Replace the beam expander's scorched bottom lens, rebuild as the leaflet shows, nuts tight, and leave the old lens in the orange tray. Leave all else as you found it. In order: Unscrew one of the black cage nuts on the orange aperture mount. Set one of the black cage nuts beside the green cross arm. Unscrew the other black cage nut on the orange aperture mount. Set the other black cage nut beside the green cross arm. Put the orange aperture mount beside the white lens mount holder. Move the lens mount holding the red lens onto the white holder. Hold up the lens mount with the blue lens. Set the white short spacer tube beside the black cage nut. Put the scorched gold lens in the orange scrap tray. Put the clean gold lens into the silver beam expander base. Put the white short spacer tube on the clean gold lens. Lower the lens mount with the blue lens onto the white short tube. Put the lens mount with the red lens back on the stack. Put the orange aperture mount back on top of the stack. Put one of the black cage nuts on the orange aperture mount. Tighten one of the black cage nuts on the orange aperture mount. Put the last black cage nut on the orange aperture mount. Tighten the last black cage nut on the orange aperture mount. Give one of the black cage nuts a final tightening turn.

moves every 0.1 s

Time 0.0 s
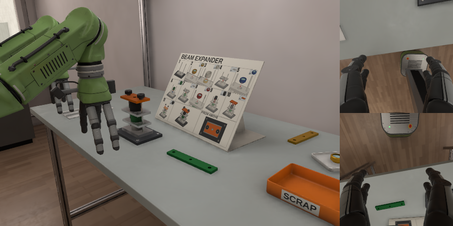C518 R455561403500600500449500586126t518426647i518574647m482574647r482426647e410526346 L403561479500600500551500414126t518574647i518426647m482426647r482574647e355523424

R499499499 L499499499
R499497499 L499497499
R499492499e500492500 L499491499e500492500
R500484499e501485500 L500483499e501484500
R500476499e501478501 L500476499e501479501
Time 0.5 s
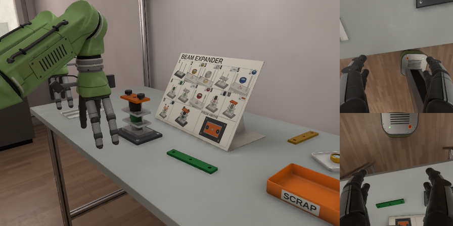C518 R455556403500600500449500586126t518426647i518574647m482574647r482426647e410522347 L403556479500600500551500414126t518574647i518426647m482426647r482574647e355520424

R499473499e501475501 L499474499e501478501
R499473499e500475500 L499474499e501477501
R499476499e500476500 L499475499e501476500
R499478499e500478500 L500476499e500476500
R500477498e500478500 L500477499e500477500
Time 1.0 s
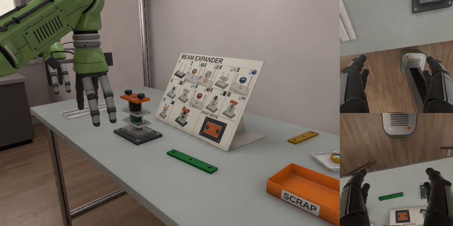C518 R455543403500600500449500586126t518426647i518574647m482574647r482426647e410509347 L403543479500600500551500414126t518574647i518426647m482426647r482574647e355507424

R500476499e501477500 L499477499e500478500
R499479499e500479500 L499479499e500478500
R499486499e500485500 L499485498e500483499
hold
R500498499
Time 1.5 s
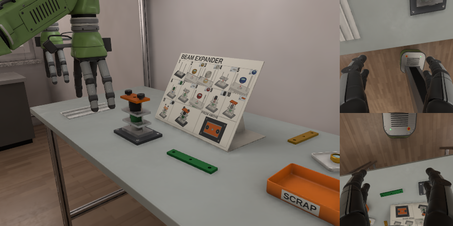C518 R455536403500600500449500586126t518426647i518574647m482574647r482426647e410501346 L402536479500600500551500414126t518574647i518426647m482426647r482574647e355498424

hold
hold
hold
B501500501
B507502505
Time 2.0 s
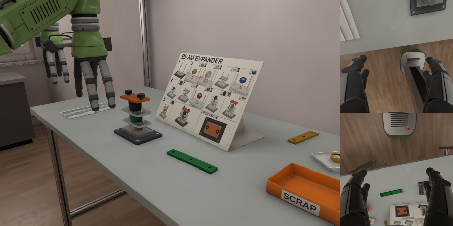C518 R455536403500600500449500586126t518426647i518574647m482574647r482426647e410501347 L402536479500600500551500414126t518574647i518426647m482426647r482574647e355499424

B518505513
B530508521
B539510528
B546512533
L503502504 B550514536
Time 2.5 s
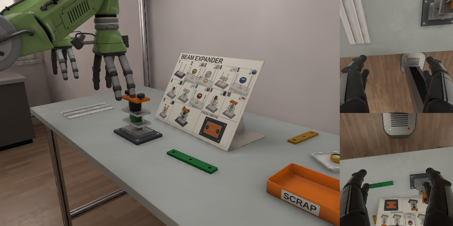C518 R462536423500600500443500582126t518426647i518574647m482574647r482426647e423501363 L404536494500600500557500418126t518574647i518426647m482426647r482574647e361499436

B550514536
B546513533
B539511529
B530509522
B519505514
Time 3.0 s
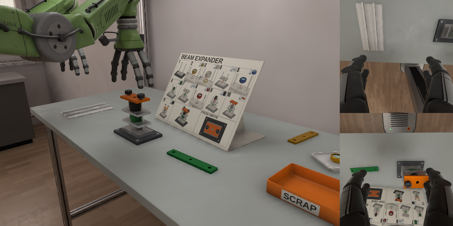C518 R470536455500600499433500575126t518426647i518574647m482574647r482426647e436500388 L404536519500600499567500425126t518574647i518426647m482426647r482574647e367498453

B509502506
hold
hold
hold
hold
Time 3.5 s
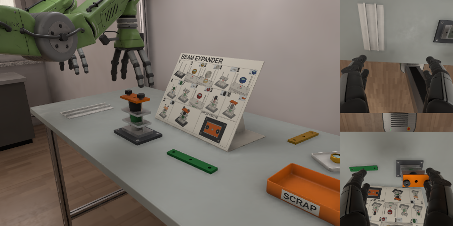C518 R470535454500600500433500574126t518426647i518574647m482574647r482426647e438501391 L403535518500600500567500426126t518574647i518426647m482426647r482574647e368498455

hold
R500501503500503500500t500503500i500497500m500497500r500503500
R498500503500508500500t500509500i500491500m500491500r500509500
R497500506500516500500t500512500i500488500m500488500r500512500
R497501510500524500500t500510500i500489500m500489500r500511500
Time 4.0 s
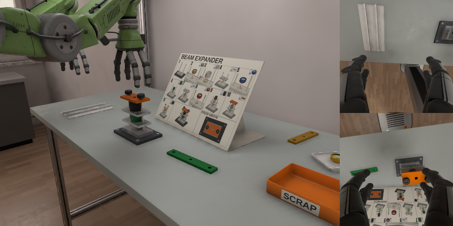C518 R470536458500600499446500584111t518436647i518563647m482563647r482437647e438501392 L404536519500600500567500426126t518574647i518426647m482426647r482574647e368498455

R496503516500533500500t500508500i500489500m500489500r500511500
R496504520501539500500t500506500i500489500m500489500r500511500
R495504523501544499500t500505500i500489500m500489500r500511500
R495504525501547499500t500506500i500489500m500489500r500511500
R495504524501548500500t500507500i500489500m500489500r500511500e503501521
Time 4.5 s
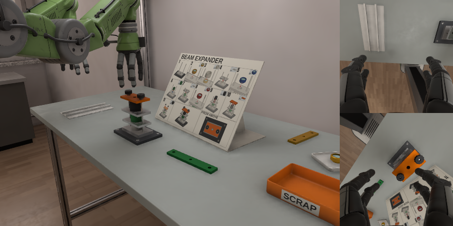C518 R468538468500600499511501599088t518445647i518549647m482549647r482451647e440503402 L404536519500600500567500426126t518574647i518426647m482426647r482574647e368499455

R495504523501547500500t500508500i500489500m500489500r500511500e503497519
R495504522501546500500t500508500i500489500m500489500r500511500e502495518
R495503521501543500500t500509500i500488500m500488500r500512500e502496517
R496502518501537500500t500509500i500488500m500488500r500512500
R497502514501530499500t500508500i500489500m500489500r500511500
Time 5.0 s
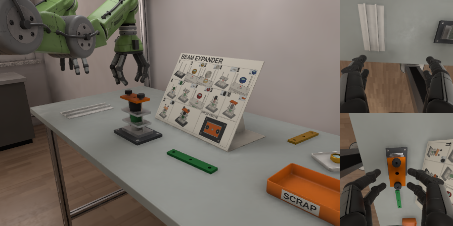C518 R466541481499600499581501558055t518460647i518531647m482531647r482469647e442501412 L403536519500600500567500426126t518574647i518426647m482426647r482574647e368499455

R498502509501520499500t500511500i500494500m500494500r500506500
R498501505501511500500t500512500i500496500m500496500r500504500
R499500501501505500500t500502499i500497499m500497499r500503499
Rt500510497i500484495m500484495r500516495
R500499497t500503500i500500499m500500499r500500499
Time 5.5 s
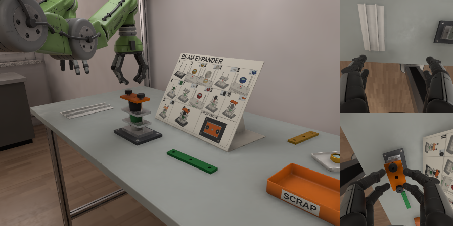C518 R465541484500600500589500545031t518472645i518519645m482519645r482481645e442503414 L404536519500600500567500426126t518574647i518426647m482426647r482574647e368499455

Rt500508499i500492498m500492498r500508498
Rt500501501i500508502m500508502r500492502
hold
hold
hold
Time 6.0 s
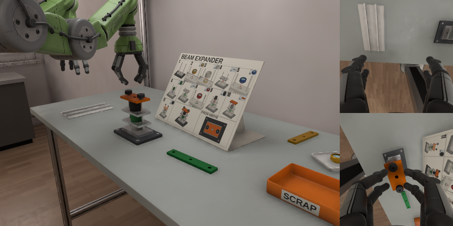C518 R465541484500600500589500545034t518475646i518525646m482525646r482475646e442503414 L404536519500600500567500426126t518574647i518426647m482426647r482574647e368499455

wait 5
R500499497
hold
hold
hold
R497504495500497500500
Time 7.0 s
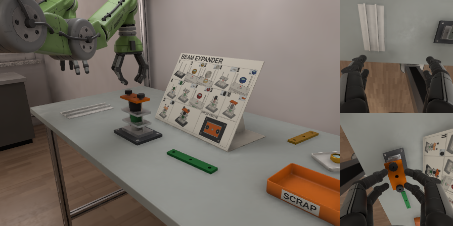C518 R465541483500600500589500545035t518475646i518525646m482525646r482475646e442503414 L404536519500600500567500426126t518574647i518426647m482426647r482574647e368499455

R494510493501494500500
R495518494
R498521497
R500519498
R500514499
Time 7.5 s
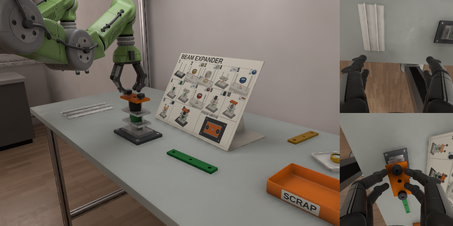C518 R464550482500600500587500550035t518475646i518525646m482525646r482475646e440509411 L403536519500600500567500426126t518574647i518426647m482426647r482574647e368499455

R500507499
hold
R500499498
hold
hold
hold
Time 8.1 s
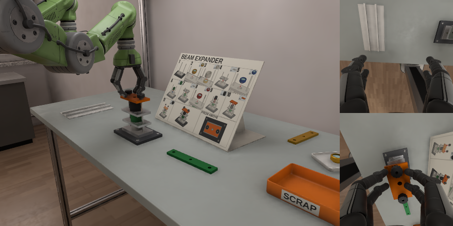C518 R464552482500600500587500550035t518475646i518525646m482525646r482475646e440510411 L403536519500600500567500426126t518574647i518426647m482426647r482574647e368499455

R500499499500499500500t500505500i500495500m500495500r500505500
R500499499500498500500t500511500i500489500m500489500r500511500
R500499499500497500500t500511500i500489500m500489500r500511500
R500499499500497500500t500509497i500487496m500487496r500513496
R500500499500495500500t500521489i500468483m500471484r500529484
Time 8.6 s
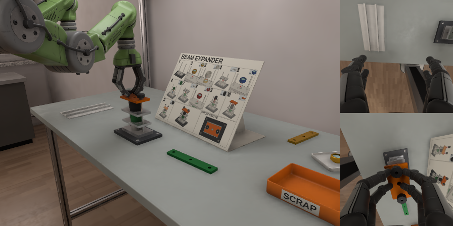C518 R464552482500600500585500553022t518482647i518520647m482516646r482484646e440510411 L404536519500600500567500426126t518574647i518426647m482426647r482574647e368499455

R501500500500491500500t500533479i500453467m500459470r500541470
R501499500500486500500t500534478i500452465m500465473r500535473
R502498500500483500500t500536477i500450463m500465474r500535474
R502498501500482500500i500450464
R502498501501481500500t500535478
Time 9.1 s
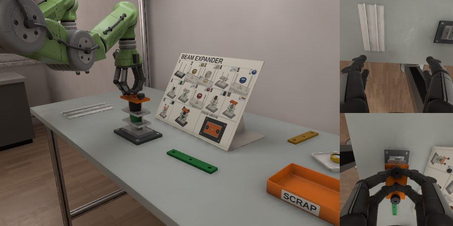C518 R465552483500600500569500572017t519484645i518518646m482505641r482495641e441509412 L404536519500600500567500426126t518574647i518426647m482426647r482574647e368499455

R502498501501480500500
R501498501500481500500
R501498502500481500500
R501498501500482500500
R500498500500488500500
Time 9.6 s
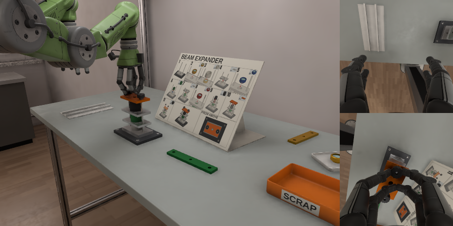C518 R466552484500600500541500591017t519485645i518518646m482505641r482495641e441507413 L404536519500600500567500426126t518574647i518426647m482426647r482574647e368499455

hold
hold
R500498501501487500500t500533480i500452467m500468476r500532476
R500498503500472500500t500528485i500458474m500473483r500527483e502490503 Le501501501
R500498505500457500500t500525487i500462478m500477486r500523486
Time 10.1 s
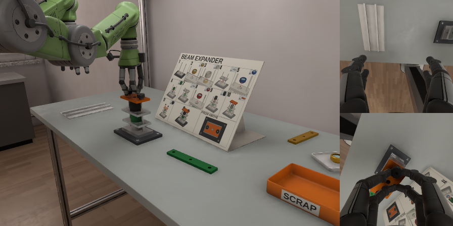C518 R466552485501600500519500598018t519485645i518518646m482505641r482495641e441506413 L404536519500600500567500426126t518574647i518426647m482426647r482574647e368499455

R498499507500448501500t500523489i500465481m500480489r500520489
R496499507500443501500t500521490i500467483m500482490r500518490
R495498506500442500500t500520491i500469485m500484491r500516491
R493498505500443500500t500520492i500470486m500485492r500515492
R492499504500442500500t500519492i500471486
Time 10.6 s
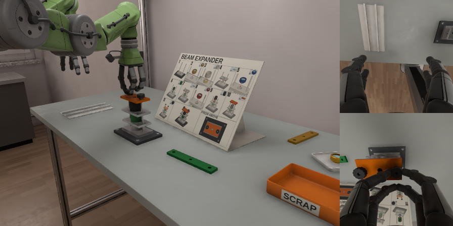C518 R465552489500600500428500570018t518483646i518518646m482505642r482495642e441500416 L404536519500600500567500426126t518574647i518426647m482426647r482574647e368499455

R491499502500442500500t500519492i500472487m500486493r500514493
R490499500500442500500
R490499498500443500500
R490499496500443500500t500519492i500473488m500487493r500513493
R491499494500442500500
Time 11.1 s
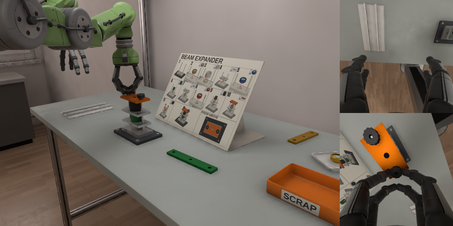C518 R460552490500600500404500474019t518483646i518517646m482505642r482495642e439497416 L404536519500600500567500426126t518574647i518426647m482426647r482574647e368499455

R492499492500442500500i500474488
R493499491500443500500
R495499490500443500500
R497499489499442500500
R498499489499443500500
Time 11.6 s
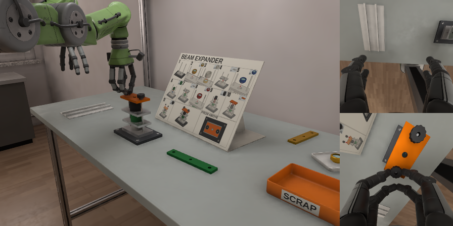C518 R457552487500600500475500403019t518483646i518517646m482505642r482495642e437494412 L403536519500600500567500426126t518574647i518426647m482426647r482574647e368499455

R500499489500443500500
R502499489500443500500
R504499489500442500500
R506499491500443499500e501499495
R507499492500443499500e502503497
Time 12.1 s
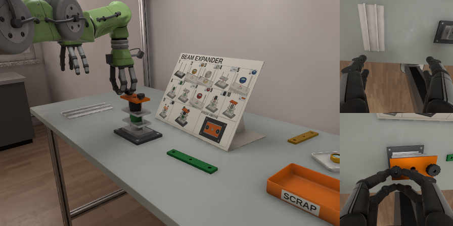C518 R458552483500600500570500429019t518483646i518517646m482505642r482495642e437492408 L403536519500600500567500426126t518574647i518426647m482426647r482574647e368499455

R508499494500442500500e503501499
R509499496500442500500e504499501
R508499497500447500500
R505499498500466499500
R502499499500486499500
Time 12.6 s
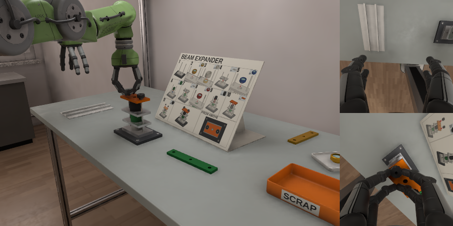C518 R462552481500600500599500512019t518483646i518517646m482505642r482495642e439491407 L404536519500600500567500426126t518574647i518426647m482426647r482574647e368499455

hold
hold
R499499498500503500500t500514494i500480492m500491495r500509495
R499499498500506500500t500505499i500493498m500497499r500503499
R497499498500515500500t500499500i500501500m500501500r500499500
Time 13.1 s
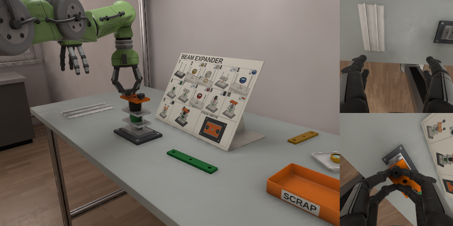C518 R462552481500600500599500511019t518483647i518518646m482506642r482494642e438491407 L404536519500600500567500426126t518574647i518426647m482426647r482574647e368499455

R496499499500525500500t500499500i500501500m500501500r500499500
R494500500500540500500t500498500i500501500m500502500r500498500
R492500501501552500500t500498500i500502500m500502500r500498500
R492500502501558500500t500495500i500506500m500508501r500492501
R493499504500559500500t500492500i500508500m500513503r500487503
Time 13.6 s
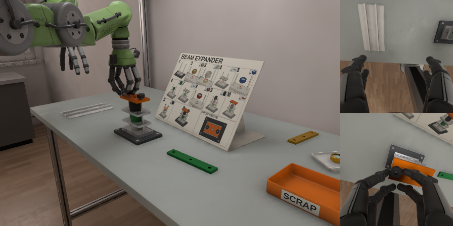C518 R459552482500600500580500440027t518479647i518521647m482510643r482490643e437495408 L404536519500600500567500426126t518574647i518426647m482426647r482574647e368499455

R494499506500560501500t500495499i500505499m500514503r500486503
R496499507500560500500t500498500i500501500m500511503r500489503
R498500507500559500500t500501500
R499499507501559500500
R501499507501559500500m500502500r500498500
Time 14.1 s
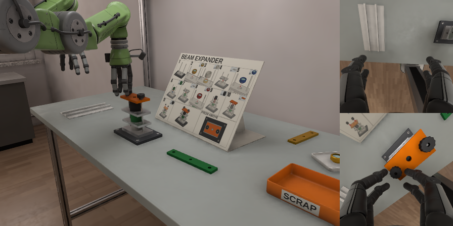C518 R457552486500600500485500401035t518474647i518525647m482524646r482476646e437500412 L404536519500600500567500426126t518574647i518426647m482426647r482574647e368499455

R503499507500560500500
R506499505500560500500m500501500r500499500
R507499504500559500500
R508500503501559500500
R509500501501559500500
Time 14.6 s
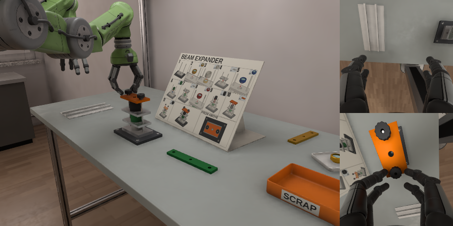C518 R460552490500600500406500466035t518474647i518525647m482525646r482475646e439503417 L404536519500600500567500426126t518574647i518426647m482426647r482574647e368499455

R509499499500560500500
R508498497500560500500
R508499495500560500500
R508500494501559500500e504505499
R507500492500559500500
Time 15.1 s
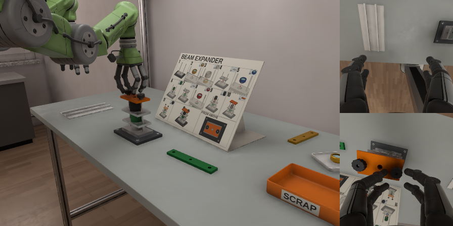C518 R464552489500600500426500567035t518474647i518525647m482525646r482475646e441506417 L404536519500600500567500426126t518574647i518426647m482426647r482574647e368499455

R504499491500559501500
R502499490500559500500
R501500490500559500500
R500500489500560500500
R499499490500555500500
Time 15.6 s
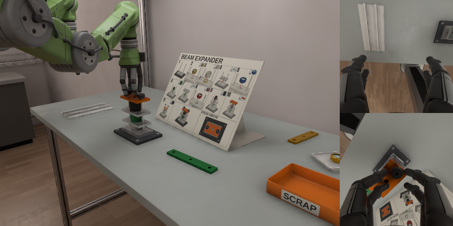C518 R466552485500600500523500597035t518474647i518525647m482525646r482475646e442511414 L404536519500600500567500426126t518574647i518426647m482426647r482574647e368499455

R498499493500536500500
hold
hold
hold
Rt500503500i500497500m500498500r500502500
R500500499500498500500t500509500i500491500m500492500r500508500
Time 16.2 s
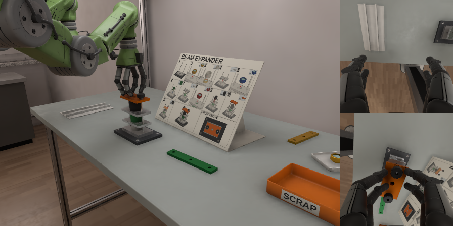C518 R465552483500600500552500585034t518475647i518525647m482525646r482475646e441513414 L404536519500600500567500426126t518574647i518426647m482426647r482574647e368499455

R501500500500495500500t500512500i500489500m500489500r500511500
R501499500500492500500t500503499i500496499m500496499r500504499
R501499500500488500500t500506497i500490496m500492497r500508497
R501500501501483500500t500512493i500481491m500486493r500514493
R501499502501475500500t500515493i500477490m500482492r500518492
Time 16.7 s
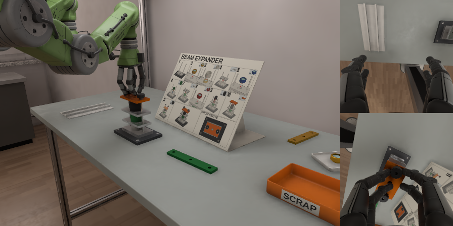C518 R466552484500600500536500593021t518481646i518519646m482512644r482488644e442512414 L404536519500600500567500426126t518574647i518426647m482426647r482574647e368499455

R500498503500466500500t500514494i500479491m500487494r500513494
R500498505500456500500t500515495i500477491m500491497r500508497
R498498506500448500500
R497498506500444500500m500492497
R495498506500443500500
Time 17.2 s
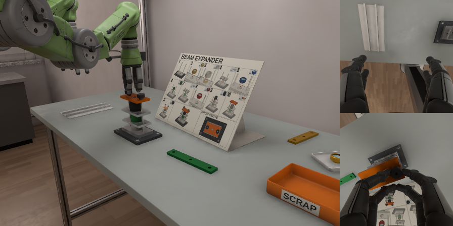C518 R466552488500600500457500590020t519483646i518518646m482505641r482494641e442508417 L404536519500600500567500426126t518574647i518426647m482426647r482574647e368499455

R494498505501443500500
R492498504501443500500
R491499502500443500500
R491499500500443500500
R491499498500443501500
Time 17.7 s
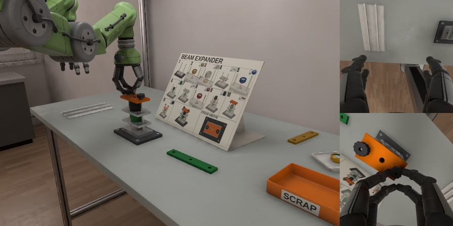C518 R462552491500600500401500510019t519482646i518518646m482505641r482494641e440504418 L404536519500600500567500426126t518574647i518426647m482426647r482574647e368499455

R491499496500443500500
R492499494500443500500
R493498493500443500500
R494498492500443500500
R495499490500443500500
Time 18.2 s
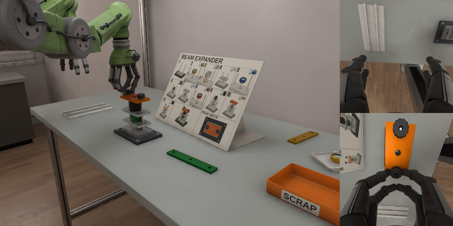C518 R458552489500600500440500420019t519482646i518517646m482505641r482494641e438502415 L403536519500600500567500426126t518574647i518426647m482426647r482574647e368499455

R497499490500443500500
R499499490500443500500
R501499489500443500500
R502499490500443500500
R504499491500443500500t500516493i501479491
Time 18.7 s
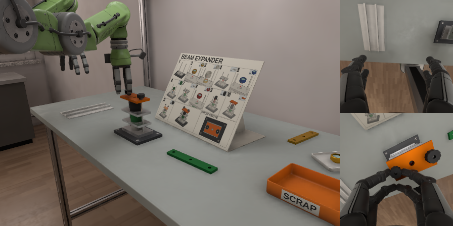C518 R457552484500600500538500408019t519482646i518517646m482505641r482494641e437499410 L403536519500600500567500426126t518574647i518426647m482426647r482574647e368499455

R506499492500443500500
R507499493500443500500
R508499494500443500500
R508499496500443500500
R508499498501446500500
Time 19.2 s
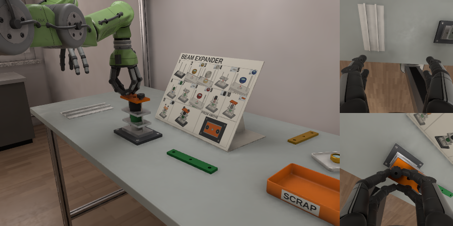C518 R461552481500600500599500485019t519483646i518517646m482505641r482494641e438495408 L403536519500600500567500426126t518574647i518426647m482426647r482574647e368499455

R505499498501466500500
R502499498500487500500
hold
hold
R499499499500502500500t499512495i501483493m500494497r500506497
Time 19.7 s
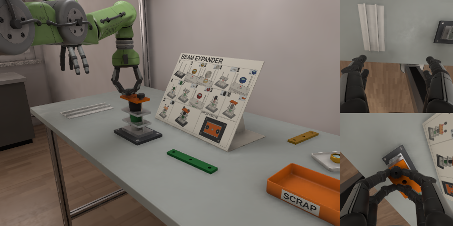C518 R462552481499600500599501516019t519483646i518518646m482505641r482494641e439493408 L403536519500600500567500426126t518574647i518426647m482426647r482574647e368499455

R499499499500506500500t500504498i500494498m500498499r500502499
R497499498501515500500t500499500i500501500m500501500r500499500
R496499498501525500500t500499500i500501500m500501500r500499500
R493499500500540500500t500499500i500502500m500502500r500498500
R492499501499553500500t500498500i500502500m500502500r500498500
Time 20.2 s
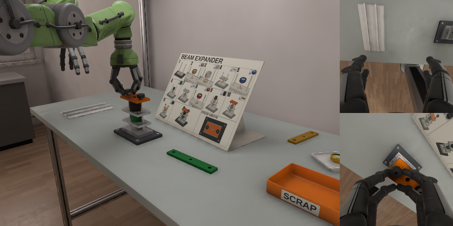C518 R460552481500600500598500479024t519480647i518520647m482507642r482492642e438496408 L404536519500600500567500426126t518574647i518426647m482426647r482574647e368499455

R492499503500559500500t500495500i500505500m500509502r500492502
R493499504500560500500i500505500m500513503r500488503
R494500505500560500500i500504500m500514504r500487504
R496499506500560500500m500510503r500490503
R498499507500560500500m500506502r500494502
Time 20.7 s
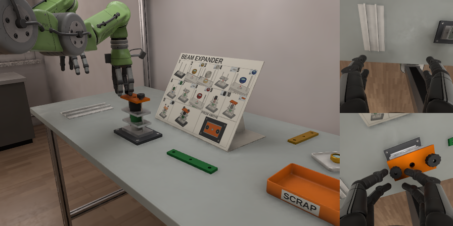C518 R457552485500600500528500404034t519475647i518525647m482522646r482479646e437500411 L404536519500600500567500426126t518574647i518426647m482426647r482574647e368499455

R500499508500560500500m500504501r500496501
R501500508500560500500
R503499507500560500500
R505499505500560500500
R507499504501560500500
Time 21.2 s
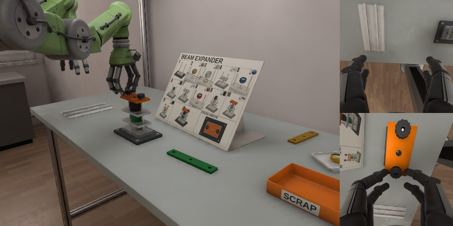C518 R458552489500600500428499430035t519475647i518526647m482525646r482475646e439503416 L404536519500600500567500426126t518574647i518426647m482426647r482574647e368499455

R508499503501560500500
R509499501500560500500
R509499499500560500500
R509500497500560500500
R508500495500560500500
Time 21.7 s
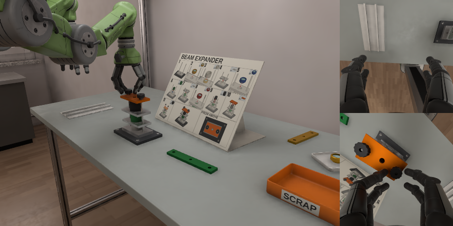C518 R463552490500600500405500531035t519475647i518526647m482525646r482475646e441507418 L404536519500600500567500426126t518574647i518426647m482426647r482574647e368499455

R507499494500560500500
R506499492500560500500
R505499491500560500500
R503499490500560500500
R501499489500560500500
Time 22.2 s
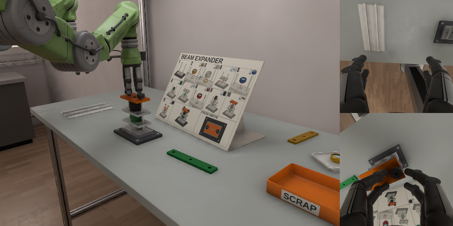C518 R466552487500600500484500599035t519475647i518526647m482525646r482475646e442511416 L404536519500600500567500426126t518574647i518426647m482426647r482574647e368499455

R499499489500560500500
R498499490500555500500
R498500494500535500500
R499500497500514500500
hold
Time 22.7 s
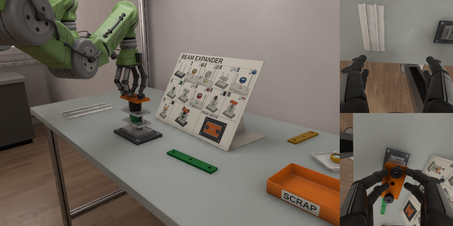C518 R465552483500600500556500583035t519475647i518526647m482525646r482475646e442514414 L403536519500600500567500426126t518574647i518426647m482426647r482574647e368499455

hold
R500499498500499501500t500503500i500497500m500497500r500502500
R500499498500497501500t500508500i500491500m500492500r500508500
R500499498500495500500t500506500i500494500m500494500r500506500
R500499499500493500500t500505499i500492498m500493498r500508498
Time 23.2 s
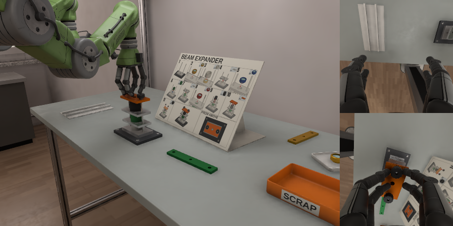C518 R465552483499600500553500585023t519481647i518520647m482520647r482480647e442514414 L404536519500600500567500426126t518574647i518426647m482426647r482574647e368499455

R501499500500488500500t500509497i500485495m500486495r500514495
R501499501500482500500t500514494i500477490m500479491r500521491
R501499502500474500500t500514494
R501499503501467500500t500516494i500476490m500487495r500512495
R500498505501457500500t500515494m500490496
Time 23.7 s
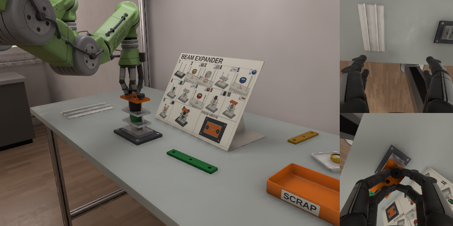C518 R466552485499600500517500599019t519483646i518518646m482506641r482494641e442512415 L404536519500600500567500426126t518574647i518426647m482426647r482574647e368499455

R499498506501448500500
R497499507500444500500
R495499506500443500500
R493498505501443500500
R492498503501443500500
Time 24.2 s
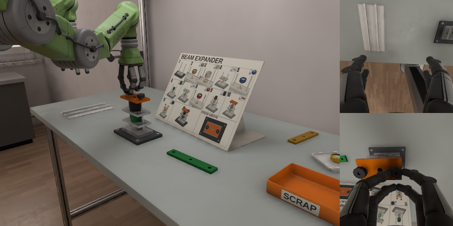C518 R465552489500600500427500569019t519483646i518518646m482505642r482494642e442508418 L404536519500600500567500426126t518574647i518426647m482426647r482574647e368499455

R491499502500443500500
R491499500500444500500
R490499498500443500500
R490499496501443500500
R491499494500443500500
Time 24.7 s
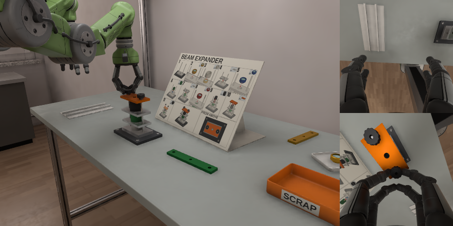C518 R460552490500600500404500473019t519483646i518517646m482505642r482494642e440506417 L403536519500600500567500426126t518574647i518426647m482426647r482574647e368499455

R492499493500444500500
R493499491500444500500
R495499490500443500500
R497499490500443500500
R498499489500443500500
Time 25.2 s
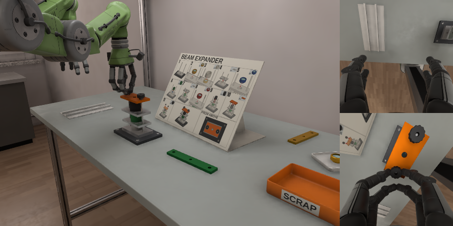C518 R457551487500600500473500404019t519483646i518517646m482505642r482494642e438504413 L403536519500600500567500426126t518574647i518426647m482426647r482574647e368499455

R500499489500444500500
R502499489500444500500
R504499490500443500500
R505499491500443500500
R506499492500443500500
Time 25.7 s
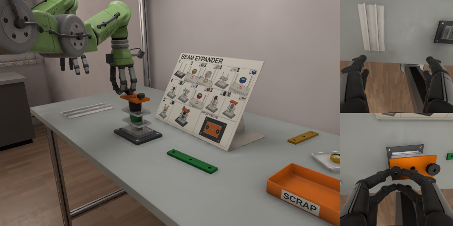C518 R458551483499600500568501427019t519482646i518517646m482505642r482494642e438500409 L403536519500600500567500426126t518574647i518426647m482426647r482574647e368499455

R507499494500444500500i500479491
R508499495500444500500
R508499497500447500500
R505499498500466500500e502490500
R502499498501486500500e501493500 Le500500501
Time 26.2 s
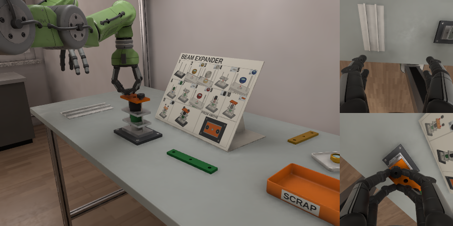C518 R462551481499600500600501505019t519483646i518517646m482505642r482494642e439496408 L404536519500600500567500426126t518574647i518426647m482426647r482574647e368499455

R500499498
hold
R499499498500501499500t500513495i500483494m500493497r500507497
R499499498500502499500t500504498i500494498m500498499r500503499
R499499498500505500500t500499500i500501500m500501500r500499500
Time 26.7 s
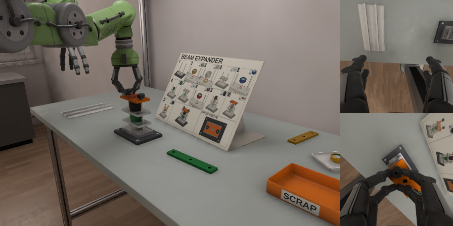C518 R462551481500600500600500509019t519482646i518518647m482506642r482494642e438495408 L404536519500600500567500426126t518574647i518426647m482426647r482574647e368499455

R497499498500515500500t500498500m500501500r500499500
R496499499500526500500t500498500i500501500m500501500r500498500
R494499500500540500500t500498500i500502500m500502500r500498500
R493499501500552500500t500495500i500505499m500508501r500492501
R492499503500559500500t500494500i500507500m500513503r500487503
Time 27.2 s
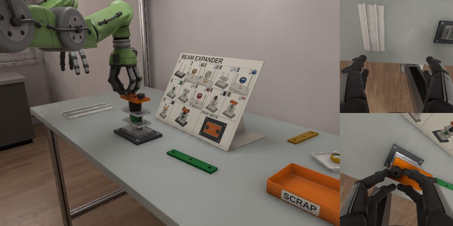C518 R459551482500600500589500454027t519478646i518521647m482509642r482490642e438498408 L404536519500600500567500426126t518574647i518426647m482426647r482574647e368499455

R493500505500560500500i500505500m500514503r500487503
R494500506500559500500t500498500i500502500m500511503r500490503
R496499507500560500500r500494502
R499499507500560500500m500504501r500496501
R500499507500560500500
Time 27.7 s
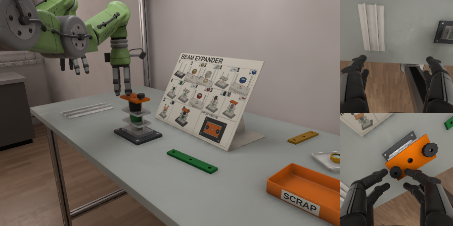C518 R457551486500600500501500400035t519474646i518525646m482524646r482476646e438502412 L404536519500600500567500426126t518574647i518426647m482426647r482574647e368499455

R502499507500559500500
R504499507500560500500
R506499505500560500500
R507499504500560500500
R508500502500559500500
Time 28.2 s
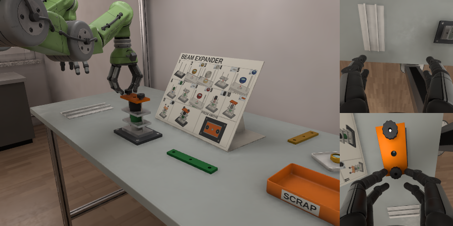C518 R459551489499600499418499443035t519474646i518525646m482525646r482475646e439504417 L404536519500600500567500426126t518574647i518426647m482426647r482574647e368499455

R508499501500559500500
R509499499500559499500
R509499497500560499500
R508500494500560500500
R507499493500560500500
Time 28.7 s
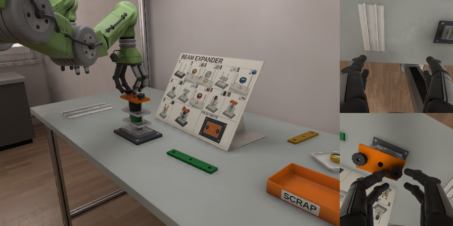C518 R464551489500600500416500554035t519474646i518525646m482525646r482475646e442507418 L404536519500600500567500426126t518574647i518426647m482426647r482574647e368499455

R506499492500560500500
R505499491500559500500
R502500489500559500500
R500500489500559500500
R499500489500560500500
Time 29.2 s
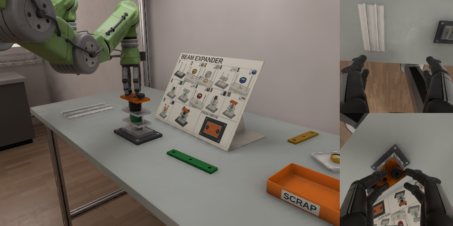C518 R466551485500600500508500600035t519474646i518525646m482525646r482475646e442512415 L404536519500600500567500426126t518574647i518426647m482426647r482574647e368499455

R498499490500556500500
R498499493500536500500
hold
hold
hold
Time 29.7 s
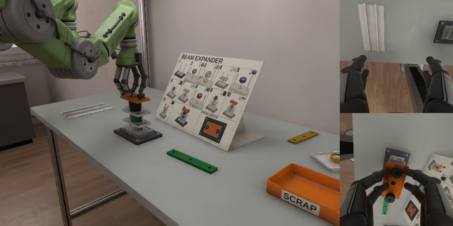C518 R465551483500600500558500582035t519474646i518525646m482525646r482475646e442514414 L404536519500600500567500426126t518574647i518426647m482426647r482574647e368499455

R500499500t500505500i500495500m500495500r500505500
R500499500500498500500t500511500i500490500m500490500r500510500
R499499499500495500500t500511500i500489500m500489500r500511500
R500499499500493500500t500502499i500496499m500496499r500504499
R501499500500488500500t500505497i500489496m500491496r500509496
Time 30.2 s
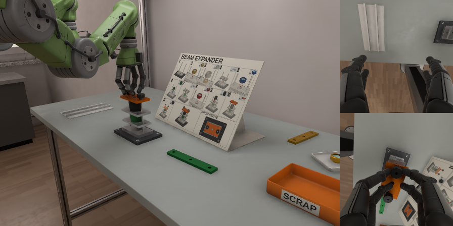C518 R465551484500600500551500586022t519481646i518520647m482516646r482484646e442514414 L404536519500600500567500426126t518574647i518426647m482426647r482574647e368499455

R501500501500482500500t499511495i500481492m500485493r500515493
R501499502500474500500t499514494i500478490m500482492r500518492
R501499503500467500500t500515494i500477490m500486494r500514494
R500499505500456500500t500516494m500490496
R499498506500448500500
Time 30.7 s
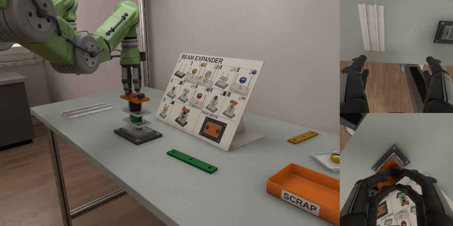C518 R466552486500600499493501600019t518483646i518518646m482506642r482494642e442512416 L404536519500600500567500426126t518574647i518426647m482426647r482574647e368499455

R498498506500444500500
R496499506501443501500
R494499506501443501500
R493498504501443500500
R492498503501443500500
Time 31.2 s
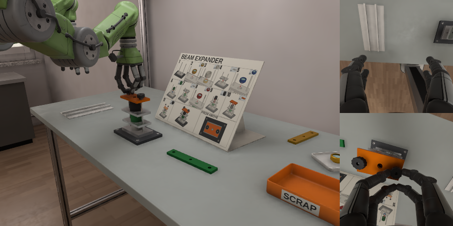C518 R464551490500600500416500555019t518483646i518518646m482505642r482494642e442508418 L404536519500600500567500426126t518574647i518426647m482426647r482574647e368499455

R491499501500443500500
R491499499500443500500
R491499498500443500500
R491499496501443500500
R492498494501443500500
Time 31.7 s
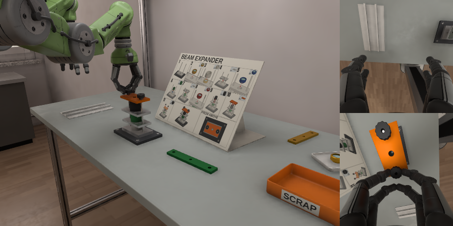C518 R459551490500600500415500447019t518483646i518517646m482505642r482494642e439505417 L404536519500600500567500426126t518574647i518426647m482426647r482574647e368499455

R493499492500443500500
R494499492500444500500
R496499491500443501500
R497499490500443501500
R499499489500443500500
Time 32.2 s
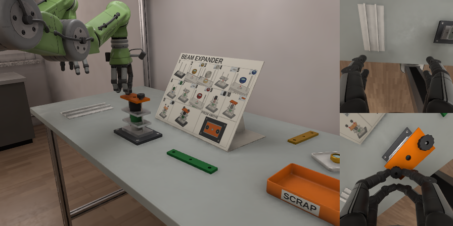C518 R457551486499600500501500400019t518483646i518518646m482505642r482494642e438503413 L404536519500600500567500426126t518574647i518426647m482426647r482574647e368499455

R501499490500443500500
R503499490500443500500
R504499491500443500500
R506499492500443500500
R507499494500443500500
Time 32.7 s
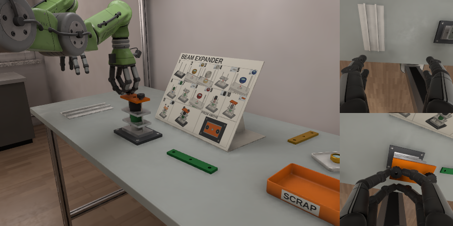C518 R459551482500600500581500441019t518483646i518518646m482505642r482494642e438500409 L404536519500600500567500426126t518574647i518426647m482426647r482574647e368499455

R508499495500443500500
R507499497500447500500t500515494i499477491
R505499498500466500500i499477491
R502499498501487500500i499477491
Ri499477490
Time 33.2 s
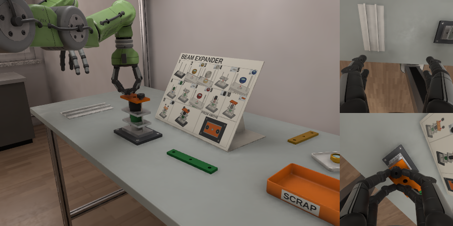C518 R462551481500600500600500508019t519483646i518518646m482505642r482494642e439497408 L404536519500600500567500426126t518574647i518426647m482426647r482574647e368499455

R499499498500500500500i499477490
Ri499477490
Ri498477490
Rt500511496i499482493m500493497r500508497
R499499498500502500500t500504499i500494498m500498499r500503499
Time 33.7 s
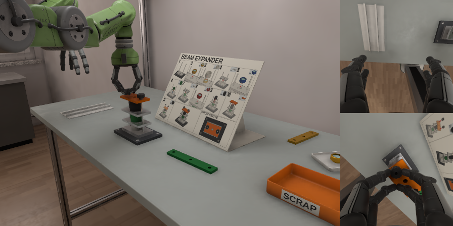C518 R462551481500600500600500508019t519483646i518518646m482506642r482494642e439497408 L404536519500600500567500426126t518574647i518426647m482426647r482574647e368499455

R499499498500505500500t500499500i500501500m500501500r500499500
R497499498500514500500t500499500i500501500m500501500r500499500
R496499499500525500500t500498500i500501500m500501500r500498500
R494499500500540500500t500498500i500502500m500502500r500498500
R492500502500553500500t500494500i500505500m500508501r500492501
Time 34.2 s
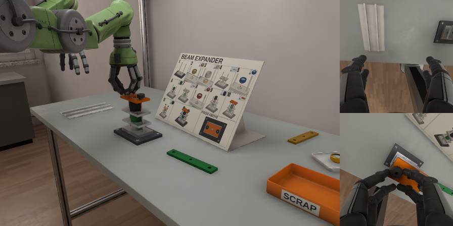C518 R460551482499600499593500463025t519480646i518521647m482508642r482491642e438498409 L404536519500600500567500426126t518574647i518426647m482426647r482574647e368499455

R492500503500559499500t500494500i500507500m500513503r500487503
R493499505500560499500i500505500m500514503r500487503
R495499506500560500500t500499500i500502500m500511503r500490503
R497499507500560500500r500494502
R499499507500560500500i500499500m500504501r500496501
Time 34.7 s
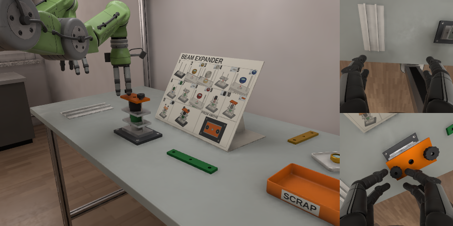C518 R457551485500600499511499401035t519475647i518526647m482524646r482477646e438503412 L403536519500600500567500426126t518574647i518426647m482426647r482574647e368499455

R500499508500560500500
R502499507500560500500
R504499506500560499500
R506499505500560499500
R507499504500560500500
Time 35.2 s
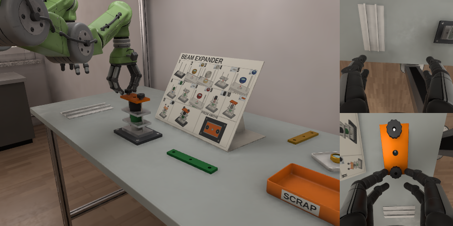C518 R458551489500600499423499436035t519475647i518525647m482525646r482475646e439505417 L404536519500600500567500426126t518574647i518426647m482426647r482574647e368499455

R508499502501560500500
R509499500500560500500
R509499498500560500500
R509500497500560500500
R508500495500560500500
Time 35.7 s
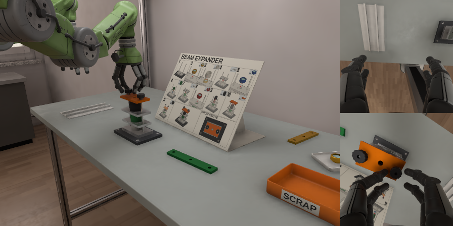C518 R463551490499600500408500538035t519475647i518525647m482525646r482475646e441508419 L404536519500600500567500426126t518574647i518426647m482426647r482574647e368499455

R507499493500559500500
R506499491500559499500
R504499490500560499500
R502499490500560500500
R500500490500560501500
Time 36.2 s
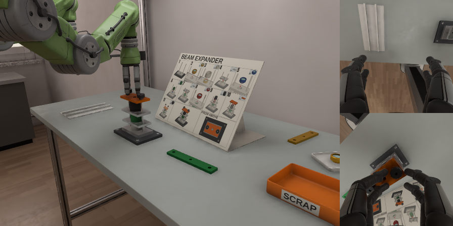C518 R466551486500600500501500600035t519475647i518525647m482525646r482475646e442512416 L403536519500600500567500426126t518574647i518426647m482426647r482574647e368499455

R499500490500560501500
R497499490499556500500
R498499493499536500500e499500497
Re500498499
hold
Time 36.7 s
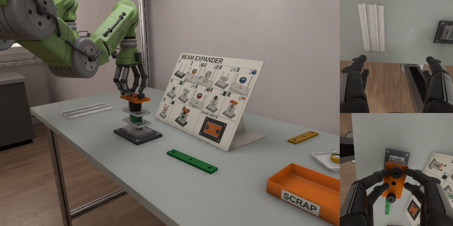C518 R465551483499600499561501579035t519475647i518525647m482525646r482475646e442514414 L403536519500600500567500426126t518574647i518426647m482426647r482574647e368499455

hold
R500498499501499499500t500503500i500497500m500498500r500503500
R500498498501498499500t500508500i500492500m500492500r500508500
R500499498501495500500t500506500i500494500m500494500r500506500
R500499499500493500500t500508497i500487496m500488496r500512496
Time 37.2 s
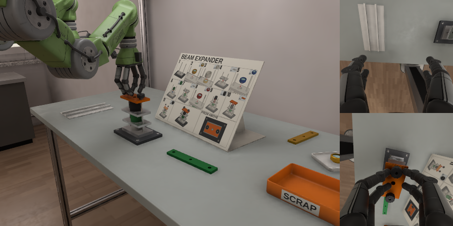C518 R465551483500600500557500582023t519481647i518520647m482519646r482481646e442514414 L403536519500600500567500426126t518574647i518426647m482426647r482574647e368499455

R501499500500488500500t500518492i500473488m500474488r500526488
R501499501500482500500t500528486i500460477m500462478r500538478
R501498502500474500500t500528485i500459475r500532480
R501498503500467500500t500529485i500458475m500474484r500526484
R500498505501456500500
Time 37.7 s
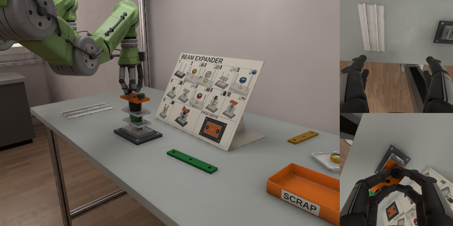C518 R466551485500600500516500599018t519484645i518518646m482505640r482495640e442513415 L404536519500600500567500426126t518574647i518426647m482426647r482574647e368499455

R499498507501448500500
R497498507500444500500
R496498507500443500500
R494498506500442500500
R492497504500443500500
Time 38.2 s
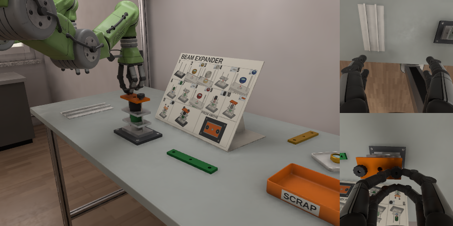C518 R464551489500600500424500565018t519484645i518517646m482505641r482495641e442509418 L404536519500600500567500426126t518574647i518426647m482426647r482574647e368499455

R491498502501443500500
R491498501501442500500
R490497499500442500500
R490497497500443499500
R491498495500443499500
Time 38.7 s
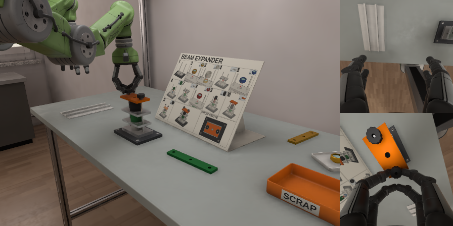C518 R460551490500600500402500478018t519483646i518517646m482505641r482495641e440506417 L404536519500600500567500426126t518574647i518426647m482426647r482574647e368499455

R492498494500443500500
R493497492500443500500
R494497491500443500500
R496497490500443499500
R497497489500443499500
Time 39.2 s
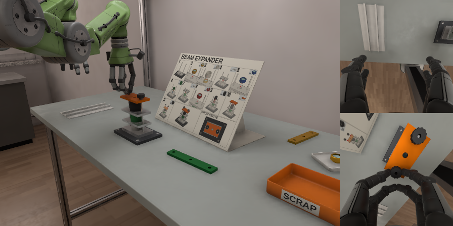C518 R457551487500600501479501402018t519483646i518517646m482505641r482495641e438505413 L404536519500600500567500426126t518574647i518426647m482426647r482574647e368499455

R499497489500443499500
R501498489499443499500
R504500490499443500500
R505500492499443500500
R506500493500443500500
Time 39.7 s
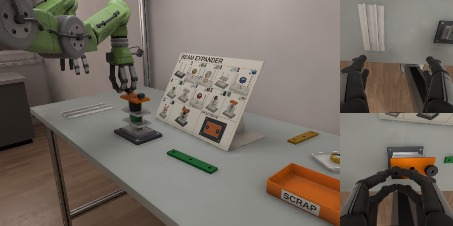C518 R458550483500600500573500432018t519483646i518517646m482505641r482495641e437501409 L404536519500600500567500426126t518574647i518426647m482426647r482574647e368499455

R507499494500443500500
R508499495500442500500
R508499496500446499500
R505499497500466499500
R502499498500487500500
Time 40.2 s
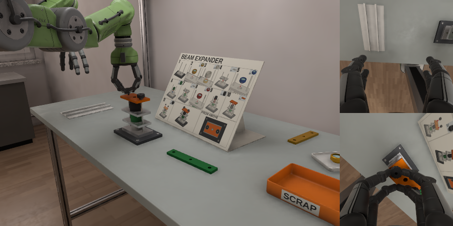C518 R462550481501600500600499507018t519483646i518517646m482505641r482495641e438497408 L404536519500600500567500426126t518574647i518426647m482426647r482574647e368499455

hold
hold
R499495499t500527486i500462478m500477486r500524486
R499491499t500521491i500470485m500484492r500516492
R500488499500502500500t500517493i500475489m500489495r500512495
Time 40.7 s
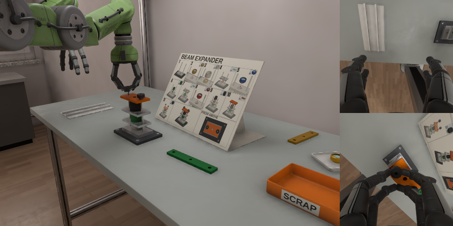C518 R462548481500600500600500507018t519483646i518517646m482505641r482495642e439496408 L404536519500600500567500426126t518574647i518426647m482426647r482574647e368499455

R500488498500504500500t500515494i500479491m500492497r500508496
R500489498500505500500t500513495i500482493m500494498r500506498
R500490498500504500500t500511496i500484494m500496499r500504499
R500493499500503500500t500510496i500485494m500497499r500502499
Rt500510497i500486495m500498499r500502499
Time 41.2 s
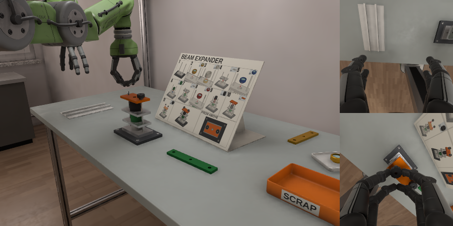C518 R462543481500600500600500500019t519482646i518518646m482506643r482494643e439494408 L404536519500600500567500426126t518574647i518426647m482426647r482574647e368499455

Rt500509497i500487495m500499499r500501499e499490498
Re499491498
R499499498i500488496m500499500r500501500
Rt500509497
R500499498500501500500i500489496m500499500r500501500
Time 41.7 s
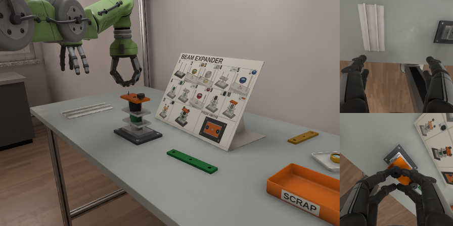C518 R462544481500600500600500500020t519482646i518518646m482507643r482493643e439492408 L404536519500600500567500426126t518574647i518426647m482426647r482574647e368499455

R503499494500507500500
R507499488500515500500m500500499
R512499480501525500500r500500499
R515500474501535500500
R518500470500541500500
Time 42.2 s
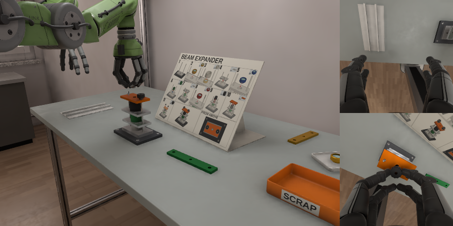C518 R466543474500600501594500466020t519482646i518518646m482508642r482493643e439495402 L404536519500600500567500426126t518574647i518426647m482426647r482574647e368499455

R520500468499544501500
R520499467499546501500
R520500467499546500500
R520500468499546500500
R519501468500546500500
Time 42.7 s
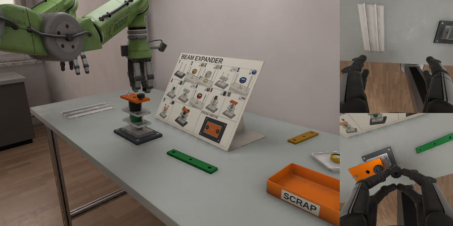C518 R477544456500600501532501405020t519482646i518518646m482508642r482493642e440501392 L404536519500600500567500426126t518574647i518426647m482426647r482574647e368499455

R519507468500546500500
R520515467499546500500
R520521468499545501500
R520524468499546500500
R520526468499546500500
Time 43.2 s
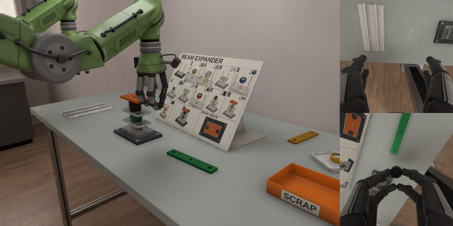C518 R488553440500600501451500413020t519482646i518518646m482508642r482493642e440510383 L404536519500600500567500426126t518574647i518426647m482426647r482574647e368499455

R519526468499545500500
R519526467500546500500
R519525467500546499500
R518525467500546500500
R517525467499546500500
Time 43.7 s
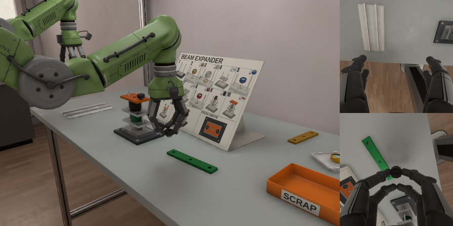C518 R498567423499600501403500478020t519482646i518518646m482508642r482493642e439520376 L404536519500600500567500426126t518574647i518426647m482426647r482574647e368499455

R517525468499545500500
R516524470499542499500
R513525475500534499500
R509525481500525499500
R504526490500514500500
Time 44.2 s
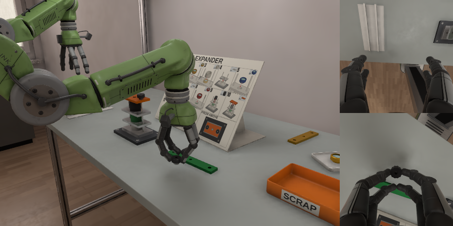C518 R505580410500600501407500538020t519482646i518518646m482508642r482493642e438527372 L404536519500600500567500426126t518574647i518426647m482426647r482574647e368499455

R501526496
R500521499
R500513500500500499500
R499506500
hold
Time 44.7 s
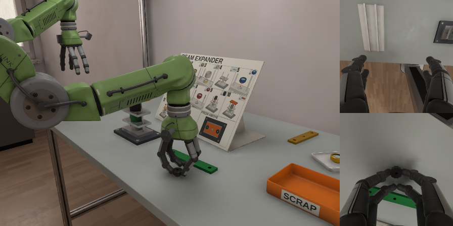C518 R505588410500600500408500540020t519482646i518518646m482508642r482493642e438528372 L404536519500600500567500426126t518574647i518426647m482426647r482574647e368499455

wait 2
Rt500506498i500492498
Rt500502499i500497499
Rt500499500i500501500m500501500r500499500
Rt500499500i500501500m500502500r500498500
Rt500498500i500502500m500503500r500497500
Rt500498500i500502500m500503500r500497500
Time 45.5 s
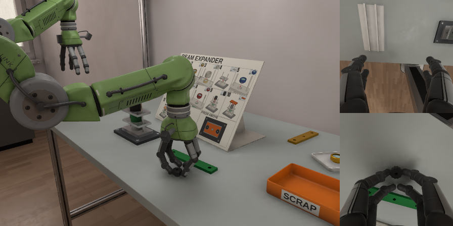C518 R505588410500600500408500540023t519480646i518520646m482509642r482491642e438529372 L404536519500600500567500426126t518574647i518426647m482426647r482574647e368499455

Rt500494500i500506500m500508502r500491502
Rm500511503r500488503
Ri500505500m500512503r500488503
Ri500502500m500509502r500491502
hold
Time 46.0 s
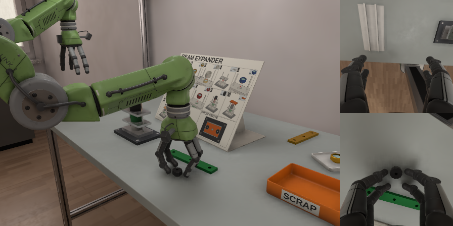C518 R505588410500600500408500540035t519475646i518526646m482522645r482478645e438529372 L404536519500600500567500426126t518574647i518426647m482426647r482574647e368499455

Rm500503501r500497501
Rm500502501
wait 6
R499495500
R499489500
R497479503500503500500
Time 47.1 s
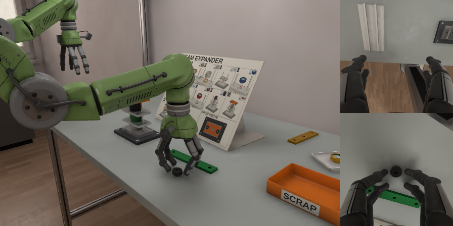C518 R505586410500600500408500540035t519474646i518526647m482525646r482475646e438528372 L404536519500600500567500426126t518574647i518426647m482426647r482574647e368499455

R495471507500507500500
R492465517500516500500
R486463526500526501500
R482462536500535501500
R478462544500542501500
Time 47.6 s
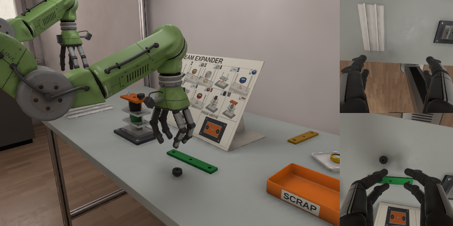C518 R500569421500600500428500570035t519474646i518526647m482525646r482475646e439525376 L404536519500600500567500426126t518574647i518426647m482426647r482574647e368499455

R477462548500545501500
R476462549500546501500
R476463549501546501500
R475466549501547500500
R475471548501546501500
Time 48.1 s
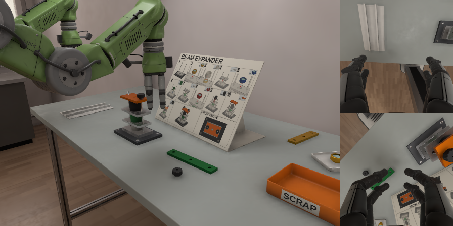C518 R488550447501600500503500600035t519474646i518526647m482525646r482475646e444516389 L404536519500600500567500426126t518574647i518426647m482426647r482574647e368499455

R476478546501544501500
R480486540501539501500
R483492533501532500500
R488497522501522500500
R493498512501513500500
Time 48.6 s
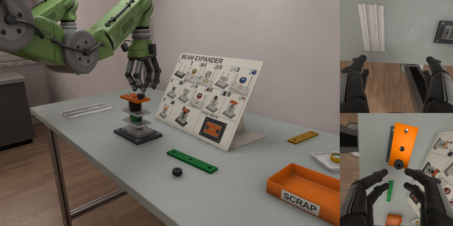C518 R478544466501600500562500579035t519474646i518526647m482525646r482475646e445509403 L404536519500600500567500426126t518574647i518426647m482426647r482574647e368499455

R497499503501506501500
hold
hold
hold
hold
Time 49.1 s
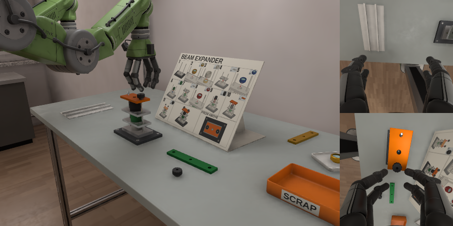C518 R477544467500600500566500575035t519474646i518526647m482525646r482475646e445509403 L404536519500600500567500426126t518574647i518426647m482426647r482574647e368499455

hold
hold
R500499499
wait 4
R499500498500507499500
R498501498500515499500
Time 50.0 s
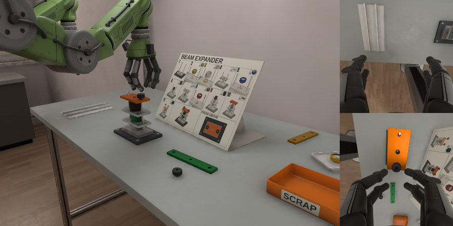C518 R478544467500600500568500573035t519474646i518526647m482525646r482475646e445509403 L404536519500600500567500426126t518574647i518426647m482426647r482574647e368499455

R497502497500522500500
R496501497500525500500
R496501497500527500500
R496501497500527500500
R496502497500524500500
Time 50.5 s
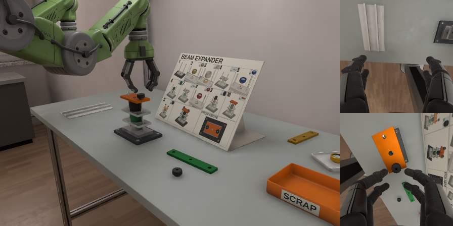C518 R476545467500600500595500532035t519474646i518526647m482525646r482475646e444510402 L404536519500600500567500426126t518574647i518426647m482426647r482574647e368499455

R497503497500519500500
R498509497500512500500
R499515498
R500516499500501500500
R500513499
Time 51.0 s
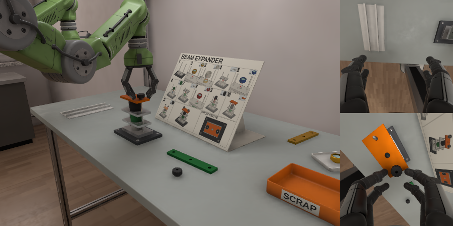C518 R475550466500600499598500518035t519474646i518526647m482525646r482475646e443514402 L404536519500600500567500426126t518574647i518426647m482426647r482574647e368499455

R500507499
R500502498501500500500
hold
hold
R499499499
hold
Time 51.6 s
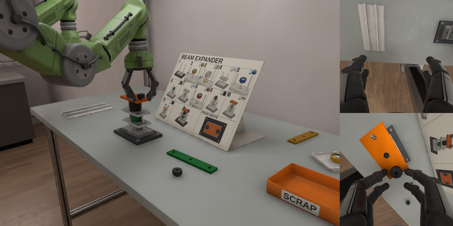C518 R475552466500600500598500518035t519474646i518526647m482525646r482475646e443516401 L404536519500600500567500426126t518574647i518426647m482426647r482574647e368499455

hold
hold
R500499499500499500500t500505500i500495500m500495500r500505500
R500499499500498500500t500511500i500489500m500489500r500511500
R500499499500498500500t500511500i500488500m500489500r500511500
R500499499500497500500t500509497i500486496m500486496r500514496
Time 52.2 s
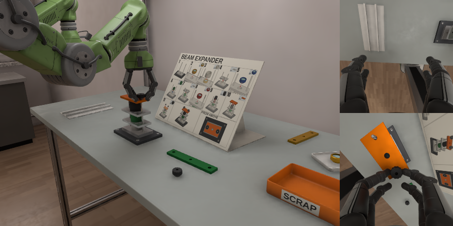C518 R475552466500600500598500520021t519482647i518519647m482517647r482483647e443516401 L404536519500600500567500426126t518574647i518426647m482426647r482574647e368499455

R501499499500495500500t500521489i500468483m500470484r500530484
R501499500500492500500t500533479i500454467m500459469r500541469
R502499500500487500500m500467475r500533475
R502498500501483500500t500534479i500454467m500467475r500533475
R503498500501481500500t500534479i500453466m500467475r500533475
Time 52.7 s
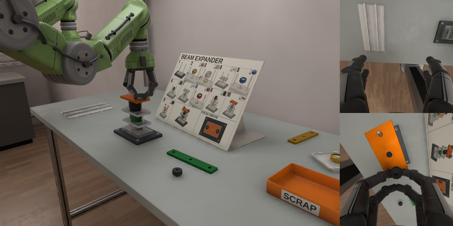C518 R476552467500600500593500538017t519484645i518517646m482505641r482495641e443515402 L404536519500600500567500426126t518574647i518426647m482426647r482574647e368499455

R503498501500480500500t500534478i500453465m500466474
R502498501500480499500
R502498501500481500500
R502498501501481500500e501493501 Le501501501
R502498501501482500500
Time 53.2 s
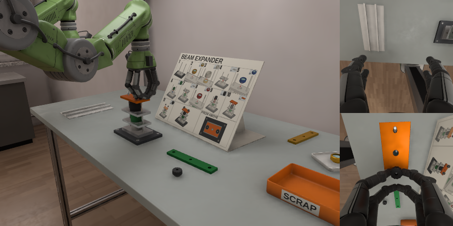C518 R477552467500600499576500565017t519484645i518517646m482504641r482495641e444513402 L404536519500600500567500426126t518574647i518426647m482426647r482574647e368499455

R501498501501489500500
R500498500500496500500
hold
hold
R501498501500487500500t499532481i500455468m500469477r500531477
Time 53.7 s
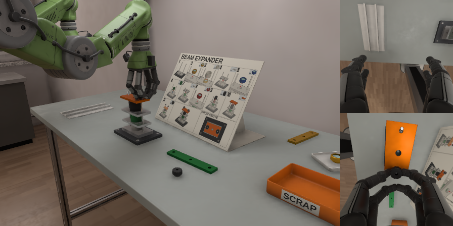C518 R478552468501600500566500575017t519484645i518517646m482504641r482495641e444512402 L404536519500600500567500426126t518574647i518426647m482426647r482574647e368499455

R502498503500472500500t499527485i501460475m500474483r500526483
R502498506500458500500t499524488i501464480m500478487r500522487
R502498507500448500500t500522490i501468483m500481490r500519490
R500498508500443501500t500520491i501470485m500483491r500517491
R499498508500442501500t500519492i501472486m500485492r500515492
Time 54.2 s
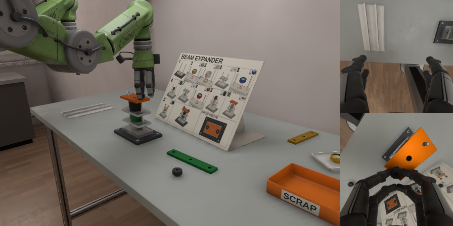C518 R479552471501600499496501600018t519483646i518517646m482505642r482495641e445508404 L404536519500600500567500426126t518574647i518426647m482426647r482574647e368499455

R497498507500443500500t500518492i501473487m500486493r500514493
R495498506500443500500i501475488m500487493r500513493
R493498505500442500500t499518492i501475488
R493498504500442500500t499517492i501476488m500488493r500512493
R492498502500443500500i501476489m500488494r500512494
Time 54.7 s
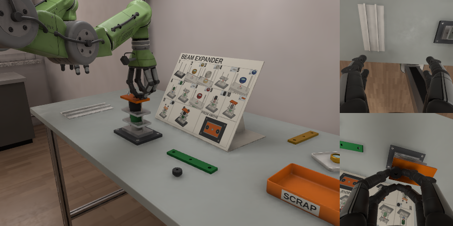C518 R477552475501600499417501556018t519483646i518517646m482505642r482495642e444504406 L404536519500600500567500426126t518574647i518426647m482426647r482574647e368499455

R491498501500443500500i501476489
R491498499500442501500t500517493i501476489
R491498497500442501500
R492498496500443500500
R492498494500443500500
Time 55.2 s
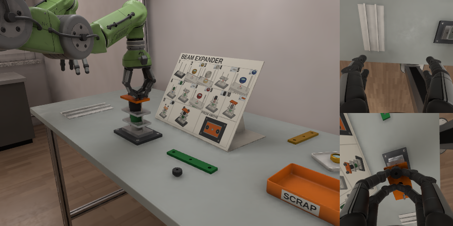C518 R472552475500600500415500448018t518483646i518517646m482505642r482495642e442501404 L404536519500600500567500426126t518574647i518426647m482426647r482574647e368499455

R494499492500443500500
R495499492500443500500
R497499491500442499500
R498498490499442499500
R500498490499443500500
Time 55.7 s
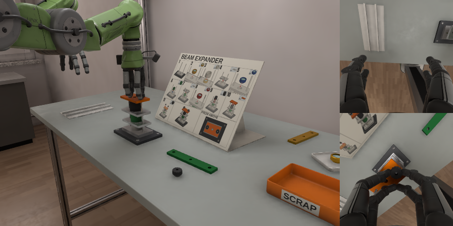C518 R470552471501600500502500400018t518483646i518517646m482505642r482495642e440498400 L404536519500600500567500426126t518574647i518426647m482426647r482574647e368499455

R502499491500443500500
R504499491500442500500
R505498492500442500500
R507498494500442500500e502497499
R507499495500446500500e503502500
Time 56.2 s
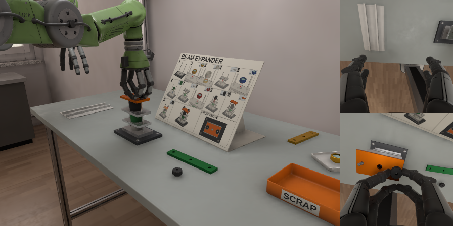C518 R472552467500600500587500451018t518483646i518517646m482505642r482495642e440495397 L404536519500600500567500426126t518574647i518426647m482426647r482574647e368499455

R505499497500465499500
hold
hold
hold
R499499499500502500500t500508497i500487495m500494497r500506497
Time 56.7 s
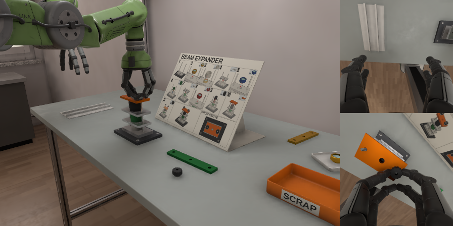C518 R473552466501600500598499480018t518483646i518517646m482505642r482495642e440495397 L403536519500600500567500426126t518574647i518426647m482426647r482574647e368499455

R499499499500506500500t500499500i500499500m500499500r500501500
R498499500500515500500i500501500m500501500r500499500
R496499500500525500500t500499500i500502500m500501500r500499500
R494499502500539500500t500499500i500502500m500502500r500498500
R493499503500550500500t500498500i500502500m500502500r500498500
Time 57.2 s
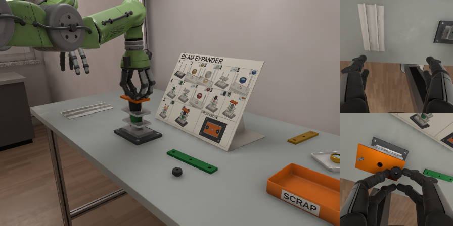C518 R472552467500600500584499446024t518480646i518520647m482508642r482492642e440497397 L404536519500600500567500426126t518574647i518426647m482426647r482574647e368499455

R494499505501556500500t500493500i500506500m500512502r500488502
R495500506501557500500t500494500i500507500m500514503r500486503
R497500507500558500500t500497500i500504500m500514503r500487503
R498499507500557500500i500501500m500509502r500491502
R500499507501557500500
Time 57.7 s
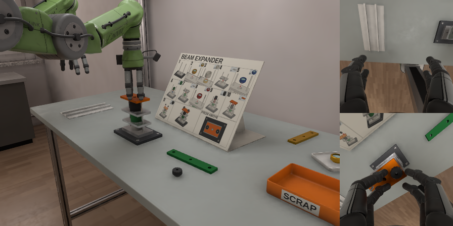C518 R470552471500600500498500400036t518475646i518526647m482523646r482478645e440501401 L404536519500600500567500426126t518574647i518426647m482426647r482574647e368499455

R502499507501558500500r500497501
R504500506500558500500
R505499505500557500500m500501501
R506499504500557500500
R508499503501557500500
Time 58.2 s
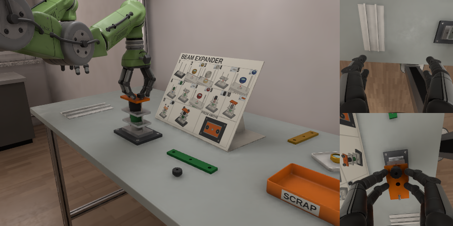C518 R472552474500600500418500443035t518475646i518526647m482525646r482475646e442505405 L404536519500600500567500426126t518574647i518426647m482426647r482574647e368499455

R508500501501557500500
R509500499500557500500
R508499497500558500500
R508499495500557500500
R507499494500557500500
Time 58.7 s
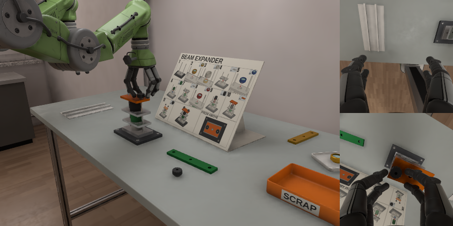C518 R477552475500600500414500551035t518475646i518526647m482525647r482475646e445509407 L404536519500600500567500426126t518574647i518426647m482426647r482574647e368499455

R506499493500557500500
R504499491501557499500
R503500490501557500500
R501500490500557500500
R500499490500557500500
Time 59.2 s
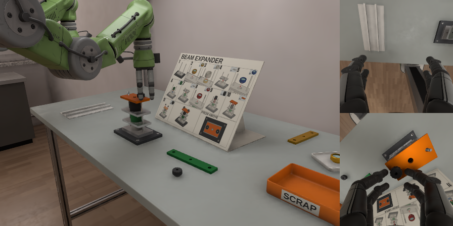C518 R479552471500600500499500600035t518475646i518526647m482525647r482475646e445514405 L404536519500600500567500426126t518574647i518426647m482426647r482574647e368499455

R498499491500557500500
R496499491500554500500
R497499494500534500500
R498500497500513500500
hold
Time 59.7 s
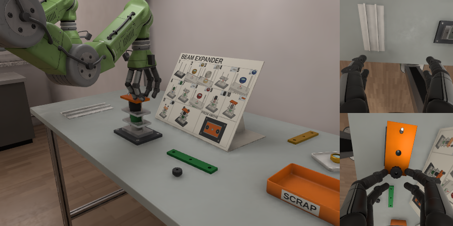C518 R478552468501600500566500575035t518475646i518526647m482525647r482475646e445517404 L404536519500600500567500426126t518574647i518426647m482426647r482574647e368499455

hold
R500499499500498501500t500503500i500497500m500497500r500502500
R500498500501497501500t500508500i500492500m500491500r500508500
R501498500501496500500t500507500i500494500m500494500r500506500
R501499499500493500500t500505499i500492498m500492498r500508498
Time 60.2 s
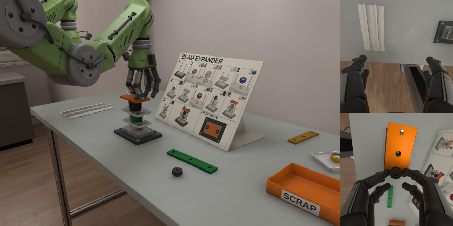C518 R478552468500600500564500577026t518479647i518522647m482521647r482479647e445517404 L404536519500600500567500426126t518574647i518426647m482426647r482574647e368499455

R501499500500488500500t500509496i500486495m500486494r500514495
R502499501500483500500t500513495i500481493m500482492r500518493
R502499502500475500500t500512495r500514494
R502499503500466500500t500515495i500481493m500490497r500510497
R502499505501456500500t500516494i500480492m500492497r500508497
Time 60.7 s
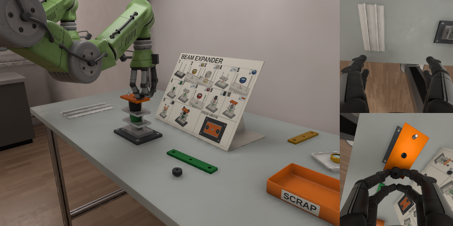C518 R478552470500600500530500596020t518481646i518517646m482506641r482494642e446515405 L403536519500600500567500426126t518574647i518426647m482426647r482574647e368499455

R501499506501449500500t500517493i500479491m500490496r500510496
R500498507501446499500
R498498507500445499500
R496499506500445500500t500516494
R495499506501444500500
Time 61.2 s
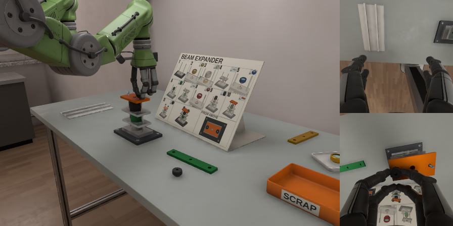C518 R478552473500600500439500579020t519482646i518517646m482505642r482494642e445511407 L403536519500600500567500426126t518574647i518426647m482426647r482574647e368499455

R494498505501445500500
R493498503501445500500
R492499502500444500500
R492499501500444499500
R491499499501445500500
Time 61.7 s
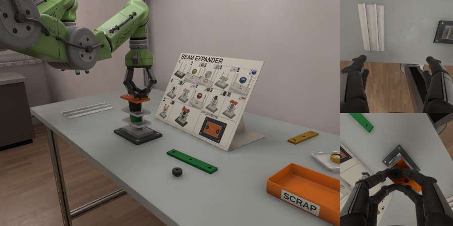C518 R474552475500600500400500491019t519482646i518518646m482505642r482494642e444507407 L404536519500600500567500426126t518574647i518426647m482426647r482574647e368499455

R492498498501445500500
R492499496500444500500i501478491
R492499495500444500500t499515494i501477491
R494499493500445500500i501477490
R495499492501445500500i501477490
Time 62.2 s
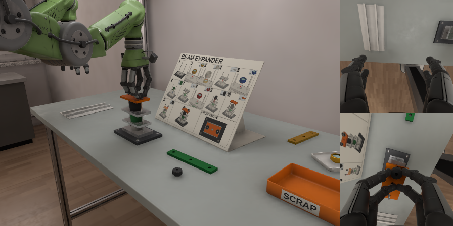C518 R471552473500600500454500411019t519483646i518518646m482505642r482494642e441505403 L404536519500600500567500426126t518574647i518426647m482426647r482574647e368499455

R496499492501445500500i501477490
R498499491500444500500i501477490
R499499491500444500500i502477490
R501499491500445500500i502477490
R503499492500445500500i502477490
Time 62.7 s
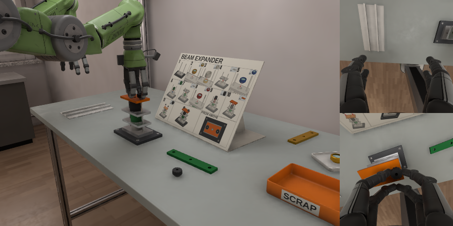C518 R471552469500600500541500409019t519483646i518518646m482505642r482494642e440501399 L404536519500600500567500426126t518574647i518426647m482426647r482574647e368499455

R504499492500445500500i502477490
R506499493500444500500i502477490
R506499495500448500500i502477490
R504499496500467500500i502477490
R501499497500487500500i502477490
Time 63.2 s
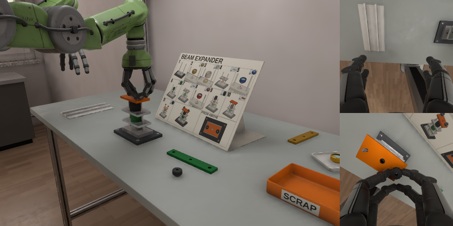C518 R474551467500600500599500483019t519483646i518518646m482505642r482494642e441497397 L404536519500600500567500426126t518574647i518426647m482426647r482574647e368499455

Ri502477490
Ri502477490
Rt500511496i502482493m500493497r500507497
R499499498500503500500t500504499i501494498m500498499r500503499
R499499498500506500500t500499500i500501500m500501500r500499500
R497499498500515500500t500499500i500501500m500501500r500499500
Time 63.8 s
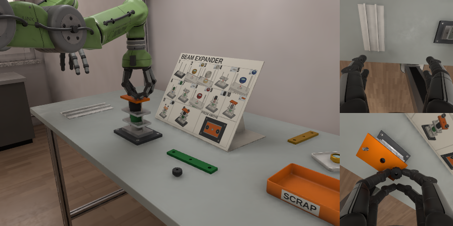C518 R474551467500600500598500482022t519482647i518519646m482506642r482493643e441497397 L404536519500600500567500426126t518574647i518426647m482426647r482574647e368499455

R496500499501526500500t500498500i500501500m500502500r500498500
R494500501500541500500t500498500i500502500m500502500r500498500
R493500503500552500500t500495500i500505500m500508501r500492501e499498503 Le501501501
R493499506500558500500t500494500m500513503r500487503
R494499507500559500500t500496500m500514503r500487503
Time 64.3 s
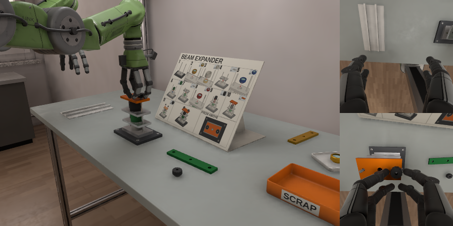C518 R471551468500600500559500420031t519476647i518524646m482513643r482486644e440498398 L404536519500600500567500426126t518574647i518426647m482426647r482574647e368499455

R497499507500559500500m500511503r500490503
R499499507500559500500r500494501
R500499507500560500500m500504501r500496501
R501499507500560500500
R504499507500559500500
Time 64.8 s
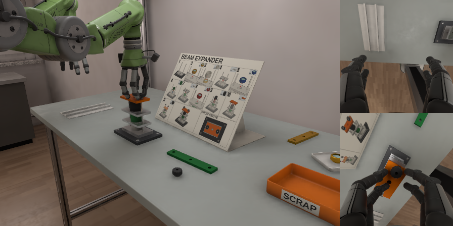C518 R470551473500600500457500410035t519475647i518525646m482525646r482475646e441502403 L404536519500600500567500426126t518574647i518426647m482426647r482574647e368499455

R505500506500558500500
R507499504501559500500
R508499502501559500500
R508499501500559500500
R509499499500559500500
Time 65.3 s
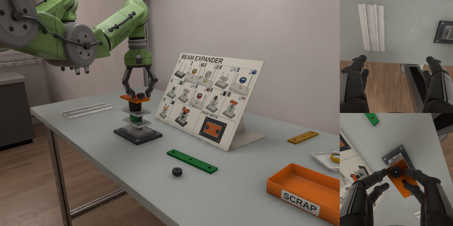C518 R474551475500600500400500493035t519475647i518525646m482525646r482475647e443506406 L404536519500600500567500426126t518574647i518426647m482426647r482574647e368499455

R509499497500559500500
R508500495500559500500
R507500493500559500500
R506499492500559500500
R504499491500559501500
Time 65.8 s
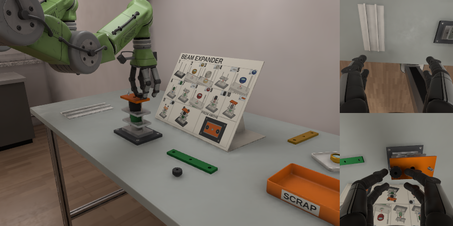C518 R478551473500600500446500584035t519475647i518525646m482525646r482475647e445510407 L404536519500600500567500426126t518574647i518426647m482426647r482574647e368499455

R503499490500559500500
R501499490500559500500
R498499490500559500500
R496500490500558500500
R496500491500555500500
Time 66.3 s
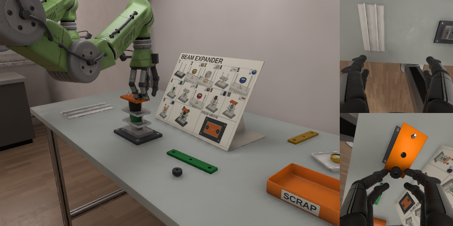C518 R478551469500600500548500588035t519475647i518525646m482525646r482475647e445515404 L404536519500600500567500426126t518574647i518426647m482426647r482574647e368499455

R497499495500535500500
hold
R500500498500502501500
R500500498
R499499499500500500500
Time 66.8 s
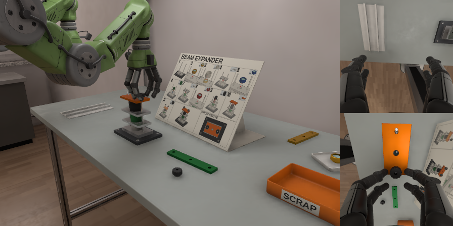C518 R478551468500600500573500568035t519475647i518525646m482525646r482475647e445516403 L404536519500600500567500426126t518574647i518426647m482426647r482574647e368499455

R499499499
Rt500503500i500498500m500498500r500503500
R499499498500499500500t500509500i500492500m500492500r500508500
R499499498500497499500t500511500i500488500m500489500r500511500
R500500499500495499500t500503499i500496499m500497499r500504499
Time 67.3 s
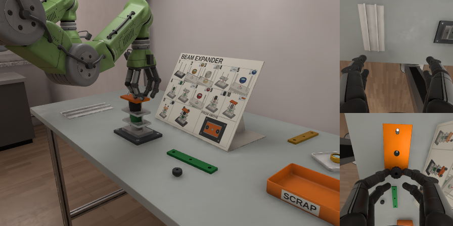C518 R477551468500600500572500569023t519481647i518520647m482519646r482481647e444516403 L404536519500600500567500426126t518574647i518426647m482426647r482574647e368499455

R501499500500493500500t500506497i500491496m500491497r500510496
R501500500500488500500t500512494i500482492m500485493r500516492e501492501
R502499501500483500500t500515494i500479491m500482492r500519492
R502499502500475500500m500487494r500513494e501488501
R502499503500467500500t499512496i500486495m500497500r500503500
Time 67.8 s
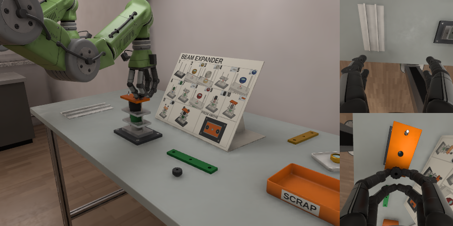C518 R478552469500600500551500586019t519482646i518517645m482507641r482495641e445513403 L404536519500600500567500426126t518574647i518426647m482426647r482574647e368499455

R501498505500456500500t499510497i500488497m500499501r500500501
R501498507500448500500t499511497i500486496m500497500r500502500
R500499508500444500500t500513496i500483494m500494498r500505498
R498499507500443500500t500515494i500481492m500492496r500508496
R496499507501444500500t500517493i500479491m500490495r500510495
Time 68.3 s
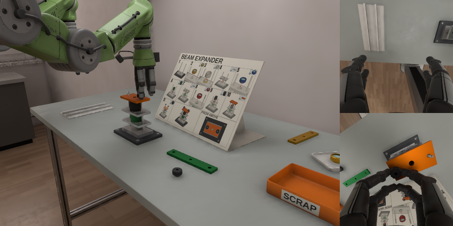C518 R478551472500600499463501593019t519482647i518517646m482507642r482494642e445508406 L404536519500600500567500426126t518574647i518426647m482426647r482574647e368499455

R495499506501444500500
R493499505500444500500
R492499504500444500500r500509496e497489501
R491499502500444500500
R491499500500443500500
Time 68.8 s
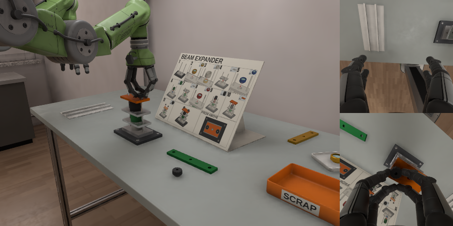C518 R475551475500600500402501518019t519482647i518517646m482506642r482495642e444504406 L404536519500600500567500426126t518574647i518426647m482426647r482574647e368499455

R491499499500443500500
R491499497500444500500
R491499495500444500500
R492499494500443500500
R494499493500444500500
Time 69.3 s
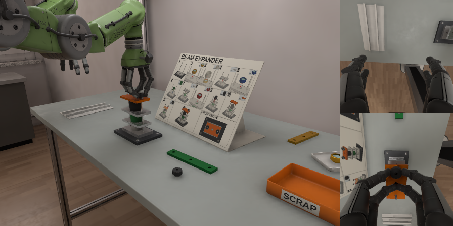C518 R471551474501600500434501425019t519483646i518517646m482506642r482495642e441501403 L404536519500600500567500426126t518574647i518426647m482426647r482574647e368499455

R495499491500444500500
R496499491499443500500
R498499490499443500500
R500499490500444500500
R502499491500444501500
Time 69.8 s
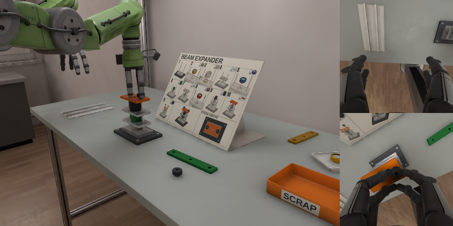C518 R470551470501600500529500404019t519483646i518518646m482506642r482495642e439498399 L404536519500600500567500426126t518574647i518426647m482426647r482574647e368499455

R503499491499443500500
R505499492499443500500
R506499494500444500500
R506499495500448500500
R504499497500466500500e502499500
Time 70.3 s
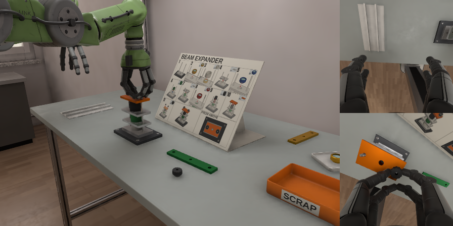C518 R473551467500600500596500473019t519483646i518518646m482506642r482495642e440493397 L404536519500600500567500426126t518574647i518426647m482426647r482574647e368499455

hold
hold
Rt500510496i500485494m500497499r500502499
Rt500508497i500488496r500503499
R499499498500502500500t500503499i500496499m500499500r500501500
R499499498500505500500t500499500i500499500m500500499r500501500
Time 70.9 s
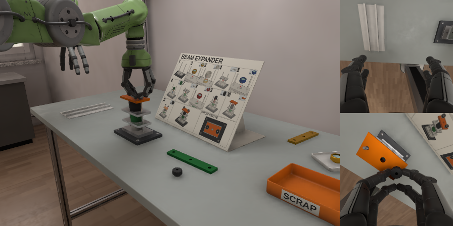C518 R473551466500600500599500483020t519483647i518519646m482507643r482494643e440494397 L404536519500600500567500426126t518574647i518426647m482426647r482574647e368499455

R497500499500514500500t500499500i500501500m500501500r500499500
R496500500500525500500t500498500i500501500m500502500r500498500
R494500501500540500500t500498500i500502500m500502500
R493499503501552500500t500495500i500505500m500508501r500492501
R493499505501558499500t500494499i500507499m500512502r500486502
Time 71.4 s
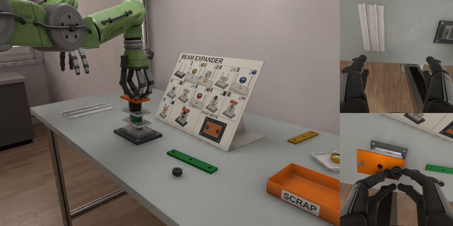C518 R472551467500600500581500442026t519480647i518521647m482509643r482492643e440497397 L404536519500600500567500426126t518574647i518426647m482426647r482574647e368499455

R495499507500559500500t500496500i500505500m500513503r500486503
R497500507500559500500i500501500m500510503r500489503
R498499508500558500500m500506502
R500499508500559500500r500496501
R502499507501559500500m500502500
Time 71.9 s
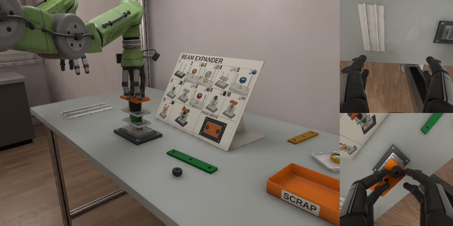C518 R470551472500600499478499402035t519475647i518526647m482524646r482476646e440501402 L404536519500600500567500426126t518574647i518426647m482426647r482574647e368499455

R504500506501559499500
R505499505501559500500m500501500
R507499504500559500500
R508499503500559500500
R508499501500559500500
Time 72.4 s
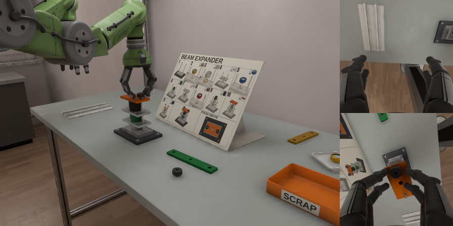C518 R473551475500600500404500472035t519475647i518525647m482525646r482475647e443505406 L404536519500600500567500426126t518574647i518426647m482426647r482574647e368499455

R509499499501559500500
R508500497501559500500
R508500495500559500500
R507499493500559500500
R506499492500559500500
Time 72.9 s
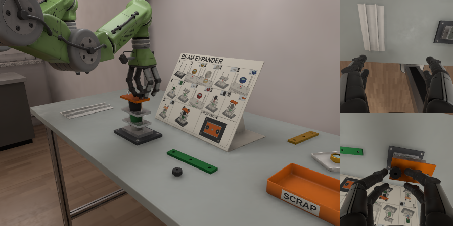C518 R477551474500600500429500571035t519475647i518525647m482525646r482475647e445509407 L404536519500600500567500426126t518574647i518426647m482426647r482574647e368499455

R504499491500559500500
R503499490500558500500
R501499490500559500500e499506495
R498500490500559500500e498503494
R496500490500559500500e496500492
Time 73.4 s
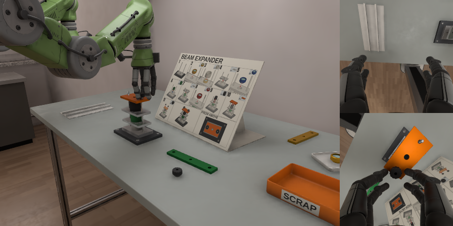C518 R478551470500600500528500596035t519475647i518525647m482525646r482475647e445513404 L404536519500600500567500426126t518574647i518426647m482426647r482574647e368499455

R496500491500554500500e496499492
R497499494500535500500e498500497
R499499497500514500500e499501500
hold
hold
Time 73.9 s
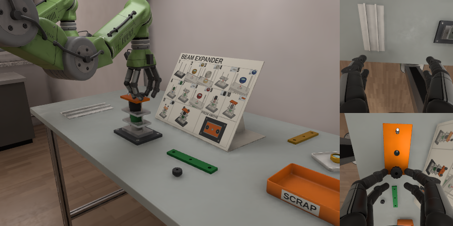C518 R477551468500600500573500569035t519475647i518525647m482525646r482475647e444513402 L404536519500600500567500426126t518574647i518426647m482426647r482574647e368499455

R500500499500498500500t500503500i500497500m500498500r500503500
R500500499500497500500t500509500i500492500m500492500r500508500
R500500499501496500500t500507500i500494500m500494500r500506500
R500499500501493500500t500505498i500492498m500492498r500507498
R501499500500488500500t500510496i500486495m500486495r500514495
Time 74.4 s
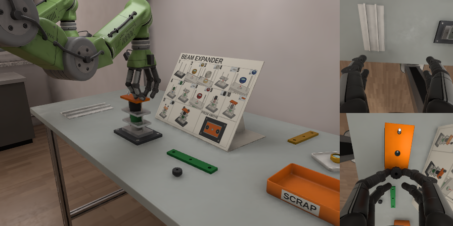C518 R477551468500600500568500573022t519481647i518520647m482519646r482481646e444513402 L404536519500600500567500426126t518574647i518426647m482426647r482574647e368499455

R502499501500482500500t500515493i500478490m500479491r500521491
R502499502500474500500
R502499503500467500500t499516494i500478491m500488495r500512495
R501498505500456500500
R501498507500447500500
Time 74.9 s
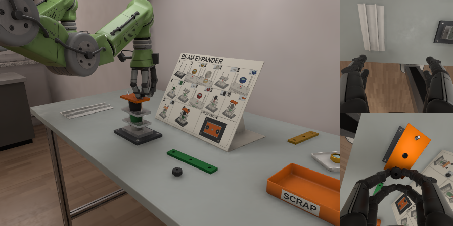C518 R478551470500600500522500598019t518483646i518518646m482506641r482494642e445510404 L404536519500600500567500426126t518574647i518426647m482426647r482574647e368499455

R499499508501443500500i500478491
R498499508501442500500e500487504
R496498507500442500500
R494499506500442500500
R493499505501442500500
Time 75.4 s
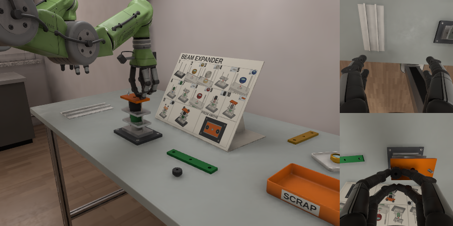C518 R477551474500600499427500568019t518482646i518517646m482506642r482494642e445504406 L404536519500600500567500426126t518574647i518426647m482426647r482574647e368499455

R492499504501442500500
R491499502500442500500
R491499500500442500500
R491499498500442500500
R491499497501442500500
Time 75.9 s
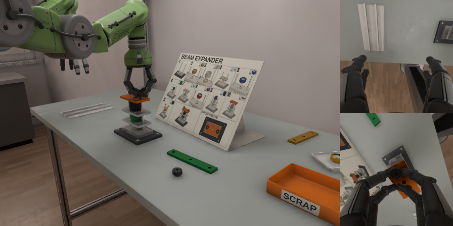C518 R473551475500600500405500470019t518483646i518518646m482506642r482494642e443501405 L404536519500600500567500426126t518574647i518426647m482426647r482574647e368499455

R491499495500442500500
R492499493500442500500e495490493
R494499492500442500500
R496499491500442500500
R497499491500442500500
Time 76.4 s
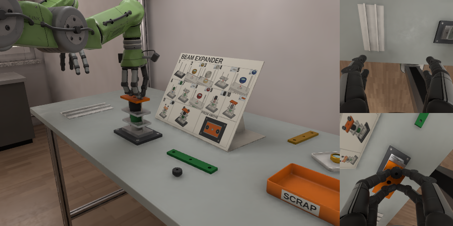C518 R470551472500600500478500402019t518483646i518518646m482506642r482494642e440497401 L404536519500600500567500426126t518574647i518426647m482426647r482574647e368499455

R499499490500442500500
R501499490500442500500t500515494i499477490m500491496
R503499491500442500500
R505499492500441500500
R506499493500442500500e502499498
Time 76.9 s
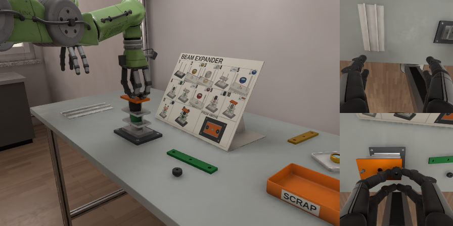C518 R471551468500600500566500425019t518483646i518518646m482506642r482494642e440493397 L404536519500600500567500426126t518574647i518426647m482426647r482574647e368499455

R507499495500442500500e503502500
R507499497500445499500i499477490
R505499498500465499500i499477490
R501499498500486500500i499477490
Ri498477490
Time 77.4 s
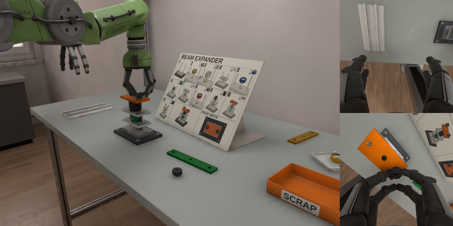C518 R474551466500600500600500499019t518483646i518518646m482506642r482494642e440493397 L404536519500600500567500426126t518574647i518426647m482426647r482574647e368499455

Ri498477490
Rt500512495i499482493m500493497r500507497
R499499499500502500500t500504499i500494498m500498499r500502499
R499499499500506500500t500499500i500501500m500501500r500499500
R497499499500515500500t500499500i500501500m500501500r500499500
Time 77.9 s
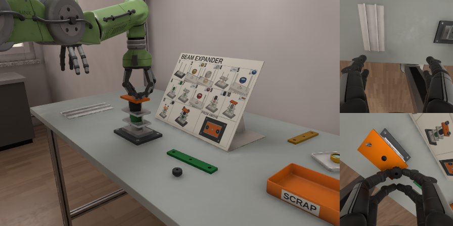C518 R474551466500600500600500493022t518482647i518519647m482507642r482493642e440493397 L404536519500600500567500426126t518574647i518426647m482426647r482574647e368499455

R496499499500525500500t500498500i500501500m500502500r500498500
R494500501500538500500t500498500i500502500m500502500r500498500
R493500502500549500500t500494500i500505500m500508501r500492501
R493499504500555500500t500493500i500507500m500513503r500487503
R493499505500556500500t500496500m500513504r500487504
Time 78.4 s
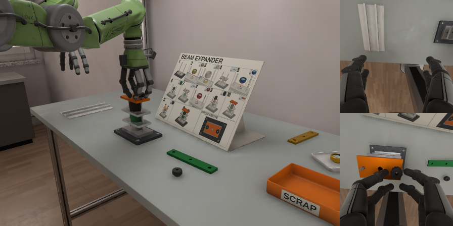C518 R471551468500600500565500424034t518475647i518525647m482516644r482484644e440496398 L404536519500600500567500426126t518574647i518426647m482426647r482574647e368499455

R495500506500556500500i500502500m500510503r500490503
R497500506500556500500m500506502r500494502
R498499507500557500500i500499500m500504501r500496501
R500499507501556500500
R502499507501556500500
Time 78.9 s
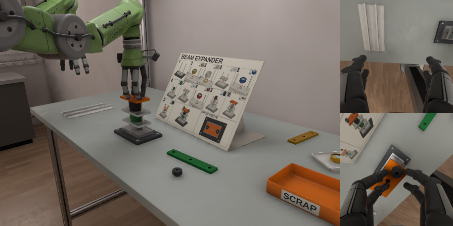C518 R470551472500600500470500405035t518475647i518526647m482525647r482475647e440501402 L404536519500600500567500426126t518574647i518426647m482426647r482574647e368499455

R503500506500556500500
R505499505500556500500
R506499504500556500500
R507499503500556500500
R508499501500556500500
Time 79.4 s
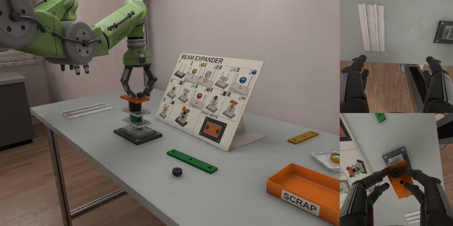C518 R473551475500600500403500475035t518475647i518526647m482525647r482475647e443504406 L404536519500600500567500426126t518574647i518426647m482426647r482574647e368499455

R508499499501556500500
R509500498500556500500e505503502
R508500496500555500500
R507499495500556500500
R506499493500556500500
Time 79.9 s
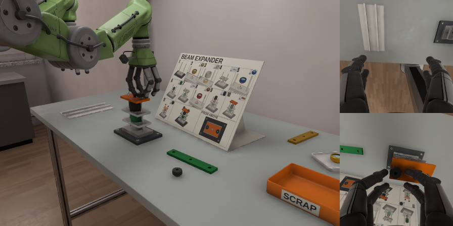C518 R477551474500600500428500569035t518475647i518526647m482525647r482475647e445507407 L404536519500600500567500426126t518574647i518426647m482426647r482574647e368499455

R505499492500556500500
R504500491500556500500
R502499490500556500500
R500499490500556500500
R498499490500556500500
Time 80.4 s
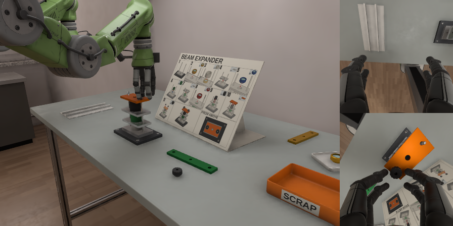C518 R479551470500600500521500598035t518475647i518526647m482525647r482475647e445512405 L404536519500600500567500426126t518574647i518426647m482426647r482574647e368499455

R497500491500555500500e497502494
R496500492500552500500e497500494
R497499495500534500500e498501497
R498499497e499501500
Re500500501
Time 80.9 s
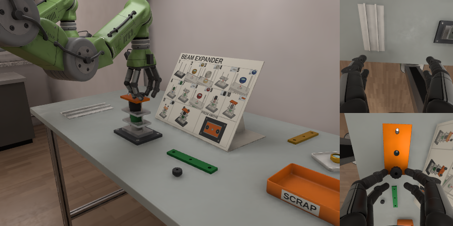C518 R477551468500600500573500569035t518475647i518526647m482525647r482475647e444513402 L404536519500600500567500426126t518574647i518426647m482426647r482574647e368499455

hold
hold
R500499499501499500500t500503500i500497500m500497500r500503500
R500499499501498500500t500509500i500491500m500492500r500509500
R500499499500496500500t500507500i500494500m500494500r500506500
R501499500500493500500t500509497i500487496m500487496r500513496
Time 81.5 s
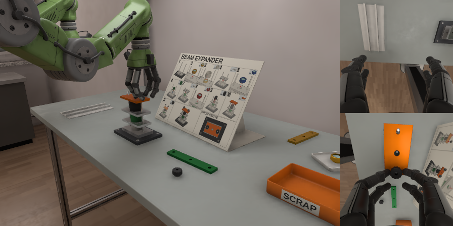C518 R477551468500600500570500571023t518481647i518520647m482520647r482481647e444513402 L404536519500600500567500426126t518574647i518426647m482426647r482574647e368499455

R501499501500488500500t500518492i500474488m500473488r500526488
R502499501500482500500t500528485i500461478m500462478r500538478
R502498502500474500500t500529484i500460476m500468480r500532480
R502498503501466500500t500530483i500460476
R502497505501456499500t500530484
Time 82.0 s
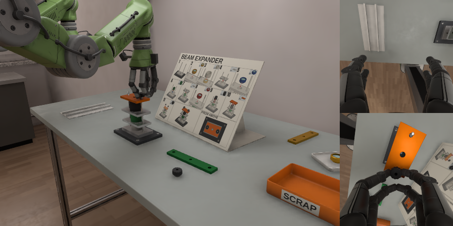C518 R478551469500600500538500592018t518483646i518517645m482505641r482495641e445512403 L404536519500600500567500426126t518574647i518426647m482426647r482574647e368499455

R501497507500448499500
R500497508500444500500
R498497508500442500500e501486505
R496497507501442500500e499486504
R494497506501442500500
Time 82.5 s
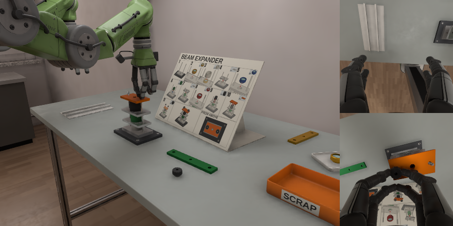C518 R478551473500600500443500582018t518483646i518517645m482505641r482495641e445506406 L404536519500600500567500426126t518574647i518426647m482426647r482574647e368499455

R493497505500442500500
R492497504500442500500
R491497502500443500500
R491497500500443500500
R491497499500442500500
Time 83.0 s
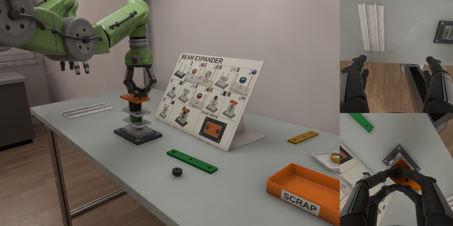C518 R474551475500600500400500492018t518484645i518517646m482505641r482495641e443502405 L404536519500600500567500426126t518574647i518426647m482426647r482574647e368499455

R491497497500442500500
R492497495500442499500
R492497493500442499500
R494497492500442500500e496489492
R496497491500442500500
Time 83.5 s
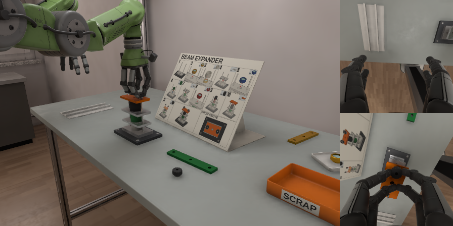C518 R471551473500600500448501415018t518484645i518517646m482505641r482495641e441499402 L404536519500600500567500426126t518574647i518426647m482426647r482574647e368499455

R498497491500442500500
R499497490500442499500
R501499490500442499500
R503500491500443500500
R505500492499443500500
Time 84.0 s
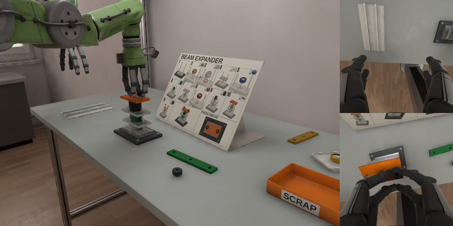C518 R471550469500600501557501418017t518484645i518518646m482505641r482495641e439494398 L403536519500600500567500426126t518574647i518426647m482426647r482574647e368499455

R506500493499442500500t500528485i500459475e502497497
R508499494500442499500e503502499
R508499496500446500500
R505499497500465500500
hold
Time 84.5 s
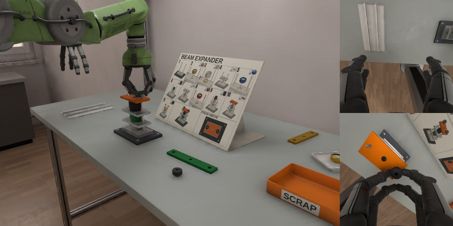C518 R474550467500600500600500495017t518484645i518517646m482505641r482495641e441493397 L404536519500600500567500426126t518574647i518426647m482426647r482574647e368499455

R500500498500498500500
hold
hold
R499495499t500526487i500462478m500476486r500524486
R499491499t500520491i500469484m500483491r500517491
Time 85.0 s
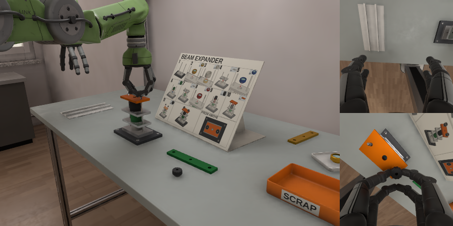C518 R474549467500600500600500497018t518484645i518517646m482505641r482495641e441492397 L404536519500600500567500426126t518574647i518426647m482426647r482574647e368499455

R500488499500502500500t500517493i500474488m500488494r500512494
R500489499500503500500t501514495i500478491m500491496r500509496e501499502
R500488499500505500500t501512496i500481493m500494498r500507498e501500502
R500489498500505500500t500511496i500483494m500495499r500505499e501501502
R500492499t500511496i500485495m500497499r500504499
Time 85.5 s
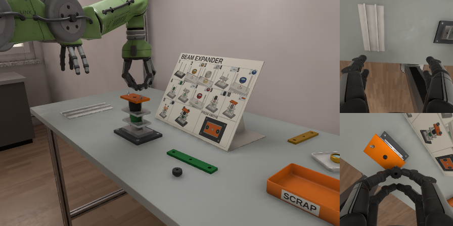C518 R474544466500600500600500490019t518482646i518517646m482506643r482494643e441492397 L404536519500600500567500426126t518574647i518426647m482426647r482574647e368500456

R499498499500501500500t500510496i500486495r500503498
R499499499i500487496m500498499r500502499
Rt500509497
Ri500488495m500499499r500502499
Ri500487495r500501499
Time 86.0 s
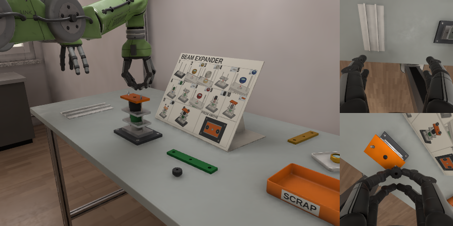C518 R474543467500600500599500490019t518482647i518518646m482507643r482493643e441492397 L404536519500600500567500426126t518574647i518426647m482426647r482574647e368500456

R501500496500504500500i500488495
R502500492500510500500t500508497i500488496
R504500487500520500500m500499500r500501500
R506500481500530500500
R507500475500538500500
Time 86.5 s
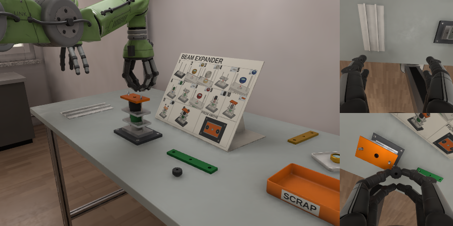C518 R476544461500600500590500457020t518482647i518518646m482507643r482493643e440494394 L404536519500600500567500426126t518574647i518426647m482426647r482574647e368500456

R508500472500543500500
R509502472500545500500
R509507472500545500500
R509515472499545500500
R509524472499545500500
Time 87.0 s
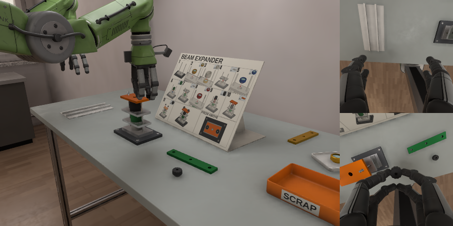C518 R480547448500600501538501408020t518482647i518518646m482507643r482493643e438500385 L404536519500600500567500426126t518574647i518426647m482426647r482574647e368500456

R509530472499546500500
R509533472500546500500
R509533472500546500500
R508533472500545500500
R508533473500545500500
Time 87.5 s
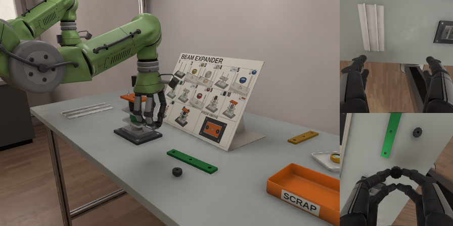C518 R486565432500600500450500413020t518482647i518518646m482507643r482493643e435513376 L404536519500600500567500426126t518574647i518426647m482426647r482574647e368500456

R508532474500544500500
R508531477500538500500
R506530481500530499500
R503529488500520499500
R501528494
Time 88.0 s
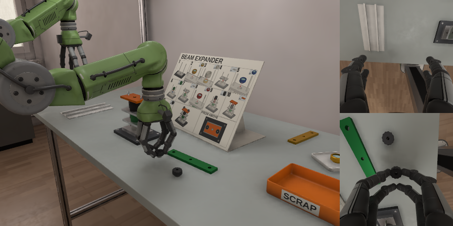C518 R489582423500600501412500452020t518482647i518518646m482507643r482493643e432521371 L404536519500600500567500426126t518574647i518426647m482426647r482574647e368500456

R500524498500502500500
R499517499
R499509499
hold
R499501499
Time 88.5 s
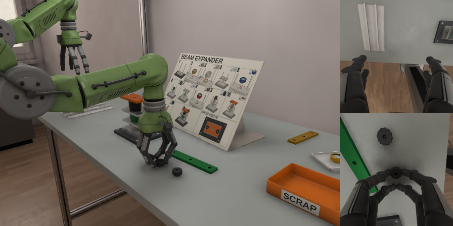C518 R489588423500600500412500452019t518482646i518518646m482507643r482493643e432523371 L404536519500600500567500426126t518574647i518426647m482426647r482574647e368500456

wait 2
Rt500504499i500494499m500499500r500501500
Rt500499500i500499500m500499500r500501500
Ri500501500m500501500r500499500
Rt500498500i500502500m500502500r500498500
Rt500498500i500502500m500503500r500497500
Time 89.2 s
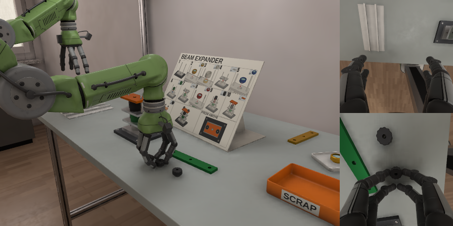C518 R489588423500600500412500452024t518480647i518520647m482508643r482492643e432523371 L404536519500600500567500426126t518574647i518426647m482426647r482574647e369500456

Rt500497500i500503500m500504500r500496500
Rt500494500i500507500m500512502r500488502
Rt500496500i500508500m500513502r500487502
Ri500506500m500512502r500488502
Ri500502500m500508502r500493502
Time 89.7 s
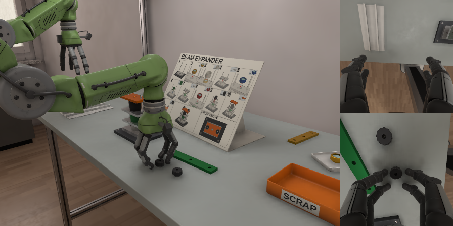C518 R489588423500600500412500452036t518475647i518527647m482521645r482479645e432523371 L404536519500600500567500426126t518574647i518426647m482426647r482574647e368500456

Ri500499500r500496501
Ri500498500
hold
Rr500499500
hold
R500497499 L501499498500502500500t500495500i500505500m500505500r500495500
R500493499 L504500498500506500500
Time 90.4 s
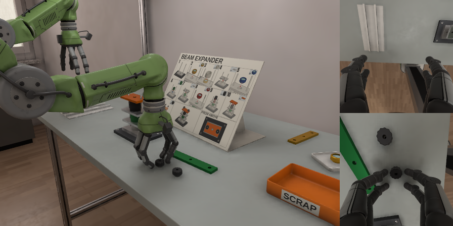C518 R489588423500600500412500452034t518475647i518525646m482525647r482475646e432523371 L404536519500600500566500425126t518573647i518427647m482427647r482573647e369500456

R501484499 L510501496500513500500t500495500i500505500m500505500r500495500
R503474498 L517502493500522500500t500497501i500505501m500505501r500495501
R510465496 L524502490500532500500t500484503i500526504m500525504r500475504
R518460493e512490508 L531503486500541500500t500499500i500501500m500501500r500499500e510500501
R527456491e518488511 L535503481500547499500t500489502i500518502m500518502r500482502e510499499
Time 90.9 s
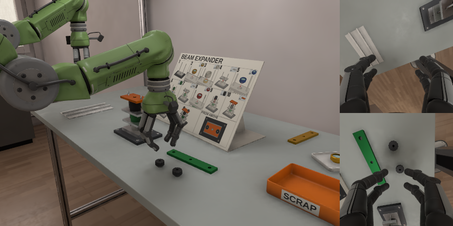C518 R494572421500600501412501452034t518475647i518525646m482525647r482475646e434520372 L416537514499600500517500402103t518561648i518443649m482443649r482557649e372501456

R534455488 L536503478500550499500t500508498i500488497m500488497r500512497e510499497
R537455487 L536504477500552499500e511501498
R537456486 L536504475500552500500i500487497e512500498
R533461487 L535504475500552500500e513500498
R528466490 L535504475499552499500e514498498
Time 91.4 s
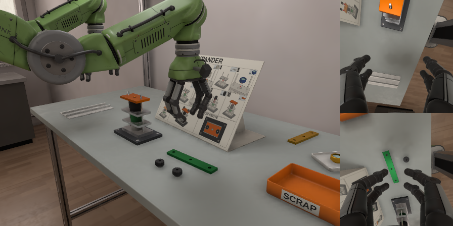C518 R513550414500600501412500452034t518475647i518525646m482525647r482475646e446509377 L435540502499600500431500428118t518567647i518434647m482433647r482566647e378500455

R520474492 L535504475499552499500e515497499
R512483495 L534504475499551499500e516497499
R506491497 L534503476500551499500e518499499
L535503476500552499500e520501499
Re502500501 L534504476500551499500e523504500
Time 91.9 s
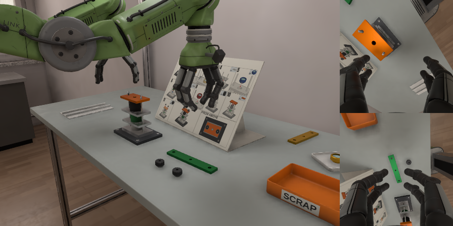C518 R518544413500600501412500452034t518475647i518525646m482525647r482475646e452503379 L454542489499600500401499513118t518568647i518433647m482433647r482567647e387499454

L533504476499549499500
L530503479499545499500
L525502482500538499500
L518502487500528499500
L510501491500517499500
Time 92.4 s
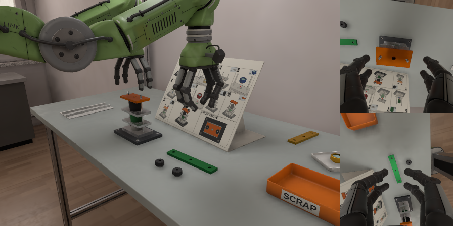C518 R518544413500600500412500452034t518475647i518525646m482525647r482475646e452503379 L468544480499600500431500572118t518567647i518433647m482433647r482567647e397501453

L504500495500509499500
hold
L499499500
hold
hold
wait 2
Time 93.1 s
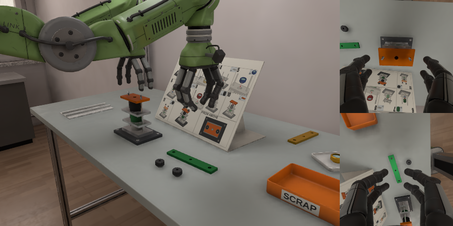C518 R518544413500600500412500452034t518475647i518525646m482525647r482475646e452503379 L469544479500600500435500576118t518567647i518433647m482433647r482567647e398502453

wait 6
L498499500
L497499500
R498499500 L497499499
hold
hold
L499499500
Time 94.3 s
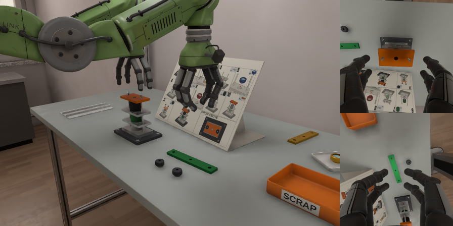C518 R518544413500600500412500452034t518475647i518525646m482525647r482475646e452503379 L468544479500600500435500576118t518567647i518433647m482433647r482567647e398502453

L499500500
L498507499
L498514498500501500500
L498521499
L499523500
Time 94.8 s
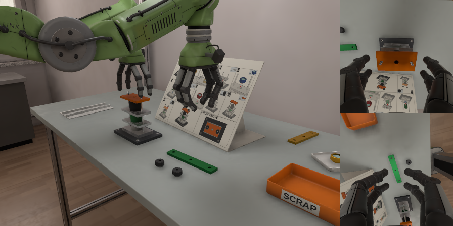C518 R518544413500600500412500452034t518475647i518525646m482525647r482475646e452503379 L468551478500600500435500576118t518567647i518433647m482433647r482567647e397505452

L498520500
L498513500
L499506499
hold
hold
L498499500
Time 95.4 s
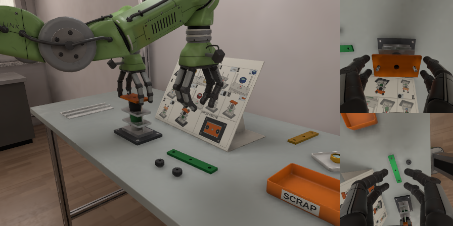C518 R518544413500600500412500452034t518475647i518525646m482525647r482475646e452503379 L468556478500600500435500576118t518567647i518433647m482433647r482567647e397508452

Lt500496500i500503500m500503500r500498500
Lt500494500i500505500m500505500r500495500
Li500505500
Li500505500m500504500r500496500
Lt500499500i500505500m500504500r500496500
Lt500499500i500505500m500504500r500496500
Lt500498500i500501500m500504500r500496500
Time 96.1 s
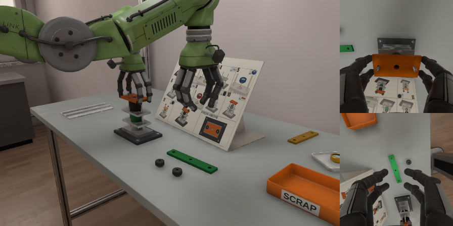C518 R518544413500600500412500452034t518475647i518525646m482525647r482475646e452503379 L468556478500600500435500576104t518561647i518441646m482440647r482560647e397508452

Lt500496500i500499500m500499500r500501500
Lt500499500i500503500m500502500r500498500
Lt500490501i500519501m500518501r500483501
Lt500480501i500535499m500535500r500467500
Lt500471500i500545496m500544497r500457497
Li500543496r500457497
hold
L498494500
L499488500
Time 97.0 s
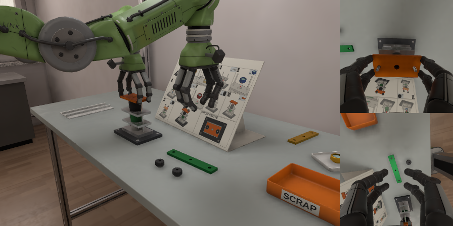C518 R518544413500600500412500452034t518475647i518525646m482525647r482475646e452503379 L468555478500600500435500576100t518559647i518443647m482443647r482558647e397508452

Re501499501 L499481500e504494502
L499477500e504491502
L499476500e505490502
L498480500e505490502
L499487500e503492502
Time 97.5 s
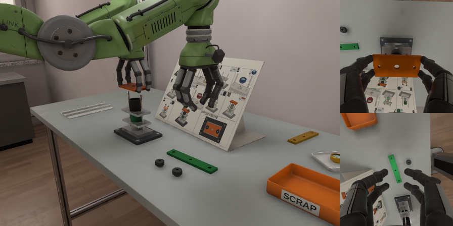C518 R518544413500600500412500452034t518475647i518525646m482525647r482475646e452503379 L468545478500600500435500576100t518559647i518443647m482443647r482559647e398503453

L499494500
hold
hold
hold
L492499506
L483499513
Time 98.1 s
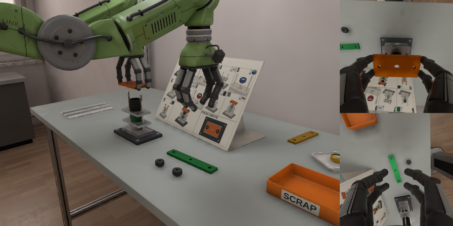C518 R518544413500600500412500452034t518475647i518525646m482525647r482475646e452503379 L467544479500600500435500576100t518559647i518443647m482443647r482559647e398502453

L471499523e482499505
L463499531e477496506
L456499537e476497507
L454500539e477498507
L454504539e479502507
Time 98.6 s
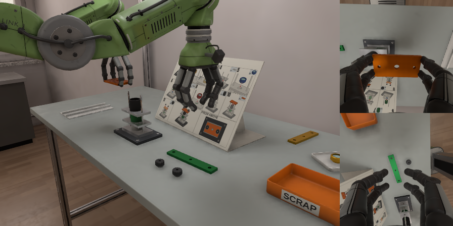C518 R518544413500600501412500452034t518475647i518525646m482525647r482475646e452503379 L449543496501600500435501576100t518559647i518443647m482443647r482559647e386502455

L454509539
L455515538
L457520537
L457524536
L458525536
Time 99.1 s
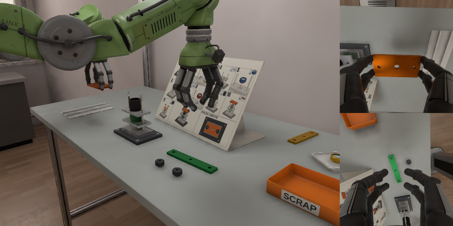C518 R518544413500600501412500452034t518475647i518525646m482525647r482475646e452503379 L426552516500600499435501576100t518559647i518443647m482443647r482559647e377508459

L458525535
L458525535
L458525535
L459525536
L459525536
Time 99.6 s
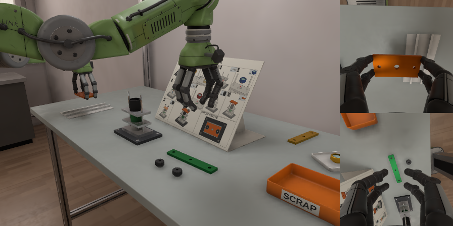C518 R518544413500600501412500452034t518475647i518525646m482525647r482475646e452503379 L405566535500600499435501576100t518559647i518443647m482443647r482559647e372514466

L459525534
L465524529
L473524523
L485525513
L494526504
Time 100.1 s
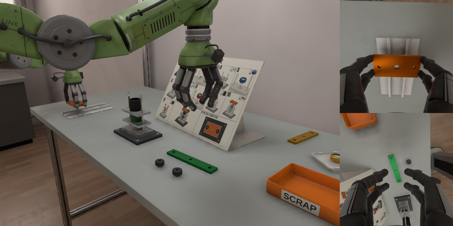C518 R517544413500600500412500452034t518475647i518525646m482525647r482475646e452503379 L389580549501600499435501576100t518559647i518443647m482443647r482559647e369516474

L500521499
L501513498
L501505499
hold
hold
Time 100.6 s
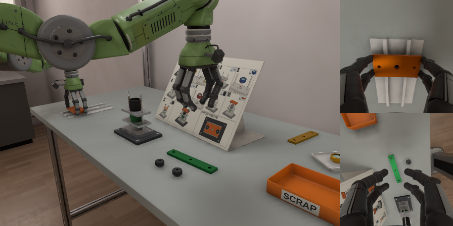C518 R518544413500600500412500452034t518475647i518525646m482525647r482475646e452503379 L389586549500600500435500576100t518559647i518443647m482443647r482559646e368517474

hold
L500501499t500486501i500522501m500521501r500478501
Lt500501500i500500501m500500501r500500501
Li500499500m500499500r500501500
Lt500501500i500499500m500499500r500501500
Lt500501500i500499500m500499500r500501500
Lt500502500i500498500m500498500r500502500
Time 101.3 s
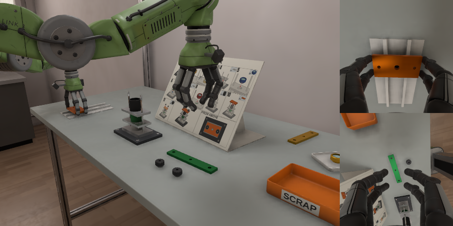C518 R518544413500600500412500452034t518475647i518525646m482525647r482475646e452503379 L389587549500600500435500576105t518562647i518441647m482440647r482562646e369517474

Lt500507500i500491500m500492500r500508500
Lt500506500i500493500m500493500r500506500
Lt500503500r500503500
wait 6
L500499499
L501499499
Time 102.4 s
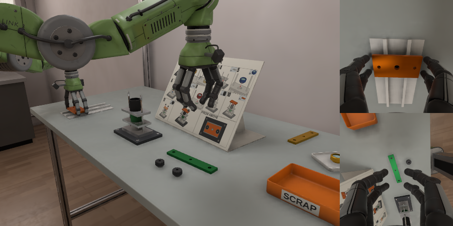C518 R518544413500600500412500452034t518475647i518525646m482525647r482475646e452503379 L389587549500600500435500576118t518567647i518433647m482433647r482567646e369517474

hold
hold
hold
L499494499
L500489498
L503481496
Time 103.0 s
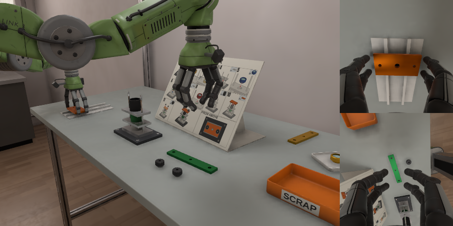C518 R518544413500600500412500452034t518475647i518525646m482525647r482475646e452503379 L389584549500600500435500576118t518567647i518433647m482433647r482567646e369517474

L507475492e502499497
L515469486
L524468478
L533470470
L539472464
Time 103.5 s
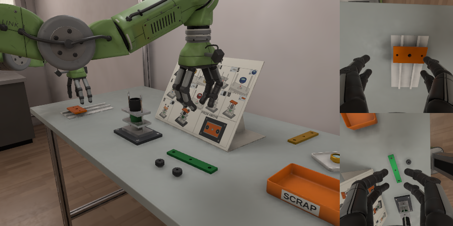C518 R517544413500600500412500452034t518475647i518525646m482525647r482475646e452503379 L399570540500600501435499576118t518567647i518433647m482433647r482567646e371516468

L542472461
L543472461
L543472461
L543473461
L543473461
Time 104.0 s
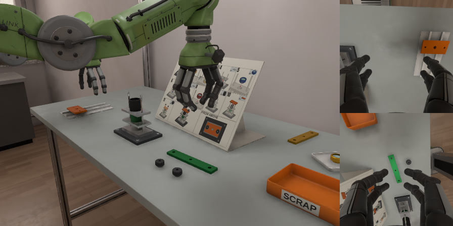C518 R518544413500600500412500452034t518475647i518525646m482525647r482475646e452503379 L421555520500600501435499576118t518567647i518433647m482433647r482567646e375510460

L544474461
L544477460
L545480459
L546486458e521488496
L547491458e524492496
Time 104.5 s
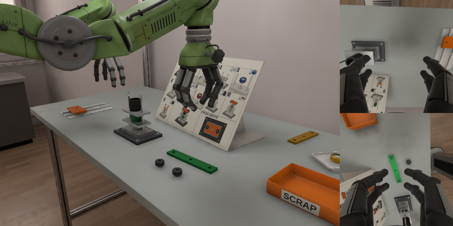C518 R518544413500600500412500452034t518475647i518525646m482525647r482475646e452503379 L444544499500600501435499576118t518567647i518433647m482433647r482567646e384502456

L545496459
L543498461
L536499466
L529499473
L519499482
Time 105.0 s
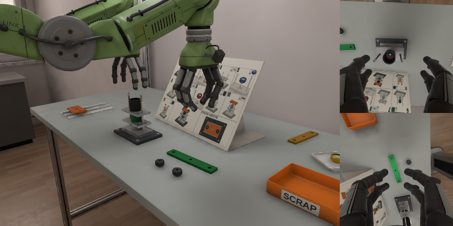C518 R518544413500600500412500452034t518475647i518525646m482525647r482475646e452503379 L465543481499600500435499576118t518567647i518433647m482433647r482567646e395498453

L510500489
L503500495
hold
L499499500
hold
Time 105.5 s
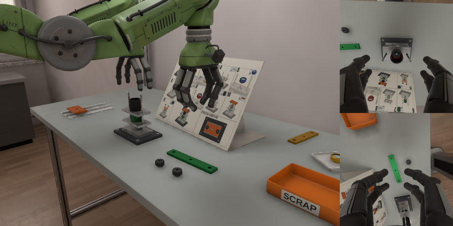C518 R518544413500600500412500452034t518475647i518525646m482525647r482475646e452503379 L468543478500600500435500576118t518567647i518433647m482433647r482567646e397498452

R499499500
hold
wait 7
L498500501
hold
hold
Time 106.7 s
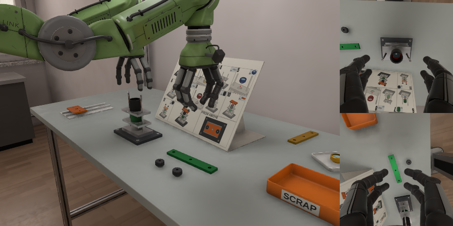C518 R518544413500600500412500452034t518475647i518525646m482525647r482475646e452503379 L468544478500600500435500576118t518567647i518433647m482433647r482567646e397498452

L498499500
hold
L498500500
L499507500
L499514500500499500500
L499522499
L498527499
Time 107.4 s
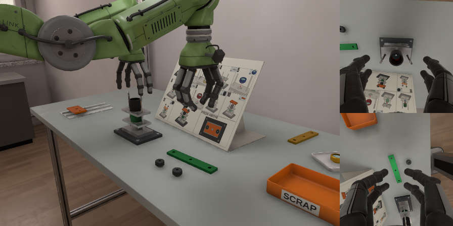C518 R518544413500600500412500452034t518475647i518525646m482525647r482475646e452503379 L468549478500600500435500576118t518567647i518433647m482433647r482567646e397501452

L498529499
L498529500
L499527500
L499524500
L498519500
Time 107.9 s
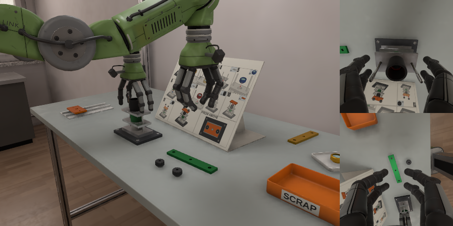C518 R518544413500600500412500452034t518475647i518525646m482525647r482475646e452503379 L468564478499600500435500576118t518567647i518433647m482433647r482567646e396507452

L498513499
L498506500
L499501499
hold
hold
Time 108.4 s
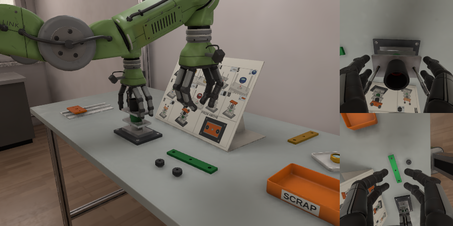C518 R518544413500600500412500452034t518475647i518525646m482525647r482475646e452503379 L468568478500600500435500576118t518567647i518433647m482433647r482567646e395508452

Lt500497500i500503500m500502500r500497500
Lt500495500i500505500m500504500r500495500
Lt500495500i500505500m500504500r500495500
Lt500497500i500505500m500504500r500495500
Lt500498500i500505500m500504500r500495500
Li500505500m500504500r500495500
Lt500498500i500500499m500504500r500499500
Lt500497500i500499500m500499500
Lt500499500i500501500m500500499r500498500
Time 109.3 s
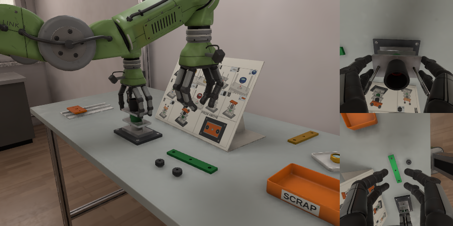C518 R518544413500600500412500452034t518475647i518525646m482525647r482475646e452503379 L468568478500600500435500576105t518560647i518439646m482439647r482560646e395508452

Lt500491502i500518502m500516502r500482502
Lt500480501i500534500m500533500r500467500
Lt500471500i500544496m500544497r500456496
Lt500472499
L499499500
L499495500
L498490500
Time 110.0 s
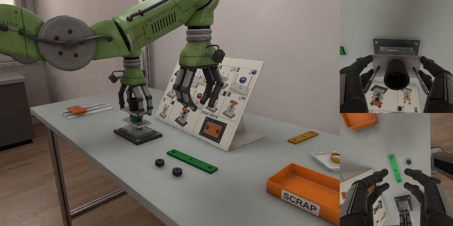C518 R518544413500600500412500452034t518475647i518525646m482525647r482475646e452503379 L468567478500600500435500576100t518558647i518443647m482442647r482558647e395508452

L498483499
L499479499e502495501
L499477500e504494502
L499476500
L499476500
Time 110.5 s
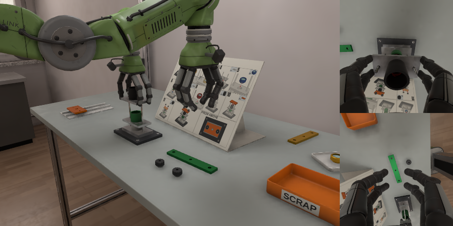C518 R518544413500600500412500452034t518475647i518525646m482525647r482475646e452503379 L468556478500600500435500576100t518558647i518443647m482442647r482558647e395505452

L498478500
L499477500
L499477500
L499479500
L499483500
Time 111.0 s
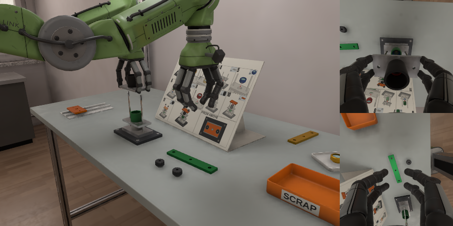C518 R518544413500600500412500452034t518475647i518525646m482525647r482475646e452503379 L468545478500600500435500576100t518558647i518443647m482442647r482558647e396500452

L499489499
hold
hold
hold
L495499505
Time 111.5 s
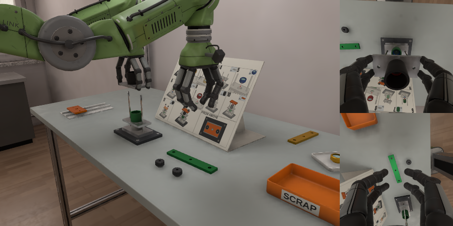C518 R518544413500600500412500452034t518475647i518525646m482525647r482475646e452503379 L468543478500600500435500576100t518558647i518443647m482442647r482558647e397498452

L491499510
L487499516
L484499519
L482499523
L481499524
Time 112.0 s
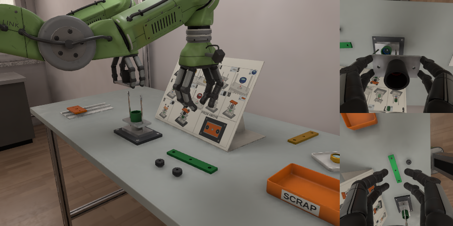C518 R518544413500600500412500452034t518475647i518525646m482525647r482475646e452503379 L461544488500600500435500576100t518558647i518443647m482442647r482558647e394499455

L481500524
L481499524
L481499525
L481499524
Re501499501 L481501524e496506509
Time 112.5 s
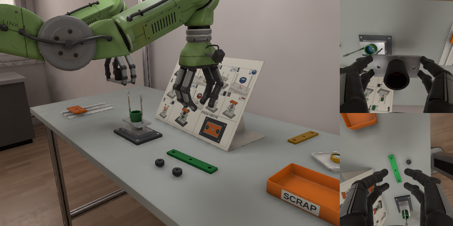C518 R518544413500600500412500452034t518475647i518525646m482525647r482475646e452503379 L452544501500600500435500576100t518558647i518443647m482442647r482558647e390500459

L481502524
L482503524
L482504524
L482507523
L482509523500501500500
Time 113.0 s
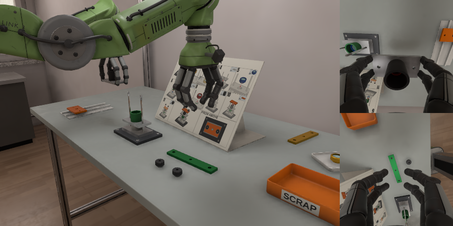C518 R518544413500600500412500452034t518475647i518525646m482525647r482475646e452503379 L443547514500600499435500576100t518558647i518443647m482442647r482558647e387502463

L483511522
L483511522
L483511521
L483512521
L483512522
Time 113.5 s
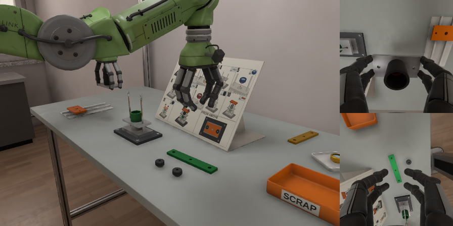C518 R518544413500600500412500452034t518475647i518525646m482525647r482475646e452503379 L434554526500600499435501576100t518558647i518443647m482442647r482558647e385506468

L483512522
L483511521
L483511521
L483511521
L483512521
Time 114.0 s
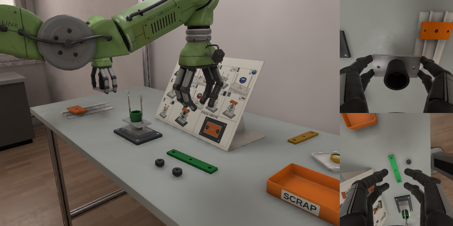C518 R518544413500600500412500452034t518475647i518525646m482525647r482475646e452503379 L426561538500600499435501576100t518558647i518443647m482442647r482558647e383508474

L483512521
L484511521
L484511521
L483511521
L483512521
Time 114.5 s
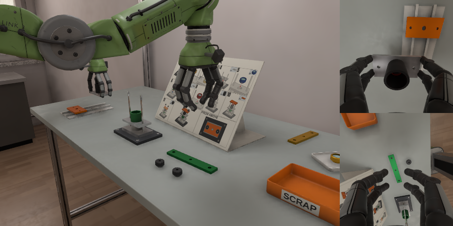C518 R518544413500600500412500452034t518475647i518525646m482525647r482475646e452503379 L418568549500600499435501576100t518558647i518443647m482442647r482558647e382508481

L483512522
L484511521
L484511521
L484511520
L485512518
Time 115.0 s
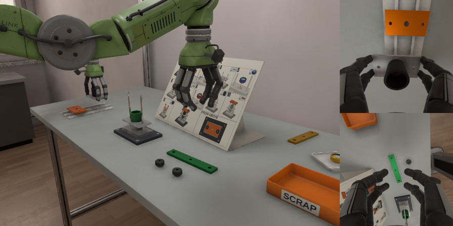C518 R518544413500600500412500452034t518475647i518525646m482525647r482475646e452503379 L409574561500600499435501576100t518558647i518443647m482442647r482558647e380506489

L489515514
L493519508
L497519503
L499518500
L500514498
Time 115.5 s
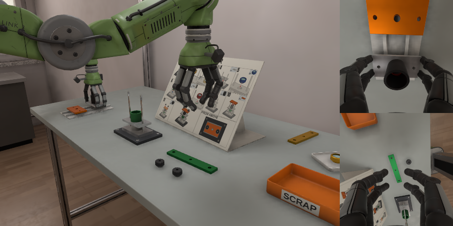C518 R518544413500600500412500452034t518475647i518525646m482525647r482475646e452503379 L407585565500600499435501576100t518558647i518443647m482442647r482558647e380506494

L500510498
L500505498
hold
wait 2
L500502498t500486501i500522501m500522501r500478501
Lt500501500i500501500m500500501r500500501
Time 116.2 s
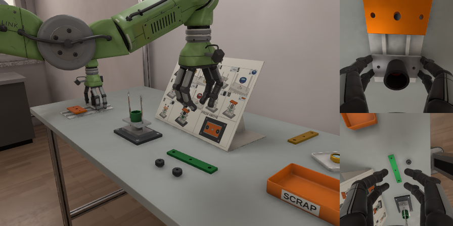C518 R518544413500600500412500452034t518475647i518525646m482525647r482475646e452503379 L407586565500600500435500576100t518558647i518443647m482442647r482558646e380506495

Li500499500m500499500r500501500
Lt500501500i500499500m500499500r500501500
Lt500501500i500498500m500499500r500501500
Lt500502500i500498500m500498500r500502500
Lt500508500i500492500m500491500r500508500
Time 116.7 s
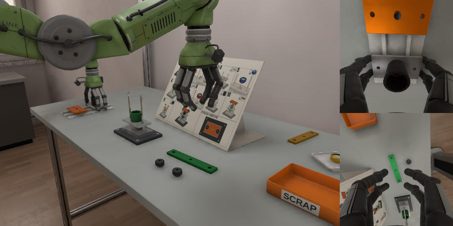C518 R518544413500600500412500452034t518475647i518525646m482525647r482475646e452503379 L407587565500600499435500576107t518562647i518439646m482438647r482562646e380506495

Lt500507500i500493500m500493500r500506500
Lt500504500i500495500m500496500
hold
Lt500499500
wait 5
L500499498
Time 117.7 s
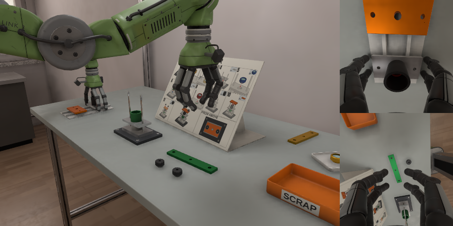C518 R518544413500600500412500452034t518475647i518525646m482525647r482475646e452503379 L407587565500600499435500576119t518567647i518433646m482433647r482567646e380506495

hold
L500498498
hold
hold
L500495499
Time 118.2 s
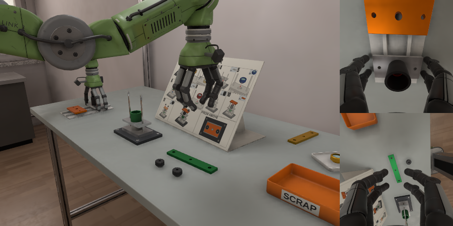C518 R518544413500600500412500452034t518475647i518525646m482525647r482475646e452503379 L407587564500600499435500576119t518567647i518433646m482433647r482567646e380506494

L499489499
L499479499
L499472498
L502464496500499500500
L505462492500497500500
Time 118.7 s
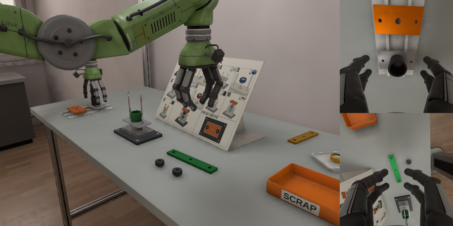C518 R518544413500600500412500452034t518475647i518525646m482525647r482475646e452503379 L407576564500600500435500576119t518567647i518433646m482433647r482567646e380505492

L511464483500492500500
L517469474499487500500
L524475464499482500500e507501479
L530478457499478500500e508504476
Re502503501 L533480452499475500500e509500474
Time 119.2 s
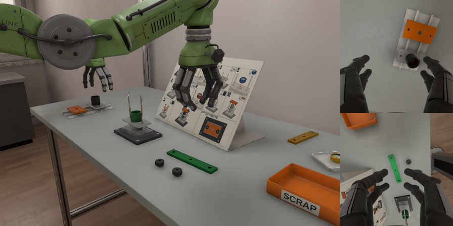C518 R518544413500600500412500452034t518475647i518525646m482525647r482475646e452502379 L417560550500600501418500557119t518567647i518433646m482433647r482567646e381506481

L534480451499474500500
L534480451499474500500
L535481450498474500500
L535481450498474500500
L535481450498474500500
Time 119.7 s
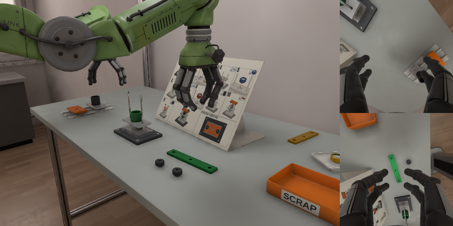C518 R518544413500600500412500452034t518475647i518525646m482525647r482475646e452503379 L435550525500600501401500514119t518567647i518433646m482433647r482567646e385502467

L535483450499474500500
L535486449499474500500
L535491448499473499500
L536494448499473499500
L535497449499474500500
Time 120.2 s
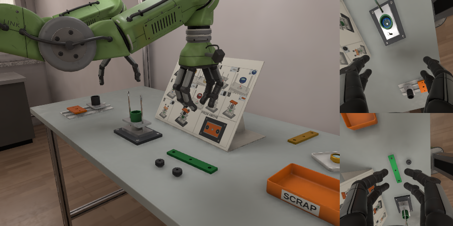C518 R518544413500600500412500452034t518475647i518525646m482525647r482475646e452503379 L453544499500600501406500467119t518567647i518433646m482433647r482567646e389495457

L533498453499476500500e515494488
L527500460499479499500
L522500468499483499500
L514499478499488499500
L507499487499493499500
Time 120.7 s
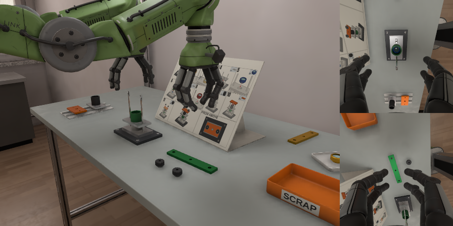C518 R518544413500600500412500452034t518475647i518525646m482525647r482475646e452503379 L467544480499600500422500437119t518567647i518433646m482433647r482567646e396492452

L502500494
hold
hold
L499499500
hold
hold
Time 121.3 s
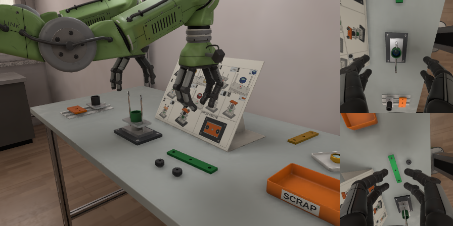C518 R518544413500600500412500452034t518475647i518525646m482525647r482475646e452503379 L468544478500600499424500435119t518567647i518433646m482433647r482567646e396492452

hold
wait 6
L498500501
hold
hold
hold
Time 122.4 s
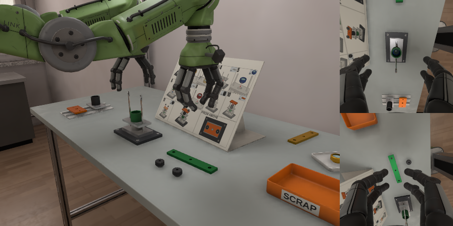C518 R518544413500600500412500452034t518475647i518525646m482525647r482475646e452503379 L468544478500600499424500435119t518567647i518433646m482433647r482567646e396492452

L498508499501500500500t500495500i500506500m500505500r500494500
L498517499t500489500i500512500m500510500r500488500
L498526499t500489500i500512500m500511500r500488500
L498529500t500492500i500512500m500511500r500488500
L498532500t500495500i500512500m500511500r500487500
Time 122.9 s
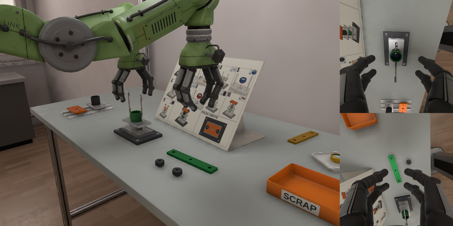C518 R518544413500600500412500452034t518475647i518525646m482525647r482475646e452503379 L468553478500600500424500435095t518556647i518445646m482444647r482555646e395496452

L498533500t500496500i500513500m500511500r500487500
L499533500t500495500i500505500m500511500r500495500
L499532500t500493500i500505500m500504500r500496500
L499530500t500491500m500504500r500498500
L498528500t500501500i500505500m500504500r500495500
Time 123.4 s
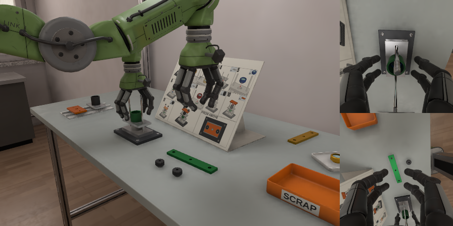C518 R518544413500600500412500452034t518475647i518525646m482525647r482475646e452503379 L468572478500600500424500435073t518545647i518457646m482456647r482543646e395503452

L498521500t500493500i500518498m500518498r500482498
L499514500t500499500i500501500m500501500r500499500
L499507500t500496500m500497500
Lt500499500i500492501r500508501
hold
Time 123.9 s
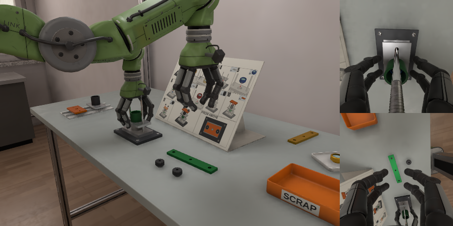C518 R518544413500600500412500452034t518475647i518525646m482525647r482475646e452503379 L468578478500600500424500435068t518543647i518459647m482459647r482541647e395505452

Li500498500r500502500
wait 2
Lt500495500i500505500m500505500r500495500
hold
Lt500495500i500505500m500505500r500495500
Lt500495500i500505500m500505500r500495500
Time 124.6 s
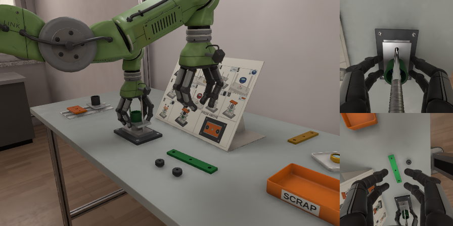C518 R518544413500600500412500452034t518475647i518525646m482525647r482475646e452503379 L468578478500600500424500435059t518537647i518463647m482463647r482538647e395505452

Lt500495500i500505500m500505500r500495500
Lt500495500i500505500m500505500r500495500
Lt500499500i500501500m500501500r500495500
Lt500494499i500508499m500508499r500493499
Lt500484496i500522495m500522495r500479495
Lt500474492i500535488m500536488r500466488
Lt500473491i500538486m500538486r500463486
Lr500464487
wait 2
L499493500
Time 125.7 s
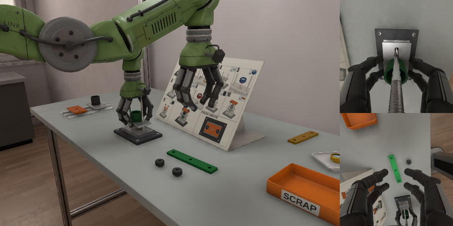C518 R518544413500600500412500452034t518475647i518525646m482525647r482475646e452503379 L468578478500600500424500435050t518532646i518467646m482467647r482532646e395505452

L498486500
L498479500
L499475500
L499473499
L499473499
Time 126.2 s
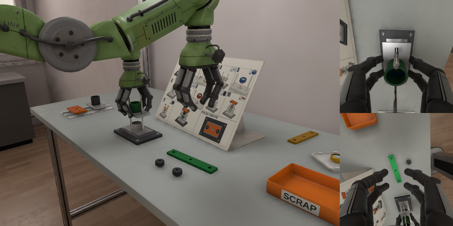C518 R518544413500600500412500452034t518475647i518525646m482525647r482475646e452503379 L467568479500600500424501435050t518532646i518467646m482467647r482532646e394502451

L499474499
L499474500
L499473500e503492501
L499473500
L499473500
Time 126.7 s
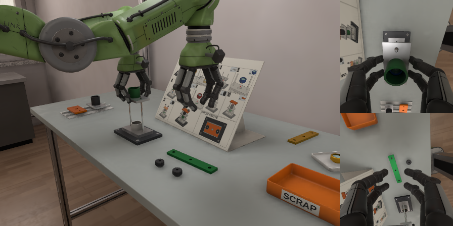C518 R518544413500600500412500452034t518475647i518525646m482525647r482475646e452504379 L468554478501600500424501435050t518532646i518467646m482467647r482532646e395497451

L498474500
L499476500
L499479500
L499486499
hold
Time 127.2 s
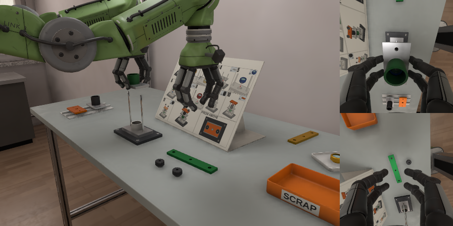C518 R518544413500600500412500452034t518475647i518525646m482525647r482475646e452504379 L468543478501600500424501435050t518532646i518467646m482467647r482532646e395492452

hold
hold
hold
Rt500494500i500505500m500506500r500494500 L497499502
Rt500493500i500507500m500507500r500493500 L495499505
Ri500506500 L492499510
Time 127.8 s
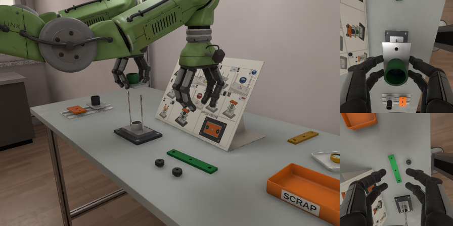C518 R518544413500600500412500452042t518471647i518529647m482529647r482471646e452504379 L467544479500600500424500435050t518532646i518467646m482467647r482532646e395492452

R498499500 L490499514
R496499503 L487499519
R492499508 L484499522
R485499517500501500500e494497504 L483499523
R478499526e492496506 L483498524e496503508
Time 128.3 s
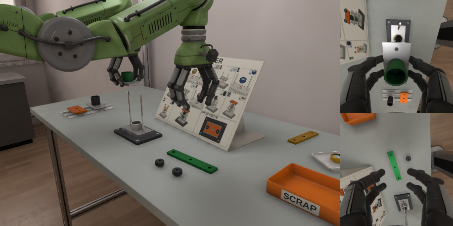C518 R514544418500600500412500453048t518468647i518532647m482532647r482468646e451503379 L460543491500600500424500435050t518532646i518467646m482467647r482532646e392492455

R471499536500502499500 L483498525
R466500542500502500500 L483499525
R463499547500502500500e492498515 L483499524
R462499549500502500500e493497518 L483499524
R461499549500502500500 L483499524
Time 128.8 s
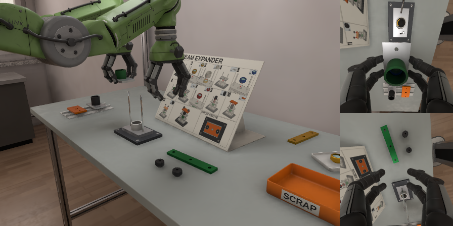C518 R496544441501600499410500456048t518468647i518532647m482532647r482468646e446503386 L452544504500600500424500435050t518532646i518467646m482467647r482532646e389493459

R460499550 L483499524
R460499550501502500500 L484498524
R460499549501502500500 L484499524501500501500
R462500547501502501500 L484499523
R465500544501502501500 L483499523
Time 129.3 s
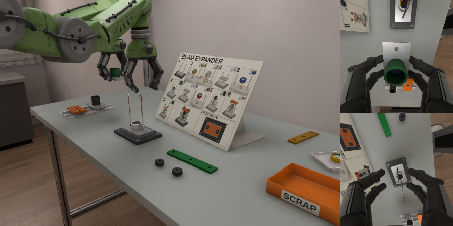C518 R476544467500600499409500459048t518468647i518532647m482532647r482468646e443503400 L444544517500600500424500435050t518532646i518467646m482467647r482532646e388494464

R471504536 L483498523
R478509527501501500500 L484499523
R486519517 L484498523
R493527508 L484498523
R498534502 L485498522
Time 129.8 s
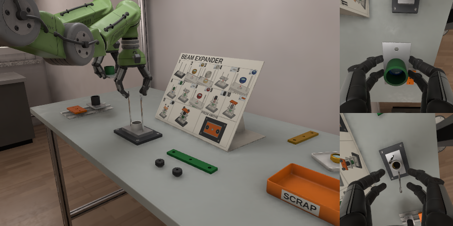C518 R468553479501600498408500460048t518468647i518532647m482532647r482468646e441505408 L435544530499600500424500435050t518532646i518467646m482467647r482532646e386493470

R501537499 L486498521
R501536498 L487498518
R501532497e500509498 L489498515e500502511
R501522498 L492499510
R501514497 L495498506
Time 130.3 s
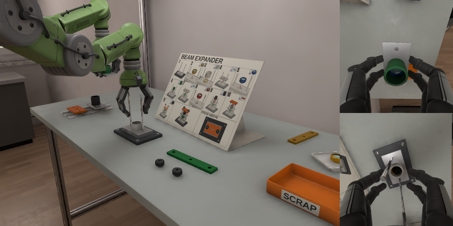C518 R468569479500600499408500460048t518468647i518532647m482532647r482468646e441511407 L430544539499600500424500435050t518532646i518467646m482467647r482532646e386493476

R501506498
L499498499
R500499498501500500500
hold
hold
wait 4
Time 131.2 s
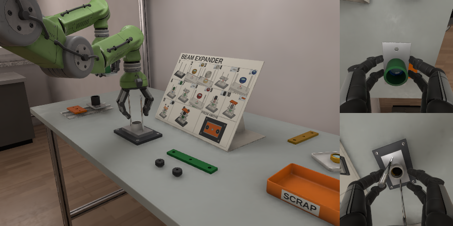C518 R468570479500600500408500460048t518468647i518532647m482532647r482468646e440512406 L429544539499600501424500435050t518532646i518467646m482467647r482532646e386493476

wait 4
R501499498 L501498497
R501499497
hold
hold
hold
R499506498
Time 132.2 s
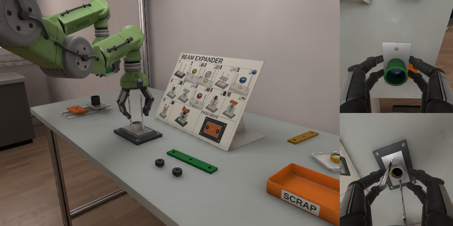C518 R468570478500600500408500460048t518468647i518532647m482532647r482468646e441512406 L430543539499600501424500435050t518532646i518467646m482467647r482532646e386493476

R499513498
R500518498
R500518499
R500516498
R499511498
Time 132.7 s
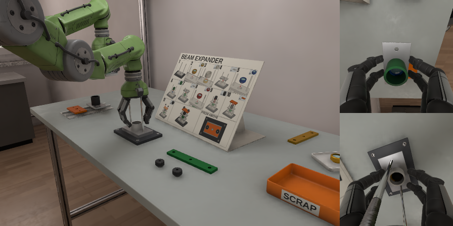C518 R468579478500600499408500460048t518468647i518532647m482532647r482468646e440514406 L430543539499600501424500435050t518532646i518467646m482467647r482532646e386493476

R500505498
hold
hold
hold
Rt500506500i500495500m500494500r500505500
Rt500511500i500489500m500489500r500511500
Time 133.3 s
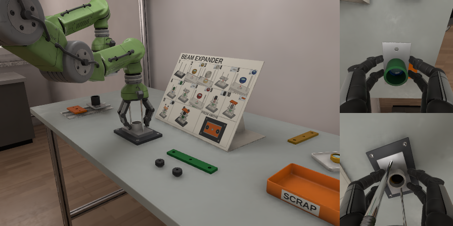C518 R468580478500600500408500460046t518469647i518531647m482531647r482468646e440515406 L430543539499600501424500435050t518532646i518467646m482467647r482532646e386493476

Rt500512500i500488500m500488500r500512500
Rt500511500i500488500m500488500r500512500
Rt500505500i500495500m500494500r500505500
Rt500501500i500499500m500498500r500501500
Rt500504498i500494498m500493497r500505498
Rt500508497i500489496m500488495r500511496
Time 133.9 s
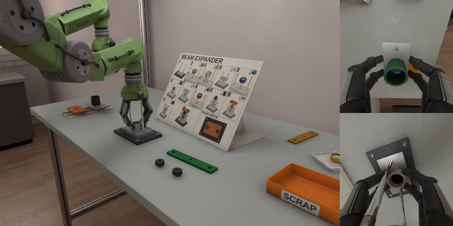C518 R468580478500600500408500460023t519481647i518520647m482520647r482479647e440515406 L430543539499600501424500435050t518532646i518467646m482467647r482532646e386493476

Rt500510496i500486495m500485494r500514495
Rm500486495
Ri500489496
hold
hold
R500495499
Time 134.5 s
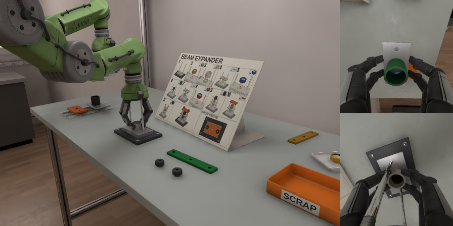C518 R468580478500600500408500460020t519482646i518518646m482519646r482480646e440515406 L430543539499600501424500435050t518532646i518467646m482467647r482532646e386493476

R500488499
R500480499
R500474498
R499471498
R500469498
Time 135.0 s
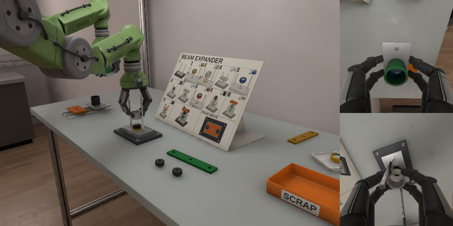C518 R468569478501600500408501460020t519482646i518518646m482519646r482480646e440513406 L430543539499600500424500435050t518532646i518467646m482467647r482532646e386493476

R500468499
R500468499
R500468499
R500468498
R500468498
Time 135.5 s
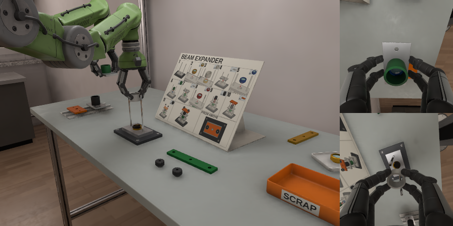C518 R468552478501600500408501460020t519482646i518518646m482519646r482480646e441507407 L430543539499600500424500435050t518532646i518467646m482467647r482532646e386493476

R500469498
R499473499
R499479499
R500488499
hold
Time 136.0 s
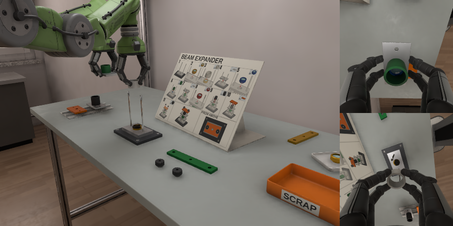C518 R468542478501600500408500460020t519482646i518518646m482519646r482480646e441501409 L430543539499600500424500435050t518532646i518467646m482467647r482532646e386493476

R500499498
Rr501514495
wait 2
R502500489
R505500478
R509502463
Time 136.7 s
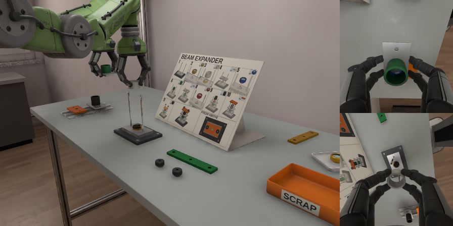C518 R469542474500600500408500460019t519482646i518518646m482519646r482480646e441501405 L430544539499600500424500435050t518532646i518467646m482467647r482532646e386493476

R512504452500500501500e496503463
R513509445500500501500e493503458 L500498497
R513515445
R511530451
R510543461
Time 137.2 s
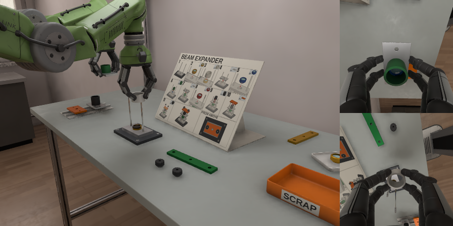C518 R475549449500600501408500460019t519482646i518518646m482519646r482480646e437506385 L430543539499600501424500435050t518532646i518467646m482467647r482532646e386493476

R508552468
R506553473
R505551476
R503547480
R501540488
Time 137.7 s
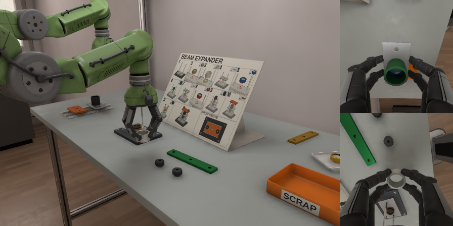C518 R478573436499600500408499460019t519483646i518518646m482519646r482480646e432518374 L430543539499600500424500435050t518532646i518467646m482467647r482532646e386493476

R500533494 Lt500475492i500537486m500538485
R500522498
R499514499
R499506500
Ri501490497m501487496r501513496
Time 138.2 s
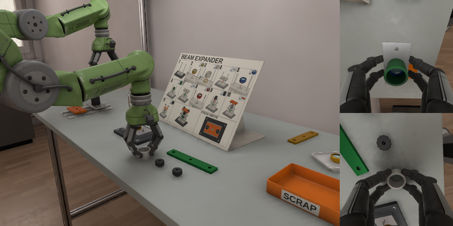C518 R479587435500600500408500460019t519483646i518518646m482519646r482481646e432521373 L430543539499600501424500435050t518532646i518467646m482467646r482532646e386493476

Rt499507498i501490497m501487496r501513496
Ri501490497m501487496r501513496
Rt499505499i501492498m501490497r501510497
Rt500502499i500497499m500496499r500503499
Rt500499500i500501500m500501500r500499500
Rt500499500i500501500m500501500r500499500
Rt500498500i500502500m500502500r500498500
Rt500497500i500502500m500502500r500498500
Rt500493500i500506500m500505500r500494500
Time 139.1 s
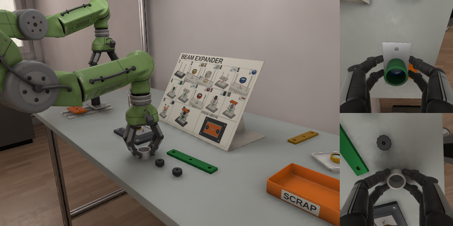C518 R479587434500600500408500460024t519480646i518520646m482522647r482477646e431521373 L430543539499600501424500435050t518532646i518467646m482467646r482532646e386493476

Rt499488500i500513500m500511500r500488500
Ri500511500m500509500r500491500
Rr500495500
hold
hold
hold
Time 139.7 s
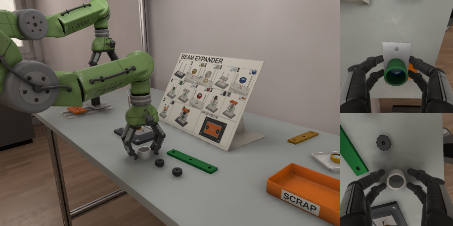C518 R478587434500600500408500460048t518468646i518532646m482532647r482468646e431521373 L430543539499600501424500435050t518532646i518467646m482467646r482532646e386493476

hold
R500496499
R500490499
R500480500
R499472502
R497463506
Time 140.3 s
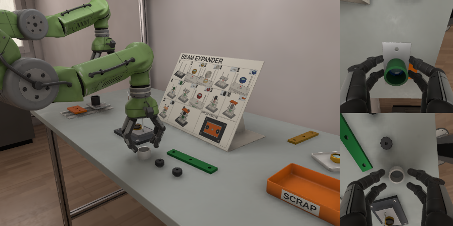C518 R479580435500600500408500460048t518468646i518532646m482532647r482468646e432520373 L430543539499600501424500435050t518532646i518467646m482467646r482532646e386493476

R496455512
R495450518
R494448523
R492450528
R491455533
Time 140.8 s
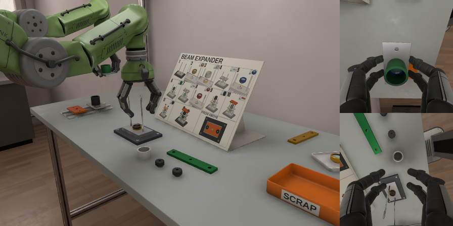C518 R476555445500600500408500460048t518468646i518532646m482532647r482468646e436511382 L430543539499600501424500435050t518532646i518467646m482467646r482532646e386493476

R489465540
R488476547
R487487549
R488495547
R489504538
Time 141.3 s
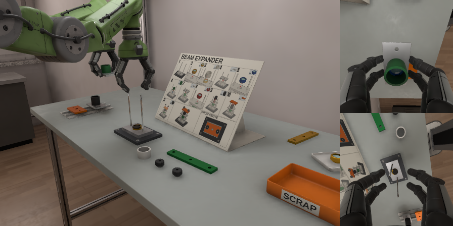C518 R470544469500600499408499460048t518468646i518532646m482532647r482468646e441502401 L430543539499600501424500435050t518532646i518467646m482467646r482532646e386493476

R492511527
R495521515
R498529506
R499536501
R500537499
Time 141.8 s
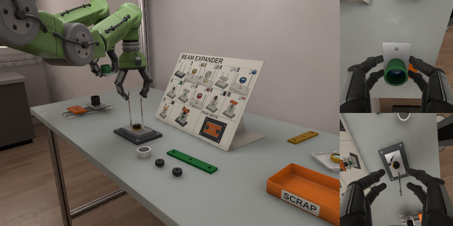C518 R468556478500600499408499460048t518468646i518532646m482532647r482468646e441506408 L430543539499600501424500435050t518532646i518467646m482467646r482532646e386493476

R500536498
R500531498
R500522498
R500514497
hold
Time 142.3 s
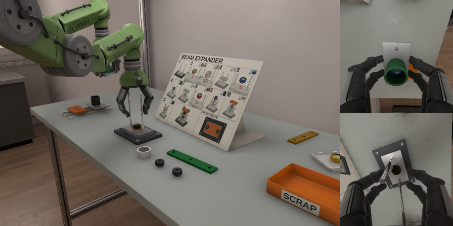C518 R468569478500600499408499460048t518468646i518532646m482532647r482468646e441512406 L430543539499600500424500435050t518532646i518467646m482467646r482532646e386493476

hold
R500500498
hold
hold
hold
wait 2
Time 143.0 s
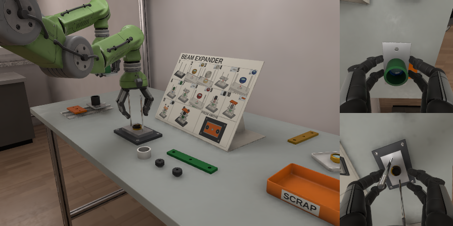C518 R468570478500600500408500460048t518468646i518532646m482532647r482468646e440512406 L430543539499600500424500435050t518532646i518467646m482467646r482532646e386493476

hold
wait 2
R500507499t500505501i500495501m500495500r500505501
R501515499t500510501i500490501r500510501
R500522499t500504500i500490500m500495500r500505500
R500523499t500505500i500494500m500495500r500506500
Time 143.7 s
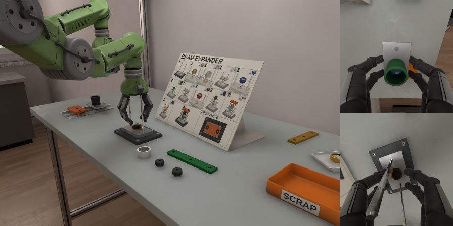C518 R468577478499600500408499460033t518475647i518524647m482527647r482475647e441513406 L430543539499600501424500435050t518532646i518467646m482467646r482532646e386493476

R500520498i500497500m500495500
R500514499t500502499i500497499m500498499r500503499
Rt500506498i500491497m500492498r500509497
R499502498t500501500i500499500m500498500r500501500
Ri500502501
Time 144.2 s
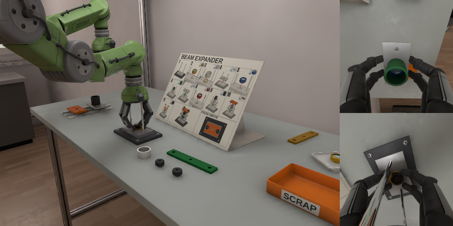C518 R468583478500600500408500460023t518480646i518518646m482521646r482481646e441515406 L430543539499600501424500435050t518532646i518467646m482467646r482532646e386493476

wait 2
Rr500498500
Rt500503500i500498500m500497500r500502500
Rt500505500i500495500m500492500r500505500
Rt500505500m500495500r500505500
Rt500505500i500495500m500495500r500505500
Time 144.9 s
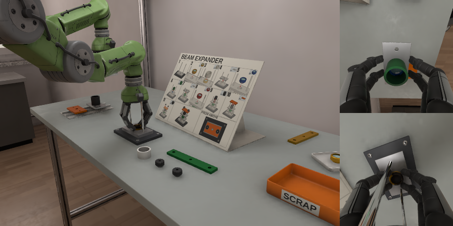C518 R468582478500600500408500460018t518483647i518517647m482516647r482483646e441515406 L430543539499600501424500435050t518532646i518467646m482467646r482532646e386493476

Rt500505500i500495500m500495500r500505500
Rr500505500
Rt500503498i500495498m500495498r500504498
R500499498t500504498i500493497m500493497r500507497
R500495499r500506497
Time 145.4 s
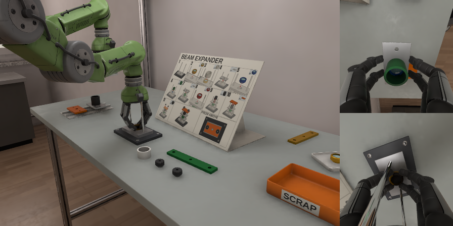C518 R468582478500600500408500460011t519486646i518513646m482513646r482487646e441515406 L430543539499600501424500435050t518532646i518467646m482467646r482532646e386493476

R500488499i500495498m500495498r500505498
R500480499
R500474498
R500469499
R500469498
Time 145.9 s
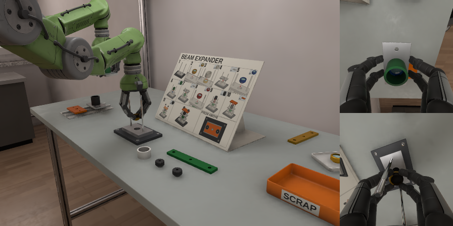C518 R468570478500600500408500460010t519487646i518513646m482513646r482487646e440513406 L430543539499600500424500435050t518532646i518467646m482467646r482532646e386493476

R500468499
R500468499
R500467499
R500467499
R500468498
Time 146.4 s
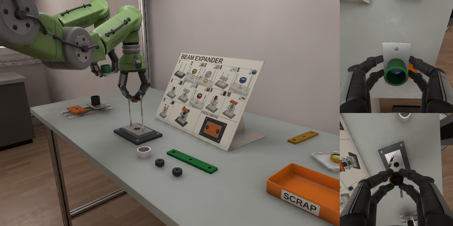C518 R468554479500600501408500460010t519487646i518513646m482512646r482487646e441507407 L430543539499600500424500435050t518532646i518467646m482467646r482532646e386493476

R500469498
R500473498
R500479499
R499488499
hold
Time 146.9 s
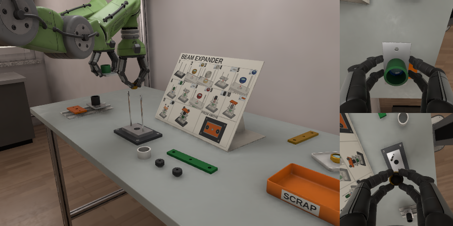C518 R468543478500600500408500460010t519487646i518513646m482512646r482487646e441502408 L430543539499600500424500435050t518532646i518467646m482467646r482532646e386493476

R500499498
hold
hold
hold
R502499494500501500500
R505499488500503500500
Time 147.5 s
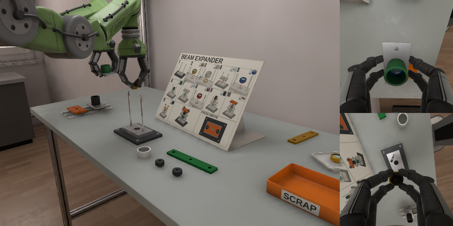C518 R469543477500600500408500461010t519487646i518513646m482512646r482487646e442501408 L430543539499600500424500435050t518532646i518467646m482467646r482532646e386493476

R512499478500507500500
R518500468500510500500
R524500457500513500500
R529500448500516499500e501500467
R532499443500518500500e500497465
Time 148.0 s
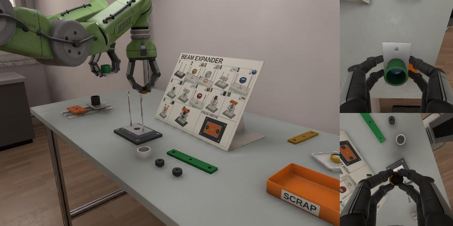C518 R480543457500600501402500482010t519487646i518513646m482512646r482487646e442504395 L430543539499600500424500435050t518532646i518467646m482467646r482532646e386493476

R533499441499518500500e500498468
R534500441499518500500e499497471
R534500442499519500500e499496474
R534500442499519500500e500497478
R533500441499519500500
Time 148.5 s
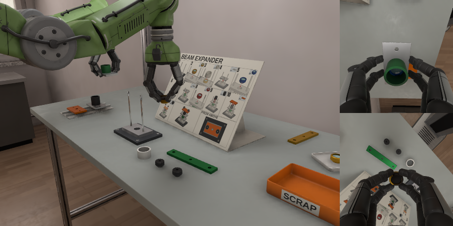C518 R497543427500600501401500516010t519487646i518513646m482512646r482487646e441503380 L430543539499600500424500435050t518532646i518467646m482467646r482532646e386493476

R532500440499519500500
R531500439499519499500
R529500438499519499500
R525500436498519500500
R520500435498519500500
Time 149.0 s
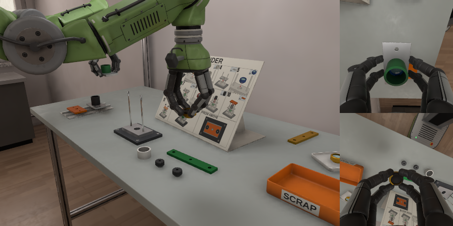C518 R512543396500600501412499548010t519487646i518513646m482512646r482487646e442503371 L430543539499600501424500435050t518532646i518467646m482467646r482532646e386493476

R516500434499519500500
R514500433499519499500
R513499434499519499500
R512499435499518500500
R512500438499517500500
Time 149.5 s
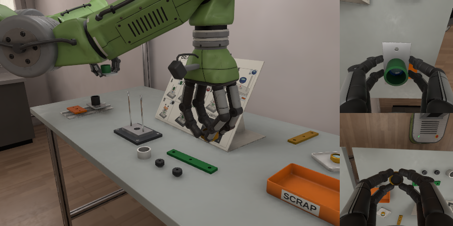C518 R519543362500600501433499574010t519487646i518513646m482512646r482487646e444503365 L430543539499600501424500435050t518532646i518467646m482467646r482532646e386493476

R510500446499515500500
R508500456499513500500
R505499470499508500500
R503499482499505499500
R501499492
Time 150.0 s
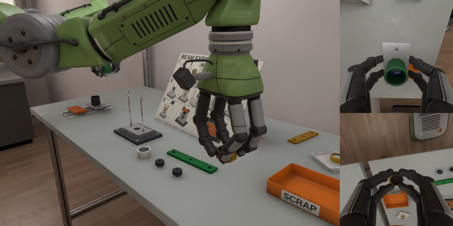C518 R523544345500600501446500584010t519487646i518513646m482512646r482487646e450503360 L430543539499600501424500435050t518532646i518467646m482467646r482532646e386493476

hold
hold
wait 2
R499499499
hold
R498499500i501496499m501496499r501504499
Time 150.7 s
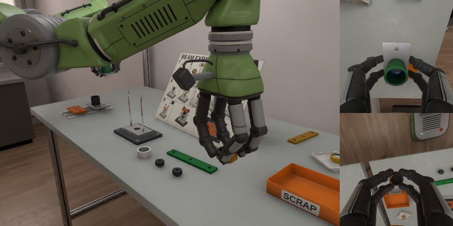C518 R522544345501600500446500584010t519487646i518513646m482512646r482487646e450503360 L430543539499600501424500435050t518532646i518467646m482467646r482532646e386493476

hold
hold
hold
B502499500
B508497500
Rt499504498i501496498m501496498r501504498 B518495501
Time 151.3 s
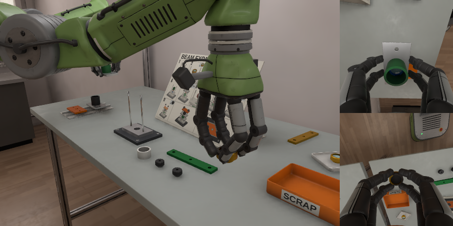C518 R523543345501600500446500584010t519487646i518513646m482512646r482487646e451503360 L431543539500600501424500435050t518532646i518467646m482467646r482532646e387493477

B528492502
B537490502
B544487502
R503501501500500501500i501496499m501495498r501503499 B549486503
B552485503
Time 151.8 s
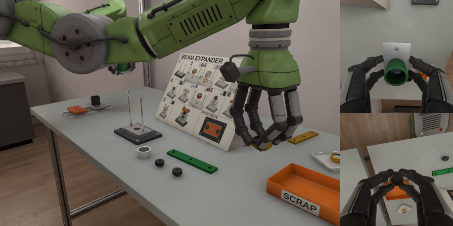C518 R542544356501600500446500584009t518488645i518513645m482513646r482487645e469503370 L448543549499600501424500435050t518532646i518467646m482467646r482532646e405493486

B553485503
B553484503
R497499499 B551485503
B547486503
Lt500476493 B541488502
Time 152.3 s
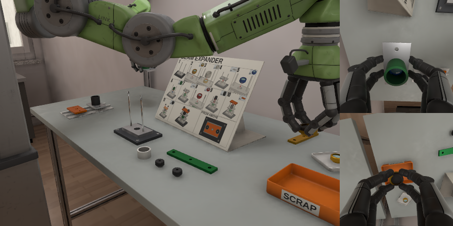C518 R568544370500600500445500583010t518488645i518513646m482513646r482487645e494503383 L472543562499600501425500434050t518532646i518467646m482467646r482532646e429493498

B534490502
B526493501
Rt500503499i501495498m501495498r501503499 B516496501
L495497498500500499500
hold
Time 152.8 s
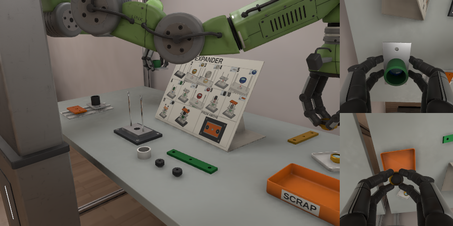C518 R579544376500600500444500583009t519487646i518513645m482512645r482487645e505503389 L483544568499600500425500433050t518532646i518467646m482467646r482532646e439493503

Rt499503499i501496499m501495499r501504499
Ri501496499m501496499r501504499
hold
Ri501496499m501495498r501504499
hold
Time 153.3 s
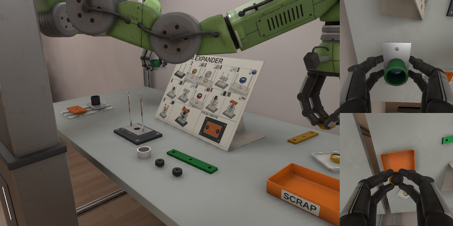C518 R578544376500600500444500583010t518487646i518513646m482512646r482487646e505503389 L482543567500600500425500433050t518532646i518467646m482467646r482532646e439493504

hold
hold
R497499499
R498505500500499500500
R500516501500498500500
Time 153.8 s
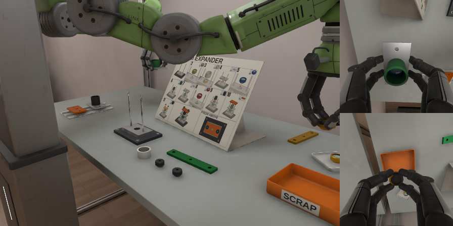C518 R578544376500600500444500583010t518487646i518513646m482512646r482487646e505503389 L481543567500600500425500433050t518532646i518467646m482467646r482532646e439493504

R501531501500496500500i501496499m501496499r501504499
R502543502500495500500i501496499m501496499r501504499
R501550502500495499500i501496498m501496498r501504498
R500551501500495499500i501496498m501495498r501504499
R499547500i501496498m501495498r501504499
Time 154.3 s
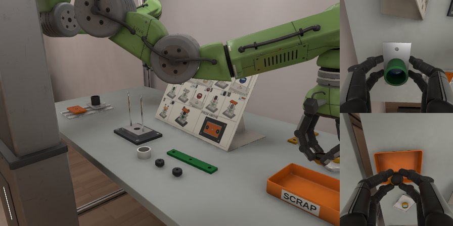C518 R579567377499600500437499578009t518487646i518513646m482512646r482487646e504514389 L482543567500600500425500433050t518532646i518467646m482467646r482532646e439493504

R499541500i501496499m501495498r501504499
R499534500
R499529500500499499500
R500520500
R499513499
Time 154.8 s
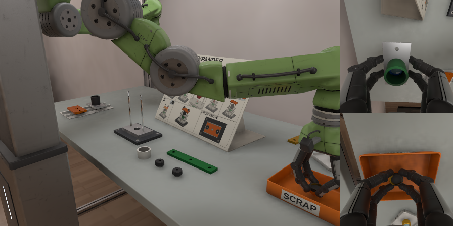C518 R579583377499600500436499577009t518487646i518513646m482512646r482487646e503519390 L482543567500600500425500433050t518532646i518467646m482467646r482532646e439493504

R499505499
hold
hold
hold
hold
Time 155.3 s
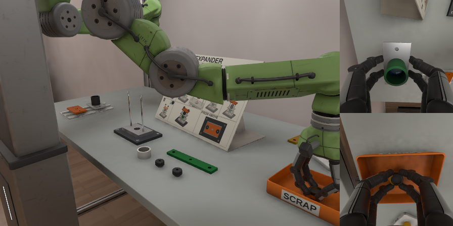C518 R579585377500600500436500577009t518487646i518513646m482512646r482487646e503520390 L482543567500600500425500433050t518532646i518467646m482467646r482532646e439493504

R499501500i501496498m501496498r501504498
R499502500
hold
hold
R499499500i501497499m501496499r501503499
Rt500501500i500498500m500498500r500502500
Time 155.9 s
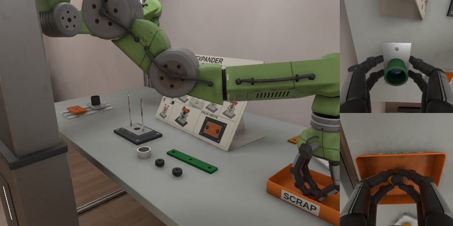C518 R579586377500600500436500577009t518487646i518513645m482512645r482487646e503520390 L482543567500600500425500433050t518532646i518467646m482467646r482532646e439493504

Rt500499500i500501500m500501500r500499500
hold
Rt500498500i500502500m500502500r500498500
Rt500498500i500502500m500503500r500498500
Rt500496500i500504500m500504500r500496500
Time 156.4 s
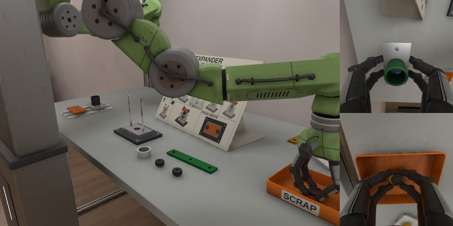C518 R579586378500600500436500577013t519485646i518514646m482514646r482485646e503520390 L482543567500600500425500433050t518532646i518467646m482467646r482532646e439493504

Rt500493500i500507500m500507500r500493500
hold
Ri500504501m500504501
Rr500498501
hold
hold
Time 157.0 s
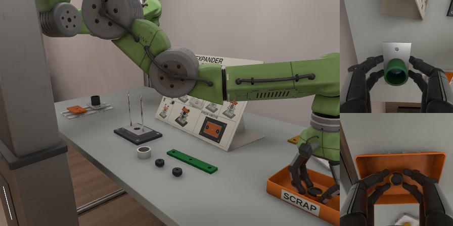C518 R579586378500600500436500577028t519478646i518522647m482522647r482478647e503520390 L482543567500600500425500433050t518532646i518467646m482467646r482532646e439493504

R499495499
R500489500
R501481501
R502476503
R507475509t500500501
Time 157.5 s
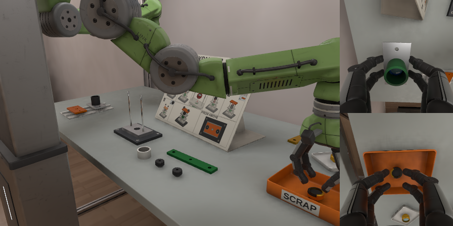C518 R580578378500600500436500577028t519478646i518522647m482522647r482478647e504518390 L482543567500600500425500433050t518532646i518467646m482467646r482532646e439493504

R513478517
R522486527
R529494536
R535499543
R538500546
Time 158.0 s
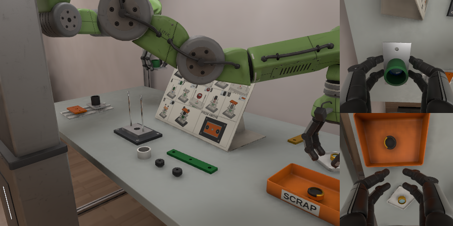C518 R595573396499600500436500577028t519478647i518522647m482522647r482478647e516514393 L482543567500600500425500433050t518532646i518467646m482467646r482532646e439493504

R538501546
R536501544
R530500538
R524499531
R515499520
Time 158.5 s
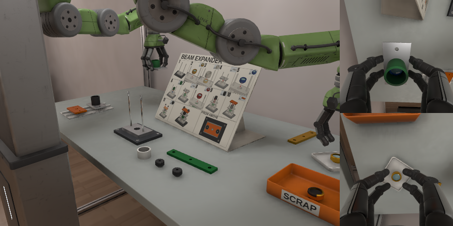C518 R611574416499600500436500577028t519478647i518522647m482522647r482478647e535506402 L482543567500600500425500433050t518532646i518467646m482467646r482532646e439493504

R509499511
R503499504
hold
hold
hold
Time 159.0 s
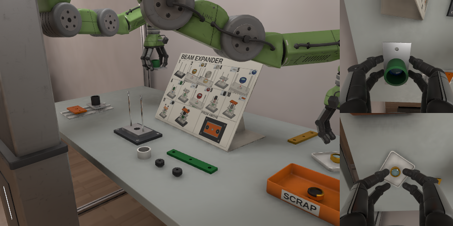C518 R613574418500600500436500577028t519478647i518522647m482522647r482478647e537504404 L482543567500600500425500433050t518532646i518467646m482467646r482532646e439493504

hold
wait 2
R501506499
R503514499
R502521499
R500523500
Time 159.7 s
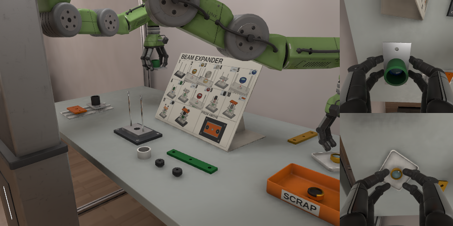C518 R614581417500600500436499577028t519478647i518522647m482522647r482478647e539504404 L482543567500600500425500433050t518532646i518467646m482467646r482532646e439493504

R498519500
R498513500
R499505499
R498501499
hold
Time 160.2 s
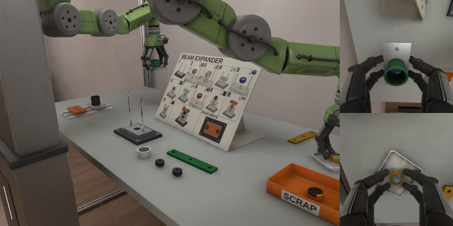C518 R614586417500600500436500577028t519478647i518522647m482522647r482478647e540505404 L482543567500600500425500433050t518532646i518467646m482467646r482532646e439493504

hold
Rt500506500i500495500m500495500r500506500
hold
Rt500506500i500495500m500495500r500506500
Rt500506500i500495500m500495500r500506500
Ri500495500m500495500r500505500
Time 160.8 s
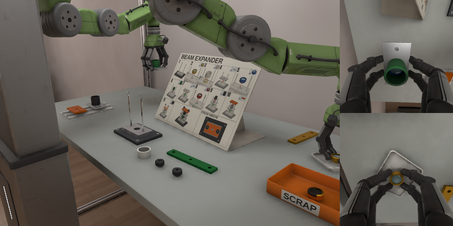C518 R614586417500600500436500577015t519485647i518516647m482516647r482484647e540505404 L482543567500600500425500433050t518532646i518467646m482467646r482532646e439493504

Rt500504498i500495498m500495498r500506498
Rt500505497i500493497m500493497r500507497
Rt500504498
Rt500502499i500496498m500496498r500504498
Ri500496499
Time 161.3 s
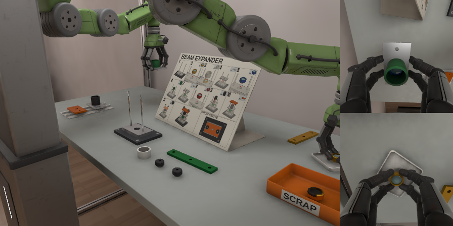C518 R614586417500600500436500577009t519489646i518513646m482512645r482488646e540505404 L482543567500600500425500433050t518532646i518467646m482467646r482532646e439493504

Rm500498500
Rm500499500
hold
R498496500
R499491500m500497499
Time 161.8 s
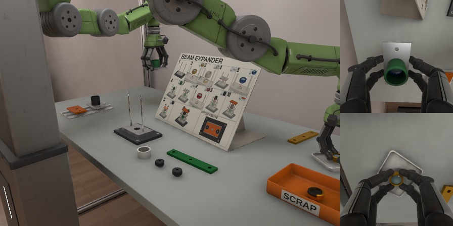C518 R614586417500600500436500577009t519488646i518513646m482513646r482487646e540505404 L482543567500600500425500433050t518532646i518467646m482467646r482532646e439493504

R499486500
R499483499
R499485499499501500500
hold
R498497500500500500500
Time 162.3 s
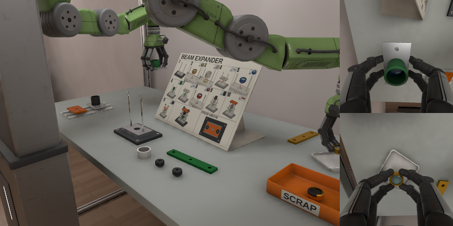C518 R615580417500600500437500577009t519488646i518513646m482513646r482487646e539504404 L482543567500600500425500433050t518532646i518467646m482467646r482532646e439493504

hold
hold
hold
R497495501
R495490503500499500500
R491481508500497500500
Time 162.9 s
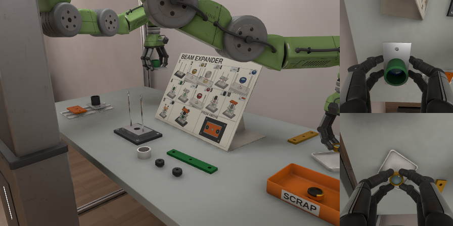C518 R614579418500600500436500577009t519488646i518513646m482513646r482487646e538505404 L482543567500600500425500433050t518532646i518467646m482467646r482532646e439493504

R486473512500496500500
R482463517500496500500e487495507
R479456520500495501500t499503499i500495498m500496499r500504499
R478451522500494501500i500494498r500505499
R478453522500494501500m500495498r500506498
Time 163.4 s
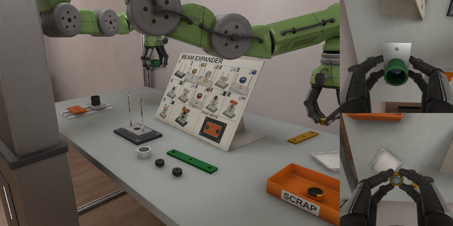C518 R605559427501600500430500571009t519488646i518513646m482513646r482487646e530503407 L482543567500600500425500433050t518532646i518467646m482467646r482532646e439493504

R481459519500495501500
R485467515500496501500
R489477510500497501500t500504499r500505498
R493486506
Rt500503499i500496498m500497499r500504498
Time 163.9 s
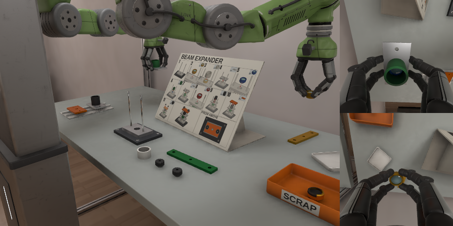C518 R599544434501600500425501567008t519488646i518513646m482513646r482488646e527498409 L482543567500600500425500433050t518532646i518467646m482467646r482532646e439493504

R498498500t499502500i500497499m500498500r500503499
R499499499
Rt499502499
Rm500497499
B493502500
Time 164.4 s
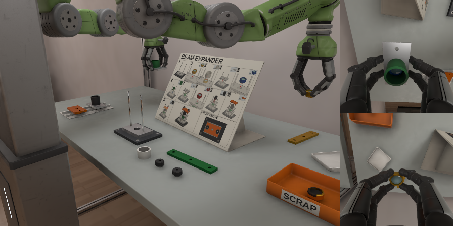C518 R599544434500600500425500567009t518488646i518513646m482513646r482487646e527498409 L482543567500600500425500433050t518532646i518467646m482467646r482532646e439493504

B482506499
B468510499
B457514498
B448516498
B441519498
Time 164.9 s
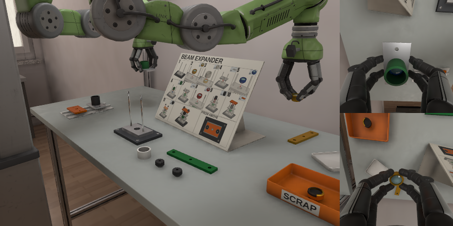C518 R586544427500600500426500567009t518488646i518513646m482513646r482487646e510498401 L470543561499600500425500434050t518532646i518467646m482467646r482532646e422493495

B438520498
B438520498
B442518498
B448516498
B457514498
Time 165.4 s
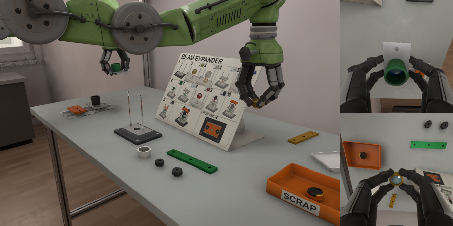C518 R553543411500600500426500567009t518488646i518513646m482513646r482487646e482498387 L437543545500600500425500434050t518532646i518467646m482467646r482532646e395493482

B469510499
B482506499
hold
hold
hold
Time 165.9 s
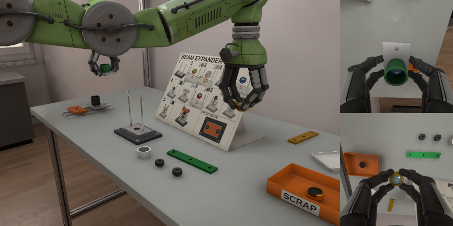C518 R544543406500600500426500568009t518488646i518513646m482513646r482487646e473498383 L429543541500600500424500435050t518532646i518467646m482467646r482532646e386493478

hold
hold
hold
hold
hold
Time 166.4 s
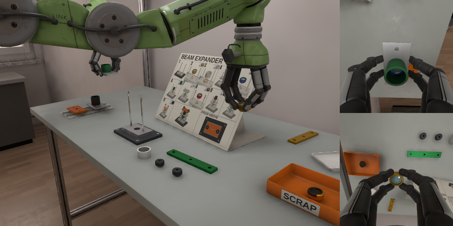C518 R545543406500600500426500568009t518488646i518513646m482513646r482487646e473498382 L429543541500600501424500435050t518532646i518467646m482467646r482532646e386493478

hold
hold
R497499503500499500500
R491497506500497500500
R482496512500493500500
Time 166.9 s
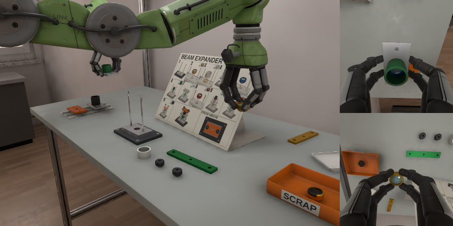C518 R544544407500600500426500567009t518488646i518513646m482513646r482487646e472498383 L430543541500600500424500435050t518532646i518467646m482467646r482532646e386493478

R474497520500490500500
R466499529500486500500
R461500536500484500500
R457500540500482500500t500502499i500495498m500496498
R455500541500481501500t500503499m500495498
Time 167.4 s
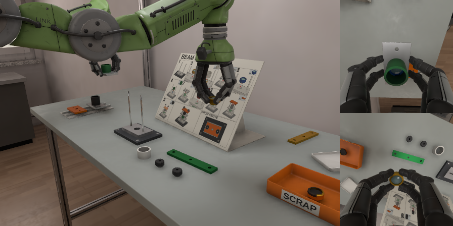C518 R527543424501600500411501545009t519488646i518513646m482513646r482487646e461500387 L430543541500600500424500435050t518532646i518467646m482467646r482532646e386493478

R454500541500480501500i500494498r500504499
R454499541501480501500t500504499i500494498m500495498r500505498
R454499541501481501500
R453500541500481501500
R453500541500480500500
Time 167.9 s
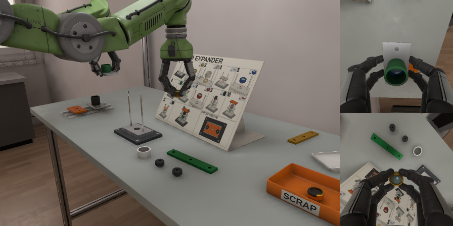C518 R503543446500600499401500512008t519488646i518513646m482513646r482487646e451501392 L430543541500600500424500435050t518532646i518467646m482467646r482532646e386493478

R454499541501480500500
R455499541501481501500
R455499541501481501500
R457500539501481501500
R460500535501483501500
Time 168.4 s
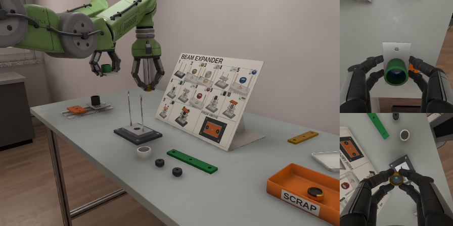C518 R480543468500600500403500476008t519488646i518513646m482513646r482487646e444500402 L430543541500600500424500435050t518532646i518467646m482467646r482532646e386493478

R467504528500486500500e492496517
R476511520501490500500e494499512
R486520512501494501500e497507507 Le501499501
R493528505501497501500
R498534501
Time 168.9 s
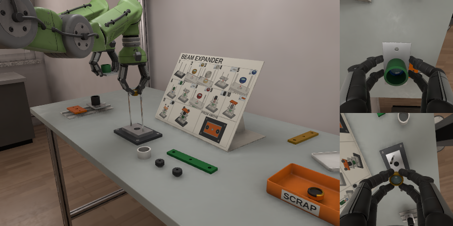C518 R468551478500600499408499460008t519488646i518513646m482513646r482487646e441502407 L430543541500600500424500435050t518532646i518467646m482467646r482532646e386493478

R500537499
R500535498501500500500
R500530498
R500521498
R500513498
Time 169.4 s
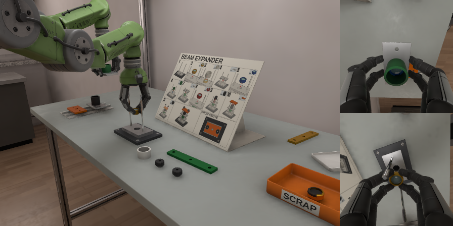C518 R468568479500600499408499460008t519488646i518513646m482512646r482487646e441509406 L430543541500600500424500435050t518532646i518467646m482467646r482532646e386493478

R501506498t499503499i500495498m500497499r500504499
Rt499502499i500497498m500498499r500503499
hold
Ri500497499
hold
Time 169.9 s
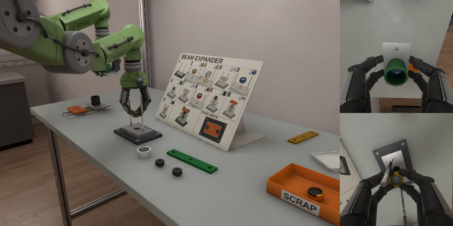C518 R468570479500600500408500460009t519488646i518513645m482513646r482487646e441510406 L430543541500600500424500435050t518532646i518467646m482467646r482532646e386493478

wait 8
R500499498
hold
hold
hold
R499506498
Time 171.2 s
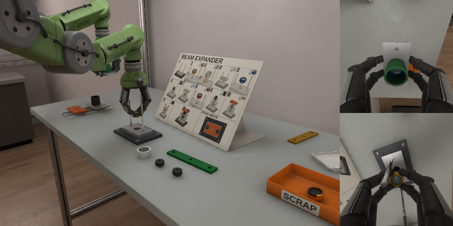C518 R468570479500600500408500460009t519488646i518513646m482513646r482487646e441510406 L430543541500600500424500435050t518532646i518467646m482467646r482532646e386493478

R499513497
R499518497
R499518498
R500517499
R500514499
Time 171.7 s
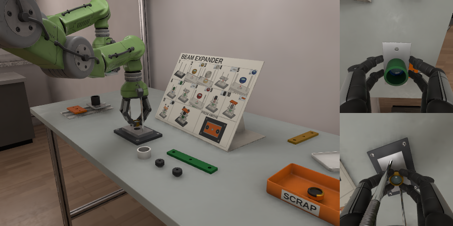C518 R468579478500600500408500460009t519488646i518513646m482513646r482487646e441512406 L430543541500600500424500435050t518532646i518467646m482467646r482532646e386493478

R500511498
R499508498
R500504499
hold
Rm500498500
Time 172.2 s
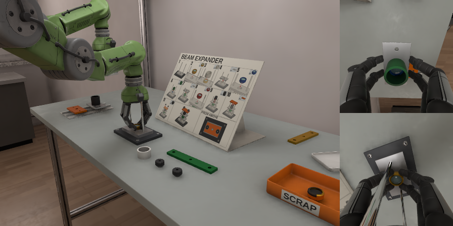C518 R468582478500600500408500460009t519488646i518513646m482513646r482487646e441513406 L430543541500600500424500435050t518532646i518467646m482467646r482532646e386493478

hold
R499499498
R499500498m500497499
R500501498
R500501498
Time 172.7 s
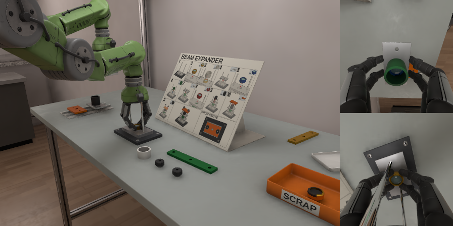C518 R468583478500600500408500460009t519488646i518513646m482513646r482487646e441514406 L430543541500600500424500435050t518532646i518467646m482467646r482532646e386493478

hold
Rt500503499i500496499m500497499
Rt500504498i500495498m500496498r500504498
Rt500503499i500496499m500497499r500503499
Rt500501500i500499500m500499500r500501500
Rt500499500i500501500m500501500r500499500
Rt500498500i500502500m500502500r500498500
Rt500497500i500502500m500503500r500498500
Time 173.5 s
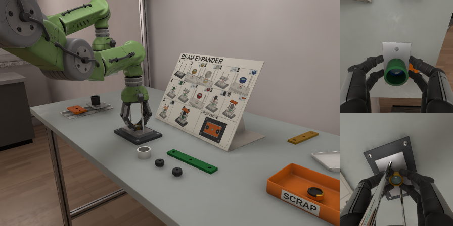C518 R468583478500600500408500460010t519488646i518514646m482514646r482487646e441514406 L430543541500600500424500435050t518532646i518467646m482467646r482532646e386493478

Rt500497500i500503500m500503500r500497500
Rt499492500i500507500m500507500r500493500
Rt499490501i500510501m500509501r500491501
Rt499490501i500510501m500509501r500491501
Rt500493501i500509501m500508501r500492501
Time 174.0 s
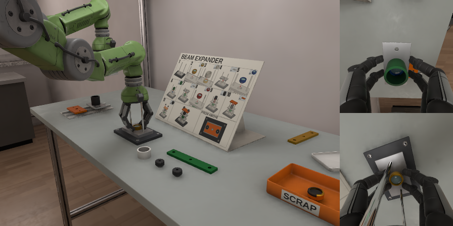C518 R468583478500600500408500460027t518478646i518521646m482522646r482479646e441514406 L430543541500600500424500435050t518532646i518467646m482467646r482532646e386493478

Rt500495501m500506501r500494501
Rt500501500i500499500m500499500r500501500
Rt500506498i500491498m500492498r500508498
Rt500507498m500491498r500509498
Rt500505499
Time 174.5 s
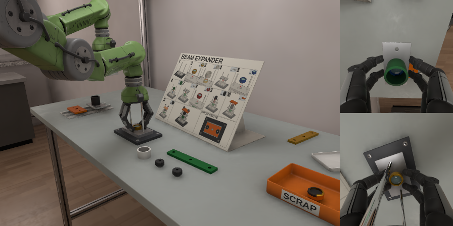C518 R468583478500600500408500460023t518480645i518519645m482519645r482482645e441514406 L430543541500600500424500435050t518532646i518467646m482467646r482532646e386493478

R500499499i500496499m500496499r500504499
R499495499t500497502i500505502m500505502r500495502
R499490499t500496502r500494502
R500480499m500505502
R500472498t500499500
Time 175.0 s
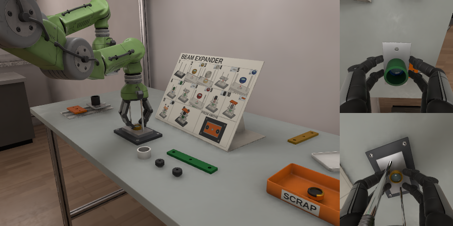C518 R468579478500600500408500460027t518478647i518521646m482521646r482479646e441513406 L430543541500600500424500435050t518532646i518467646m482467646r482532646e386493478

R500463498
R500459499
R500456499
R500456499
R500457497
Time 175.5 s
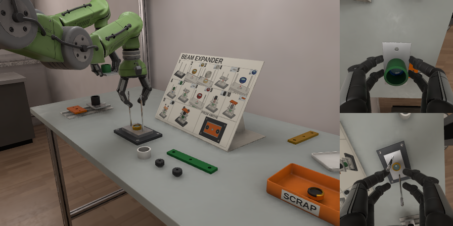C518 R468558478500600501408500460028t518478646i518522646m482522647r482478646e441506406 L430543541500600500424500435050t518532646i518467646m482467646r482532646e386493478

R501461495
R503469488
R505478479
R508488466
R511496456
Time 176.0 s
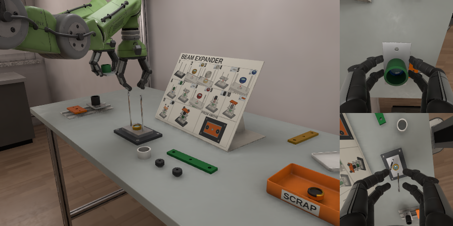C518 R470544470500600501408500460028t518478646i518522646m482522647r482478646e441501401 L430543541500600500424500435050t518532646i518467646m482467646r482532646e386493478

R512506449
R513515448
R512527452
R510538458e489517469 Le501499501
R508546466
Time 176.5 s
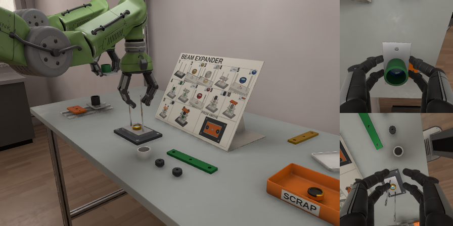C518 R476554446500600501408500460028t518478646i518522646m482522647r482478646e436508382 L430543541500600500424500435050t518532646i518467646m482467646r482532646e386493478

R506547472
R505541478
R504533482
R502522488
R500513492
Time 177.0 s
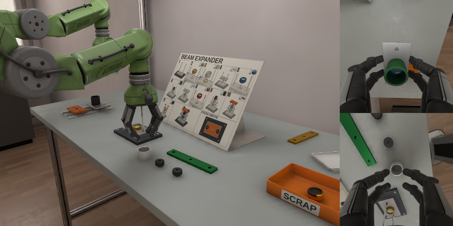C518 R478573436499600500408499460028t518478646i518522646m482522647r482478646e432515374 L430543541500600500424500435050t518532646i518467646m482467646r482532646e386492478

R500505496
hold
hold
hold
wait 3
R499507499t500494500i500506500m500506500r500494500
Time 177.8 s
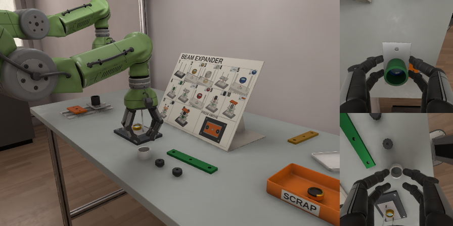C518 R478575435500600500408500460028t518478646i518522646m482522647r482478646e431516374 L430543541500600500424500435050t518532646i518467646m482467646r482532646e386492478

R499515499t500490500i500510500m500510500r500490500
R499521500
R500523499501500499500m500506500r500494500
R500519499
R499513498
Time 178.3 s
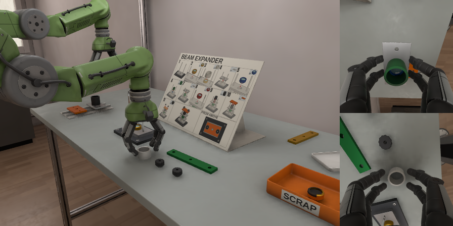C518 R478585435500600500408500460047t518468647i518532647m482531647r482469646e431519373 L430543541500600500424500435050t518532646i518467646m482467646r482532646e386492478

R499506499
R499502499
R500500499500500500500
hold
hold
Rt500503500i500497500m500497500r500503500
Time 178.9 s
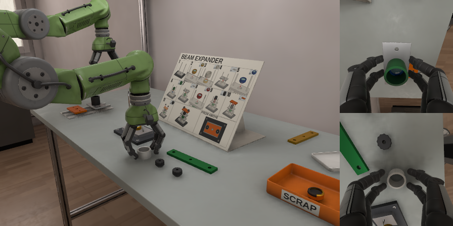C518 R478587435500600500408500460048t518468646i518532647m482532647r482468646e431520373 L430543541500600500424500435050t518532646i518467646m482467646r482532646e386492478

Rt500508500i500492500m500491500r500508500
Rt500512500i500488500m500488500r500512500
Rt500512500i500488500m500488500r500512500
Rt500502499i500497499m500497499r500503499
Rt500505499i500493498m500492498r500507498
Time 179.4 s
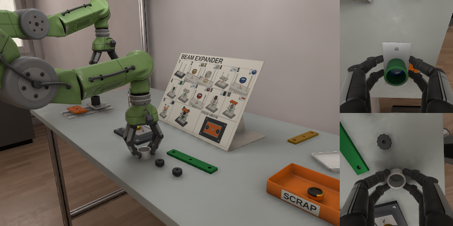C518 R478587435500600500408500460026t518479646i518521646m482521647r482479646e431520373 L430543541500600500424500435050t518532646i518467646m482467646r482532646e386492478

Rt500508497i500488496m500488496r500512496
Rt500509497i500487496m500487496r500513496
Rt500506498i500491497m500490497r500510497
Rr500507498
Ri500494498r500506498
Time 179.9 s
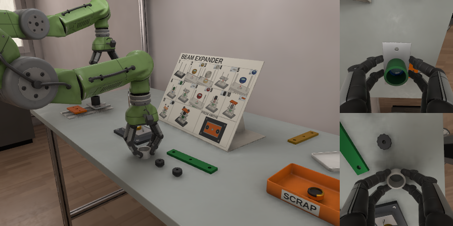C518 R478587435500600500408500460020t519481646i518517645m482518646r482483645e431520373 L430543541500600500424500435050t518532646i518467646m482467646r482532646e386492478

hold
hold
R499496499
R500491499
R500487499
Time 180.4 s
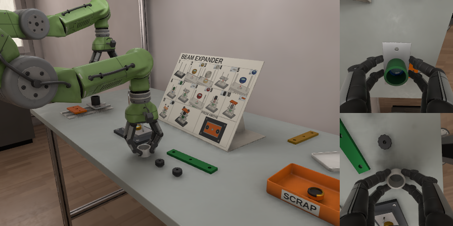C518 R479584435500600500408500460021t519481646i518518645m482518646r482482646e431519373 L430543541500600500424500435050t518532646i518467646m482467646r482532646e386492478

R500484499
R499484498
R499486499
R500492499
hold
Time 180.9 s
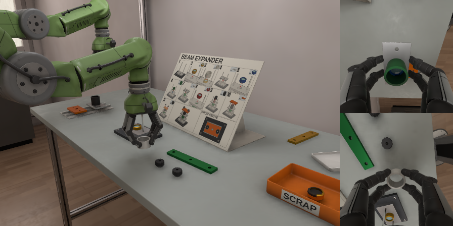C518 R478578435500600500408501460021t519481646i518518645m482518646r482482646e431517373 L430543541500600500424500435050t518532646i518467646m482467646r482532646e386492478

hold
hold
hold
R499496500
R498490503
R497480507
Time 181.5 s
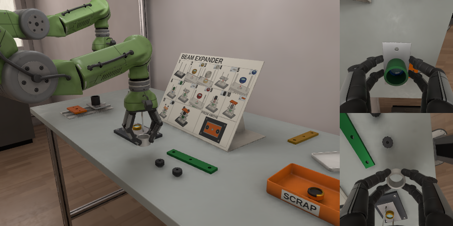C518 R478576436500600500408500460021t519481646i518518645m482518646r482482646e431517374 L430543541500600500424500435050t518532646i518467646m482467646r482532646e386492478

R496471512
R495461516
R494453520t499506498i501492498m501491497r501509497
R493450525i501492498m501490497r501509497
R492452531t499507498i501491497m501490496r501510497
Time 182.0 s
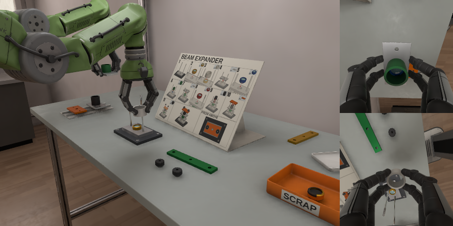C518 R476554447501600500408501460021t519482646i518518646m482518646r482482646e435510381 L430543541500600500424500435050t518532646i518467646m482467646r482532646e386492478

R490461538i501491497m501490496r501510497
R488473545500500501500i501491497m501490496r501510497
R487485548
R487493548
R489502540e505493532
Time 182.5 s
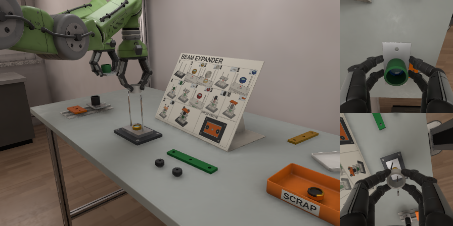C518 R470544471500600499408500460020t519482646i518518646m482517646r482482646e441501400 L430543541500600500424500435050t518532646i518467646m482467646r482532646e386493478

R492510530
R495521517
R497529508
R499535501
R500538499
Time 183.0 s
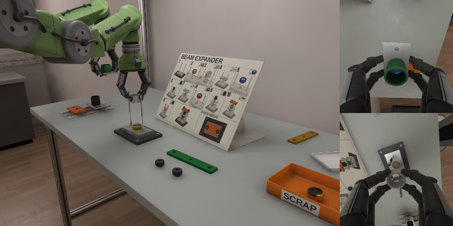C518 R468557478500600499408499460020t519482646i518518646m482517646r482482646e441504407 L430543541500600500424500435050t518532646i518467646m482467646r482532646e386492478

R501537498
R500531498t499507497i501491497m501490497r501510497
R500522498i501491497m501490497r501510497
R500515498i501491497m501490497r501510497
R500507498i501491497m501490497r501510497
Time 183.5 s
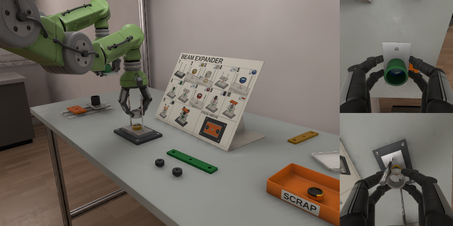C518 R468570479500600500408500460020t519482646i518518646m482518646r482482646e441510406 L430543541500600500424500435050t518532646i518467646m482467646r482532646e386492478

Ri501491497m501490496r501510497
Ri501491497m501490496r501510497
Ri501491497m501490496r501510497
Ri501491497m501490497r501510497
Ri502491497m502490497r502510497
Ri502491497m502490497r502510497
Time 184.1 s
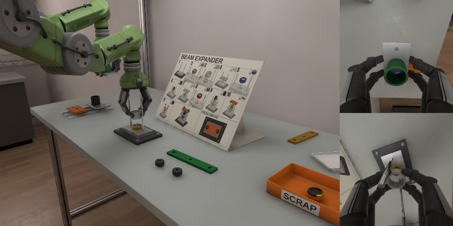C518 R468570478500600500408500460020t519482646i518518646m482518646r482482646e441511406 L430543541500600500424500435050t518532646i518467646m482467646r482532646e386492478

Ri502491497m502490496r502510497
Ri502491497m502490496r502510497
Ri502491497m502490496r502510497
Ri502491497m502490497r502510497
Ri502491497m502490497r502510497
Ri502491497m502490497r502510497
Ri502491497m502490496r502510497
R500500498i502491497m502490496r502510497
R500506498i502491497m502490496r502510497
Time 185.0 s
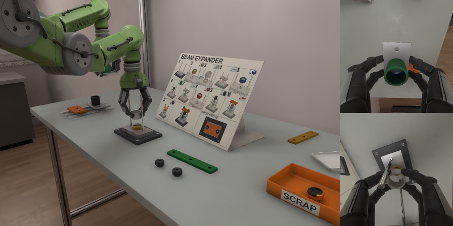C518 R468570478500600500408500460020t519482646i518518646m482518646r482482646e441511406 L430543541500600500424500435050t518532646i518467646m482467646r482532646e386492478

R500513498i502491497m502490497r502510497
R500516498i502491497m502490497r502510497
R500515498i502491497m502490497r502510497
R500511499i502491497m502490496r502510497
R500508499i502491497m502490496r502510497
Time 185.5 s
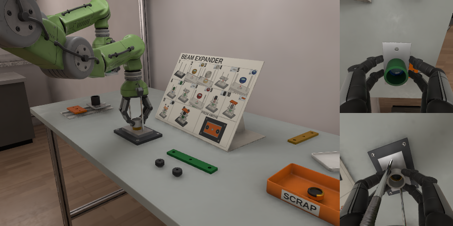C518 R468578478500600500408500460020t519482646i518518646m482518646r482482646e441513406 L430543541500600500424500435050t518532646i518467646m482467646r482532646e386492478

Ri502491497m502490496r502510497
R500501498i502491497m502490497r502510497
Ri502491497m502490497r502510497 Lt500476494i501537485m501537485r501464487
Ri502491497m502490497r502510497
Ri502491497m502490496r502510496
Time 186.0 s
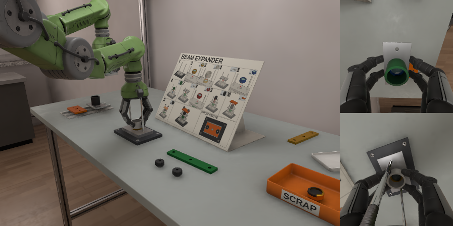C518 R468579478500600500408500460020t519482646i518518646m482518646r482482646e441513405 L430543541500600500424500435050t518533647i518468646m482468646r482533646e386492478

R500501499i502491497m502490496r502510496
R500503499i502491497m502490496r502510496
R499504498i502491497m502490496r502510497
R499504498i502491497m502490497r502509497
Ri502491497m502490497r502509497
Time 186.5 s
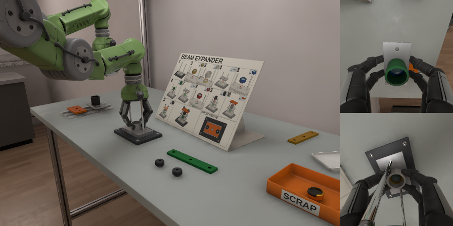C518 R468581478500600500408500460020t519482646i518518646m482518646r482482646e441514405 L430543541500600500424500435050t518533647i518468646m482468646r482533646e386492478

Ri502491497m502490497r502510497
Ri502491497m502490496r502510497
Ri502491497m502490496r502510497
Rt499505498i502493497m502492497r502507497
Rt500502499i501498499m501497499r501503499
Rt500499500i500501500m500501500r500499500
Rt500499500i500501500m500501500r500499500
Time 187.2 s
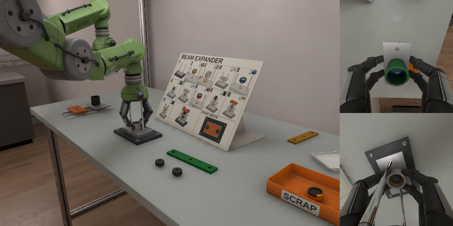C518 R468581478500600500408500460023t519481646i518520646m482519646r482481646e441514405 L430543541500600500424500435050t518533647i518468646m482468646r482533646e386492478

Rt500498500i500502500m500502500r500498500
Rt500498500i500502500m500502500r500498500
Rt500494500i500506500m500507500r500494500
Rt499488500i500512500m500514500r500487500
Rt499490501i500510501m500511501r500490501
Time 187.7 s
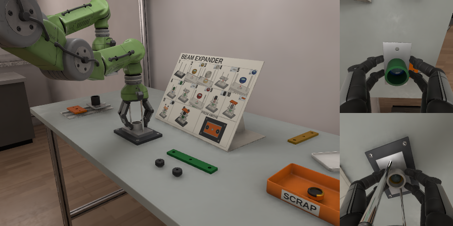C518 R468581478500600500408500460040t519471646i518528646m482528646r482472646e441514405 L430543541500600500424500435050t518533647i518468646m482468646r482533646e386492478

hold
hold
hold
R500495499 Lt500475493i501536487m501536486r501463486
R500489499
R500478498 L501497496
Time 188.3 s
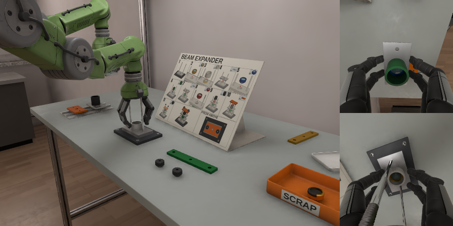C518 R468578478500600500408500460048t518468647i518532647m482532647r482468647e441513405 L430543541500600500424500435050t518533647i518468646m482468646r482533646e386492478

R500469498 L503497492
R500460498 L506497487
R500455498 L509498482
R500453499 L513498478
R500454498 L515499475
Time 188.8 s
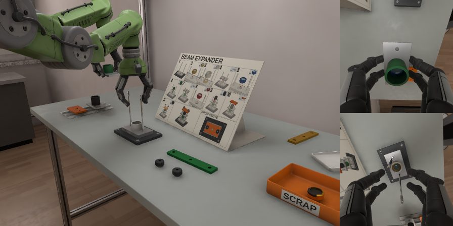C518 R468556478500600501408501460048t518468647i518532647m482532647r482468647e441507406 L434543533500600501424500435050t518533647i518468646m482468646r482533646e386492474

R502460495 L516499473
R506467489 L516499473
R514477480 L516499473e504502489
R521486470 L516499472e504503490
R527494460 L516499472
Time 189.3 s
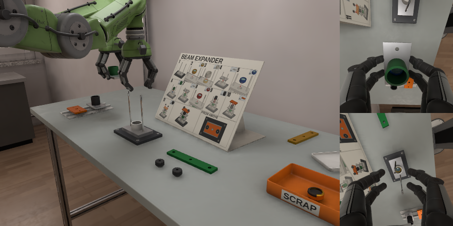C518 R475543469500600501408500460048t518468647i518532647m482532647r482468647e442501402 L443543520500600501424500435050t518533647i518468646m482468646r482533646e388493467

R532498453 L516499472
R535500450 L517499472
R536500449 L516499472
R536500449 L516499473
R535500449 L516499474
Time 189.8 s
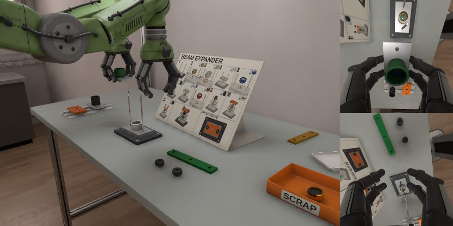C518 R491543446499600501408500460048t518468647i518532647m482532647r482468647e443501388 L451543507500600501424500435050t518533647i518468646m482468646r482533646e389493462

R535500449 L515500474
R535500450 L515499474
R535500451 L515499473
R533500453 L516499473
R529500458 L516500473
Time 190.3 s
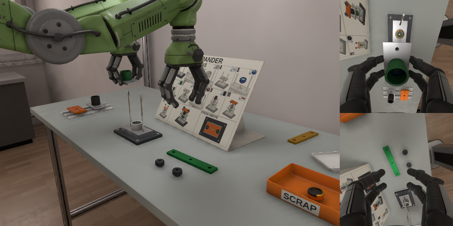C518 R510544418499600501408500460048t518468647i518532647m482532647r482468647e446500380 L460543492499600501424500435050t518533647i518468646m482468646r482533646e392492457

R524499465 L515499473
R516499476 L514499475
R508499486e503495498 L513499478e508502495
R502499494 L510500482
L506502487
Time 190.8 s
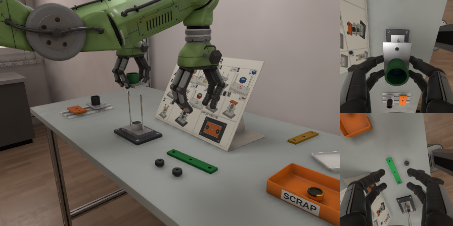C518 R517544409499600501408500460048t518468647i518532647m482532647r482468647e448498377 L467544480499600501424500435050t518533647i518468646m482468646r482533646e396492454

L503503492499500499500
L501502496
hold
hold
L499499500
hold
hold
R499499500
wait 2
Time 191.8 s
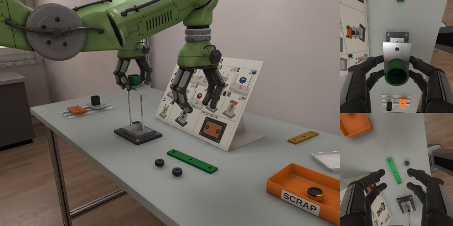C518 R517544409500600500408500460048t518468647i518532647m482532647r482468647e448498377 L468545479500600500424500435050t518533647i518468646m482468646r482533646e396492453

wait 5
R498499500 L498500500
R498499501 L497501501
hold
R498499500
hold
hold
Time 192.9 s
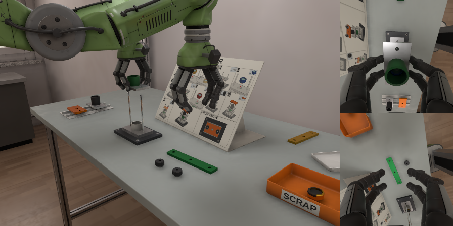C518 R517543409500600500408500460048t518468647i518532647m482532647r482468647e448498377 L468545479500600500424500435050t518533647i518468646m482468646r482533646e396493453

L498503499
L498506498t500474492i501535487m501536487r501463485
L498508498
L498507499
L499506499
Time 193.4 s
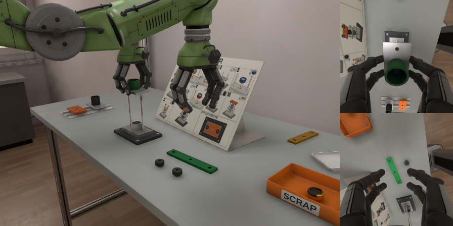C518 R517544409500600500408500460048t518468647i518532647m482532647r482468647e448498377 L468549479500600500424500435050t518533647i518468646m482468646r482533646e395494453

L499506499
L498506500
L498506500
hold
hold
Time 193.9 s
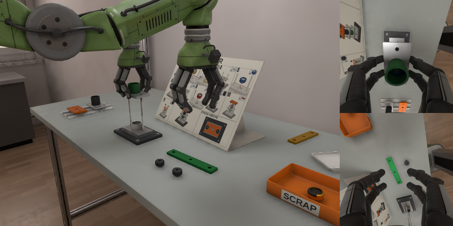C518 R517543409500600500408500460048t518468647i518532647m482532647r482468647e448498377 L468552479500600500424500435050t518533647i518468646m482468646r482533646e395496453

hold
L499503500
L499507500
L498510500
L498509500
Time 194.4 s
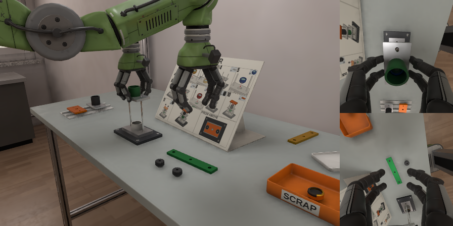C518 R517544409500600500408500460048t518468647i518532647m482532647r482468647e448498377 L468555479500600500424500435050t518533647i518468646m482468646r482533646e395497453

hold
hold
L499499499
hold
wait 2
L499506500
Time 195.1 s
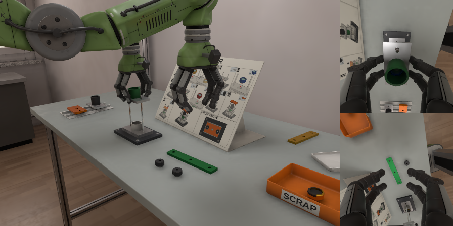C518 R517544409500600500408500460048t518468647i518532647m482532647r482468647e448498377 L468556479500600500424500435050t518533647i518468646m482468646r482533646e395497453

L498513500
L498517500
L499518500
L499519500
L498519500501501500500
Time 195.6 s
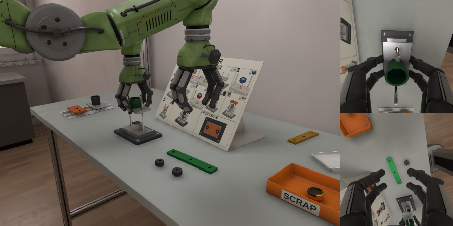C518 R517544409500600500408500460048t518468647i518532647m482532647r482468647e448498377 L468566479500600500424500435050t518533647i518468646m482468646r482533646e395501453

L498519499
L499519499
L499518500
L499516500
L498513500
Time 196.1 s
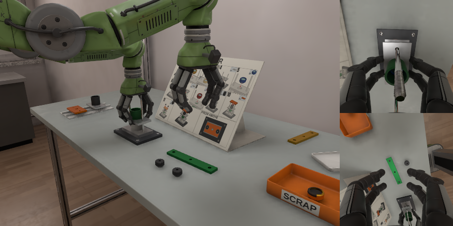C518 R517544409500600500408500460048t518468647i518532647m482532647r482468647e448498377 L468576479499600500424500435050t518533647i518468646m482468646r482533646e396504453

L498509500
L498504500
L499501499
hold
hold
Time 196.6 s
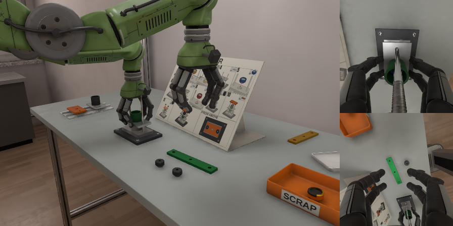C518 R517543409500600500408500460048t518468647i518532647m482532647r482468647e448498377 L468578479500600500424500435050t518533647i518467646m482467646r482533646e396505453

hold
Lt500480495i501527492m501528492r501471491
Lt500493499i500510498m500510498r500490498
Lt500501500i500499500m500499500r500501500
Lt500501500i500499500r500501500
Lt500502500i500499500m500499500r500502500
Lt500502500i500499500m500499500r500502500
Lt500506500i500495500m500495500r500505500
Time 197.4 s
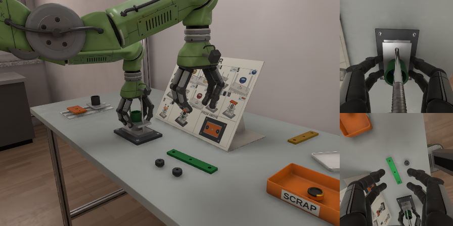C518 R517544409500600500408500460048t518468647i518532647m482532647r482468647e448498377 L468578479500600500424500435056t518536647i518464646m482464646r482536646e396505453

Lt500511499i500488500m500488500r500510500
Lt500514499i500484500m500484500r500515500
Lt500516499i500482500m500482500r500518500
Lt500517500i500482500m500483500r500519500
Lt500517500i500483500m500483500r500517500
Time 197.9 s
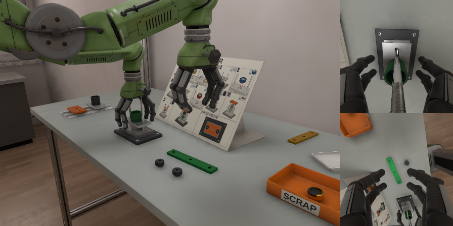C518 R517543409500600500408500460048t518468647i518532647m482532647r482468647e448498377 L468578479500600501424500435096t518556646i518444646m482444647r482555647e395505453

Li500489500m500489500
Lt500506500r500506500
hold
hold
hold
hold
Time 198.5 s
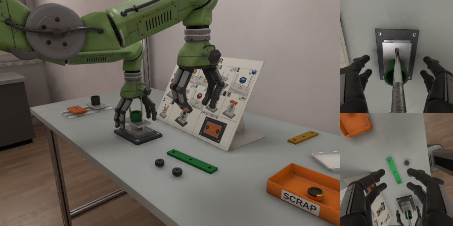C518 R517543409500600500408500460048t518468647i518532647m482532647r482468647e448498377 L468578479500600501424500435119t518568646i518433646m482433647r482567647e395505453

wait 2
L499495500
L499489500
L498480500
L499471500
L499462500
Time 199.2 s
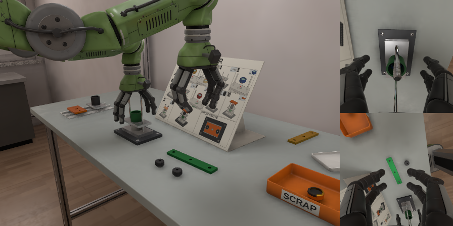C518 R517544409500600500408500460048t518468647i518532647m482532647r482468647e448498377 L468571479500600501424501435119t518568646i518433646m482433647r482567647e395503452

L499458500
L499456500
L498457500e504484502
L496462504499502501500
L492470510499505501500
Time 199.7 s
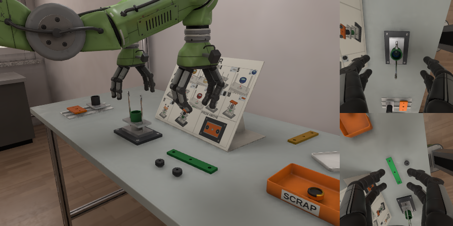C518 R517544409500600500408500460048t518468647i518532647m482532647r482468647e448498377 L467549479500600500423500436119t518568646i518433646m482433647r482567647e395495453

L485480520500510501500
L478489529500515500500
L471495539500521500500
L466499545500524501500
L464502549500526501500
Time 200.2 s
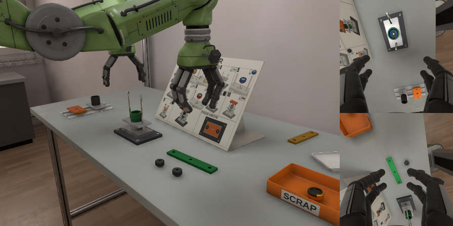C518 R517544409500600500408500460048t518468647i518532647m482532647r482468647e448498377 L458544493500600500409500458119t518568646i518433646m482433647r482567647e390495458

L463505550500527501500
L463509550500527500500
L463513549501526500500
L464517548501526500500
L464520548501526500500
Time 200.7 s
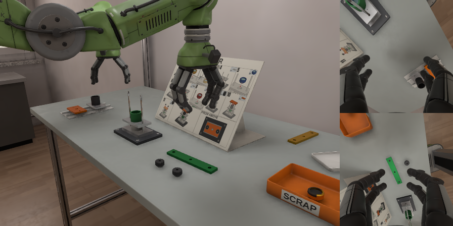C518 R517543409500600500408500460048t518468647i518532647m482532647r482468647e448498377 L437549522500600499400500509119t518568646i518433646m482433647r482567647e385500467

L465521548501525500500
L465521548501525501500
L465521548501526500500
L466520547502526500500
L467519545502524500500
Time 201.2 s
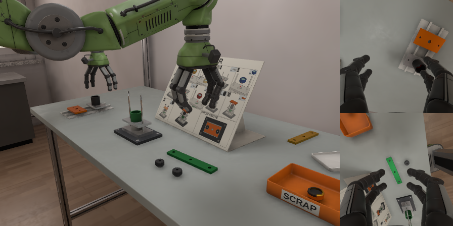C518 R517543410500600500408500460048t518468647i518532647m482532647r482468647e448498377 L420561547500600499415501553119t518568646i518433646m482433647r482567647e382505481

L469518542502522500500
L475515534501518500500
L481512526502514500500
L488508516502510500500
Re501499501 L493505508e499505506
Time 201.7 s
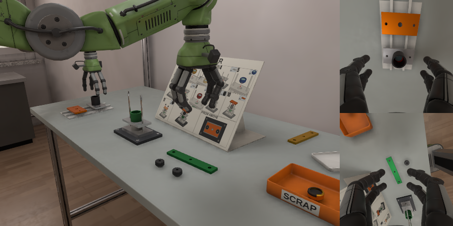C518 R516543410500600500408500460048t518468647i518532647m482532647r482468647e448498377 L408568564500600499435500576119t518568646i518433646m482433647r482567647e380504492

L497501503501502500500
hold
hold
hold
hold
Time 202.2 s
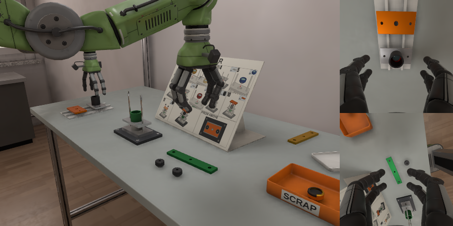C518 R516543410500600500408500460048t518468647i518532647m482532647r482468647e448498377 L407569565500600500436500577119t518568646i518433646m482433647r482567647e380505493

hold
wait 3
L501499498
hold
hold
hold
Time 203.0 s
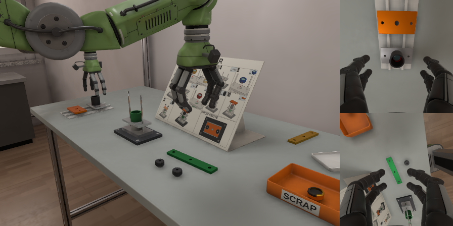C518 R516543410500600500408500460048t518468647i518532647m482532647r482468647e448498377 L407569565500600500436500577119t518568646i518433646m482433647r482567647e380505493

L500506499
L500514499
L499522499
L499526499
L499526499
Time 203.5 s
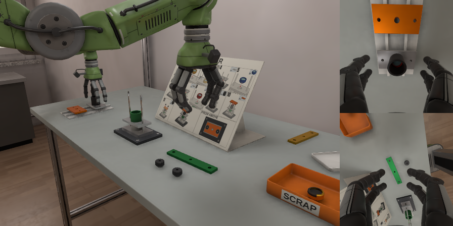C518 R516543410500600500408500460048t518468647i518532647m482532647r482468647e448498377 L407579565500600499436500577119t518568646i518433646m482433647r482567647e380506493

L500523499
L500517499
L499513498
L500506499
hold
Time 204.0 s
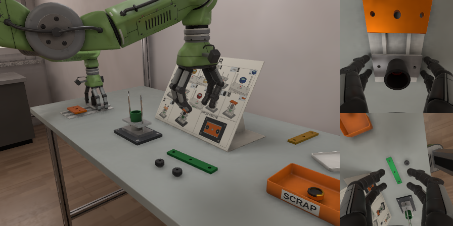C518 R516543410500600500408500460048t518468647i518532647m482532647r482468647e448498377 L408586565500600500436500577119t518568646i518433646m482433647r482567647e380507494

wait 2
Lt500493500i500506500m500505500r500496500
hold
Lr500496500
Li500505500m500504500r500496500
Lt500504500i500505500m500504500r500496500
Lt500504500i500505500m500504500r500496500
Li500501500m500504500r500501500
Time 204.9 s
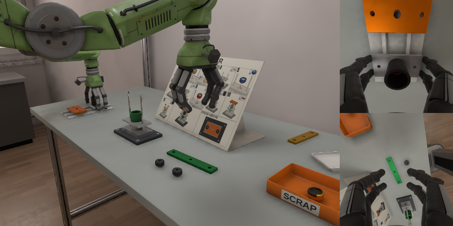C518 R516543410500600500408500460048t518468647i518532647m482532647r482468647e448498377 L408586565500600500436500577107t518565646i518442646m482442647r482561647e380507494

Lt500498500i500502500m500501500r500499500
Lt500487502i500517502m500515502r500483502
Lt500476502i500533500m500531500r500466501
Lt500470500i500543495m500542496r500455497
Li500543495
Lm500541496
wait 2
L499494498
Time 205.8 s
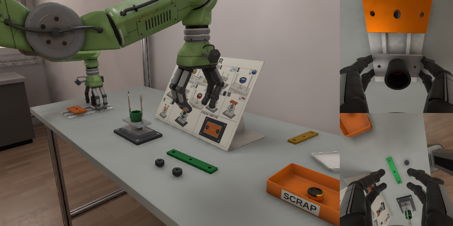C518 R516543410500600500408500460048t518468647i518532647m482532647r482468647e448498377 L408586565500600500436500577100t518559647i518444647m482444647r482559647e380507494

L499488498
L500482499
L500481500
L500487499
hold
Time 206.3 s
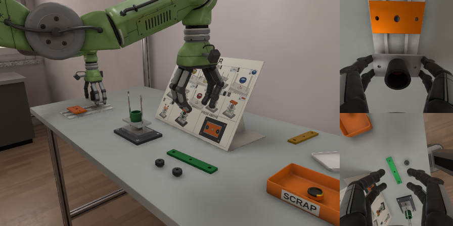C518 R516543410500600500408500460048t518468647i518532647m482532647r482468647e448498377 L407580565500600500436500577100t518559647i518444647m482444647r482559647e380507493

L500498499
hold
hold
hold
L500496497
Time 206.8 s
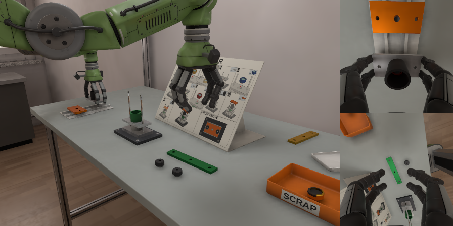C518 R516543410500600500408500460048t518468647i518532647m482532647r482468647e448498377 L408580565500600500436500577100t518559647i518444647m482444647r482559647e380507493

L501494495
L504492492
L507490489
L511488484
L513487480
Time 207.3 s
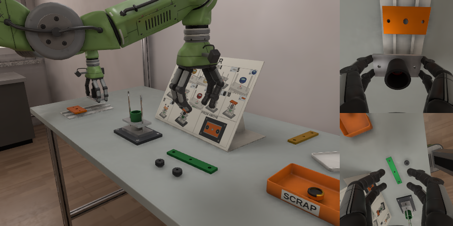C518 R516543410500600500408500460048t518468647i518532647m482532647r482468647e448498377 L411575560500600500436500577100t518559647i518444647m482444647r482559647e380508489

L514486478
L515485477
L516485477
L516485477
L515485477499499500500
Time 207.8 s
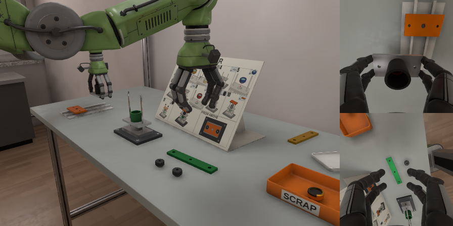C518 R516543409500600500408500460048t518468647i518532647m482532647r482468647e448498377 L418569549500600501436499577100t518559647i518444647m482444647r482559647e382509481

L515485477
L516485477
L515485477
L515486477
L515485478
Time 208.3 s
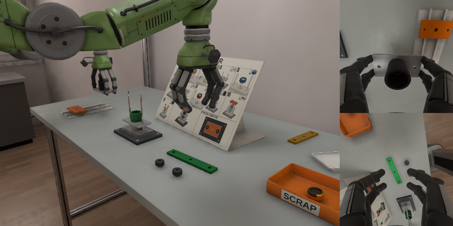C518 R517543409500600500408500460048t518468647i518532647m482532647r482468647e448498377 L427561537500600500436500577100t518559647i518444647m482444647r482559647e383508474

L515485478
L515485477
L516486477
L515486478
L515485477
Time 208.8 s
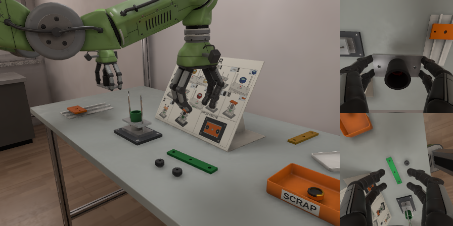C518 R517543409500600500408500460048t518468647i518532647m482532647r482468647e448498377 L436554525500600500436500576100t518559647i518444647m482444647r482559647e385506469

L515485477
L515485477
L514486478
L515487477500500499500
L516488477
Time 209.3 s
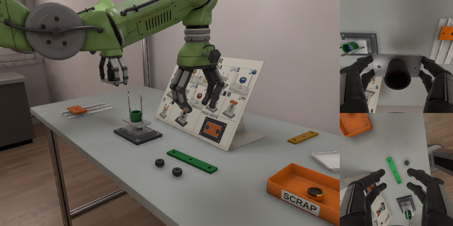C518 R517543409500600500408500460048t518468647i518532647m482532647r482468647e448498377 L444547513500600501436500576100t518559647i518444647m482444647r482559647e387502464

L516490476
L516492476
L516494475499499500500
L517495475
L517497475
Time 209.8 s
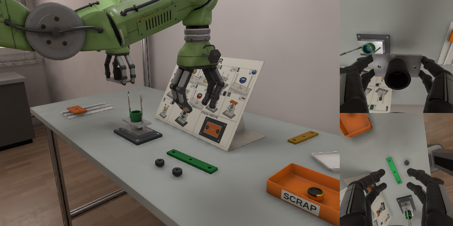C518 R517543409500600500408500460048t518468647i518532647m482532647r482468647e448498377 L453544501500600500435500576100t518559647i518444647m482444647r482559647e389499460

L516498475
L516499475
L516499475
L517499475
L516498476
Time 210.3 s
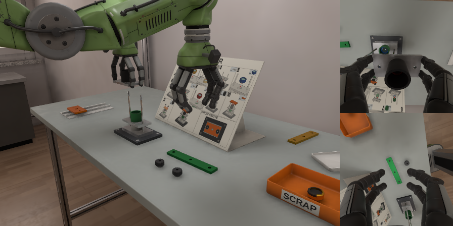C518 R517543409500600500408500460048t518468647i518532647m482532647r482468647e448498377 L462544488500600500435500576100t518559647i518444647m482444647r482559647e393498456

L515499477
L514499479
L511500483
L507501487
L503503492
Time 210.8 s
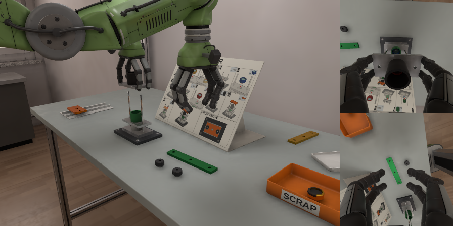C518 R517544409500600500408500460048t518468647i518532647m482532647r482468647e448498377 L468544478500600500435500576100t518559647i518444647m482444647r482559647e397497453

L501502496
L500500498
hold
L499499500
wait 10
L498499500
hold
L498499501
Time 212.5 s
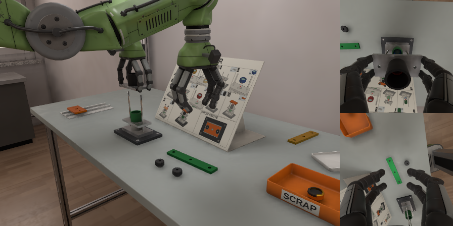C518 R517544409500600500408500460048t518468647i518532647m482532647r482468647e448498377 L469545478500600500435500576100t518559647i518444647m482444647r482559647e397497453

hold
hold
R499502500 L498506499
L497512499
R498500500 L497513500
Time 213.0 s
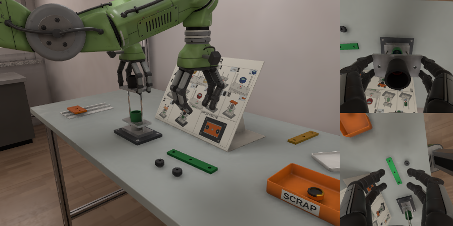C518 R517544409500600500408500460048t518468647i518532647m482532647r482468647e448498377 L468548478500600500435500576100t518559647i518444647m482444647r482559647e396499453

L498510500
L498508500
L498506500
L498503500
hold
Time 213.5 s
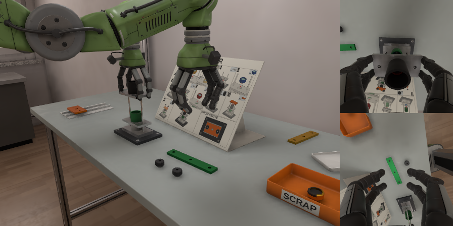C518 R517544409500600500408500460048t518468647i518532647m482532647r482468647e448498377 L468552478500600500435500576100t518559647i518444647m482444647r482559647e396501453

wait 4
L499497500
hold
hold
hold
L499502499
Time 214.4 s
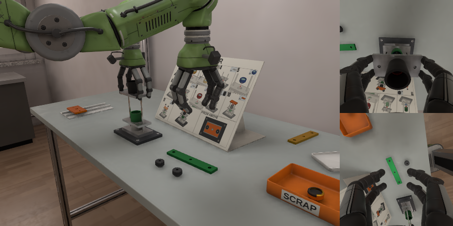C518 R517544409500600500408500460048t518468647i518532647m482532647r482468647e448498377 L468552478500600500435500576100t518559647i518444647m482444647r482559647e396501453

L499507499
L498509500
L498508500
L499505500
hold
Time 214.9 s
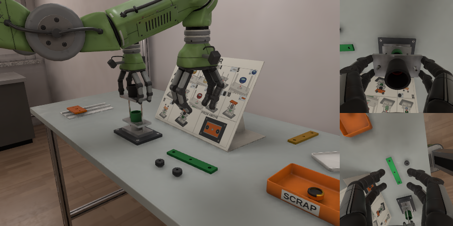C518 R516544409500600500408500460048t518468647i518532647m482532647r482468647e448498377 L468556478500600500435500576100t518559647i518444647m482444647r482559647e396502453

hold
hold
L498504500
L498511499
L498516499
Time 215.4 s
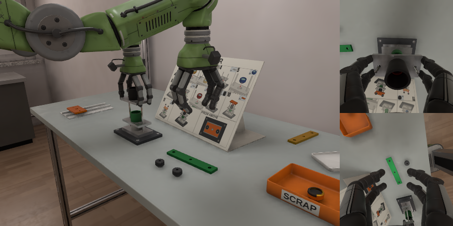C518 R517544409500600500408500460048t518468647i518532647m482532647r482468647e448498377 L468558478500600500435500576100t518559647i518444647m482444647r482559647e395503453

L499517500
L499516500
L499514500
L498511499
L498508499
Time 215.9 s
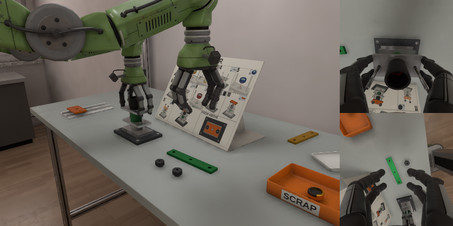C518 R517544409500600500408500460048t518468647i518532647m482532647r482468647e448498377 L468567478500600500435500576100t518559647i518444647m482444647r482559647e395507453

L498504500
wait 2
L499500500t500479501i500533499m500532499r500467500
Lt500493501i500511501m500511501r500489502
R499499500 Lt500501500i500499500m500499500r500501500
Lt500501500i500499500m500499500r500501500
Lt500501500i500498500m500498500r500501500
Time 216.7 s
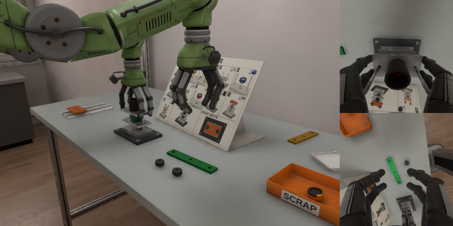C518 R517544409500600500408500460048t518468647i518532647m482532647r482468647e448498377 L468568478500600500435500576105t518562647i518441647m482441647r482562647e395507453

Lt500502500i500498500m500498500r500502500
Lt500505500i500494500m500495500r500505500
Lt500506500i500492500m500493500r500507500
Lt500504500r500504500
Lt500501500r500501500
hold
Lm500499500r500499500
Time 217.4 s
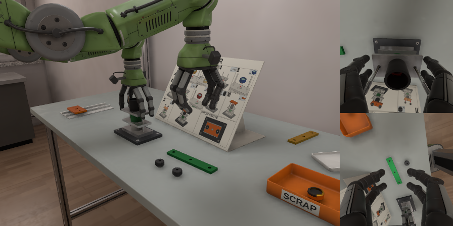C518 R517544409500600500408500460048t518468647i518532647m482532647r482468647e448498377 L468568478500600500435500576119t518568647i518433647m482434647r482567647e395507453

hold
hold
L499495499
L498489499
L498479500
L499471500
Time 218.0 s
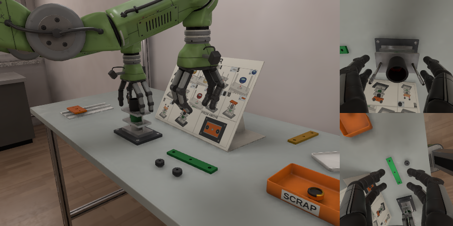C518 R517544409500600500408500460048t518468647i518532647m482532647r482468647e448498377 L468562478501600500435500576119t518567647i518433647m482433647r482567647e395506452

L499463500
L497461501
L494465505500500501500
L489471509
L479482517
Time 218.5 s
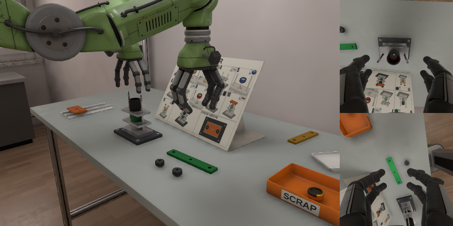C518 R517544409500600500408500460048t518468647i518532647m482532647r482468647e448498377 L465545481500600500435500576119t518567647i518433647m482433647r482567647e395498453

L470490525
L461496532
Re501499501 L455499537e478508507
L453503540
L453507541
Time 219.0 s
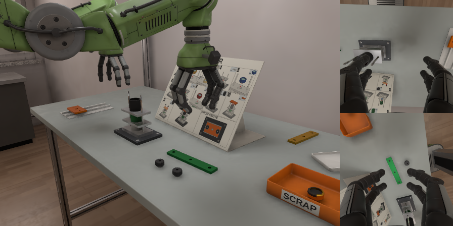C518 R516544409500600500408500460048t518468647i518532647m482532647r482468647e448498377 L445544499501600500435501576119t518567647i518433647m482433647r482567647e384500456

L453512540
L454517539
L454522538
L456524538
L456526538
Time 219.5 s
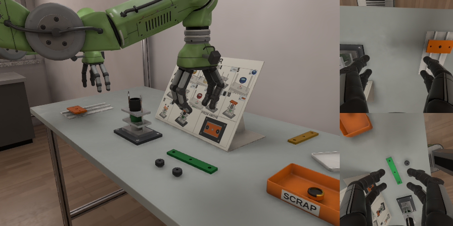C518 R517544409500600500408500460048t518468647i518532647m482532647r482468647e448498377 L421555520500600499435501576119t518567647i518433647m482433647r482567647e376506460

L456525538501501500500
L456526537
L456525537
L458524536
L460523534
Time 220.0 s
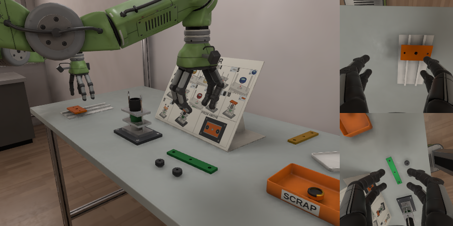C518 R516544410500600500408500460048t518468647i518532647m482532647r482468647e448498377 L399568540501600499436501577119t518567647i518433647m482433647r482567647e371512467

L466520529
L473515523
L482510515
L489506509
hold
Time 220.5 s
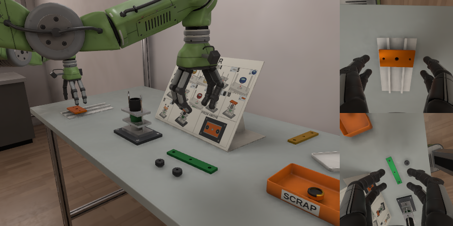C518 R516544410500600500408500460048t518468647i518532647m482532647r482468647e448498377 L388575549501600499436501577119t518567647i518433647m482433647r482567647e369514474

hold
L500499499
hold
hold
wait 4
L501499498
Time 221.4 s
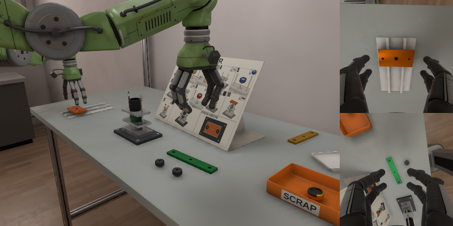C518 R516544410500600500408500460048t518468647i518532647m482532647r482468647e448498377 L388574549500600500436500577119t518567647i518433647m482433647r482567647e369514474

hold
hold
hold
L499507499
L500515499
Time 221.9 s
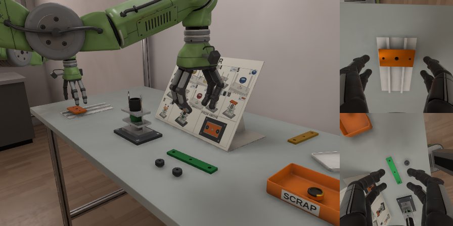C518 R516544410500600500408500460048t518468647i518532647m482532647r482468647e448498377 L389575549500600500436500577119t518567647i518433647m482433647r482567647e369514474

L500521499
L499523499
L499520498
L499513499
L500506499
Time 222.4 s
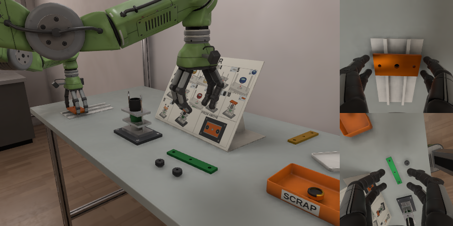C518 R516544410500600500408500460048t518468647i518532647m482532647r482468647e448498377 L389586549500600500436500577119t518567647i518433647m482433647r482567647e369517474

hold
hold
hold
Lt500495500i500505500m500504500r500495500
hold
Li500505500m500504500
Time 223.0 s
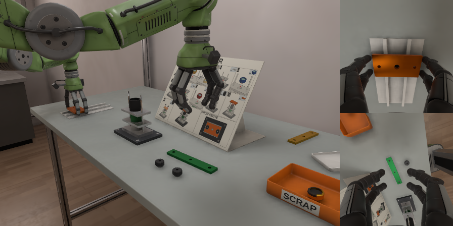C518 R516544410500600500408500460048t518468647i518532647m482532647r482468647e448498377 L389586549500600500436500577110t518563647i518437647m482436647r482563647e369517474

L499499499500500501500t500498500i500505500m500504500r500496500
Lt500498500i500505500m500504500r500496500
Li500505500m500504500r500496500
Lt500497500i500501500m500504500r500501500
Lt500497500i500499500m500499500r500501500
Lt500497501i500508501m500506501r500492501
Lt500486501i500525501m500522501r500475501
Lt500475500i500540497m500539498r500461498
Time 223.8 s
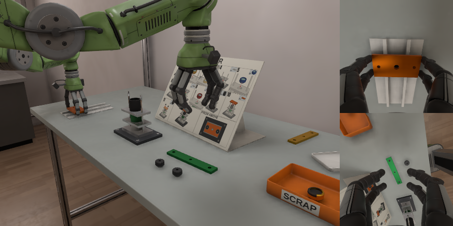C518 R516544410500600500408500460048t518468647i518532647m482532647r482468647e448498377 L389586549499600500436500577101t518559647i518442647m482442647r482559647e369517474

Lt500471500i500544496m500543497r500457497
hold
L500496499m500541497
L500491499
L499486499i500542496
L499483499
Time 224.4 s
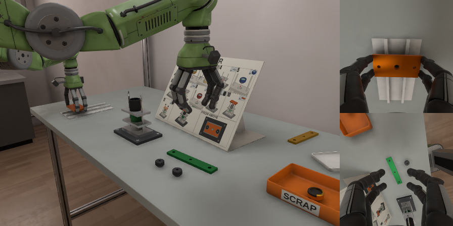C518 R516544410500600500408500460048t518468647i518532647m482532647r482468647e448498377 L389583549499600500436500577100t518559647i518443647m482443647r482558647e369516474

L499484500
hold
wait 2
L500499499
hold
hold
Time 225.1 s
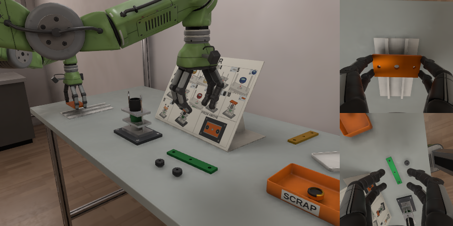C518 R516544410500600500408500460048t518468647i518532647m482532647r482468647e448498377 L389580549499600500436500577100t518559647i518443647m482443647r482558647e369515474

L502496496
L506494493
Re501499501 L514489486e503503491
L522484480
L529478473
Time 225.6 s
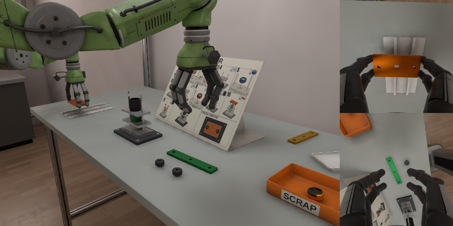C518 R516544410500600500408500460048t518468647i518532647m482532647r482468647e448498377 L394576544499600500436499577100t518559647i518443647m482443647r482558647e370516470

L535474468500500499500
L538472465
L538472465
L539471464
L540471464
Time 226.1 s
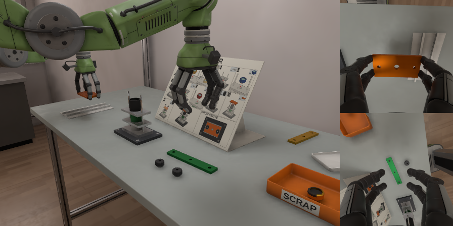C518 R516544409500600500408500460048t518468647i518532647m482532647r482468647e448498377 L413562527500600501436499577100t518559647i518443647m482443647r482558647e373512461

L540472465
L540472465
L540473464499499499500
L540474463
Re501499500 L541479462e517487497
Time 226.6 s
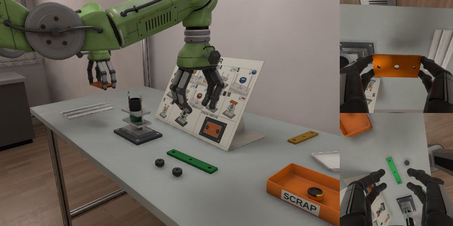C518 R517544410500600500408500460048t518468647i518532647m482532647r482468647e448498377 L434548508500600501435499576100t518559647i518443647m482443647r482558647e378503457

L542484461e520489497
L544490461e522490497
Re501502501 L544494461e523490496
L542497462e523492496
L538498464e523494496
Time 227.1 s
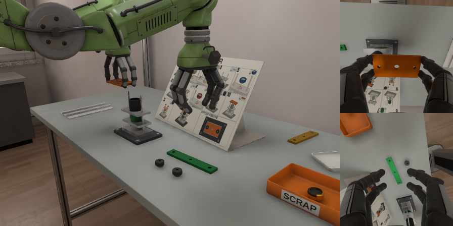C518 R517544410500600500408500460048t518468647i518532647m482532647r482468647e448498377 L457544488500600501435499576100t518559647i518443647m482443647r482558647e389499454

L532500470e520496496
L524501478e516498497
L514502487e510499498
L506502493e505500499
L501501497e501501500
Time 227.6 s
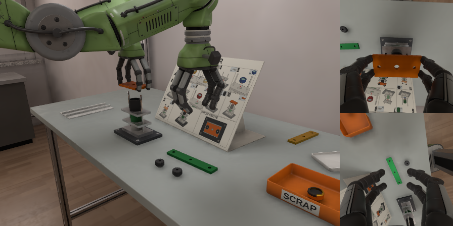C518 R517544409500600500408500460048t518468647i518532647m482532647r482468647e448498377 L468545478500600501435499576100t518559647i518443647m482443647r482558647e396497453

Le500501501
hold
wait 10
L498499500
hold
hold
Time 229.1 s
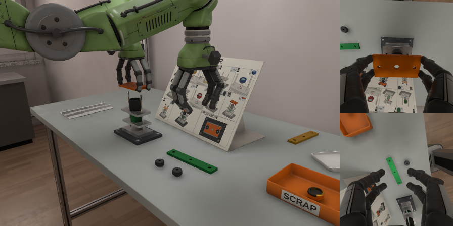C518 R517544409500600500408500460048t518468647i518532647m482532647r482468647e448498377 L468545478500600500435500576100t518559647i518443647m482443647r482558647e396498453

L498499500
hold
L499500500
L499505501
L498510501500499500500
L498512501
L498510500
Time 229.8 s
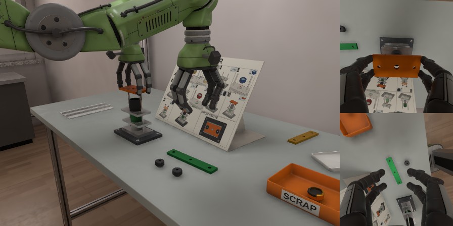C518 R517544409500600500408500460048t518468647i518532647m482532647r482468647e448498377 L468549478500600500434500575100t518559647i518443647m482443647r482558647e396499453

L499508500500500500500
L498507499
hold
hold
L499499500
hold
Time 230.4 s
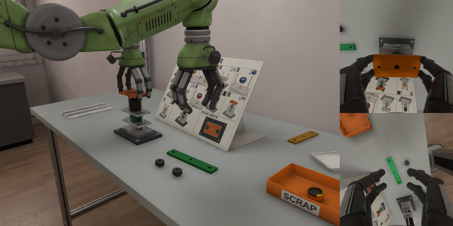C518 R517544409500600500408500460048t518468647i518532647m482532647r482468647e448498377 L468552478500600500434500575100t518559647i518443647m482443647r482558647e396501453

L499500500
L498503500
L498507500
L499509499
L499508500
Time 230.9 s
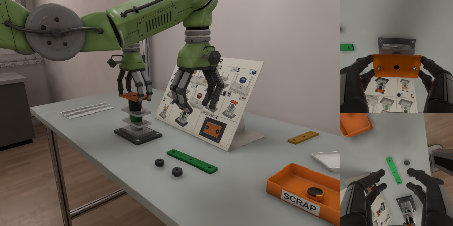C518 R517544409500600500408500460048t518468647i518532647m482532647r482468647e448498377 L468555478500600500434500575100t518559647i518443647m482443647r482558647e396502453

L499505500
hold
Lr500456497
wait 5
L498501500t500486501i500522501m500521501r500478501
Lt500501500i500500501m500500501r500500501
Li500499500m500499500r500501500
Lt500502500i500499500m500499500r500501500
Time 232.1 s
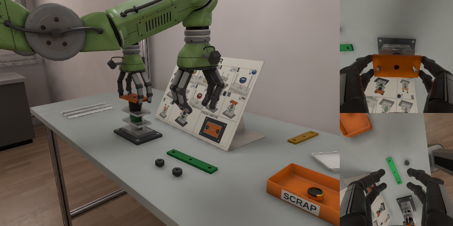C518 R517544409500600500408500460048t518468647i518532647m482532647r482468647e448498377 L468556478500600500434500575104t518561647i518441647m482441647r482560647e395503453

Lt500501500i500499500m500499500r500501500
Lt500502500i500498500m500498500r500502500
Lt500506500i500492500m500492500r500508500
Li500493500r500506500
Lm500496500
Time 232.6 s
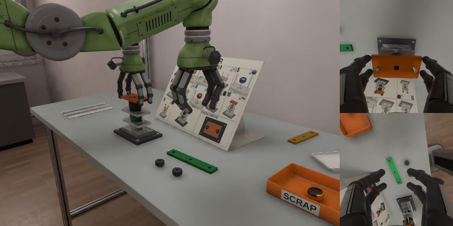C518 R517544409500600500408500460048t518468647i518532647m482532647r482468647e448498377 L468556478500600500434500575117t518566647i518434647m482434647r482567647e395503453

Li500499500
Lr500499500
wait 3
R497503500500501500500t500505500i500495500m500494500r500505500 L499495499
R495507500500503500500 L499489500
R492515500500506500500t500505500i500495500r500505500 L498481501
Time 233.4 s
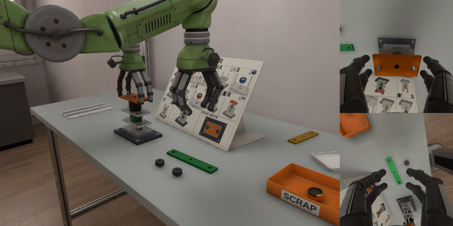C518 R516546409500600500408500462041t518471647i518529647m482529647r482471647e448499377 L468554478500600500434500575119t518568647i518433647m482433647r482567647e395502453

R489523500500508499500t500504499i500495499m500495499r500505499 L496476503
R485533500500511499500t500501500i500499500m500499500r500501500 L493476508
R481540501500513500500 L488480516
R480544501500514500500 L482488528
R481543501500514500500 L476494537
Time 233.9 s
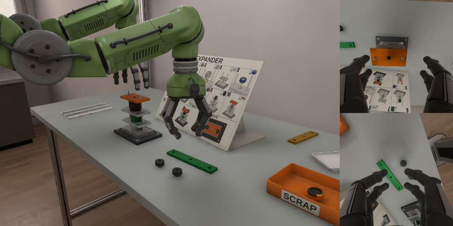C518 R509564410500600500402500481036t518474647i518526647m482526647r482474647e441510375 L464544485500600500434500575119t518568647i518433647m482433647r482567647e394497455

R483537501500513499500e492511496 L471498544e492504515
R487528501500510499500e493501497 L469499548e492505517
R491518500500507499500e495497498 L468500549e493504518
R494511499501504499500 L468499549e494502519
R496505499 L468499549
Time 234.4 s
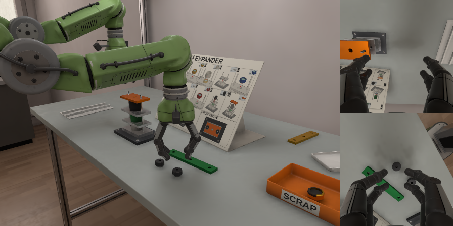C518 R503577410500600499400500497037t518474647i518526647m482526647r482474647e436512372 L449544510501600499434501575119t518568647i518433647m482433647r482567647e389499464

L467500549
R500499500500500500500 L468499548
L470500545
R499499500 L475499539
L479499532
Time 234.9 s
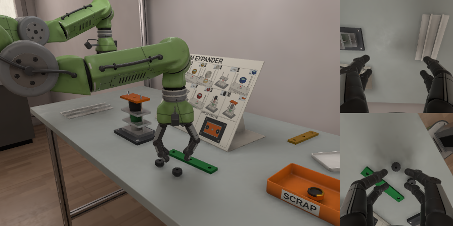C518 R503578410500600500400500498037t518474647i518526647m482526647r482474647e435513372 L433544534500600499434501575119t518568647i518433647m482433647r482567647e387498475

R499499499 L486499521
L491499512
hold
L498499500
hold
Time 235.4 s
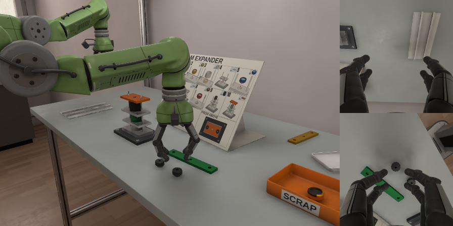C518 R503578410500600500400500498037t518474647i518526647m482526647r482474647e435513372 L429544541500600500434500575119t518568647i518433647m482433647r482567647e386498479

L500499499
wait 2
R500499499
R500498499 L500499498
R500498499
hold
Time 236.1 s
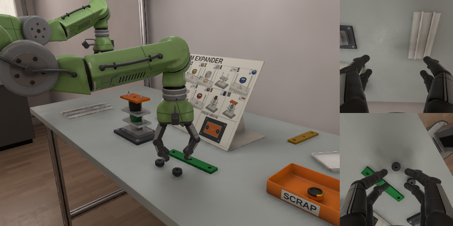C518 R503577410500600500400500498037t518474647i518526647m482526647r482474647e435513372 L429544541500600500434500575119t518568647i518433647m482433647r482567647e386498479

hold
R500506500
R500513500
R500519499
R500520499500499500500
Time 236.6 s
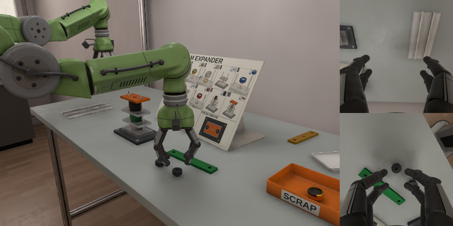C518 R503581411500600500400500498037t518474647i518526647m482526647r482474647e436514373 L429544541500600500434500575119t518568647i518433647m482433647r482567647e386498479

R499517499
R499512499
R499506499
hold
hold
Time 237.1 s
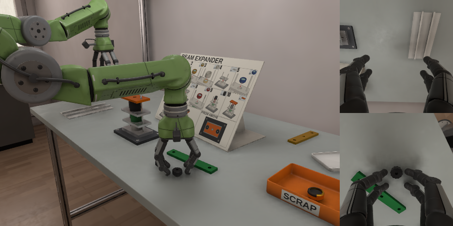C518 R503588410500600500400500497037t518474647i518526647m482526647r482474647e436516373 L430544541500600500434500575119t518568647i518433647m482433647r482567647e386498479

hold
Rt500503500i500497500m500497500r500503500
Rt500508500i500492500m500491500r500509500
Rt500512500i500488500m500488500r500512500
Rt500503499i500496499m500496499r500504499
Rt500505498i500491497m500491497r500508497
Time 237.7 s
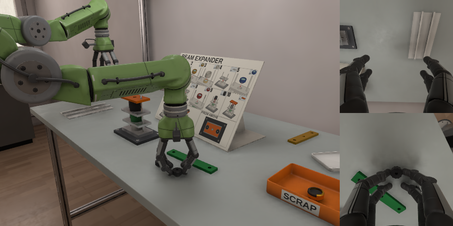C518 R503588410500600500400500497022t518481647i518520647m482517647r482483647e436516373 L430544541500600500434500575119t518568647i518433647m482433647r482567647e386498479

Rt500507497i500488496m500490496r500510496
Rr500509497
Rt500509498r500506498
Ri500489496m500497499r500503499
hold
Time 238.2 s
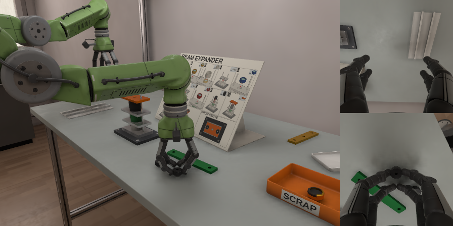C518 R503588410500600500400500497020t518482646i518518646m482507643r482492643e436516373 L429544541500600500434500575119t518568647i518433647m482433647r482567647e386498479

Rt500508497
hold
R500496499
R500492499
R499487499
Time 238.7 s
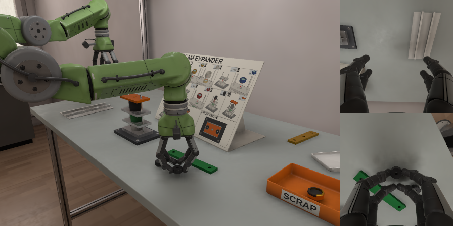C518 R503586410500600500400500497020t518482647i518518646m482507643r482492643e436516373 L430544541500600500434500575119t518568647i518433647m482433647r482567647e386498479

R499484499
R499484499
R499487500
R500492500
hold
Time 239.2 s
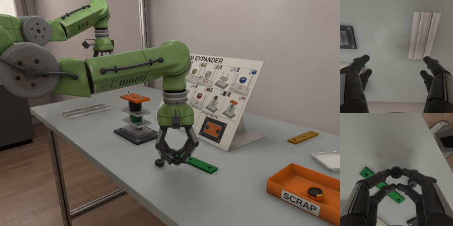C518 R503580410500600500400500497020t518482647i518518646m482507643r482492643e436514372 L429544541500600500434500575119t518568647i518433647m482433647r482567647e386498479

hold
hold
R498497502500497500500
R496493507500492500500
R493486515500482500500
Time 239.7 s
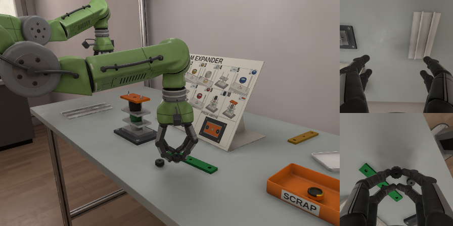C518 R502578413500600500401500489020t518482647i518518646m482507643r482492643e436513373 L430544541500600500434500575119t518568647i518433647m482433647r482567647e386498479

R489480523500473500500
R485473532500463500500
R482468538500456501500
R480464541501452501500
R478463542501450501500e507485517
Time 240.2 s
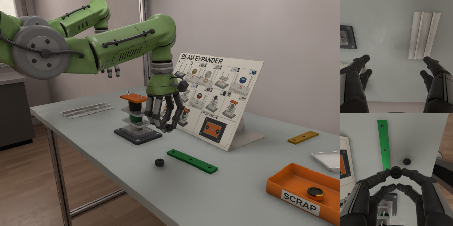C518 R494562431500600500434500425020t518482647i518518646m482507643r482492643e438507377 L430544541500600500434500575119t518568647i518433647m482433647r482567647e386498479

R475463541500449500500e506489518
R474463541500449500500e506490521
R473466539500449501500e505489522
R473471538501450501500e504486523 Le501500501
R473480538501451501500e503491523
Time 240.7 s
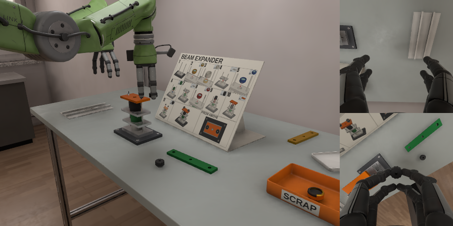C518 R482547451500600500511500401020t518482647i518518646m482507643r482492643e440500388 L429544541500600500434500575119t518568647i518433647m482433647r482567647e386498479

R473488538500451501500e502493525
R472494538500450501500e500491525 L500499499e501501501
R472497539501449500500e500494515 Le501498502
R474500536501452500500
R476500533501456500500
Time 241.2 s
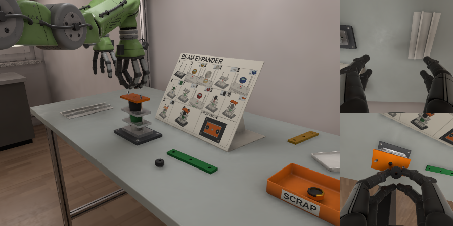C518 R467543473500600499588499453020t518482647i518518646m482507643r482492643e440496401 L429544541500600500434500575119t518568647i518433647m482433647r482567647e386498479

R480499528501463501500
R485501520501472501500
R491501512501482500500
R496501505501491500500
R498500501501496500500
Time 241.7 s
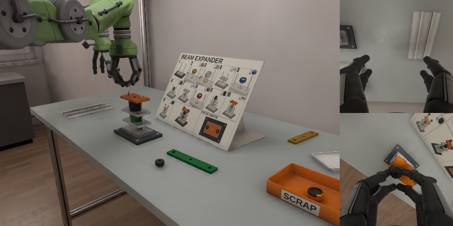C518 R461544482500600499599500489020t518482647i518518646m482507643r482492643e439492408 L429544541500600500434500575119t518568647i518433647m482433647r482567647e386498479

R500501499501499500500
R500500498
hold
hold
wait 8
R501499498
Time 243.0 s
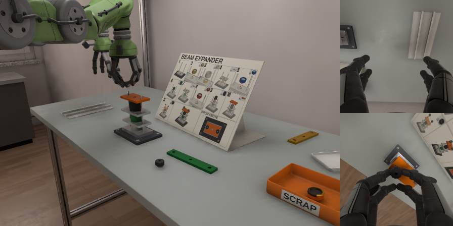C518 R461544482500600500599500489020t518482647i518518646m482507643r482492643e439493408 L429544541500600500434500575119t518568647i518433647m482433647r482567647e386498479

hold
hold
hold
R500501498500494500500
R501502498500488500500
R502503498500485500500
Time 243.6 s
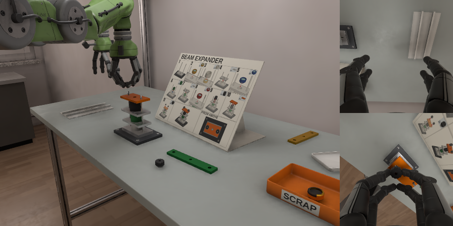C518 R461545481500600500600500495020t518482647i518518646m482507643r482492643e439493408 L429544541500600500434500575119t518568647i518433647m482433647r482567647e386498479

R502504498500485500500
R502506498501490500500
R501507498
R500508498500499500500
R499507498
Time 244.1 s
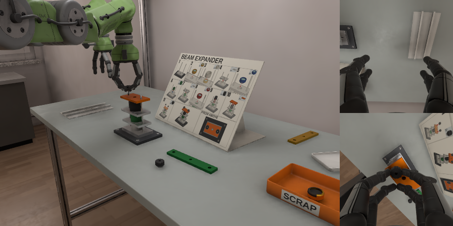C518 R462548481500600500599500512020t518482647i518518646m482507643r482492643e439494408 L430544541500600500434500575119t518568647i518433647m482433647r482567647e386498479

R499504499
hold
hold
hold
R499502498
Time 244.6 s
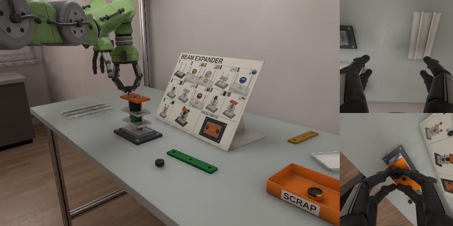C518 R462549481500600501599500512020t518483646i518518646m482507643r482492643e439494408 L429544541500600500434500575119t518568647i518433647m482433647r482567647e386498479

R499501498
R500501498
R502500499500500500500
R501500499
R500500499
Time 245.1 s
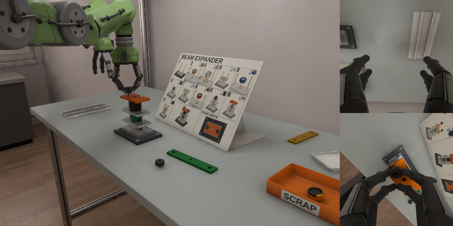C518 R462549482500600500599500513020t518482646i518518646m482507643r482492643e439494408 L429544541500600500434500575119t518568647i518433647m482433647r482567647e386498479

R500500497
R500500496
R500500497
R500500499
hold
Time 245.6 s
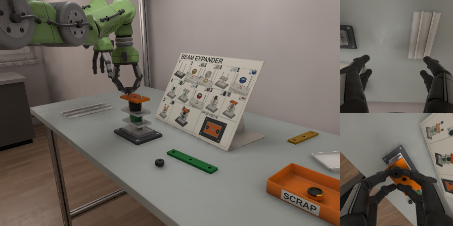C518 R462550481500600500599500513020t518482646i518518646m482507643r482492643e439494407 L429544541500600500434500575119t518568647i518433647m482433647r482567647e386498479

hold
R500500498
hold
hold
hold
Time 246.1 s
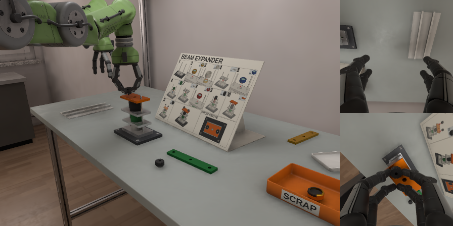C518 R462550481500600500599500512020t518482646i518518646m482507643r482492643e439495407 L429544541500600500434500575119t518568647i518433647m482433647r482567647e386498479

R500502498
R500504498
R500504498
hold
hold
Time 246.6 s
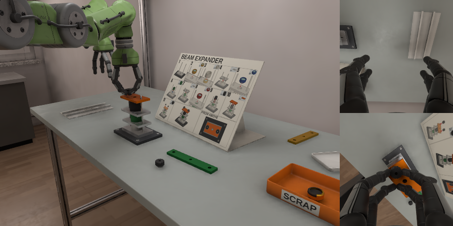C518 R462551481500600500599500513020t518482646i518518646m482507643r482492643e439495407 L429544541500600500434500575119t518568647i518433647m482433647r482567647e386498479

R499500498500506500500t500510496i500487496m500497498r500503499 L500499498
R498500498500513500500t500515494i500480492m500490495r500510495
R497500498500523500500t500516493i500478491m500489494r500511494
R495500498500533500500t500517493i500477491m500488495r500511495
R494499500500545500500m500489495
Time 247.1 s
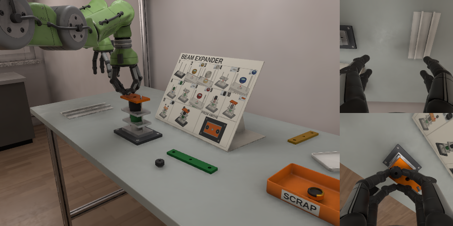C518 R461551481500600500598500482019t518483646i518517646m482505642r482494642e438497407 L429544541500600500434500575119t518568647i518433647m482433647r482567647e386498479

R493499502500555500500e499502504 Le501501501
R493500503500559500500e499502506
R494500505500560500500
R496500506500560501500
R498500507500561501500
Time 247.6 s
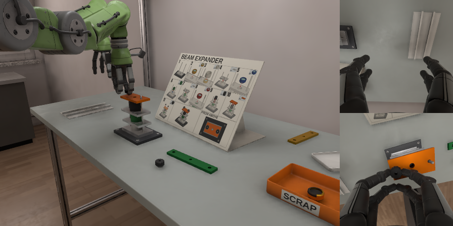C518 R457551484500600500535500406019t518482646i518517646m482505642r482494642e438500410 L429544541500600500434500575119t518568647i518433647m482433647r482567647e386498479

R500500507500560500500
R502500507500560500500
R504500507500560500500
R505500506500561500500
R507500504500561500500
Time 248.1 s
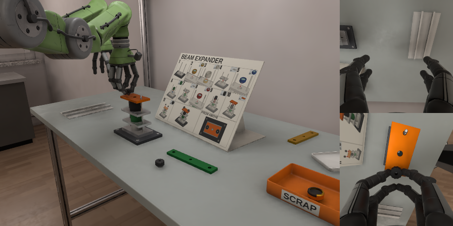C518 R458551489500600500433500426019t518483646i518517646m482505642r482494642e439503415 L429544541500600500434500575119t518568647i518433647m482433647r482567647e386498479

R508500503500560500500
R509500501500559500500
R510499499500559500500
R510499497501560500500
R509500495501560500500
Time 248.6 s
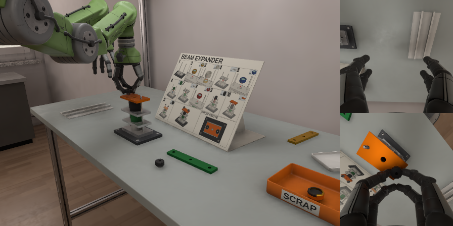C518 R463551490500600500403500524019t518483646i518518646m482505642r482494642e441506418 L429544541500600500434500575119t518568647i518433647m482433647r482567647e386498479

R508500493500560500500
R507500492500560500500
R505500491500560500500
R504500489500560500500
R502500489500559500500
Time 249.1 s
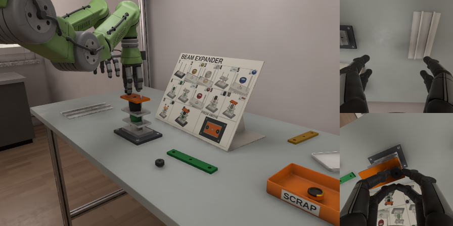C518 R466551487500600501476499597019t518484646i518518647m482505642r482494642e443511416 L429544541500600500434500575119t518568647i518433647m482433647r482567647e386498479

R500500489500560500500
R498500489500560501500
R496500490499560501500
R495500491499560500500
R494500493499556500500
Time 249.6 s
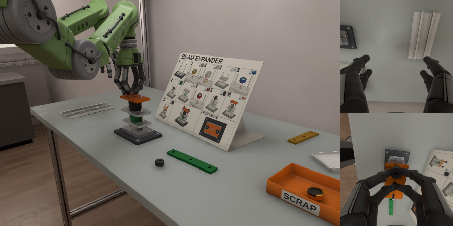C518 R464551482500600500575500567019t518483646i518518646m482505642r482494642e442515413 L429544541500600500434500575119t518568647i518433647m482433647r482567647e386498479

R496500495500536500500
hold
hold
hold
R501499498500498500500t500508497i500488496m500495498r500506498
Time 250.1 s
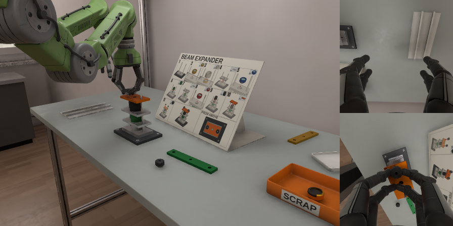C518 R463551482500600500592500540019t518483646i518518646m482505642r482494642e441517413 L429544541500600500434500575119t518568647i518433647m482433647r482567647e386498479

R501499499500494500500t500501500i500499500m500499500r500501500
R503499500500485500500t500499500i500501500m500501500r500499500
R504499500500474500500t500499500i500502500m500501500r500498500
R505499502500461500500t500499500i500502500m500502500
R505499504500450500500t500498500i500503500m500503500r500497500
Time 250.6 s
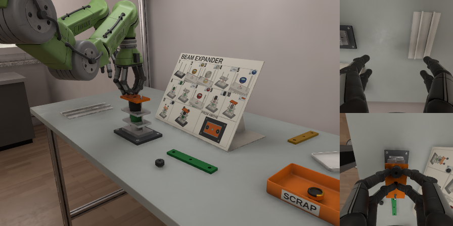C518 R465551483499600500565500576024t519480647i518520647m482507643r482492643e442515414 L429544541500600500434500575119t518568647i518433647m482433647r482567647e386498479

R504499506501445500500t500493500i500507500m500513502r500488502
R502499506501444500500t500492500m500514503r500486503
R501499507500444499500t500496500i500503500m500513503r500487503
R499499507500444499500m500508502r500492502
R497499506501444500500m500505501
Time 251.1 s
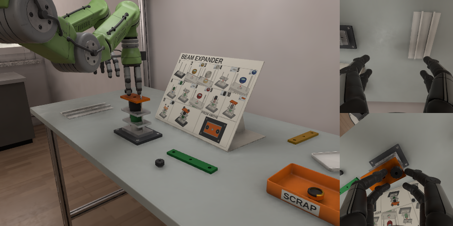C518 R466551487500600500469500595036t519474647i518526647m482523646r482477646e443511417 L429544541500600500434500575119t518568647i518433647m482433647r482567647e386498479

R496499506501444500500t500501500
R495499505501444500500r500499500
R494499504500444500500m500501500r500499500
R492499502500444500500
R491499501501444500500
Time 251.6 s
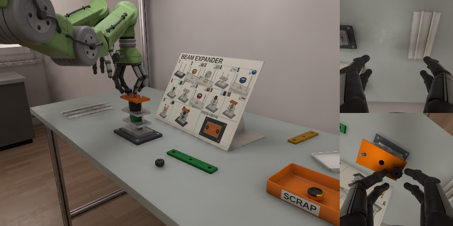C518 R463551490499600500403499524035t519474647i518525647m482525646r482475646e442507418 L429544541500600500434500575119t518568647i518433647m482433647r482567647e386498479

R491499499501444500500
R492499497500444500500
R492499495500444500500
R492499494501444500500
R493499493501444500500
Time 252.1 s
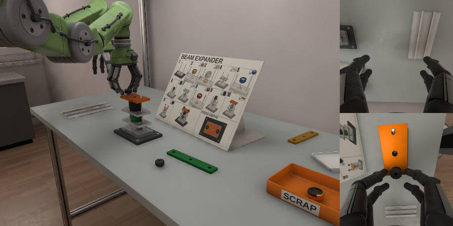C518 R458551489499600500428500430035t519474647i518525647m482525646r482475646e439505416 L429544541500600500434500575119t518568647i518433647m482433647r482567647e386498479

R495499492500444499500
R497499490500445499500
R498500490500444500500
R500500490500444500500
R501499490500444500500
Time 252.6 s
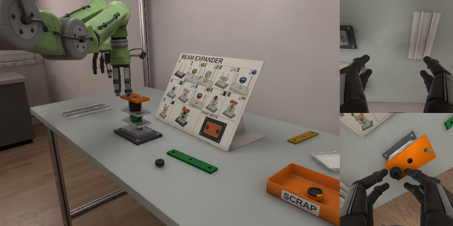C518 R457551485500600500521500402035t519474647i518525647m482525646r482475646e438503412 L429544541500600500434500575119t518568647i518433647m482433647r482567647e386498479

R503499490500444500500
R504499491500447500500
R503500494500467500500
R501500497500487500500
hold
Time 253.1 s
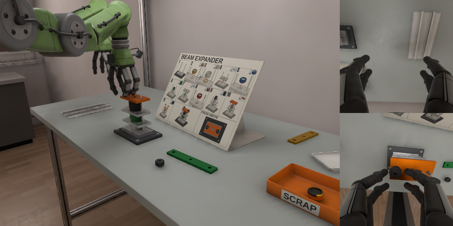C518 R459551482500600500573500432035t519474647i518525647m482525646r482475646e438500409 L429544541500600500434500575119t518568647i518433647m482433647r482567647e386498479

hold
R500498500500502500500t500503500i500497500m500498500r500502500
R500498500501503500500t500509500i500491500m500492500r500508500
R500498500501504500500t500507500i500494500m500494500r500506500
R500500499500507500500t500505498i500492497m500492498r500508498
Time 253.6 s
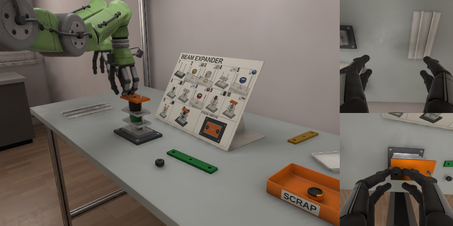C518 R459551483500600501570500429023t519481647i518520647m482519646r482481646e438500409 L429544541500600500434500575119t518568647i518433647m482433647r482567647e386498479

R499499500500512500500t500510496i500485494m500485495r500515495
R498499500500518500500t500512495i500483493m500485494r500515494
R498499502500526500500i500485495
R497499503500534500500t500512496i500485495m500494498r500506498
R498498505500544500500e501495506 Le501501501
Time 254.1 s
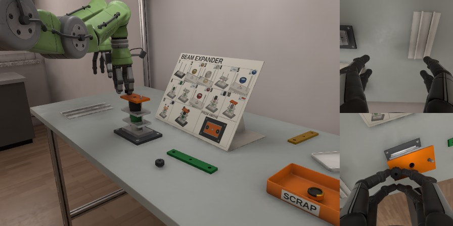C518 R458551484500600500539500408019t518482646i518518646m482507642r482493642e438502411 L429544541500600500434500575119t518568647i518433647m482433647r482567647e386498479

R499499506500553500500t500513495i500482493m500494498r500506498e501495508
R500499507500557500500t500514495i500479492m500492497r500508497 Le501497502
R502499507501559500500t500515494i500477490m500491496r500509496
R504499507501559500500
R505499506500559500500
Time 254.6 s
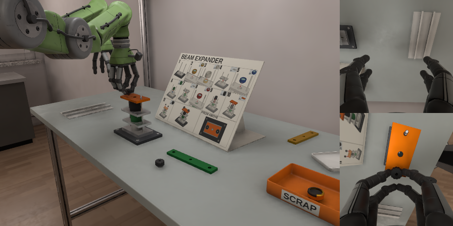C518 R458551489500600500434500425019t518483646i518518646m482506642r482494642e439502415 L430544541500600500434500575119t518568647i518433647m482433647r482567647e386498479

R507499505500558500500
R508499503500558500500
R509498501500558500500
R509499500500558500500
R509499498500559500500
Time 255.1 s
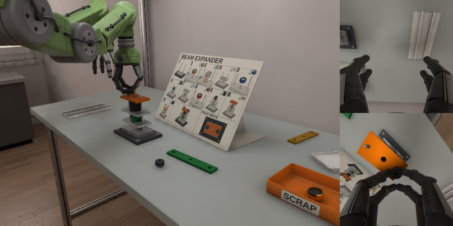C518 R462551490499600500402500520019t518483646i518518646m482506642r482494642e441505418 L429544541500600500434500575119t518568647i518433647m482433647r482567647e386498479

R509499496500558500500
R508499495500558500500
R507499493500558500500
R506499492500558499500
R505499491500558499500
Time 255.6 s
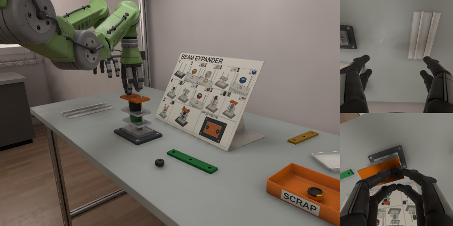C518 R466551487500600500469500595019t518483646i518517646m482506642r482494642e443509417 L429544541500600500434500575119t518568647i518433647m482433647r482567647e386498479

R503499490500559500500
R501499490500559500500
R499499490500559500500
R498499491500558500500
R496499491500558500500
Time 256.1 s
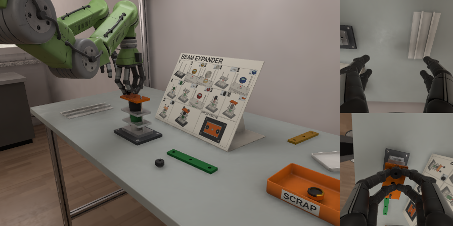C518 R465551484500600500559500581019t518482646i518517646m482506642r482494642e442514414 L429544541500600500434500575119t518568647i518433647m482433647r482567647e386498479

R495499493500555500500
R496499495500536500500
R499499497500514500500i499479491
hold
hold
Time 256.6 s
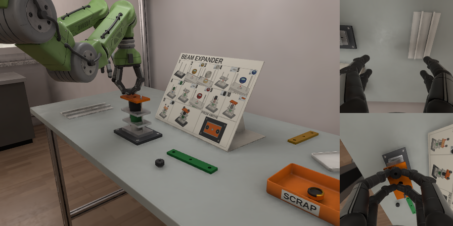C518 R463551482500600500592500540019t518482646i518517646m482506642r482494642e441516413 L429544541500600500434500575119t518568647i518433647m482433647r482567647e386498479

R501499498500497500500t500512495i499484494m500493497r500507497
R502499498500494500500t500504499i500494498m500498499r500502499
R503499499500485500500t500499500i500501500m500501500r500499500
R504499500500475500500t500499500m500501500r500499500
R505499501500461500500t500499500i500502500m500502500r500498500
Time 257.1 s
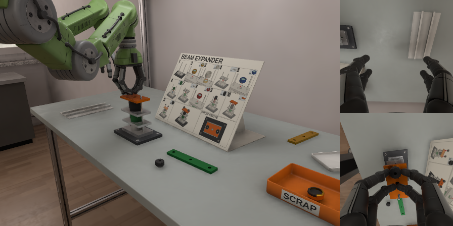C518 R464551483500600500582500557023t518479647i518518646m482507642r482493642e442515414 L429544541500600500434500575119t518568647i518433647m482433647r482567647e386498479

R505499503501449500500t500499500i500502500m500502500r500498500
R504500505501444500500t500496499i500506500m500508501r500492501
R503499507501444500500t500494499i500507500m500513503r500487503
R501499507500443499500t500496499i500505500m500513503r500487503
R499499507500443499500t500499500m500510503r500490503
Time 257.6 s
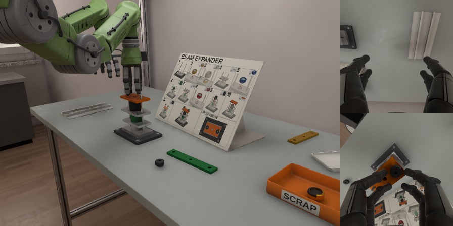C518 R466551487500600500488500599035t518474646i518525646m482520645r482480645e443512416 L430544541500600500434500575119t518568647i518433647m482433647r482567647e386498479

R496499507501443500500m500506502r500494502
R495498506501444500500m500504501r500496501
R494499504500444500500
R494499503500443500500
R493499502501443500500
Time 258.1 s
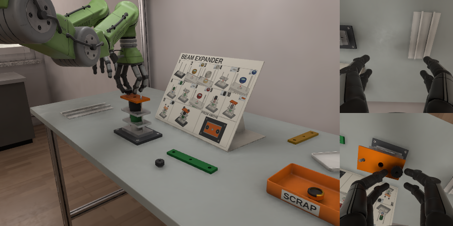C518 R464551490500600500409500541035t518475646i518525646m482525646r482475646e442508418 L429544541500600500434500575119t518568647i518433647m482433647r482567647e386498479

R491499501501443500500
R491499499500444499500
R491499497500444499500
R492499495500444500500
R493499494500444500500
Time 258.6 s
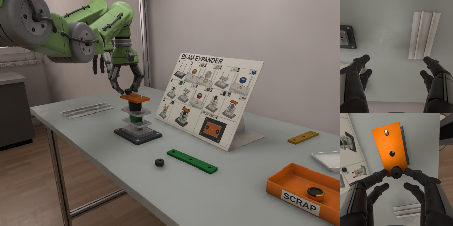C518 R459551490500600500417500444035t518475646i518525646m482525646r482475646e440505417 L429544541500600500434500575119t518568647i518433647m482433647r482567647e386498479

R494499493500444500500
R494500491500443500500
R496500490500443500500
R499499490500444500500
R500499490500444500500
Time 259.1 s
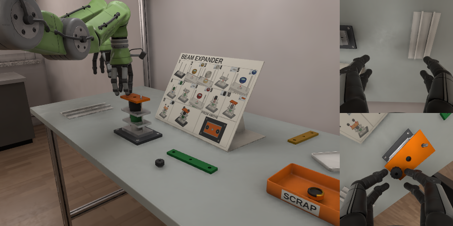C518 R457551486500600500505500400035t518475646i518525646m482525646r482475646e438503413 L429544541500600500434500575119t518568647i518433647m482433647r482567647e386498479

R502499490500443500500
R504500490500443500500
R505499492500448500500
R503499494500467500500
R501499497500487500500
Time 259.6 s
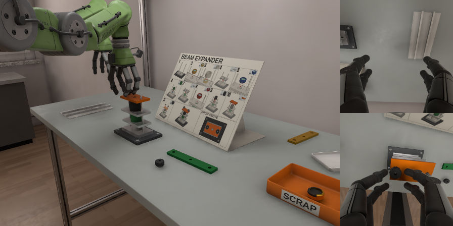C518 R459551482500600500576500435035t518475646i518525646m482525646r482475646e438500409 L429544541500600500434500575119t518568647i518433647m482433647r482567647e386498479

hold
Re500491499
Re500490499 Le501501501
hold
hold
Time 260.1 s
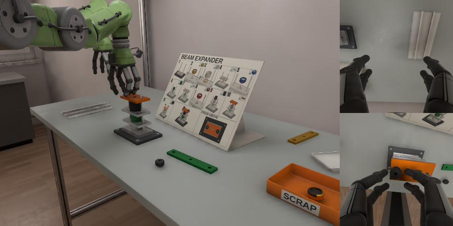C518 R459551483500600500576500435035t518475646i518525646m482525646r482475646e438497409 L429544541500600500434500575119t518568647i518433647m482433647r482567647e386498479

R500500498501501500500t500502500i500498500m500498500r500502500
R499500498501502500500t500508500i500492500m500492500r500508500
R499500499501504500500t500511500i500489500m500489500r500511500
R499500499500507500500t500501499i500497499m500497499r500503499
R499500500500512500500t500504498i500493497m500492497r500508497
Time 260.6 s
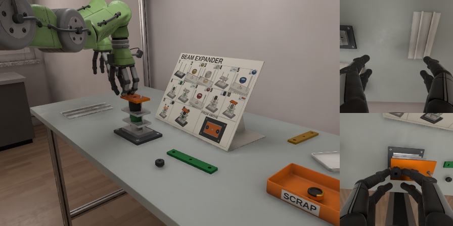C518 R459551483500600501570500429024t518479646i518519646m482517646r482483646e438498408 L429544541500600500434500575119t518568647i518433647m482433647r482567647e386498479

R498500500500517500500t500510495i500485493m500486493r500514493
R498499502500525500500t500515495i500480492m500482492r500518492
R497498503500534500500t500513495
R497498505500545500500t500510497i500486496m500497500r500503500
R498499507501553500500t500512496i500484494m500496499r500504499
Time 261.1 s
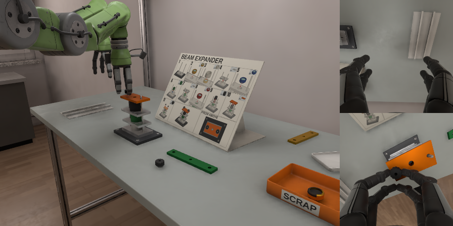C518 R457552485500600500517500401020t518482645i518518646m482506642r482494642e438500410 L429544541500600500434500575119t518568647i518433647m482433647r482567647e386498479

R500499507501557500500t501513496i500482493m500493498r500507498
R502499507500558501500t501514495i500478491m500491496r500509496
R504499507500559501500
R506499506500559500500t500515494i500477491m500490496r500510496
R507499504500558500500t500515494
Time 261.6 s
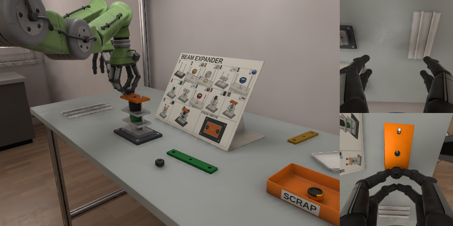C518 R459552489500600500423500436019t518483646i518518646m482506642r482494642e439503415 L429544541500600500434500575119t518568647i518433647m482433647r482567647e386498479

R508499503500558500500
R509499501501558500500
R509499499501559500500
R509499498500559500500
R509499496500558501500
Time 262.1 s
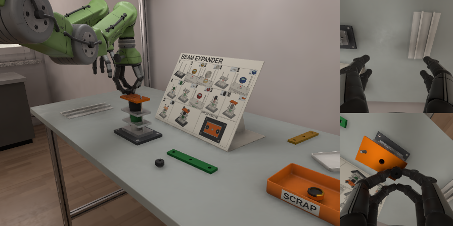C518 R463552490500600500407500536019t518483646i518518646m482506642r482494642e441506417 L429544541500600500434500575119t518568647i518433647m482433647r482567647e386498479

R508499494500558500500
R507499493500558500500
R506499492500558500500
R504499491500558501500
R503500490500559501500
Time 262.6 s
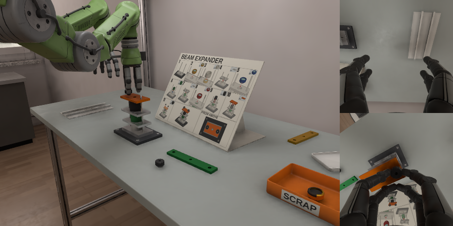C518 R466552487500600501485499599019t518483646i518518646m482506642r482494642e443510416 L429544541500600500434500575119t518568647i518433647m482433647r482567647e386498479

R501499490500559500500
R499499490500558500500
R497500490500558500500
R495500491500558501500
R495499492500555501500
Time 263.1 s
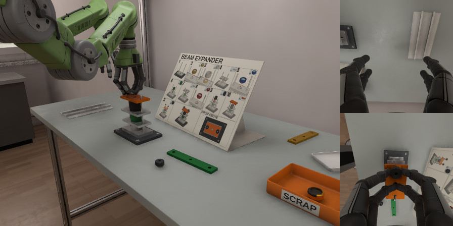C518 R464552483500600501578500562019t518483646i518517646m482506642r482494642e442515413 L429544541500600500434500575119t518568647i518433647m482433647r482567647e386498479

R497499495500535500500
R499499497500514500500
hold
hold
R501499498500497500500t500512495i500483493m500492496r500508496
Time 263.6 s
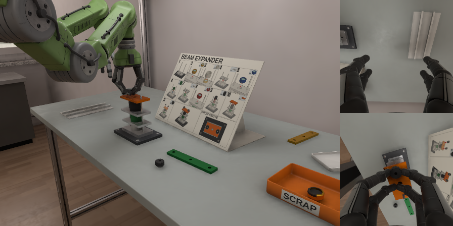C518 R464552482500600501590500544019t518482646i518517646m482506642r482494642e441516412 L429544541500600500434500575119t518568647i518433647m482433647r482567647e386498479

R501499498500494500500t500504499i500494498m500497499r500503499
R502499499500485500500t500499500i500501500m500501500r500499500
R504499500500474499500t500499500i500501500m500501500r500499500
R505500502500460499500t500499500i500502500m500502500r500498500
R505500504500449499500t500498500i500502500m500502500r500498500
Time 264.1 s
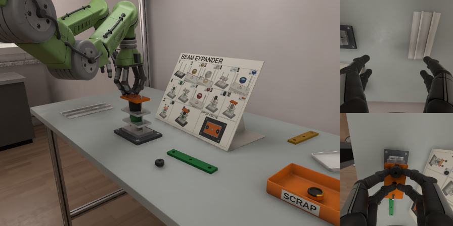C518 R465552483500600501561499580025t519479647i518520646m482508643r482492643e442515413 L429544541500600500434500575119t518568647i518433647m482433647r482567647e386498479

R503499506500444500500t500495500i500505500m500508501r500492501
R502499507500442500500t500494500i500506500m500513503r500487503
R500499508500442500500t500497500i500505500m500514503r500486503
R498499507501443500500m500511502r500489502
R496498506501443499500m500506501r500494501
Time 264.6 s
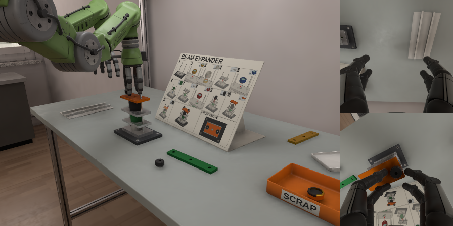C518 R466552488499600501462499593035t519474647i518526647m482523646r482477646e443510416 L429544541500600500434500575119t518568647i518433647m482433647r482567647e386498479

R495499505500442499500m500504501r500497501
R494499505500442500500r500498501
R493499504500443500500
R492499502501443500500
R491499500501443499500
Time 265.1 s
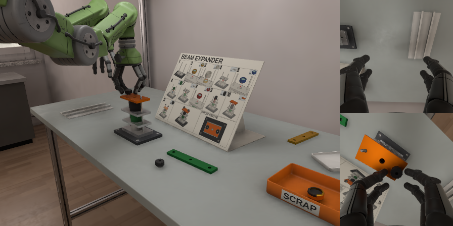C518 R462552491500600501401500514035t519475647i518526647m482525647r482475647e441507418 L429544541500600500434500575119t518568647i518433647m482433647r482567647e386498479

R491499498501443499500
R491499495500443500500
R492499494500443500500
R493499493500442499500
R494500492500442499500
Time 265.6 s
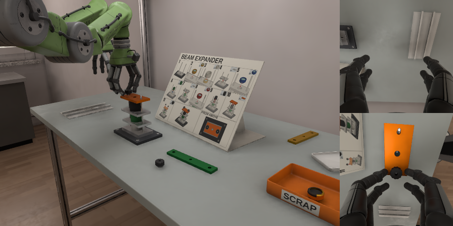C518 R458552489500600501438501422035t519475647i518526647m482525647r482475647e439505415 L429544541500600500434500575119t518568647i518433647m482433647r482567647e386498479

R496499491500443500500
R498499490500443500500
R499499490500443500500
R501500490500442499500
R503499490500442499500
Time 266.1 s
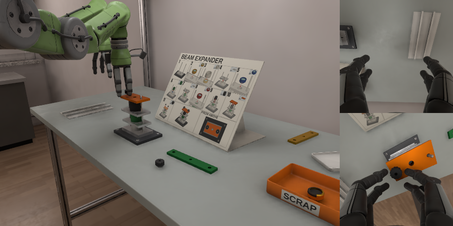C518 R458552484500600501536500407035t519475647i518526647m482525647r482475647e438502411 L429544541500600500434500575119t518568647i518433647m482433647r482567647e386498479

R505500491500442500500
R505500492500447500500
R504499495500466500500
R501499497500487500500
hold
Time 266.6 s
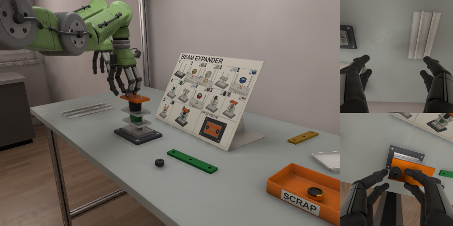C518 R459552482500600500583500445035t519475647i518526647m482525647r482475647e438500408 L429544541500600500434500575119t518568647i518433647m482433647r482567647e386498479

R500499499500500500500
R500499499
Rt500503500i500497500m500497500r500503500
R499499498500501500500t500509500i500492500m500492500r500509500
R499499498500502500500t500511500i500488500m500488500r500511500
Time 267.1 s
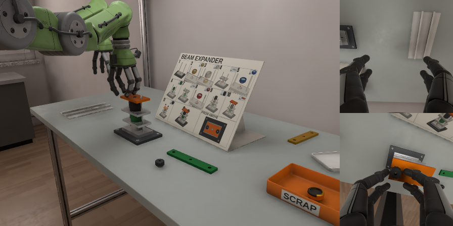C518 R459552482500600500583500444026t519479647i518522647m482521647r482479647e438500408 L429544541500600500434500575119t518568647i518433647m482433647r482567647e386498479

R499499499500504500500t500503499i500496499m500495499r500505499
R500499499500507500500t500507497i500491496m500491496r500509496
R499500499500512500500t500512494i500483492m500485493r500515492
R498499500500518500500t500513494r500515493
R497499501500526500500t500508497i500492497m500498499r500503499
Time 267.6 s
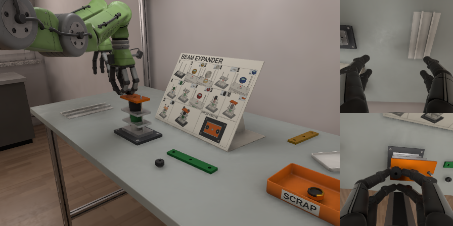C518 R458552483500600500569500428020t519481646i518517645m482506642r482494641e438500409 L429544541500600500434500575119t518568647i518433647m482433647r482567647e386498479

R497499503500534500500t500505498i500494498m500505502r500495502
R497499504500543500500
R498499506500551500500
R499499507501555500500t500507497i500491497m500499499r500501500
R501499507500556499500t500509497i500489496m500495498r500504499
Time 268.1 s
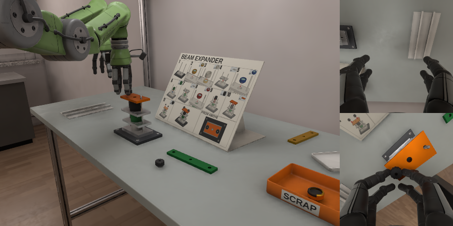C518 R457552486500600500491500400021t518481646i518518645m482510643r482490643e438503412 L429544541500600500434500575119t518568647i518433647m482433647r482567647e386498479

R502499506500556500500t500510496i500486495m500493497r500507497
R504498506500555500500t500512496i500484494m500493497r500508497
R506498505501555500500t500513495i500482493m500493497r500508497
R506498504501555500500t500513495i500481492m500493497r500508497
R507499502500555500500t500515495i500477491m500490496r500510496
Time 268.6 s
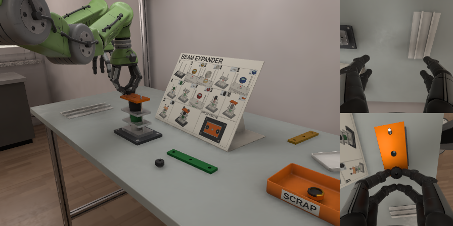C518 R460552490500600500411500454020t518482646i518518645m482507642r482495642e440506416 L429544541500600500434500575119t518568647i518433647m482433647r482567647e386498479

R508499501500556500500
R509499499500556500500
R509499498500555500500
R508499496500555500500
R508499495500555500500
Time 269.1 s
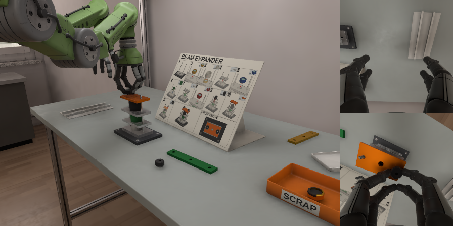C518 R464552490500600500413500550019t518483646i518518646m482506642r482495642e442508418 L429544541500600500434500575119t518568647i518433647m482433647r482567647e386498479

R507499493500555500500
R506499492500555500500
R504499491500555500500
R503499491500555500500
R502499490500556500500
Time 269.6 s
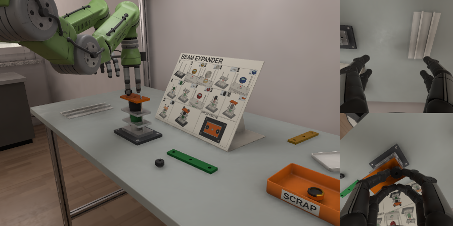C518 R466552487500600500485500599019t518483646i518518646m482506642r482495642e443512416 L429544541500600500434500575119t518568647i518433647m482433647r482567647e386498479

R500499490500555500500
R498499490500555500500
R497499491500555500500
R495499492500556500500
R495499493500552500500
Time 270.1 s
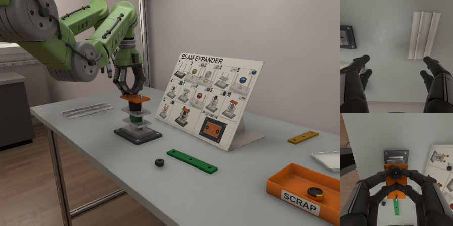C518 R464552482500600500581500558019t518482647i518517646m482506642r482495642e442516414 L429544541500600500434500575119t518568647i518433647m482433647r482567647e386498479

R497499495500533500500
R499499497500513500500
hold
hold
R501499498500497500500t500512495i499484494m500493497r500507497
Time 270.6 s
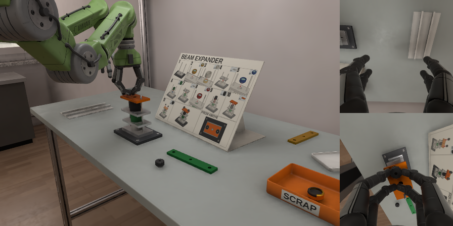C518 R463552482500600500591500540019t518482647i518517646m482506642r482495642e441517413 L429544541500600500434500575119t518568647i518433647m482433647r482567647e386498479

R502499498500494500500t500504498i500494498m500497499r500502499
R503499499500485500500t500499500i500501500m500501500r500499500
R504499500500474500500t500499500m500501500r500499500
R504499502500460500500t500499500i500502500m500502500r500498500
R505499504501449500500t500498500i500503500m500502500r500498500
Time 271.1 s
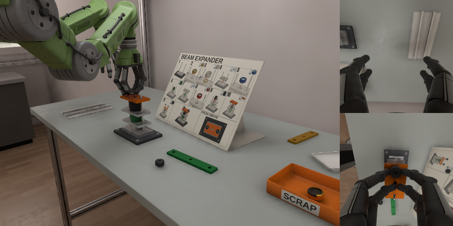C518 R465552483500600500564500577024t519479647i518519646m482508642r482492643e442516414 L430544541500600500434500575119t518568647i518433647m482433647r482567647e386498479

R504500506501443500500t500495500i500506500m500508501r500492501
R502499507500442500500t500493500i500508501m500513503r500487503
R500499507500442499500t500496499i500505500m500513503r500486503
R499499507500442500500t500499500m500510503r500489503
R497499507501442500500t500501500m500506502
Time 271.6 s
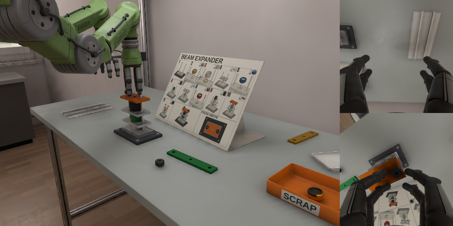C518 R466552488500600500465500594036t519474647i518526646m482522646r482477646e443512417 L429544541500600500434500575119t518568647i518433647m482433647r482567647e386498479

R495498506501442500500i500499500m500504501r500496501
R494499504500442500500
R493499503500442500500
R492499502501442500500
R491499500501442500500
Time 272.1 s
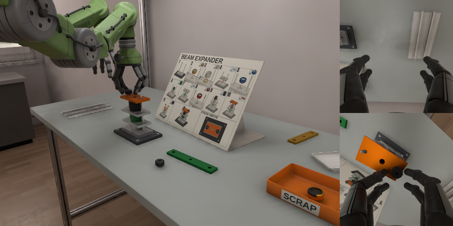C518 R462552490500600500401500516035t519474647i518525646m482525646r482475646e442508418 L429544541500600500434500575119t518568647i518433647m482433647r482567647e386498479

R491499498500442500500
R491499496500442499500
R492499495501443499500
R493500493500442500500
R494500492500442500500
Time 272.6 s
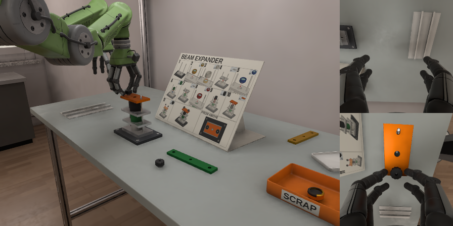C518 R458552489500600500437500422035t519474647i518525646m482525646r482475646e439506416 L429544541500600500434500575119t518568647i518433647m482433647r482567647e386498479

R495499491500442500500
R498499490500442500500
R499499490500442500500
R501499490500442500500
R503499490500442500500
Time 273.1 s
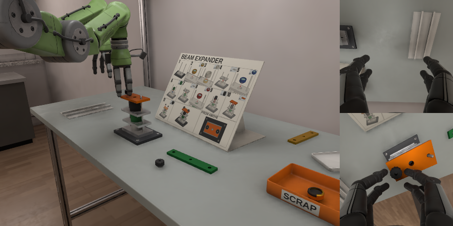C518 R458552484500600500536500407035t519474647i518525646m482525646r482475646e438504411 L429544541500600500434500575119t518568647i518433647m482433647r482567647e386498479

R505499491500442500500
R505500492500446500500
R503500494500465500500
R501499497
hold
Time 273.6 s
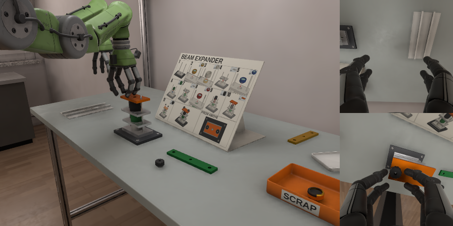C518 R459552482500600500584500445035t519474647i518525646m482525646r482475646e438501408 L429544541500600500434500575119t518568647i518433647m482433647r482567647e386498479

hold
Rt500503500i500498500m500497500r500503500
R500500499500502500500t500509500i500492500m500492500r500508500
R500500499500505500500t500507500i500494500m500494500r500506500
R499499499500507500500t500505498i500493498m500493498r500507498
R498499499500512499500t500509496i500487495m500487495r500513495
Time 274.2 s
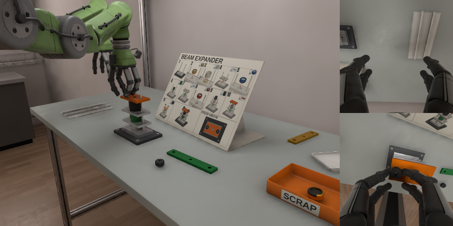C518 R459552482500600500580500440023t519480647i518519646m482519646r482481646e438502409 L429544541500600500434500575119t518568647i518433647m482433647r482567647e386498479

R498499500500518499500t500511495i500486494m500486494r500514494
R498499502501526500500t500508498i500491497m500493498r500507498
R497498503501533500500t500507498i500493498m500500501r500500501e500495504 Le501501501
R497498504501543500500t500507498i500491498m500501501r500499501
R497499506500551500500
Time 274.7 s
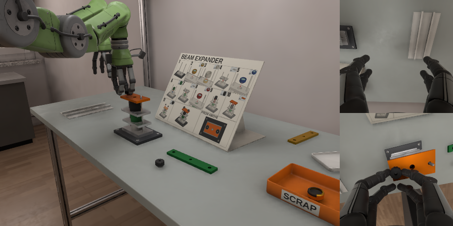C518 R458552484500600500548500412021t518481646i518518645m482509643r482491643e438501410 L429544541500600500434500575119t518568647i518433647m482433647r482567647e386498479

R499499507500555500500t500509497i500488496m500497499r500503499
R501499507500556500500t500510496i500486495m500495498r500505498
R502499507501556500500t500511496i500483493m500493497r500507497
R504499506501556500500t500513495i500481492m500493496r500507496
R505499505501556500500t501514495i500478491m500491496r500509496
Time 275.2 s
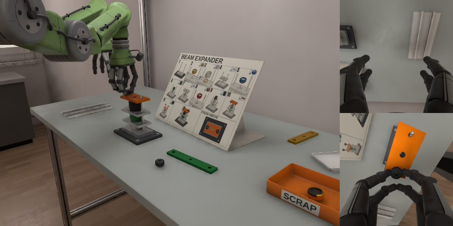C518 R458552488500600500444500417019t518483646i518518646m482506642r482494642e439504415 L429544541500600500434500575119t518568647i518433647m482433647r482567647e386499479

R507499504500556500500
R508499503500556500500
R508499502500556500500
R509499500500556500500
R509499498500556500500
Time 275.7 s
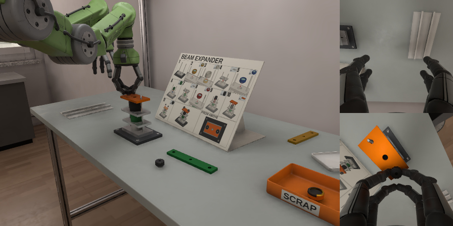C518 R462552490500600500400500504019t519483646i518518646m482506642r482494642e441506418 L429544541500600500434500575119t518568647i518433647m482433647r482567647e386499479

R509499496500556500500
R508499495500555499500
R507499493500555499500
R506499492501556500500
R505499491501556500500
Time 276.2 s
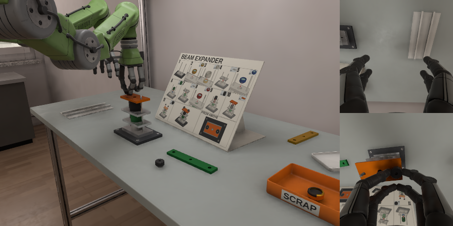C518 R465552489500600500441500581019t519483646i518518646m482506642r482494642e442510417 L429544541500600500434500575119t518568647i518433647m482433647r482567647e386499479

R504499490500556500500
R502499490500556500500
R500500490500556500500
R498500490500555500500
R497499491500555500500
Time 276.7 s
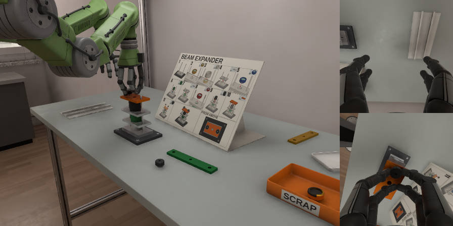C518 R465552484500600500546500589019t519482646i518517646m482506642r482494642e442514414 L429544541500600500434500575119t518568647i518433647m482433647r482567647e386499479

R495499492500556500500
R495499493500553500500
R496500495500534500500
R499499497500513500500
hold
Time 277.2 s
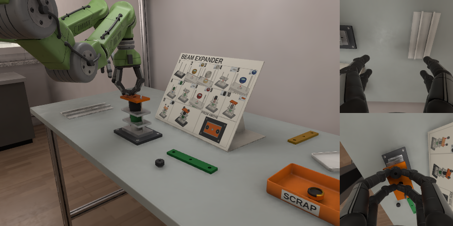C518 R463552482500600500593500538019t519482647i518517646m482506642r482494642e441516413 L429544541500600500434500575119t518568647i518433647m482433647r482567647e386499479

hold
Rt499511495i500485494m500494497r500506497
Rt500504499i500495498m500498499r500502499
Rt500499500i500501500m500501500r500499500
Rm500501500r500499500
Rt500499500i500502500m500502500r500498500
Rt500498500i500502500m500502500r500498500
Rt500495499i500506500m500508501r500492501
Rt500494499m500513503r500487503
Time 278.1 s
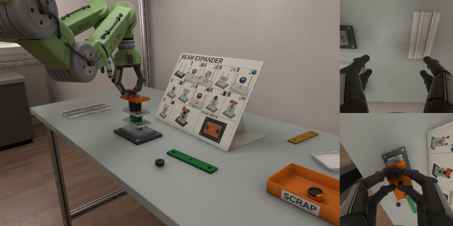C518 R464552482500600500593500538027t519477647i518520646m482510642r482490642e441516413 L429544541500600500434500575119t518568647i518433647m482433647r482567647e386499479

Rt500496500i500505501m500513504r500487504
Rt500499500m500510503r500490503
Rm500506502r500494502
Ri500501500m500504501r500496501
hold
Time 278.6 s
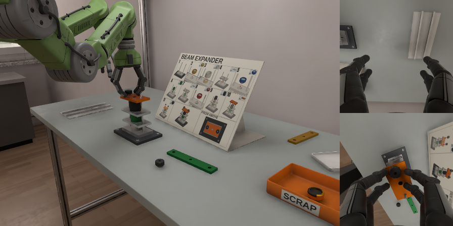C518 R464552482500600500593500538035t519474646i518525647m482524647r482476647e441516413 L429544541500600500434500575119t518568647i518433647m482433647r482567647e386499479

hold
R500495498
R500490498
R501484496500497500500
R502481493500492500500
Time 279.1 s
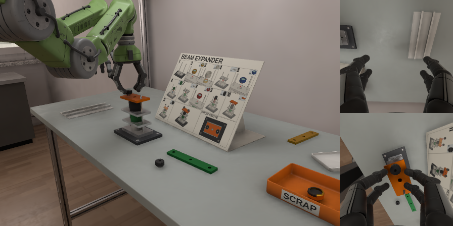C518 R464547481500600500591500540035t519474646i518525647m482525647r482475647e441514413 L429544541500600500434500575119t518568647i518433647m482433647r482567647e386499479

R504484487500484500500
R508489481500476500500
R511494474500466500500
R514497469500458500500
R516499466499453500500
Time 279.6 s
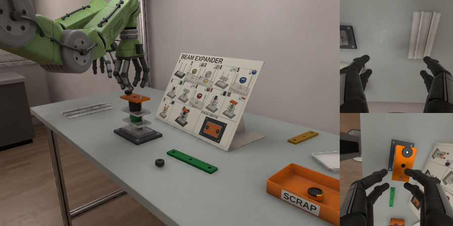C518 R469543470500600501555499583035t519474646i518525647m482525647r482475647e441509404 L429544541500600500434500575119t518568647i518433647m482433647r482567647e386499479

R516500465499451500500
R516500464499450500500
R516501464499450500500
R515503466499453499500
R514508468499456499500
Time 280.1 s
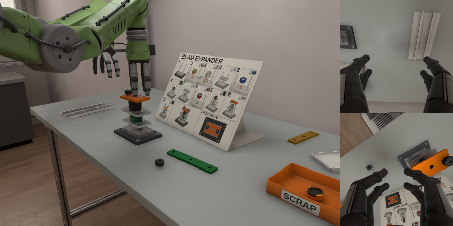C518 R477544452500600501471499596035t519474646i518525647m482525647r482475647e440506390 L429544541500600500434500575119t518568647i518433647m482433647r482567647e386499479

R514517470499457500500
R514526470499457500500
R514536468500455500500
R514541466500453500500
R515543465500452499500
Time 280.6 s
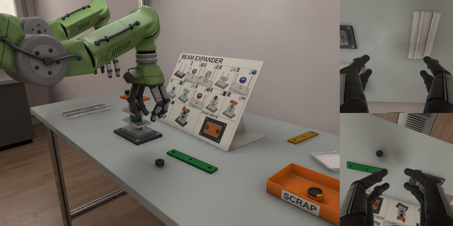C518 R485561436499600500411499545035t519474646i518525647m482525647r482475647e436510379 L430544541500600500434500575119t518568647i518433647m482433647r482567647e387499479

R514541466500454499500
R512536471500460499500
R510529477500467499500
R507519484500478499500
R504511490500487499500
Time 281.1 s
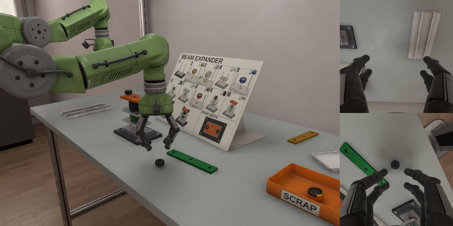C518 R490576424499600500401500488035t519474646i518525647m482525647r482475647e432514373 L430544541500600500434500575119t518568647i518433647m482433647r482567647e387499479

R501504496500494499500
hold
hold
hold
hold
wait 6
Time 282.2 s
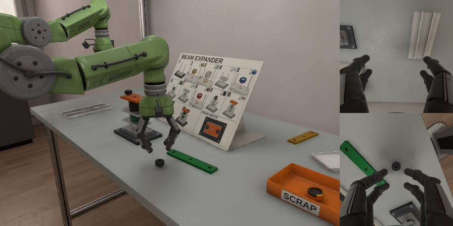C518 R490577423500600500401500484035t519474646i518525647m482525647r482475647e432514372 L430544541500600500434500575119t518568647i518433647m482433647r482567647e387499479

R500506499i500501500m500501500r500499500 L499498499
R500513499
R499519499
R499520500
R500517500
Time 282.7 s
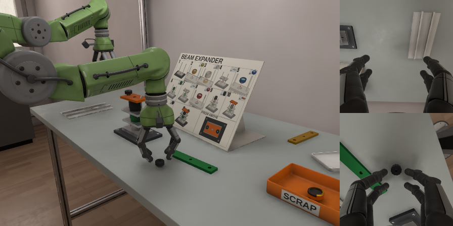C518 R490585424500600500401500484036t519474646i518526647m482526647r482474647e432517372 L429543541500600500434500575119t518568647i518433647m482433647r482567647e387498479

R499512499
R499506498
hold
hold
hold
hold
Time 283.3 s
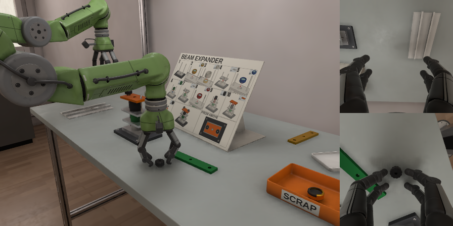C518 R490588423500600500401500484036t519474646i518526647m482526647r482474647e432518372 L429543541500600500434500575119t518568647i518433647m482433647r482567647e386498479

R500500500
Rt500505500i500494500m500494500r500506500
Rt500510500i500489500m500489500r500511500
Rt500511500i500488500m500488500r500512500
Rt500502500i500496499m500496499r500504499
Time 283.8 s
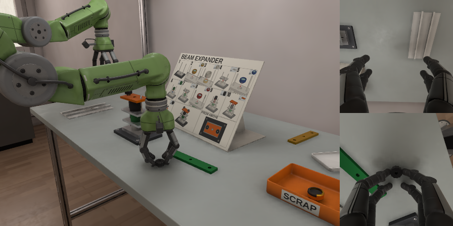C518 R490588424500600500401500484022t519481647i518519648m482516647r482484647e432518373 L429543541500600500434500575119t518568647i518433647m482433647r482567647e387498479

Rt500504498i500492497m500494497r500506497
Rt500506497i500488495m500492496r500508496
Ri500490496
Rt500509497i500488496m500494498r500507498
hold
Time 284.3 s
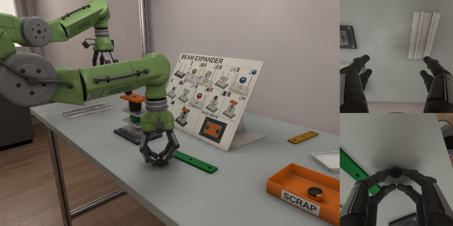C518 R490588423500600500401500484021t519481646i518518646m482508643r482493643e432518373 L429543541500600500434500575119t518568647i518433647m482433647r482567647e386498479

hold
Rr500501500
hold
R499500499
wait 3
R499496499
R499492499
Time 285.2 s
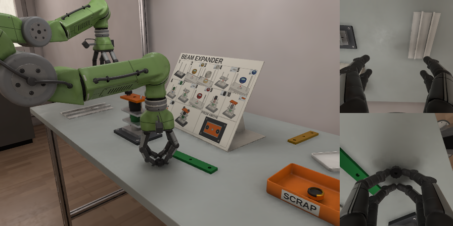C518 R490587423500600500401500484020t519481646i518518646m482508643r482493643e432518372 L429543541500600500434500575119t518568647i518433647m482433647r482567647e387498479

R500487499
R500484499
R500484499
R499487500
R500492500
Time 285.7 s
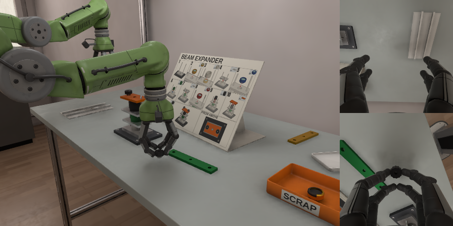C518 R490580424500600500401500485020t519482646i518518646m482508643r482493643e432516372 L429543541500600500434500575119t518568647i518433647m482433647r482567647e386498479

hold
hold
hold
R498497500500497500500
R497494503500492500500
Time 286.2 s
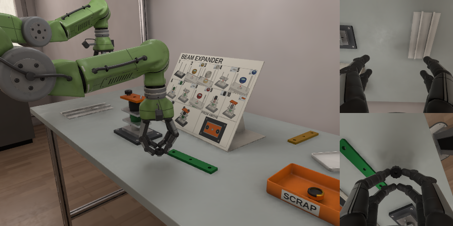C518 R490579424500600500401500483020t519482646i518518646m482508643r482493643e432515372 L430543541500600500434500575119t518568647i518433647m482433647r482567647e386498479

R496488507500485500500
R494482512500477500500
R493475517500468500500
R491470521500461501500
R490466523500456500500
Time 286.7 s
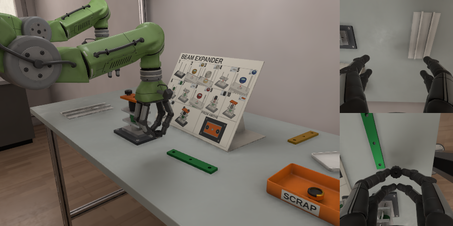C518 R487567432500600500425500434020t519482646i518518646m482508643r482493643e434511375 L429543541500600500434500575119t518568647i518433647m482433647r482567647e387498479

R489465524500454500500
R489465524500453500500
R490464525500453501500
R489466525500453501500e508485518
R489469525500453500500e508491519
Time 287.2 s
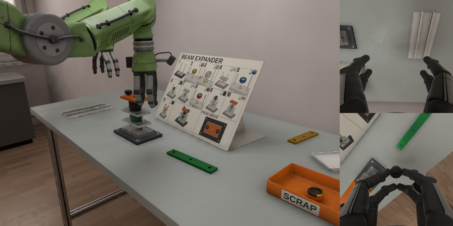C518 R481550446500600500500500400020t519482646i518518646m482508643r482493643e438501383 L429543541500600500434500575119t518568647i518433647m482433647r482567647e387498479

R489476524500453500500e507492519
R490483524500453501500e506492519 L500499499
R489491524501452501500
R489496524501453501500
R490499522501457500500
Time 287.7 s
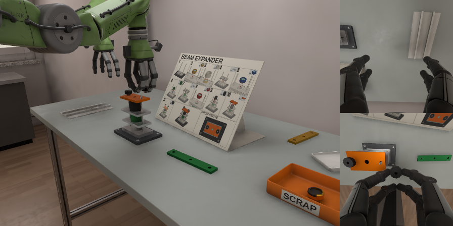C518 R476544459500600499575500434020t519482646i518518646m482508643r482493643e440497392 L430543541500600500434500575119t518568647i518433647m482433647r482567647e387499479

R491499520501461500500
R493500516501468500500
R495500511501477500500
R497501506501486500500
R498501502501493500500
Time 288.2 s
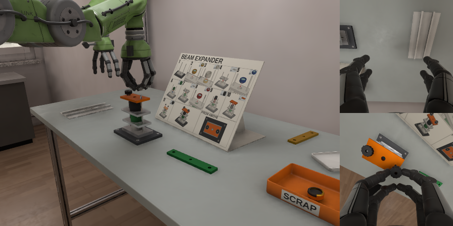C518 R473544466500600500596500473020t519482646i518518646m482508643r482493643e441494397 L429544541500600500434500575119t518568647i518433647m482433647r482567647e387499479

hold
hold
R500500499500500500500
hold
hold
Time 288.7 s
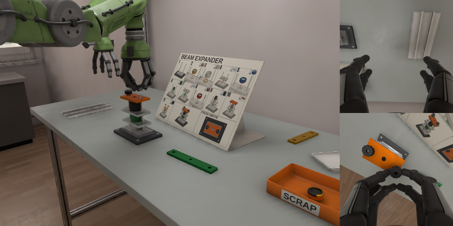C518 R473544467500600500597500474020t519482646i518518646m482508643r482493643e441494397 L429544541500600500434500575119t518568647i518433647m482433647r482567647e387498479

hold
hold
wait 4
R500500498500494500500
R501502497500488500500
R502503497500485499500
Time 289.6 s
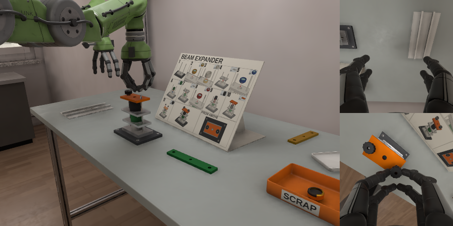C518 R474545466500600500599500485020t519482646i518518646m482508643r482493643e441494397 L429544541500600500434500575119t518568647i518433647m482433647r482567647e387498479

R502504497501486499500
R501505498501490500500t499509497i501489497
R501507498
R500508498500499500500
R500507498
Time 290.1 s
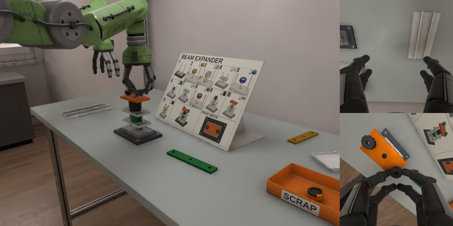C518 R474549466500600500600500496020t518483646i518519647m482508643r482493643e441495396 L430544541500600500434500575119t518568647i518433647m482433647r482567647e387498479

R499504499
hold
hold
hold
R499502499
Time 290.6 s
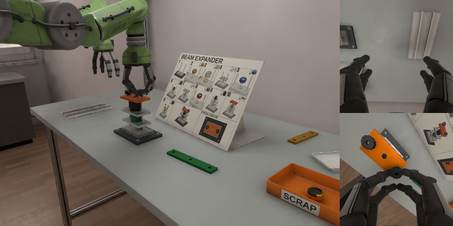C518 R474549466500600501600500496020t518483646i518519647m482508643r482493643e441495396 L429543541500600500434500575119t518568647i518433647m482433647r482567647e387498479

R498501499
R500501499
R501502499
hold
R499500499
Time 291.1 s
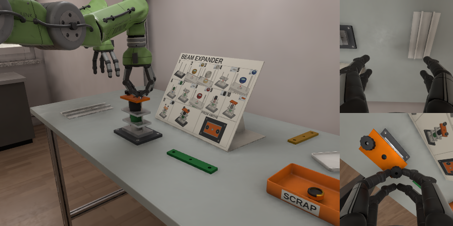C518 R474549466500600500600500496020t518482646i518519647m482508643r482493643e441495396 L429544541500600500434500575119t518568647i518433647m482433647r482567647e387499479

R499500498
R499500496
R500500497
Ri499487496
R500500499
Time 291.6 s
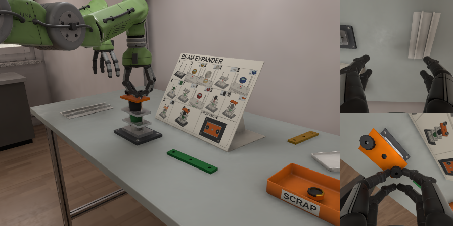C518 R474550466500600500600500496020t518482646i518518647m482508643r482493643e440496396 L429544541500600500434500575119t518568647i518433647m482433647r482567647e387498479

hold
hold
hold
Ri499488496
Ri499488496
R500500498i499488496
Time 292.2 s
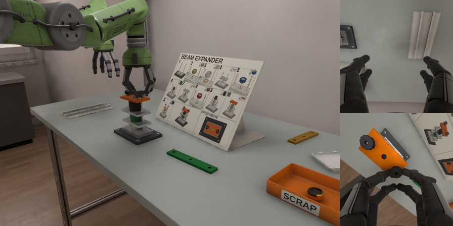C518 R474550466500600500600500496020t518482646i518518647m482508643r482493643e440496396 L429544541500600500434500575119t518568647i518433647m482433647r482567647e387498479

Rt501507498i498487496
Ri498487496
Ri498488496
Rt500508497i498488496
R499501498i498489496
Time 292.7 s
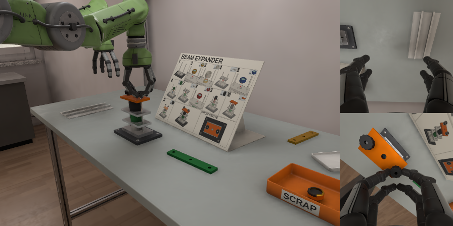C518 R474550466500600500600500496020t519482646i518518647m482508643r482493643e441496396 L429544541500600500434500575119t518568647i518433647m482433647r482567647e387498479

R499504498i498489496
R500504498i498488496
R500502498i498488496
Ri498488496
Ri498489496
Ri499488496
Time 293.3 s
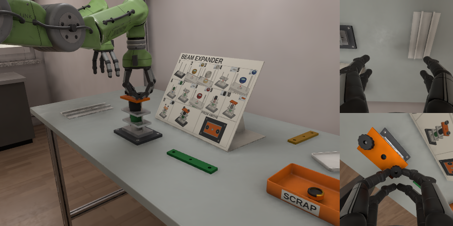C518 R474551466500600501600500496020t519482646i518518647m482508643r482493643e440496396 L429544541500600500434500575119t518568647i518433647m482433647r482567647e386499479

R499501498500503500500t499512495i499482493m500493497r500507497
R498500498500508500500t499516493i499478490m500488494r500511494
R497500498500517500500i499477490r500511494
R496500498500528500500t500516494i499476490m500488495r500511495
R494500500500540500500i499476490r500511495
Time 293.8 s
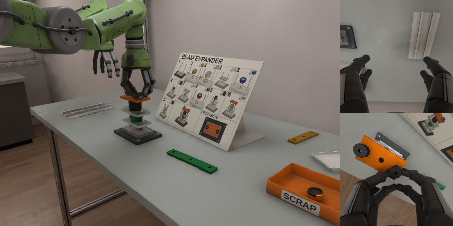C518 R473551466500600501594500466019t518482646i518517646m482506642r482495642e440498396 L429544541500600500434500575119t518568647i518433647m482433647r482567647e386499479

R493500502500551500500t500517493i499477490
R493500504500558500500i499477490
R494500505500560501500t500517493i498477490
R496500507500560501500i498477490
R498500507500560500500i498478490
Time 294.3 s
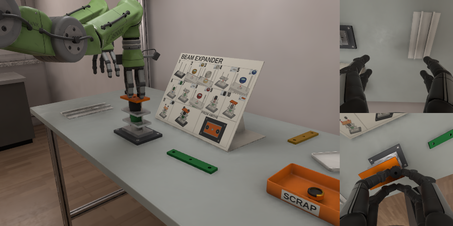C518 R470551470500600500519500402019t518482646i518517646m482506643r482494643e440502399 L429544541500600500434500575119t518568647i518433647m482433647r482567647e387499479

R500500507500560500500i498477490
R502500507500560500500i498478490
R504500507500561500500i498478490
R506500506501561500500i498478490
R508500504501560500500i498478490
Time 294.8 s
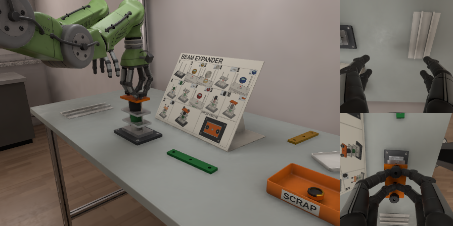C518 R471551474500600500422500437019t518482646i518517646m482506643r482494643e442506404 L429544541500600500434500575119t518568647i518433647m482433647r482567647e386499479

R509500502500560500500i498478490
R510500501500560500500i498478490
R510500499500560500500i498478490
R510500496501560500500i498477490
R510500494501560500500i498477490
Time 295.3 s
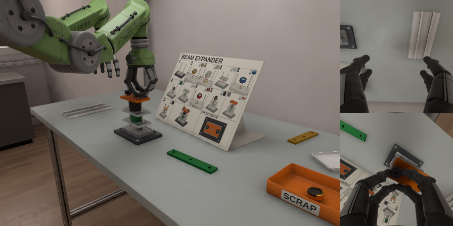C518 R476551475500600500408500539019t518483646i518517646m482506643r482494643e445510407 L429544541500600500434500575119t518568647i518433647m482433647r482567647e386499479

R508500492500560500500i498477490
R507500490500560500500i498477490
R505500489500560500500i498477490e502505497
R504500488500560500500i497476490e501501494
R501500488500560500500i497476490e499499492
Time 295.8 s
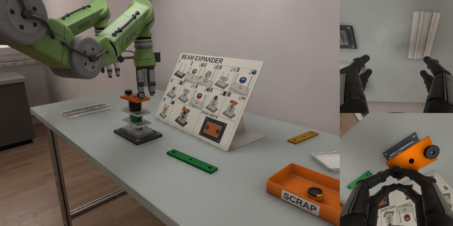C518 R479551472500600500481500598019t518483646i518518646m482506643r482494643e446513406 L430544541500600500434500575119t518568647i518433647m482433647r482567647e386498479

R499500488501560500500i497476490e498499491
R497500488501560500500i497476490e497500491
R495500489500560500500i497476490e496499492
R494500491500560500500i497476490e497501494
R492500492500560500500i497476489
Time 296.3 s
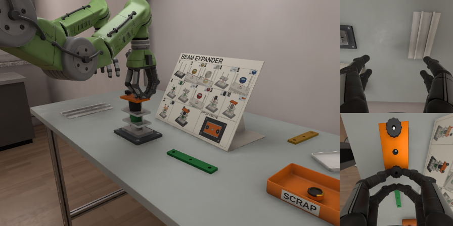C518 R477551467501600500584499554019t518483646i518518647m482506643r482494643e444513401 L429544541500600500434500575119t518568647i518433647m482433647r482567647e386498479

R493500494500547500500i497476489
R497500496500524501500i497476489
Ri497476490
Ri497476490
Ri497476490
R500500498t500508497i498487496m500494497r500506497
R500499499500497500500t499500500i500499500m500499500r500501500
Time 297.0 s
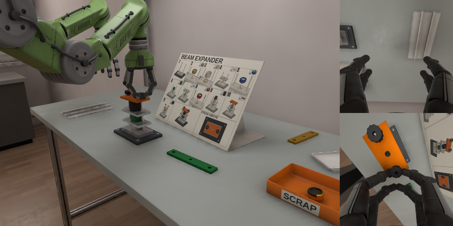C518 R476551466500600500597500525019t519483646i518518647m482506643r482494643e443515400 L429544541500600500434500575119t518568647i518433647m482433647r482567647e386498479

R501499499500490500500t500499500i500501500m500501500r500499500
R503499500500480500500t500499500i500501500m500502500r500498500
R504499501500467500500t500498500i500502500m500502500r500498500
R506499503500453499500t500497500i500502500m500503500r500498500
R506499505500444499500t500492500i500507499m500513502r500488502
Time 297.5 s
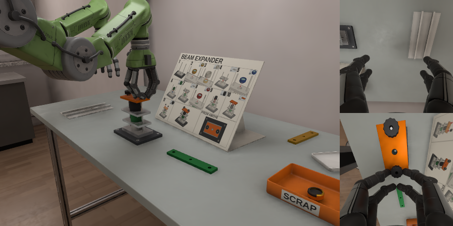C518 R477551467500600500576500566025t518480646i518521647m482508643r482491643e444512401 L430543541500600500434500575119t518568647i518433647m482433647r482567647e386498479

R504499507500442500500t500494500i500507499m500514503r500486503
R503499507500441500500t500497500i500504500m500513503r500487503
R501499507500441500500i500501500m500508502r500492502
R499499507500441500500i500499500r500495501
R498499507501441500500m500503500e500487505
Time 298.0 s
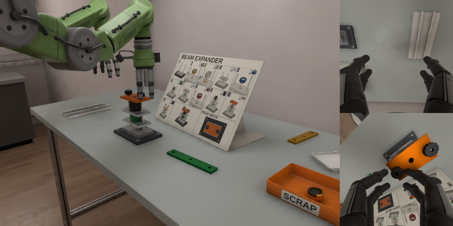C518 R479551471500600499480501598036t518475646i518526647m482524646r482477647e445507404 L430544541500600500434500575119t518568647i518433647m482433647r482567647e386498479

R496499507501441500500
R494499506500441500500m500501500
R492499504500441500500
R492499502501441500500
R491500500501442500500
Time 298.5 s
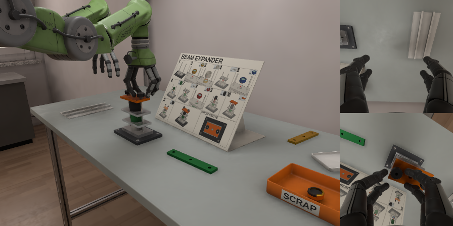C518 R476551475500600500404500529035t518475646i518526646m482525646r482475647e444502405 L429544541500600500434500575119t518568647i518433647m482433647r482567647e386498479

R491499499500442499500
R491499497500442499500
R491499495500442500500
R492500493500441500500e496489494
R494499492500441500500
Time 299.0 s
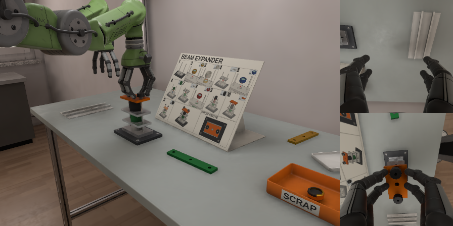C518 R471551474500600500428500431035t518475646i518526646m482525646r482475647e441498403 L429544541500600500434500575119t518568647i518433647m482433647r482567647e386498479

R495499491500441500500
R497499490500441500500
R499500490500441500500
R501500490500442500500e499498494
R502499490500442500500e500502495
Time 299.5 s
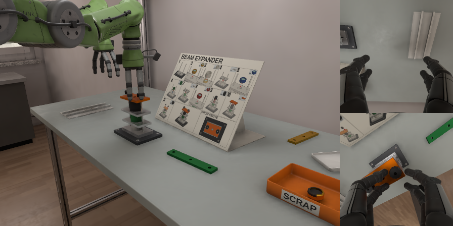C518 R470551469500600500525500403035t518475646i518526646m482525646r482475647e440495398 L429544541500600500434500575119t518568647i518433647m482433647r482567647e386498479

R504499491500441500500e501503496
R506499492500441500500e502502497
R508500493500441500500e503500499
R506500495500454500500e502500500
R503500497500476500500e502501501
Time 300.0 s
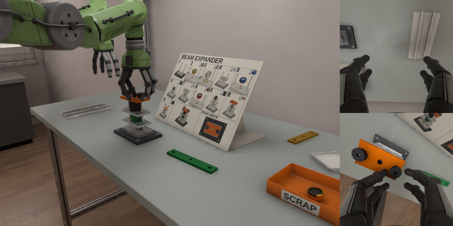C518 R473551466500600500595500469035t518475646i518526646m482525646r482475647e440495396 L430543541500600500434500575119t518568647i518433647m482433647r482567647e387498479

hold
hold
hold
R499499500500501499500t500505500i500495500m500495500r500506500
R499498500500502499500t500511500i500489500m500489500r500511500
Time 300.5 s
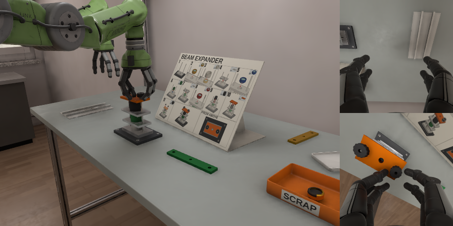C518 R473551466500600500597500474031t518477646i518524646m482523646r482477647e440496396 L429544541500600500434500575119t518568647i518433647m482433647r482567647e387499479

R499499500500504500500t500511500i500488500m500489500r500511500
R498499499500507500500t500504499i500494498m500494498r500506498
R498500499500512500500t500507496i500489495m500490495r500510495
R497500500500518500500t500513494i500481491m500484492r500517492
R496499501500526500500t500514494i500480491m500484493r500516492
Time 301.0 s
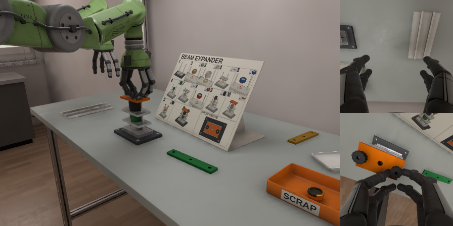C518 R472551467500600500589500454019t518482646i518518645m482507641r482494642e440497397 L430544541500600500434500575119t518568647i518433647m482433647r482567647e387499479

R495499502500533500500t500516494i500478491m500488495r500513494
R495499504501543500500m500490496
R495499505501551500500r500510496
R496499506500555500500
R498499507500557500500
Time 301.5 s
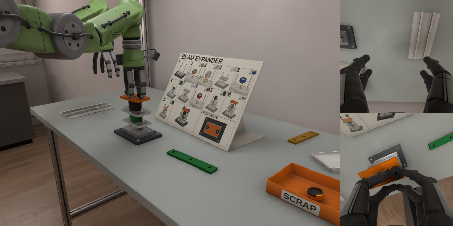C518 R470551470500600500524500403019t518483646i518517646m482506642r482495642e440501399 L429543541500600500434500575119t518568647i518433647m482433647r482567647e387499479

R499499507500557499500
R501499507501556499500
R503499506501556500500
R504499505501557500500
R506499505500557500500
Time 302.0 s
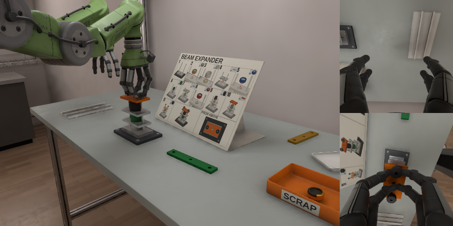C518 R471551474501600500429500429019t518483646i518517646m482506642r482495642e441505404 L429544541500600500434500575119t518568647i518433647m482433647r482567647e386499479

R507499504500556500500
R508499502500556500500
R508499500501556500500
R508499498501556500500
R508499496500556500500
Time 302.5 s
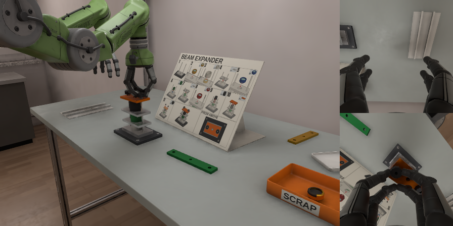C518 R475551475500600500403500523019t518483646i518517646m482506642r482495642e444508407 L430544541500600500434500575119t518568647i518433647m482433647r482567647e386499479

R507499495500556500500
R506499494500556500500
R505499492500556500500
R504499491500556500500
R502499490500557500500e501504497
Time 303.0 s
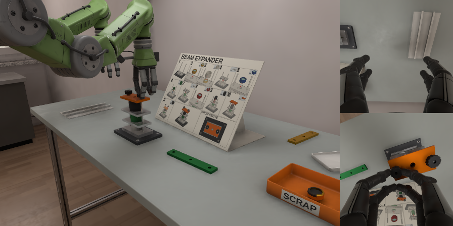C518 R479551472500600500468500595018t518483646i518517646m482506642r482495642e446512406 L430544541500600500434500575119t518568647i518433647m482433647r482567647e386499479

R501499490500556500500e500502495
R499499490500556500500e498499493
R497499490501556500500e497499493
R495499491501556500500e497498493
R494499492500556500500e497499494
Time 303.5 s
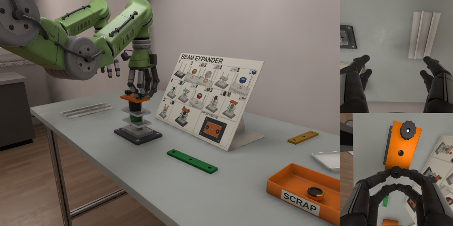C518 R478551468500600500564500577019t518483646i518517646m482506642r482495642e444513402 L430543541500600500434500575119t518568647i518433647m482433647r482567647e386498479

R493499493500556500500e497502496
R492499495500553500500
R495499497500534500500
R498499498500513500500i499478491
Ri499478491
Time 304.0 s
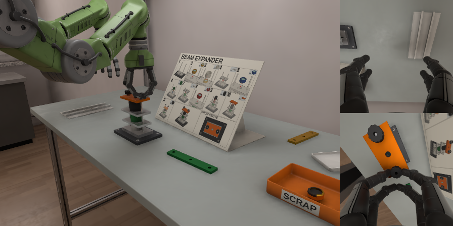C518 R476551466500600500596500527019t518483646i518517646m482506642r482495642e443514401 L429543541500600500434500575119t518568647i518433647m482433647r482567647e386498479

Ri499478491
Ri499478491
Ri499478491
R500499499500499500500t500508497i499489496m500495498r500505498
R500499499500497500500t500499500i500499500m500499500r500501500
R501499499500491500500i500501500m500501500r500499500
R502499500500481500500t500499500i500501500m500502500r500498500
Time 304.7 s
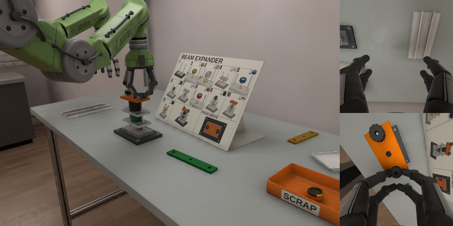C518 R476551466500600499595500530021t518482646i518519646m482507642r482494643e443514401 L429543541500600500434500575119t518568647i518433647m482433647r482567647e386498479

R504499501500467500500t500498500i500502500m500502500r500498500
R505500503500453500500t500498500i500502500m500503500r500497500
R505500505500445500500t500493500i500507500m500511502r500488502
R505499506500442500500m500513503r500486503
R503499507500441500500t500496500i500504500m500512503r500487503
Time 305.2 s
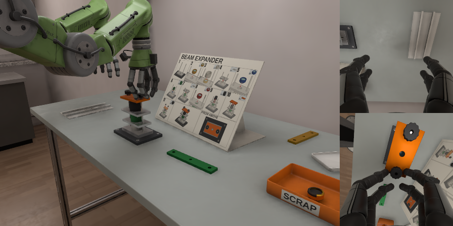C518 R478551469500600499540500592034t518475647i518525647m482516644r482484644e444510403 L429544541500600500434500575119t518568647i518433647m482433647r482567647e386498479

R501499507500441500500m500508502r500491502
R499499507500441500500t500501500i500499500m500505501
R497499507500442500500m500503501
R495499507500441500500
R494499506500442500500r500499500e499488503
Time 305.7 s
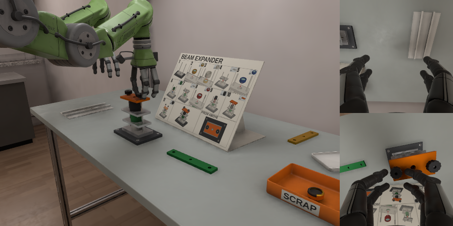C518 R478551473501600499439501579035t518475647i518526646m482525646r482476646e445505405 L430544541500600500434500575119t518568647i518433647m482433647r482567647e386498479

R493499504500442500500e498488501
R492499502500442500500e497490500
R491500500500441500500e497492499
R491499498500441500500
R491499496500442500500
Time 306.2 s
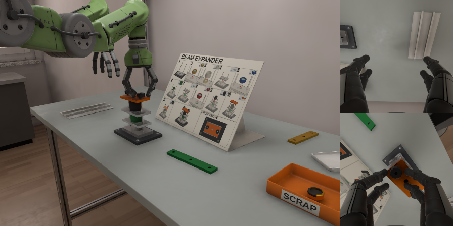C518 R474551475501600500401501485035t518475647i518525646m482525647r482475646e443500405 L429544541500600500434500575119t518568647i518433647m482433647r482567647e386498479

R492499495500442500500
R492500493500442500500
R494500492500442500500
R495499491499441500500
R497499491499441500500
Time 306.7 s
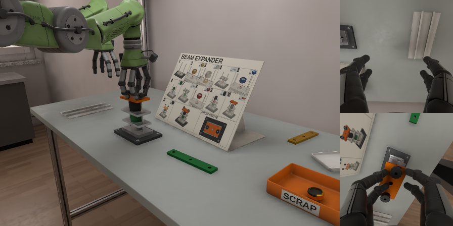C518 R470551472501600500464500407035t518475647i518525646m482525647r482475646e440497401 L429544541500600500434500575119t518568647i518433647m482433647r482567647e386498479

R499499490500441500500
R501500489500441500500
R503499490500441500500e500498494
R504499491499442500500e501501497
R506500492499441500500e502502498
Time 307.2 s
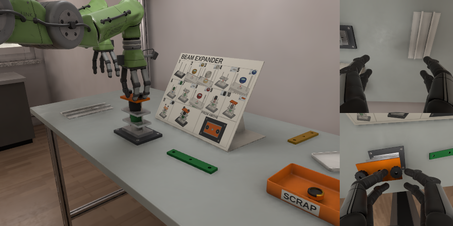C518 R471551468501600500564500423035t518475647i518525646m482525647r482475646e439495397 L429544541500600500434500575119t518568647i518433647m482433647r482567647e387498479

R508499494500441500500e503500499
R506499495500454500500e503497500
R503499497500477500500
R500500498500493500500
hold
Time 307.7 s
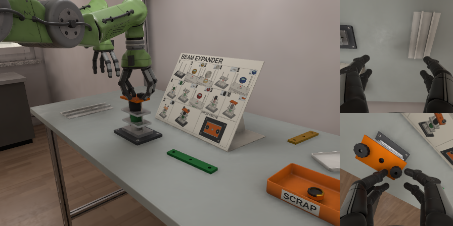C518 R473551466501600500597499476035t518475647i518525646m482525647r482475646e440494396 L430544541500600500434500575119t518568647i518433647m482433647r482567647e386498479

hold
R500500499500502500500t500506500i500495500m500495500r500505500
R500500499500503501500t500511500i500489500m500489500r500511500
R499500499500504501500t500508500i500492500m500492500r500508500
R499499499500507500500t500504498i500493498m500493498r500506498
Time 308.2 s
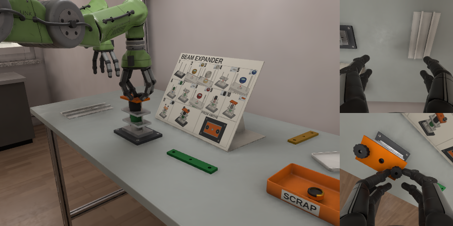C518 R473552466500600500596500473022t518481647i518520647m482517647r482482646e440494397 L429544541500600500434500575119t518568647i518433647m482433647r482567647e386498479

R498499499500512500500t500509496i500486494m500488495r500511495
R497500499500518500500t500515493i500478490m500481491r500518491
R496499501500526500500r500516493
R495499502500533500500t501517493i500478491m500488495r500512495
R495498503500543499500m500491496r500509497
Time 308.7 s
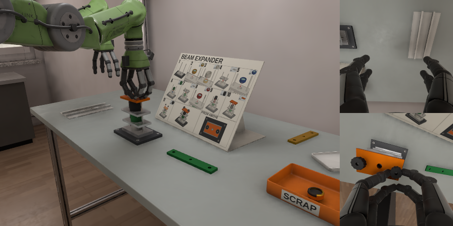C518 R472552467499600499579500439019t518483646i518518646m482505641r482494641e440496397 L430544541500600500434500575119t518568647i518433647m482433647r482567647e386498479

R495498504500551499500t501516494
R496499506501555500500t500516494r500509496
R498499507501556500500
R499499507500556500500
R501499507500557500500
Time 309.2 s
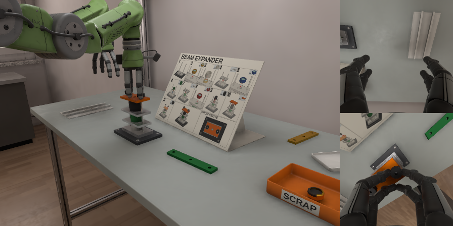C518 R470552471500600500494500400019t518483646i518517646m482505642r482494642e440501401 L429544541500600500434500575119t518568647i518433647m482433647r482567647e386498479

R503499506500556500500
R504499506500556499500
R505499505500557499500
R507499503500556500500
R508499501500556500500
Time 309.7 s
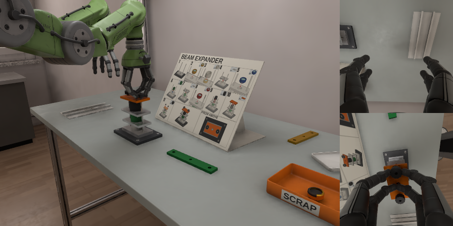C518 R472552475500600500412500452019t518483646i518518646m482505642r482494642e442505405 L429544541500600500434500575119t518568647i518433647m482433647r482567647e386498479

R508499500500556500500
R508499498500556500500
R508499496500556500500
R507499495500556500500
R507499493500556500500
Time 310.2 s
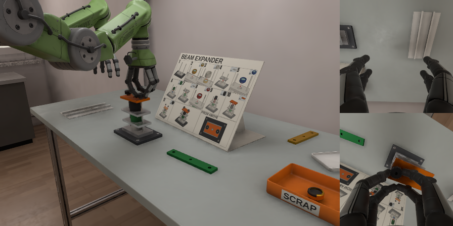C518 R477552475500600500413500549019t518483646i518517646m482505642r482494642e445508407 L430544541500600500434500575119t518568647i518433647m482433647r482567647e386498479

R506499492500556500500
R504499491500556500500
R502499490500556500500
R501499490500556500500
R499499490500556500500e499501495
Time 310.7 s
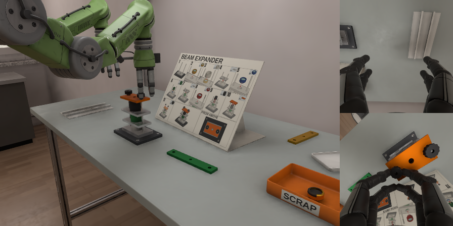C518 R479552471500600500496500600019t518483646i518518646m482505642r482494642e446513405 L430544541500600500434500575119t518568647i518433647m482433647r482567647e386498479

R497499490500556500500e498497494
R496499491500556500500e497497494
R494499492500556500500e497502495
R493499493500556500500
R493499494500552500500
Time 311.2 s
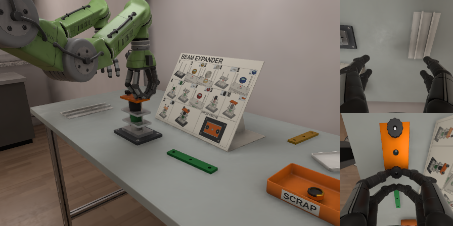C518 R477552467500600500583500556019t518483646i518518646m482505642r482494642e444514401 L429544541500600500434500575119t518568647i518433647m482433647r482567647e386499479

R495499497500534500500
R498499498
hold
hold
hold
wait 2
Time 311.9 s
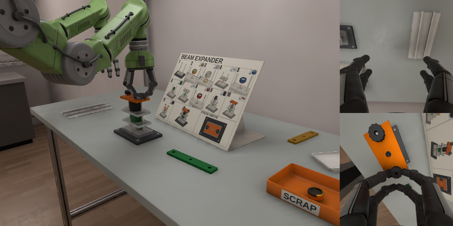C518 R476552466500600500596500530019t518483646i518518646m482505642r482494642e443515401 L429544541500600500434500575119t518568647i518433647m482433647r482567647e386498479

R500499499500498500500t500508497i500488496m500495498r500505498
R500499499500495500500t500499500i500499500m500499500r500501500
R502499500500486500500i500501500m500501500r500499500
R503499500500475500500t500499500i500501500m500502500r500498500
R505499502500460500500t500499500i500502500r500498500
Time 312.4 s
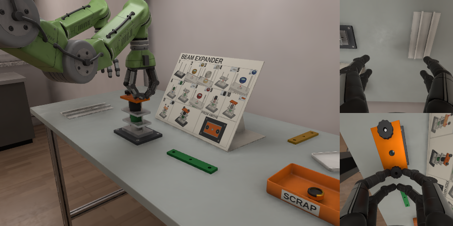C518 R477552467500600500584500554024t518481647i518520647m482507642r482492642e444514402 L430544541500600500434500575119t518568647i518433647m482433647r482567647e387498479

R505500504500449500500t500498500i500502500m500502500r500497500
R505499506500443500500t500493499i500507499m500512502r500489502
R504499507500442500500t500494500i500506500m500514503r500487503
R502499507500442500500t500496500i500503500m500514503r500487503
R500500507500441500500m500509502r500491502
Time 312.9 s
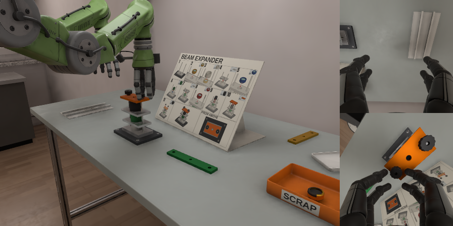C518 R479552471500600499497501600036t518474647i518526646m482521645r482479645e445510404 L430544541500600500434500575119t518568647i518433647m482433647r482567647e386498479

R498499507501441501500e501487504
R496499507501442501500m500503501r500497501
R494499505500442500500
R493499504500442499500
R492499503501442500500
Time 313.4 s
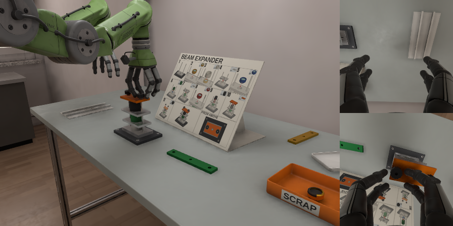C518 R476552475500600500411500546035t518474647i518525646m482525646r482475646e445504406 L429544541500600500434500575119t518568647i518433647m482433647r482567647e386498479

R491499502501442500500
R491499499500442500500
R491499497500442500500
R491499496500442500500
R492500494500442500500e496490494
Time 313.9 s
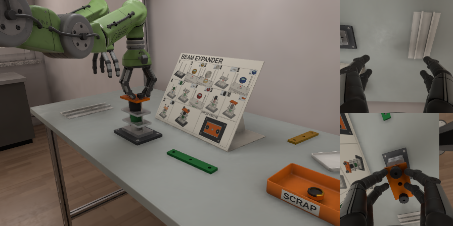C518 R472552474500600500416500446035t518474647i518525646m482525646r482475646e442501404 L429544541500600500434500575119t518568647i518433647m482433647r482567647e386498479

R493499493500442500500
R495499491500442500500
R496499490500442500500
R498500490500441500500
R500500490500442500500
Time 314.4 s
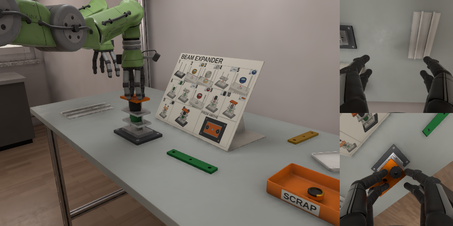C518 R470552470500600500506500400035t518474647i518525646m482525646r482475646e440497400 L429544541500600500434500575119t518568647i518433647m482433647r482567647e386498479

R502500490500442500500
R504499491500441500500
R505499492500441500500e502500497
R506499493500442500500e503502498
R507499494500446500500e503503500
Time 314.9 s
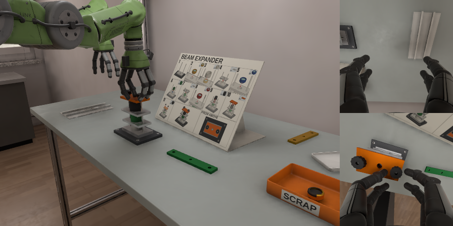C518 R472551467500600500589500455035t518474647i518525646m482525646r482475646e440495397 L429543541500600500434500575119t518568647i518433647m482433647r482567647e387499479

R505499496500465500500e503501501
Re502501502
R500499499500498500500
hold
R499500498t500503500i500498500m500498500r500502500
R499500498500501500500t500508500i500492500m500492500r500508500
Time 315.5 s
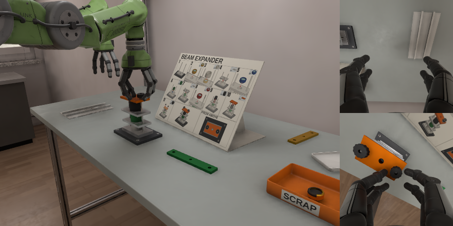C518 R473552466500600500597500475034t518475647i518525646m482525646r482475646e440495396 L429544541500600500434500575119t518568647i518433647m482433647r482567647e387499479

R499500498500502500500t500512500i500489500m500488500r500511500
R499500499500504500500t500502499i500496499m500496499r500504499
R498500499500507500500t500507497i500489496m500490496r500510496
R498500499500512500500t500512494i500481492m500485493r500516493
R497499500500518500500t500515494i500478491m500481492r500519492
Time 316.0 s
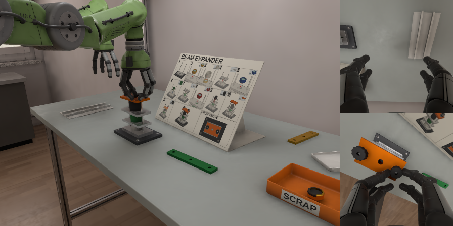C518 R473552466500600500594500465020t518482646i518518646m482511643r482489643e440496396 L430544541500600500434500575119t518568647i518433647m482433647r482567647e387499479

R496499501500526500500m500487494r500513494
R495499502500533500500t500516494i500478491m500490496r500509496
R495498503501543500500
R495499505501551500500
R496499506500555500500
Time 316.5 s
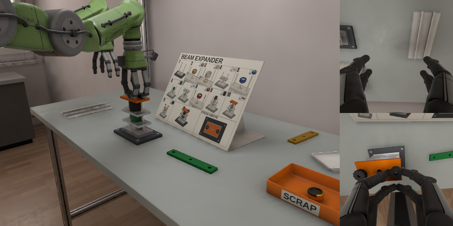C518 R470552468500600500551500414019t518483646i518517646m482505642r482494641e440499398 L429544541500600500434500575119t518568647i518433647m482433647r482567647e387499479

R497499507500556500500
R499499507500556500500
R501499507500556500500
R502499506500556500500
R504499506500556500500
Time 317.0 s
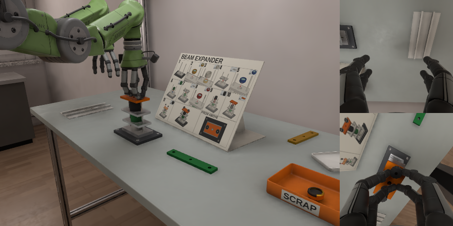C518 R470552473500600500454500411019t518482646i518517646m482505642r482494642e441503403 L429544541500600500434500575119t518568647i518433647m482433647r482567647e387499479

R505499505500556500500
R507499503500557500500
R507499501500556500500
R508499500500556500500
R508499498500556500500
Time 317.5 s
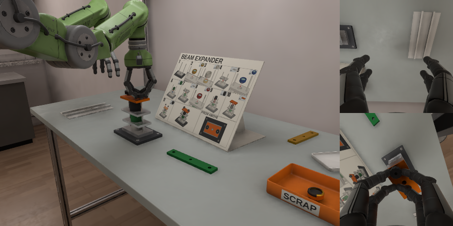C518 R474552475499600500400499492019t518482646i518517646m482505642r482494642e444507406 L430544541500600500434500575119t518568647i518433647m482433647r482567647e386499479

R508499496500556500500
R507499495500556500500
R506499493500556500500
R505499492499556500500
R504499491499556500500
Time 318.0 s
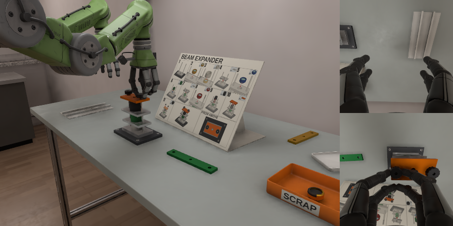C518 R478552473500600500440500580019t518483646i518517646m482505642r482494642e445511407 L430544541500600500434500575119t518568647i518433647m482433647r482567647e386499479

R502499490500556500500
R501499489500556500500e500504496
R499499489500556500500e499501495
R497499490500556500500e498498494
R495499490500556500500t501515494i499478490e497498493
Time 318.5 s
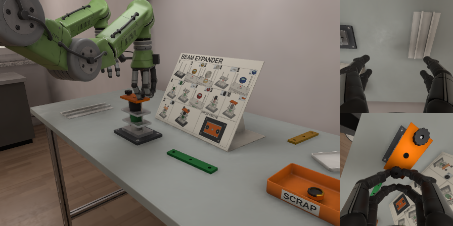C518 R479552469500600500536500593019t518483646i518517646m482505642r482494642e445513403 L430544541500600500434500575119t518568647i518433647m482433647r482567647e386498479

R494499491500556500500i499478490e497500495
R493499493500556500500i499477490e497503496
R492499495500552500500i499477490
R495499497500533501500i499477490
Ri499477490
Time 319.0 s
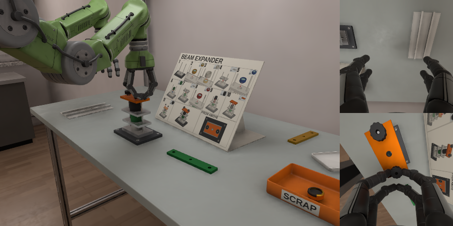C518 R476552466500600500595500531019t518483646i518518646m482505642r482494642e443515401 L429543541500600500434500575119t518568647i518433647m482433647r482567647e386498479

R499499499500502500500i499477490
Ri499477490
Ri499477490
Rt500511496i499482493m500493497r500507497
R500499499500498500500t500504499i500494498m500498499r500502499
R500499499500494500500t500499500i500501500m500501500r500499500
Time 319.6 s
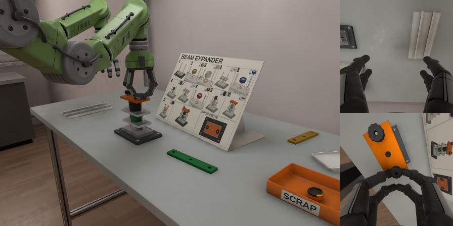C518 R476552466500600500595500530019t518482646i518518646m482506642r482493642e443515401 L430543541500600500434500575119t518568647i518433647m482433647r482567647e386498479

R501499500500485500500t500499500m500501500r500499500
R503500500500475500500t500498500i500502500m500502500r500498500
R505499502500460500500t500498500i500501500m500502500r500498500
R506499504500448500500t500494500i500505500m500508501r500492501
R505499506501442500500t500494500i500506500m500513503r500488503
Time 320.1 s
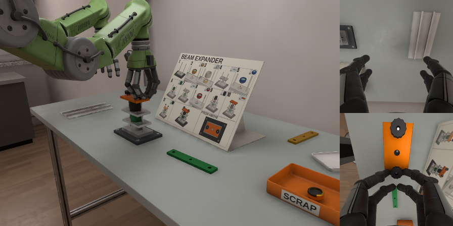C518 R478552468500600499565501576027t518479646i518522647m482509642r482490642e444512402 L429544541500600500434500575119t518568647i518433647m482433647r482567647e386498479

R503500507501440500500t500496500i500504500m500514504r500487504
R501499507500440500500m500511503r500490503
R500499508500440500500m500507502r500494502
R498499507500441500500r500496501
R496499506501441500500e500487504
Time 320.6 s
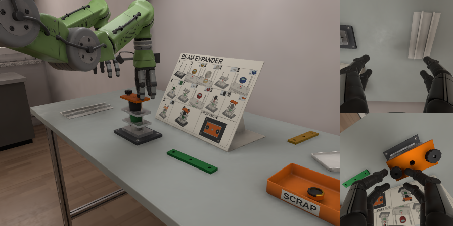C518 R478552472500600499463500593035t518475647i518526647m482524646r482476646e445507405 L429544541500600500434500575119t518568647i518433647m482433647r482567647e386498479

R494499506501441500500
R492499504500440500500m500501500
R492499503500440500500
R491499501500441500500
R491500499501441500500
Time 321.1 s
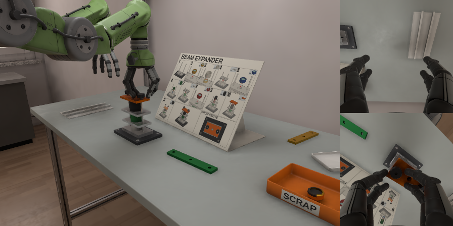C518 R475552475500600500401500512035t518475647i518526647m482525647r482475647e444502406 L429544541500600500434500575119t518568647i518433647m482433647r482567647e386498479

R491500497501441500500
R491499495500441500500
R492499493500441500500
R493499492500441500500e496489493
R495499491500440500500
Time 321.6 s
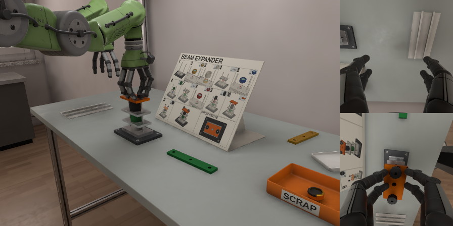C518 R471552473500600500442500419035t518475647i518526647m482525647r482475647e441499402 L429544541500600500434500575119t518568647i518433647m482433647r482567647e386498479

R497499490500440500500
R499500490500441500500
R501500490500441500500
R502499490500440500500e500497494
R504499491500440500500e501501495
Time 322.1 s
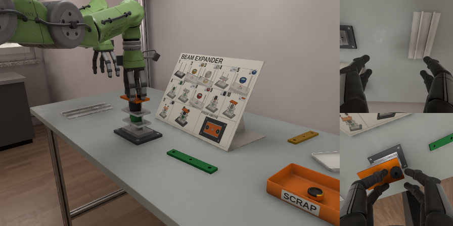C518 R470552469500600500545500411035t518475647i518526647m482525647r482475647e440495398 L429544541500600500434500575119t518568647i518433647m482433647r482567647e386498479

R506499492500441500500e502502497
R507499493500441500500e503502499
R507500495500444500500
R505500497500464500500
hold
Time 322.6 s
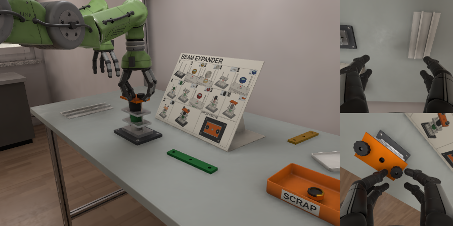C518 R474552466500600500599500484035t518475647i518526647m482525647r482475647e440495396 L430543541500600500434500575119t518568647i518433647m482433647r482567647e387499479

R500499498500498500500
hold
hold
R500500499500501500500t500503500i500497500m500497500r500503500
R500500499500503500500t500508500i500492500m500492500r500508500
R499499499500505500500t500507500i500494500m500494500r500506500
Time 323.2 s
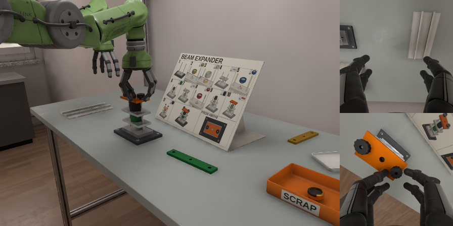C518 R474552466500600500599500484030t518478647i518523647m482523647r482477647e440495397 L429544541500600500434500575119t518568647i518433647m482433647r482567647e387499479

R499499499501507500500t500505499i500492498m500493498r500507498
R498499499501512500500t500509496i500486495m500486495r500514495
R497499499500518500500t500515494i500478491m500479491r500521491
R496499500500525500500t500515494
R495499502500533500500t500516494i500478491m500488495r500512495
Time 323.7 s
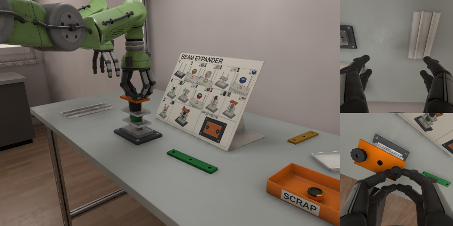C518 R472552466500600500591500458020t518482646i518518646m482506641r482494641e440496397 L430544541500600500434500575119t518568647i518433647m482433647r482567647e387499479

R494498503500544500500t501517494i500478491
R494499505500553500500
R495499506500558500500
R497499507500559500500
R499499507500559500500
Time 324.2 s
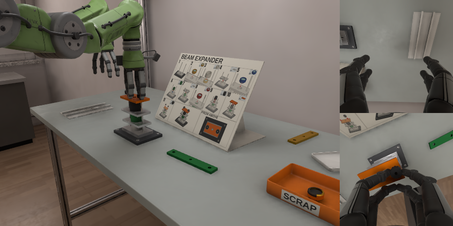C518 R470552470500600500521500402019t518482646i518518646m482506642r482494642e440501400 L429544541500600500434500575119t518568647i518433647m482433647r482567647e387499479

R501499507500559500500
R503499507500559500500
R504499506500559499500
R506499504500558499500
R507499503500558500500
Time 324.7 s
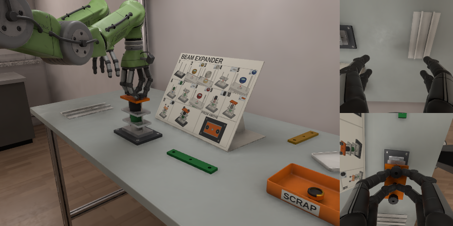C518 R471552474500600500432500427019t518483646i518518646m482506642r482494642e442505404 L429544541500600500434500575119t518568647i518433647m482433647r482567647e386499479

R508499502500559500500
R509499500500559500500
R509499498500559500500
R508499496500558500500
R508499494500558500500
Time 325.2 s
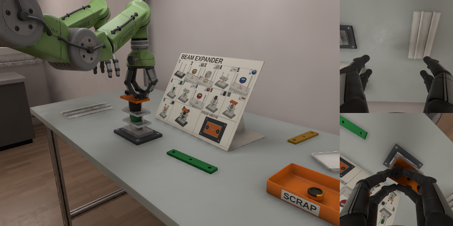C518 R476552475500600500406500533019t518483646i518518646m482506642r482494642e445509407 L430544541500600500434500575119t518568647i518433647m482433647r482567647e386499479

R507499493500558500500
R505499491500558500500
R504499490500558500500
R502499490500559500500
R501499490500555500500
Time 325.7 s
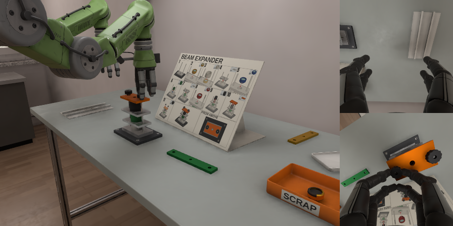C518 R479552471500600500482500598019t518483646i518518646m482506642r482494642e446513405 L430544541500600500434500575119t518568647i518433647m482433647r482567647e386499479

R500499493500535500500e501501498
R500499497500514500500
hold
hold
hold
hold
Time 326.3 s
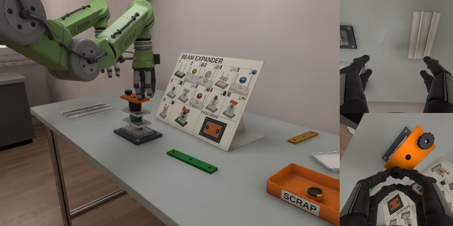C518 R479552470500600500513500599018t518483646i518518646m482506642r482494642e445514405 L429544541500600500434500575119t518568647i518433647m482433647r482567647e386498479

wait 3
R500498499500501500500t500524488i500466482m500479488r500521488
R500498499500502500500t500533480i500455470m500469478r500531478
R500499499500503500500m500469478
R500498499500504500500t501534480i500455470m500468478r500532478
R500498498500506500500r500531478
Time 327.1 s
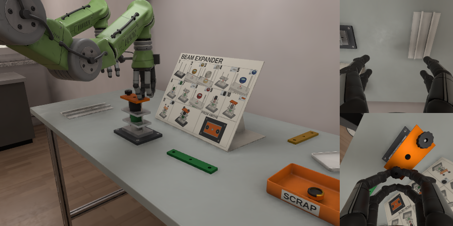C518 R479552470500600500517500599017t517484646i518517646m482505641r482495641e445514405 L429543541500600500434500575119t518568647i518433647m482433647r482567647e386498479

R500498498501509500500m500469478
R499498497501514500500t501533481i500456472m500469479r500531479e500497498
R499498496500518500500
R499498496500521500500t501532482i500457473m500471480r500529480
R499499496500523500500e500499499
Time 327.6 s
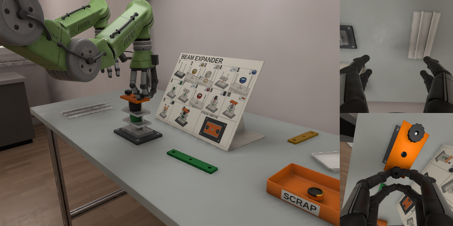C518 R478552469500600500544500590017t517484646i518517646m482505642r482495642e445514403 L429543541500600500434500575119t518568647i518433647m482433647r482567647e386498479

R498498496500524501500t502531483i500458474m500472481r500528481e500496498
R498498496500524501500t502530483i499459475e499498499
R498499496500524500500m500473482r500527482e499501498
R497498497500524500500t501530484i499459476
R497498497500524500500
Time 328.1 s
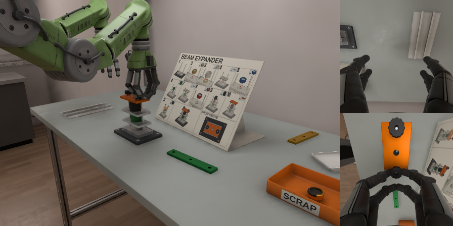C518 R477552467500600500577501564017t518484646i518517646m482505642r482495642e444514402 L430543541500600500434500575119t518568647i518433647m482433647r482567647e387498479

R497498497501524500500
R497499497501524500500
R497499497500522500500
R498498498500515500500t501529484i499460476m500474483r500526483
hold
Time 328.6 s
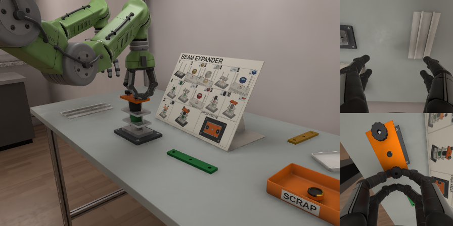C518 R476552467500600500593500536017t517484646i518517646m482505642r482495642e443516401 L429544541500600500434500575119t518568647i518433647m482433647r482567647e386498479

Ri499460476
Ri499460476
Rt502522489i499469484m500480488r500520488
R501499499500499500500t501508497i500488496m500493497r500507497
R501499499500496500500t500499500i500501500m500501500r500499500
R502499500500487500500t500499500
R503499500500475500500t500499500i500502500m500501500r500499500
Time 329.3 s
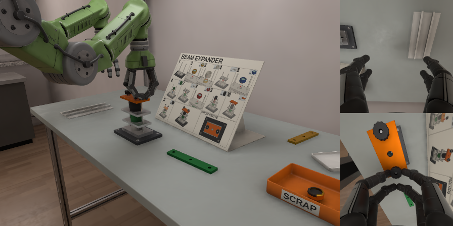C518 R476552467500600500591500540021t516481647i518518647m482507643r482494643e444515402 L429543541500600500434500575119t518568647i518433647m482433647r482567647e386498479

R505499502500461500500t500499500i500502500m500501500r500499500
R505500504500449500500t500495500i500506500m500508501r500492501
R504499506500444500500t501492500i500507500m500514503r500486503
R503499507500443500500i500505500m500514503r500485503
R501499507501442500500t502498500m500511503r500489503
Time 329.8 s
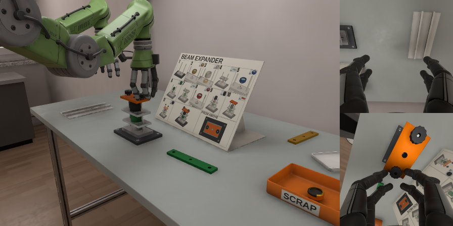C518 R479552470500600500523500597036t517473647i518525647m482518645r482482645e445511404 L430544541500600500434500575119t518568647i518433647m482433647r482567647e386498479

R499499507501442500500t501501500r500493502
R497499507500442500500m500504501e500487505
R496499506500446500500r500498500e500487505
R497500503500466500500
R499500500501487500500
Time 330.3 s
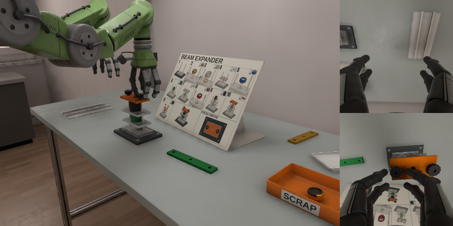C518 R478552474500600500437500577036t518474647i518526647m482525647r482475647e445506406 L429544541500600500434500575119t518568647i518433647m482433647r482567647e386498479

hold
R500499498
hold
hold
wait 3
R499500497499501500500t500506500i500494500m500494500r500505500
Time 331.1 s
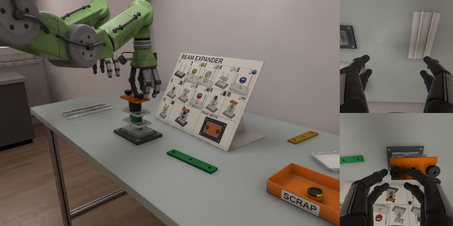C518 R478552474500600500435500576035t518474647i518526647m482525647r482475646e445506406 L429544541500600500434500575119t518568647i518433647m482433647r482567647e386498479

R499500497499502500500t500512500i500489500m500489500r500511500
R500499497500502499500t500505498i500493498m500493498r500507498
R500499498500503500500t500517493i500475490m500475490r500525490
R500499498500505500500t500528484i500458475m500461476r500539476
R501499498500508500500t500536478i500450463m500456466r500544467
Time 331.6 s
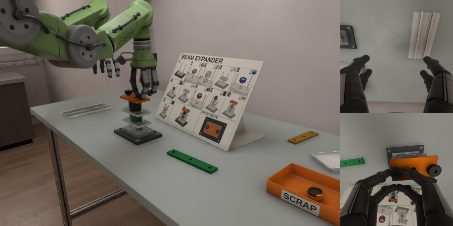C518 R478552473500600499441501581018t518483645i518517646m482505641r482495641e445507405 L429544541500600500434500575119t518568647i518433647m482433647r482567647e386498479

R501498497500513500500i500452464m500466473r500534474
R502498496500518500500t500535478i500451464m500465473r500534474
R502498495501521500500
R502498495501524500500t501535479
R502498495500526500500
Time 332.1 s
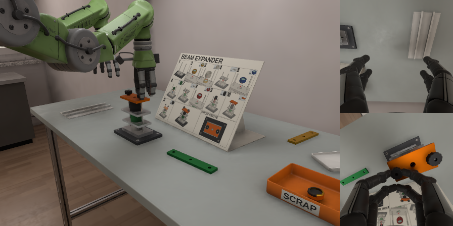C518 R478552472500600500472500596017t517484645i518517646m482504641r482495640e445508404 L429544541500600500434500575119t518568647i518433647m482433647r482567647e386498479

R501498495500525500500
R501498496500516500500
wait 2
Rt502527486i499460476m500472482r500527483
Rt501510496i500484494m500489495r500510495
Rt500499500i500500501m500500501r500501500
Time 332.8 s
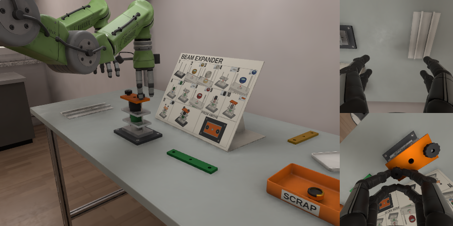C518 R479552471500600500489500599018t517484645i518518646m482505641r482495641e445509404 L429544541500600500434500575119t518568647i518433647m482433647r482567647e386498479

Rt500499500i500501500m500501500r500499500
Rt500499499i500501499m500501499r500499499
R500500498500501500500t500499499i500501499m500501499r500499499
Rt500494500i500504500m500508501r500493501
Rt501493501i500506500m500513503r500488503
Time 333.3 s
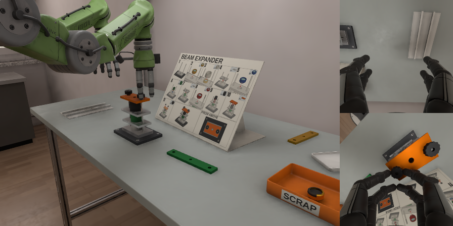C518 R479552471500600500491500600025t517480645i518521646m482508642r482491641e445509404 L430544541500600500434500575119t518568647i518433647m482433647r482567647e386498479

Rm500514504r500486504
Rt501498501i500502500m500511503r500489504
Rt501499501m500507502r500493503
Rm500504501r500496501
Rm500503501r500497501
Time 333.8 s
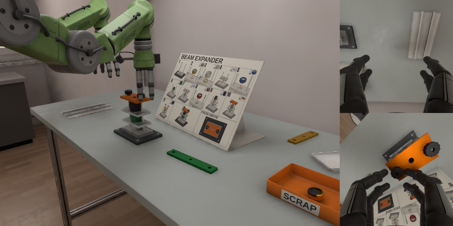C518 R479552471500600500491500600035t518475646i518525646m482524646r482477646e445509404 L430544541500600500434500575119t518568647i518433647m482433647r482567647e386498479

hold
hold
R500494499
R499489499
R498484500500497500500
R496482503500493500500
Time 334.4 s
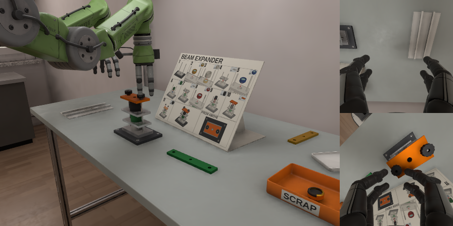C518 R478548471500600500488500599035t518474647i518525646m482525647r482475647e445508405 L430544541500600500434500575119t518568647i518433647m482433647r482567647e386498479

R492484507500485500500
R488488512500477500500
R484494517500467500500
R481497522500460500500
R479499524500456500500
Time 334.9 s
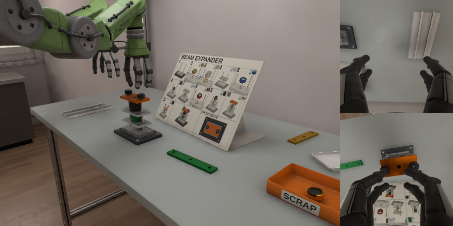C518 R471544480500600499438501579035t518474647i518525646m482525647r482475647e444502410 L429544541500600500434500575119t518568647i518433647m482433647r482567647e386498479

R478499524500456500500
R480499520501461500500
R484499516501469500500
R489499510501479501500e498491508
R494499505501487501500
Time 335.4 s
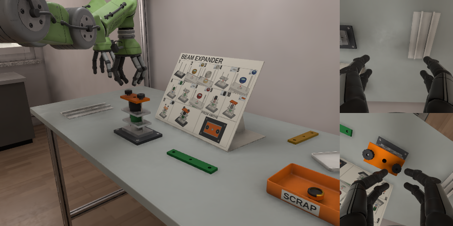C518 R463544490500600499406500533035t518474647i518525646m482525647r482475647e441497417 L429544541500600500434500575119t518568647i518433647m482433647r482567647e386498479

R498499501501494500500
hold
hold
hold
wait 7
R500504498
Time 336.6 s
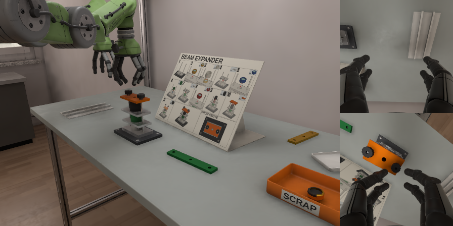C518 R463544490500600500405500530035t518474647i518525646m482525647r482475647e441496417 L429544541500600500434500575119t518568647i518433647m482433647r482567647e386498479

R501510498
R501514498
R500514499
R500513498
R500510498
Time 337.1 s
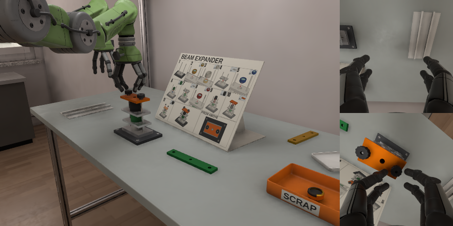C518 R463551490500600500405500530035t518474647i518525646m482525647r482475647e441500417 L429544541500600500434500575119t518568647i518433647m482433647r482567647e386498479

hold
hold
hold
R500500498500501500500t500505500i500495500m500494500r500506500
R500500498500502500500t500511500i500490500m500489500r500512500
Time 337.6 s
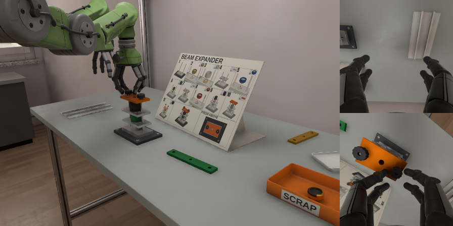C518 R463552490500600500405500531030t518477647i518523646m482523647r482477647e441500417 L429544541500600500434500575119t518568647i518433647m482433647r482567647e386498479

R500499498500502500500t500511500i500489500m500489500
R500499499500503500500t500510497i500486496m500486495r500514495
R501499498500505500500t500521489i500469484m500470484r500529484
R501499498500508500500t500533479i500454468m500459470r500541470
R502499498500513500500i500455469m500468476r500532476
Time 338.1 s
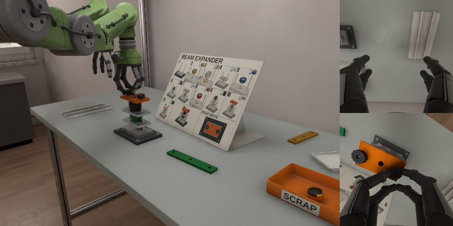C518 R463552490500600499408500540017t518484646i518517646m482505641r482495641e441501417 L429544541500600500434500575119t518568647i518433647m482433647r482567647e386498479

R502498497501518500500t500535479i500452467m500466475r500534475
R503498497501521500500t500535478i500451465m500465474r500535473
R503498497500524500500t501535478i500450464m500465473r500536473
R503498497500525500500
R503498496500525500500t501535479i500451465m500465474
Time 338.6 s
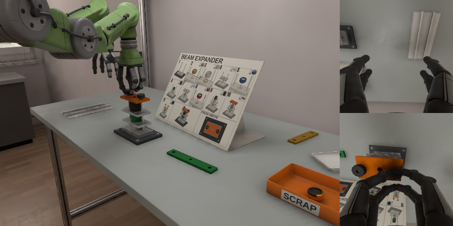C518 R465552489500600500431500573017t518484645i518517646m482504641r482495641e442503416 L429544541500600500434500575119t518568647i518433647m482433647r482567647e386498479

R502498496500525500500t501534479i500452466m500466474r500535474
R502498496500525500500
R502498496500525500500t501533480i500453467m500467475r500533475
R502498495500525500500
R502498495500525500500t501533481i500454468m500467476
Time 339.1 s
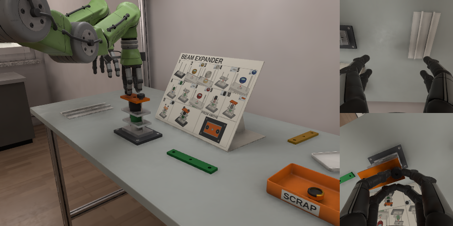C518 R466552487500600500469500595017t517484645i518517646m482505641r482496642e442505415 L429544541500600500434500575119t518568647i518433647m482433647r482567647e386498479

R502498495500525500500
R501498495500525500500
R501498495500526500500i499454469m500468476r500532476
R501498495500526500500
R500498495500524500500
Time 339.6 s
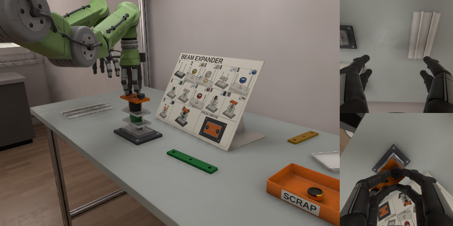C518 R466552485500600500508500600017t517484646i518517646m482505641r482496642e442507414 L429544541500600500434500575119t518568647i518433647m482433647r482567647e386498479

R500498496500515500500
Rt502532482i499455470m500468478r500532477
R500498498500502500500
Ri499455470r500531477
Rt501525488i499464480m500475484r500525484
Rt500509497i500486496m500491496r500509496
Rt500499500i500500501m500501500r500500501
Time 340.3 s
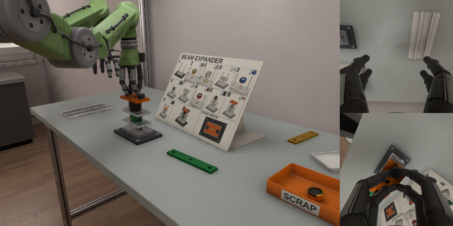C518 R466552485500600500521500598019t517483646i518518646m482505642r482495642e442508413 L429544541500600500434500575119t518568647i518433647m482433647r482567647e386498479

Rt500499500i500501500r500499500
Rt501499499i500501499m500501499r500499499
Rt500499499i500501499m500501499r500498499
Rt501495500i500505500m500507501r500492501
Rt501491500i500507500m500513503r500486503
Rt501494501m500514504r500486504
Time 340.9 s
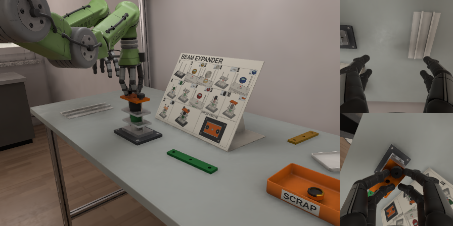C518 R466552485500600500522500598031t518477646i518524647m482513643r482487644e442508414 L430544541500600500434500575119t518568647i518433647m482433647r482567647e386498479

Ri500502500m500511503r500489503
Rm500507502r500493502
Rm500504501
hold
hold
R500495498m500501500
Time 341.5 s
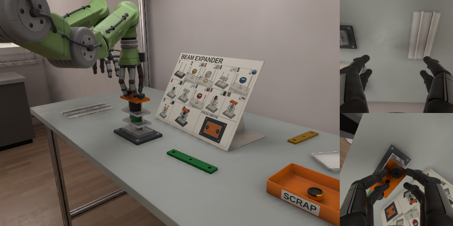C518 R466552485500600500522500598036t518474647i518526647m482525647r482475647e442508414 L429544541500600500434500575119t518568647i518433647m482433647r482567647e386498479

R501490498
R502485496
R505482492500501500500
R510483483500502500500
R516487474500502500500e504492484
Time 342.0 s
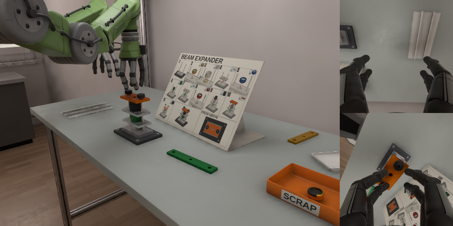C518 R468545482500600500523500597036t518474647i518526647m482525647r482475647e443505412 L429544541500600500434500575119t518568647i518433647m482433647r482567647e386498479

R523492464500503500500e505493476
R528496457499504500500e505494472
R532498452499505500500e505495470
R534498450499505500500e504496470
R534499449499505500500e503494471
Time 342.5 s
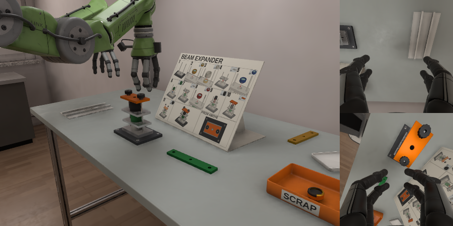C518 R483542460500600501530499595036t518474647i518526647m482525647r482475647e444503397 L430543541500600500434500575119t518568647i518433647m482433647r482567647e386498479

R534499449499505500500e503494474
R534499449499505500500
R534498448499505500500
R534498448499505500500
R534498449499505499500
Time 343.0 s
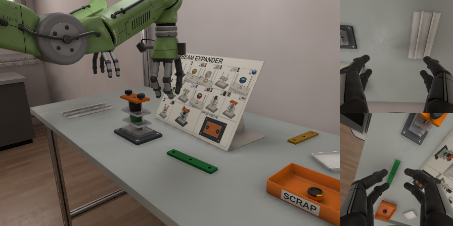C518 R500542434500600501538500592036t518474647i518526647m482525647r482475647e445501384 L430543541500600500434500575119t518568647i518433647m482433647r482567647e386498479

R533498451499505499500
R531498454499504500500
R526499461499504500500
R521499469499503499500
R513499479499502499500e505496496
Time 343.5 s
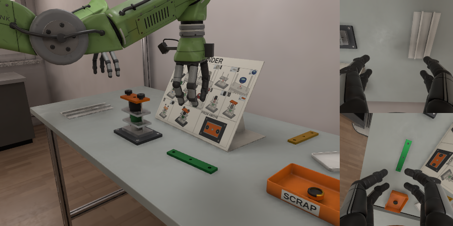C518 R515541413500600500545500589036t518474647i518526647m482525647r482475647e449500379 L430543541500600500434500575119t518568647i518433647m482433647r482567647e386498479

R507499487e503495498
R502499494
hold
hold
hold
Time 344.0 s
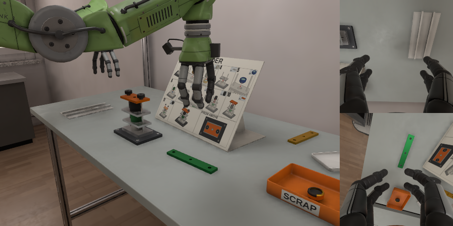C518 R517541409500600500545500589036t518474647i518526647m482525647r482475647e449499378 L430543541500600500434500575119t518568647i518433647m482433647r482567647e387498479

R500500499
hold
hold
hold
hold
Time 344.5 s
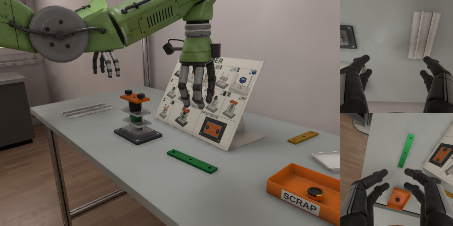C518 R517541409500600500545500589036t518474647i518526647m482525647r482475647e449499378 L430543541500600500434500575119t518568647i518433647m482433647r482567647e387498479

hold
hold
hold
hold
hold
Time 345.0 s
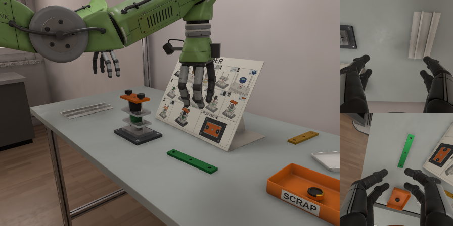C518 R517541409500600500546500589036t518474647i518526647m482525647r482475647e449499378 L430543541500600500434500575119t518568647i518433647m482433647r482567647e387498479

done
